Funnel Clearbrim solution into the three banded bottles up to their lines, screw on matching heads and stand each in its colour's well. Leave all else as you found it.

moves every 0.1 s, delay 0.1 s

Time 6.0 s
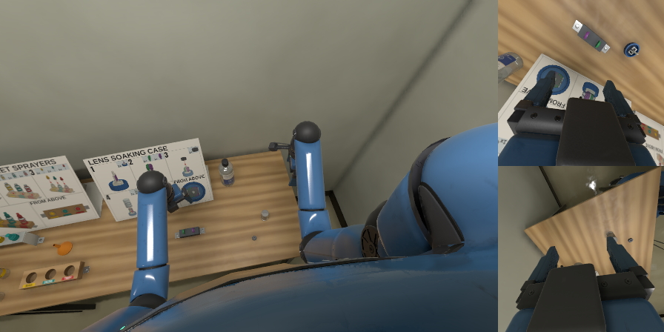C558 R538684356497600502497502400094e542651279 L430698327502600508416506446094e440651244

hold
R497499501501498500500 L500499500500498500500
R493498503503495499500 L501498500501494499500
R485495506506489498500 L502495501502488497500
R475492509508482498460 L502492501502481495500
R467488512511476497460 L503490501503475493500
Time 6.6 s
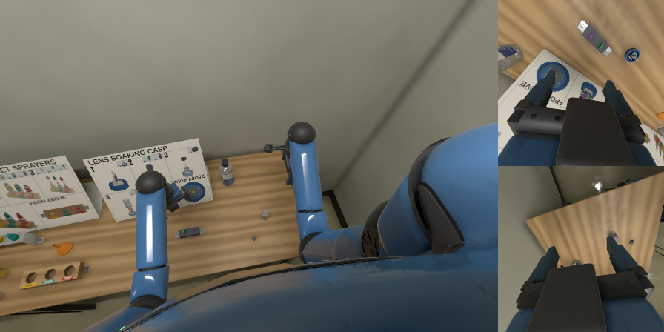C558 R532683358499600509510509401087e542651279 L431696327503599510425509435094e439651243

R461486514513472496465 L503488502503470492500
R458484514513470495500 L503487502502468491500
R456483514513469495500 L504487502502468490500
R455482514512469495500 L504487502502468489500
R455482514512469495500 L504488502501468488500
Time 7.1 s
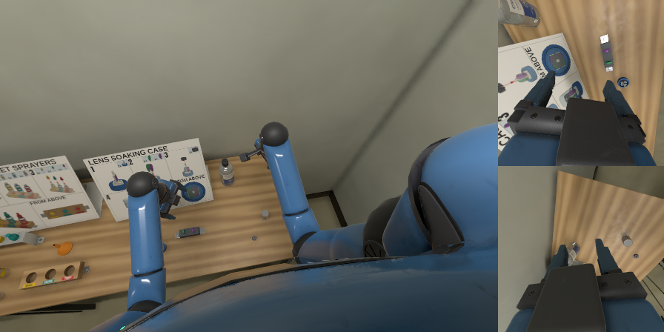C558 R510675366496595531561526426048e538651279 L433690328512597519476522405094e439651241

R455482513513469494500 L504487502500468488500
R454481512513469494500 L504487502499469487500
R454481512513469494500 L504487502499469486500
R454480512513470494500 L504487502498469486500
R454480511513470494500 L504487502498470486500
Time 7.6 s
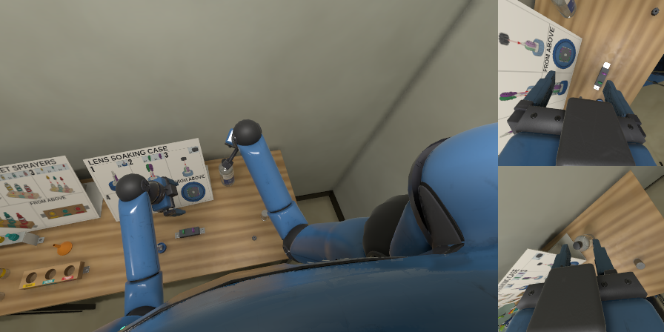C558 R485664374484587547594528481045e531649284 L435682329521594529539519410094e439652238

R453481511514470494500 L503487502497470485500
R452481510515470494500 L503487502497470484500
R452480509515470493500 L504487502497471484478
R456481508514473493500 L504487502496471483500
R460483507513475495500 L504486503495471482500
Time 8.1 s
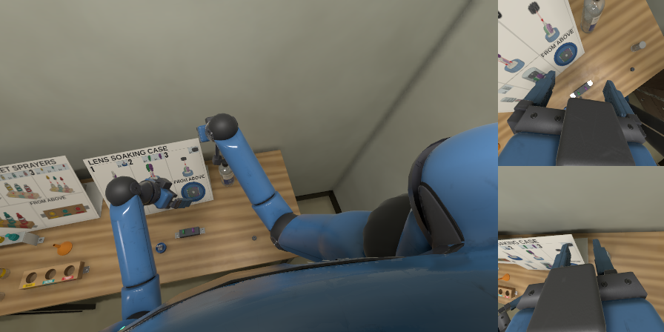C558 R458653379465576555590512541045e523646290 L437675330529588538584495447094e439652236

R469487505510481496500 L504486502494472482500
R480492503506488497500 L504487502494473482500
R490495502503493499500 L504487502494473481500
L504486502493473480500
R500499500 L504486501493474480500
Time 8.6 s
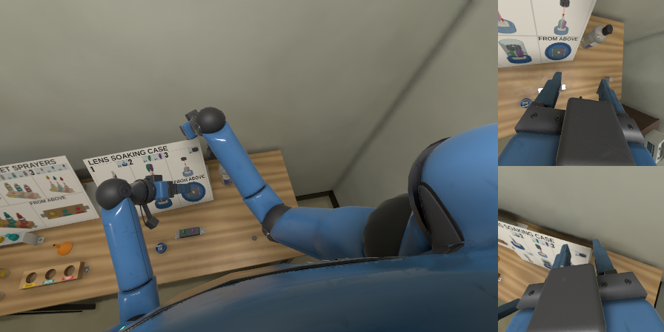C558 R446648382455571554577500564045e518643294 L439668332537581546591460498072e439652235

L504486501492474480500
L504486502492475479500
L504487502492476478500
L503487502491476477500
L503486502490476477500
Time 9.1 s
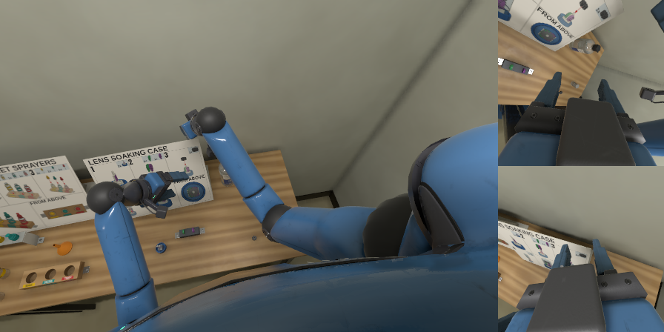C558 R446648382455571554577500564045e517643294 L441660333544573553558432545072e439652234

L504486502490477477500
L504486502490478477500
L504486501489479477500
L503487501489480477500
L503489501490483479500
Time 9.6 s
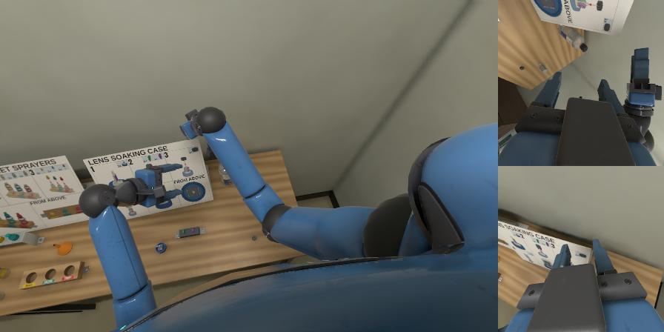C558 R446648382455571554577500564045e517643294 L443653334550563559500431573072e439652233

L502491501492487483500
L501494501495492489500
L501497500498496495500
L501498500
hold
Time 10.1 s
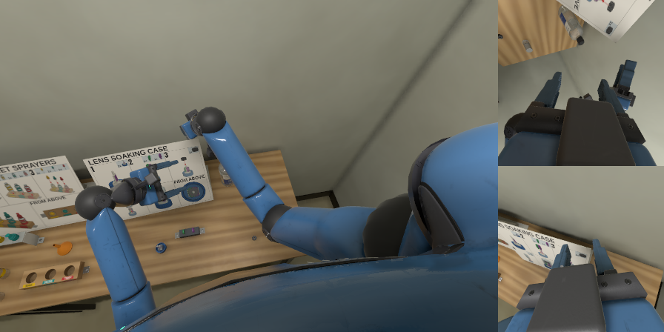C558 R446649382455571554577500564045e518643294 L444649334553558562472443577072e439652232

L500500500500500500500
hold
hold
B500502503
B499509510
B497517520
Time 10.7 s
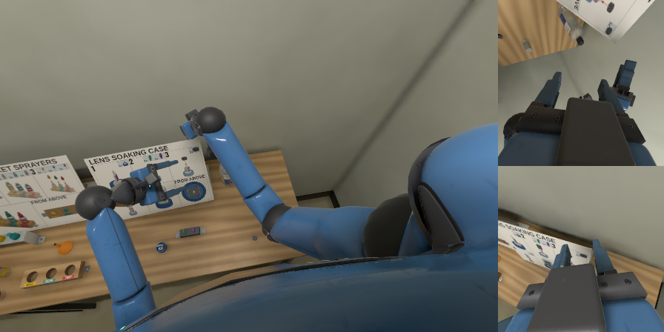C558 R446649382454571554577501564045e517643294 L444649334553558562472443577072e439652232

B495526531
R494499496501500499500 B494533540
B493539547
B492544553
R500499499 B491548557
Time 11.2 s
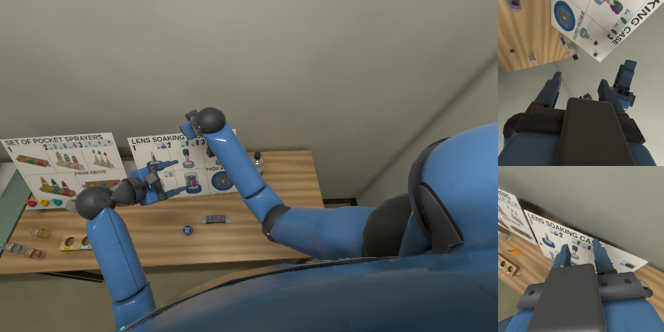C558 R446649381455571554577500564045e521643295 L444649334553558562472443577072e442652234

B490549560
B489549561
B490548559
B491546556
B492542551
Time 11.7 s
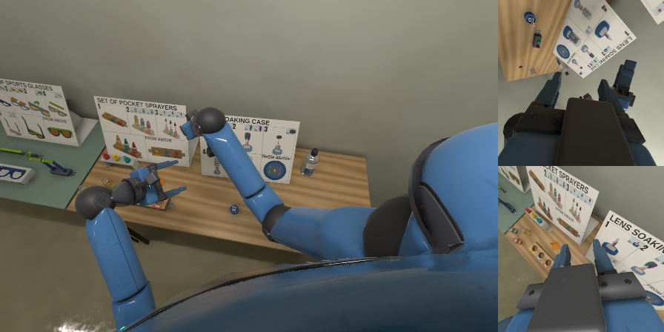C558 R446649382455571554577500564045e522643295 L444649334553558562472443577072e442652235

B493537545
B495530537
B496523528
B498515518
B499506508
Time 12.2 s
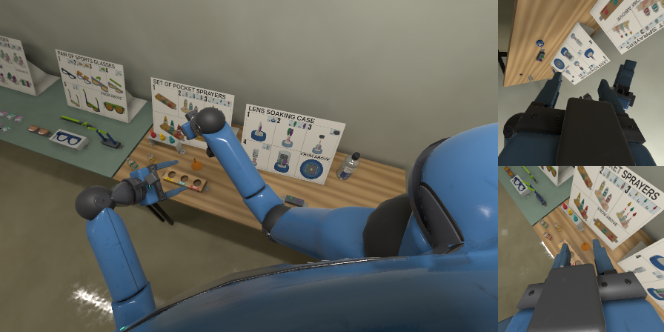C558 R446649382455571555577499564045e520643295 L444649334553558562472443577072e441652234

hold
hold
hold
hold
hold
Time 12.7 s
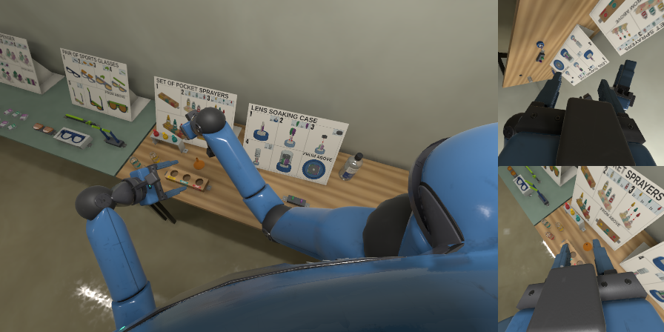C558 R446649381455571554577500564045e517643294 L443649334553558562473443577072e438652232

hold
R500502500 L500502500
R501508500e500508500 L501508500e500508500
R502514500e500515500 L502514500e500516500
R501519500e500520500 L501518500e500520500
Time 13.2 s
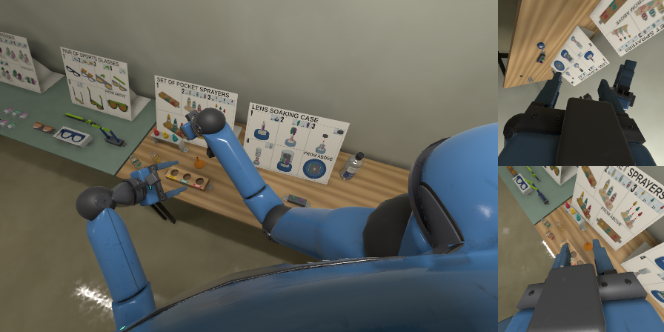C558 R446649382455571554577500564045e518642294 L444650334553558562472443577072e439651232

R499522501e501520500 L500522500e500520499
R499526500e501521499 L499526500e501520498
R500523499e501521499 L499523500e500520499
R500520499e500520500 L500520500e500520500
R501519500e500520500 L500519500e500520500
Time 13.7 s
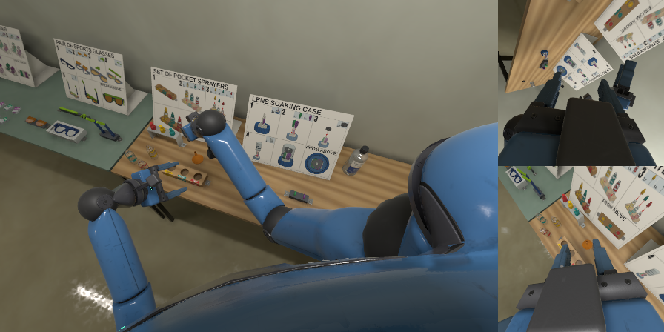C558 R446650382455571554577500564045e518643294 L444651334553558562472443577072e440652231

R501520500e500520500 L501520500e500520500
R500519500e500520500 L500519500e500520500
R499519500e500520500 L500519500e500520500
R500519500e500520500 L500519500e500520500
R500519500e500520500 L500519500e500520500
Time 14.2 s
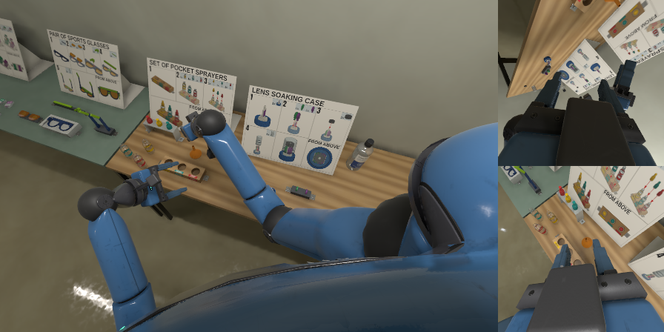C558 R446650382455571554577500564045e518642294 L444651334553558562472443577072e440651231

R500519500e500520500 L500519500e500520500
R500520500e500520500 L500519500e500520500
R500519500e500520500 L500519500e500520500
R500519499e500520500 L500519499e500520500
R500519499e500520500 L500519499e500520500
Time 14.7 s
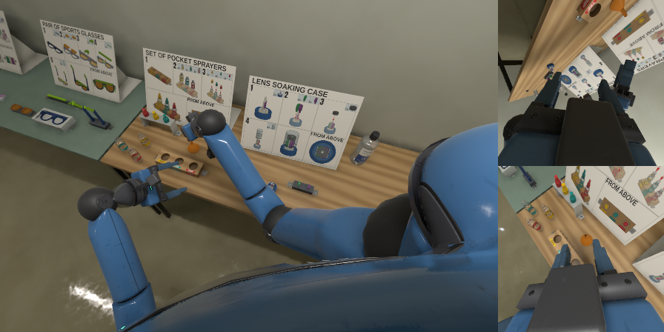C558 R446650382455571554577500564045e518642294 L444651334553558562472443577072e440651231

R500517500e499520501 L500517500e499520501
R500512500e498518502 L500512500e499519503
Re499510502 L500506500e499511502
R500501500
hold
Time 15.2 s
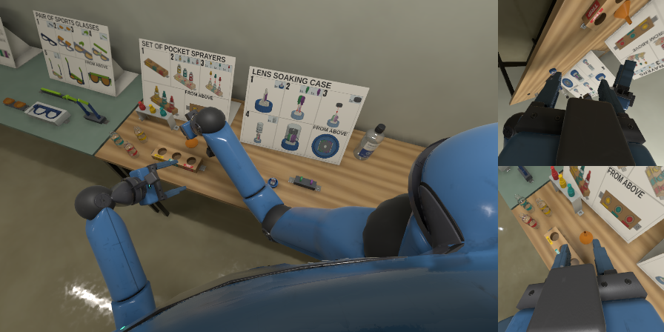C558 R446648382455571554577500564045e517643294 L444649334553558562472443577072e439652232

hold
hold
hold
R499505503
R498511506
R496521512 L501500499
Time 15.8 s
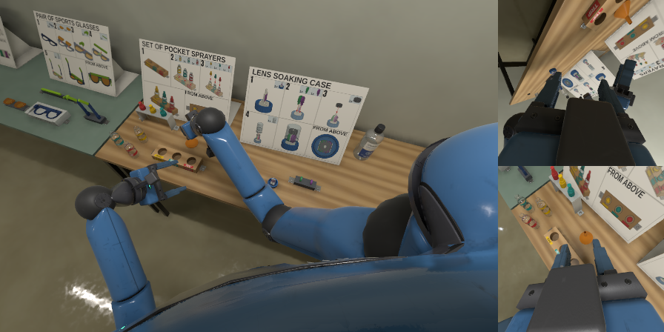C558 R446649382455571554577500564045e517643294 L444649334553558562472443577072e439652232

R494529516
R494533518 L501500499
R494533518 L501500499
R495524513500499500500 L501500499500499500500
R497514507
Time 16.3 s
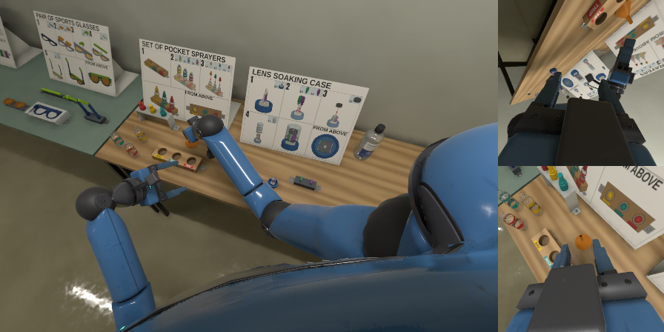C558 R443665391455571554577500564045e517642297 L444649334553558562472443577072e440652232

R499507503
hold
L500500500
hold
hold
R498502502 L503500501
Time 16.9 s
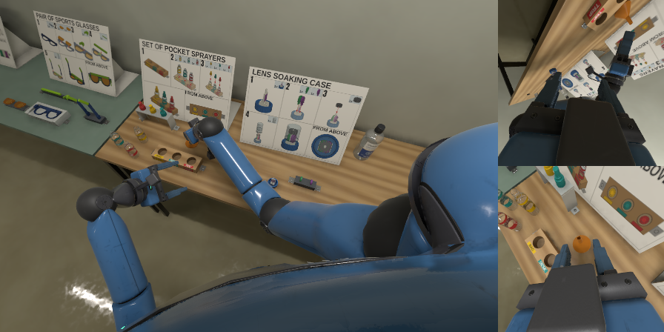C558 R442669393454571554576500565045e516641298 L444649334552558563472443577072e440652231

R495506504 L506499502
R491511507 L511499504
R488515510 L516499506500501500500
R488516510 L518499506
R490514509 L517499506
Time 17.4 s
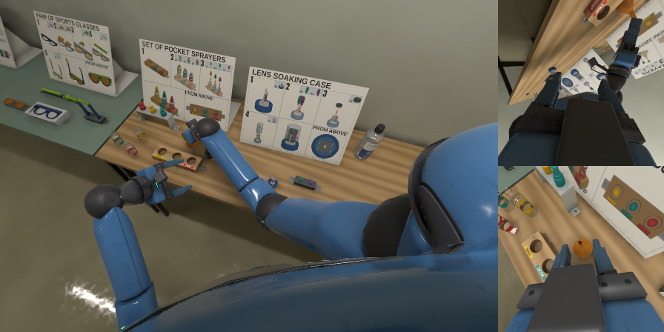C558 R438674396454571554576500565045e513638301 L449649336552558562472443577072e440652232

R493511507 L513499505
R496507504 L508500502
R498504502 L504500500
R499501501500501501464 L501499500
L500499500
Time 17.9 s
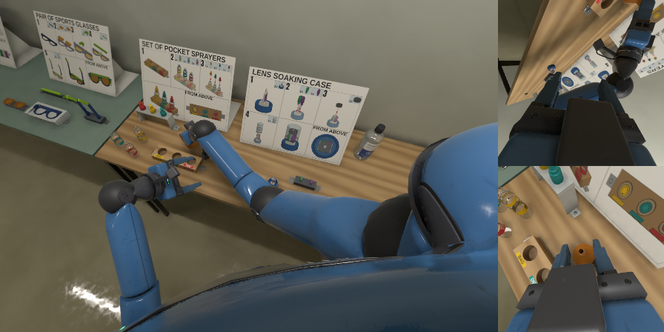C558 R434679399454571554576500565045e510635305 L455649338553558562472443577072e440652232

R500500500500500500500
hold
hold
hold
hold
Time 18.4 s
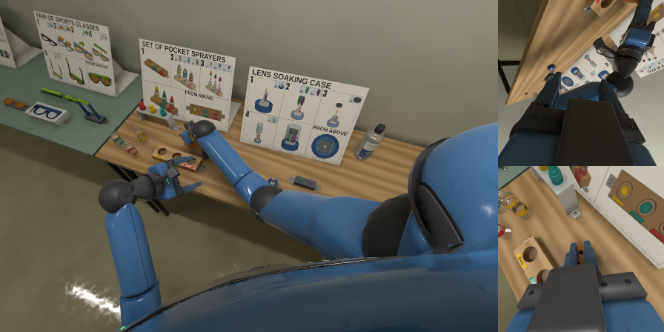C558 R434679400454571554577500564012e510635305 L455649338553558562472443577072e440652233

hold
R500499500500500500497
R500494500500500500497
R501487499500500500497
R503480495498502503497
R506477490495504507497
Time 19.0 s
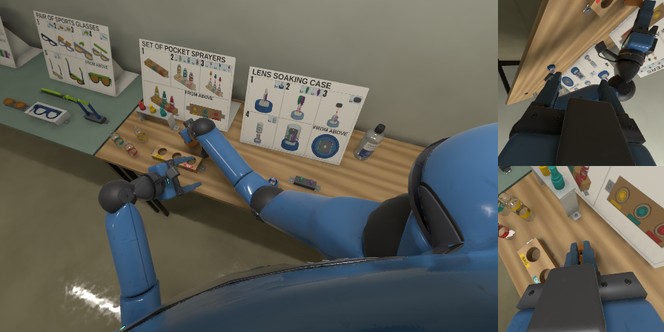C558 R435675399454571554577501564011e511635304 L455649338553558562472443577072e440652233

R513480480489507514497
R519486471483511520497
R522490467480513523500
R522490465479513524497
R522491464479513523497
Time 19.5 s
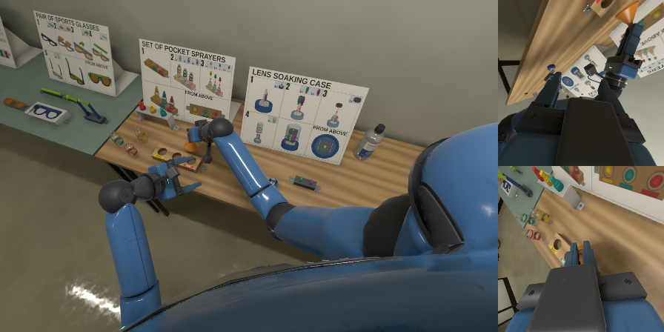C558 R443666385440567545580542543011e520643296 L455649338553558562472443577072e440652233

R522491464479513523497
R523491464478513523497
R524490463477512523497
R524490463476512523497
R524489463476512522497
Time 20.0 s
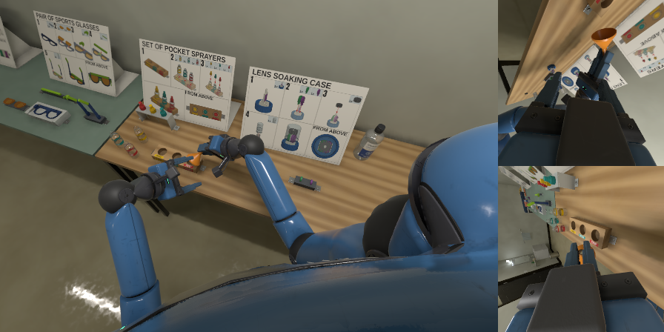C558 R456661365424554536557582499011e535651278 L455649338553558562472443577072e440652233

R523487465477511521497
R520486469479510520500
R515487476483508517500
R511489483487506513497
R506494491492503507497
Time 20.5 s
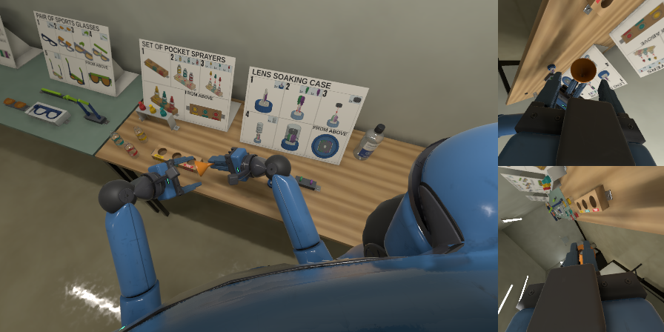C558 R467654349414538534522588458011e545652258 L455649338553558562472443577072e440652233

R502498497497501503500
R500499499499501501497
R500500500500500500497
R500500500500500500497
R500500500500500500497
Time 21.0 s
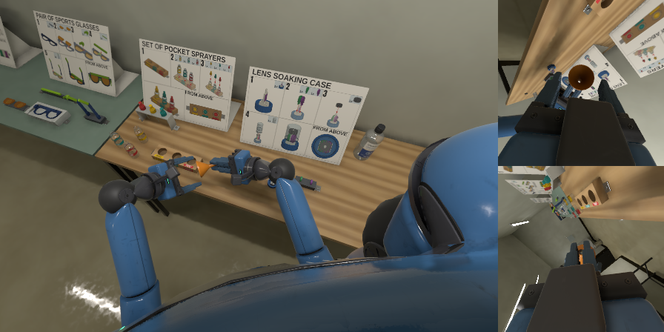C558 R468653347413535534517587453011e546652255 L455649338553558562472443577072e440652233

R500500500500500500497
R500500500500500500497
R500499500500500500497
R500499500500500500497
R500500500500500500497
R500500500500500500497
R500500500501500500497 L502502503
R500500500501500500497 L505506507
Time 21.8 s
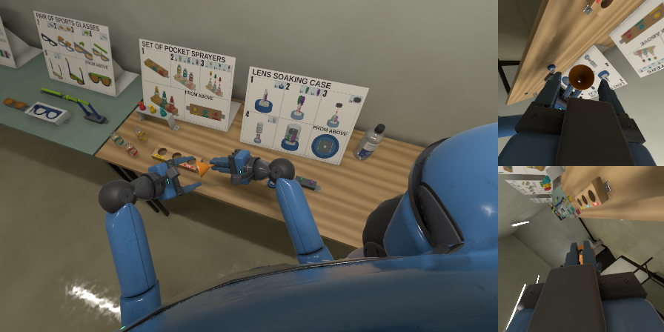C558 R468653347413535534517586453011e546652255 L455649338553558562472443577072e440652233

L507509510
L508509511
L508508510
R500499500499500500497 L505506507500499500500
R500499500500500500497 L503503504
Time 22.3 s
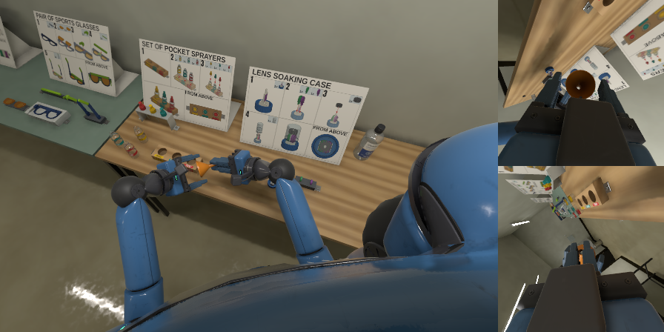C558 R468653347413535534517587453011e546652254 L459653343553558562472443577072e440652235

R500499500500500500497
L500500500500500500478
hold
hold
hold
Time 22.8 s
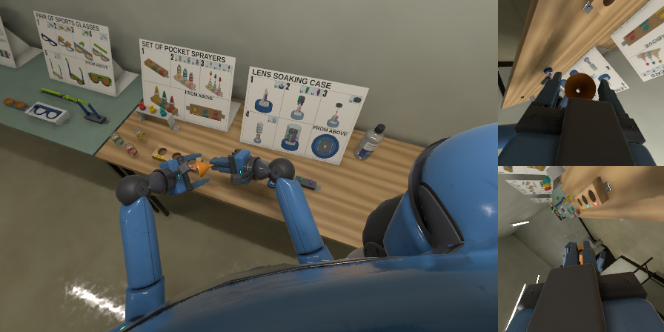C558 R468652347413535534517587453011e546652255 L460654344552558562472443577072e440652235

hold
R501500500500500500497
R500500500500500500513 L500500499500500500497
R500500500
hold
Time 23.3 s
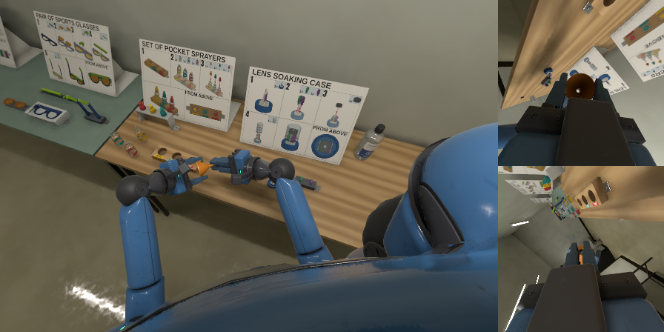C558 R468653347413535534517586453011e546652255 L459654344552558562472443577050e440652235

hold
hold
hold
R505498498
R513495495
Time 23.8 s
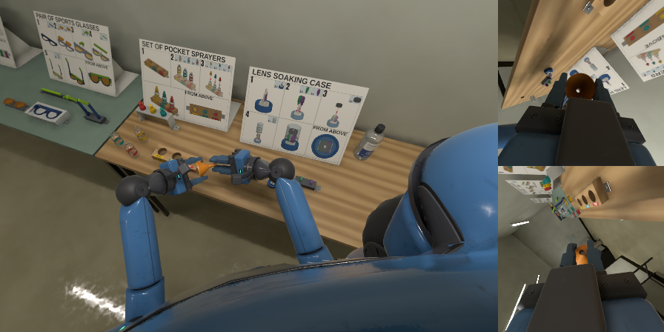C558 R468652347413535534517587453024e546652255 L459654344552558562472443577051e440652235

R524493495499500501540 L500499501501501502500
R536492499496500502540 L501498501502503504500
R546494507492500503540 L501497502504506509500
R551497516489501504540 L501496503507509516500
R553501521488503505540 L501495504510513521500
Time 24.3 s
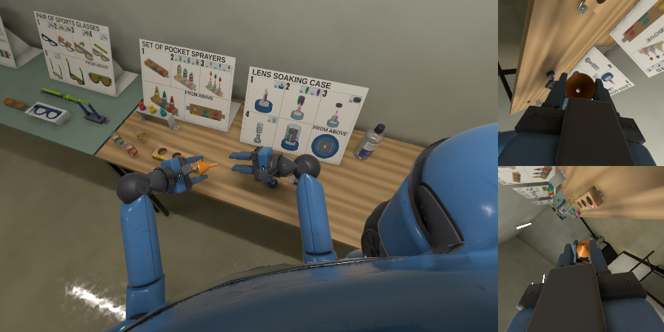C558 R487649348412535531513583446040e544652252 L460653345550561562484437576051e440652237

R555502521488504506540 L502493506511516524500
R556502517488506506532 L502492506511517525500
R557503514489507506500 L503490505512518526500
R557504511490508507500 L503489504512519526500
R558504510490510508500 L504489505511519525500
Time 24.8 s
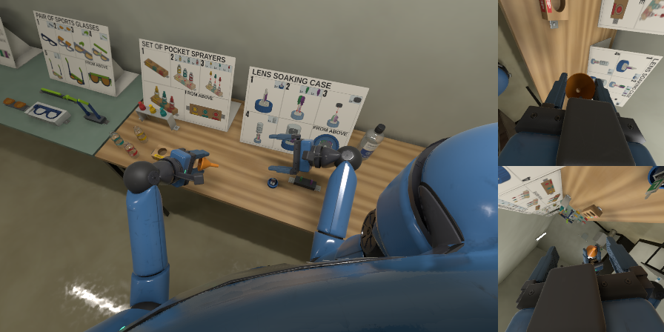C558 R518650357411531533498570429094e543653263 L461649347539568562539427556051e441651242

R558504507490511508500 L504490506510519525500
R559505505491511508500 L504490505510519525500
R559506503491511509500 L505489505510520525500
R559506501491512509500 L505489505510520526500
R559505500492512509500 L504489505510520526500
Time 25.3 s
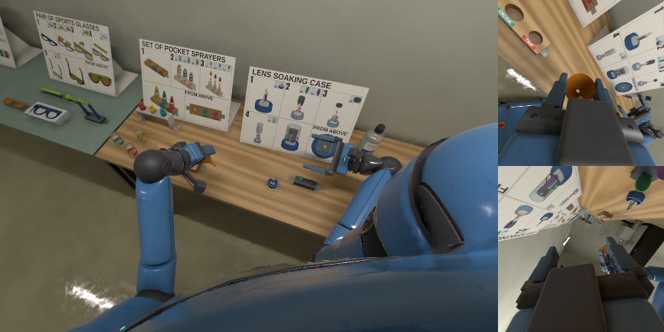C558 R550653359415523547471554421094e549652270 L463643350528572563584450519051e443650249

R560505499492512509500 L504490504509520525500
R560506499492512509500 L505490504508521525500
R560506499492512509500 L505490505508521526500
R560506500492512510500 L504491505508520526500
R560505501491512510500 L504491504507520526500
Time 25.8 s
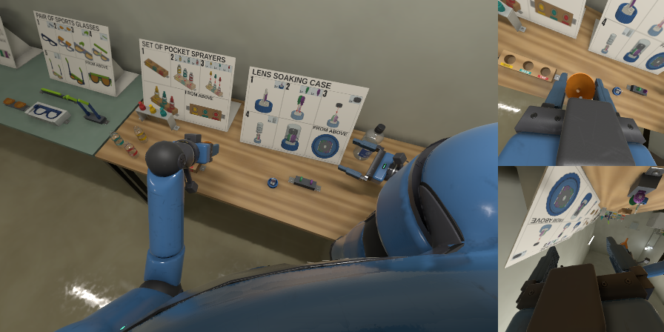C558 R583656358423517562446535424094e561650276 L466638353518572567597497477051e446648254

R560505504491511509500 L504491504507520527500
R560505507491510509500 L503492504507520527500
R558504511490509509500 L503493504506520527500
R554503515490508508500 L504493504505519527500
R544502515491507507500 L503493503505519527500
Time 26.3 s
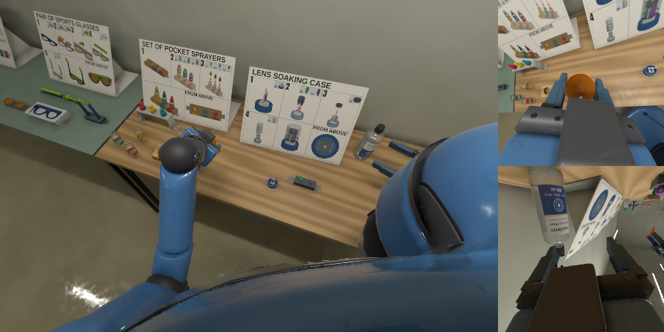C558 R615658362433515573428511432094e581642282 L468633355507570571570547446051e449647257

R531501514493505505500 L502493503505519527500
R518501510496502503500 L502493503505518528500
R507500505498501501500 L502493503504518528500
L502493504504518528500
L502493504504518529500
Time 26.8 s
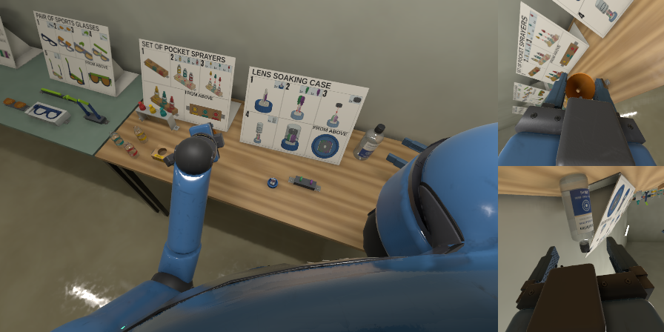C558 R627659367436516575424500435094e594632288 L469629357497565576515575436051e452646257

L502494503503517529500
L502494503503515527500
L501494503503513523500
L501495502502510518500
L500497501501506512500
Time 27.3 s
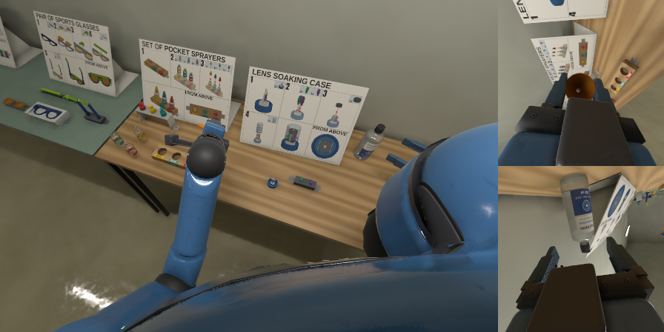C558 R627659367436517575424500435094e594633288 L470626359490557581459572444051e454646256

hold
L500500500500501501500
hold
hold
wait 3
R496505505 L502499501499502502500
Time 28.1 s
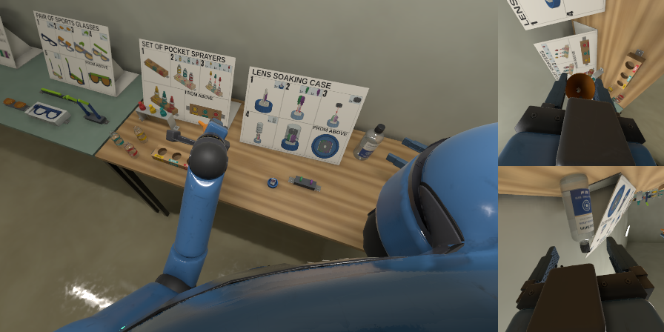C558 R627659367436517575424500435094e594633288 L470626359489556582451569446051e454647256

R490512510 L506498503498506504500
R483518517 L511497506495512507500
R478521522 L514497509493516511500
R478517523 L515496509494519512500
R480510522 L515496508495519511500
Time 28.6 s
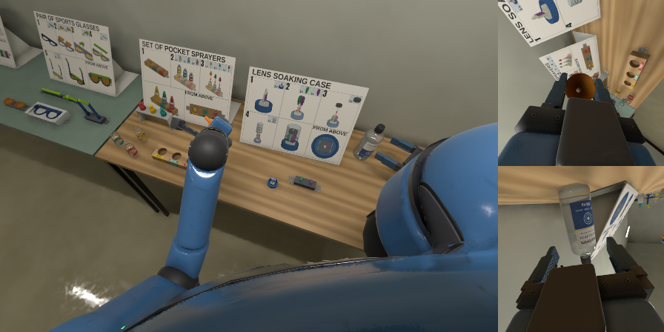C558 R621665373436517575424500435094e592633291 L474625361494559580439561450051e456644261

R483504519 L511496506496514507500
R486503516 L507498503497508504500
R490502512 L503499501499504502500
R494501507
hold
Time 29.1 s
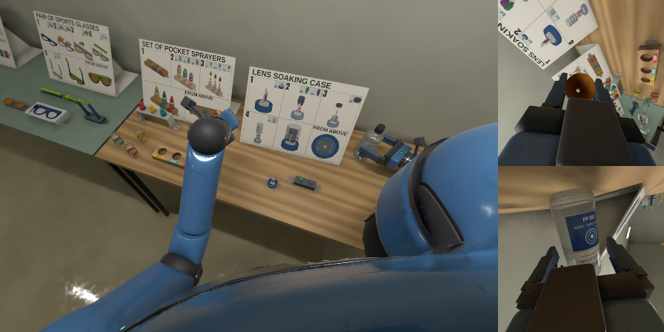C558 R612670384436517575424500435094e588634295 L480624364505566575419547464051e457641267

R499500500500500499462
R500499500
R500499500
hold
hold
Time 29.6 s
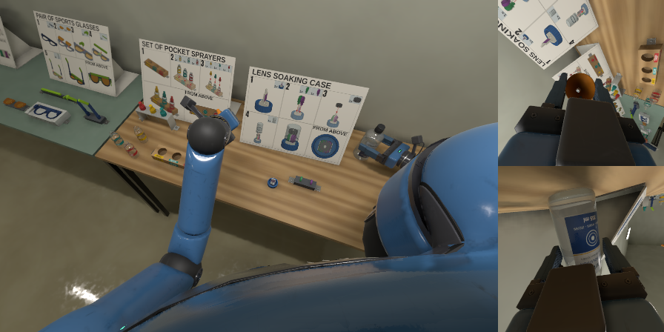C558 R611670385436517575424501435072e587634296 L480623365505565576419547465051e457641267

hold
R500499500
R500494500500500500492
R500486499
R497475492499499499500
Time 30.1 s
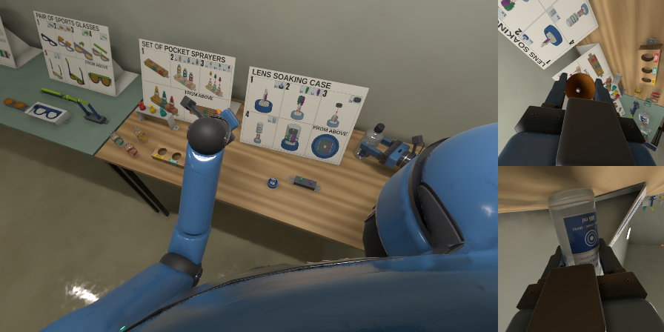C558 R611669385436517575424500435062e587634295 L480624364505565576419547464051e457641267

R492468483498498498500
R483465473498496496500
R474466466497493495500
R464470467496492493500
R456475473495493492500
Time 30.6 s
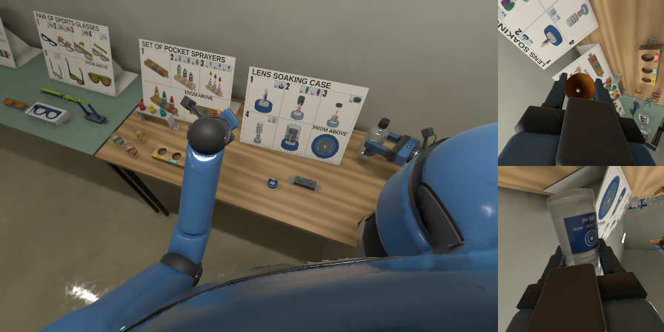C558 R604653374434525570427502431062e577642287 L480623365505565576419547464051e457641267

R448483484495494492500
R443491494496494492500
R442497502497494492500
R442501506497495493500
R442503509498495493500
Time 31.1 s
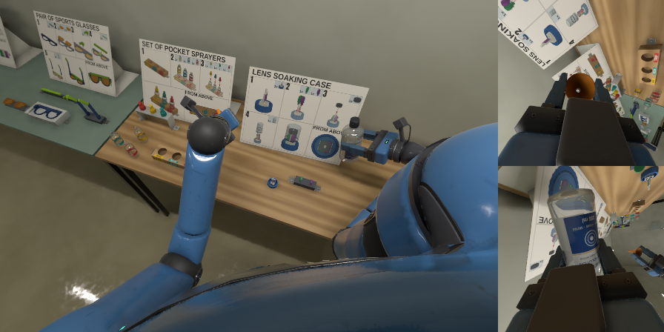C558 R576646367432542560436506423062e561649280 L480624365505565576419547464051e457641267

R443504511498496494500
R443504512498496494500
R443503512499496494500
R443502511499496495500
R442501510499496495500
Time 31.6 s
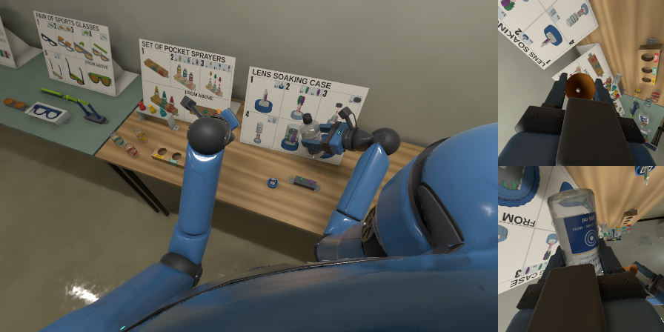C558 R544648373434553553443510418062e550651277 L480624365505565576419547464051e457641267

R442499509500496495500
R442497508500496495500
R443494506500496495500
R444492505500496495500
R449491503500497495500
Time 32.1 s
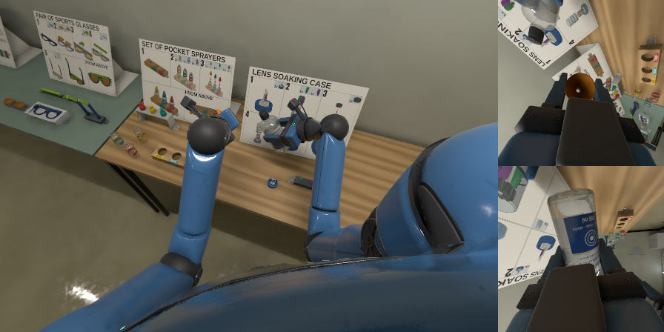C558 R513648378436561547450514414062e545651280 L480624365505565576419547464051e457641267

R457491502500498495500
R470492501501498497500
R483494501501499498500
R493497500
hold
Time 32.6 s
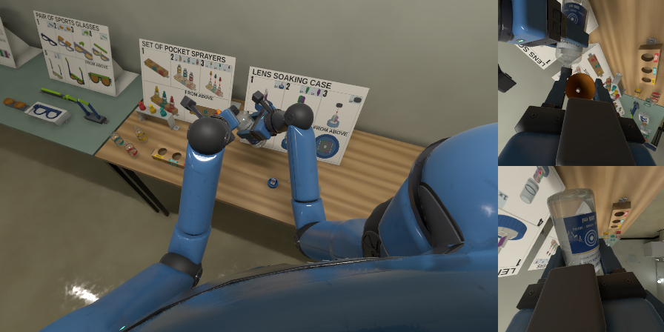C558 R493644379439565545455518413062e540649286 L480624365505565576419547464051e457641267

hold
hold
R500499500
hold
B501503499
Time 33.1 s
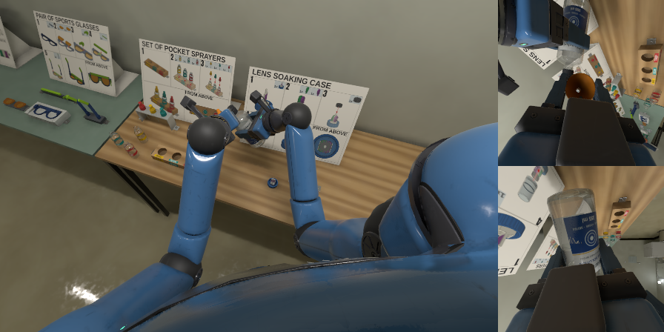C558 R492644379439565545455518413062e539649286 L480624365505565576419547464051e457641267

B502508496
B503515494
B505521492
B507527489
B508532487
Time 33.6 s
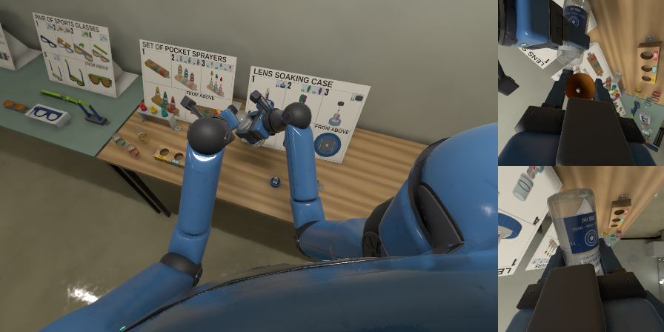C558 R492644379439565545455518413062e538649286 L479624364505565576419547464051e456641267

B509538485
B510543482
B512547480
B513551479
B514556477
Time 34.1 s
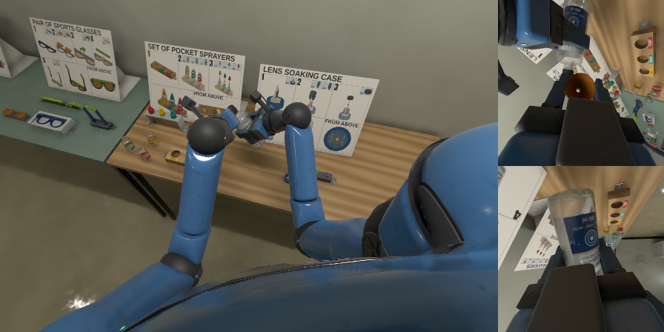C558 R492644379439565545455518413062e539649286 L480623365505565576419547464051e457641267

B515560476
B516562475
B517564474
B517567472
B517569472
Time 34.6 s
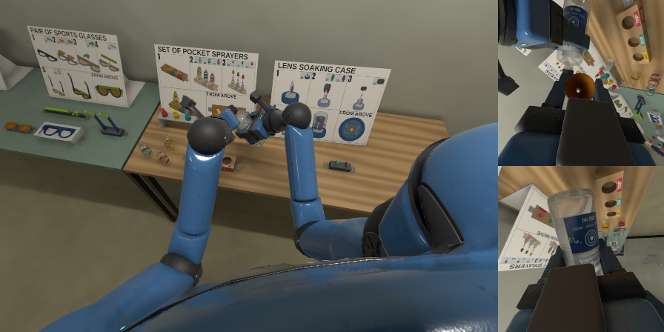C558 R492644379439565545455518413062e539649286 L480623365505565576419547465051e457641267

B518569472
B518569472
L500500500 B518569471
B518569471
B518567472
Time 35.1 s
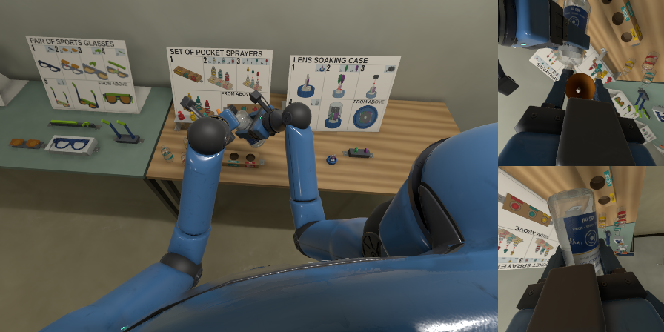C558 R492644379439565545455518413062e536649286 L480623365505565576419547465051e454641267

B516565473
B516563474
B515561475
B515558477
B513554478
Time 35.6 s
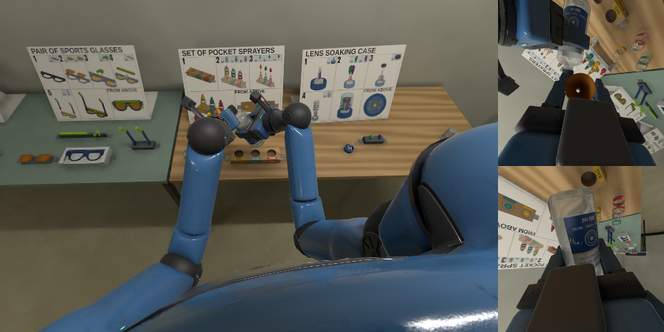C558 R492644379439565545455518413062e539649287 L480623365505565576419547465051e457641267

B513550479
B511545481
B510541484
B508536486
B507530488
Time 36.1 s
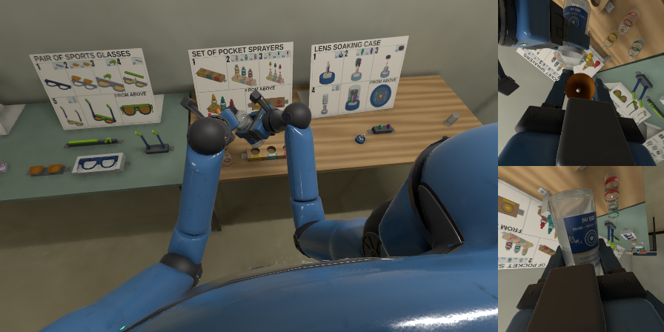C558 R492644379439565545455518413062e540649286 L480624364505565576419547464051e457641267

B506524490
B505518492
B503512495
B501506498
hold
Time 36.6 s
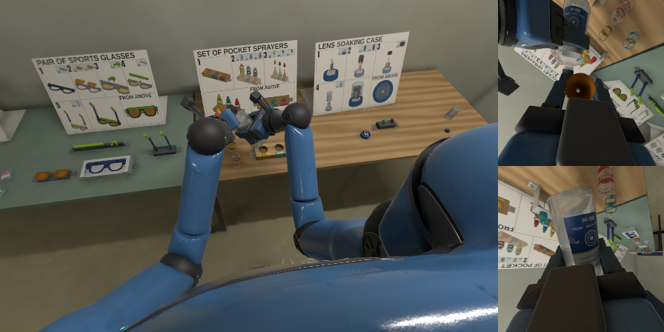C558 R492644379439565545455519413062e540649286 L480624364505565576419547465051e458641267

hold
hold
hold
hold
R500499500 L500500500
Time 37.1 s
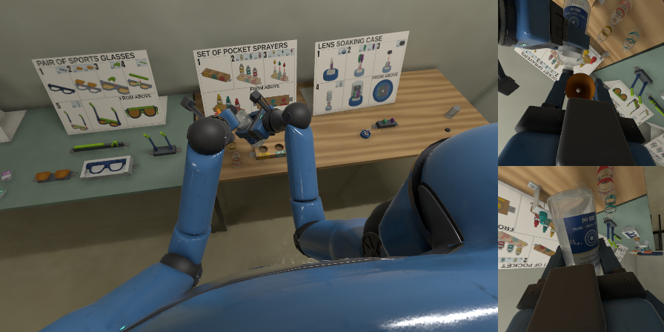C558 R492644379439565545455518413062e539649286 L480624364505565576419547465051e457641267

R502499501 L502499501
R505499502 L504499503
R506499504500501500500 L505500504500501500500
R505499504 L506500505
R505499504 L505499505
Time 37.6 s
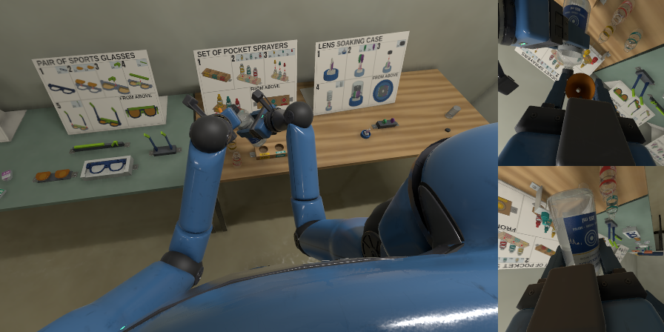C558 R494644380439565546454518413062e539649287 L481624366505565576419547465051e458641268

R504498503 L503499503
R502498501 L502500501500501500500
R501499500
L501499500
hold
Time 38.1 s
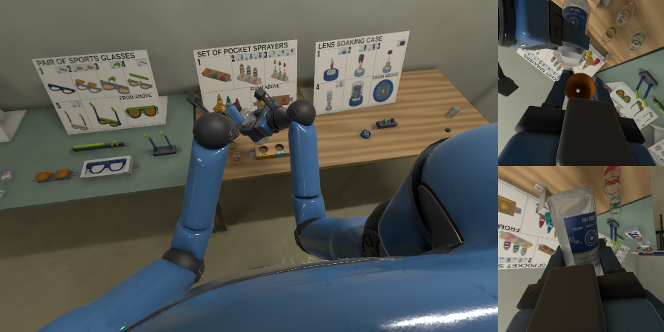C558 R495644382440565546454518413062e540649288 L483624367506566575419547466051e458640269

hold
hold
L500503503
L501508506
L501511511
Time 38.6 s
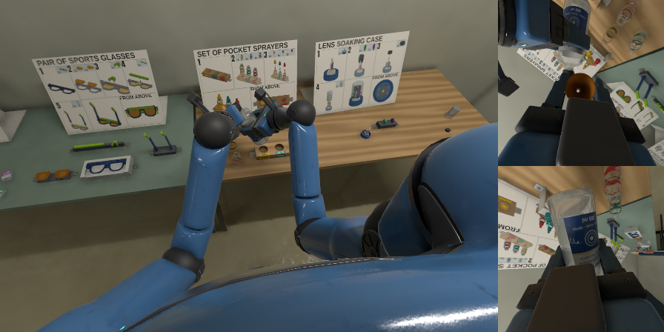C558 R495644382439565546454518413062e540649288 L483624368506565575419547466051e458640269

L500512513
L499509512
L498504509
L498500505
L498498501
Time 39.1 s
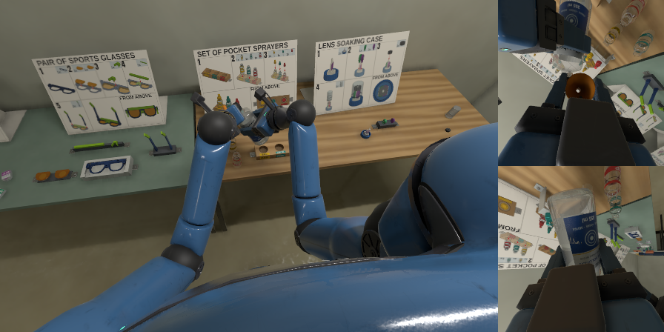C558 R495644381440565546454518413062e540649288 L483629374506566575419547466051e458639270

L497495501
L496493501
L495493502
L494493504
L494493505500499499500
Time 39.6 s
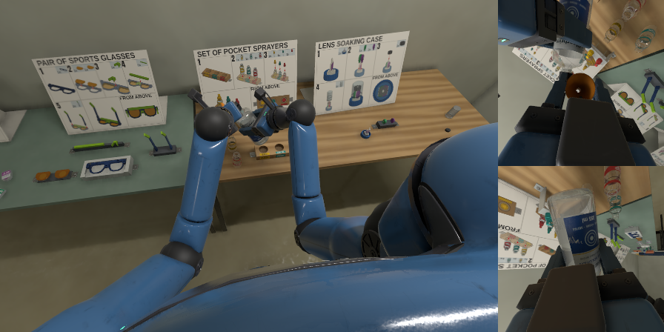C558 R495644382440565546454518413062e540649288 L481627375506565575419547466051e457639272

L493494507
L493495510
L493497513
L494500515
L494503517
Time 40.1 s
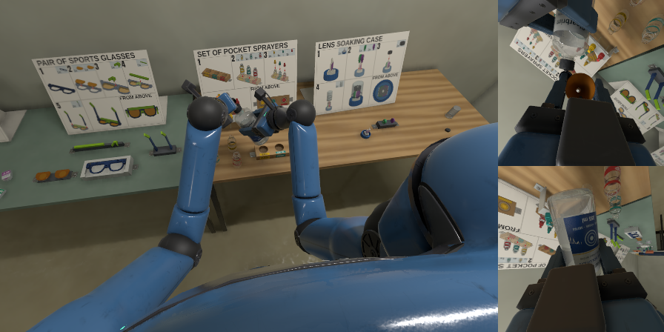C558 R495644382440565546454518413062e540649288 L478624381506565575419548465051e457636276

L495503517
L494502515
R502499502501500500500 L491495509500498499500
R504500506503500500508 L488490503499494496500
R510502515508499501500 L486495499496487489500
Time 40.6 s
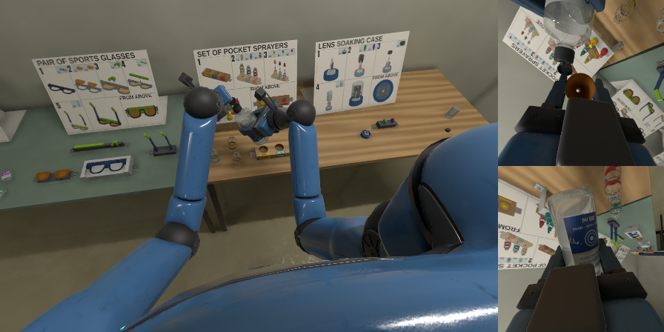C558 R496644382439565546454519413062e540649288 L474625389506566575420548464051e455633281

R517504525514498502500 L487504499493479483500
R525506536520498502500 L492511498492475480500
R531507544524498501500 L498514496492475479500
R534507548526499500500 L503515494492475479500
R534507548527500500500 L506516493492475479500
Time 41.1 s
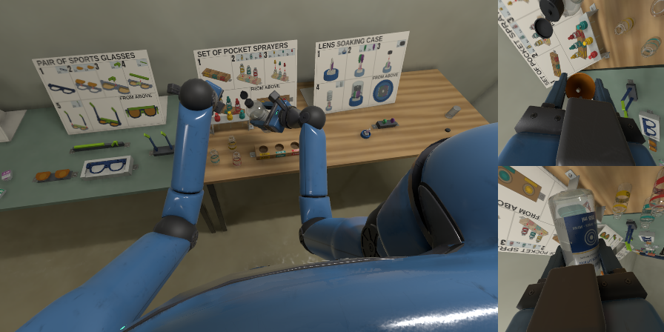C558 R506647398436547560457542421062e543649288 L469628388500573568457562434051e455630284

R532507544525501500500 L507517493492475478500
R529506540522502499500 L507518493492475478500
R523504531518503499500 L506518494493474479500
R516502521513502499500 L505518494493474480500
R509500511507501499500 L504517494493474480500
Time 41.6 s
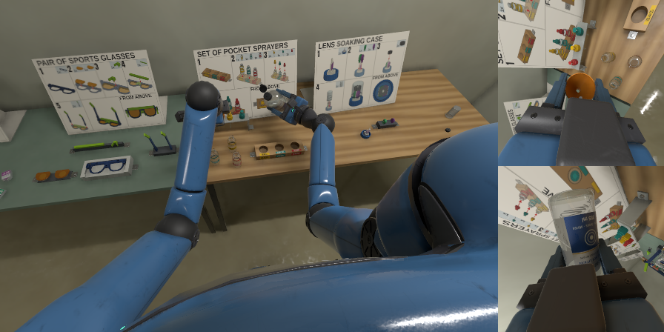C558 R522651421437518576456572446062e548646297 L472638385502582556520555419051e455630284

R504498505503501499500 L503516494492474479500
L502516495492474480500
L502516497492474481500
L504516498492474481500
L505515498492476483500
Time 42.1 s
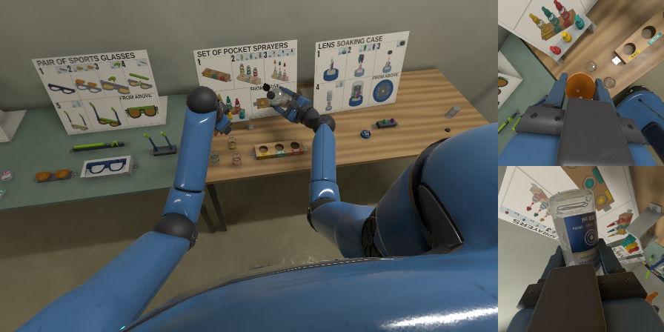C558 R525651424438513577456576452062e549645300 L474647382509588546573526437051e454630285

L506513498493480487500
R500499499 L505509499494486490500
L503505499496492494500
L501501499
L501500499500499500500
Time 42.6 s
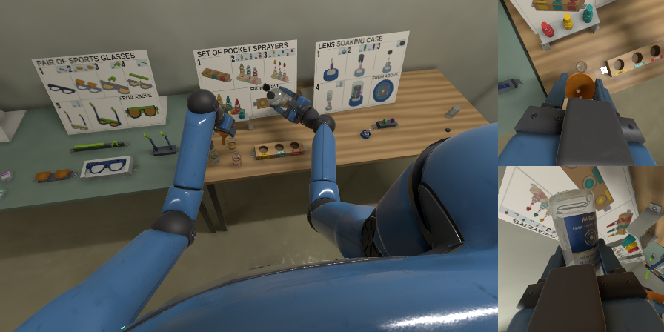C558 R524651424438513577456576452062e549645300 L477654382515591539593500463051e453629286

hold
hold
hold
hold
hold
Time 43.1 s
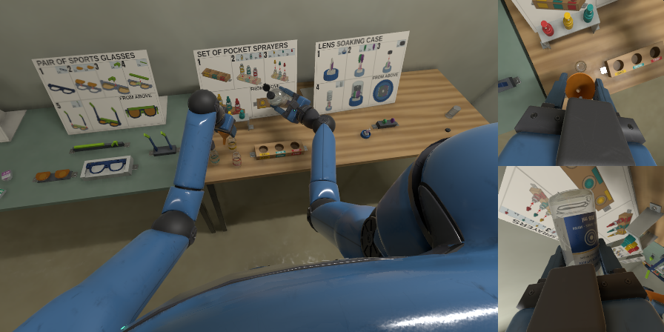C558 R525651424438513577456576452062e549645299 L477654382515591539593500464051e454629285

hold
R500498499 L500499499
hold
L500499499
hold
hold
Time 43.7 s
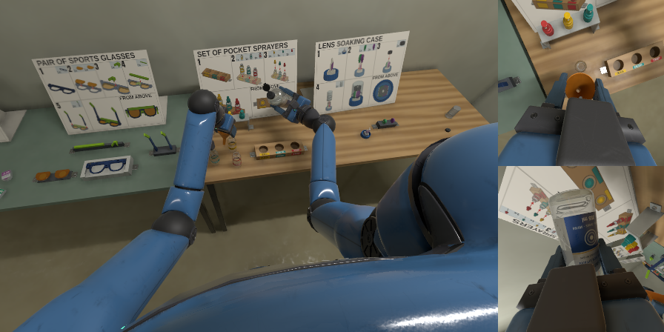C558 R525651424438513577456576452062e549645299 L477654382515591539593500464051e454629285

R499500497501501500500 L501501503499500500500
R496502494500503500500 L503502507498500500500
R492505490500505500500 L506504514496500501500
R489506487500507500500 L508506520494500503500
R488507485499508499500 L509506523493500503500
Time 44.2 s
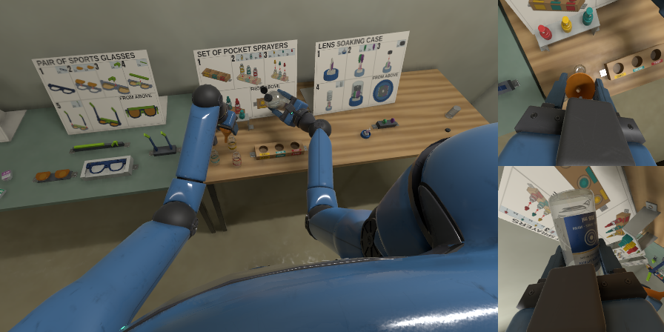C558 R522653421443514581453576454062e547646295 L479656387514593535593500464051e455625290

R489507485500508499500 L509506521493500502500
R492505489500506500500 L507504515496500502500
R495502493500504500500 L504501508498500501500
hold
R499499498
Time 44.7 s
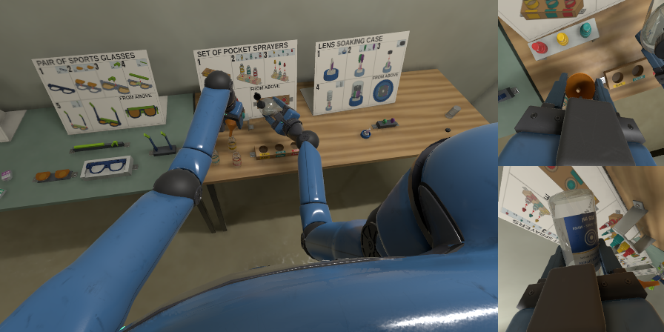C558 R518656415453515587449576459062e544650285 L482658395511596526593499464051e459609302

hold
L500500500
hold
hold
hold
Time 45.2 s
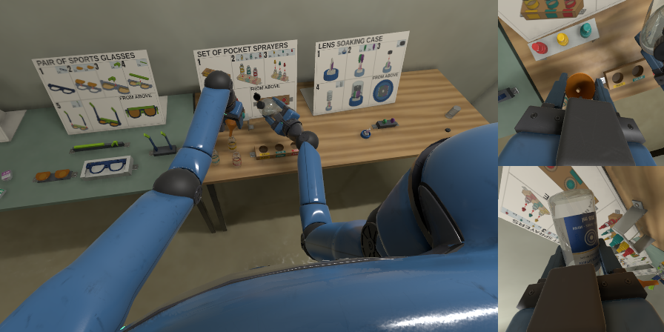C558 R518656415453515587449576459062e544650284 L482658395511596526593499464051e459609302

L500501499500500501500
L500503500
L500505501
L500505503500501500500
L501504504
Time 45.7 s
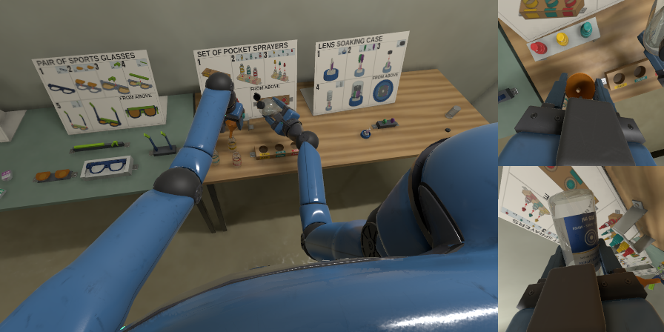C558 R518656415453515587449576459062e544650284 L482660395510596526593500464051e459608302

L502503504501500500500
R495498498 L502502502505500498500
R489498496 L500499500511500496500
R478499492501500498500 L498498496515500495500
R469498489503499495500 L497497493517500494500
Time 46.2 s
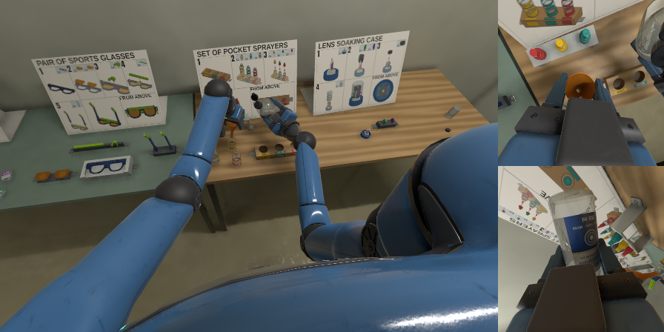C558 R514656414453515587449576459062e543650283 L483661397514592536593501463051e458613299

R472497489508497488500 L497498493517500493500
R479496492512496481500 L498499493516500493500
R485494494515496476500 L498501494514500495500
R488492495516495473500 L498502494511500496500
R490490496516495472500 L499501496507500497500
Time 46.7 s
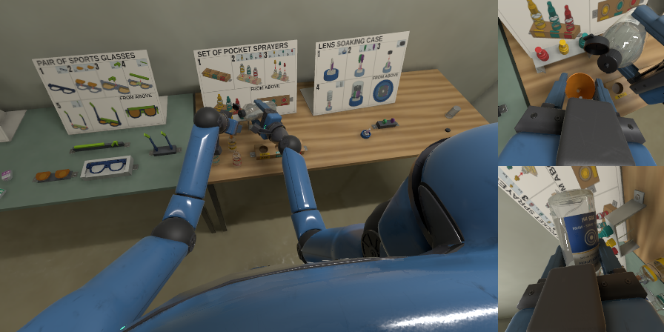C558 R502654410452514587480594474062e541651280 L482661393523576561593501464051e453632282

R492486498516496473500 L499501497504500498500
R493483499516496473500 L499500499502500499500
R493481500517496473500
R491479499517496473500
R489478497516496472500
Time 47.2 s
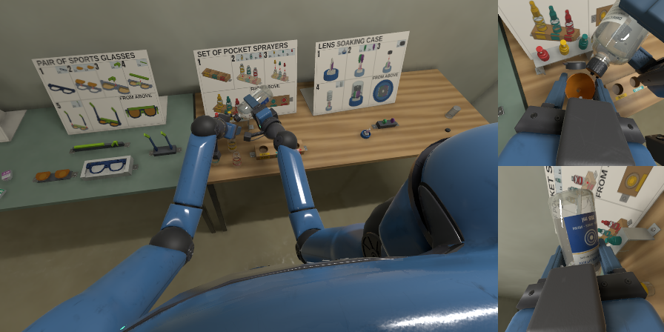C558 R497646409452512587533594505062e540651280 L481661393525572565593501464051e452636278

R486475494516496472500
R485474493516496473500
R484476493515497476500
R485479494513497479500
R489485495509498485500
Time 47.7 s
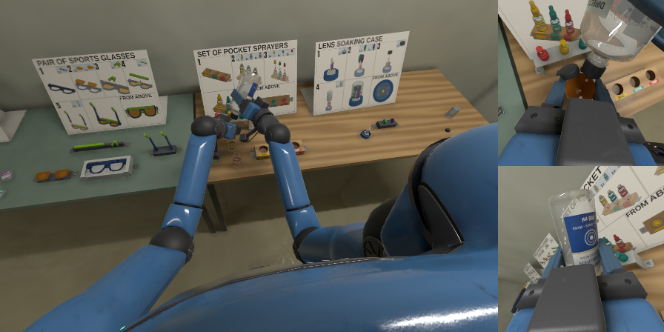C558 R489634406452511587572561532062e538650281 L481661393525572565593501464051e452636278

R494492497505499492500
R498497498
R500498499501500500500
hold
L500500499
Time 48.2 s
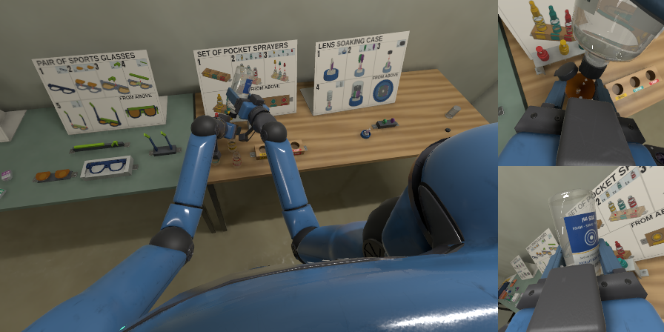C558 R487631405452510587578550537062e537650282 L481661393525572565593501464051e452636278

R500499499500500500500
hold
hold
hold
hold
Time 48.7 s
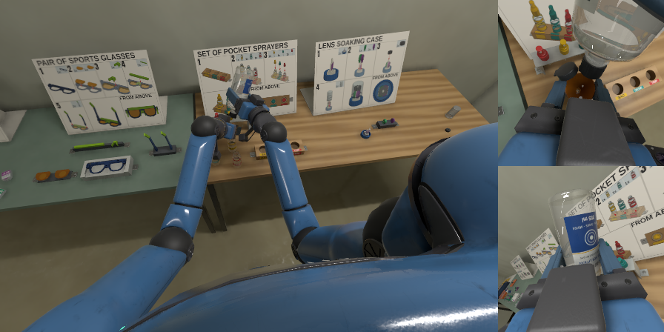C558 R487631405452510587578550537062e537650282 L481662392525572565593501464051e452636278

hold
hold
R500499500
hold
hold
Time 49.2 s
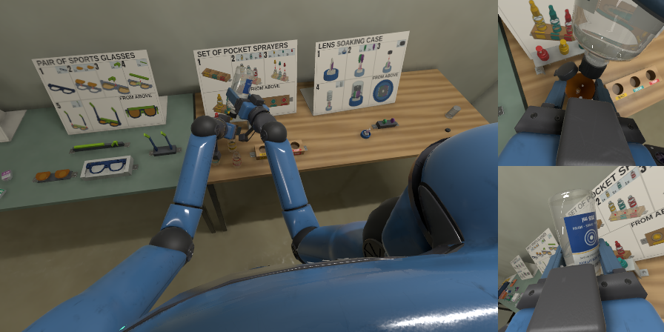C558 R487631405452510587578550537062e537650282 L481662392525572565593501464051e452636278

hold
hold
hold
hold
hold
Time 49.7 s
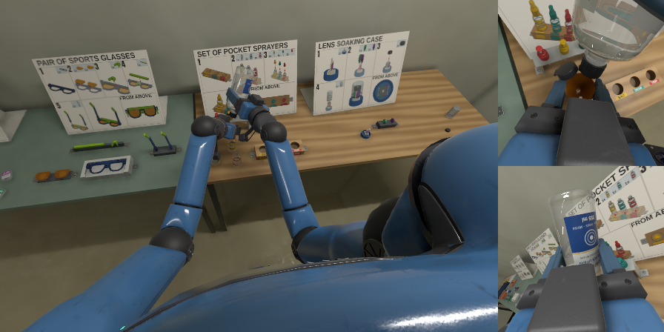C558 R487631405452510587578550537062e537650282 L481662392525572565593501464051e452636278

hold
hold
hold
hold
hold
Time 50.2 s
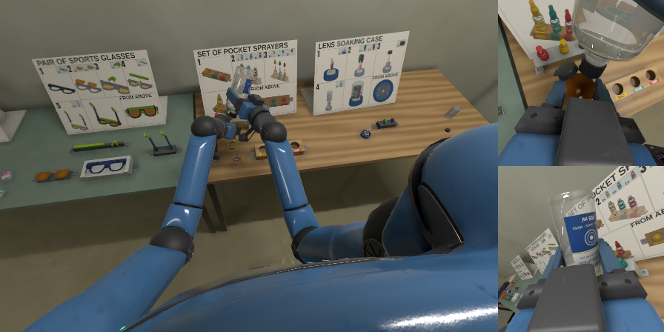C558 R487631405452510587578550537062e537650282 L481662392525572565593501464051e452636278

hold
hold
hold
hold
hold
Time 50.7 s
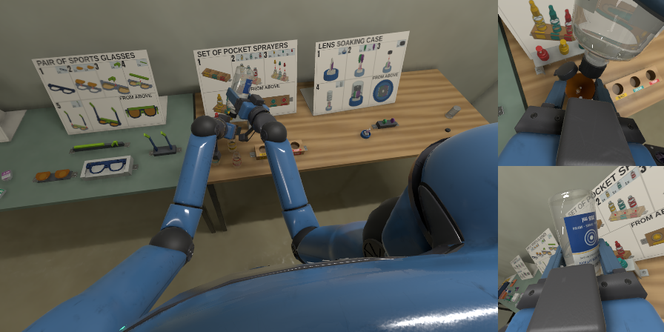C558 R487631405452510587578550537062e537650282 L481662392525572565593501464051e452636278

hold
hold
hold
hold
hold
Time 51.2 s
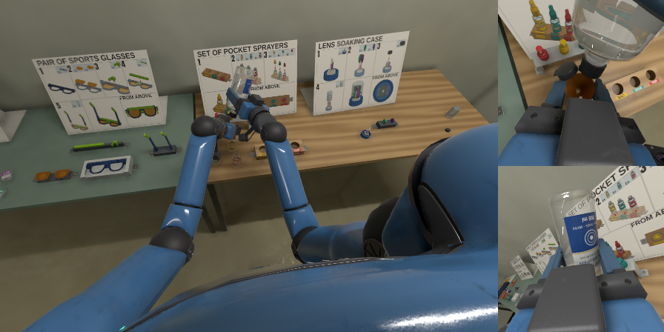C558 R487631405452510587578550537062e537650282 L481662392525572565593501464051e452636278

hold
hold
hold
hold
hold
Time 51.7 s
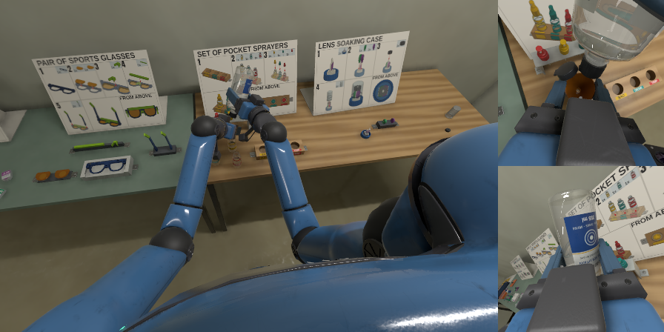C558 R487631405452510587578550537062e537650282 L481662392525572565593501464051e452636278

hold
hold
hold
hold
hold
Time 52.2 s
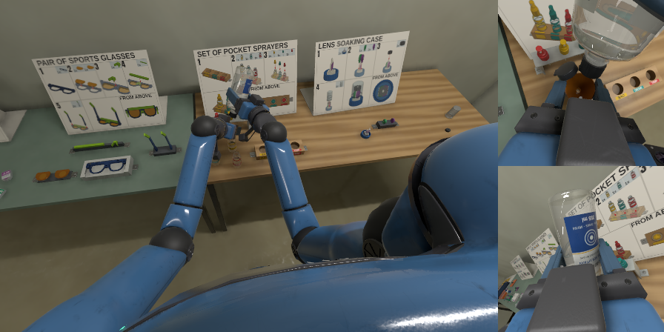C558 R487631405452510587578550537062e537650282 L481662392525572565593501464051e452636278

hold
hold
hold
hold
hold
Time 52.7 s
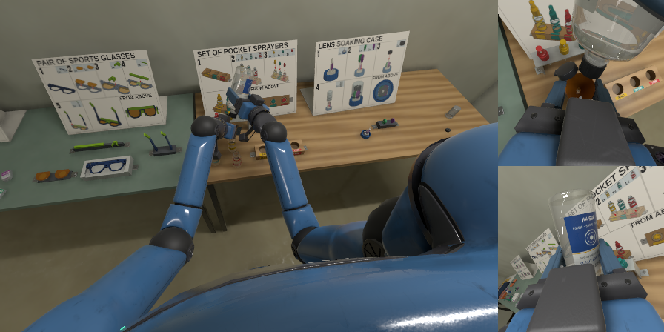C558 R487631405452510587578550537062e537650282 L481662392525572565593501464051e452636278

hold
hold
hold
hold
hold
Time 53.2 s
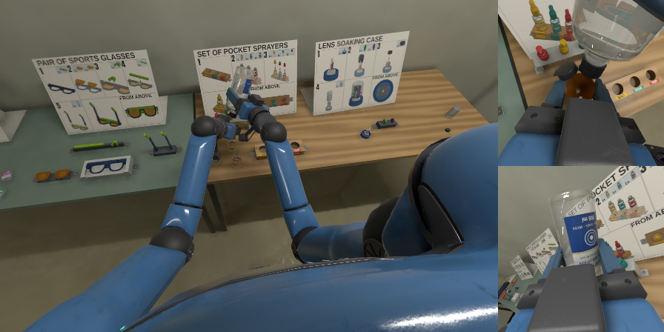C558 R487631405452510587578550537062e537650282 L481662392525572565593501464051e452636278

hold
hold
hold
hold
hold
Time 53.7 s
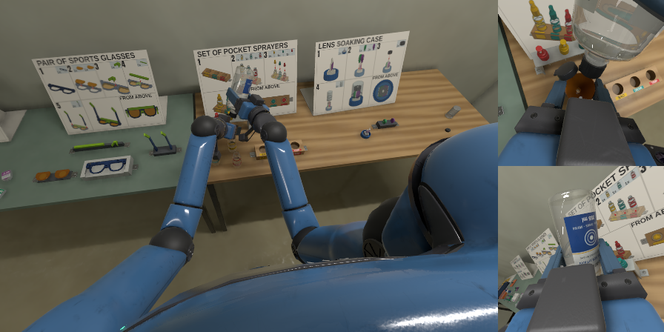C558 R487631405452510587578550537062e537650282 L481662392525572565593501464051e452636278

hold
hold
hold
hold
R500499499500500500490
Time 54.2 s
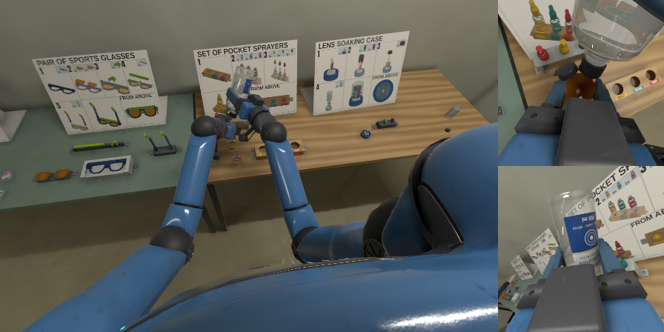C558 R487631405452510587578550537062e537650282 L481662392525572565593501464051e452636278

hold
hold
hold
hold
hold
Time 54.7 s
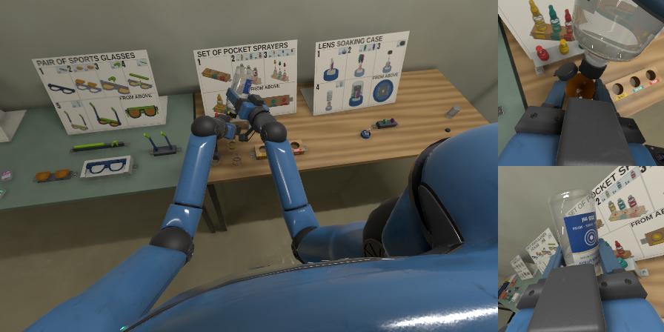C558 R487631405452510587578550537061e537650282 L481662392525572565593501464051e452636278

hold
hold
hold
hold
hold
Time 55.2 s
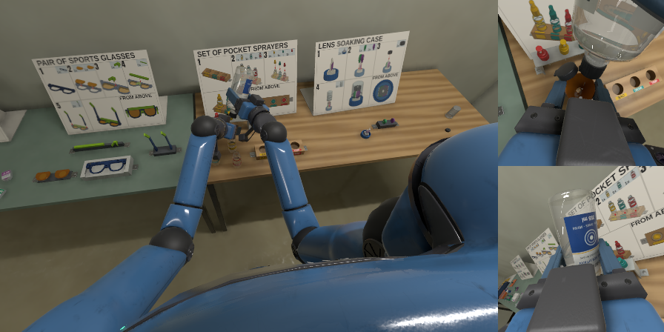C558 R487631405452510587578550537061e537650282 L481662392525572565593501464051e452636278

hold
hold
hold
R500499500500500500508
hold
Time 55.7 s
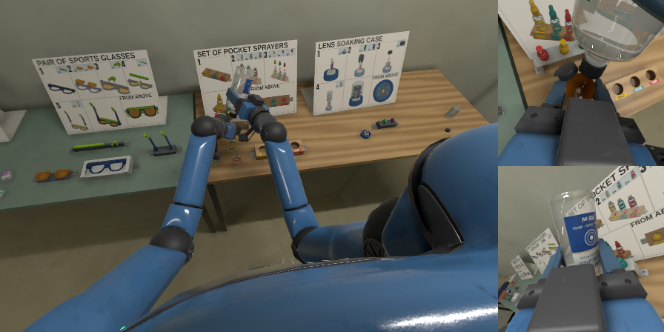C558 R487631405452511587578550537061e537650282 L481662392525572565593501464051e452636278

hold
hold
R500499499501500500490
hold
hold
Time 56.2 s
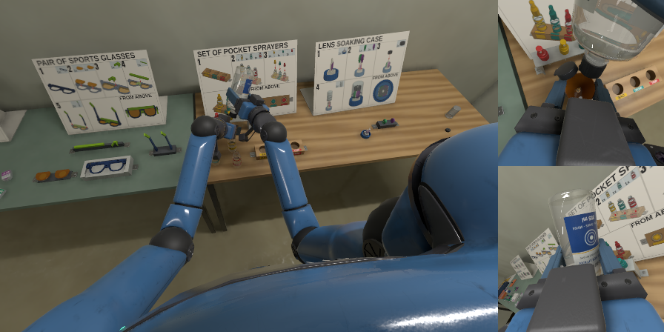C558 R487631405452510587578550537062e537650282 L481662392525572565593501464051e452636278

hold
hold
hold
hold
hold
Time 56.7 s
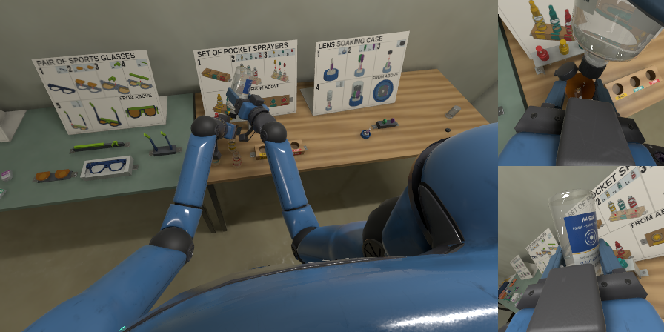C558 R487631405452510587578550537061e537650282 L481662392525572565593501464051e452636278

hold
hold
hold
hold
hold
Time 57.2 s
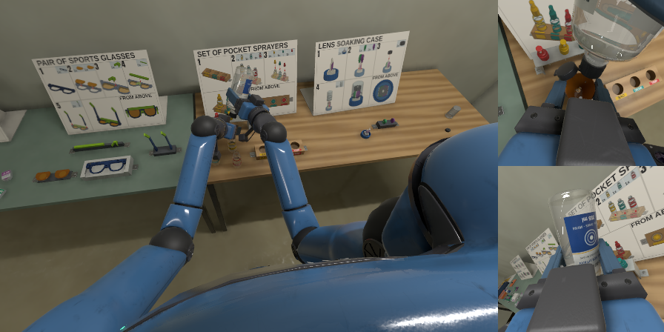C558 R487631405452510587578550537061e537650282 L481662392525572565593501464051e452636278

hold
R500499499500500500508
hold
hold
hold
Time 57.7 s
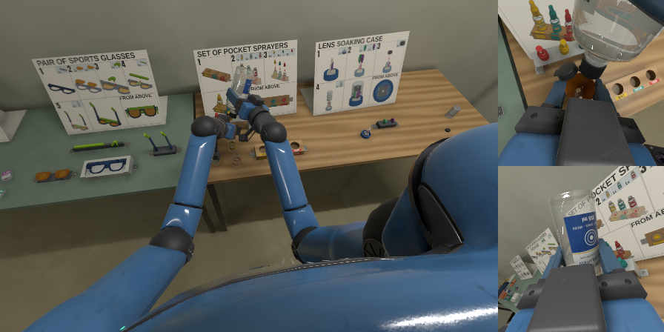C558 R487631405452510587578550537061e537650282 L481662392525572565593501464051e452636278

R500499500500500500490
hold
hold
hold
hold
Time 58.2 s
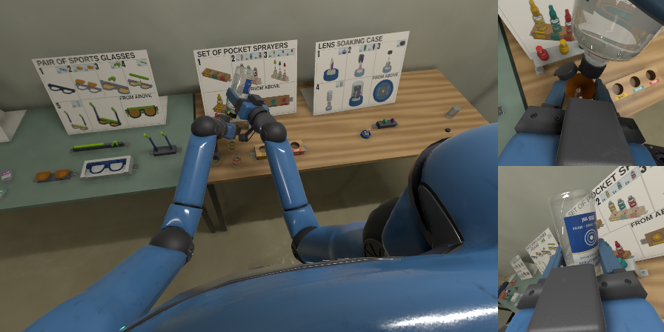C558 R487631405452510587578550537062e537650282 L481662392525572565593501464051e452636278

hold
hold
hold
hold
hold
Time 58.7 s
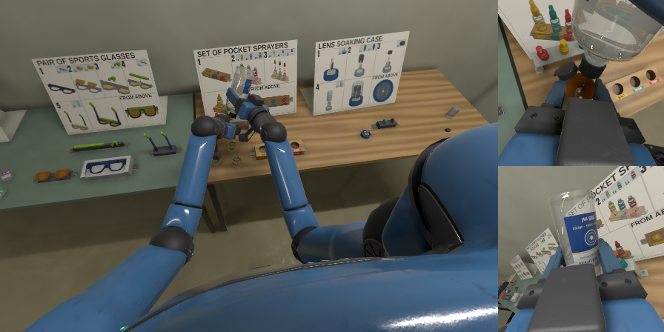C558 R487631405452510587578550537061e537650282 L481662392525572565593501464051e452636278

hold
hold
hold
hold
hold
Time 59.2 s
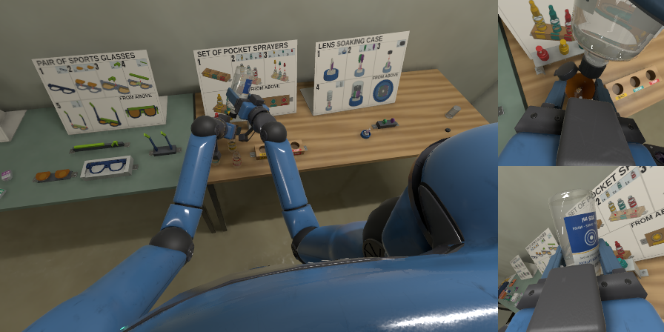C558 R487631405452510587578550537061e537650282 L481662392525572565593501464051e452636278

hold
R500499499500500500508
hold
hold
hold
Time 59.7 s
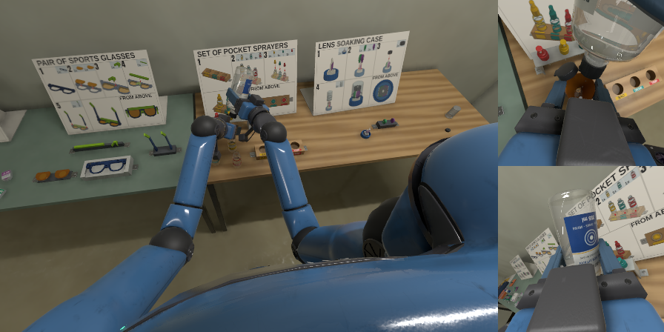C558 R487631405452511587579550537061e537650282 L481662392525572565593501464051e452636278

R500499500500500500490
hold
hold
hold
hold
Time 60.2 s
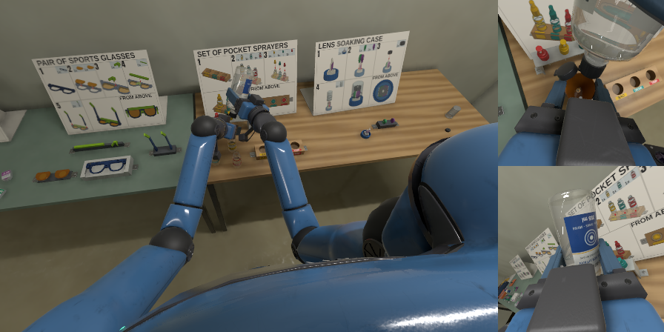C558 R487631405452511587579550537062e537650282 L481662392525572565593501464051e452636278

hold
hold
hold
hold
hold
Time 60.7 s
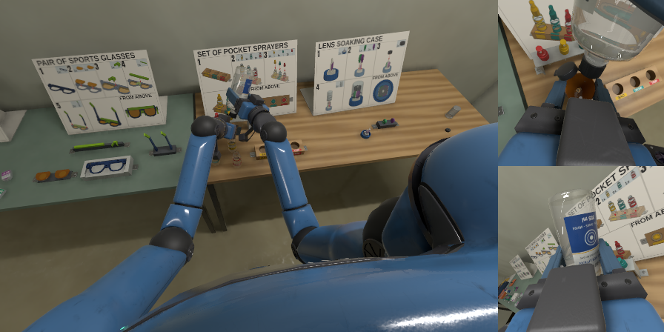C558 R487631405452511587579550537061e537650282 L481662392525572565593501464051e452636278

hold
hold
hold
hold
hold
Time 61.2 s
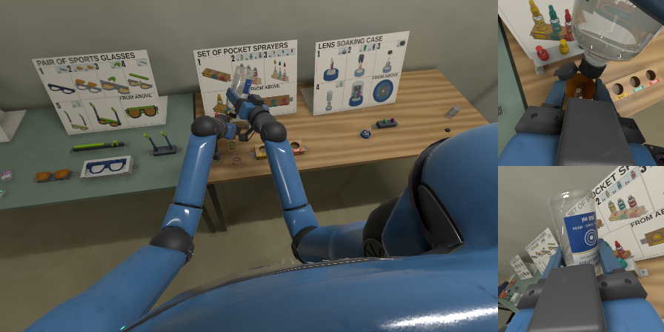C558 R487631405452511587579550537061e537650282 L481662392525572565593501464051e452636278

hold
R500499499500500500508
hold
hold
hold
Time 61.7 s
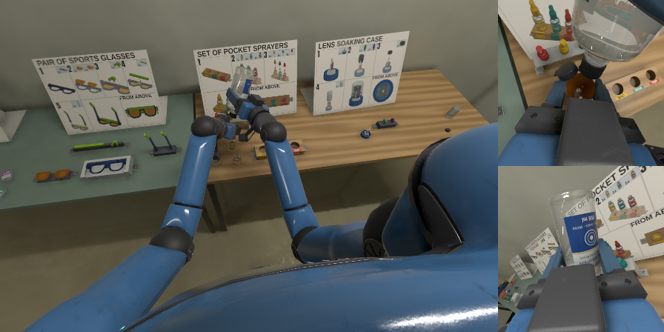C558 R487631405452511587579550537061e537650282 L481662392525572565593501464051e452636278

R500499500501500500490
hold
R501499499500500501500
hold
hold
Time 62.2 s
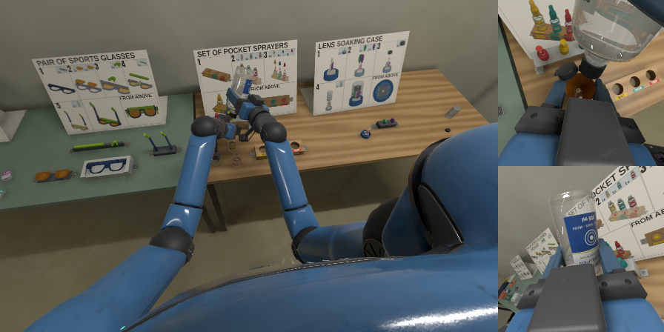C558 R487631405452510587578550537062e537650282 L481662392525572565593501464051e452636278

hold
hold
hold
hold
hold
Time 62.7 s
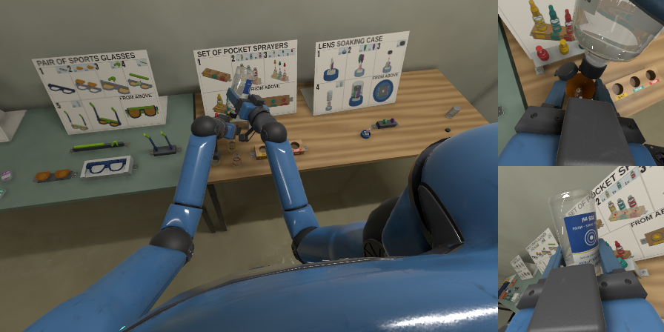C558 R487631405452510587578550537061e537650282 L481662392525572565593501464051e452636278

hold
hold
hold
hold
hold
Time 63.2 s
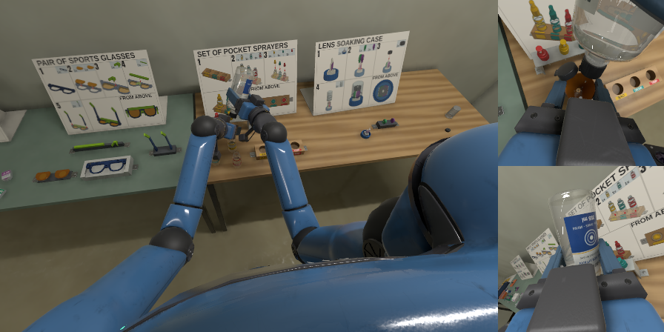C558 R487631405452510587578550537061e537650282 L481662392525572565593501464051e452636278

hold
R500499500500500500508
hold
hold
R500499499
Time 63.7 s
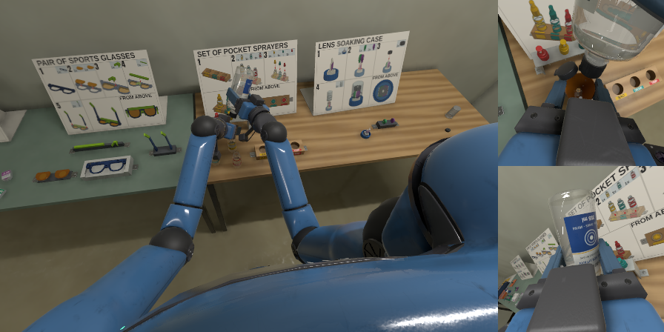C558 R487631405452510587578550537061e537650282 L481662392525572565593501464051e452636278

hold
hold
hold
hold
R500499500500500500490
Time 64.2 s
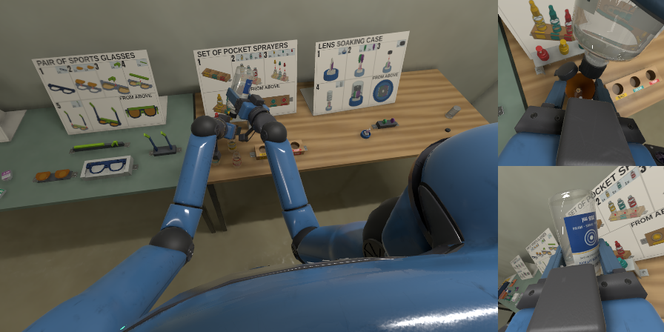C558 R487631405452510587578550537062e537650282 L481662392525572565593501464051e452636278

hold
hold
R500499499
hold
hold
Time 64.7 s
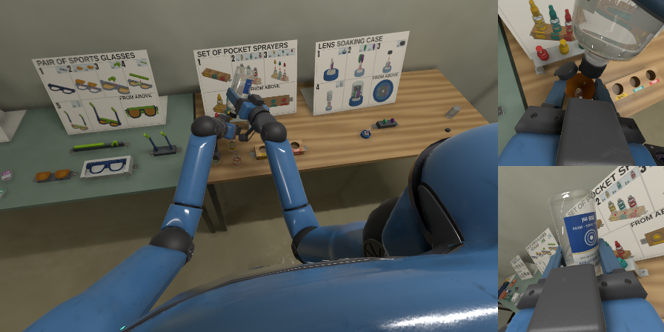C558 R487631405452510587578550537061e537650282 L481662392525572565593501464051e452636278

hold
hold
hold
hold
hold
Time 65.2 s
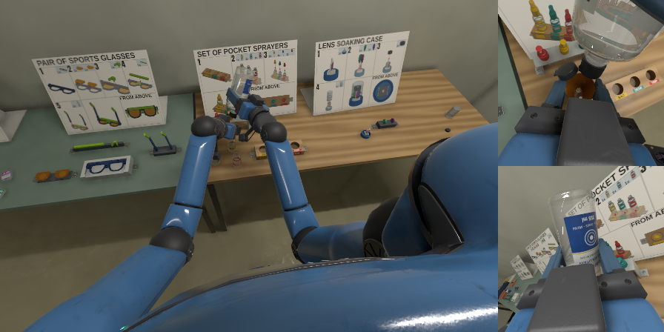C558 R487631405452510587578550537061e537650282 L481662392525572565593501464051e452636278

hold
hold
hold
R500499499500500500508
hold
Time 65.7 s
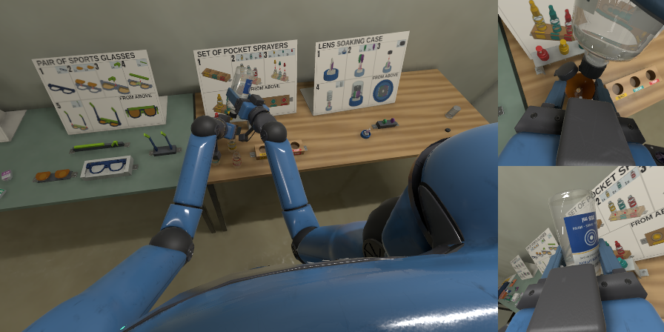C558 R487631405452510587578550537061e537650282 L481662392525572565593501464051e452636278

hold
hold
R500499500500500500490
hold
hold
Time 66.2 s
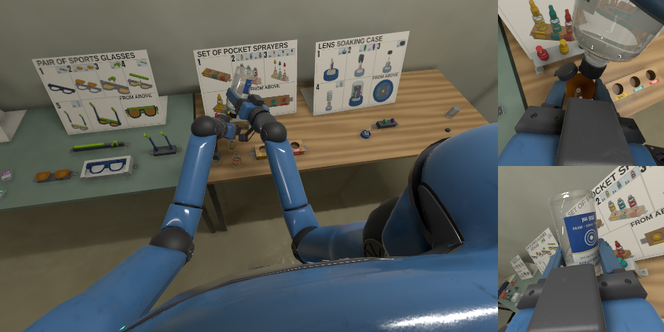C558 R487631405452511587578550537062e537650282 L481662392525572565593501464051e452636278

hold
hold
hold
hold
hold
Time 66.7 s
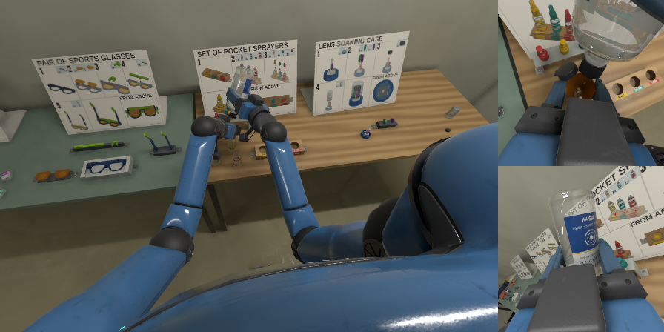C558 R487631405452511587578550537061e537650282 L481662392525572565593501464051e452636278

hold
hold
hold
hold
hold
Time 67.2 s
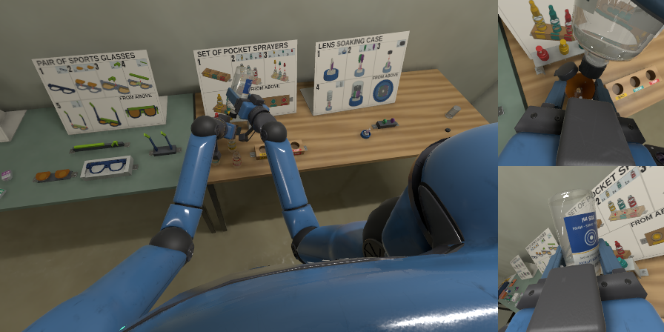C558 R487631405452511587578550537061e537650282 L481662392525572565593501464051e452636278

hold
R500499499501500500508
hold
hold
hold
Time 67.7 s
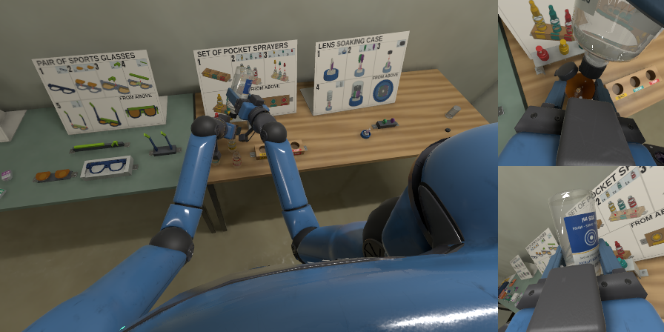C558 R487631405452510587578550537061e537650282 L481662392525572565593501464051e452636278

R500499500500500500490
hold
hold
hold
hold
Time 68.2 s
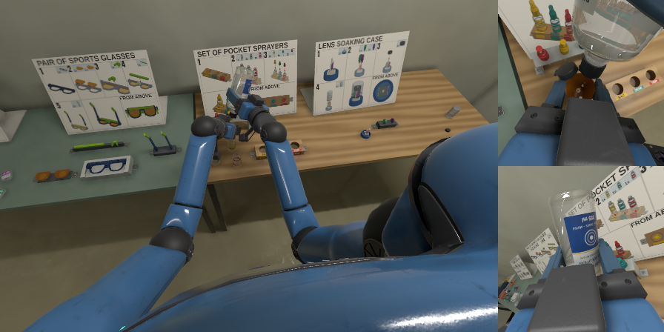C558 R487631405452510587579550537061e537650282 L481662392525572565593501464051e452636278

hold
hold
hold
hold
hold
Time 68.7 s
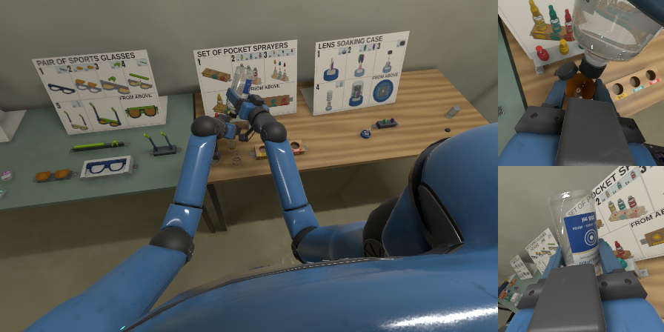C558 R487631405452510587579550537061e537650282 L481662392525572565593501464051e452636278

hold
hold
hold
hold
hold
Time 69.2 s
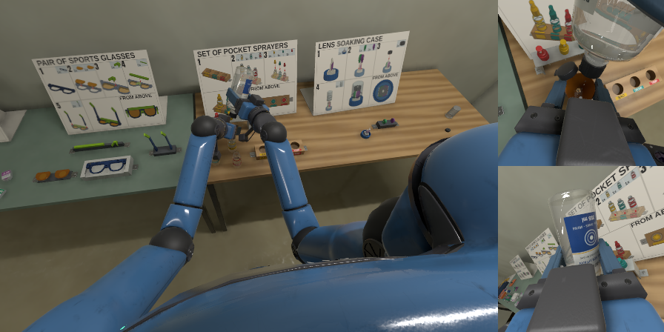C558 R487631405452510587579550537061e537650282 L481662392525572565593501464051e452636278

hold
R500499499500500500508
hold
hold
hold
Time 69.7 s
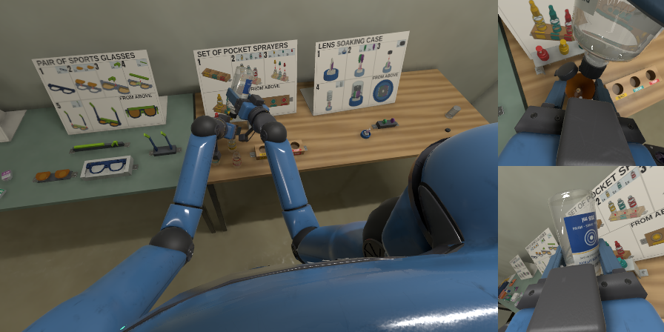C558 R487631405452510587579550537061e537650282 L481662392525572565593501464051e452636278

R500499500500500500490
hold
hold
hold
hold
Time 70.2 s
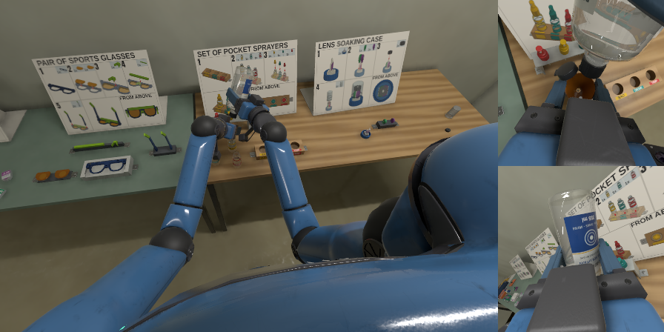C558 R487631405452511587579550537062e537650282 L481662392525572565593501464051e452636278

hold
hold
hold
hold
hold
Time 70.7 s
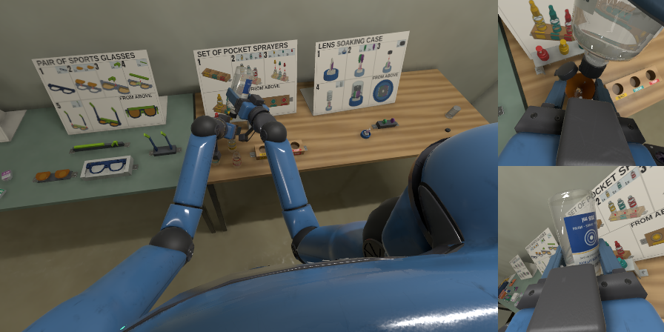C558 R487631405452511587579550537061e537650282 L481662392525572565593501464051e452636278

R500499499500500501508
hold
hold
hold
hold
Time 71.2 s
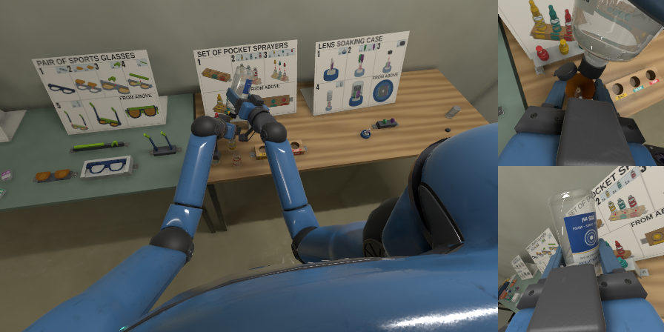C558 R487631405452510587578550537061e537650282 L481662392525572565593501464051e452636278

hold
R500499500500500500490
hold
hold
hold
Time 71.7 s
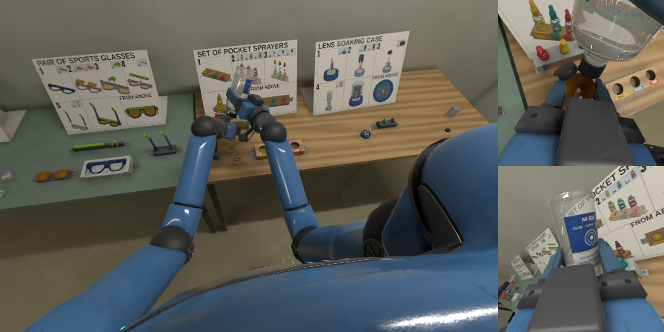C558 R487631405452510587578550537062e537650282 L481662392525572565593501464051e452636278

hold
hold
hold
hold
R500499499500500500508
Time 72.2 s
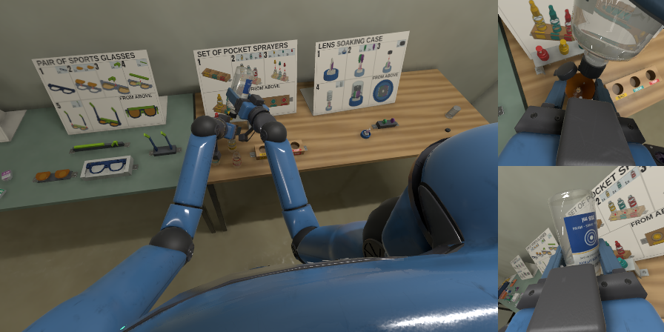C558 R487631405452510587578550537061e537650282 L481662392525572565593501464051e452636278

hold
hold
hold
hold
hold
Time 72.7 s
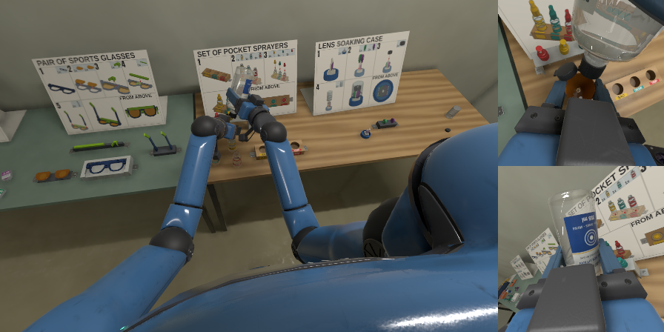C558 R487631405452511587578550537062e537650282 L481662392525572565593501464051e452636278

hold
hold
R503502501498500504500
R507506502496501508500
R512512504491502515500
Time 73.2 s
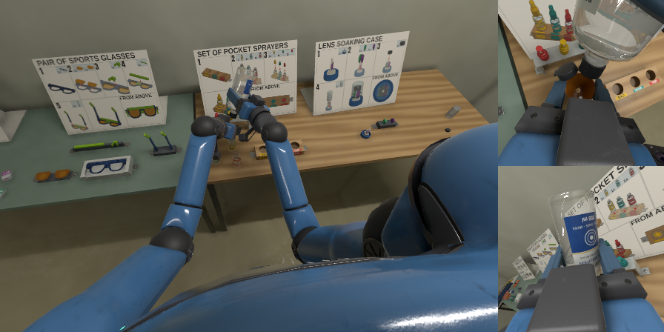C558 R488632406452511587576554536062e537650282 L481662393525572565593500464051e452636278

R515518506487503522500
R516522507485503526500
R515524506484504527500
R514522504484504527500
R511521502484504528500
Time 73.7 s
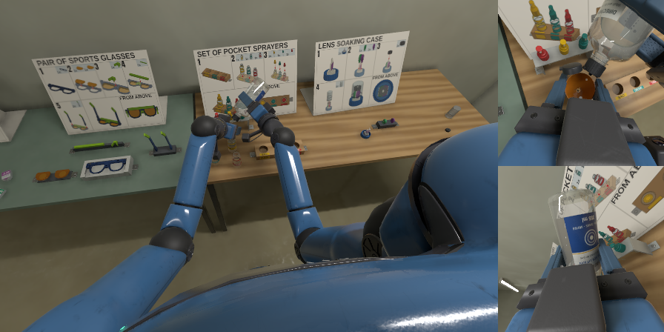C558 R495642409452512587549585515062e539651281 L481662392525572565593501464051e452636278

R509519500484504528500
R507517499484504527500
R507514499484504527500 L500497500
R508512501484505527500 L500495500
R510509503484505527500 L500491499
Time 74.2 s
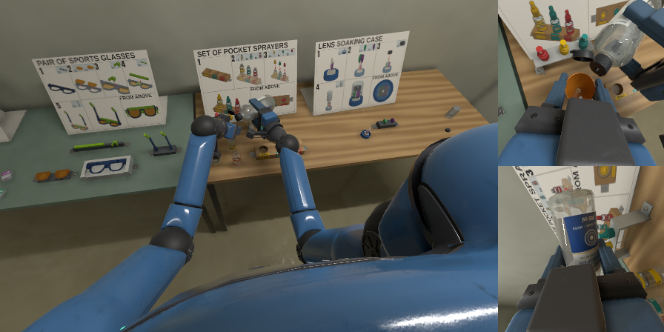C558 R500653409452514587493598481062e541651280 L481661393525572565593501464051e452636278

R512505503485504526500 L501487499
R515503497487504523500 L502485498499501501500
R517502490490503518500 L503487494496502502500
R520500480495502512500 L509496482487505506500
R521498473498501506500 L514506471479508510500
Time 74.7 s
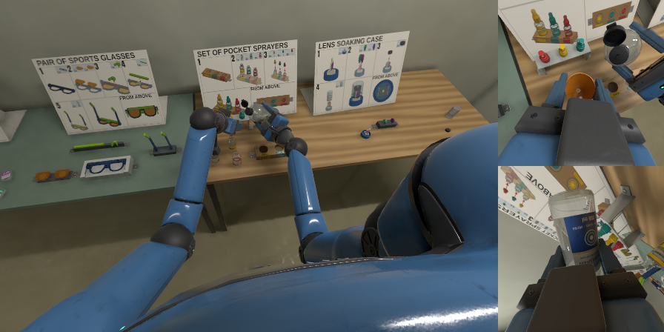C558 R508656407452515587452578460062e542651278 L482655390524576560592501461051e453634279

R520498473500501502500 L515506469477509511500
R517498477501500501500 L513504472479508510500
R511499485 L509504479485506507500
R505500493 L505504487491504505500
R501500497
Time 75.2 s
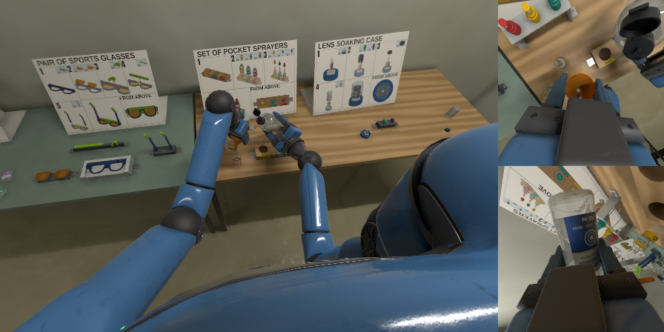C558 R517656396452513587448576460062e543653265 L488658377516594529586501449051e458627287

hold
L500500499499500500500
R500498500
hold
L500499500
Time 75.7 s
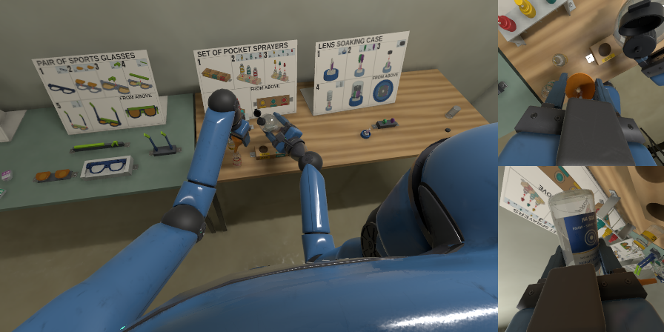C558 R517656395452513587448576460062e543653264 L489658376515596525585500448051e459626288

hold
hold
L499500498
hold
L499502498
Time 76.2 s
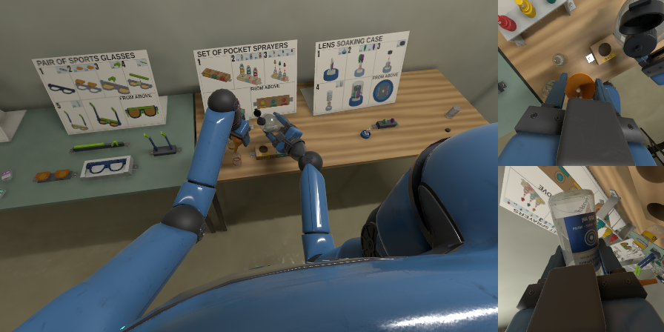C558 R517656395452513587448576460062e543653264 L489658376515596525585500448051e459626288

L500504499
L500505501
L501506502
L502505504
R499499499 L503503504501500499500
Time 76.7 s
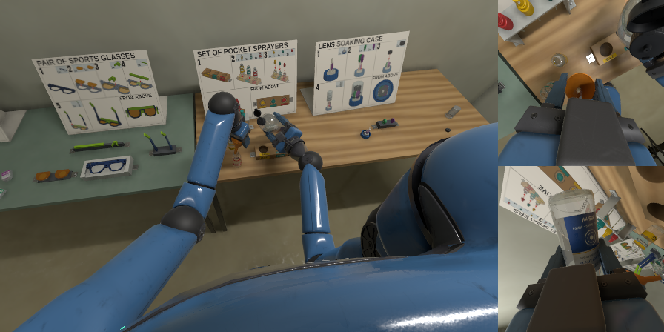C558 R517656395452513587448576460062e543653264 L489661376515596525585500448051e459627287

R493499496 L502501502505500497500
R486499494502500498500 L500500499509500495500
R482498492506499491500 L498498496513500492500
R480497490510497484500 L497498494515500491500
R482496491514497478500 L496499494516500491500
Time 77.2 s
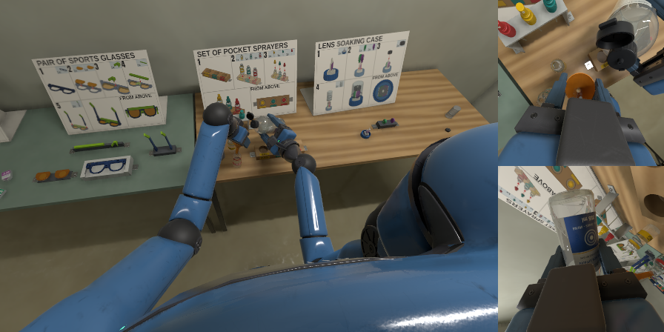C558 R511656393452513587456583464062e543653262 L489661376523589539585500448051e457632281

R486494493517496474500 L496500494515500491500
R490491495517496473500 L496501494513500492500
R492487497517497473500 L497501495511500493500
R493484498517497473500 L498501496507500495500
R494482499517497473500 L498501497504500497500
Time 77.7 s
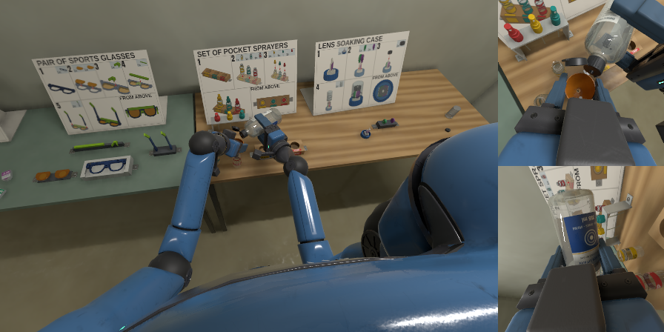C558 R504651390452509587505600492062e544652260 L487661373535573559585500448051e451643266

R494478499517497472500 L499501499502500499500
R491476497517497472500
R489475495517498473500
R487475494517498474500
R484475492517498473500
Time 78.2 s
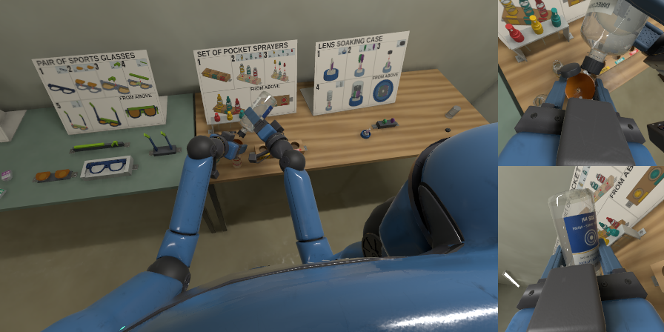C558 R500639388452506588555580524062e544653260 L487662373536571560585500448051e450644263

R483477491517498473500
R483481491515498476500
R485485492513499480500
R489489494509499487500
R493494496505499493500
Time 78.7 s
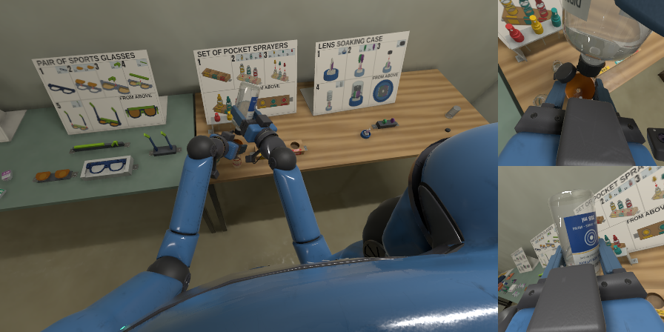C558 R491629384452504588581539543062e544653261 L487662373536571560585500448051e450644263

R497497498503500497500
R500499499501500499500
R500499500
R500499500
hold
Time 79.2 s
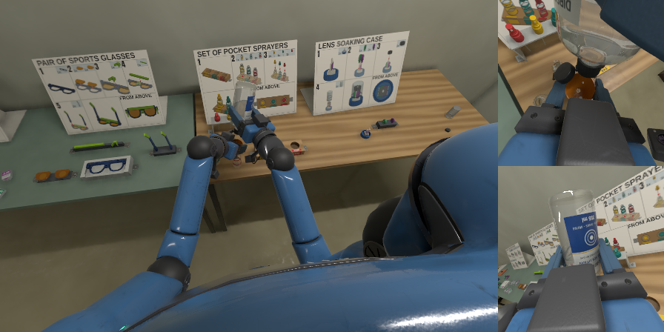C558 R490628384452503587583534545062e544653261 L487662373536571560585500448051e450644263

hold
hold
hold
R500499500500500500490
hold
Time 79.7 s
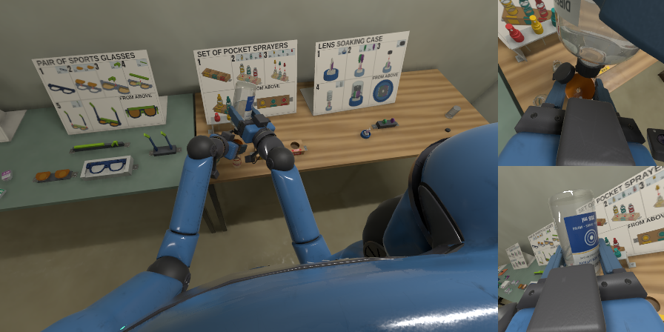C558 R490628384452503587583534545062e544653261 L487662373536571560585500448051e450644263

hold
hold
hold
hold
hold
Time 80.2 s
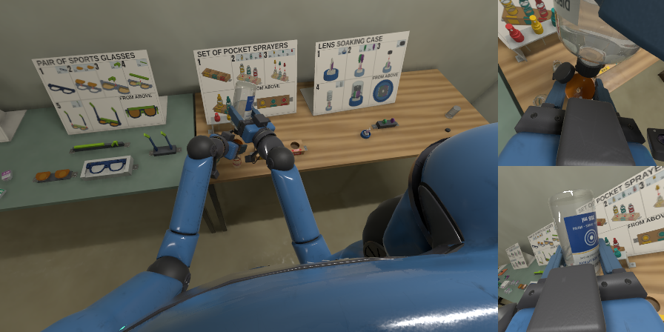C558 R490628384452503587583534544061e544653261 L487662373536571560585500448051e450644263

hold
hold
hold
hold
hold
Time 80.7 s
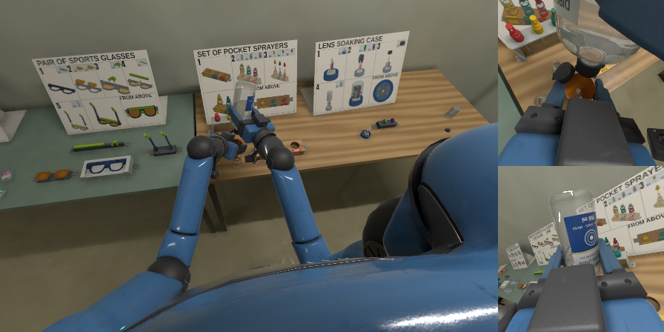C558 R490628384452503587583534545061e544653261 L487662373536571560585500448051e450644263

hold
hold
hold
hold
R500499499500500500508
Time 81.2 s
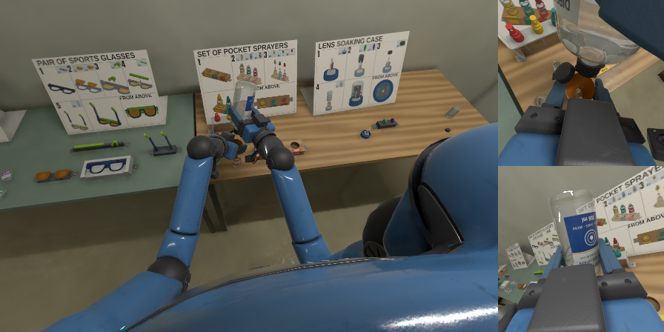C558 R490628384452503587583534545061e544653261 L487662373536571560585500448051e450644263

hold
hold
hold
R500499500500500500490
hold
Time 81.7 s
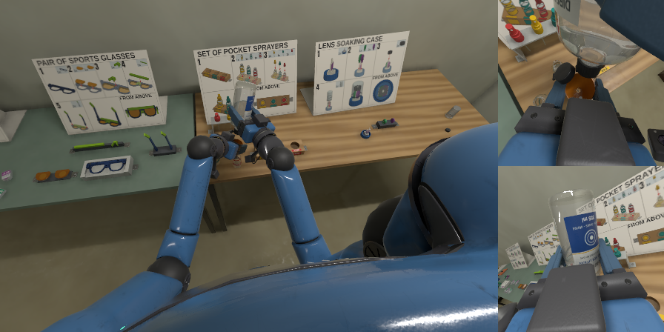C558 R490628384452504587583534544061e544653261 L487662373536571560585500448051e450644263

hold
hold
hold
hold
hold
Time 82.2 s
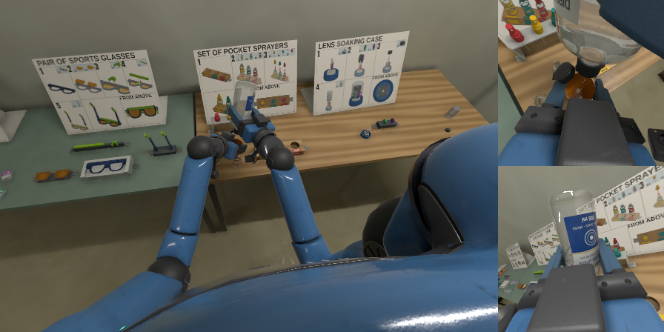C558 R490628384452504587583534544061e544653261 L487662373536571560585500448051e450644263

hold
hold
hold
hold
hold
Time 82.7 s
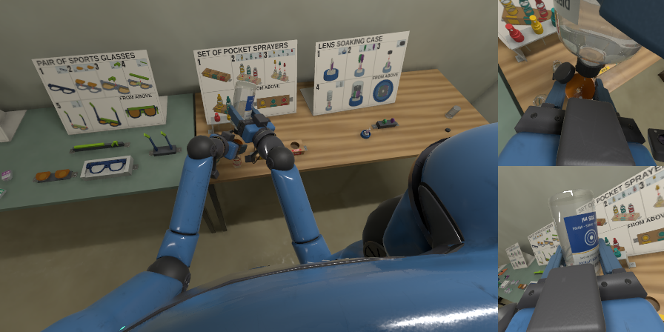C558 R490628384452504587583534544061e544653261 L487662373536571560585500448051e450644263

hold
hold
hold
hold
R500499499501500500508
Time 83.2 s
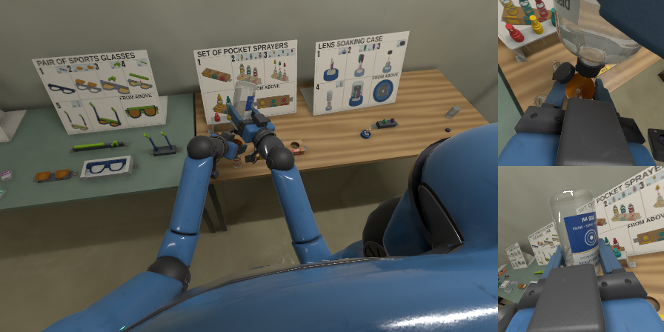C558 R490628384452504587583534544061e544653261 L487662373536571560585500448051e450644263

hold
hold
hold
R500500500500500500490
hold
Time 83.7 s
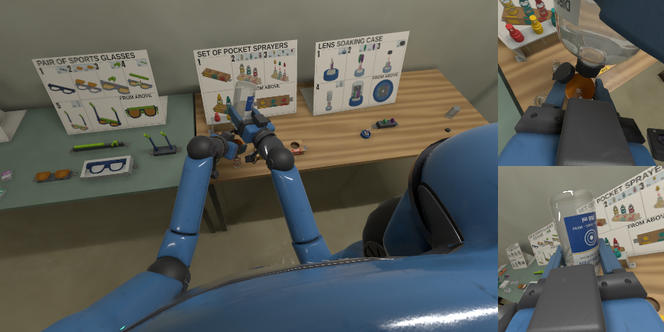C558 R490628384452503587583534545062e544653261 L487662373536571560585500448051e450644263

hold
hold
hold
hold
hold
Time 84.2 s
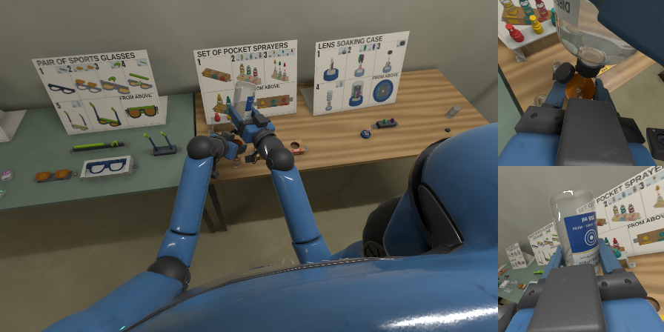C558 R490628384452503587583534545061e544653261 L487662373536571560585500448051e450644263

hold
hold
hold
hold
hold
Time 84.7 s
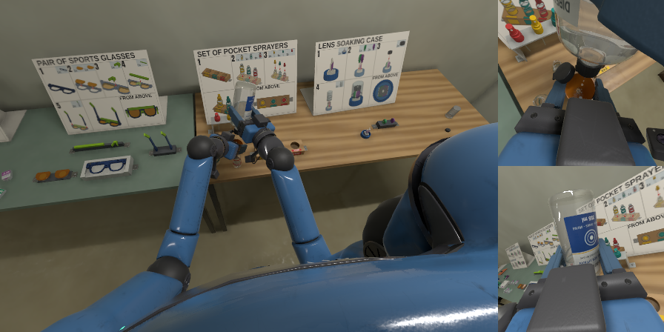C558 R490628384452503587583534545061e544653261 L487662373536571560585500448051e450644263

hold
hold
R500499500500500501508
hold
R500499499500500500500
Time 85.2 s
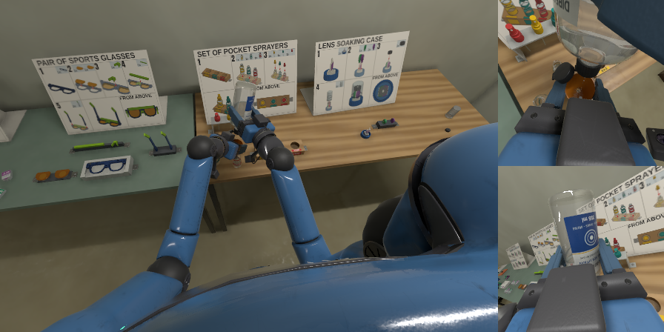C558 R490628384452503587583534545061e544653261 L487662373536571560585500448051e450644263

hold
R500499499500500500490
hold
hold
hold
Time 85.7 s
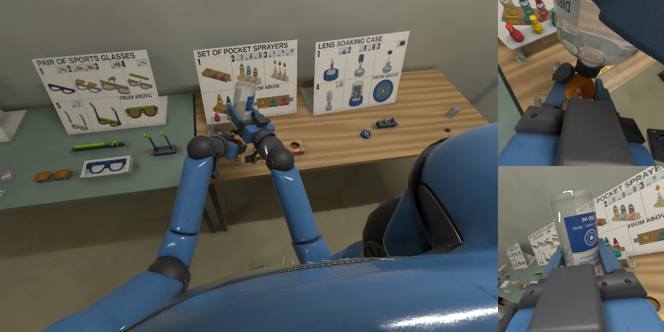C558 R490628384452503587583534545062e544653261 L487662373536571560585500448051e450644263

R500499500
hold
hold
hold
hold
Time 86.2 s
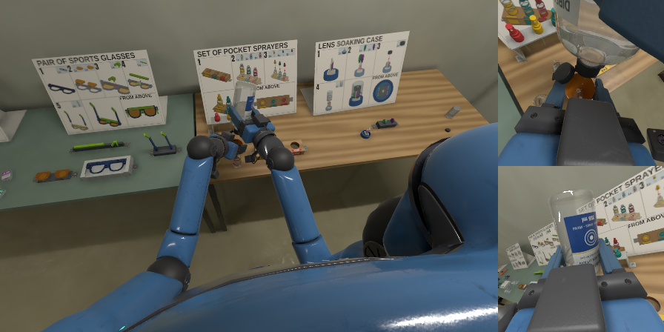C558 R490628384452503587583534545061e544653261 L487662373536571560585500448051e450644263

hold
hold
hold
hold
hold
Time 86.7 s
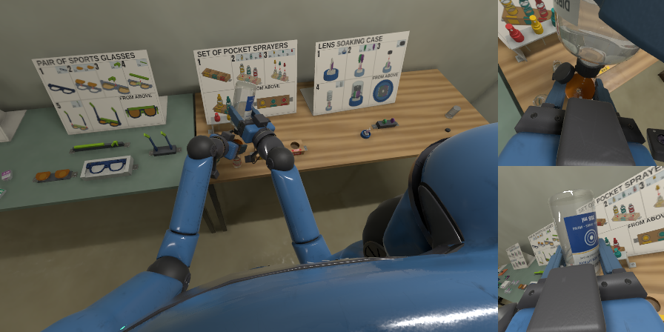C558 R490628384452503587583534545061e544653261 L487662373536571560585500448051e450644263

hold
hold
R500499500500500500508
hold
hold
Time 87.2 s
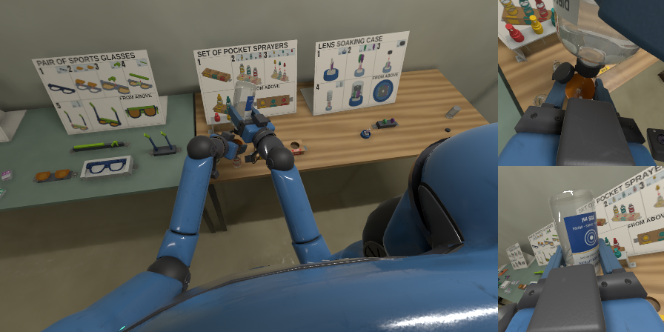C558 R490628384452503587583534545061e544653261 L487662373536571560585500448051e450644263

hold
R500499499500500500490
hold
hold
hold
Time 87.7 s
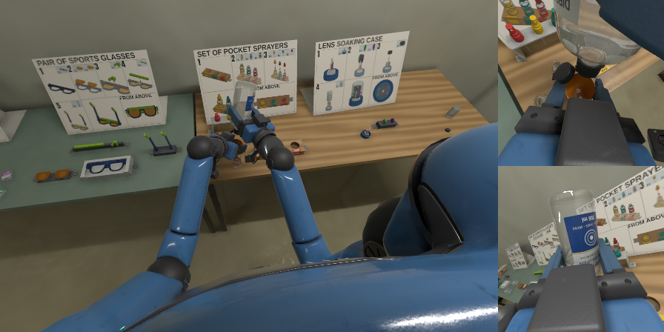C558 R490628384452503587583534544062e544653261 L487662373536571560585500448051e450644263

hold
hold
hold
hold
hold
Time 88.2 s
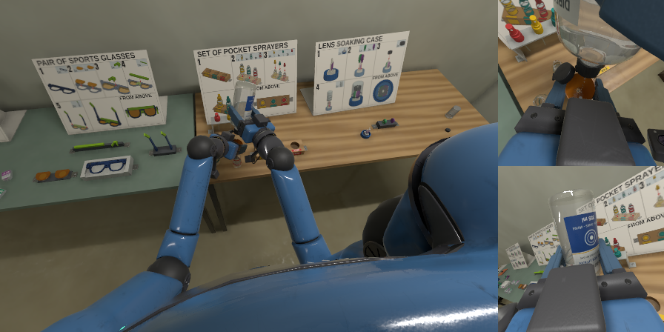C558 R490628384452503587583534544061e544653261 L487662373536571560585500448051e450644263

hold
hold
hold
hold
hold
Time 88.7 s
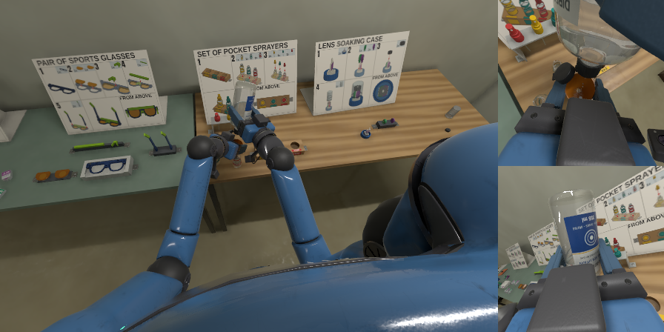C558 R490628384452503587583534544061e544653261 L487662373536571560585500448051e450644263

hold
hold
R500499500500500500508
hold
hold
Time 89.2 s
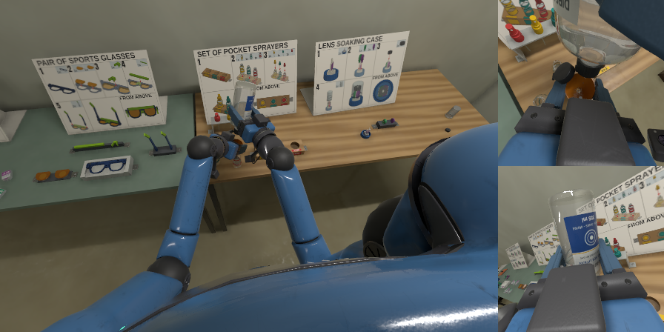C558 R490628384452504587583534544061e544653261 L487662373536571560585500448051e450644263

hold
hold
hold
hold
hold
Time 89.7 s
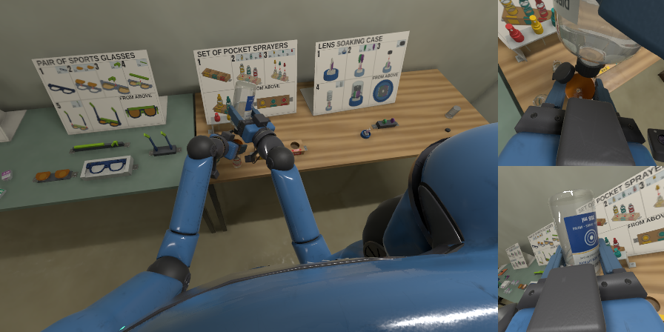C558 R490628384452504587583534544062e544653261 L487662373536571560585500448051e450644263

hold
hold
hold
hold
hold
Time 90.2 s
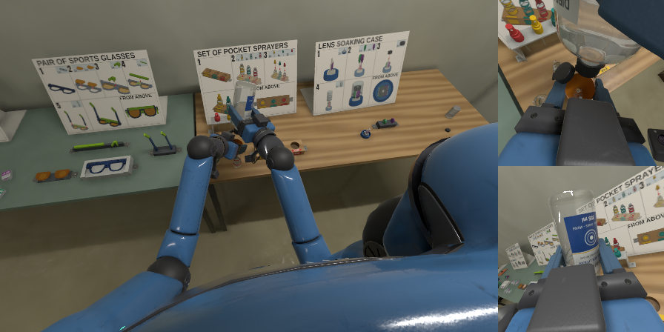C558 R490628384452504587583534544062e544653261 L487662373536571560585500448051e450644263

hold
hold
R500500499501500500490
hold
hold
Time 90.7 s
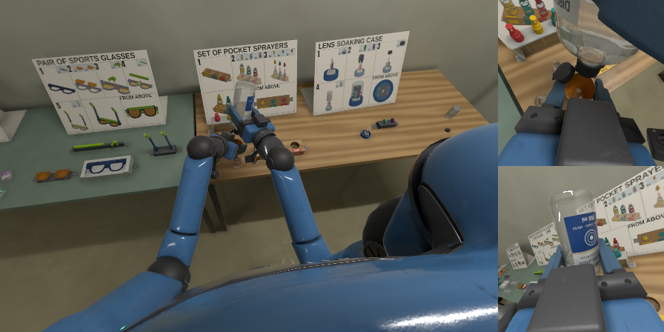C558 R490628384452503587583534545062e544653261 L487662373536571560585500448051e450644263

hold
hold
hold
hold
hold
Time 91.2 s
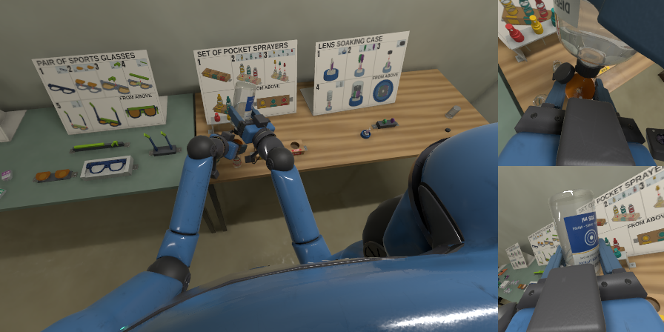C558 R490628384452503587583534545061e544653261 L487662373536571560585500448051e450644263

hold
hold
hold
hold
hold
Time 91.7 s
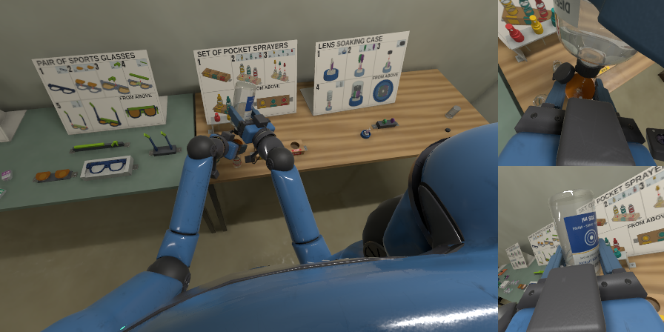C558 R490628384452503587583534545061e544653261 L487662373536571560585500448051e450644263

hold
hold
hold
R500499500500500500508
hold
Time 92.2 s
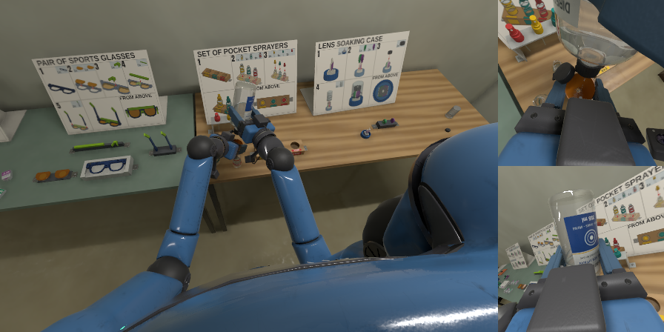C558 R490628384452503587583534545061e544653261 L487662373536571560585500448051e450644263

hold
hold
R500499499500500500490
hold
R500499500
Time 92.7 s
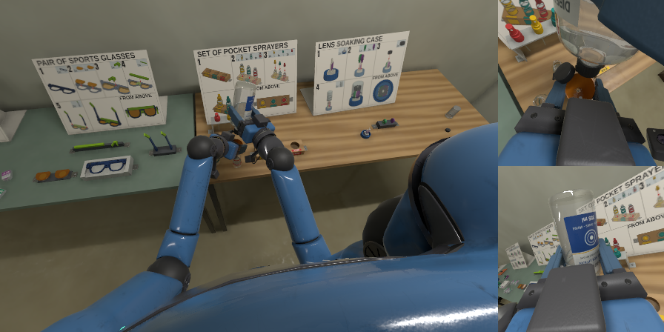C558 R490628384452503587583534545062e544653261 L487662373536571560585500448051e450644263

hold
hold
hold
hold
hold
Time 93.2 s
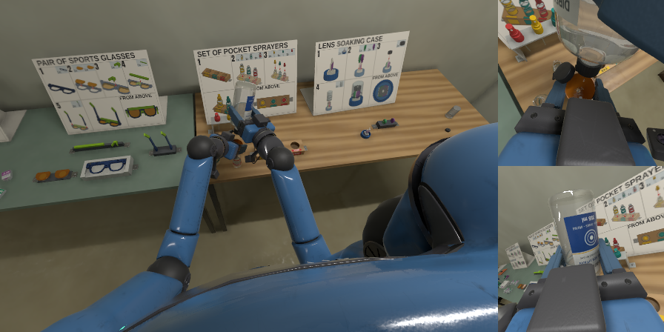C558 R490628384452503587583534545061e544653261 L487662373536571560585500448051e450644263

hold
hold
hold
hold
hold
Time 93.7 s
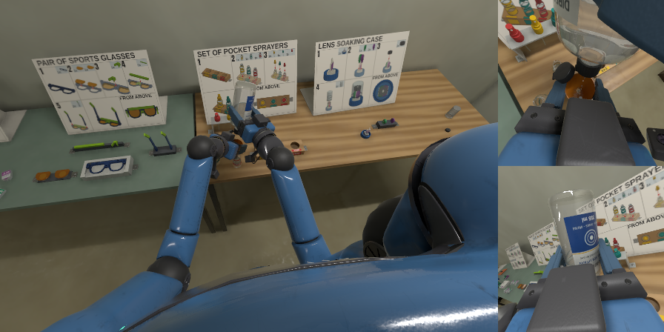C558 R490628384452503587583534545061e544653261 L487662373536571560585500448051e450644263

hold
hold
hold
R500499499500500501508
hold
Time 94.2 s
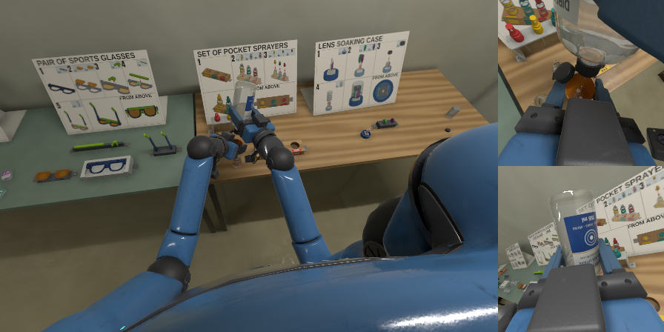C558 R490628384452503587583534545061e544653261 L487662373536571560585500448051e450644263

R500499500500500500500
hold
R500499500500500500490
hold
hold
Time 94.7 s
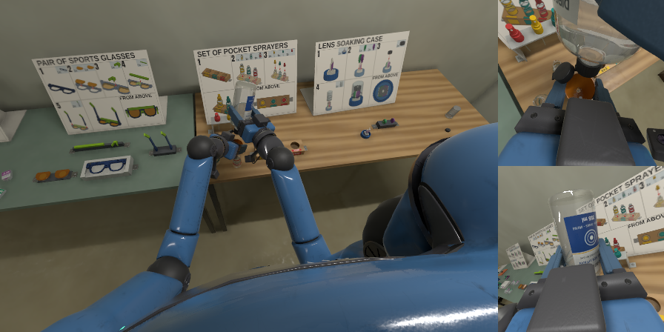C558 R490628384452503587583534545062e544653261 L487662373536571560585500448051e450644263

hold
hold
hold
hold
hold
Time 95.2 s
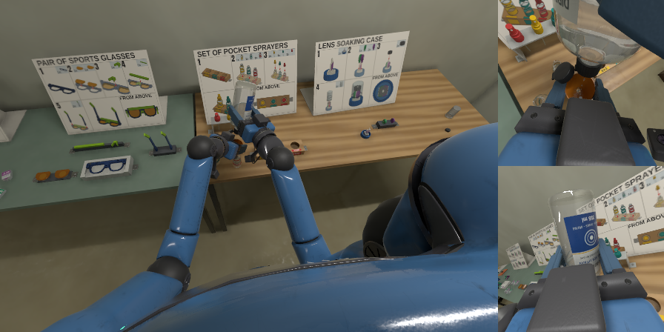C558 R490628384452503587583534545061e544653261 L487662373536571560585500448051e450644263

hold
hold
hold
hold
hold
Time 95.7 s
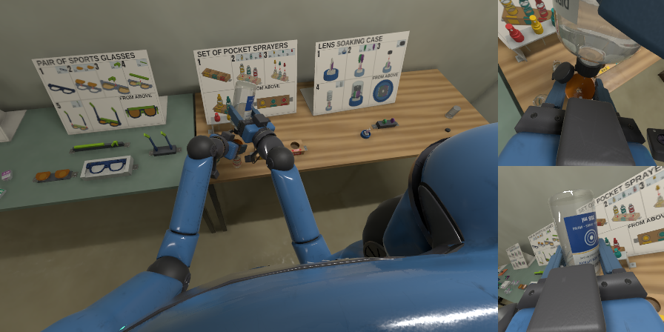C558 R490628384452503587583534545061e544653261 L487662373536571560585500448051e450644263

hold
hold
hold
R501500499500500500508
hold
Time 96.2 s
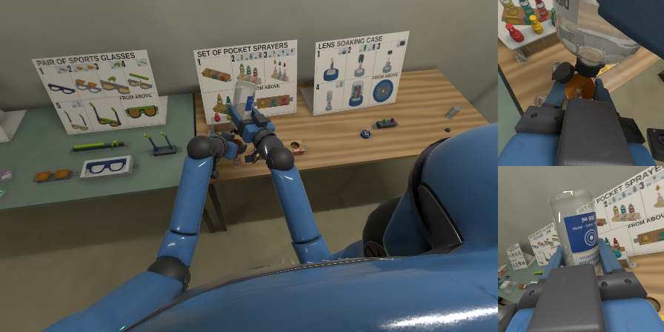C558 R490628384452503587583534545061e544653261 L487662373536571560585500448051e450644263

hold
hold
R499499500500500500490
hold
hold
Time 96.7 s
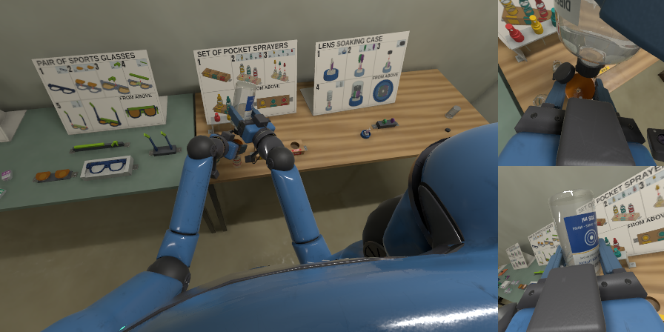C558 R490628384452503587583534544062e544653261 L487662373536571560585500448051e450644263

hold
hold
hold
hold
hold
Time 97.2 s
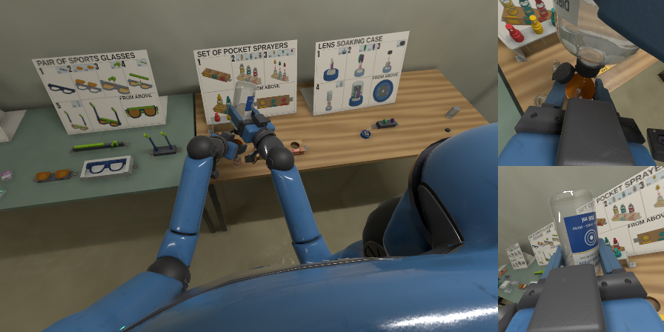C558 R490628384452503587583534544061e544653261 L487662373536571560585500448051e450644263

hold
hold
hold
hold
hold
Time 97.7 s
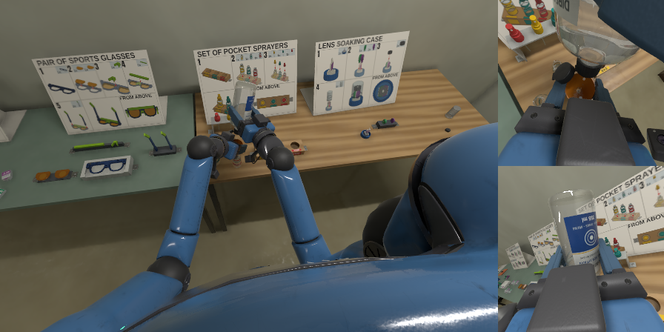C558 R490628384452503587583534544061e544653261 L487662373536571560585500448051e450644263

hold
R500499499500500500508
hold
hold
hold
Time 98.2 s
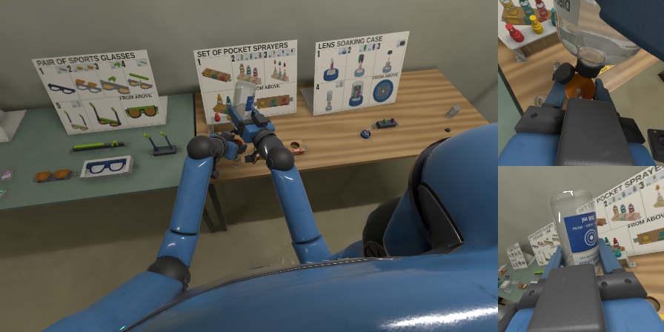C558 R490628384452503587583534544061e544653261 L487662373536571560585500448051e450644263

R500499500500500500490
hold
hold
hold
hold
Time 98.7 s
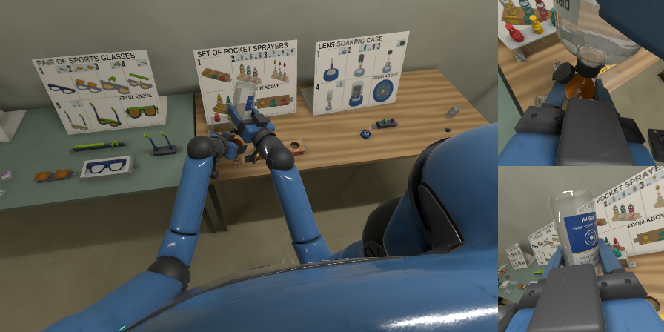C558 R490628384452504587583534544061e544653261 L487662373536571560585500448051e450644263

hold
hold
hold
hold
hold
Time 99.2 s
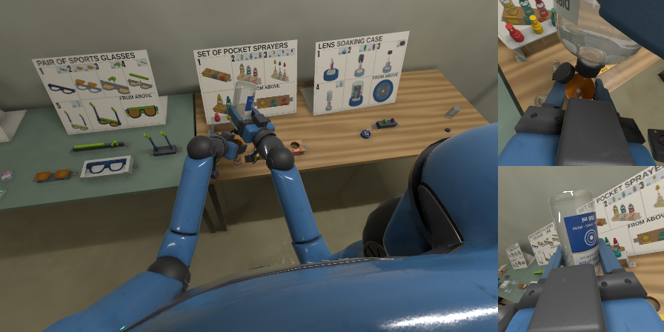C558 R490628384452504587583534544061e544653261 L487662373536571560585500448051e450644263

hold
hold
hold
hold
R500500500501500500508
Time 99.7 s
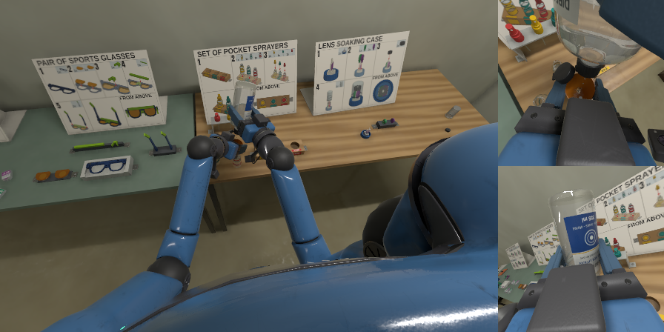C558 R490628384452504587583534544061e544653261 L487662373536571560585500448051e450644263

hold
R501499499
hold
hold
hold
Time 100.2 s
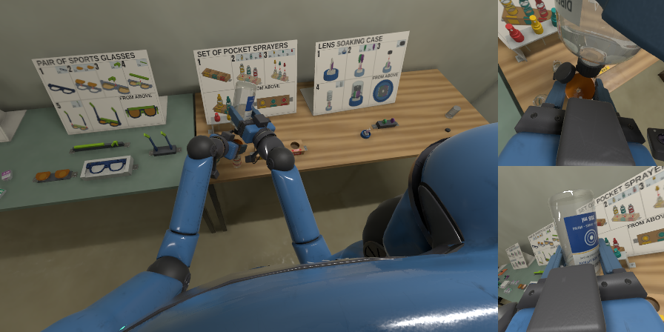C558 R490628384452503587583534545062e544653261 L487662373536571560585500448051e450644263

R502501501498500503500
R505504503495500507500
R510508505492501514500
R515512507488501519500
R517517508485501523500
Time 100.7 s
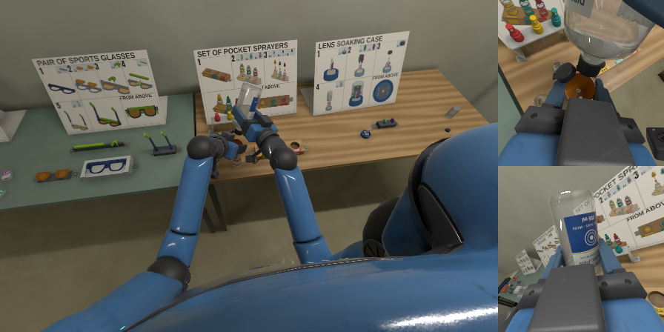C558 R493631385452504587577550540062e544653261 L487662373536571560585500448051e450644263

R517520508484502526500
R516523507483503528500
R514524506483502528500
R511524504483502527500
R509523503483503527500
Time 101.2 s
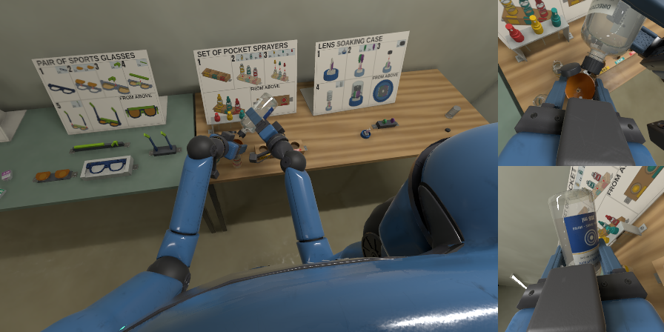C558 R502643389452507587540590515062e544653260 L487662373536571560585500448051e450644263

R508520501483503527500 L500498499
R506517500483503527500 L500495499
R506515501483503527500 L500491500
R508512503484503527500 L500487500
R510508505484503526500 L499485500499499501500
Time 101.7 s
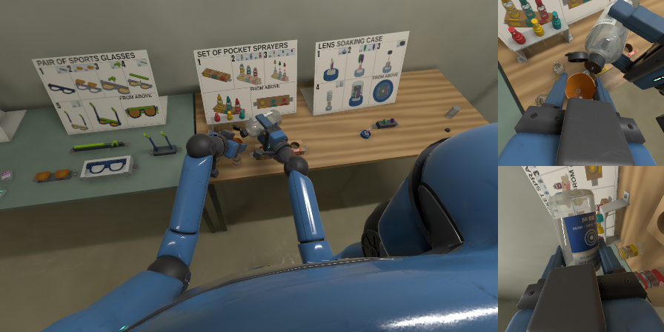C558 R506653390452510587488598482062e544653260 L487659373536571560585500448051e450644264

R511504507484503525500 L494486502497499502500
R509501511486501521500 L481495506489496505500
R504497517490498516500 L467504510480492509500
R499493524494495509500 L461506512477491511500
R497491528497492504500 L462506510478492510500
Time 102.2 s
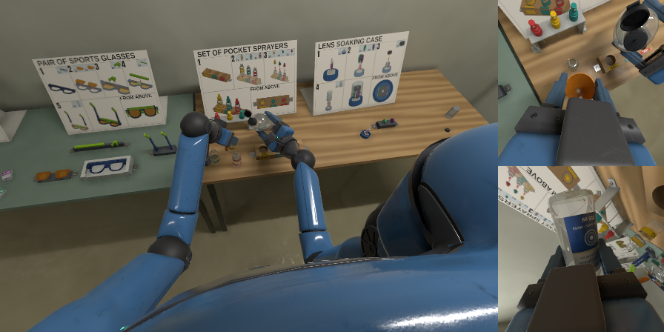C558 R510654397448513584453578459062e543653266 L477656376524585547590499456051e450639274

R496491526499492501500 L471505506483493508500
R497492520500494500500 L482504503490495506500
R498494511501496500500 L492502501495498503500
R499496504
hold
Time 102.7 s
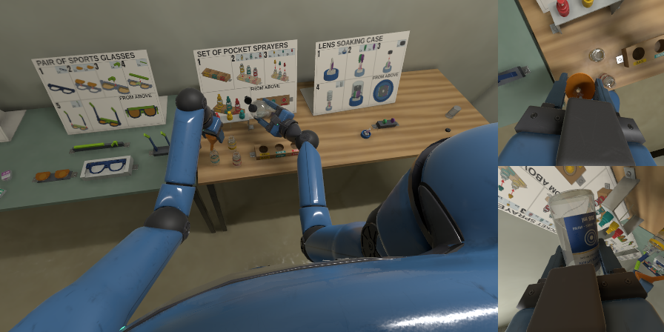C558 R508651408438513578456576452062e543650282 L466659379511595528593500464051e450628287

L500499499
hold
hold
hold
R500499500500499500500 L500501500
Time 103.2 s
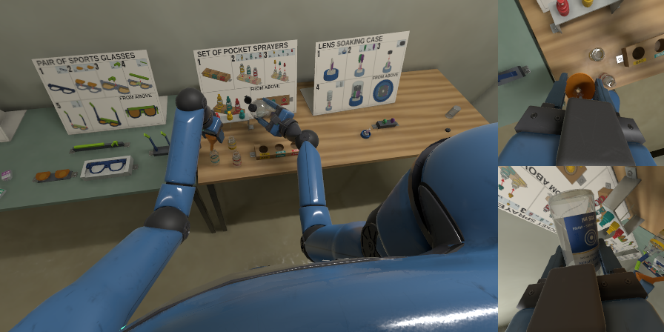C558 R508651408438512578456576453062e543650283 L466659379511596528593500464051e450628287

L500503500
R498500499 L500505501500500501500
R494501497 L501506502
R485502493 L502505504501500500500
R476504490 L502504505
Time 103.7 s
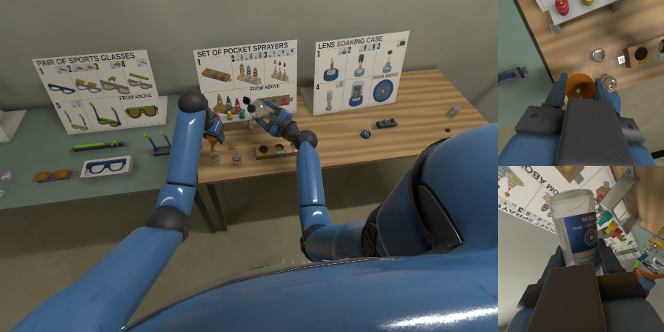C558 R506651407438513577456576452062e543650283 L466661380510596528593501464051e450628287

R467506487 L501501502505500498500
R462506486500500499500 L500499499510500496500
R465506485503499496500 L498498496514500494500
R470503486508498492500 L497498494517500494500
R477501488513497486500 L498499493517500494500
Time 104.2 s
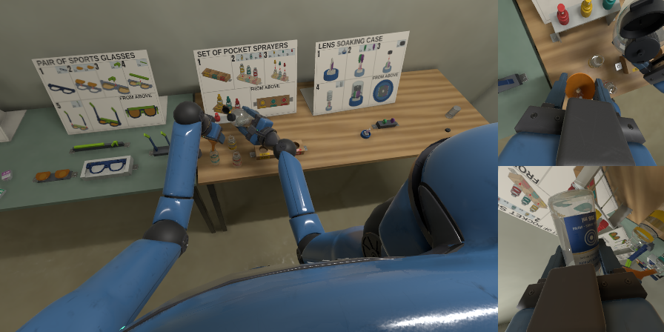C558 R488655401438513577460580454062e541651277 L466661380516589543593500464051e448634281

R483498490517497481500 L498500494516500494500
R487494492519496478500 L498501494514500494500
R489490494521496477500 L498502494512500496500
R492487496522496476500 L498503496508500497500
R494485497522497476500 L499502497505500498500
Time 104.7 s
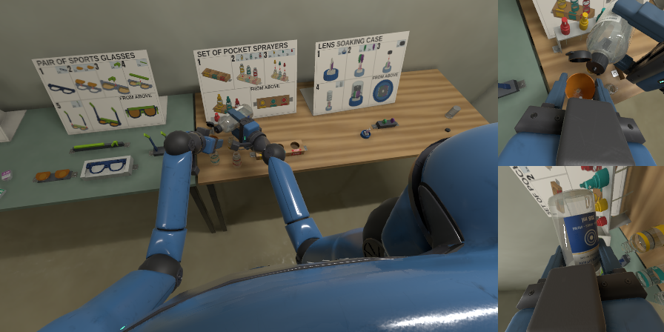C558 R479652396437510577498599485062e540652275 L465661377524572565593501464051e445644264

R495481498522497476500
R494479497521497476500
R492476495521497477500
R490475494522498477500
R487474492522498476500
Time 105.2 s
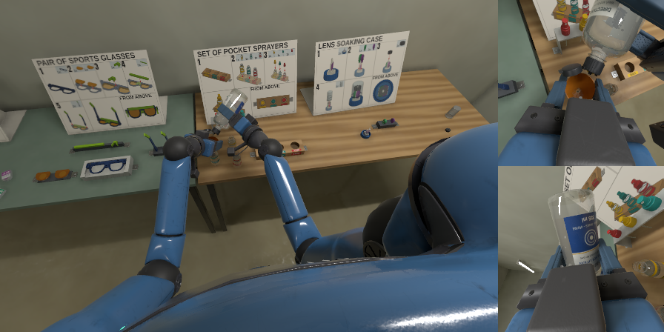C558 R476643394437508577538590522062e539652275 L465662376525570567593501464051e444645261

R485475490522498476500
R485478489521498478500
R485481488519498479500
R487485489515499483500
R490490492511499488500
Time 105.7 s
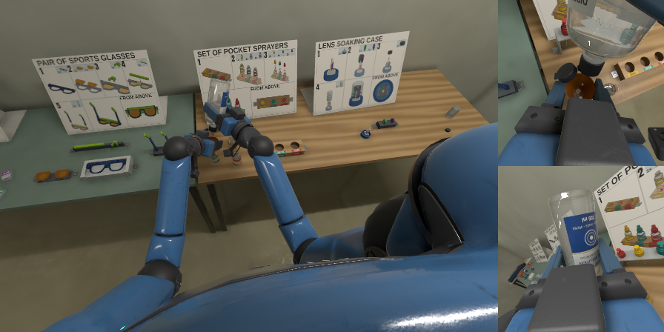C558 R468630389437505578571545555062e538652275 L465662376525570567593501464051e444645261

R495495496506499494500
R498497498502500498500
R500499499501500500500
hold
R500499500
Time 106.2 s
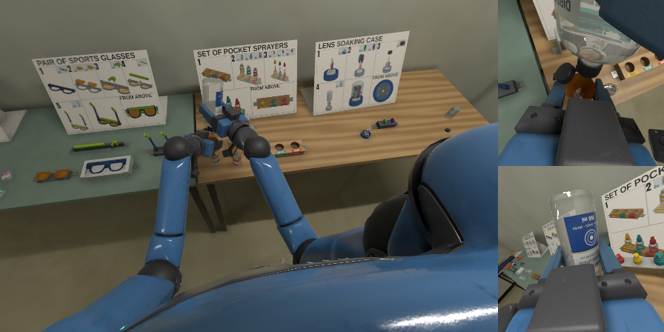C558 R466628387437504577574534558062e537652274 L465662376525570567593501464051e444645261

hold
hold
hold
hold
R500500500500500500490
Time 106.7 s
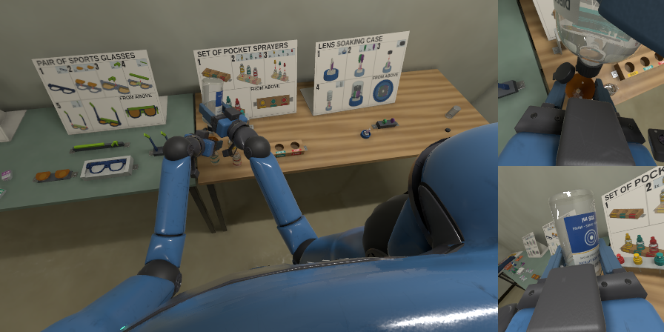C558 R466628387437504577574534558062e537652274 L465662376525570567593501464051e444645261

hold
hold
hold
hold
hold
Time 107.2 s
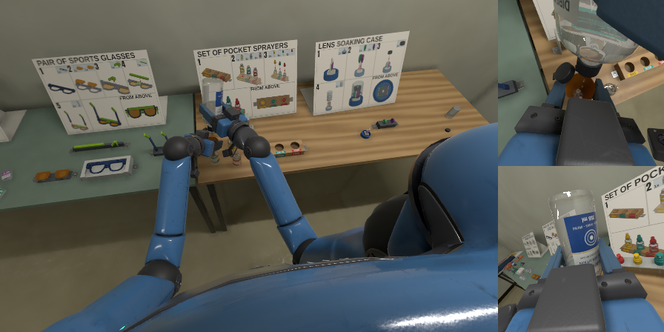C558 R466628387437504577574534558061e537652274 L465662376525570567593501464051e444645261

hold
hold
hold
hold
hold
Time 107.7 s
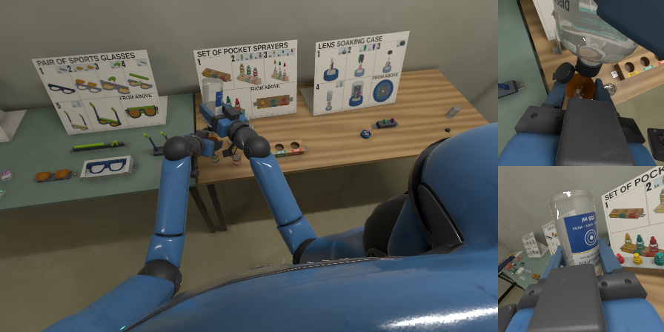C558 R466628387437504577574534558061e537652274 L465662376525570567593501464051e444645261

hold
hold
hold
hold
hold
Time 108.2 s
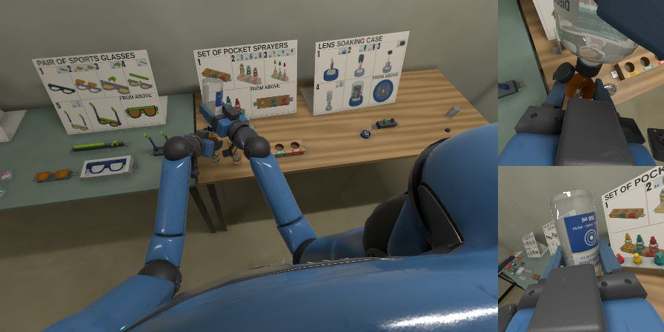C558 R466628387437504577574534558061e537652274 L465662376525570567593501464051e444645261

R500499499500500500508
hold
hold
hold
R501499500500500500490
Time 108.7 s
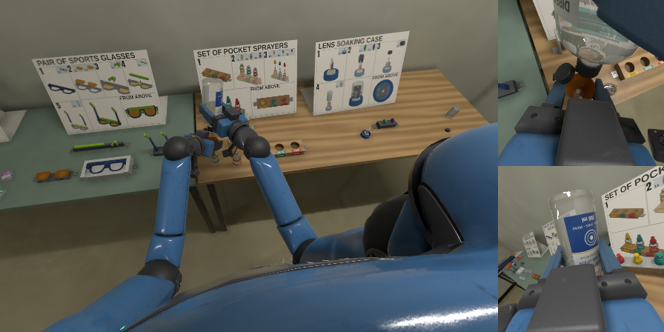C558 R466628387437504577574534558061e537652274 L465662376525570567593501464051e444645261

hold
hold
hold
hold
hold
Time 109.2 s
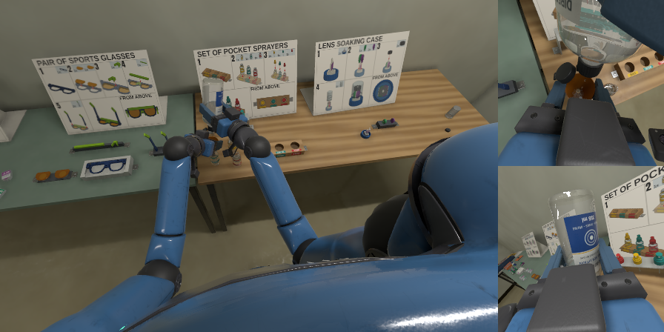C558 R466628387437504577574534558061e537652274 L465662376525570567593501464051e444645261

hold
hold
hold
hold
hold
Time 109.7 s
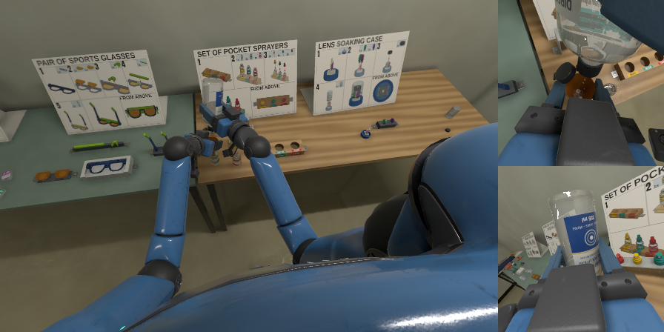C558 R466628387437504577574534558061e537652274 L465662376525570567593501464051e444645261

hold
hold
hold
hold
hold
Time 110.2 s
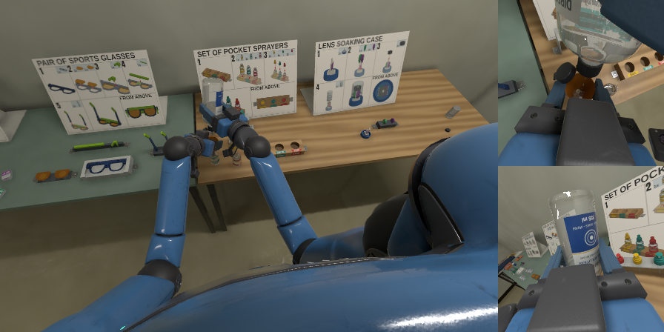C558 R466628387437504577574534558061e537652274 L465662376525570567593501464051e444645261

R500499499500500500508
hold
hold
hold
R500499500500500500490
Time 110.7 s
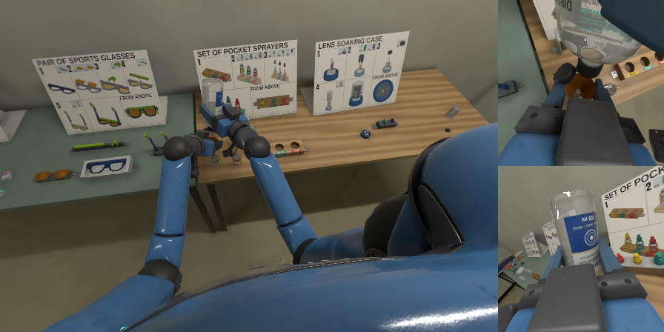C558 R466628387437504577574534558061e537652274 L465662376525570567593501464051e444645261

hold
hold
hold
hold
hold
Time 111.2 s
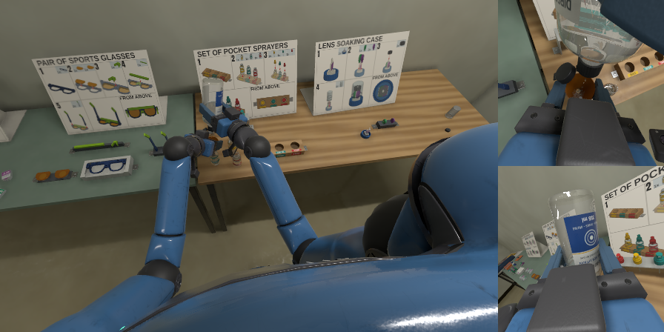C558 R466628387437504577574534558061e537652274 L465662376525570567593501464051e444645261

hold
hold
hold
hold
hold
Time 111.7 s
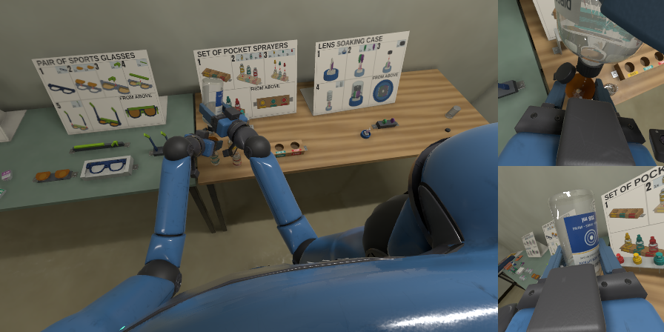C558 R466628387437504577574534558061e537652274 L465662376525570567593501464051e444645261

hold
hold
hold
hold
hold
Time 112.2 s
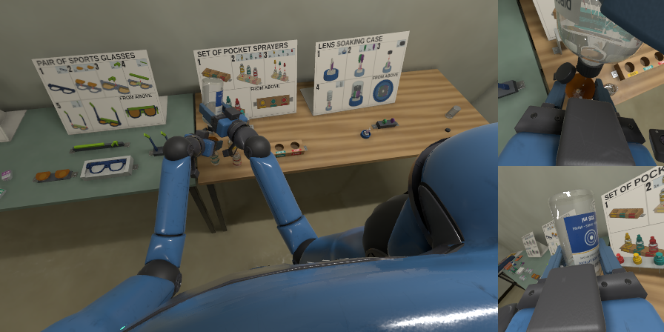C558 R466628387437504577574534558061e537652274 L465662376525570567593501464051e444645261

R500499500500500500508
hold
hold
hold
R500499499500500501490
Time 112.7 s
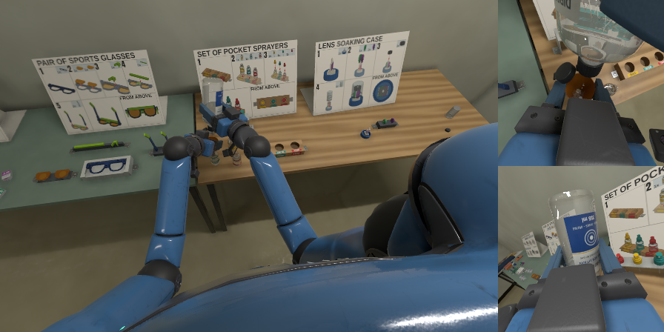C558 R466628387437504577574534558061e537652275 L465662376525570567593501464051e444645261

hold
hold
hold
hold
hold
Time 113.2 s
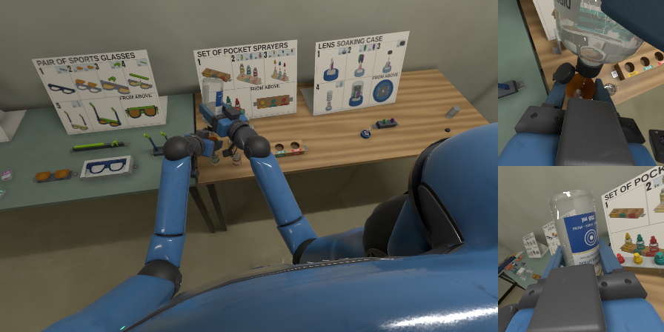C558 R466628387437504577573535558061e537652274 L465662376525570567593501464051e444645261

hold
hold
hold
hold
hold
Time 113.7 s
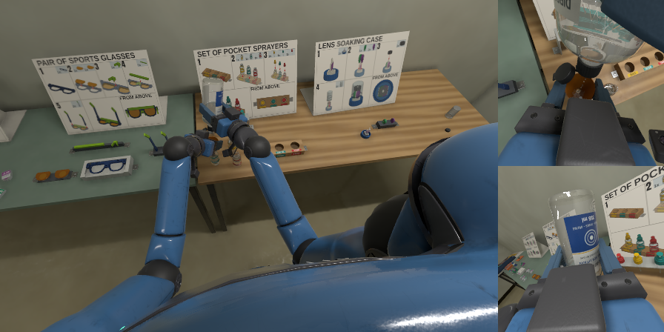C558 R466628387437504577573535558061e537652274 L465662376525570567593501464051e444645261

hold
hold
hold
hold
hold
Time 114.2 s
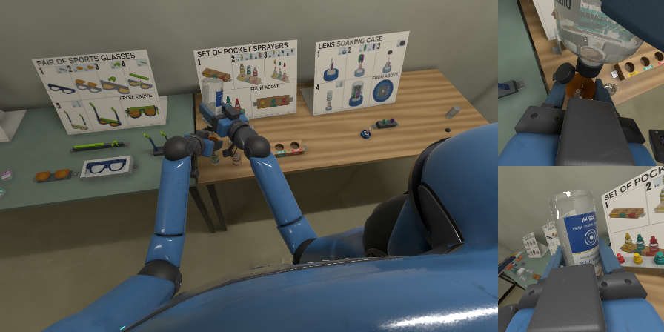C558 R466628387437504577573535558061e537652274 L465662376525570567593501464051e444645261

R500500500500500500508
hold
hold
hold
R500499499501500500490
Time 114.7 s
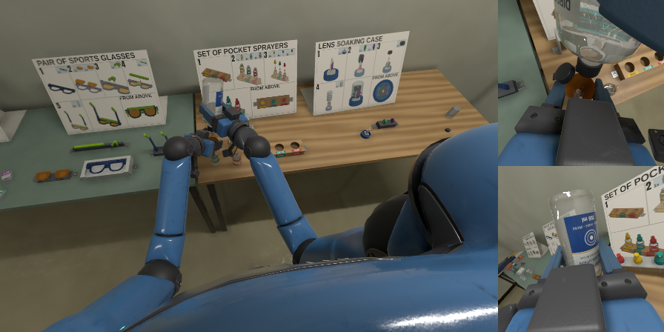C558 R466628387437504577573535558061e537652274 L465662376525570567593501464051e444645261

hold
R500499500500500500500
R500499500
hold
hold
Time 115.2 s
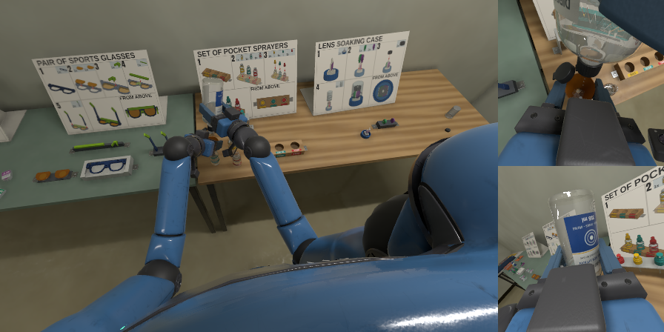C558 R466628387437504577574534558061e537652274 L465662376525570567593501464051e444645261

hold
hold
hold
hold
hold
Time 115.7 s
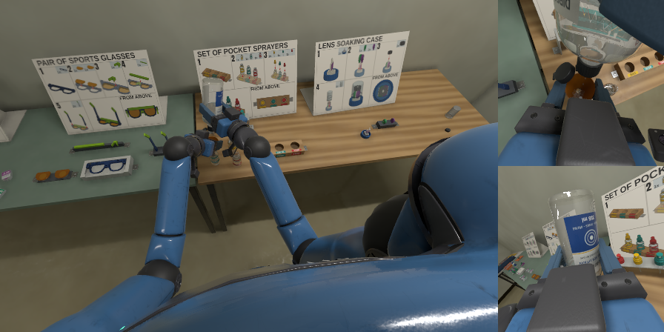C558 R466628387437504577574534558061e537652274 L465662376525570567593501464051e444645261

hold
hold
hold
R500499499500500500508
hold
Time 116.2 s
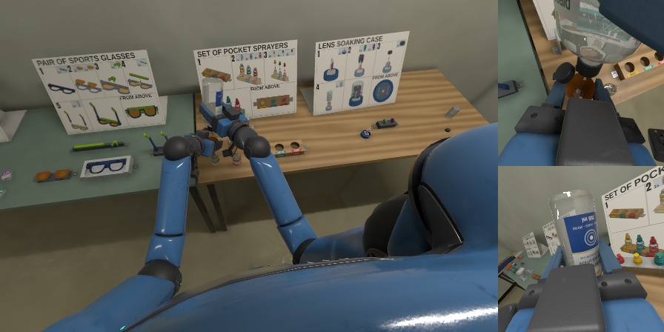C558 R466628387437504577574534558061e537652274 L465662376525570567593501464051e444645261

hold
hold
hold
hold
hold
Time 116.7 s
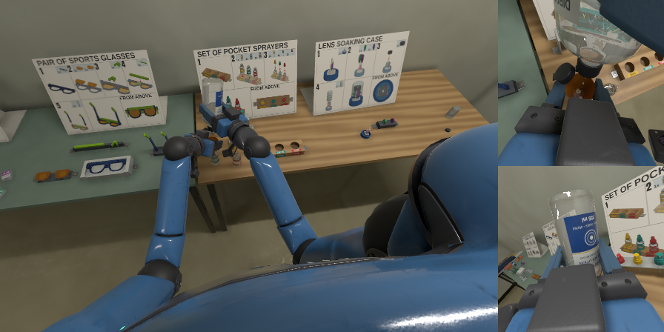C558 R466628387437504577574534558061e537652274 L465662376525570567593501464051e444645261

hold
hold
hold
hold
hold
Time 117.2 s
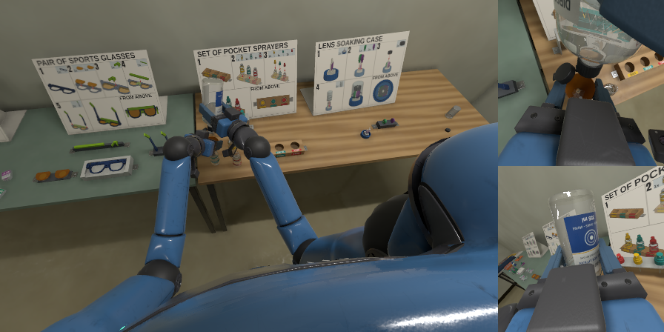C558 R466628387437504577574534558062e537652274 L465662376525570567593501464051e444645261

hold
hold
R500500500500500500490
hold
hold
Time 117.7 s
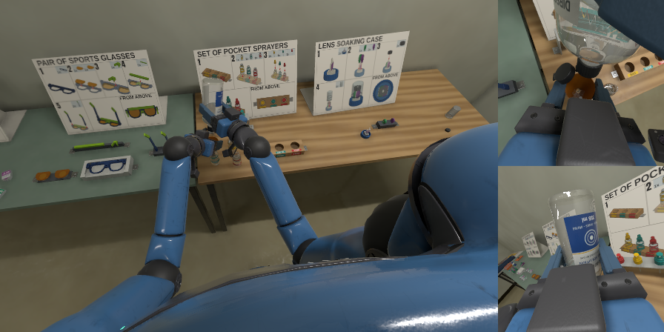C558 R466628387437504577574534558062e537652274 L465662376525570567593501464051e444645261

hold
hold
hold
hold
hold
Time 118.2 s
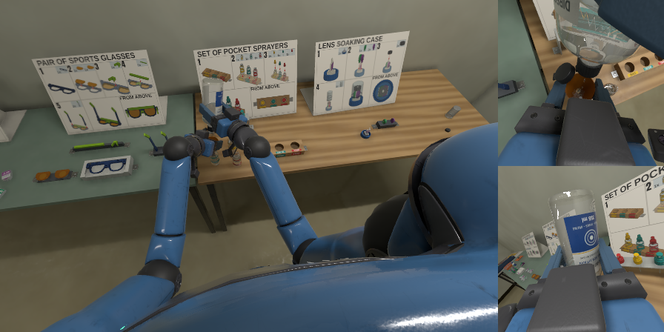C558 R466628387437504577574534558061e537652274 L465662376525570567593501464051e444645261

hold
hold
hold
hold
hold
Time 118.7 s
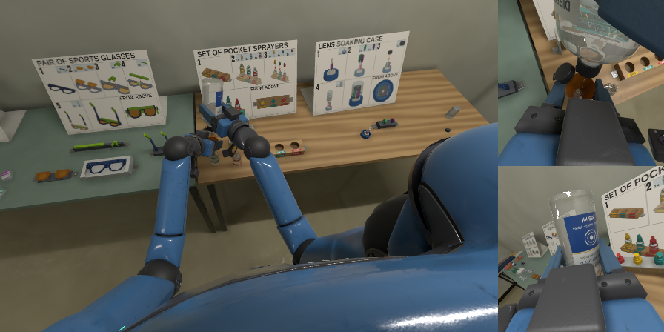C558 R466628387437504577574534558061e537652274 L465662376525570567593501464051e444645261

hold
hold
hold
R500499500500500500508
hold
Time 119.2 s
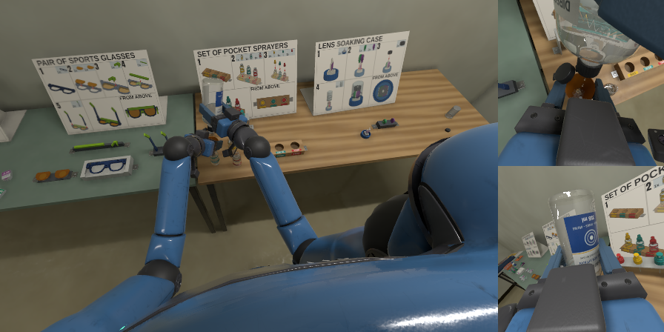C558 R466628387437504577574534558061e537652274 L465662376525570567593501464051e444645261

hold
hold
R500499499500500500490
hold
hold
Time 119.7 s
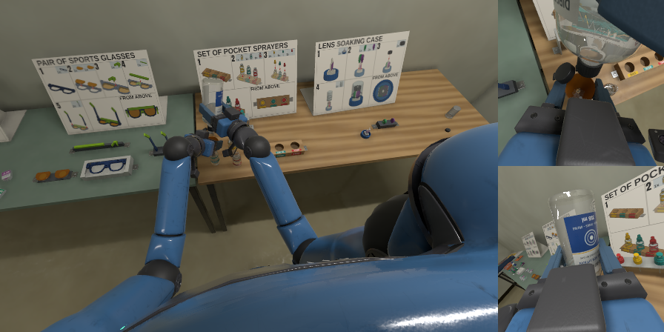C558 R466628387437504577574534558061e537652274 L465662376525570567593501464051e444645261

hold
hold
hold
hold
hold
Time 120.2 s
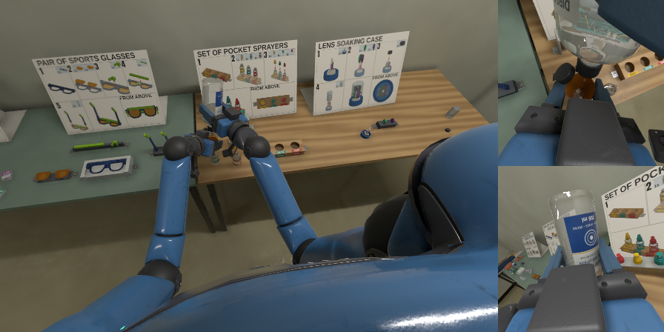C558 R466628387437504577574534558061e537652274 L465662376525570567593501464051e444645261

hold
hold
hold
hold
hold
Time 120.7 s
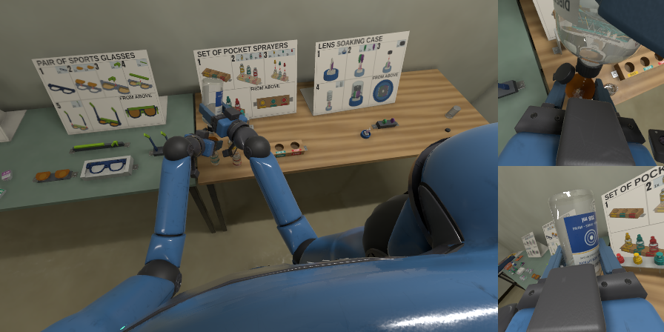C558 R466628387437504577574534558061e537652274 L465662376525570567593501464051e444645261

hold
hold
hold
R500499500500500500508
hold
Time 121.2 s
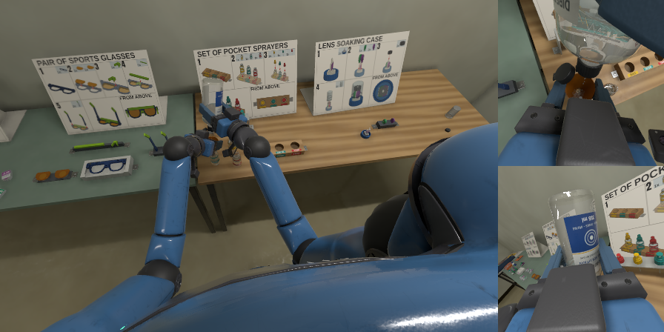C558 R466628387437504577574534558061e537652274 L465662376525570567593501464051e444645261

hold
hold
R501499499500500500490
hold
hold
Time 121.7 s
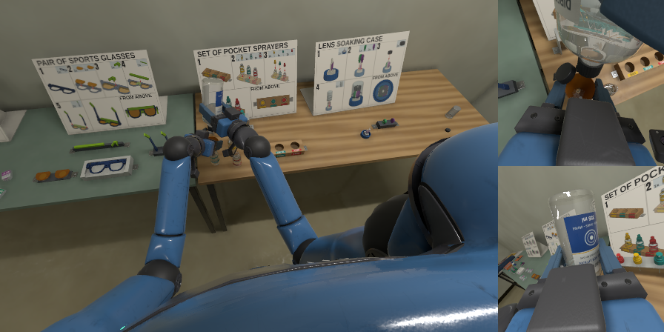C558 R466628387437504577574534558061e537652274 L465662376525570567593501464051e444645261

hold
hold
hold
hold
hold
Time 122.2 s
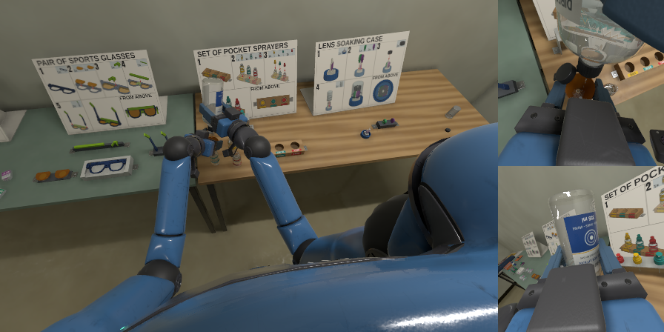C558 R466628387437504577574534558061e537652274 L465662376525570567593501464051e444645261

hold
hold
hold
hold
hold
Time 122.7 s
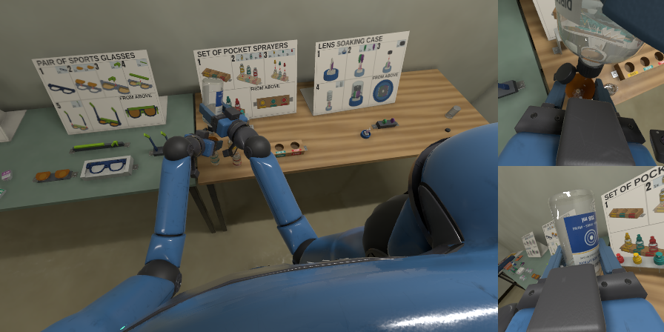C558 R466628387437504577574534558061e537652274 L465662376525570567593501464051e444645261

hold
R500500500500500500508
hold
R500499500
hold
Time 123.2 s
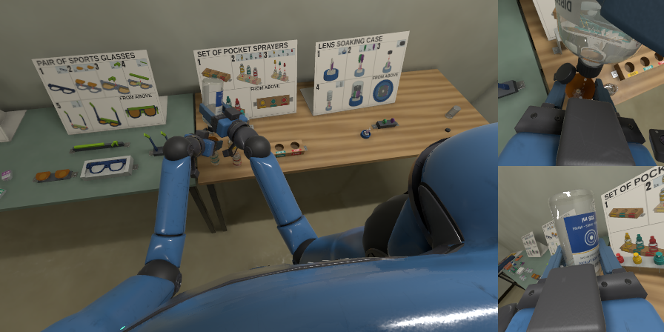C558 R466628387437504577574534558061e537652274 L465662376525570567593501464051e444645261

R500499499501500501490
hold
R500500500500500500500
hold
hold
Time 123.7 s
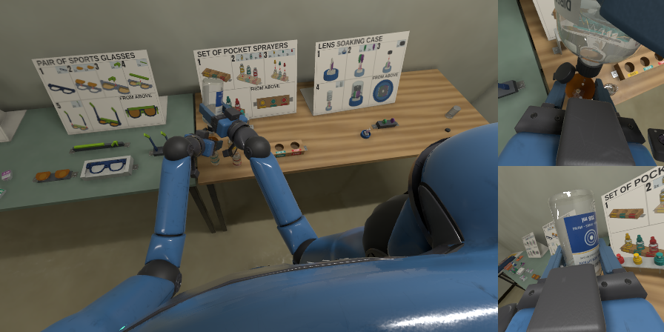C558 R466628387437503577574534558061e537652274 L465662376525570567593501464051e444645261

hold
R500499499
hold
hold
hold
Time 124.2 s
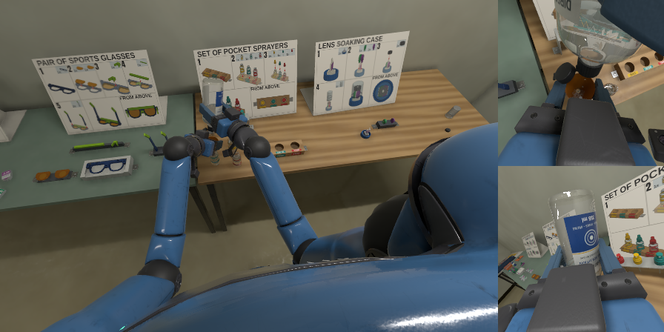C558 R466628387437504578574534558061e537652274 L465662376525570567593501464051e444645261

hold
hold
hold
hold
hold
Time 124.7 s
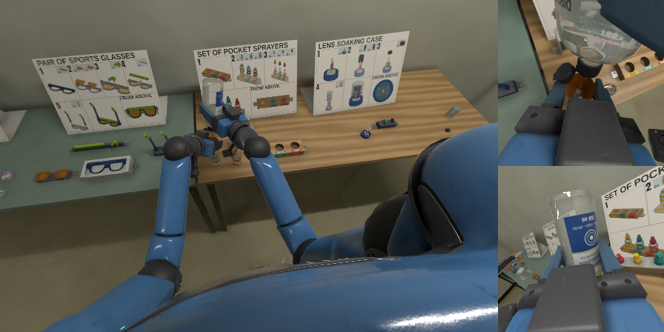C558 R466628387437504577574534558061e537652274 L465662376525570567593501464051e444645261

hold
R500499500500500500508
hold
hold
hold
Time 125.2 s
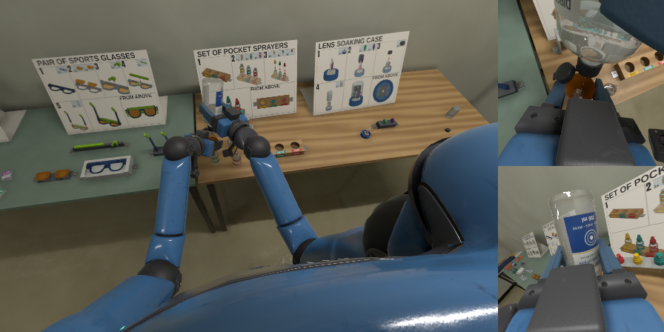C558 R466628387437504577574534558061e537652274 L465662376525570567593501464051e444645261

R500499499500500500490
hold
hold
hold
hold
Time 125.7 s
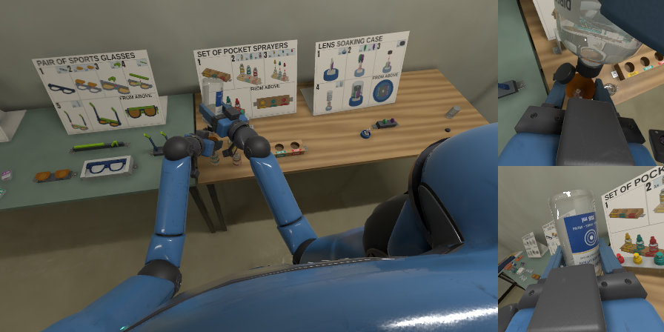C558 R466628387437504577574534558062e537652274 L465662376525570567593501464051e444645261

hold
hold
hold
hold
hold
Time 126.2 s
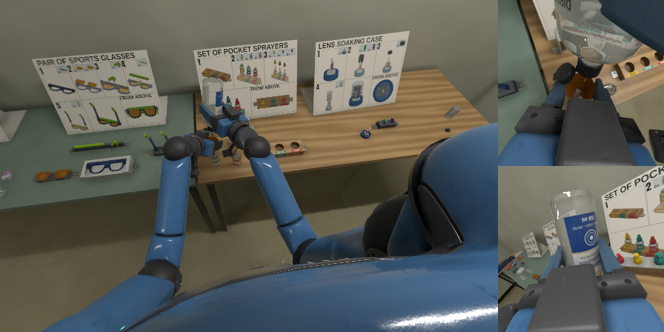C558 R466628387437504577574534558061e537652274 L465662376525570567593501464051e444645261

R500500500500500500508
hold
R500499500
hold
hold
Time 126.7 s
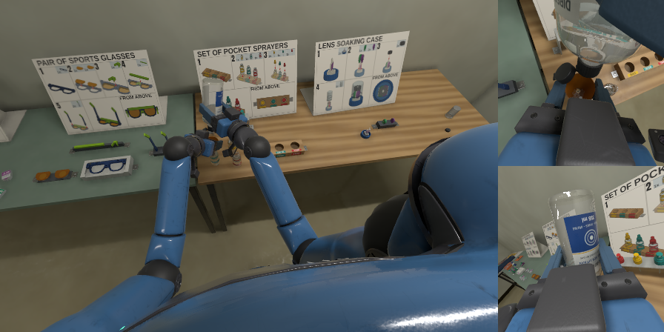C558 R466628387437504577574534558061e537652274 L465662376525570567593501464051e444645261

hold
R502501501498500503500
R505504503495500506500
R509508507490501512500
R513513510485502517500
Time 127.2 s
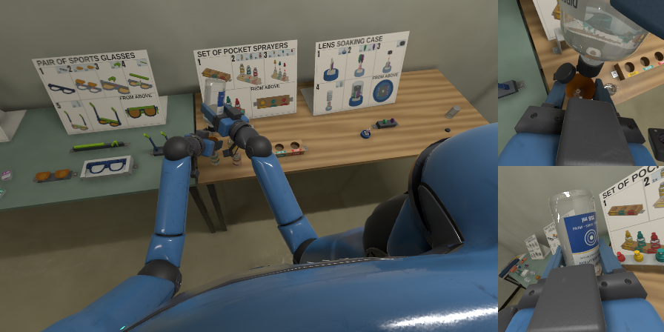C558 R467629388437504577571543556062e537652274 L465662376525570567593501464051e445645261

R515517511481502521500
R516521510479502523500
R515523509479502524500
R513524508479502524500
R510523506479502524500
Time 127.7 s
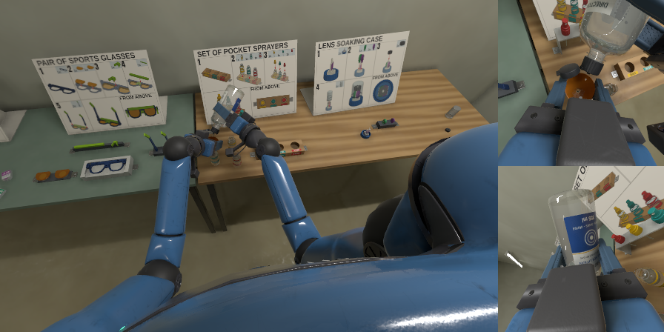C558 R475640394437506578545585529062e539652274 L465662376525570567593501464051e444645261

R508522504478502524500
R507521503478503524500 L500498500
R506518502479503523500 L500495500
R506515502479503523500 L500491499
R508512503479503524500 L500487499
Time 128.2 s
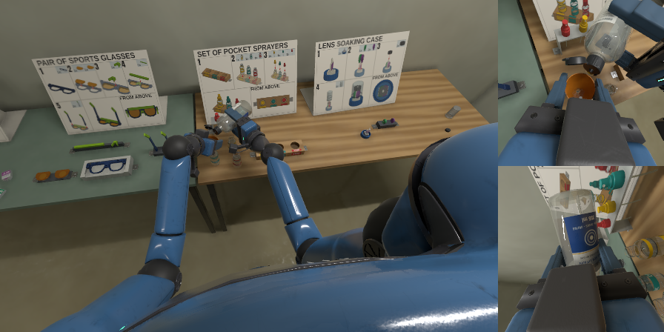C558 R479652396437510577501599488062e540652274 L465660376525570567593501464051e445645262

R510508505479504524500 L500483500499500499500
R511503506479503522500 L500478502499498498500
R511497502479500520500 L497466506497491492500
R511490497480498517492 L494453511494485487500
R511481490481495513500 L493446512492482484500
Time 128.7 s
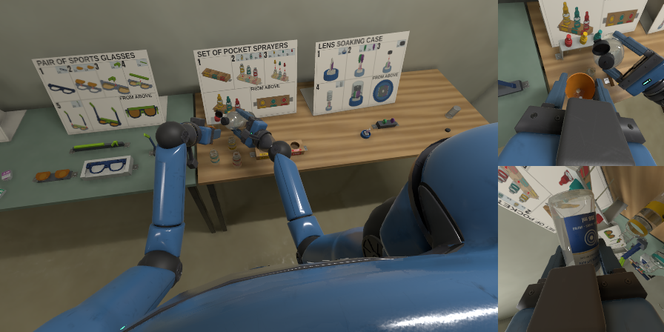C558 R485654398435514575461578451062e540652276 L464646378525570566596491473051e445643267

R510476485481492509500 L494445512491481482500
R506477484485492506500 L499446513491480482500
R502480485489493504504 L505450514491480483500
R500487490494495502500 L509462513492484485500
R499493495498498500500 L510475510494488489500
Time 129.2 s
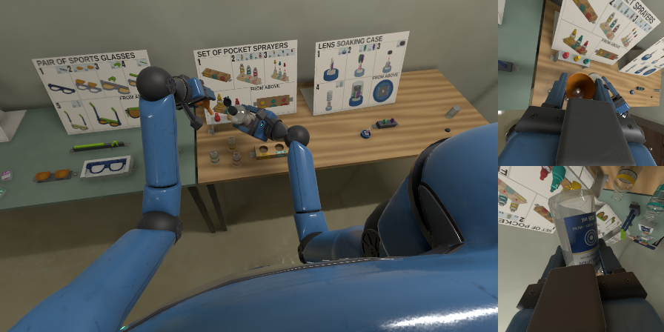C558 R488643390424524560459554427061e541651278 L463618386525573564590459512051e445629287

R499497498500499500500 L507488506497493494500
L503498503
L503507504
L506512505500500500500
L508517507
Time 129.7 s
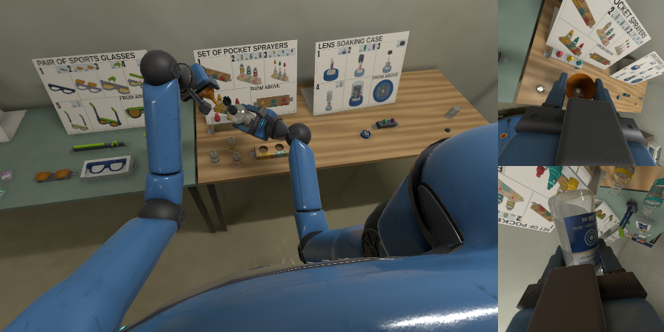C558 R488642390423525559460554426061e542651279 L467615389525574562585453522051e447624292

L509518508
L507514506
L504509503
L502504498
L502501494
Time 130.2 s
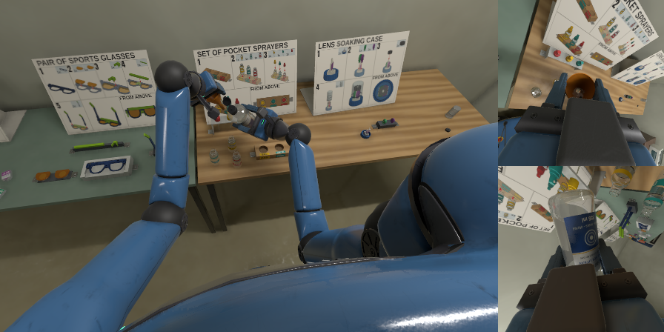C558 R488642390423525559460554426061e541651279 L470623392525574562585453522051e449625291

L502498490
L502497488
L501495487
L502496485
L503498483
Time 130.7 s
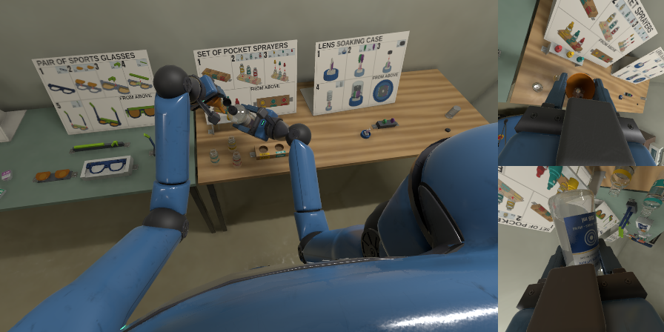C558 R488643390423525559460554426061e541651279 L471621386525574563585453522051e449628288

L505500482
L507504483
L508507486
L507509492
L506509498
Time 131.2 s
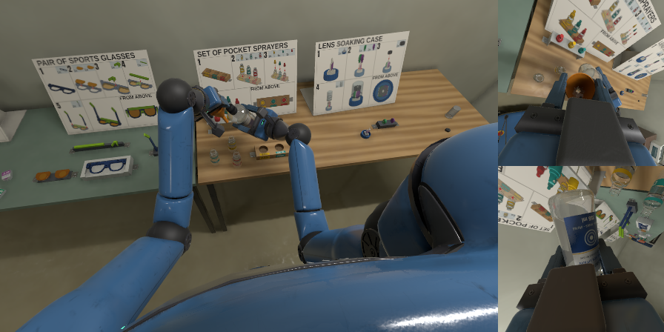C558 R488642390423525559460554426061e541651279 L474623378525574563585453522051e450633282

L504507500
hold
L499498499
L497494497500500499500
R504499499499501500500 L493491492499497496500
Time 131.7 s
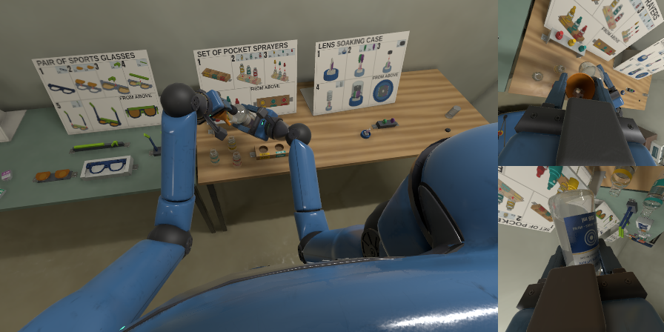C558 R488642390423525559460554426061e541651279 L475625377525574562585453522051e451634281

R510499498499501501500 L490494486498494492500
R522499496498502502500 L489508480496488484500
R534498494497503503500 L488522475494483477500
R545498492496503504500 L488527472492481474500
R553498491496504505500 L489528472491482473500
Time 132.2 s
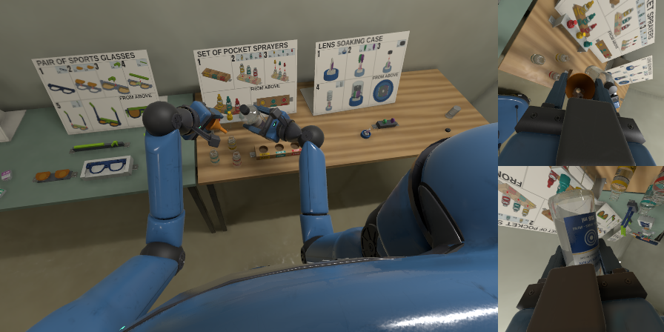C558 R500642388425525561456549425061e543652276 L469629367532571563562434542051e446639273

R558498491496505506500 L489529472490482473500
R558499491495505506500 L489529472489482473500
R558499491495505505500 L489529473489483473500
R558498491495505505500 L489528473488484474500
R558498491495504506500 L490526475488486476500
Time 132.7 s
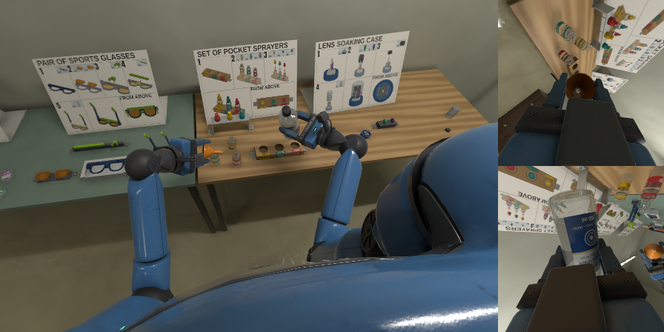C558 R532641382428523565444537426061e547652273 L463645352546563563505428569051e441649249

R559499492495504506500 L492522479490488480500
R559499492496505506500 L494515485493491486500
R559498492496505506500 L496509491495495491500
R558499491495504506500 L498504496
R558499491495504506500
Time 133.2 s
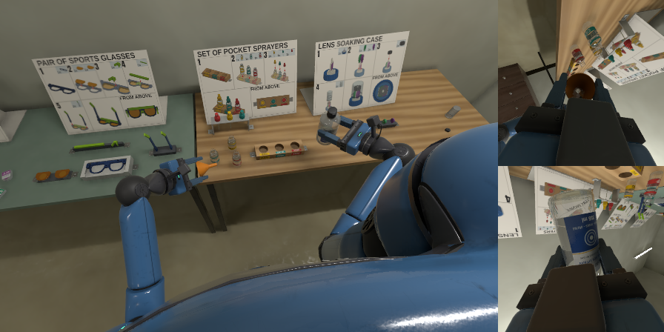C558 R564641378431520570434523428061e554651277 L459654344553558562473442577051e440652235

R559498492495505506500 L500500500500500500500
R559498492495505506500
R558498491496504506500
R558498491496504506500
R554498492496504506500
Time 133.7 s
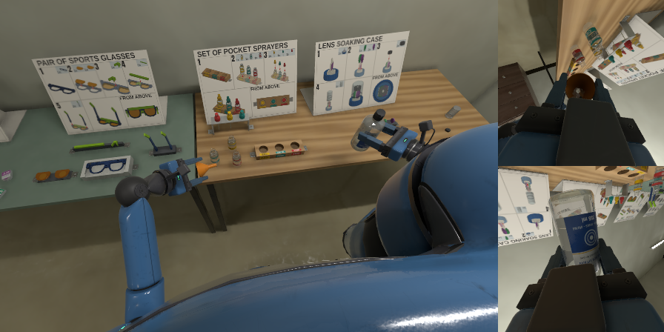C558 R596640372434518573427509432061e570646283 L459654343553558562472442577051e440652234

R547498493496504505500
R534499495497503503500
R521499496499502502500
R509499498
hold
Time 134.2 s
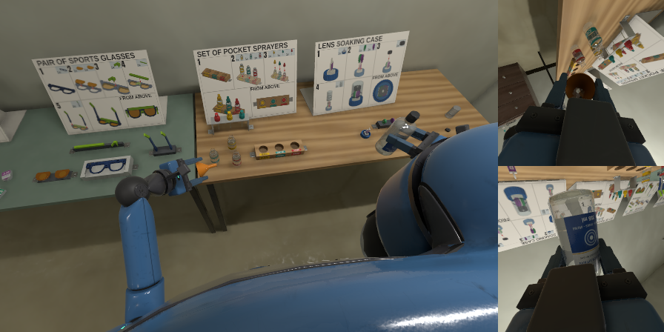C558 R615640369437517576423501436061e583640286 L459654343553558562473442577051e440652234

hold
hold
hold
B500499500
B499497501
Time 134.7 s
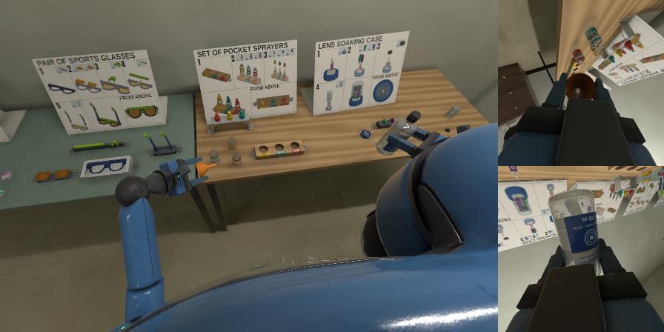C558 R616640369437517576423501436061e584640286 L459654343553558562473442577051e440652234

B498494503
B498491504
B498487505
L501500500 B497484506
B496481508
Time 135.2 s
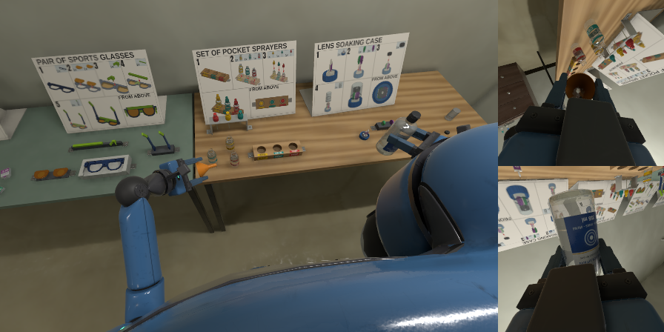C558 R616639369437517576423501436061e583640286 L460654344553558562472442577051e440652235

B495478509
B495476510
B494473511
B493470513
B493467514
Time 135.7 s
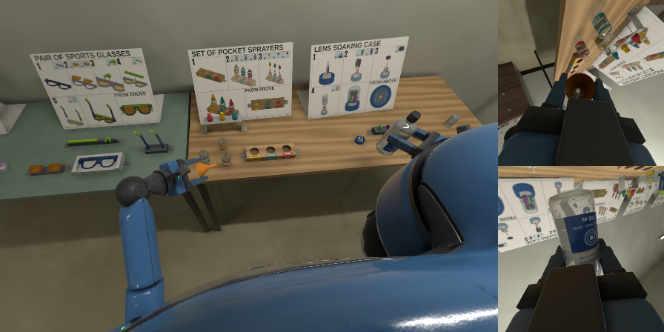C558 R616639369437517576423501436061e583640285 L460655343553558562472442577051e439652235

B493465515
B493463515
B492461516
B491459517
B491457519
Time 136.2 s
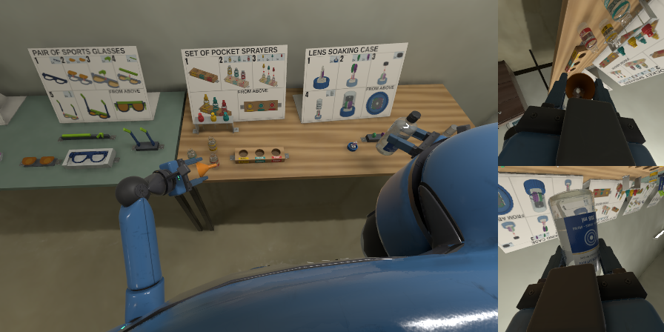C558 R616640369437517576423501436061e582640285 L459655343553558562473442577051e438652235

B491455519
B491454519
B490453519
B490452520
B490450521
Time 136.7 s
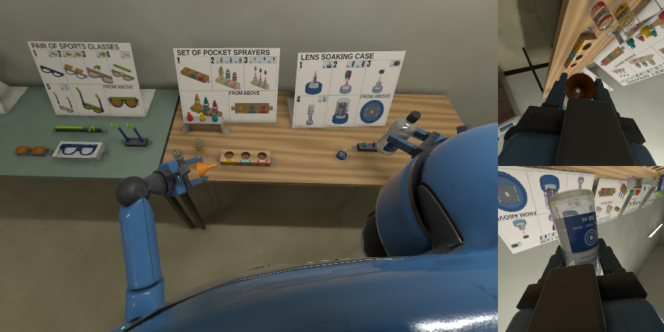C558 R616640369437517576423501436061e582640285 L459655343553558562473442577051e438652234

B490450521
B490450521
B490450521
B490449521
B490449521
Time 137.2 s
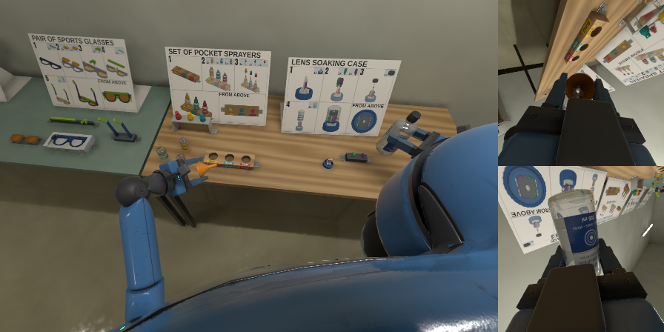C558 R616640369437517576423501436061e584640286 L459654343553558562473442577051e440652235

B490450521
B490451521
B490452520
B490453520
B490454520
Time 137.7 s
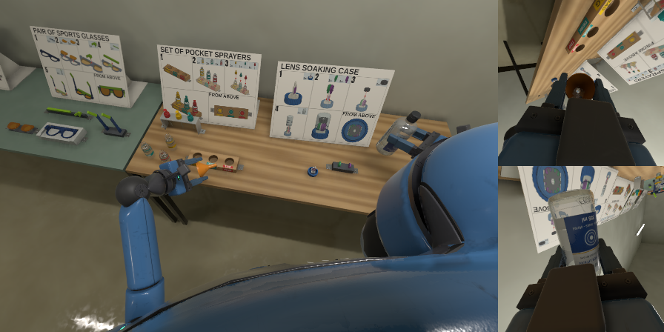C558 R616640369437517576423501436061e584640286 L459654343553558562473442577051e440652234

B491455519
B491456518
L500500500 B492458517
B492461516
B492463516
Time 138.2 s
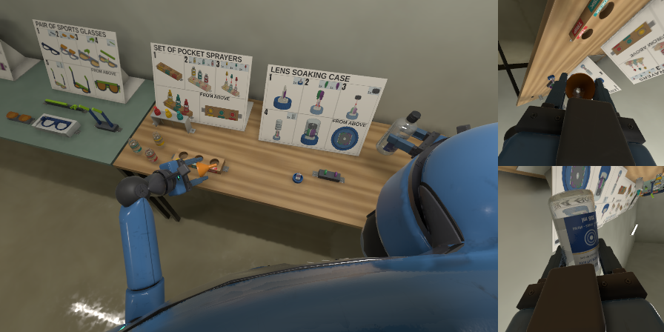C558 R616640369437517576423500436061e582640285 L459654343553558562473442577051e438652234

B492465515
B493467514
B494469513
B494472512
B495475510
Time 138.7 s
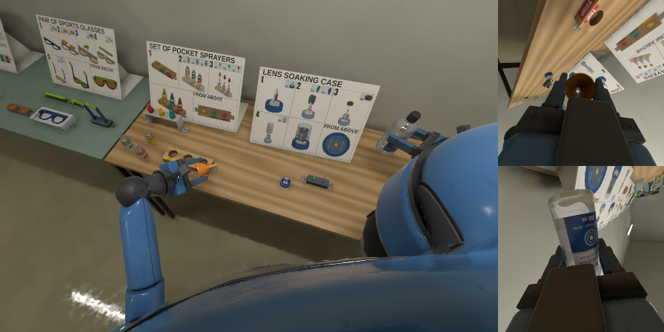C558 R616640369437517576423501436061e582640285 L459654343553558562473442577051e439652235

B495478509
B496481508
B496484507
B497487505
B498490504
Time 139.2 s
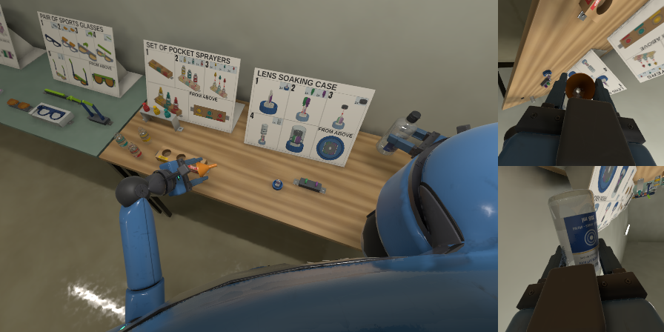C558 R616640369437517576423501436061e583640285 L459655343553558562473442577051e439652234

B499493503
hold
hold
hold
hold
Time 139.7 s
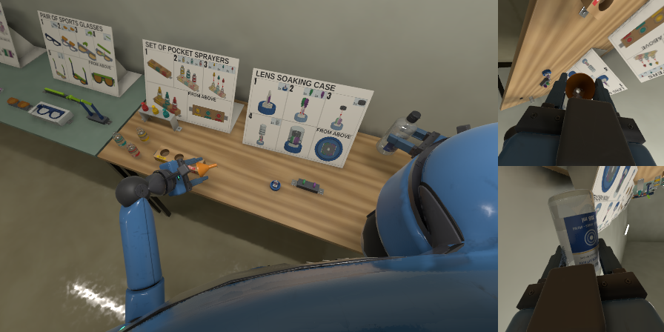C558 R616640369437517576423500436061e584640286 L459655343553558562473442577051e440652234

hold
hold
R499504503
R497510507
R495520513
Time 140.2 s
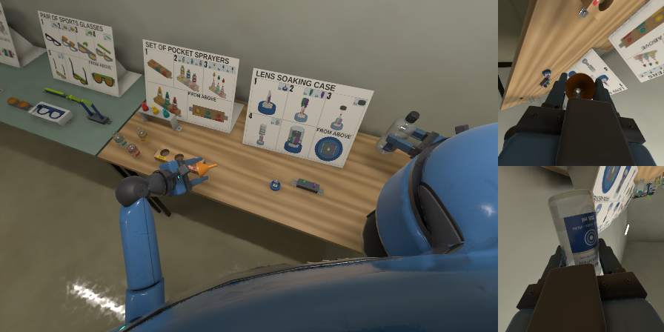C558 R616640370437517576423501436061e584640286 L459654343553558562473442577051e440652234

R494529519 L500499500
R493536522499500500500 L501499500
R493538522
R495535516
R498531508 L500499500500499500500
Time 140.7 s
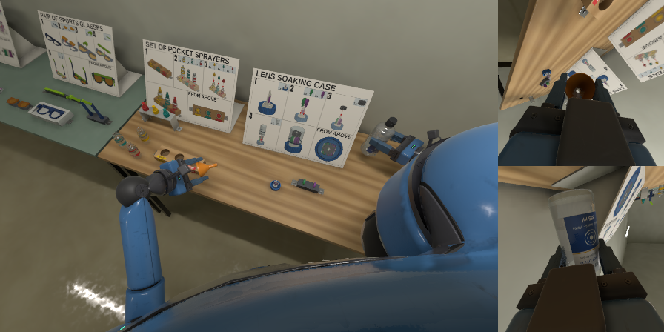C558 R612659381436517575424500435061e584638291 L460654343553558562473442577051e440652234

R500524502
R500518499
R500511499
R500506500 L500500500
R500503500
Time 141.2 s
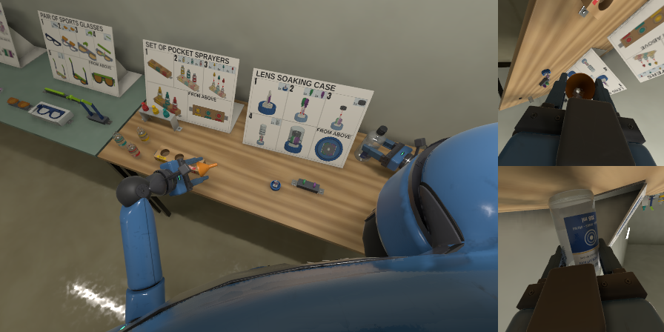C558 R612670382437517576423500436061e587635294 L460654344552558563472442577051e440652234

R500502500500500500523
hold
hold
hold
hold
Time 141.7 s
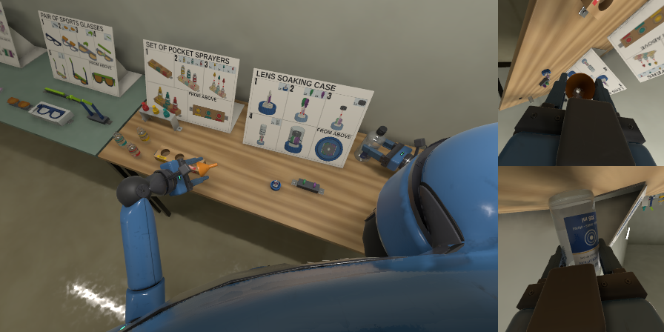C558 R612670382437517575423500436068e587635294 L460654344552558563472442577051e441652235

hold
R500499499
R503498495
R508497489
R515495480
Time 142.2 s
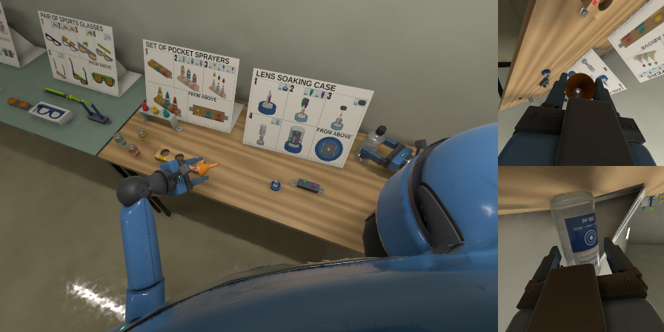C558 R613670381437517576423500436084e588635294 L460654344552558563472442577051e441652234

R518493471501499499500
R510491464504498498500
R496490460507497496500
R475488463510495494500
R457488469512493492500
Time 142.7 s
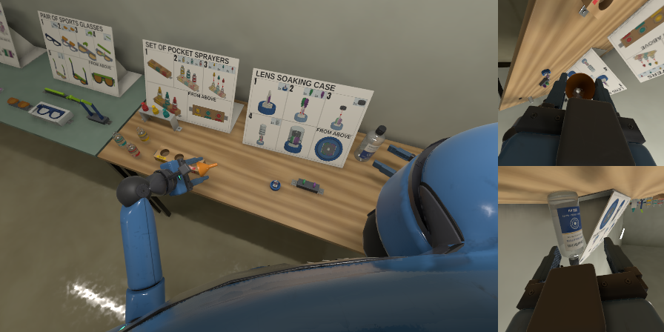C558 R616666363435515575426509434084e586639285 L460654344552558563472442577051e440652234

R445489480512491490500
R441490491512490490500
R440492499510490490500
R440493503509489490460
R440493505508488491460
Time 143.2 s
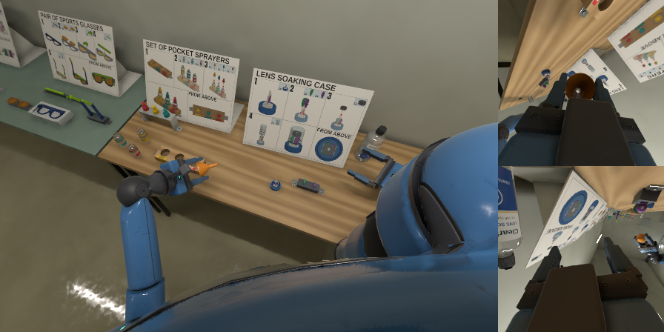C558 R586661356426514566442536427084e564649275 L460654344552558563472442577051e441652234

R440493507507488491460
R440492507507488491500
R440492506508488491460
R441493504508488491473
R440492503508487491500
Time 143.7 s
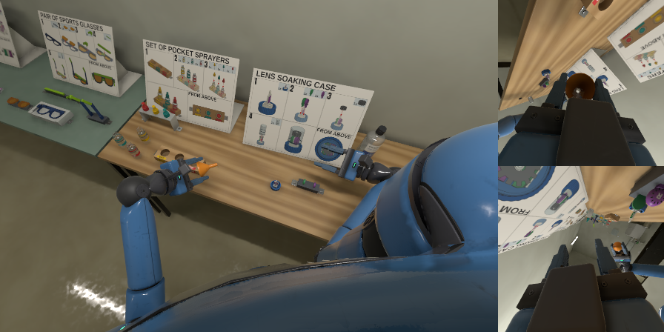C558 R553657359416520551467555423046e550652270 L460654344552558563472442577051e441652234

R440492500508487491500
R441492498508488491500
R441492494508488492500
R441491491509489493500
R442492488510490493500
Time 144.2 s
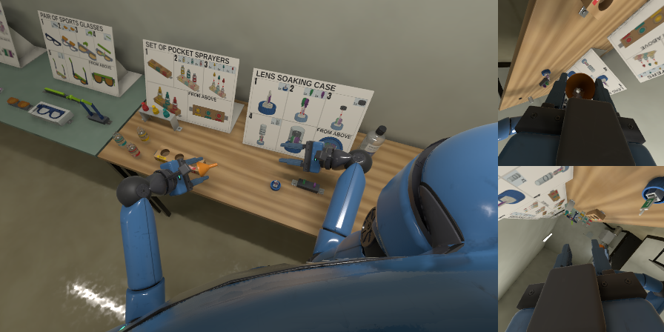C558 R521653358411529534495569428040e545652266 L460654344552558563472442577051e441652234

R443492485511491493500
R444493482511493493500
R445495480511495494500
R449496480511497495500
R456497481511499496500
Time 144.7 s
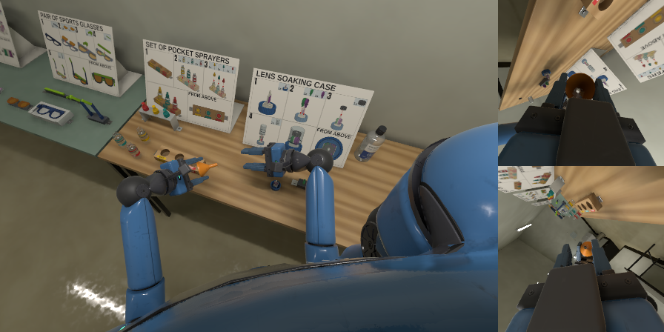C558 R490650349411535529514581443040e543652257 L460654344552558563472442577051e441652234

R467498485509500497500
R478499490506501498500
R489500496
hold
R499500500
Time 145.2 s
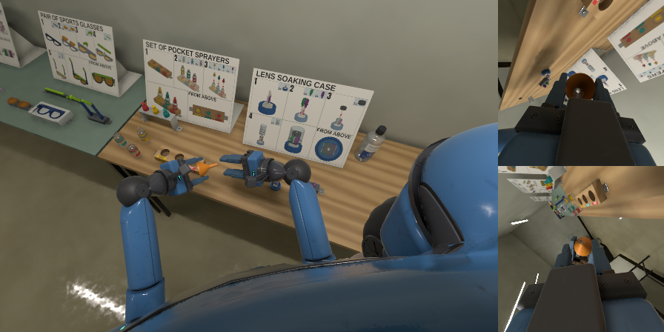C558 R477649343413536533517586453040e546652250 L460654344552558563472442577051e441652235

hold
hold
hold
R493501502501501499500
R487503504501503498500
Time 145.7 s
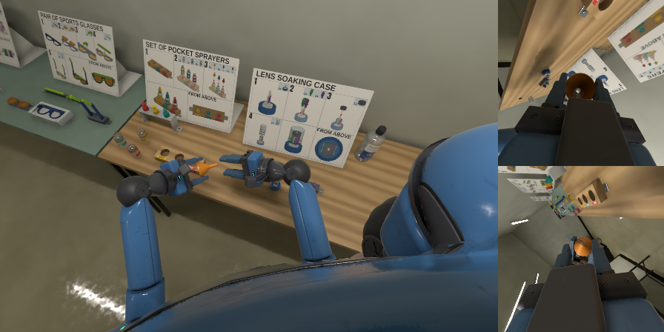C558 R477649344413536534517587453040e546652250 L460654344552558563472442577051e440652234

R484505505501502498500
R484505505501501499500
R488504504
R492503503
R496502502
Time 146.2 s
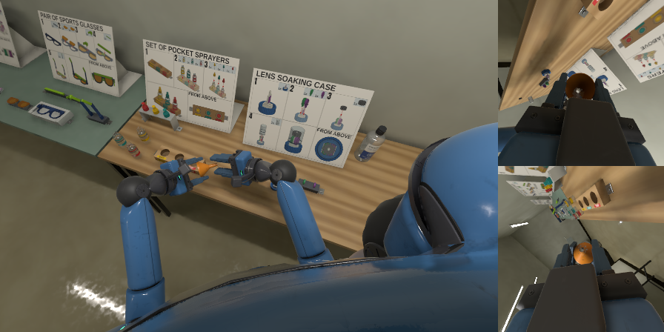C558 R469652346415537536518587454040e547652253 L460654344552558563472442577051e441652234

R498501501500500500469
R500500500
hold
hold
hold
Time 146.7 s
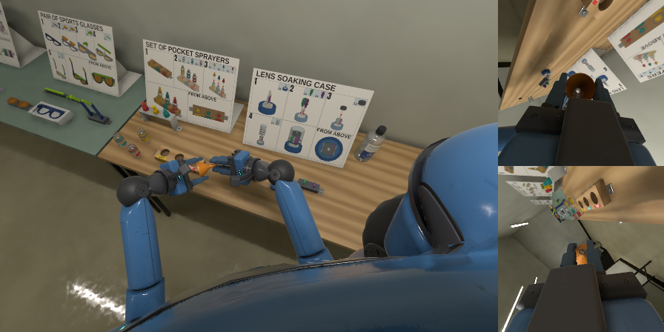C558 R468652346415537537518587454016e547652254 L460654344552558563472442577051e441652234

R500499500
L500500500499500500518
R500499500500500500497
L500500500500500500500
hold
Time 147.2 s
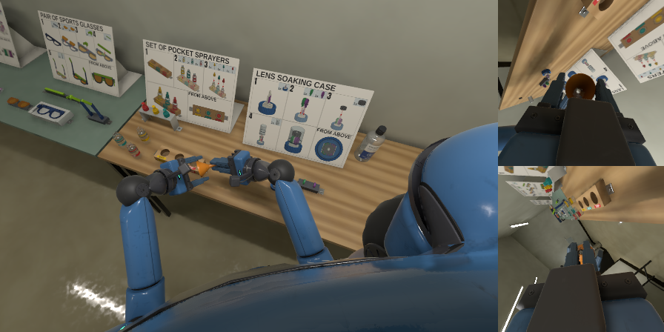C558 R468652346415537536518587454011e547652254 L460654344552558562472443577066e440652235

L499499498
L495494493
R499500500 L491491488500500499486
R498502503502499497500 L491497482500497495500
R496505507506497494500 L494509476500492491500
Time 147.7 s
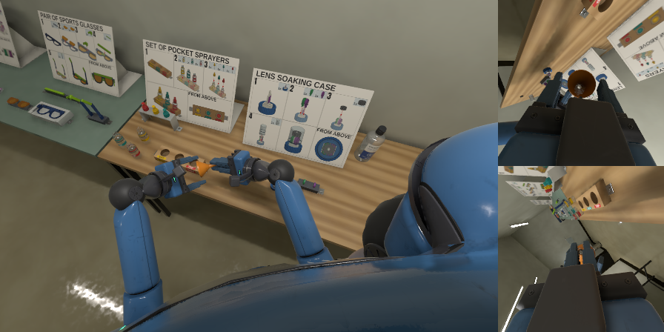C558 R468652347415538536519587454011e547652254 L457652340553557563470443577068e440652233

R491508514511495490500 L501527474500488485500
R486511522515493486500 L509543475499486479500
R481514528519490482500 L511548476499486476500
R478514534521488479500 L511548476500487476500
R477513536522487478500 L510548476500488476500
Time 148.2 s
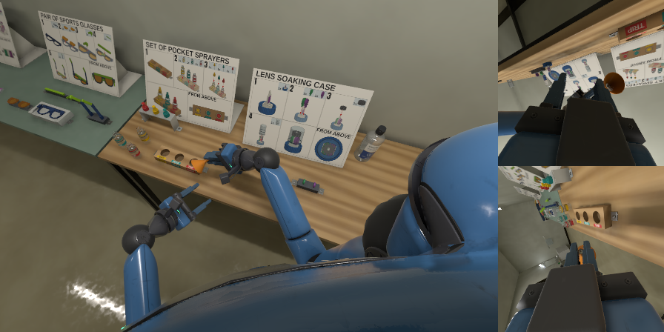C558 R461659358421549536546587483011e542653266 L460671327554539575436461566054e446651208

R477511536522488478500 L509546476500489476500
R477510535522488478500 L508542478500490477500
R477509535522487477500 L507536480500492480500
R477509535522486477500 L506528485500495485500
R478509535521486477500 L504520490500497489500
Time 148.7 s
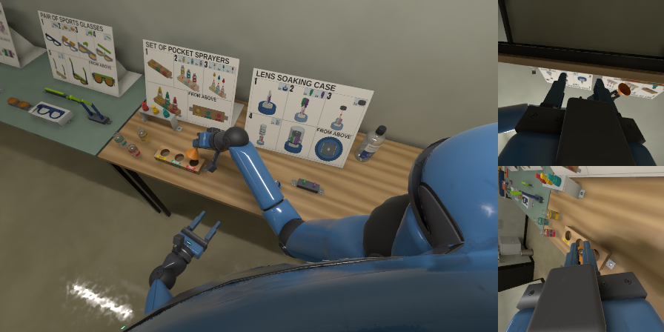C558 R448665378436564542576557531011e529648286 L464694314551517584415493552054e448647195

R478510535520487477500 L502511495500498493500
R479510533520487477500 L501504498500499497500
R483512529517489480500
R486514523513491484500
R493518513508495491500
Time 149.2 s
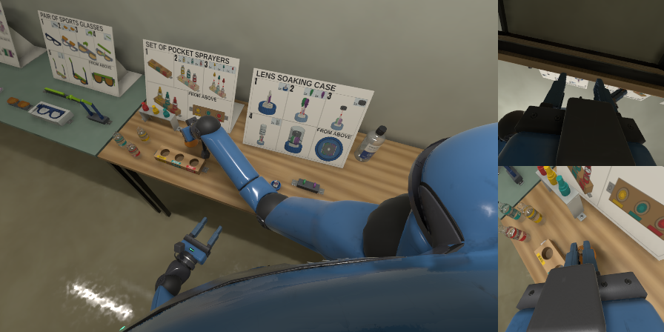C558 R436671396452571552578507562011e514639301 L465698312550513586413500550054e447647196

R498520504503499497500
R501517500 L501500499
R501510499500500500500
R501505499
R500503500500500500519
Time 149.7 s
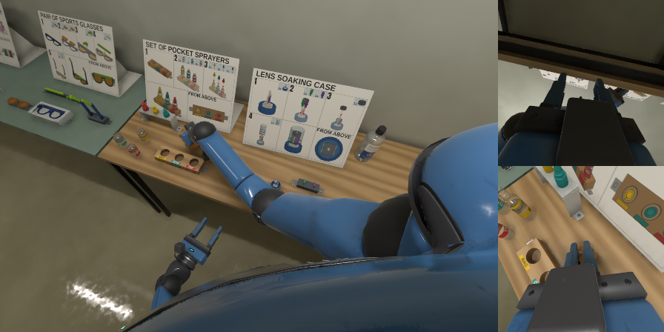C558 R435679398455570554576500564011e511637303 L465698312550513586414500550054e447647195

hold
hold
hold
hold
hold
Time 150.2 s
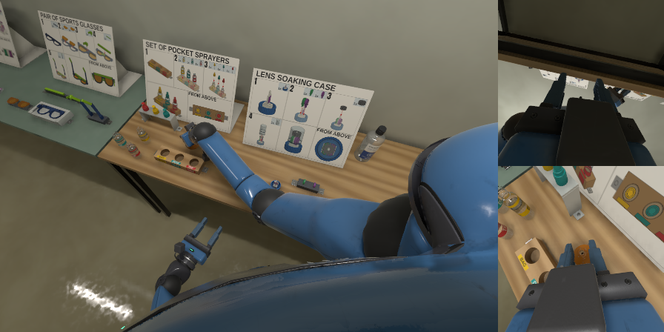C558 R435680398455570554576500564030e511637303 L465698312550513586414500550054e447647195

R501498499
R503495497
R505492494
R508484491
R510478487500499499514
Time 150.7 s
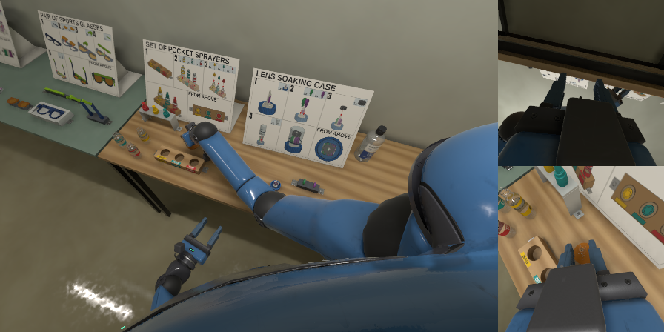C558 R437677396455570554576500564030e512638302 L465698312550513586414500550054e447647195

R511480485501495495500
R510485485502490489500
R507493487502484483500
R505499488502479479500
R504502489502476478500
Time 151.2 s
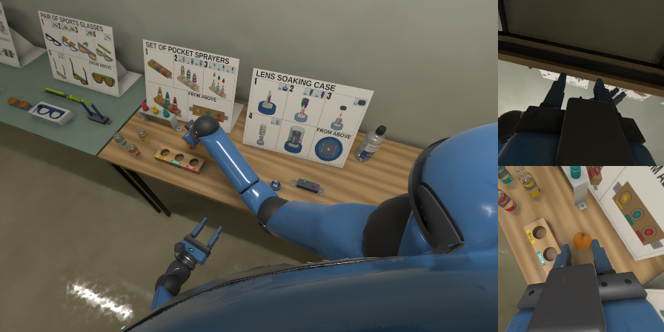C558 R442669389459577548561484577044e515640299 L465698312550513586414500550054e447647196

R504503489502474478500
R504503488501473479500
R504502488500473480500
R504502488499472481500
R504502488498471482500
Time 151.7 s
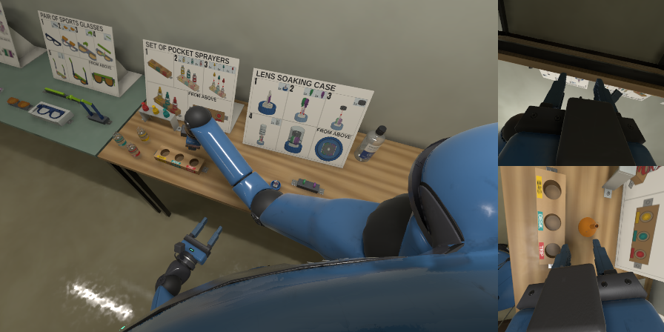C558 R444670382473590533506468594044e510637303 L465698312550513586414500550054e447647196

R504503488497471483500
R505503488496470484500
R505501488495470486500
R505501488495470487500
R504501489494470488500
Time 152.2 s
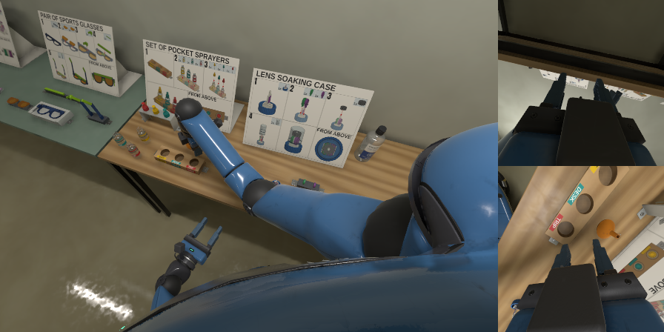C558 R447672375488598514445481582044e505631307 L465698312550513586414500550054e447647195

R504501489493471490500
R503501491494477492500
R503500493495483495500
R502500496497490497500
R501500499499496499500
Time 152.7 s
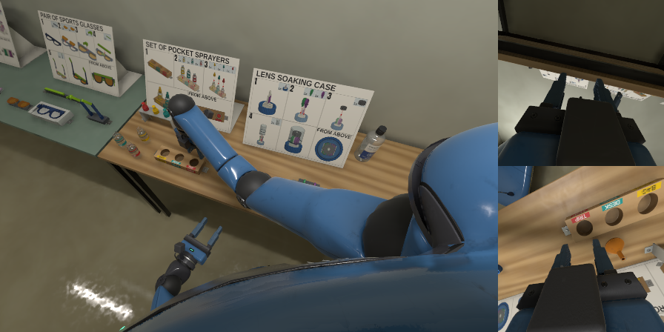C558 R449672371499600501414499551044e501627311 L465698312550513586414500550054e447647195

hold
hold
R500498500 L500498500
R500493500e500493500 L500493500e500494501
R500486500e500485500 L500487500e500486501
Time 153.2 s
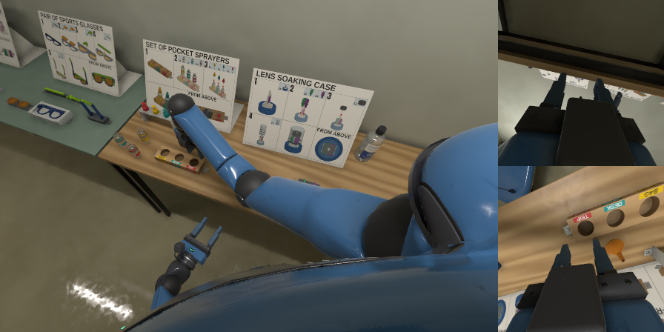C558 R449672370500600500413500550044e501626311 L465698312550513586414500550054e447647195

R500480500e500480500 L500481500e500481501
R500476499e499479501 L500476500e501479499
R500473499e499478501 L500473500e501478497
R500476500e499478501 L500476500e500479498
R500480500e500479501 L500479500e500480500
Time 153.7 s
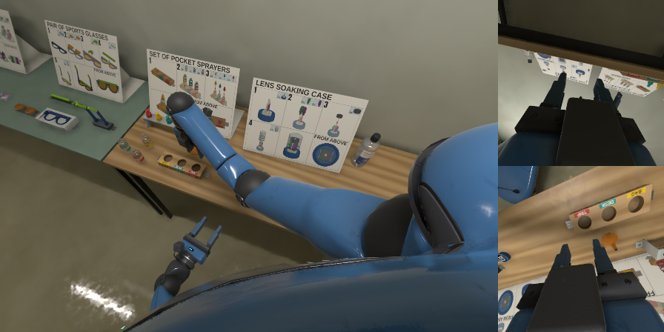C558 R448670370500600501413499550044e501627311 L465696312550513586414500550054e447648195

R500481500e500480500 L500481500e500480500
R500481500e500480500 L500480500e500480501
R500480500e500479500 L500479500e500480500
R500479500e500479500 L500479499e500480500
R500480500e500480500 L500481499e500480500
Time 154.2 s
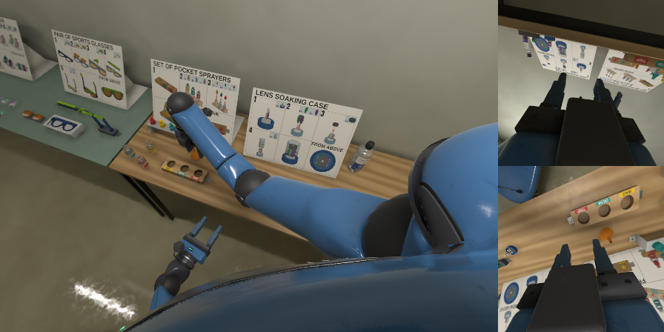C558 R448671370500600501413500550044e501627311 L465696312550513586414500550054e447648195

R500480499e500480500 L500480500e500480501
R500481499e500480500 L500481500e500480501
R500485500e500480500 L500485500e499481503
R501492500e500487500 L500492500e499488503
hold
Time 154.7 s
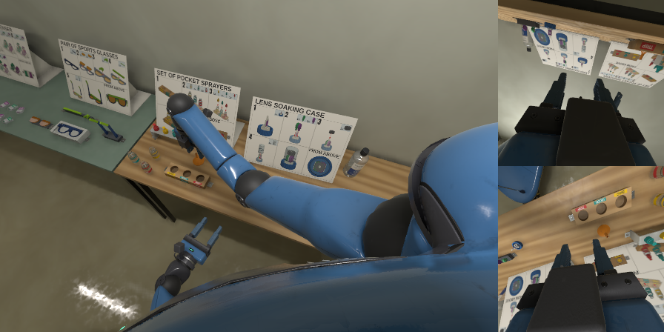C558 R448672370500600501413500550044e501627311 L465698312550513586413500550054e447648195

R500500500
hold
hold
hold
B501501499
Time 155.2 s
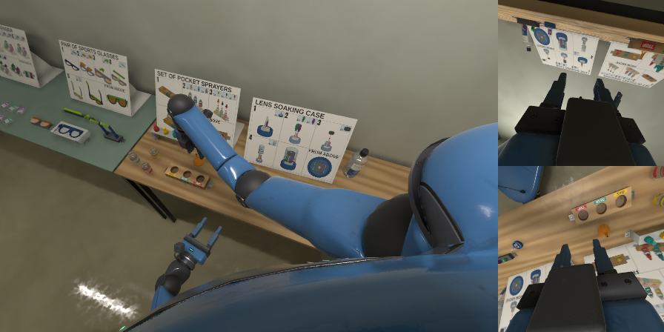C558 R448673370500600500413500550044e501626311 L465698312550513586413500550054e447647196

B502506497
B504512494
B507518491
B510523488
B513529485
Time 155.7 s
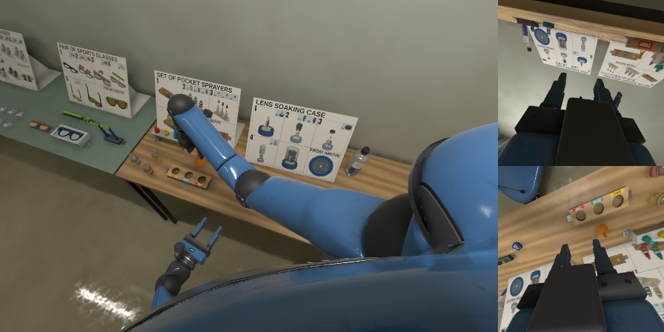C558 R448672371499600501413499550044e501626311 L465698312550513586413500550054e447647195

B515534481
B517539479
B519544476
B521548474
B523552472
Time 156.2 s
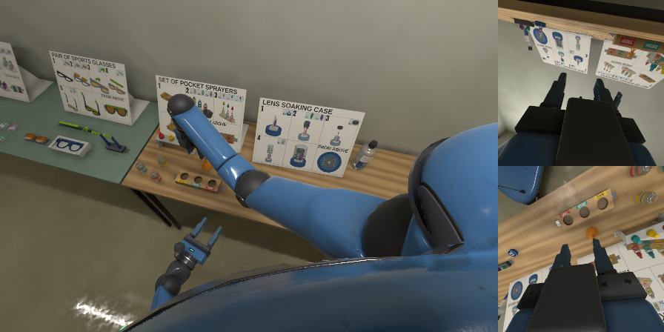C558 R448672370499600501413499550044e502626311 L465698312550513586413500550054e449647195

B524555470
B526558468
B527561467
B528563466
B529564465
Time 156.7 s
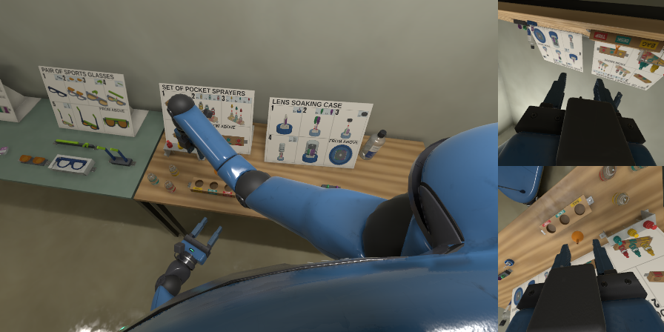C558 R448672370500600501413499550044e503626311 L465698312550513586414500550054e451647195

B529565465
B529565465
B529565465
B529565465
B528563466
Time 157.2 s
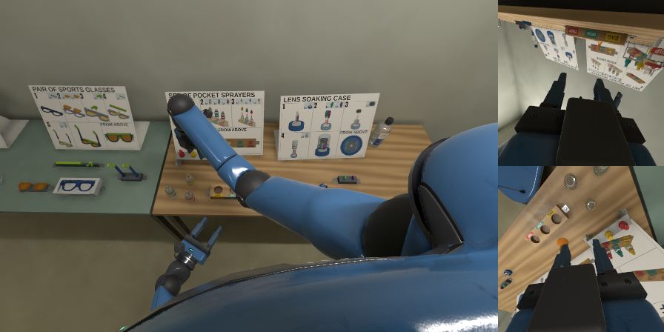C558 R448672371500600501413499550044e504626311 L465698312550513586414500550054e451647195

B527561466
B526559468
B525556470
B523553471
B522549473
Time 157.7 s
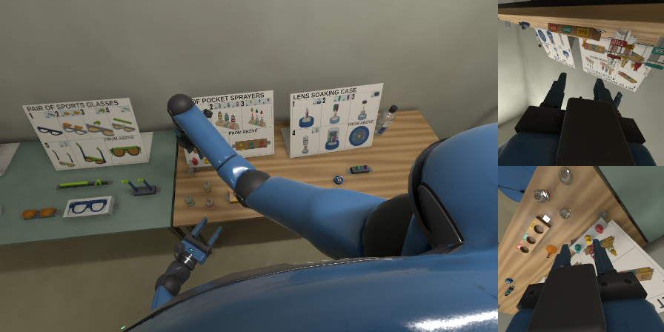C558 R449672371500600501413500550044e504626311 L465698312550513586414500550054e451647195

B520545476
B517540478
B515536481
B513530484
B510525487
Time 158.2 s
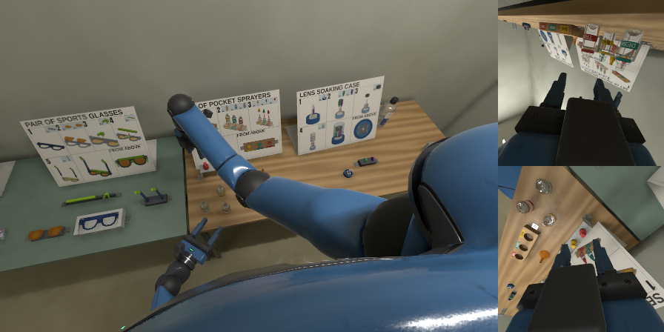C558 R449673370500600501413500550044e503626311 L465698312550513586414500550054e450647195

B508519490
B506513493
B503507496
hold
hold
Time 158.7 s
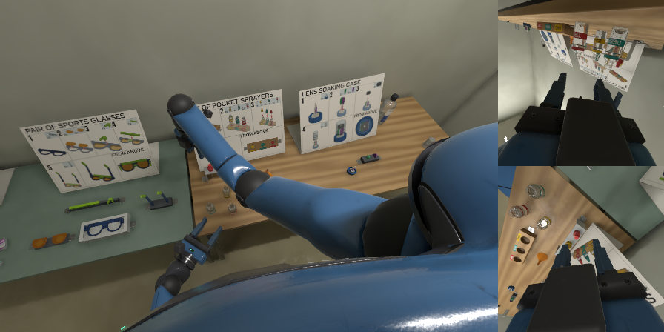C558 R449673370500600500413500550044e502626311 L466698312550513586414500550054e448647195

hold
hold
hold
hold
R502505501 L502502501
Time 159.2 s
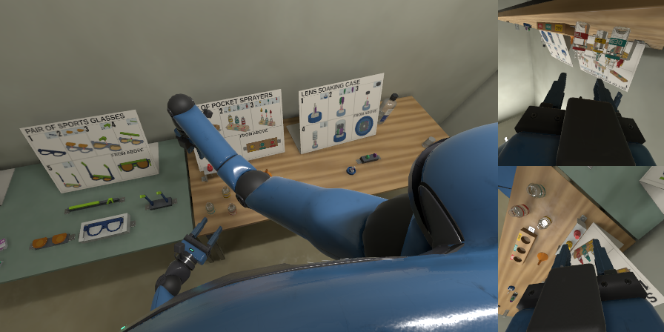C558 R448672370500600501413499550044e501626311 L465698312550513586414500550054e447647196

R506511501 L505505501
R510521503500501500500 L509510503
R513529504 L512515504500501500500
R515534505500501500500 L513517504
R514533505 L512516504500501500500
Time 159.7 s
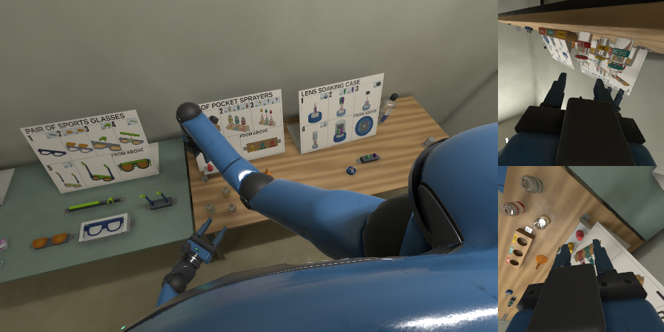C558 R453683372500600500414500551044e503628310 L469704314550512585414500551054e444648199

R511524503500501500500 L509512503
R507514501 L506507502
R503506501500500500500
R501501500 L501500500
hold
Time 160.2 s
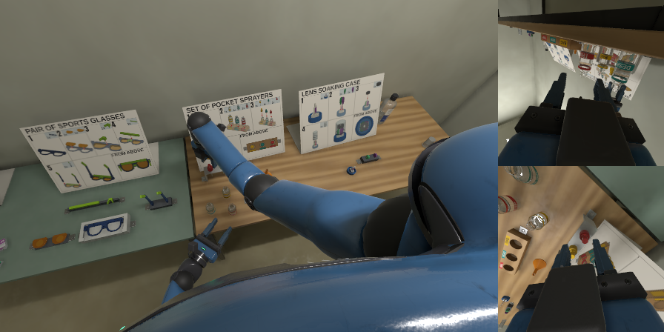C558 R457693373500600500414500551044e506630310 L473708315551513585414500551054e441650203

hold
L500500500
hold
hold
R497508501 L502504508
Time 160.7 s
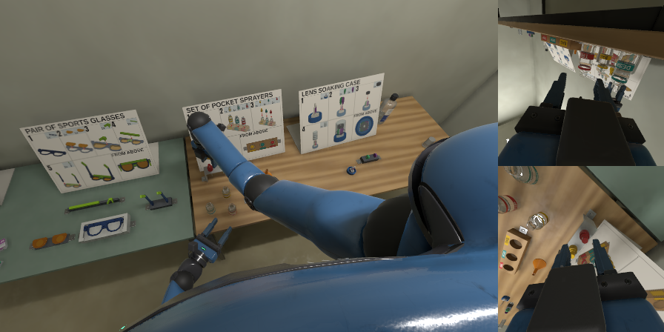C558 R457693373500600500414500551044e506630310 L473708315551513585414500551054e441650203

R494517502 L505508517
R495523503 L509510526
R497526503 L512511530501501500500
R499523501 L514509529
R500515500 L514505524
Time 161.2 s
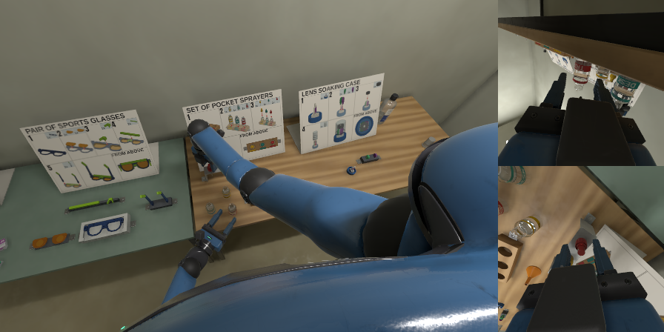C558 R455704374500600500414501551044e504626313 L478713327552511585415500552054e441652216

R500508499 L511502517499500500500
L507501511
L504501506
hold
hold
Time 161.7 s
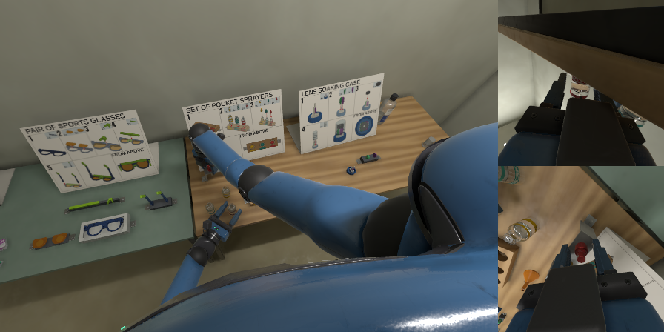C558 R455707374500600500414500551044e503625314 L482714335552512585415500552054e442653227

R500500501500500500471 L500500500500500500474
hold
hold
hold
hold
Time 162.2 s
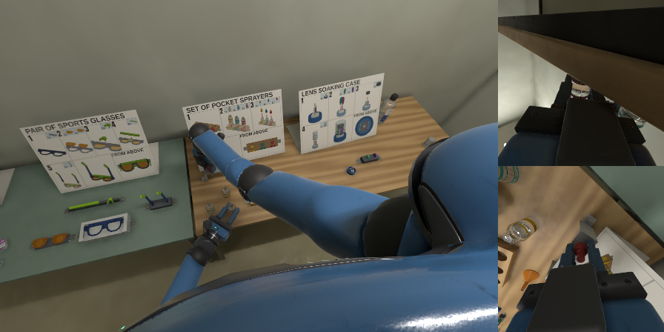C558 R455707374500600500414500551024e502625314 L482714334552512585415500552032e442653227

hold
R500499500 L500500500500500500494
R501495499
R501489499500500500490
R500480500
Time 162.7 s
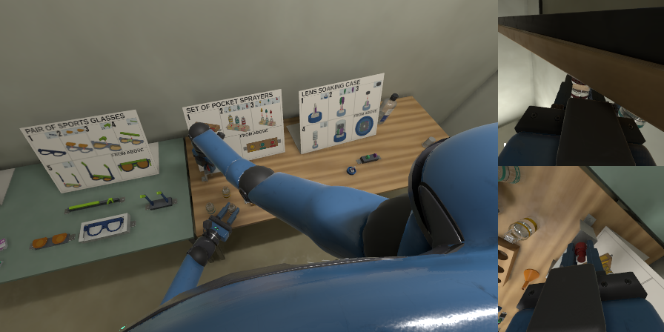C558 R455705374500600500414500551023e503625314 L482714334552512585415500552032e442653227

R500471500
R500466500
R501466498
R506472490500500500500
R512481480501500501500
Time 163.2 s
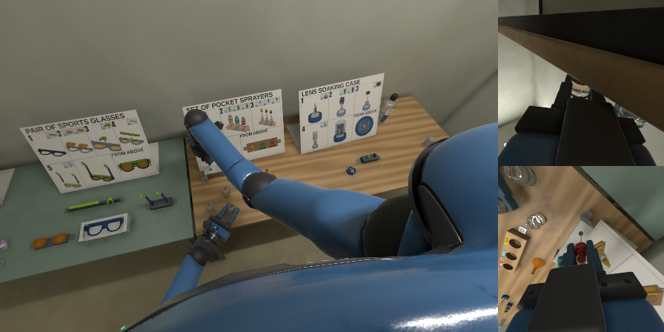C558 R456689374500600501414499551023e505629311 L482714334552512585415500552032e442653227

R518491469501500501500
R523497461502500502500
R525500457502500502500
R525500456501500502500
R525501457501500502500
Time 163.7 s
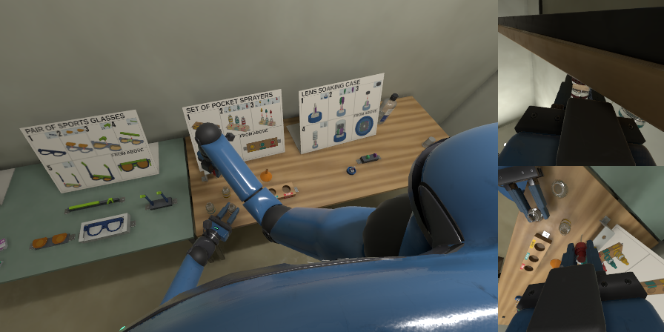C558 R467685355496600505414494551023e517643294 L482714334552512585415500552032e442653227

R525501458502500502500
R524501459502500501500
R522500463502500501500
R517500471501500501500
R511501480500500501500
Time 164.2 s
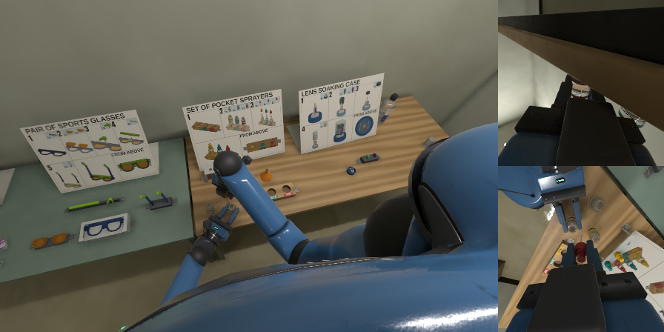C558 R479684333493599509415489551023e534651273 L482714335552512585415500552032e442653227

R505501490
R502501497500500500500
hold
R500500500
hold
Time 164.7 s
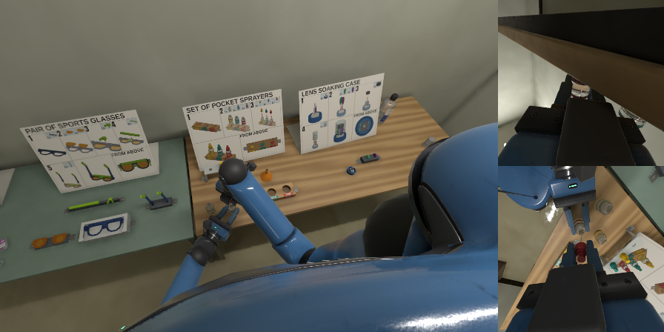C558 R482685329492599509415488551023e538652268 L482714334552512585415500552032e442653227

hold
hold
hold
hold
hold
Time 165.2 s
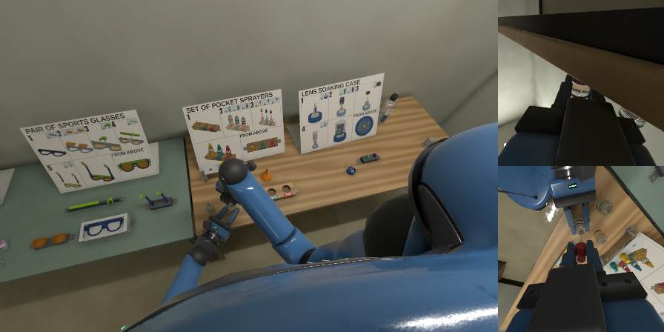C558 R482685329492599509415488551023e538652268 L482714334552512585415500552032e442653227

R499503502499500499500
R499507503498500499500
R498510503497500498500
R498513503497500497500
R498515503497500497500
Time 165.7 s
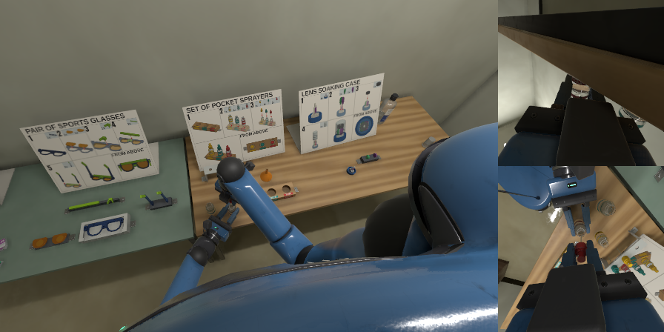C558 R481688330494600506415492551023e537652270 L482714334552512585415500552032e442653227

R498518503498500498500
R499520502498500498500
R499520502498500498500
R499517502
R499514501499500499500
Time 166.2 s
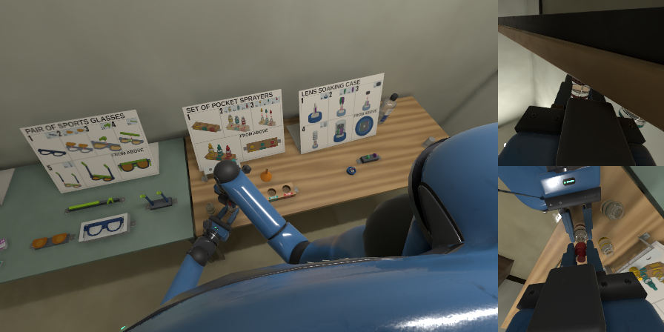C558 R480699332499600501414499551023e534652273 L482714334552512585415500552032e442653227

R500509500
R499503501
R500501500
R500500500
hold
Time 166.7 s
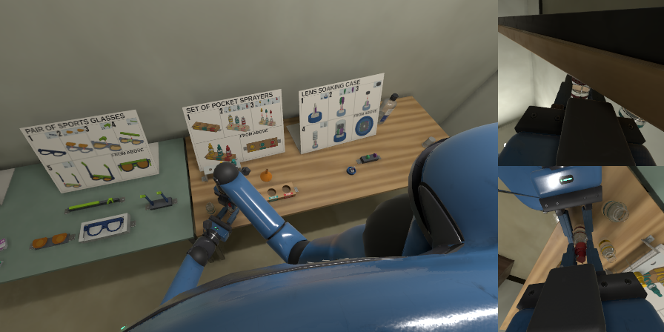C558 R480702332500600500414500551023e534651273 L482714334552512585415500552032e442653227

hold
hold
hold
R500500499
hold
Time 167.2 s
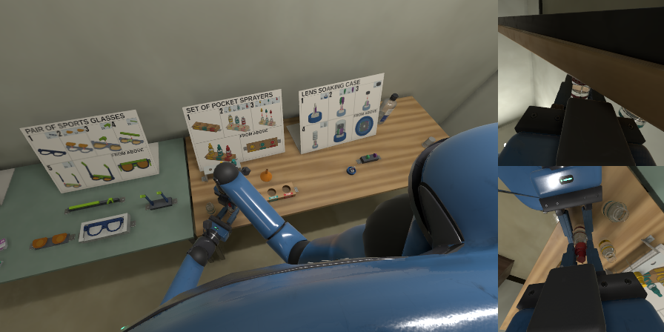C558 R480702332500600500414500551023e534651273 L482714334552512585415500552032e442653227

R501500499
R501500499
R500501499
R500503500
R500505500
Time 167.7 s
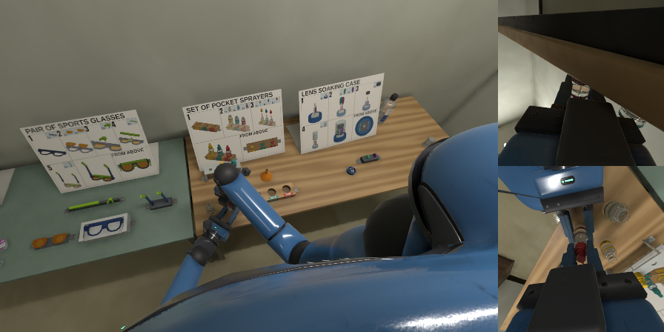C558 R480703331500600500414500551023e534652273 L482714334552512585415500552032e442653227

R500506500
R500506500
R500505500
R500503500
hold
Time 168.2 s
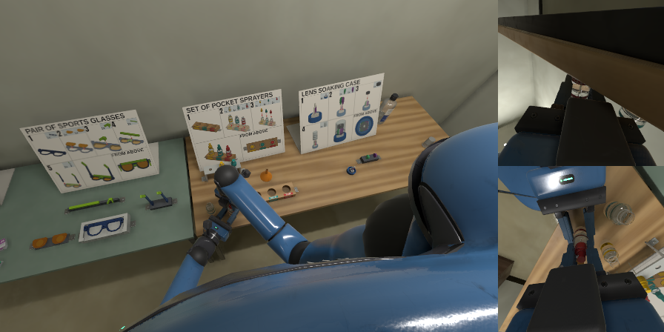C558 R480706331500600500414500551023e534652273 L482714335552512585415500552032e442653227

hold
hold
R500502500500517500500
R500502500500536500500
R500502500500546500500
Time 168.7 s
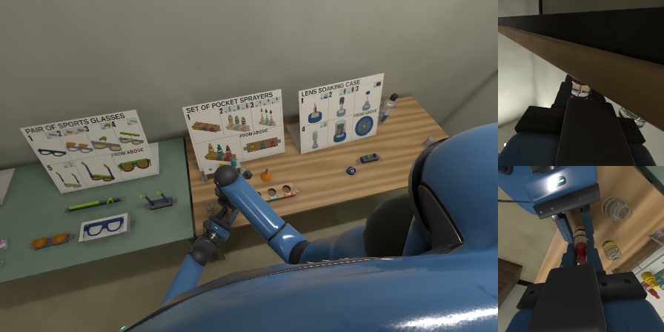C558 R480706331500600500425500566023e534652273 L482714335552512585415500552032e442653227

R500502500500552500500
R500502500500554501500
R500502500500555501500
R500502500500555500500
R500502500500555500500
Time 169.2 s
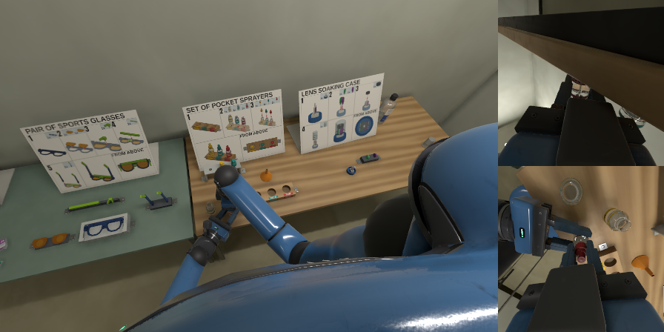C558 R480706332500600500514500599023e534652273 L482714335552512585415500552032e442653227

R500502500500555501500
R500502500500554501500
R500502500500554500500
R500502500500555500500
R500502500500555501500
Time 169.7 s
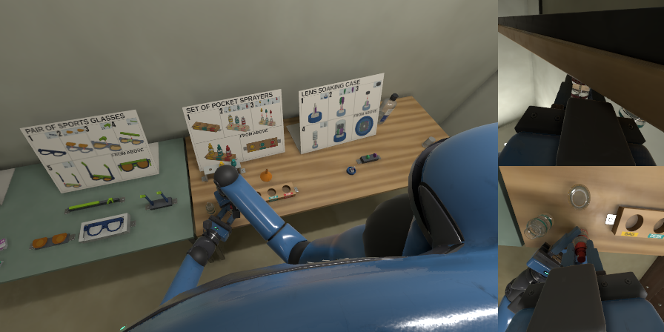C558 R480706332500600500592500539023e534652273 L482714335552512585415500552032e442653227

R500502500500555501500
R500502500500555500500
R500502500500555500500
R500502500500555501500
R500502500500555501500
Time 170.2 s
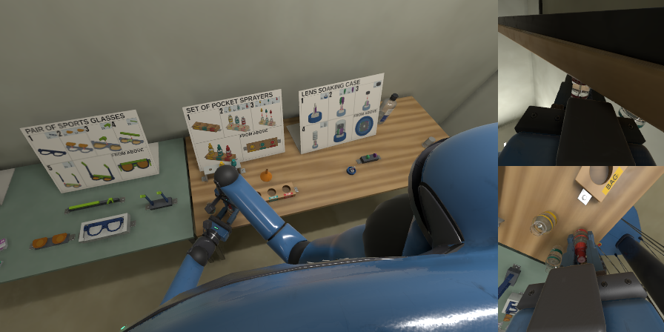C558 R480706332500600500580500440023e534652273 L482714335552512585415500552032e442653227

R500502500500555500500
R499502500500555500500
R499502500500554500500
R500502500500553501500
R500502500500549501500
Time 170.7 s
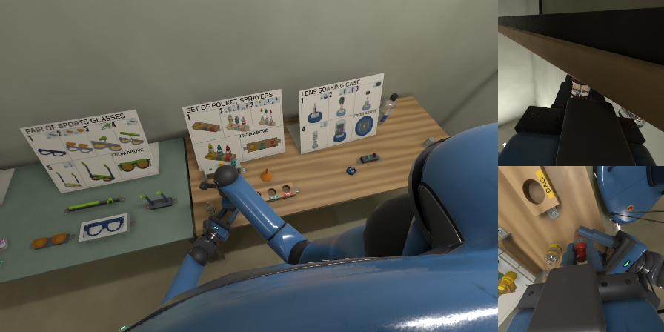C558 R480706332500600500490500401023e534652273 L482714335552512585415500552032e442653227

R499502500500542500500
R499502500500525500500
R499501500500508500510
hold
hold
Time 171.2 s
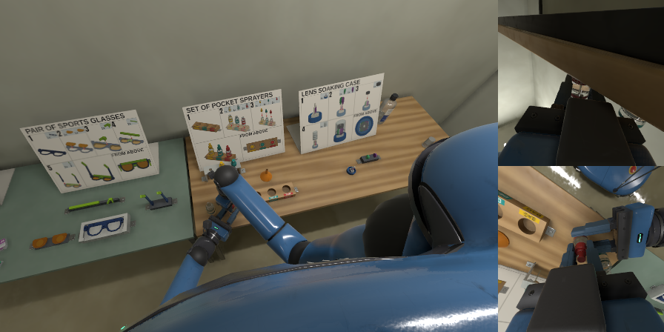C558 R480706331500600500444500417023e534652273 L482714335552512585415500552032e442653227

hold
R500501500
hold
R500500500500498500500
R500500500500483500500
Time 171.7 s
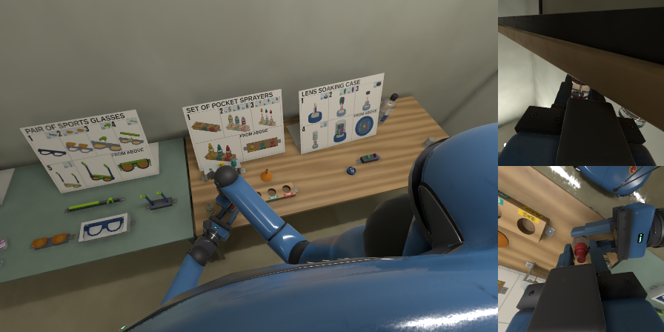C558 R480707331500600500444500417033e534652273 L482714334552512585415500552032e442653227

R500499500500466500500
R500499500500454500500
R500500500500448501500
R500500500500445501500
R500500500500445500500
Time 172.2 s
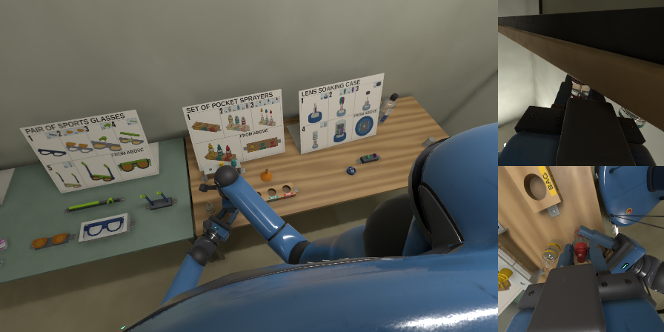C558 R480707331499600500517500401033e534652273 L482714334552512585415500552032e442653227

R500500500501445500500
R500500500501445500500
R500500500500445500500
R500500500500445499500
R500500500500445500500
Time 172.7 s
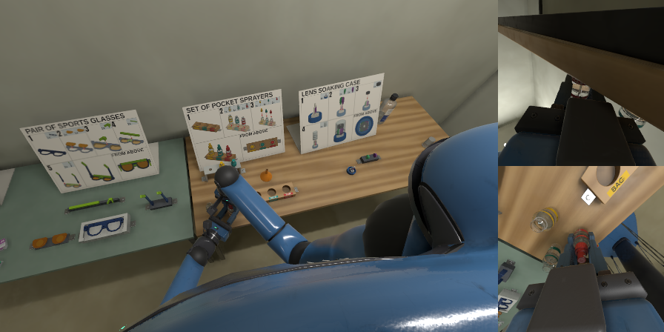C558 R480707331499600500594501466033e534652273 L482714334552512585415500552032e442653227

R500499500500444500500
R501499500500444500500
R500500500500445500500
R500500500500445500500
R500500500501445500500
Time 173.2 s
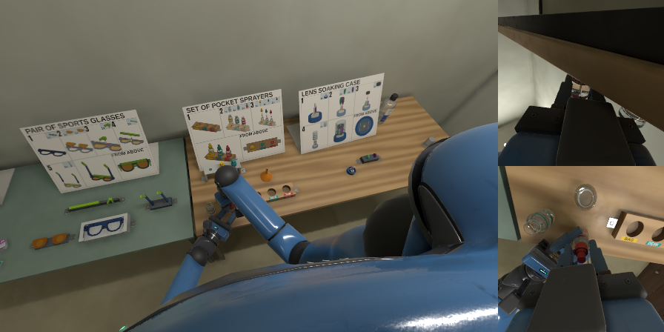C558 R480707331499600500582501557033e534652273 L482714334552512585415500552032e442653227

R500500500501445500500
R500500500500445500500
R500500500500445500500
R500500500501445500500
R500500500501445500500
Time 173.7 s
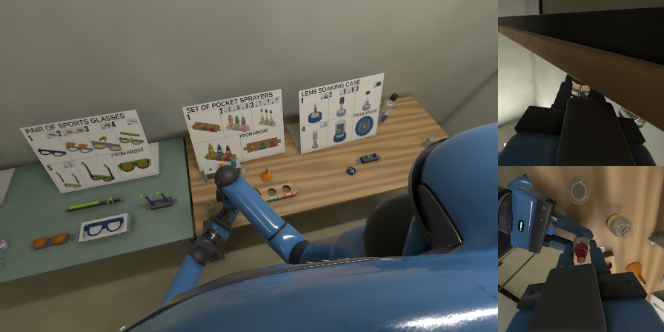C558 R480707331499600500480500598033e534652273 L482714334552512585415500552032e442653227

R500499500500446500500
R500499500500451499500
R500500500500459500500
R500500500500476500500
R500500500500492500482
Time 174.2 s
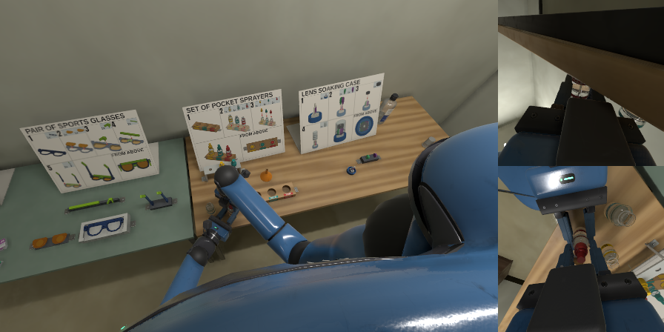C558 R480707331500600500411500546033e534652273 L482714334552512585415500552032e442653227

hold
hold
hold
R500500500501503500500
R500500500500518500500
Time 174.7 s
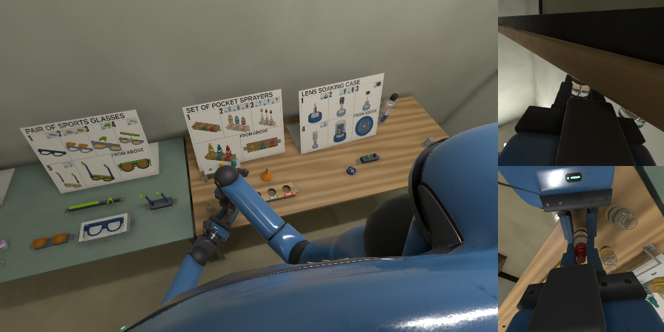C558 R480707331500600500410500544023e534652273 L482714334552512585415500552032e442653227

R500500500500534500500
R500500500500546500500
R500500500500552500500
R500500500500554500500
R500500500500555500500
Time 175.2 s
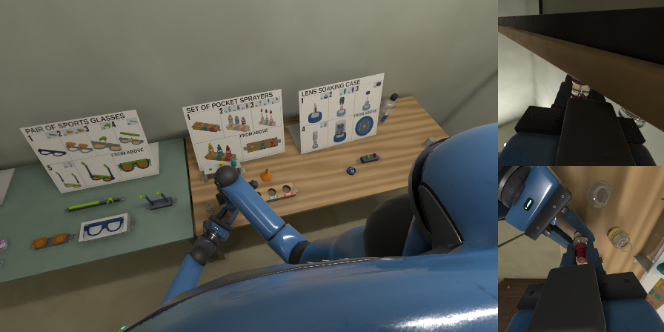C558 R480707331500600500466500594023e534652273 L482714334552512585415500552032e442653227

R500500500500556500500
R500500500500555500500
R500500500500555500500
R500500500499555500500
R500500500499555501500
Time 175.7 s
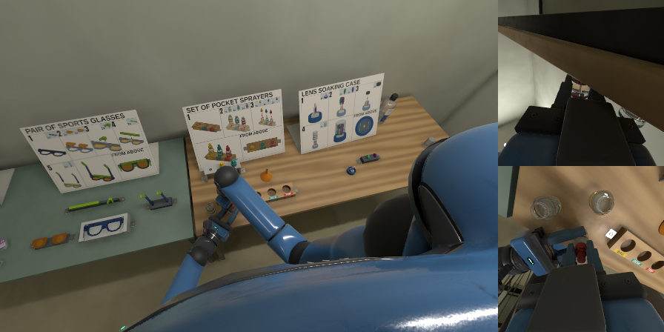C558 R480707331500600500565500576023e534652273 L482714334552512585415500552032e442653227

R500500500500555500500
R500500500500556500500
R500500500500555501500
R500500500500555501500
R500500500500555500500
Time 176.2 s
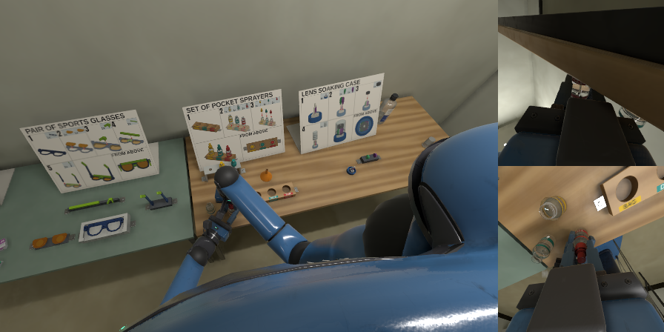C558 R480707332500600500598500481023e534652273 L482714334552512585415500552032e442653227

R500500500500555500500
R499500500500555501500
R500500500500556501500
R500500500500556501500
R500500500500555501500
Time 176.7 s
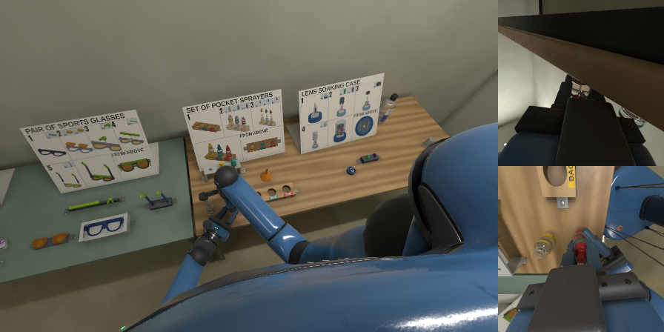C558 R480707331500600500531500405023e534652273 L482714334552512585415500552032e442653227

R499500500500554500500
R499500500500549500500
R499500500500542501500
R500500500500526501500
hold
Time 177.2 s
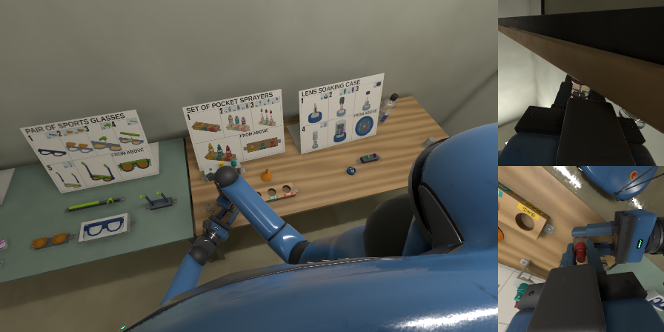C558 R480707331500600500447500415023e534652273 L482714334553512584416500554032e442653228

R500500500500503500500
R500500500
L499500501500497500518
hold
hold
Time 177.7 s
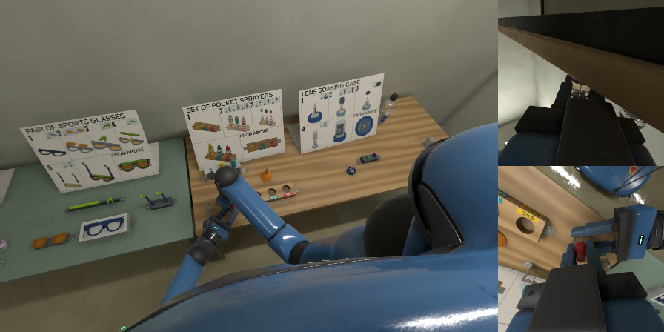C558 R480707332500600500445500416023e534652273 L482714334553512584415500553032e442653228

R500500500500503500500
hold
L500499500500499500500
hold
hold
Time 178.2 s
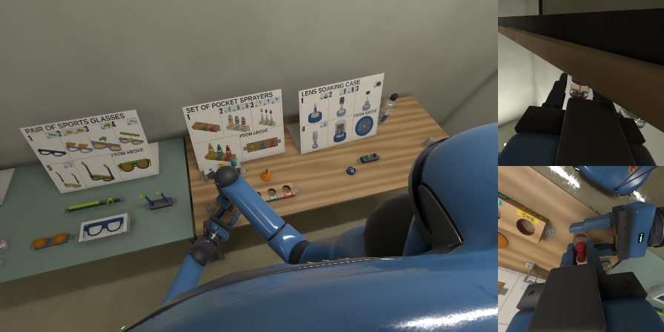C558 R480707331500600500443500418023e534652273 L482714334552512585415500552050e442653227

L499500499
L496499494
L492497488
R500499500 L484493478
R500496500 L476490470502500500504
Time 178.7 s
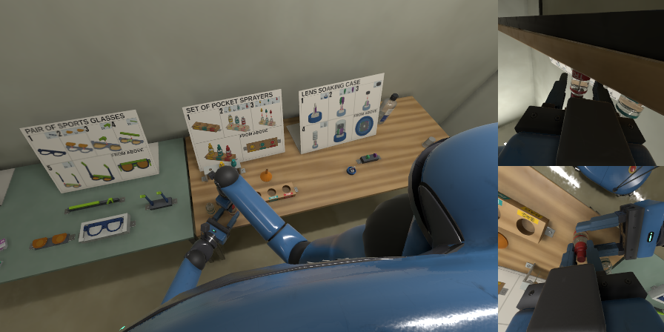C558 R480707331500600500443500418023e534652272 L479713330552512585415500552050e441653223

R501490500 L464488473504500499500
R505484502 L457488484505500499500
R517481508 L459499499501500500500
R530482514 L465511510497500500500
R539487519 L475511513496500500500
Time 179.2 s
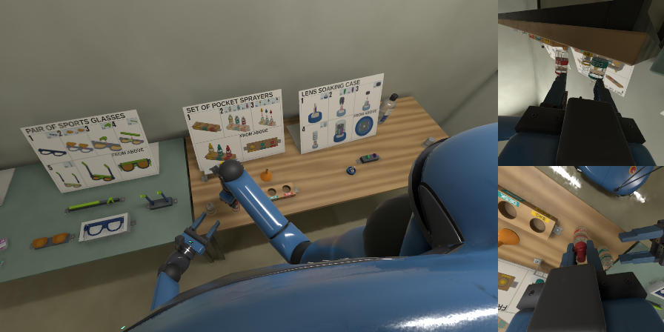C558 R485700334499600500443500418023e535652273 L459710322552509585415499552054e445652214

R545492521499499499500 L485506509
R547496520 L493502503
R548499520
R548500520 L499499500
R548500520
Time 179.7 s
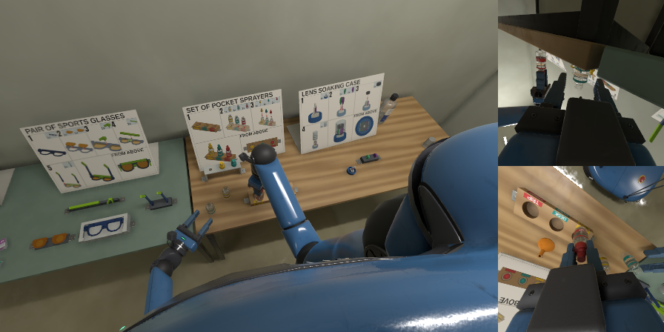C558 R510697345499600499444499417023e539652272 L454713325552511585415500552054e444652220

R547500520
R545501520501501499500
R538500516
R529500511
R517500507
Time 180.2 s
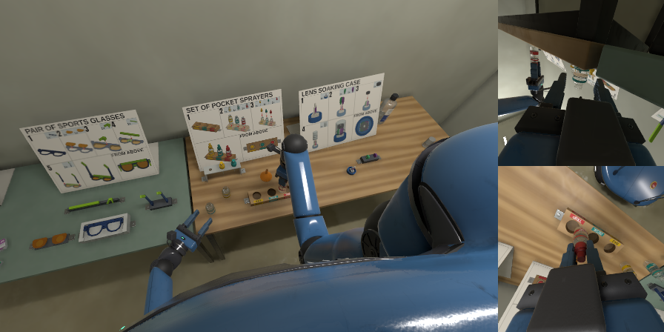C558 R533697354500600500443499418023e542652275 L453713325552511585415500552054e444652220

R508500504
hold
hold
hold
hold
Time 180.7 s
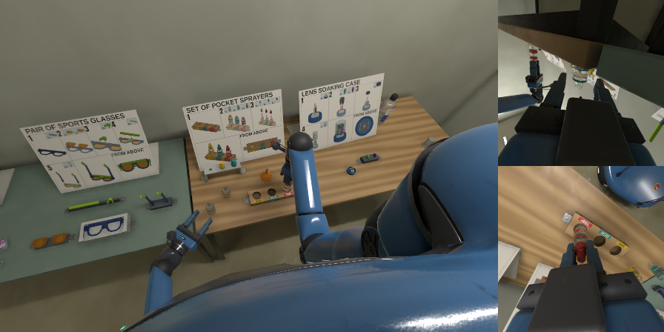C558 R537697356500600500443500418023e542651277 L453713325552511585415500552054e444652220

hold
R501503499
R501508499
R501511499
R500511500
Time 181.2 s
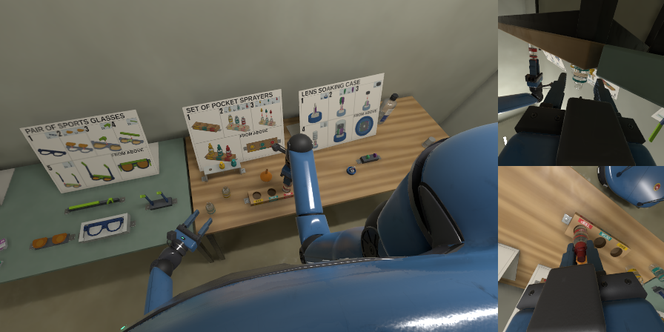C558 R537700356500600500443500418023e542651277 L453713325552511585415500552054e444652220

R500511500
R500510500
R500507500
R500504500
R500502500
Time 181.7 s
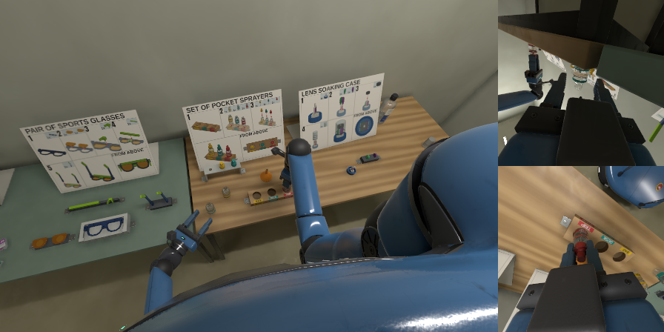C558 R537705356500600500443500418023e542652276 L453713325552511585415500552054e444652220

R500501500500500501521
hold
hold
hold
L500500500
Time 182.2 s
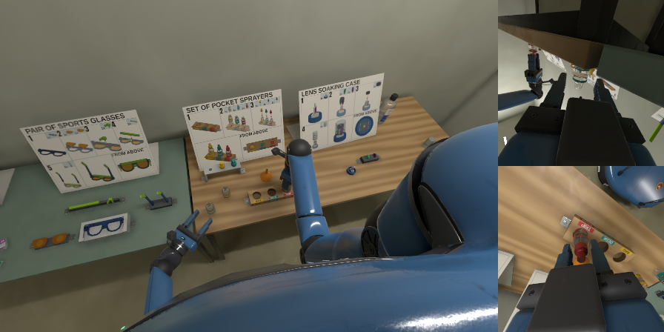C558 R537705356499600500443499418044e542652276 L453713325552511585415500552054e444652220

hold
R500498500
R500493500
R500485500500499500500
R498476501501494499500
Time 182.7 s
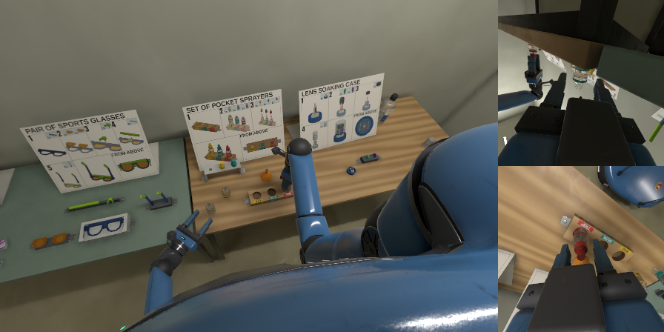C558 R537703356499600500443499418044e542652276 L453713325552511585415500552054e444652220

R494471502502487499500
R487474503504473499500
R481482505505459498500
R478491506503451496500
R478496507501449495500
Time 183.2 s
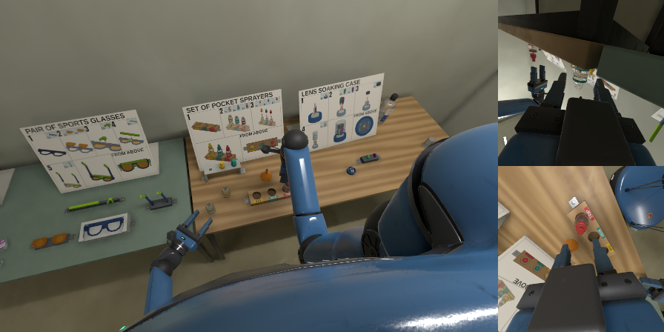C558 R531691358501600506490506401044e541651277 L453713325552511585415500552054e444652220

R479501508498449495500
R480504508497449496500
R480505508496450496500
R481506508495450496500
R481505508494450497500
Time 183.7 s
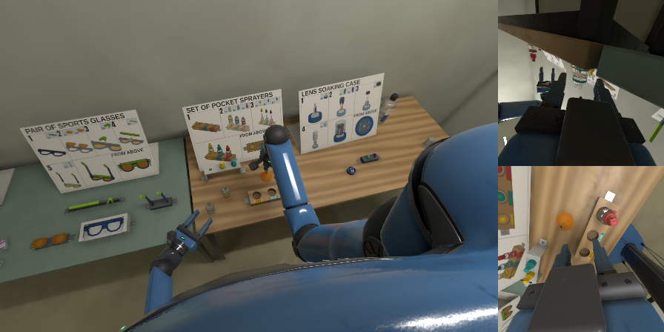C558 R519692362504600504577499436044e538650283 L453713325552511585415500552054e444652220

R481504509494450498500
R481503509495450498500
R481501509495450499500
R481499509495451499500
R481498510496451499500
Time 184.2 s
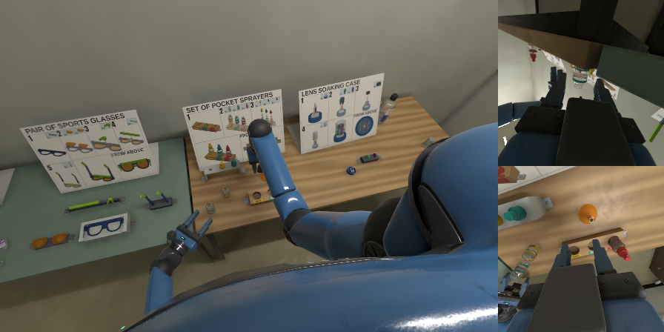C558 R510694366507600499598493518044e532647293 L453713325552511585415500552054e444652220

R481496510497451500500
R480495510497451501500
R480494510497451500500
R479494510498451500500
R480495510498451501500
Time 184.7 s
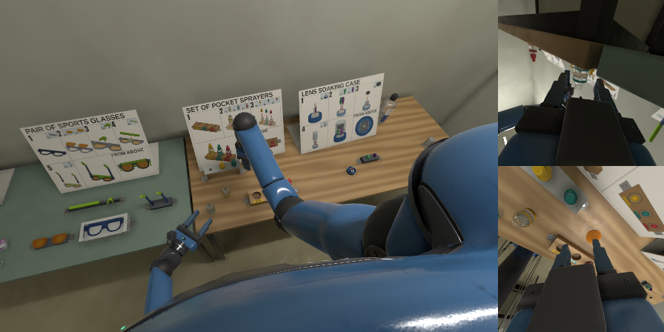C558 R497692373509600500535497594044e526643300 L453713325552511585415500552054e444652220

R480496510498451501500
R479498510499451502500
R479502508498452502500
R480506507498455502500
R482509507498459503500
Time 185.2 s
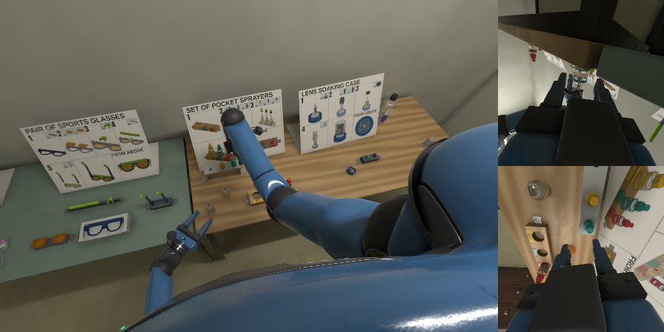C558 R486692378505600502446501584044e521639305 L453713325552511585415500552054e444652220

R487510505498468503500
R491509503498477503500
R496505501499488502500
R499501500500496501500
R500500500
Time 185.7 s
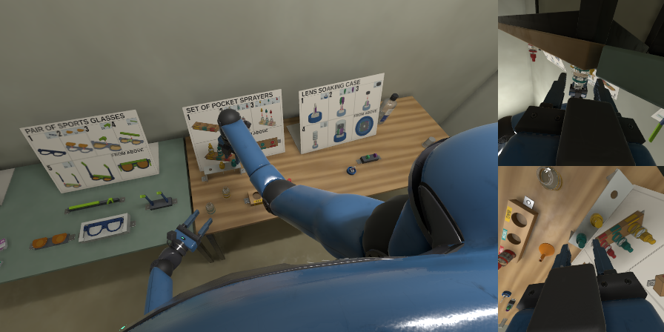C558 R481696380500600500414500552044e518636309 L453713325552511585415500552054e444652220

hold
hold
hold
hold
R500505500 L503500505
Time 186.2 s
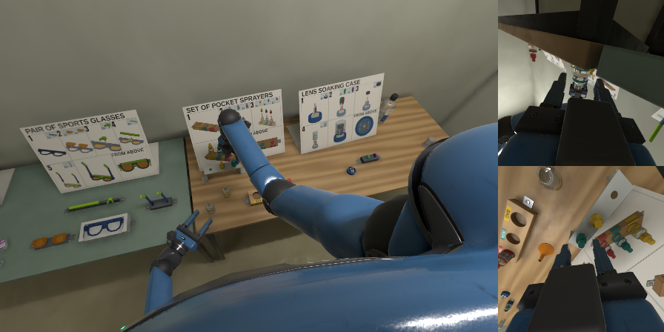C558 R481696380499600500414499552044e519636309 L453713325552511585415500552054e444652220

R500511500 L507501510499500501500
R500517500500500499500 L511502516
R500521501 L512502520
R500519501 L510502519
R500513500 L508502514
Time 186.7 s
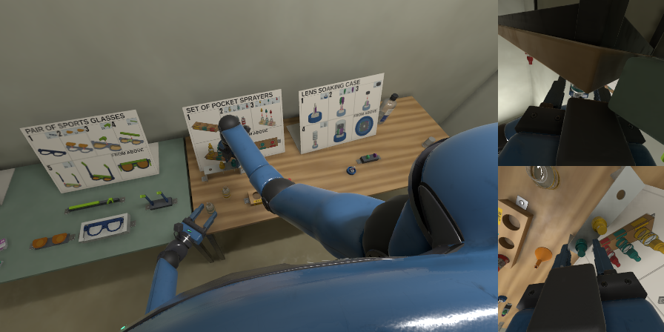C558 R481703380500600500414500552044e518635310 L457714332552512585415500552054e442653225

R500506500 L505501507
hold
L500499500500499500500
R500499499500500500471 L500499500500499500474
hold
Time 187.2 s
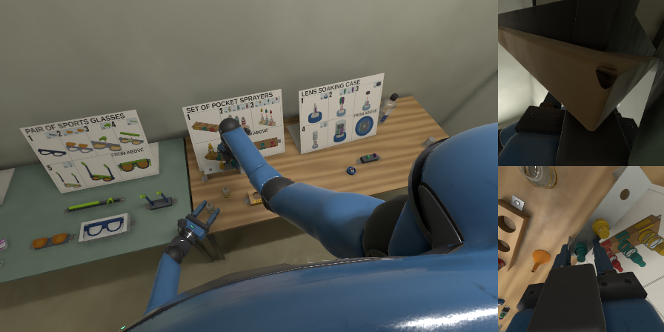C558 R481707380500600500414500552044e518635311 L460714336551513585414500551054e441653228

hold
hold
hold
hold
hold
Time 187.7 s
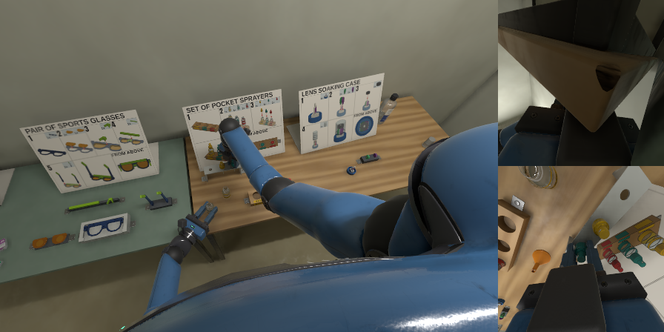C558 R481707380500600500414500552023e518635311 L460714335551513585414500551033e441653228

R501495500
R501489500500500500490 L500500500500500500494
R500479500
R500471500
R500466500
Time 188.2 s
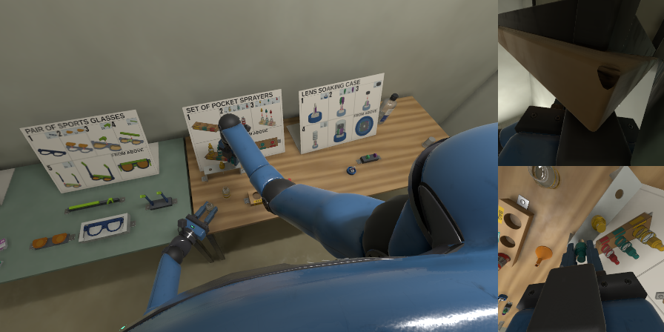C558 R481700380500600500414500552023e518635310 L460714336551513585414500551032e441653228

R499466498
R495472490
R491481479500500501500
R485490466
R482497458501500501500
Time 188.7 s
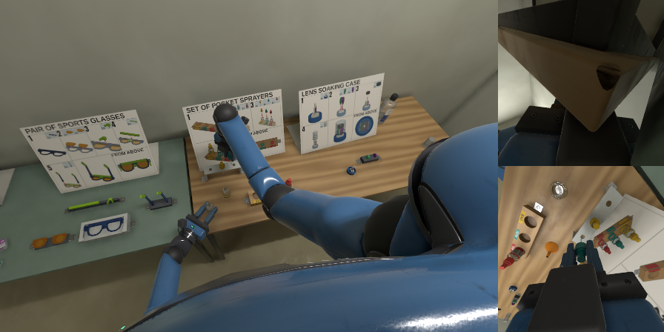C558 R478685374499600501414499552023e518637306 L460714335551513585414500551032e441653228

R480500454501500501500
R480500454501500502500
R480499455
R481499455500500501500
R482500457500500502500
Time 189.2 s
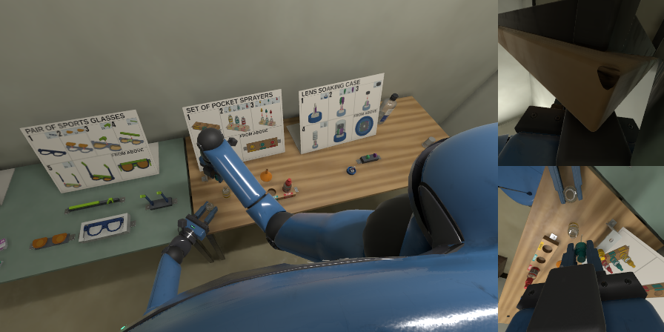C558 R467685349497600503414496552023e520645290 L460714336551513585414500551032e441653228

R483500460500500502500
R486500468
R490500478500500501500
R495500488
R498500496
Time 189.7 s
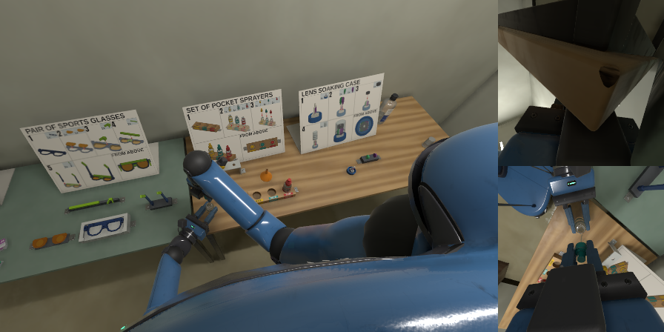C558 R459685332495600504415493552023e522648281 L460714336551513585414500551032e441653228

hold
hold
hold
hold
hold
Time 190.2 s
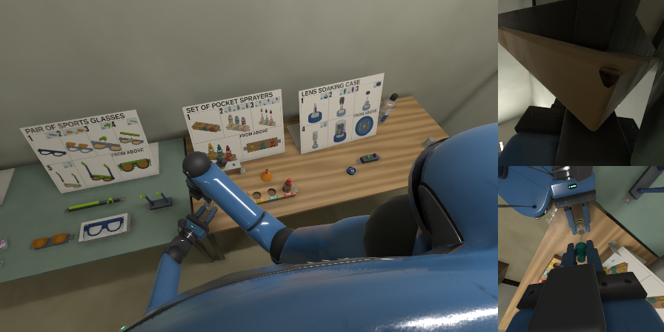C558 R459685331495600504415493552023e522648280 L460714336551513585414500551032e441653228

R499502500500500499500
R498506501499500498500
R498510502498500497500
R498513502498500497500
R498516502498500498500
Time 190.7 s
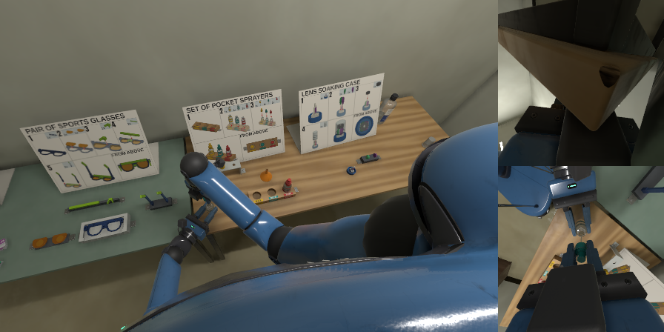C558 R458688332498600502414498552023e520648281 L460714336551513585414500551032e441653228

R499518502499500499500
R500520502
R500521501
R500518501
R500514501
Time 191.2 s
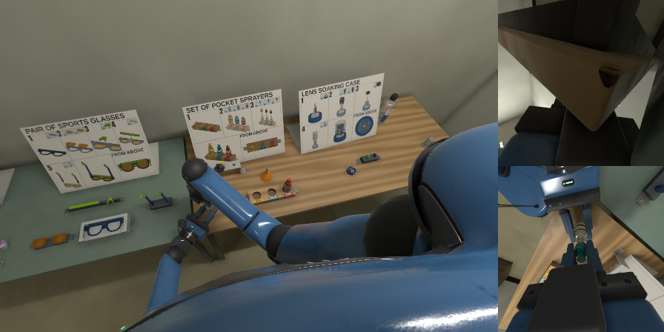C558 R458699333500600500414500552023e520647282 L460714336551513585414500551032e441653228

R500508501
R500504500
hold
hold
hold
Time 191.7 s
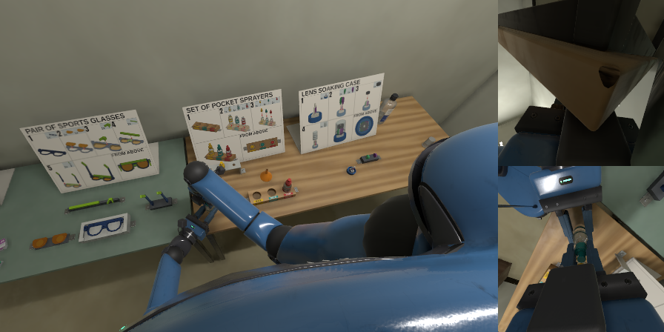C558 R458702333500600501414499552023e520647282 L460714336551513585414500551032e441653228

hold
hold
hold
R500500499
hold
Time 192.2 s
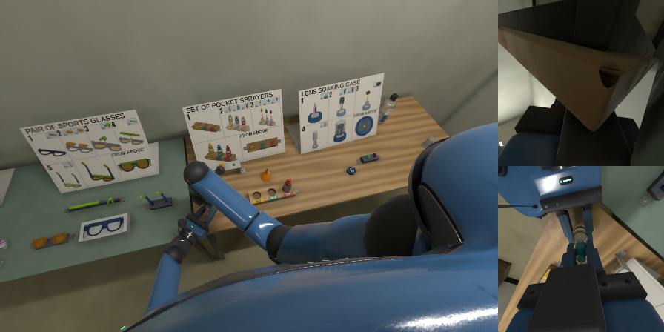C558 R458702333500600501414499552023e520647282 L460714336551513585414500551032e441653228

R500500499
hold
R500501499
R500503500
R500505500
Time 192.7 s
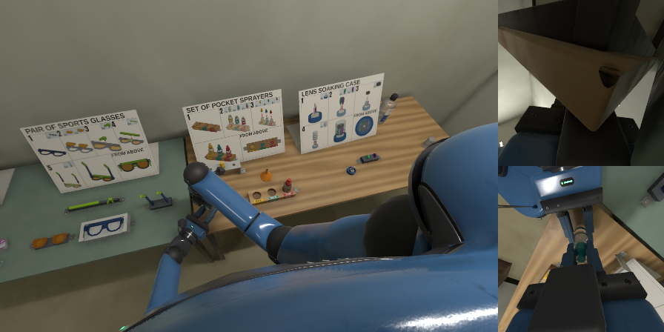C558 R458703332500600501414499552023e520648282 L460714336551513585414500551032e441653228

R500506500
R500506500
R500505500
R500503500
hold
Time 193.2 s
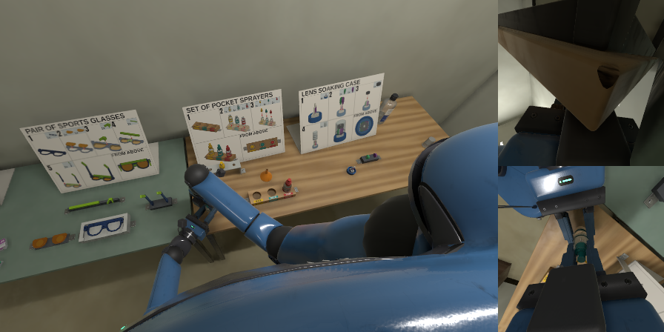C558 R458706332500600500414500552023e520648282 L460714336551512585414499551032e441653228

hold
hold
R500502500500518500500
R500502500500537500500
R500502500500549501500
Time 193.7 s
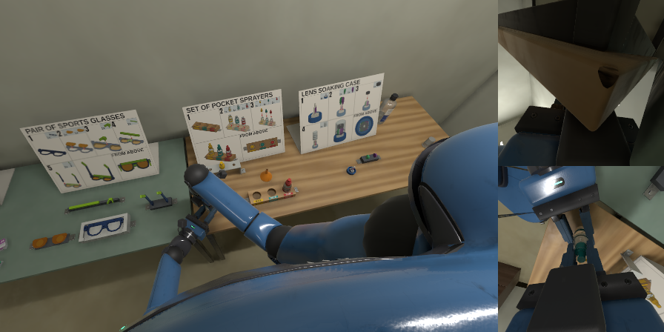C558 R458706332500600500426500567023e520647282 L460714336551512585414500551032e441653228

R500502500500555501500
R500502500500558500500
R500502500500558500500
R500502500500558501500
R500502500500558501500
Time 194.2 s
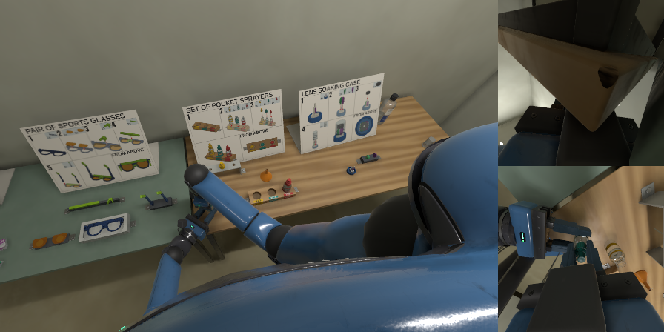C558 R458706332500600500521500598023e520647282 L460714336551512585414500551032e441653228

R500502500500558500500
R500502500500558500500
R500502499501558500500
R500502499501558501500
R500502500500559501500
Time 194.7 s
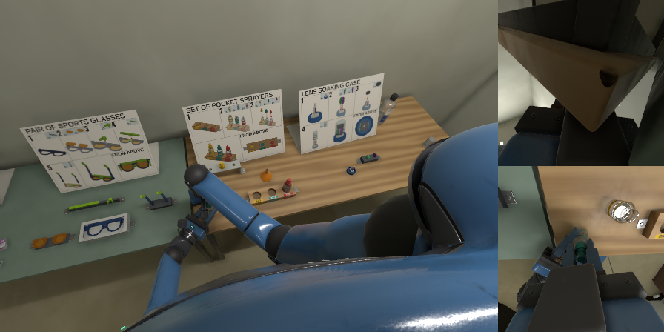C558 R458706332500600501597500526023e520647282 L460714335551512585414500551032e441653228

R500502500500559501500
R500502499500558500500
R500502499500558500500
R500502500500558500500
R500502499500558501500
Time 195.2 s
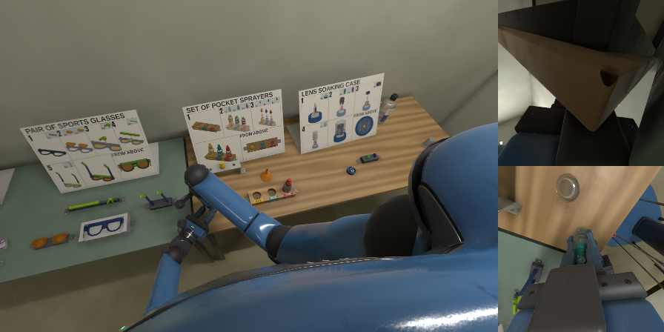C558 R458706332500600500567500425023e520647282 L460714336551512585414500551032e441653228

R499502499500558501500
R499502500500557500500
R499502500500552500500
R499501500500544501500
R499501500500526501500
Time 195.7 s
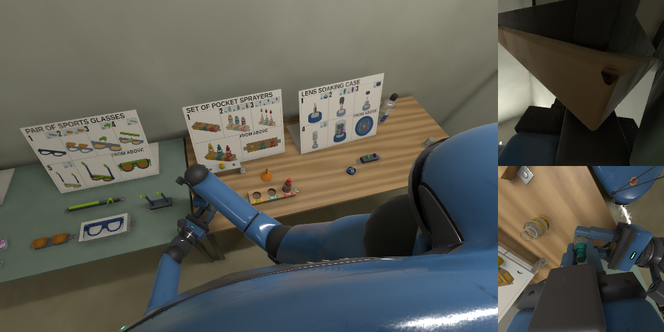C558 R458706332500600500471500404023e520647282 L460714336551512585414500551032e441653228

R499501500500509500510
hold
hold
hold
R500501500
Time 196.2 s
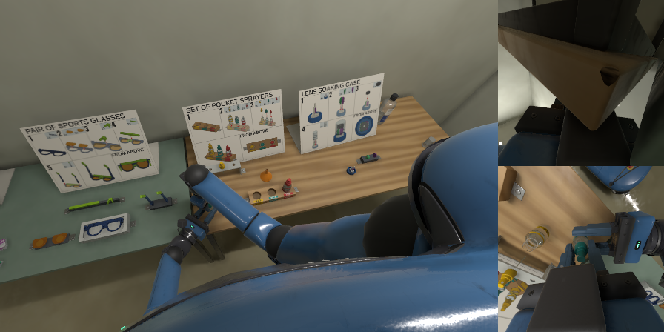C558 R458706332500600500456500410033e520647282 L460714336551513585414500551032e441653228

hold
R500500500500497500500
R500500500500482500500
R500500500500465500500
R500500500500453500500
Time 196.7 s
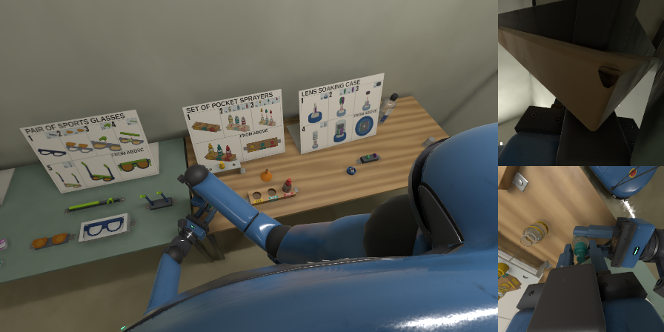C558 R458707332500600500475500403033e520647282 L460714336551513585414500551032e441653228

R500499500500446500500
R501499500500444500500
R501500500500444500500
R500500500500443500500
R500500500500443500500
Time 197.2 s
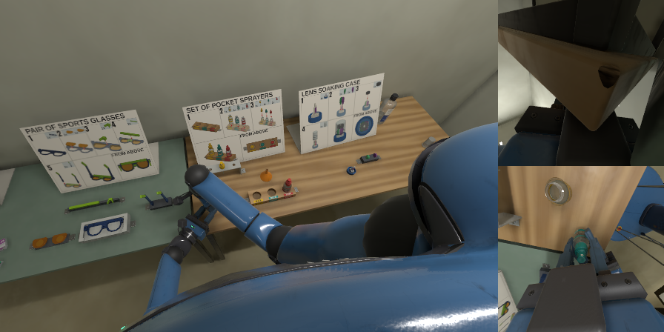C558 R458707332500600500562500421033e520648282 L460714336551513585414500551032e441653228

R500500500500443500500
R500500500500443499500
R500500500500443499500
R500499500500443500500
R500499500500444500500
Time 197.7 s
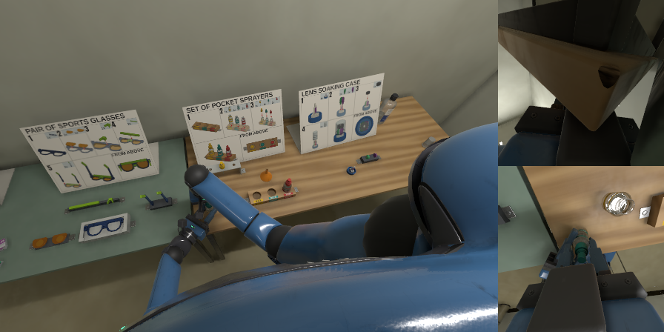C558 R458707332500600500596500529033e520647282 L460714336551513585414500551032e441653228

R500500500500443500500
R500500499500443500500
R500500500500443499500
R500500500500443499500
R500500500500443500500
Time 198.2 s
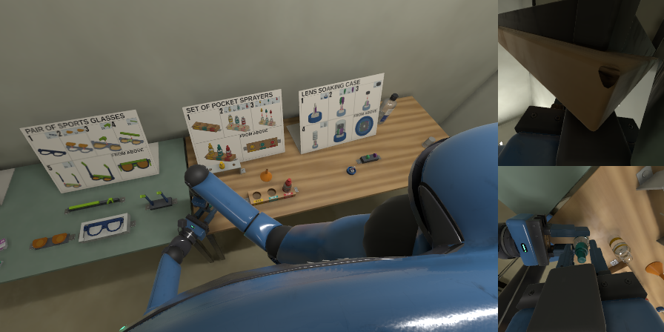C558 R458707332500600500529500596033e520647282 L460714336551513585414500551032e441653228

R500500500500444500500
R500500500500444500500
R500499500500443500500
R500499500500444500500
R500500500500449500500
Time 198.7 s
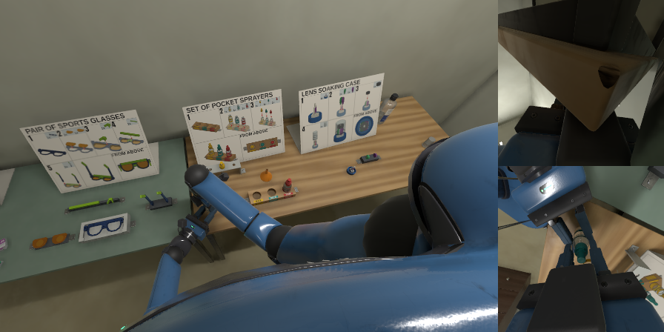C558 R458707332500600500422500562033e520647282 L460714336551513585414500551032e441653228

R500500500500457500500
R500500500501475500500
R500500500501492500482
R500500500500499500500
hold
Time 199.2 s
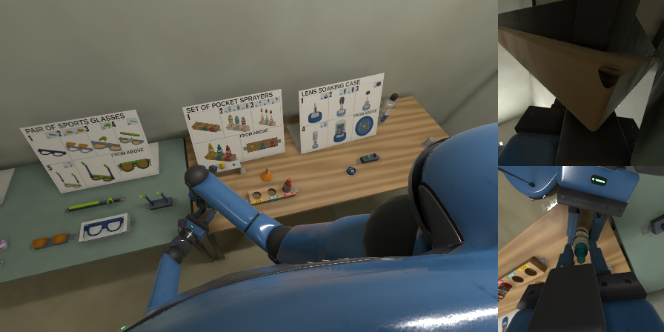C558 R458707332500600501401500515033e520648282 L460714336551513585414500551032e441653228

hold
hold
hold
R500500500500503500500
R500500500500518500500
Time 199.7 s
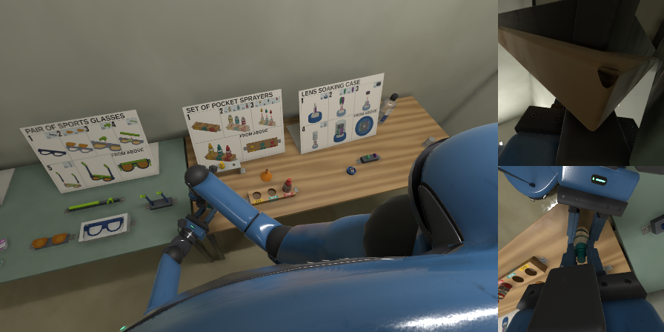C558 R458707332500600500401500516023e520647282 L460714336551513585414500551032e441653228

R500500500500535500500
R500500500500547500500
R500500500500554501500
R500500500500557501500
R500500500500557500500
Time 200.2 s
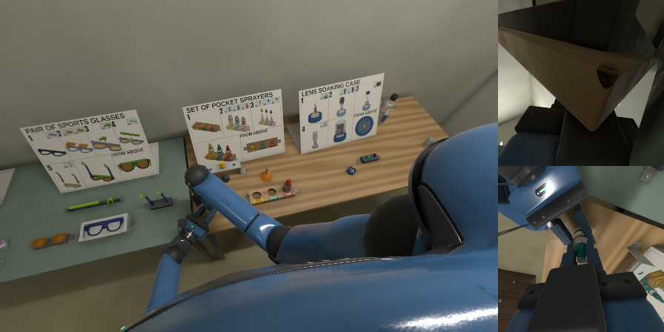C558 R458707332500600500442500581023e520648282 L460714336551513585414500551032e441653228

R500500500500557500500
R500500500500557501500
R500500500500557501500
R500500500500557500500
R499500500500557500500
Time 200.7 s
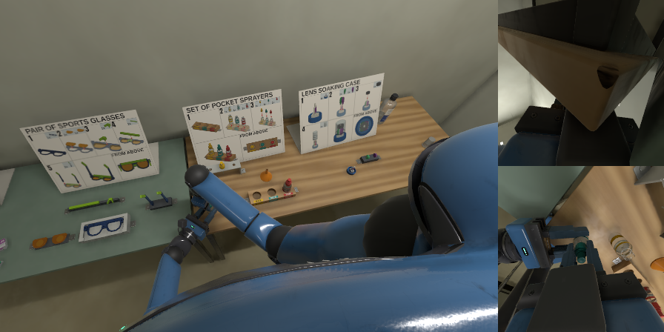C558 R458707332500600500546500589023e520647282 L460714336551512585414499551032e441653228

R499500500500557501500
R500500500501556501500
R500500500501557501500
R500500500500557500500
R500500500500557500500
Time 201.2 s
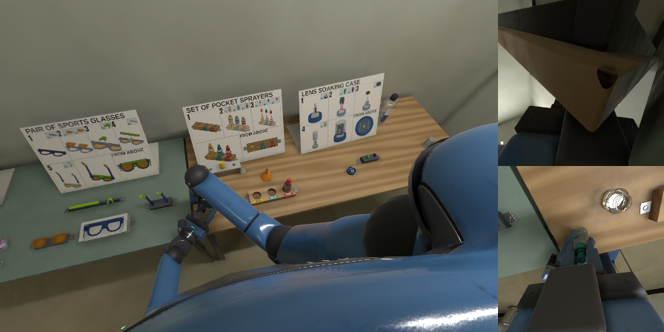C558 R458707332500600500600500501023e520647282 L460714336551512585414500551032e441653228

R500500500501557500500
R500500500501557500500
R500500500501557501500
R500500500501557501500
R500500500500557500500
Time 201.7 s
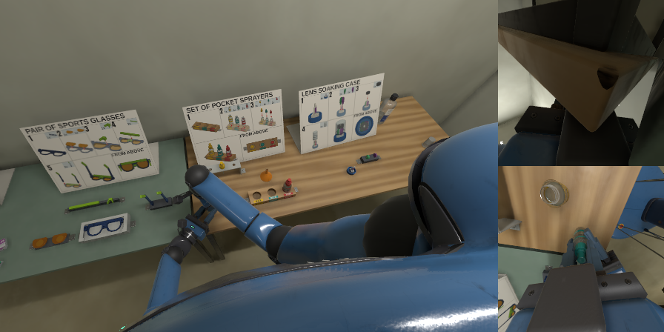C558 R458707332500600500547500412023e520647282 L460714336551512585414500551032e441653228

R499500500500556500500
R499500500500551500500
R500500500500542500500
R500500500501525500500
R499500500501511500500
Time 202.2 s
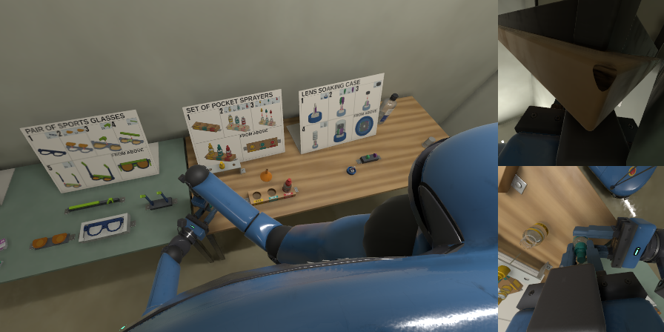C558 R458707332500600500465500406023e520647282 L460714335553512584415500553032e441653229

R500500500500504500500
hold
L499500501500497500518
hold
hold
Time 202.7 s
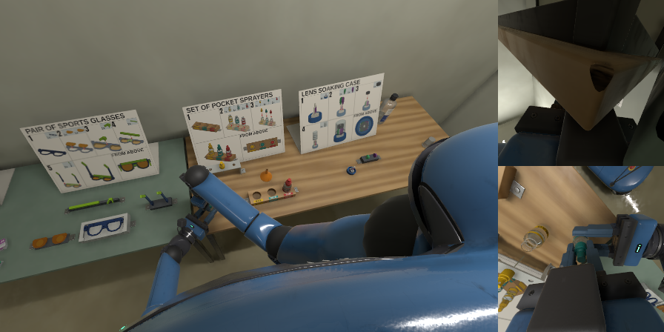C558 R458707332500600501459501409023e520648282 L460714335553512584416500554032e441653229

hold
hold
hold
hold
hold
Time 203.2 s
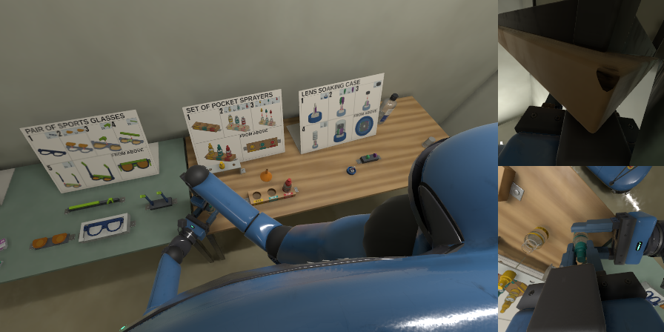C558 R458707332500600500456500410023e520647282 L460714336551512585414500551050e441653228

L499499499
L496498494
R500499500 L493497488
L490496484
R500496500 L492494486500500500503
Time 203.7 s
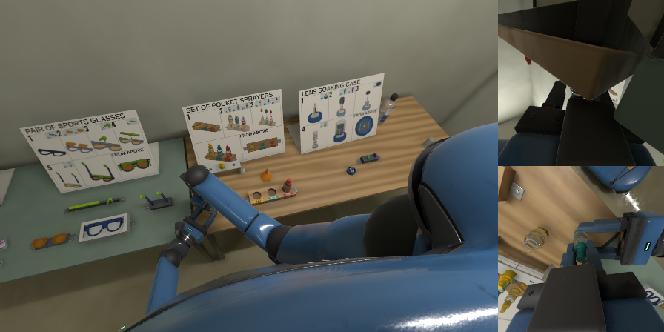C558 R458707332500600500456500410023e520647282 L458713332551513585414500551050e442653225

R501489500 L505497502
R504482501 L519500521
R513475505501499501500 L525501529
R523470510502499502500 L524500527500500501500
R532470513503499503500 L518500518
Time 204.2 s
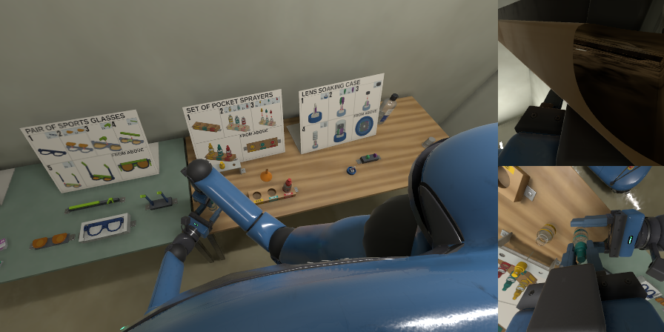C558 R462698334499600502457501410023e522648281 L464713339551512585414500551053e442653228

R539473514504499503500 L511501509
R544479515504500502500 L505500503
R547486515504500501500 L501500500
R548494516
R549500516501501500500
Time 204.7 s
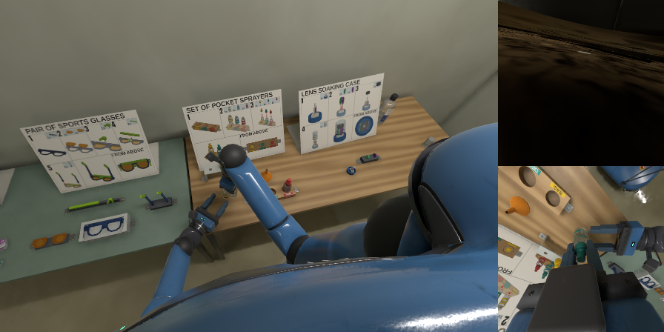C558 R485686342493599509458505410023e533651276 L468713343551513585414499551053e441652233

R550505516500501499500
R550510514498501497500
R548515513496501496500
R544518511495501496500
R536517508496500496500
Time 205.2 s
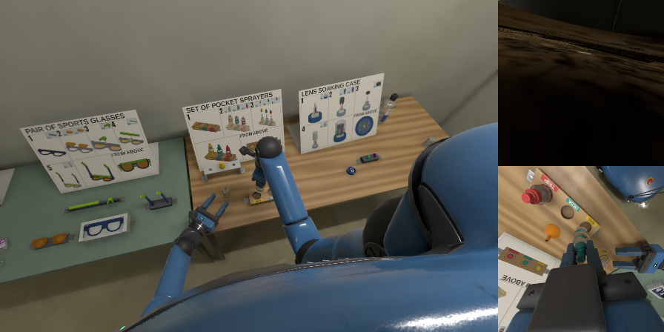C558 R509690349496600506456503410023e539652274 L468713343551513585414499551053e441652233

R526515506496500497500
R515509504497500498500
R507504502
R502501500500500499500
hold
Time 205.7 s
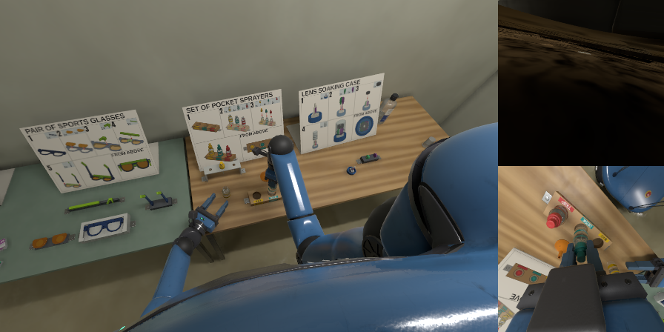C558 R521697352500600500456500410023e540652276 L468713343551513585414499551053e441652233

hold
hold
hold
R500501500
R500503500
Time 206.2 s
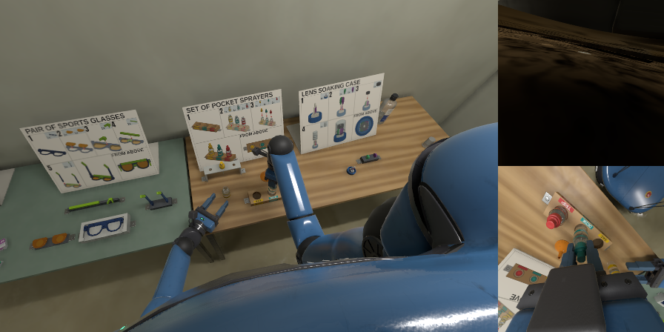C558 R521697352500600500456500410023e540652276 L468713343551513585414499551053e441652233

R500505500
R500508500
R500510500
R501511499
R501511499
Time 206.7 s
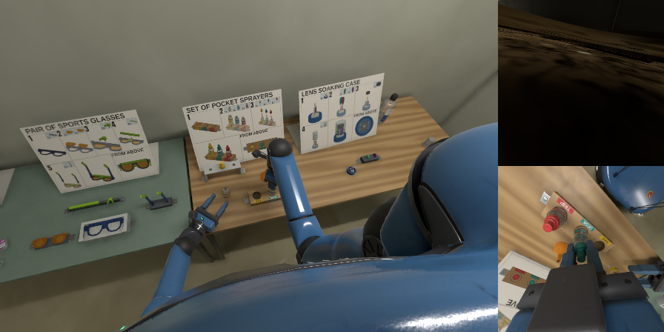C558 R521701352500600500456500410023e540652275 L468713343551513585414499551053e441652233

R500510500501500501500
R500507500
R500504500
R500502500
R500501500500500500521
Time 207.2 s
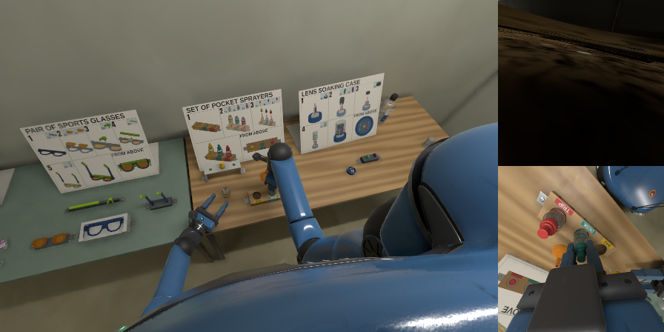C558 R521705352500600500456500410023e540652274 L468713343551513585414499551053e441652233

hold
hold
hold
hold
hold
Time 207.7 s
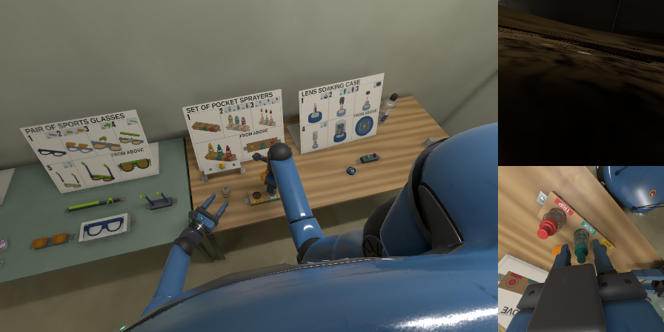C558 R522706352500600500456500410044e540652274 L468713343551513585414499551053e441652233

R500498499
R500493499
R499486500500499500500
R497476501501495500500
R494470500502488500500
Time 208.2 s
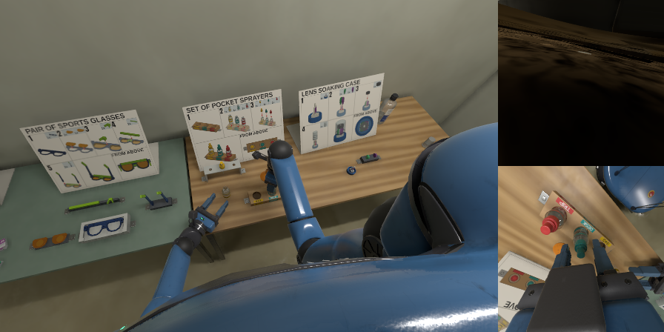C558 R521702352499600500457500410044e540652275 L468713343551513585414499551053e441652233

R487474501504473499500
R480482503505458498500
R478490505503451496500
R478497506501450495500
R479502507499449495500
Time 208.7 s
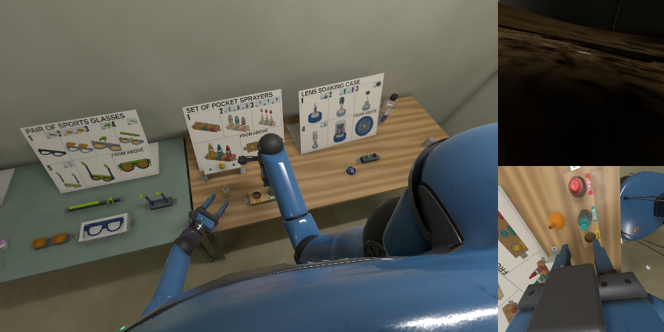C558 R512691354501600507524507403044e539651276 L468713343551513585414499551053e441652233

R480505508497450495500
R481506508496451495500
R482506509495451495500
R483505510495450496500
R482504510494451497500
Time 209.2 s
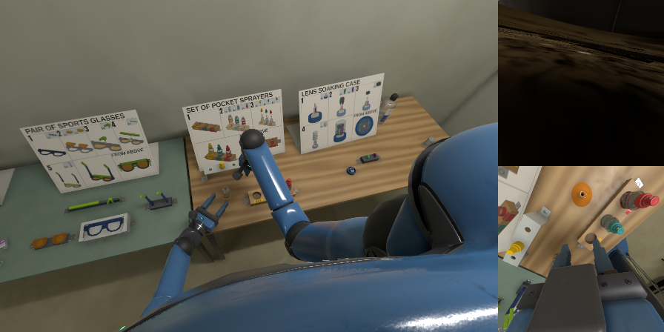C558 R502694359506600503593496464044e533649285 L468713343551513585414499551053e441652233

R482503510494452497500
R483501511495452497500
R483499511495451498500
R482497511495452498500
R482495511495452499500
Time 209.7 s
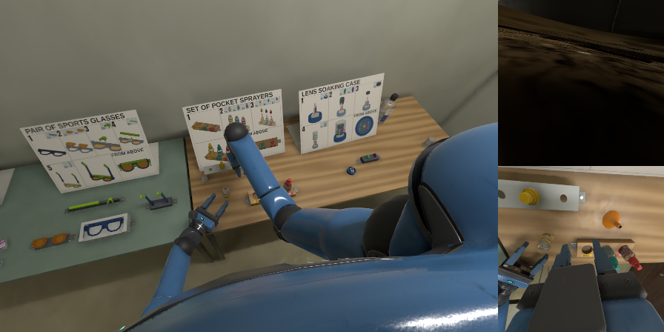C558 R493695364510600499588492546044e526645295 L468713343551513585414499551053e442652233

R482494511496452500500
R481494511497452500500
R481494511497452500500
R481494511497452501500
R480496511497452501500
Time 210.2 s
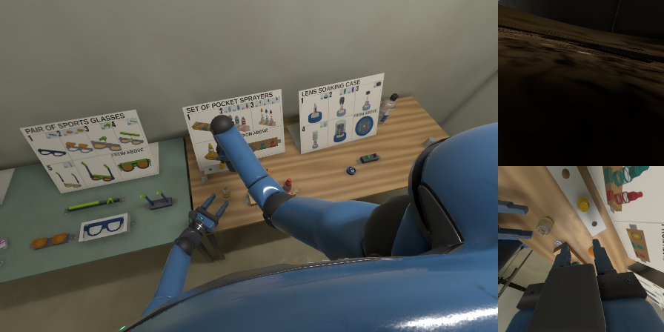C558 R481692371511599502507497600044e519640302 L468713343551513585414499551053e442652233

R480499510497452502500
R480503509497453503500
R482507508497457504500
R485510507497463504500
R489509505498473504500
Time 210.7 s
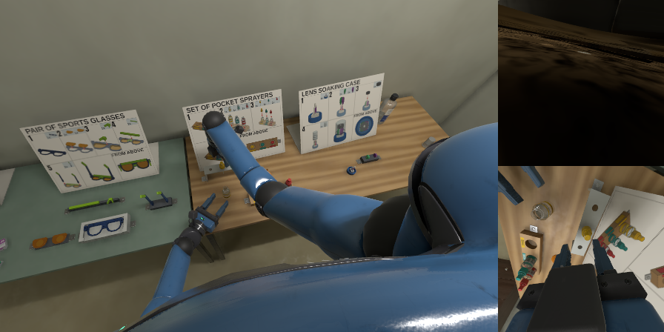C558 R471693376503600502429501570044e513635308 L468713343551513585414499551053e442652233

R493507503499482503500
R497504501499491501500
R499501500
hold
hold
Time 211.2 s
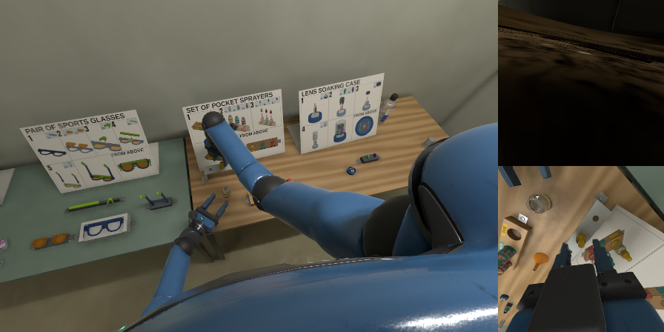C558 R468696377500600500414500552044e512632311 L468713343551513585414499551053e442652233

hold
R500505500 L503500504500500499500
R500511500 L506501510
R500517500 L510502517
R499522500500500501500 L513502521500501500500
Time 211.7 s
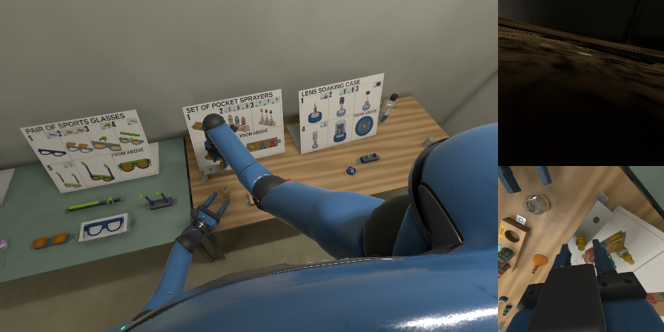C558 R468700377500600500414500552044e512632311 L470713346551512585414500551053e442652236

R499519500 L512502519
R500512500 L508502514
L505501507
R500501499 L502500502
hold
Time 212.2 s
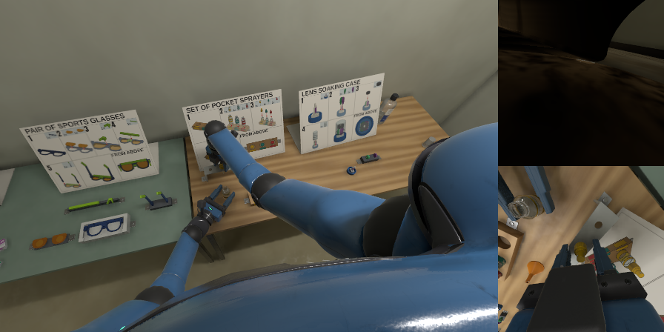C558 R468707377499600500414500552044e511631312 L475714353552512585415500552053e443650247

hold
R500500500500500500471 L500500500500500500475
hold
hold
L500499500
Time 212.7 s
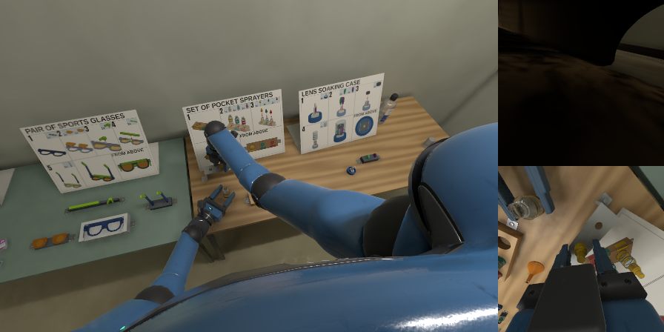C558 R468707377499600500414499552044e511631312 L475714353552512585415500552053e443650247

hold
hold
hold
hold
R501499500 L500500500500500500494
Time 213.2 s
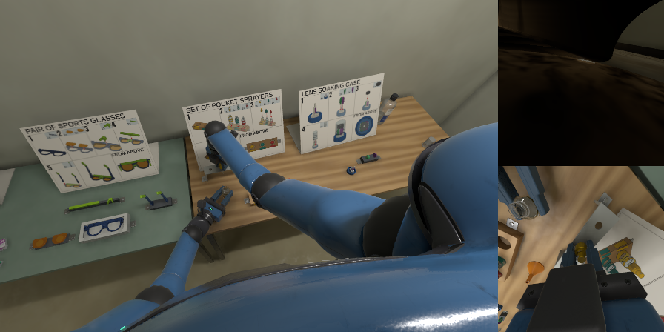C558 R468707377499600500414499552023e511631312 L475714353552512585415500552032e443650247

R501494500500500500490
R500488500
R500480500
R500471500
R500466500
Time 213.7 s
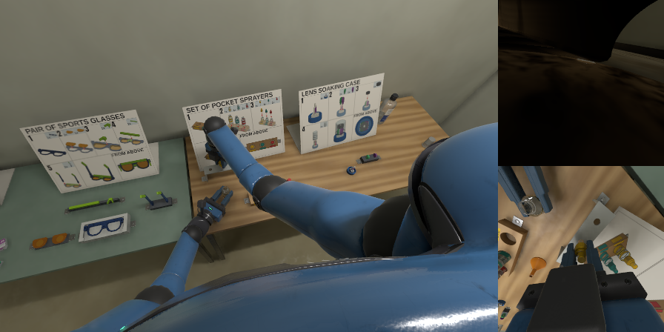C558 R468702377499600500414499552023e512632311 L475714353552512585415500552032e443650247

R501466498
R503473489500500500500
R505481477501500501500
R507490465502500501500
R509496456502500501500
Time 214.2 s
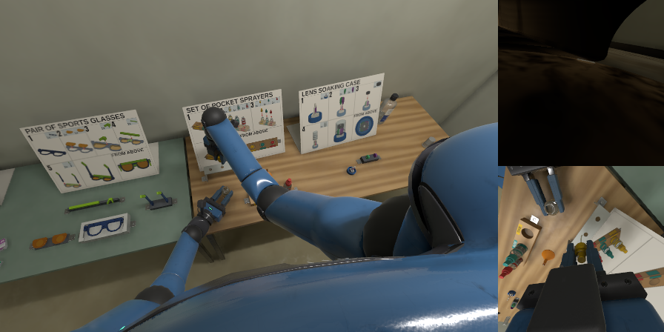C558 R470685370498600502415497552023e515637305 L475714353552512585415500552032e443650247

R510499455502500502500
R509500459
R506500470501500501500
R503501481
R502501490
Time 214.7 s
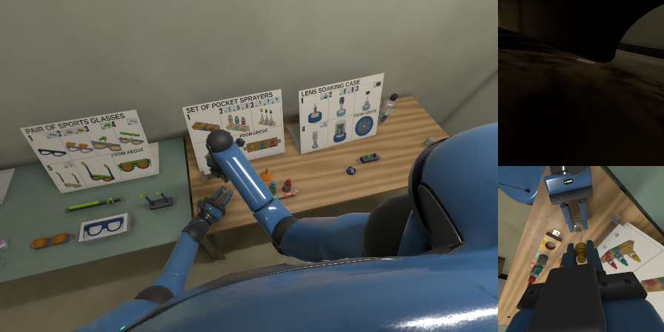C558 R474684350495600506415493552023e524647287 L475714353552512585415500552032e442650248

hold
hold
hold
hold
R499503501499500499500
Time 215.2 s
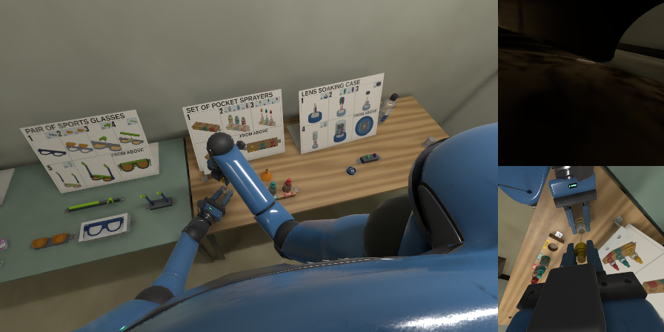C558 R474685349496600505415493552023e525648285 L475714353552512585415500552032e443650247

R498507501498500499500
R497510502497500498500
R498513503497500498500
R498516503498499498500
R499518502
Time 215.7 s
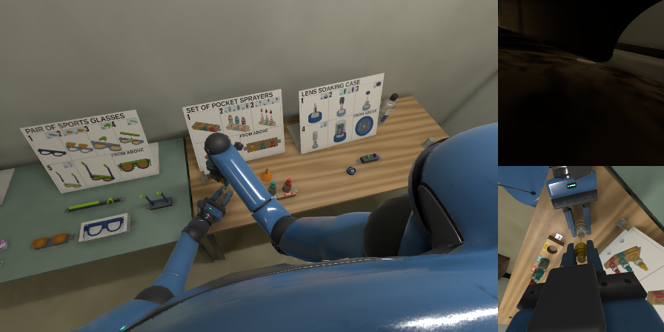C558 R473689349498600501415498552023e523647288 L475714353552512585415500552032e443650247

R499520501
R500521501500501500500
R500518501
R500513501500500500500
R500508500
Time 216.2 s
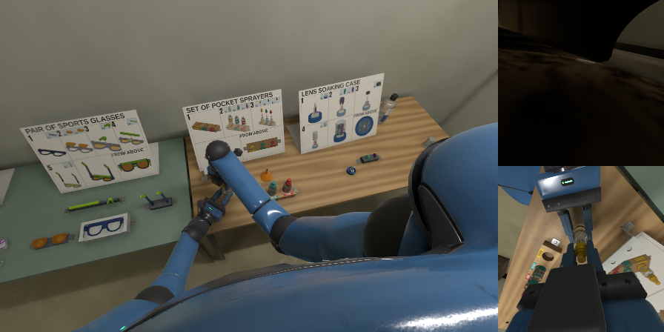C558 R473701350500600500415499552023e523647288 L475714353552512585415500552032e443650247

R500504500
hold
hold
hold
hold
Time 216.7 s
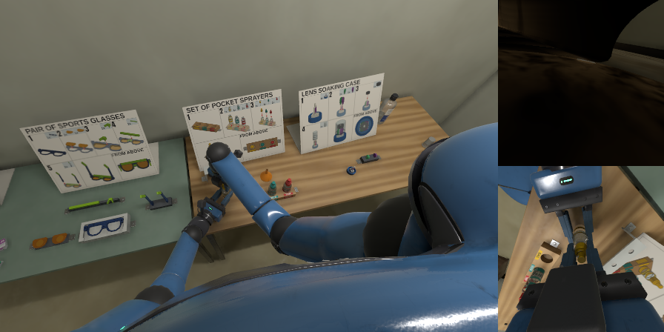C558 R473702350500600500414499552023e523647288 L475714353552512585415500552032e443650248

hold
hold
R500500499
hold
R501500499
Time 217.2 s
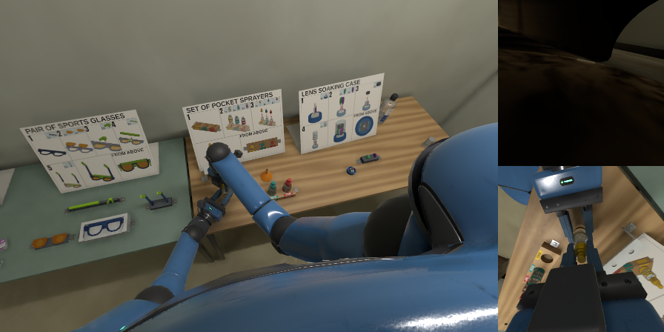C558 R473702350500600500414499552023e523647288 L475714353552512585415500552032e443650248

hold
R500501500
R500503500
R500505500
R500506499
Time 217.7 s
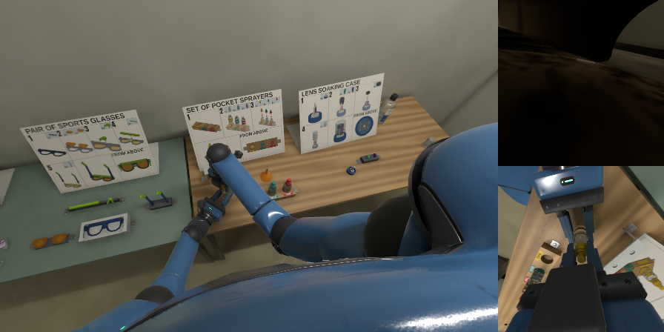C558 R473703350500600500414499552023e523647288 L475714353552512585415500552032e443650248

R500506500
R500505500
R500503500
R500502500
hold
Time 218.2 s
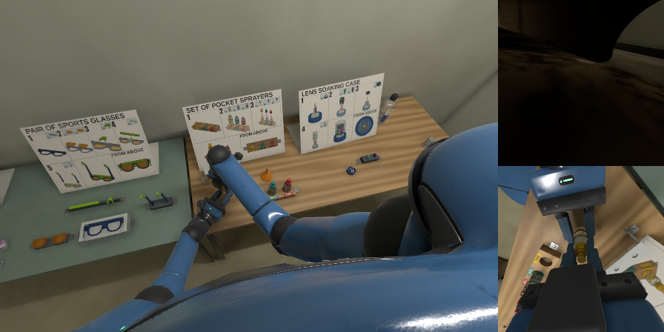C558 R473706350499600500414499552023e523647288 L475714353552512585415500552032e443650248

hold
R500502500500517500500
R500502500500536500500
R500502500500547500500
R500502500500553500500
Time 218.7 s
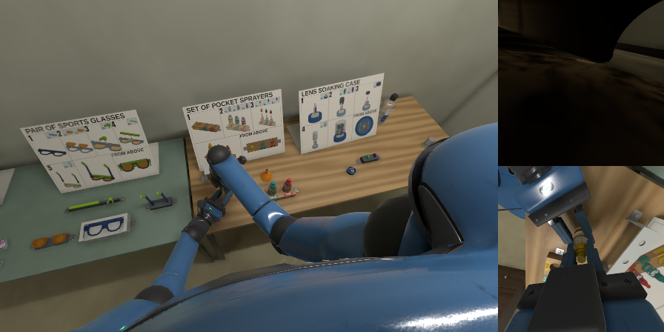C558 R473706350500600500438499578023e523647288 L475714353552512585415500552032e443650248

R500502500499555500500
R501502499499555500500
R501502499500555500500
R500502499500556500500
R500502499499556501500
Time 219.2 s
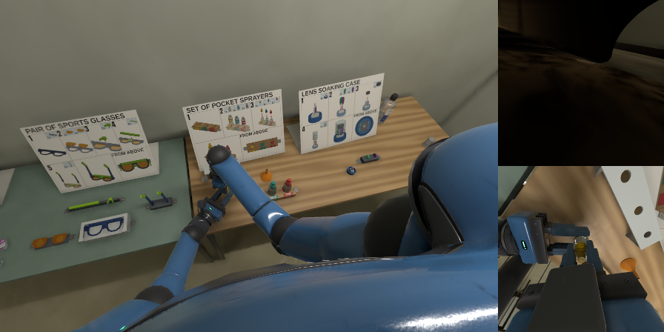C558 R473706350500600501536499593023e523647288 L475714353552512585415500552032e443650248

R500502499499555501500
R500502499499555501500
R500502499499556501500
R500502499499556501500
R500502499499556501500
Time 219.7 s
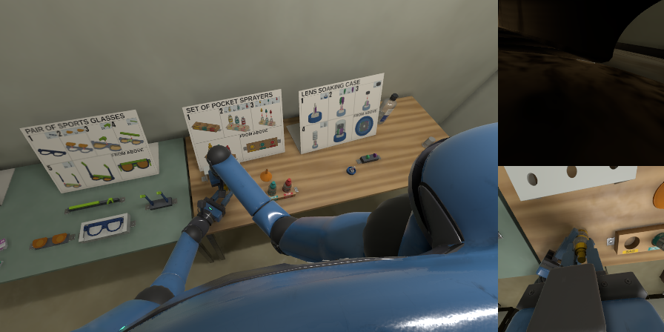C558 R473706350500600500599500515023e523647288 L475714353552512585415500552032e443650248

R499502499500555501500
R499502499500555501500
R499502499500556501500
R499502499500556501500
R499502499500555501500
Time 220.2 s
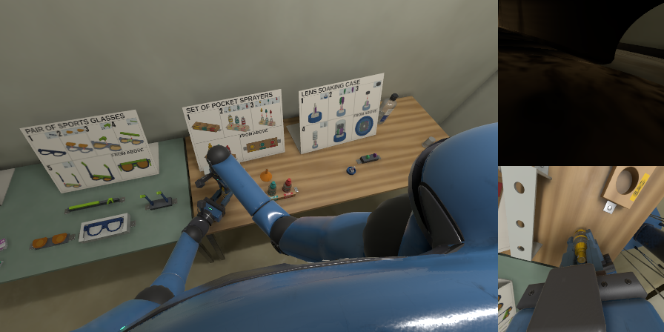C558 R473706350501600500562500421023e523647288 L475714353552512585415500552032e442650248

R499502499500555501500
R499502499500556501500
R499502500500555501500
R499502500500550501500
R499502500501541501500
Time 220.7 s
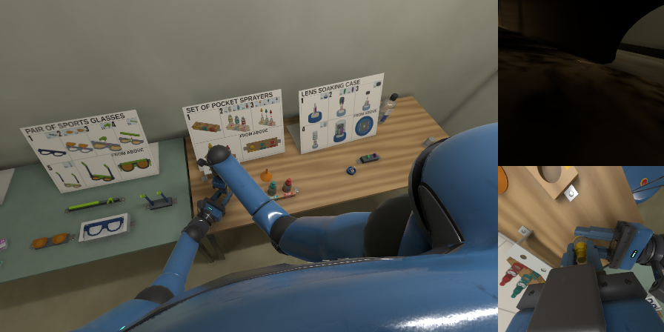C558 R473706350500600499464500407023e523647288 L475714353552512585415500552032e442650248

R499502500501524500500
R499502500500509500510
hold
hold
hold
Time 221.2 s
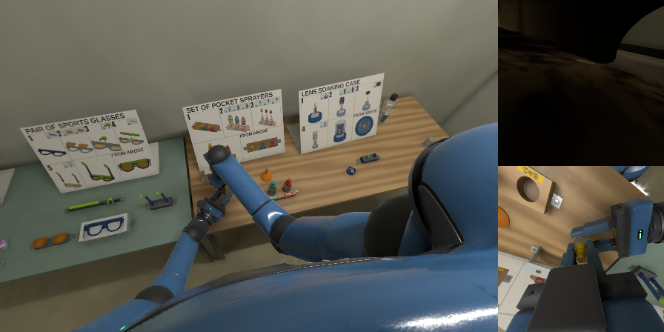C558 R473706350500600499438500421023e523647288 L475714353552512585415500552032e443650248

hold
hold
R500499500501497501500
R500499500501483500500
R500500500500466500500
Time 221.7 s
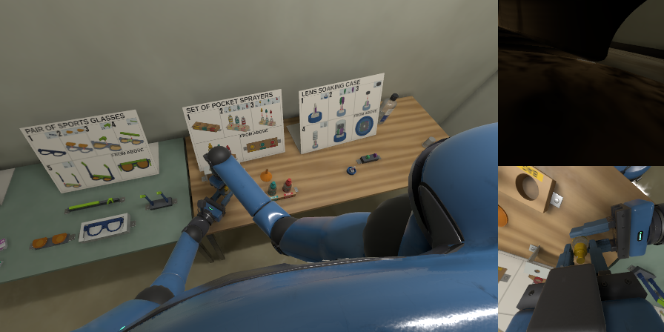C558 R473707350499600500442500418033e523647287 L475714353552512585415500552032e443650247

R500500500500455500500
R500499500500449500500
R500499500500446500500
R500500500500445500500
R500500500500446500500
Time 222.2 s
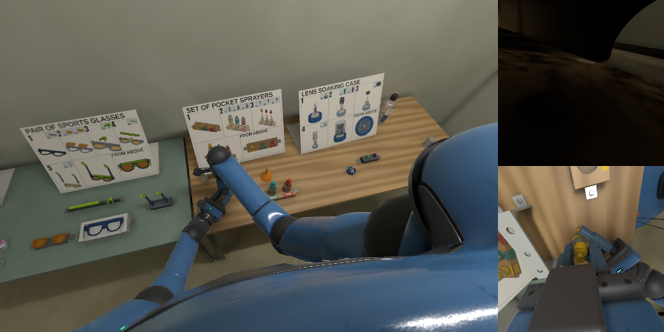C558 R473707350500600500530500405033e523647288 L475714353552512585415500552032e443650248

R500500500501446500500
R500500500501445500500
R500500500500445500500
R500500500500446500500
R500500500500446500500
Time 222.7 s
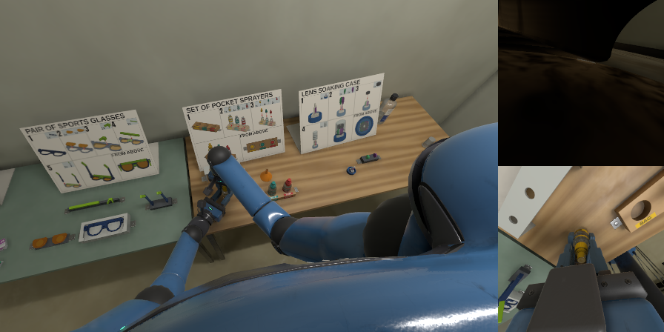C558 R473707350499600500598501478033e523647288 L475714353552512585415500552032e443650248

R500500500500446499500
R500499500501446499500
R500499500500445500500
R500500500500445500500
R500500500500446500500
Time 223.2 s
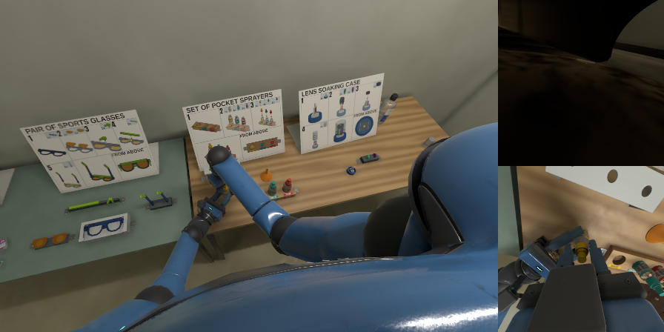C558 R473707350500600500568500573033e523647288 L475714353552512585415500552032e443650248

R500500499500446500500
R500500500501446500500
R500500500501445500500
R500500500500445500500
R500500500500447500500
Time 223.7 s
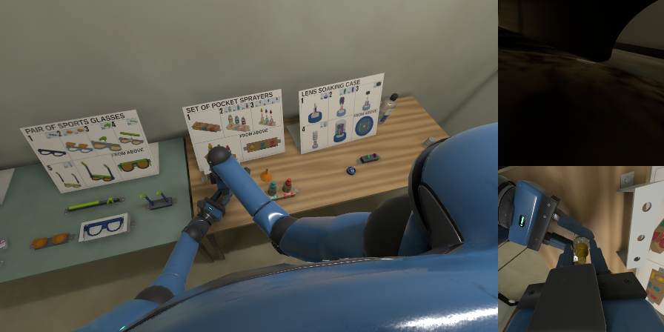C558 R473707350499600500471500596033e523647287 L475714353552512585415500552032e443650248

R501499500501452500500
R501499500501459500500
R500500500500476499500
R500500500500492499482
R500500500500499500500
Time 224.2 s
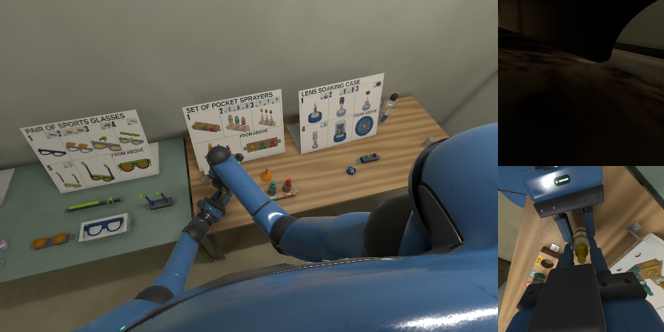C558 R473707350500600500417500556033e523647288 L475714353552512585415500552032e443650248

hold
hold
hold
hold
R500500500500503500500
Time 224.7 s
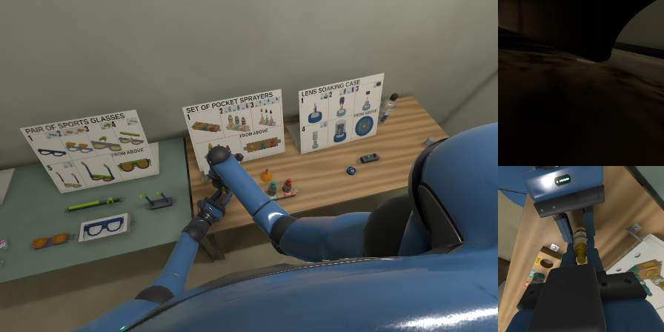C558 R473707350500600500416500555023e523647288 L475714353552512585415500552032e443650247

R500500500500518500500
R500500500500534500500
R500500500500545500500
R500500499500551500500
R500500499500554500500
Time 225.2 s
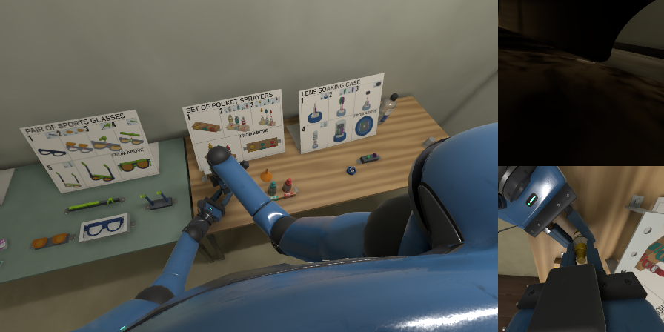C558 R473707350500600500458500591023e523647288 L475714353552512585415500552032e443650248

R500500499499554501500
R500500500499554501500
R500500499499555500500
R500500499500555500500
R500500499500554501500
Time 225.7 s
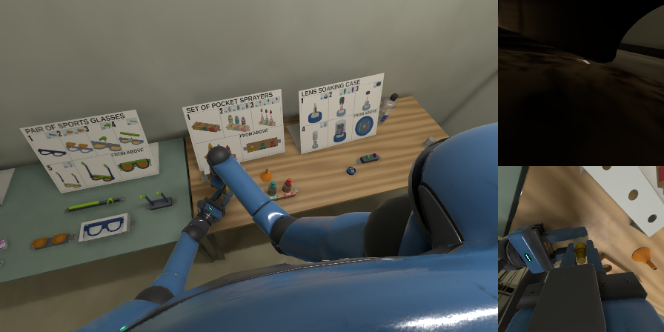C558 R473707350500600500557500582023e523647288 L475714353552512585415500552032e443650247

R500500499499554501500
R500500499499555501500
R500500499500555501500
R500500499500554501500
R499500500499554501500
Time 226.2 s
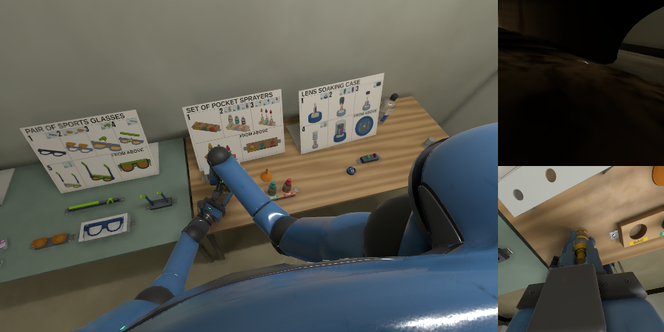C558 R473707350500600501600500492023e523647287 L475714353552512585415500552032e443650247

R499500500499554501500
R499500499500555501500
R500500499500555501500
R500500500500554501500
R499500500500554501500
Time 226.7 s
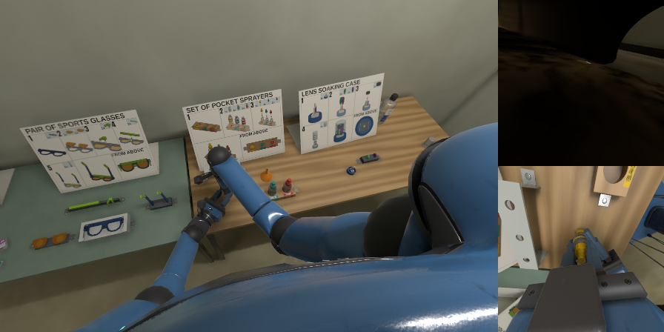C558 R473707350500600500543500410023e523647288 L475714353552512585415500552032e443650247

R499500500500555500500
R499500500500554500500
R500500500500548501500
R500500500500541501500
R499500500500525500500
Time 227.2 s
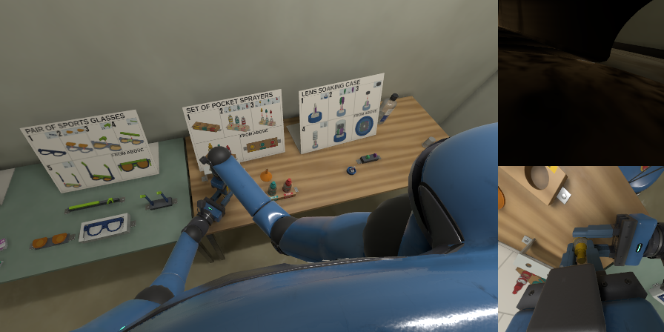C558 R473707350500600500451500413023e523647288 L475714353553512584415500553032e443650248

R500500500500510500500
hold
hold
L499500501499498500518
hold
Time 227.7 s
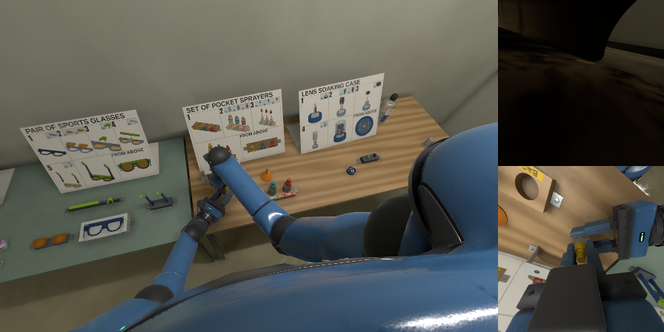C558 R473707350500600500440500420023e523647288 L475714353553512584416500554032e442650248

hold
hold
L501500500500498500500
hold
hold
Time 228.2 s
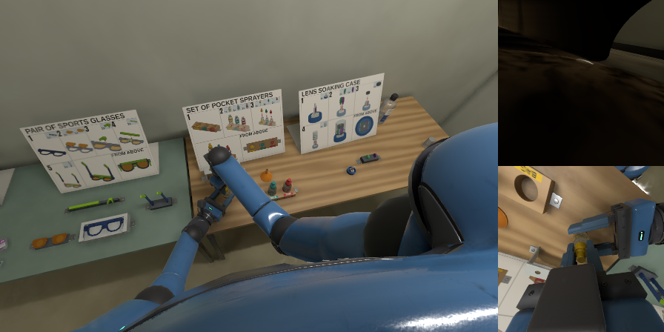C558 R473707350499600500438500421023e523647288 L475714353552512585415500552050e443650247

hold
L499499499
L496498494
L492496487
R500499500 L487492479
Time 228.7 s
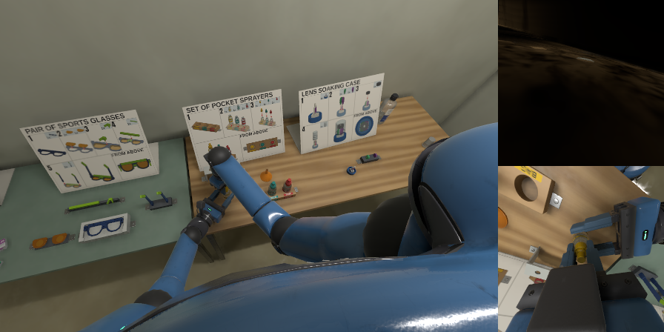C558 R473707350499600500438500421023e523647287 L474714351551513585415500552050e442650245

R500496499 L484488473500500500540
R501490500 L485481475500500500540
R505485500500499500500 L489475481501500499540
R519483500 L492475486501500499534
R534484499499498500500 L494478490
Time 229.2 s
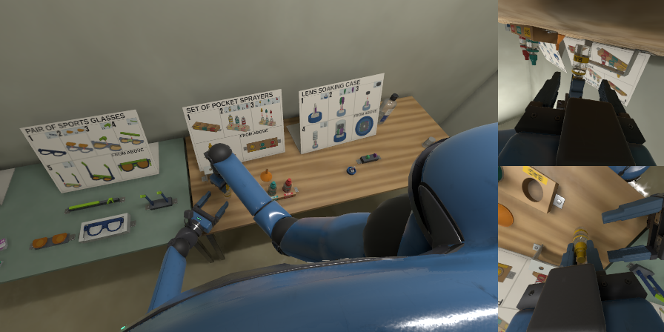C558 R475703350499600500439500421023e524647287 L467704340552512585415501552082e442653225

R544487498500500500500 L496484494
R549490497500502499500 L498491496
R546494497 L499496498
R540498498
R528500499
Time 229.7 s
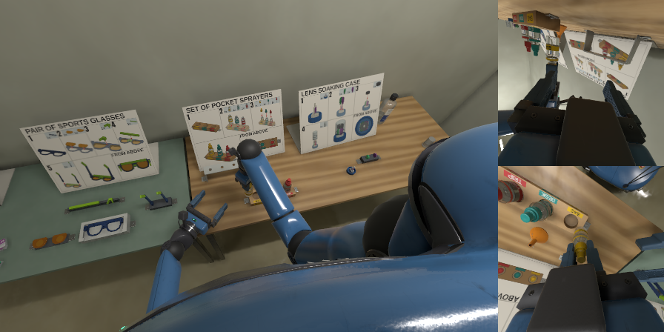C558 R496697349499600500438499421023e534651279 L465698337552512585415501552094e443652218

R517500499
R508500500
hold
hold
hold
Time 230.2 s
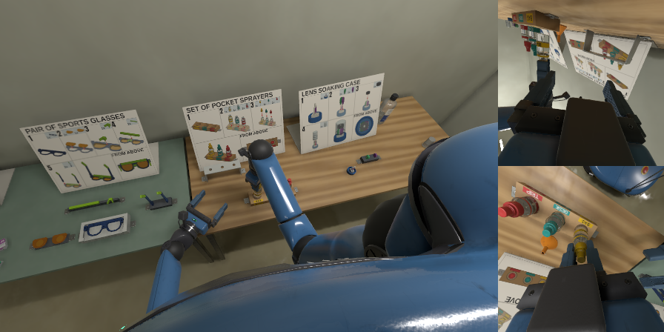C558 R506697348500600499438500421023e537651276 L465699337552512585415501552094e443652218

hold
R499504500
R499508500501500500500
R499510499
R500511499
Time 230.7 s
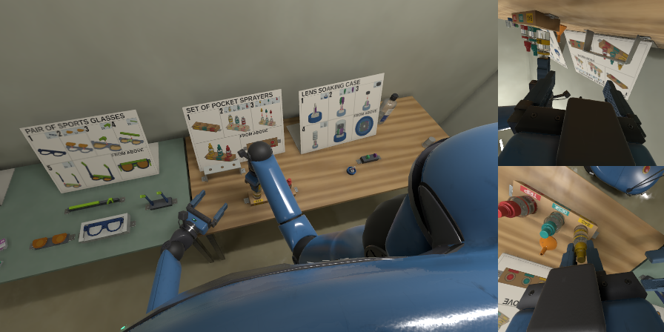C558 R505700348500600500438500421023e537651276 L465699337552512585415501552094e443652218

R500511500
R500510500
R500507500
R500505500
hold
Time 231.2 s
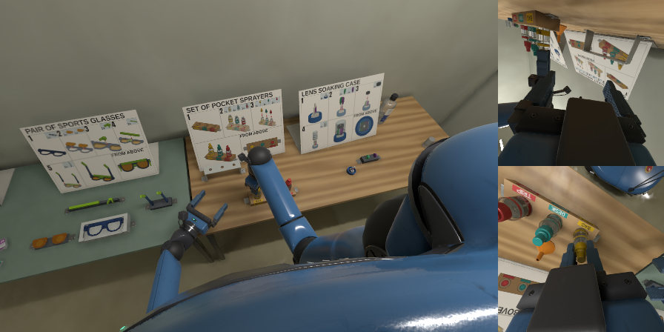C558 R505705348500600500438500421023e538652275 L465699337552512585415501552094e443652218

R500501500500500500521
hold
R500500500
hold
hold
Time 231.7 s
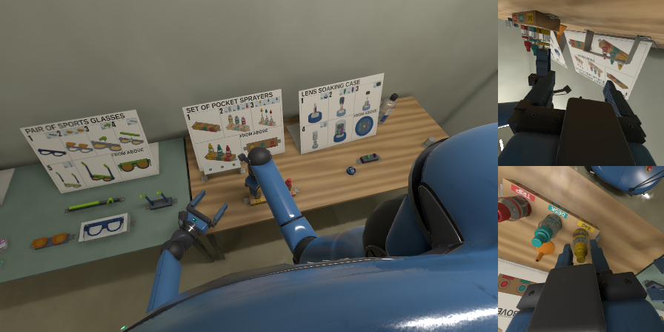C558 R505706348500600500438500421043e538652275 L465699337552512585415501552094e443652218

hold
R500499500
R500493500
R500485499
R500474497503500501500
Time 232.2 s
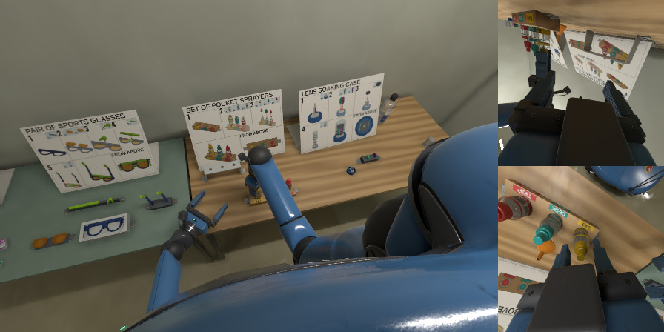C558 R505704348500600500438500421044e538652275 L465698337552512585415501552094e443652218

R500466492506500502540
R506468478511500504540
R512473465515500506540
R515477463514500505540
R514480468512500504537
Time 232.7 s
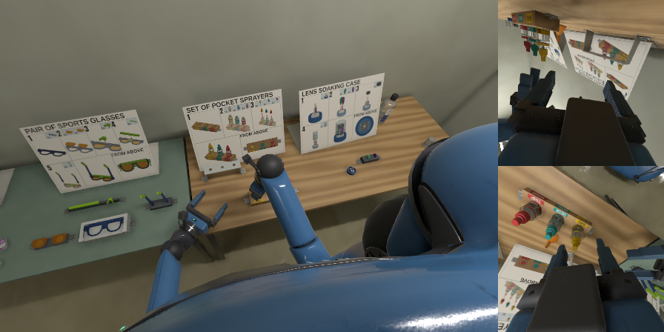C558 R508687337493598519438511422064e545653260 L465699337552512585415501552094e443652218

R510487479508500503500
R505493489504500502500
R501497496
hold
R500500500
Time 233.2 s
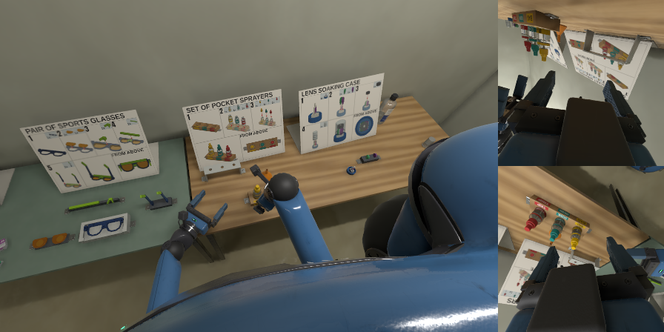C558 R512682329489595529438516424094e553650244 L465699337552512585415501552094e443652218

hold
hold
hold
hold
hold
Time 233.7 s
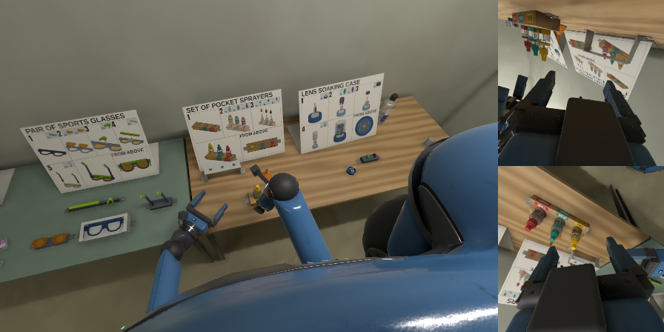C558 R512682329489595529438516424094e552650244 L465698337552512585415501552094e443652218

hold
hold
hold
hold
hold
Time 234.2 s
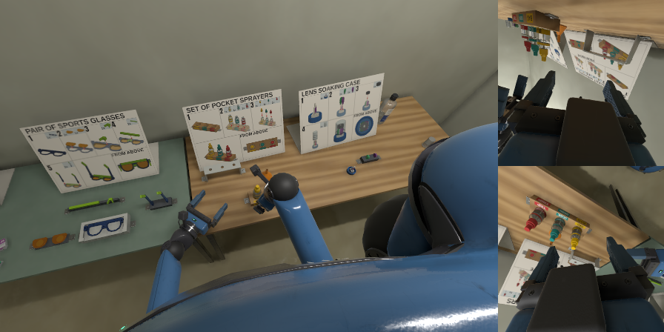C558 R512682329489595529438516424094e553650244 L465699337552512585415501552094e443652218

hold
hold
hold
hold
hold
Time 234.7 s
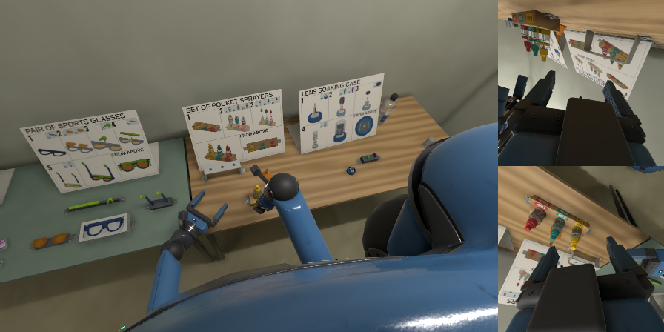C558 R512682329489595529438516424094e553650244 L465699337552512585415501552094e443652218

done
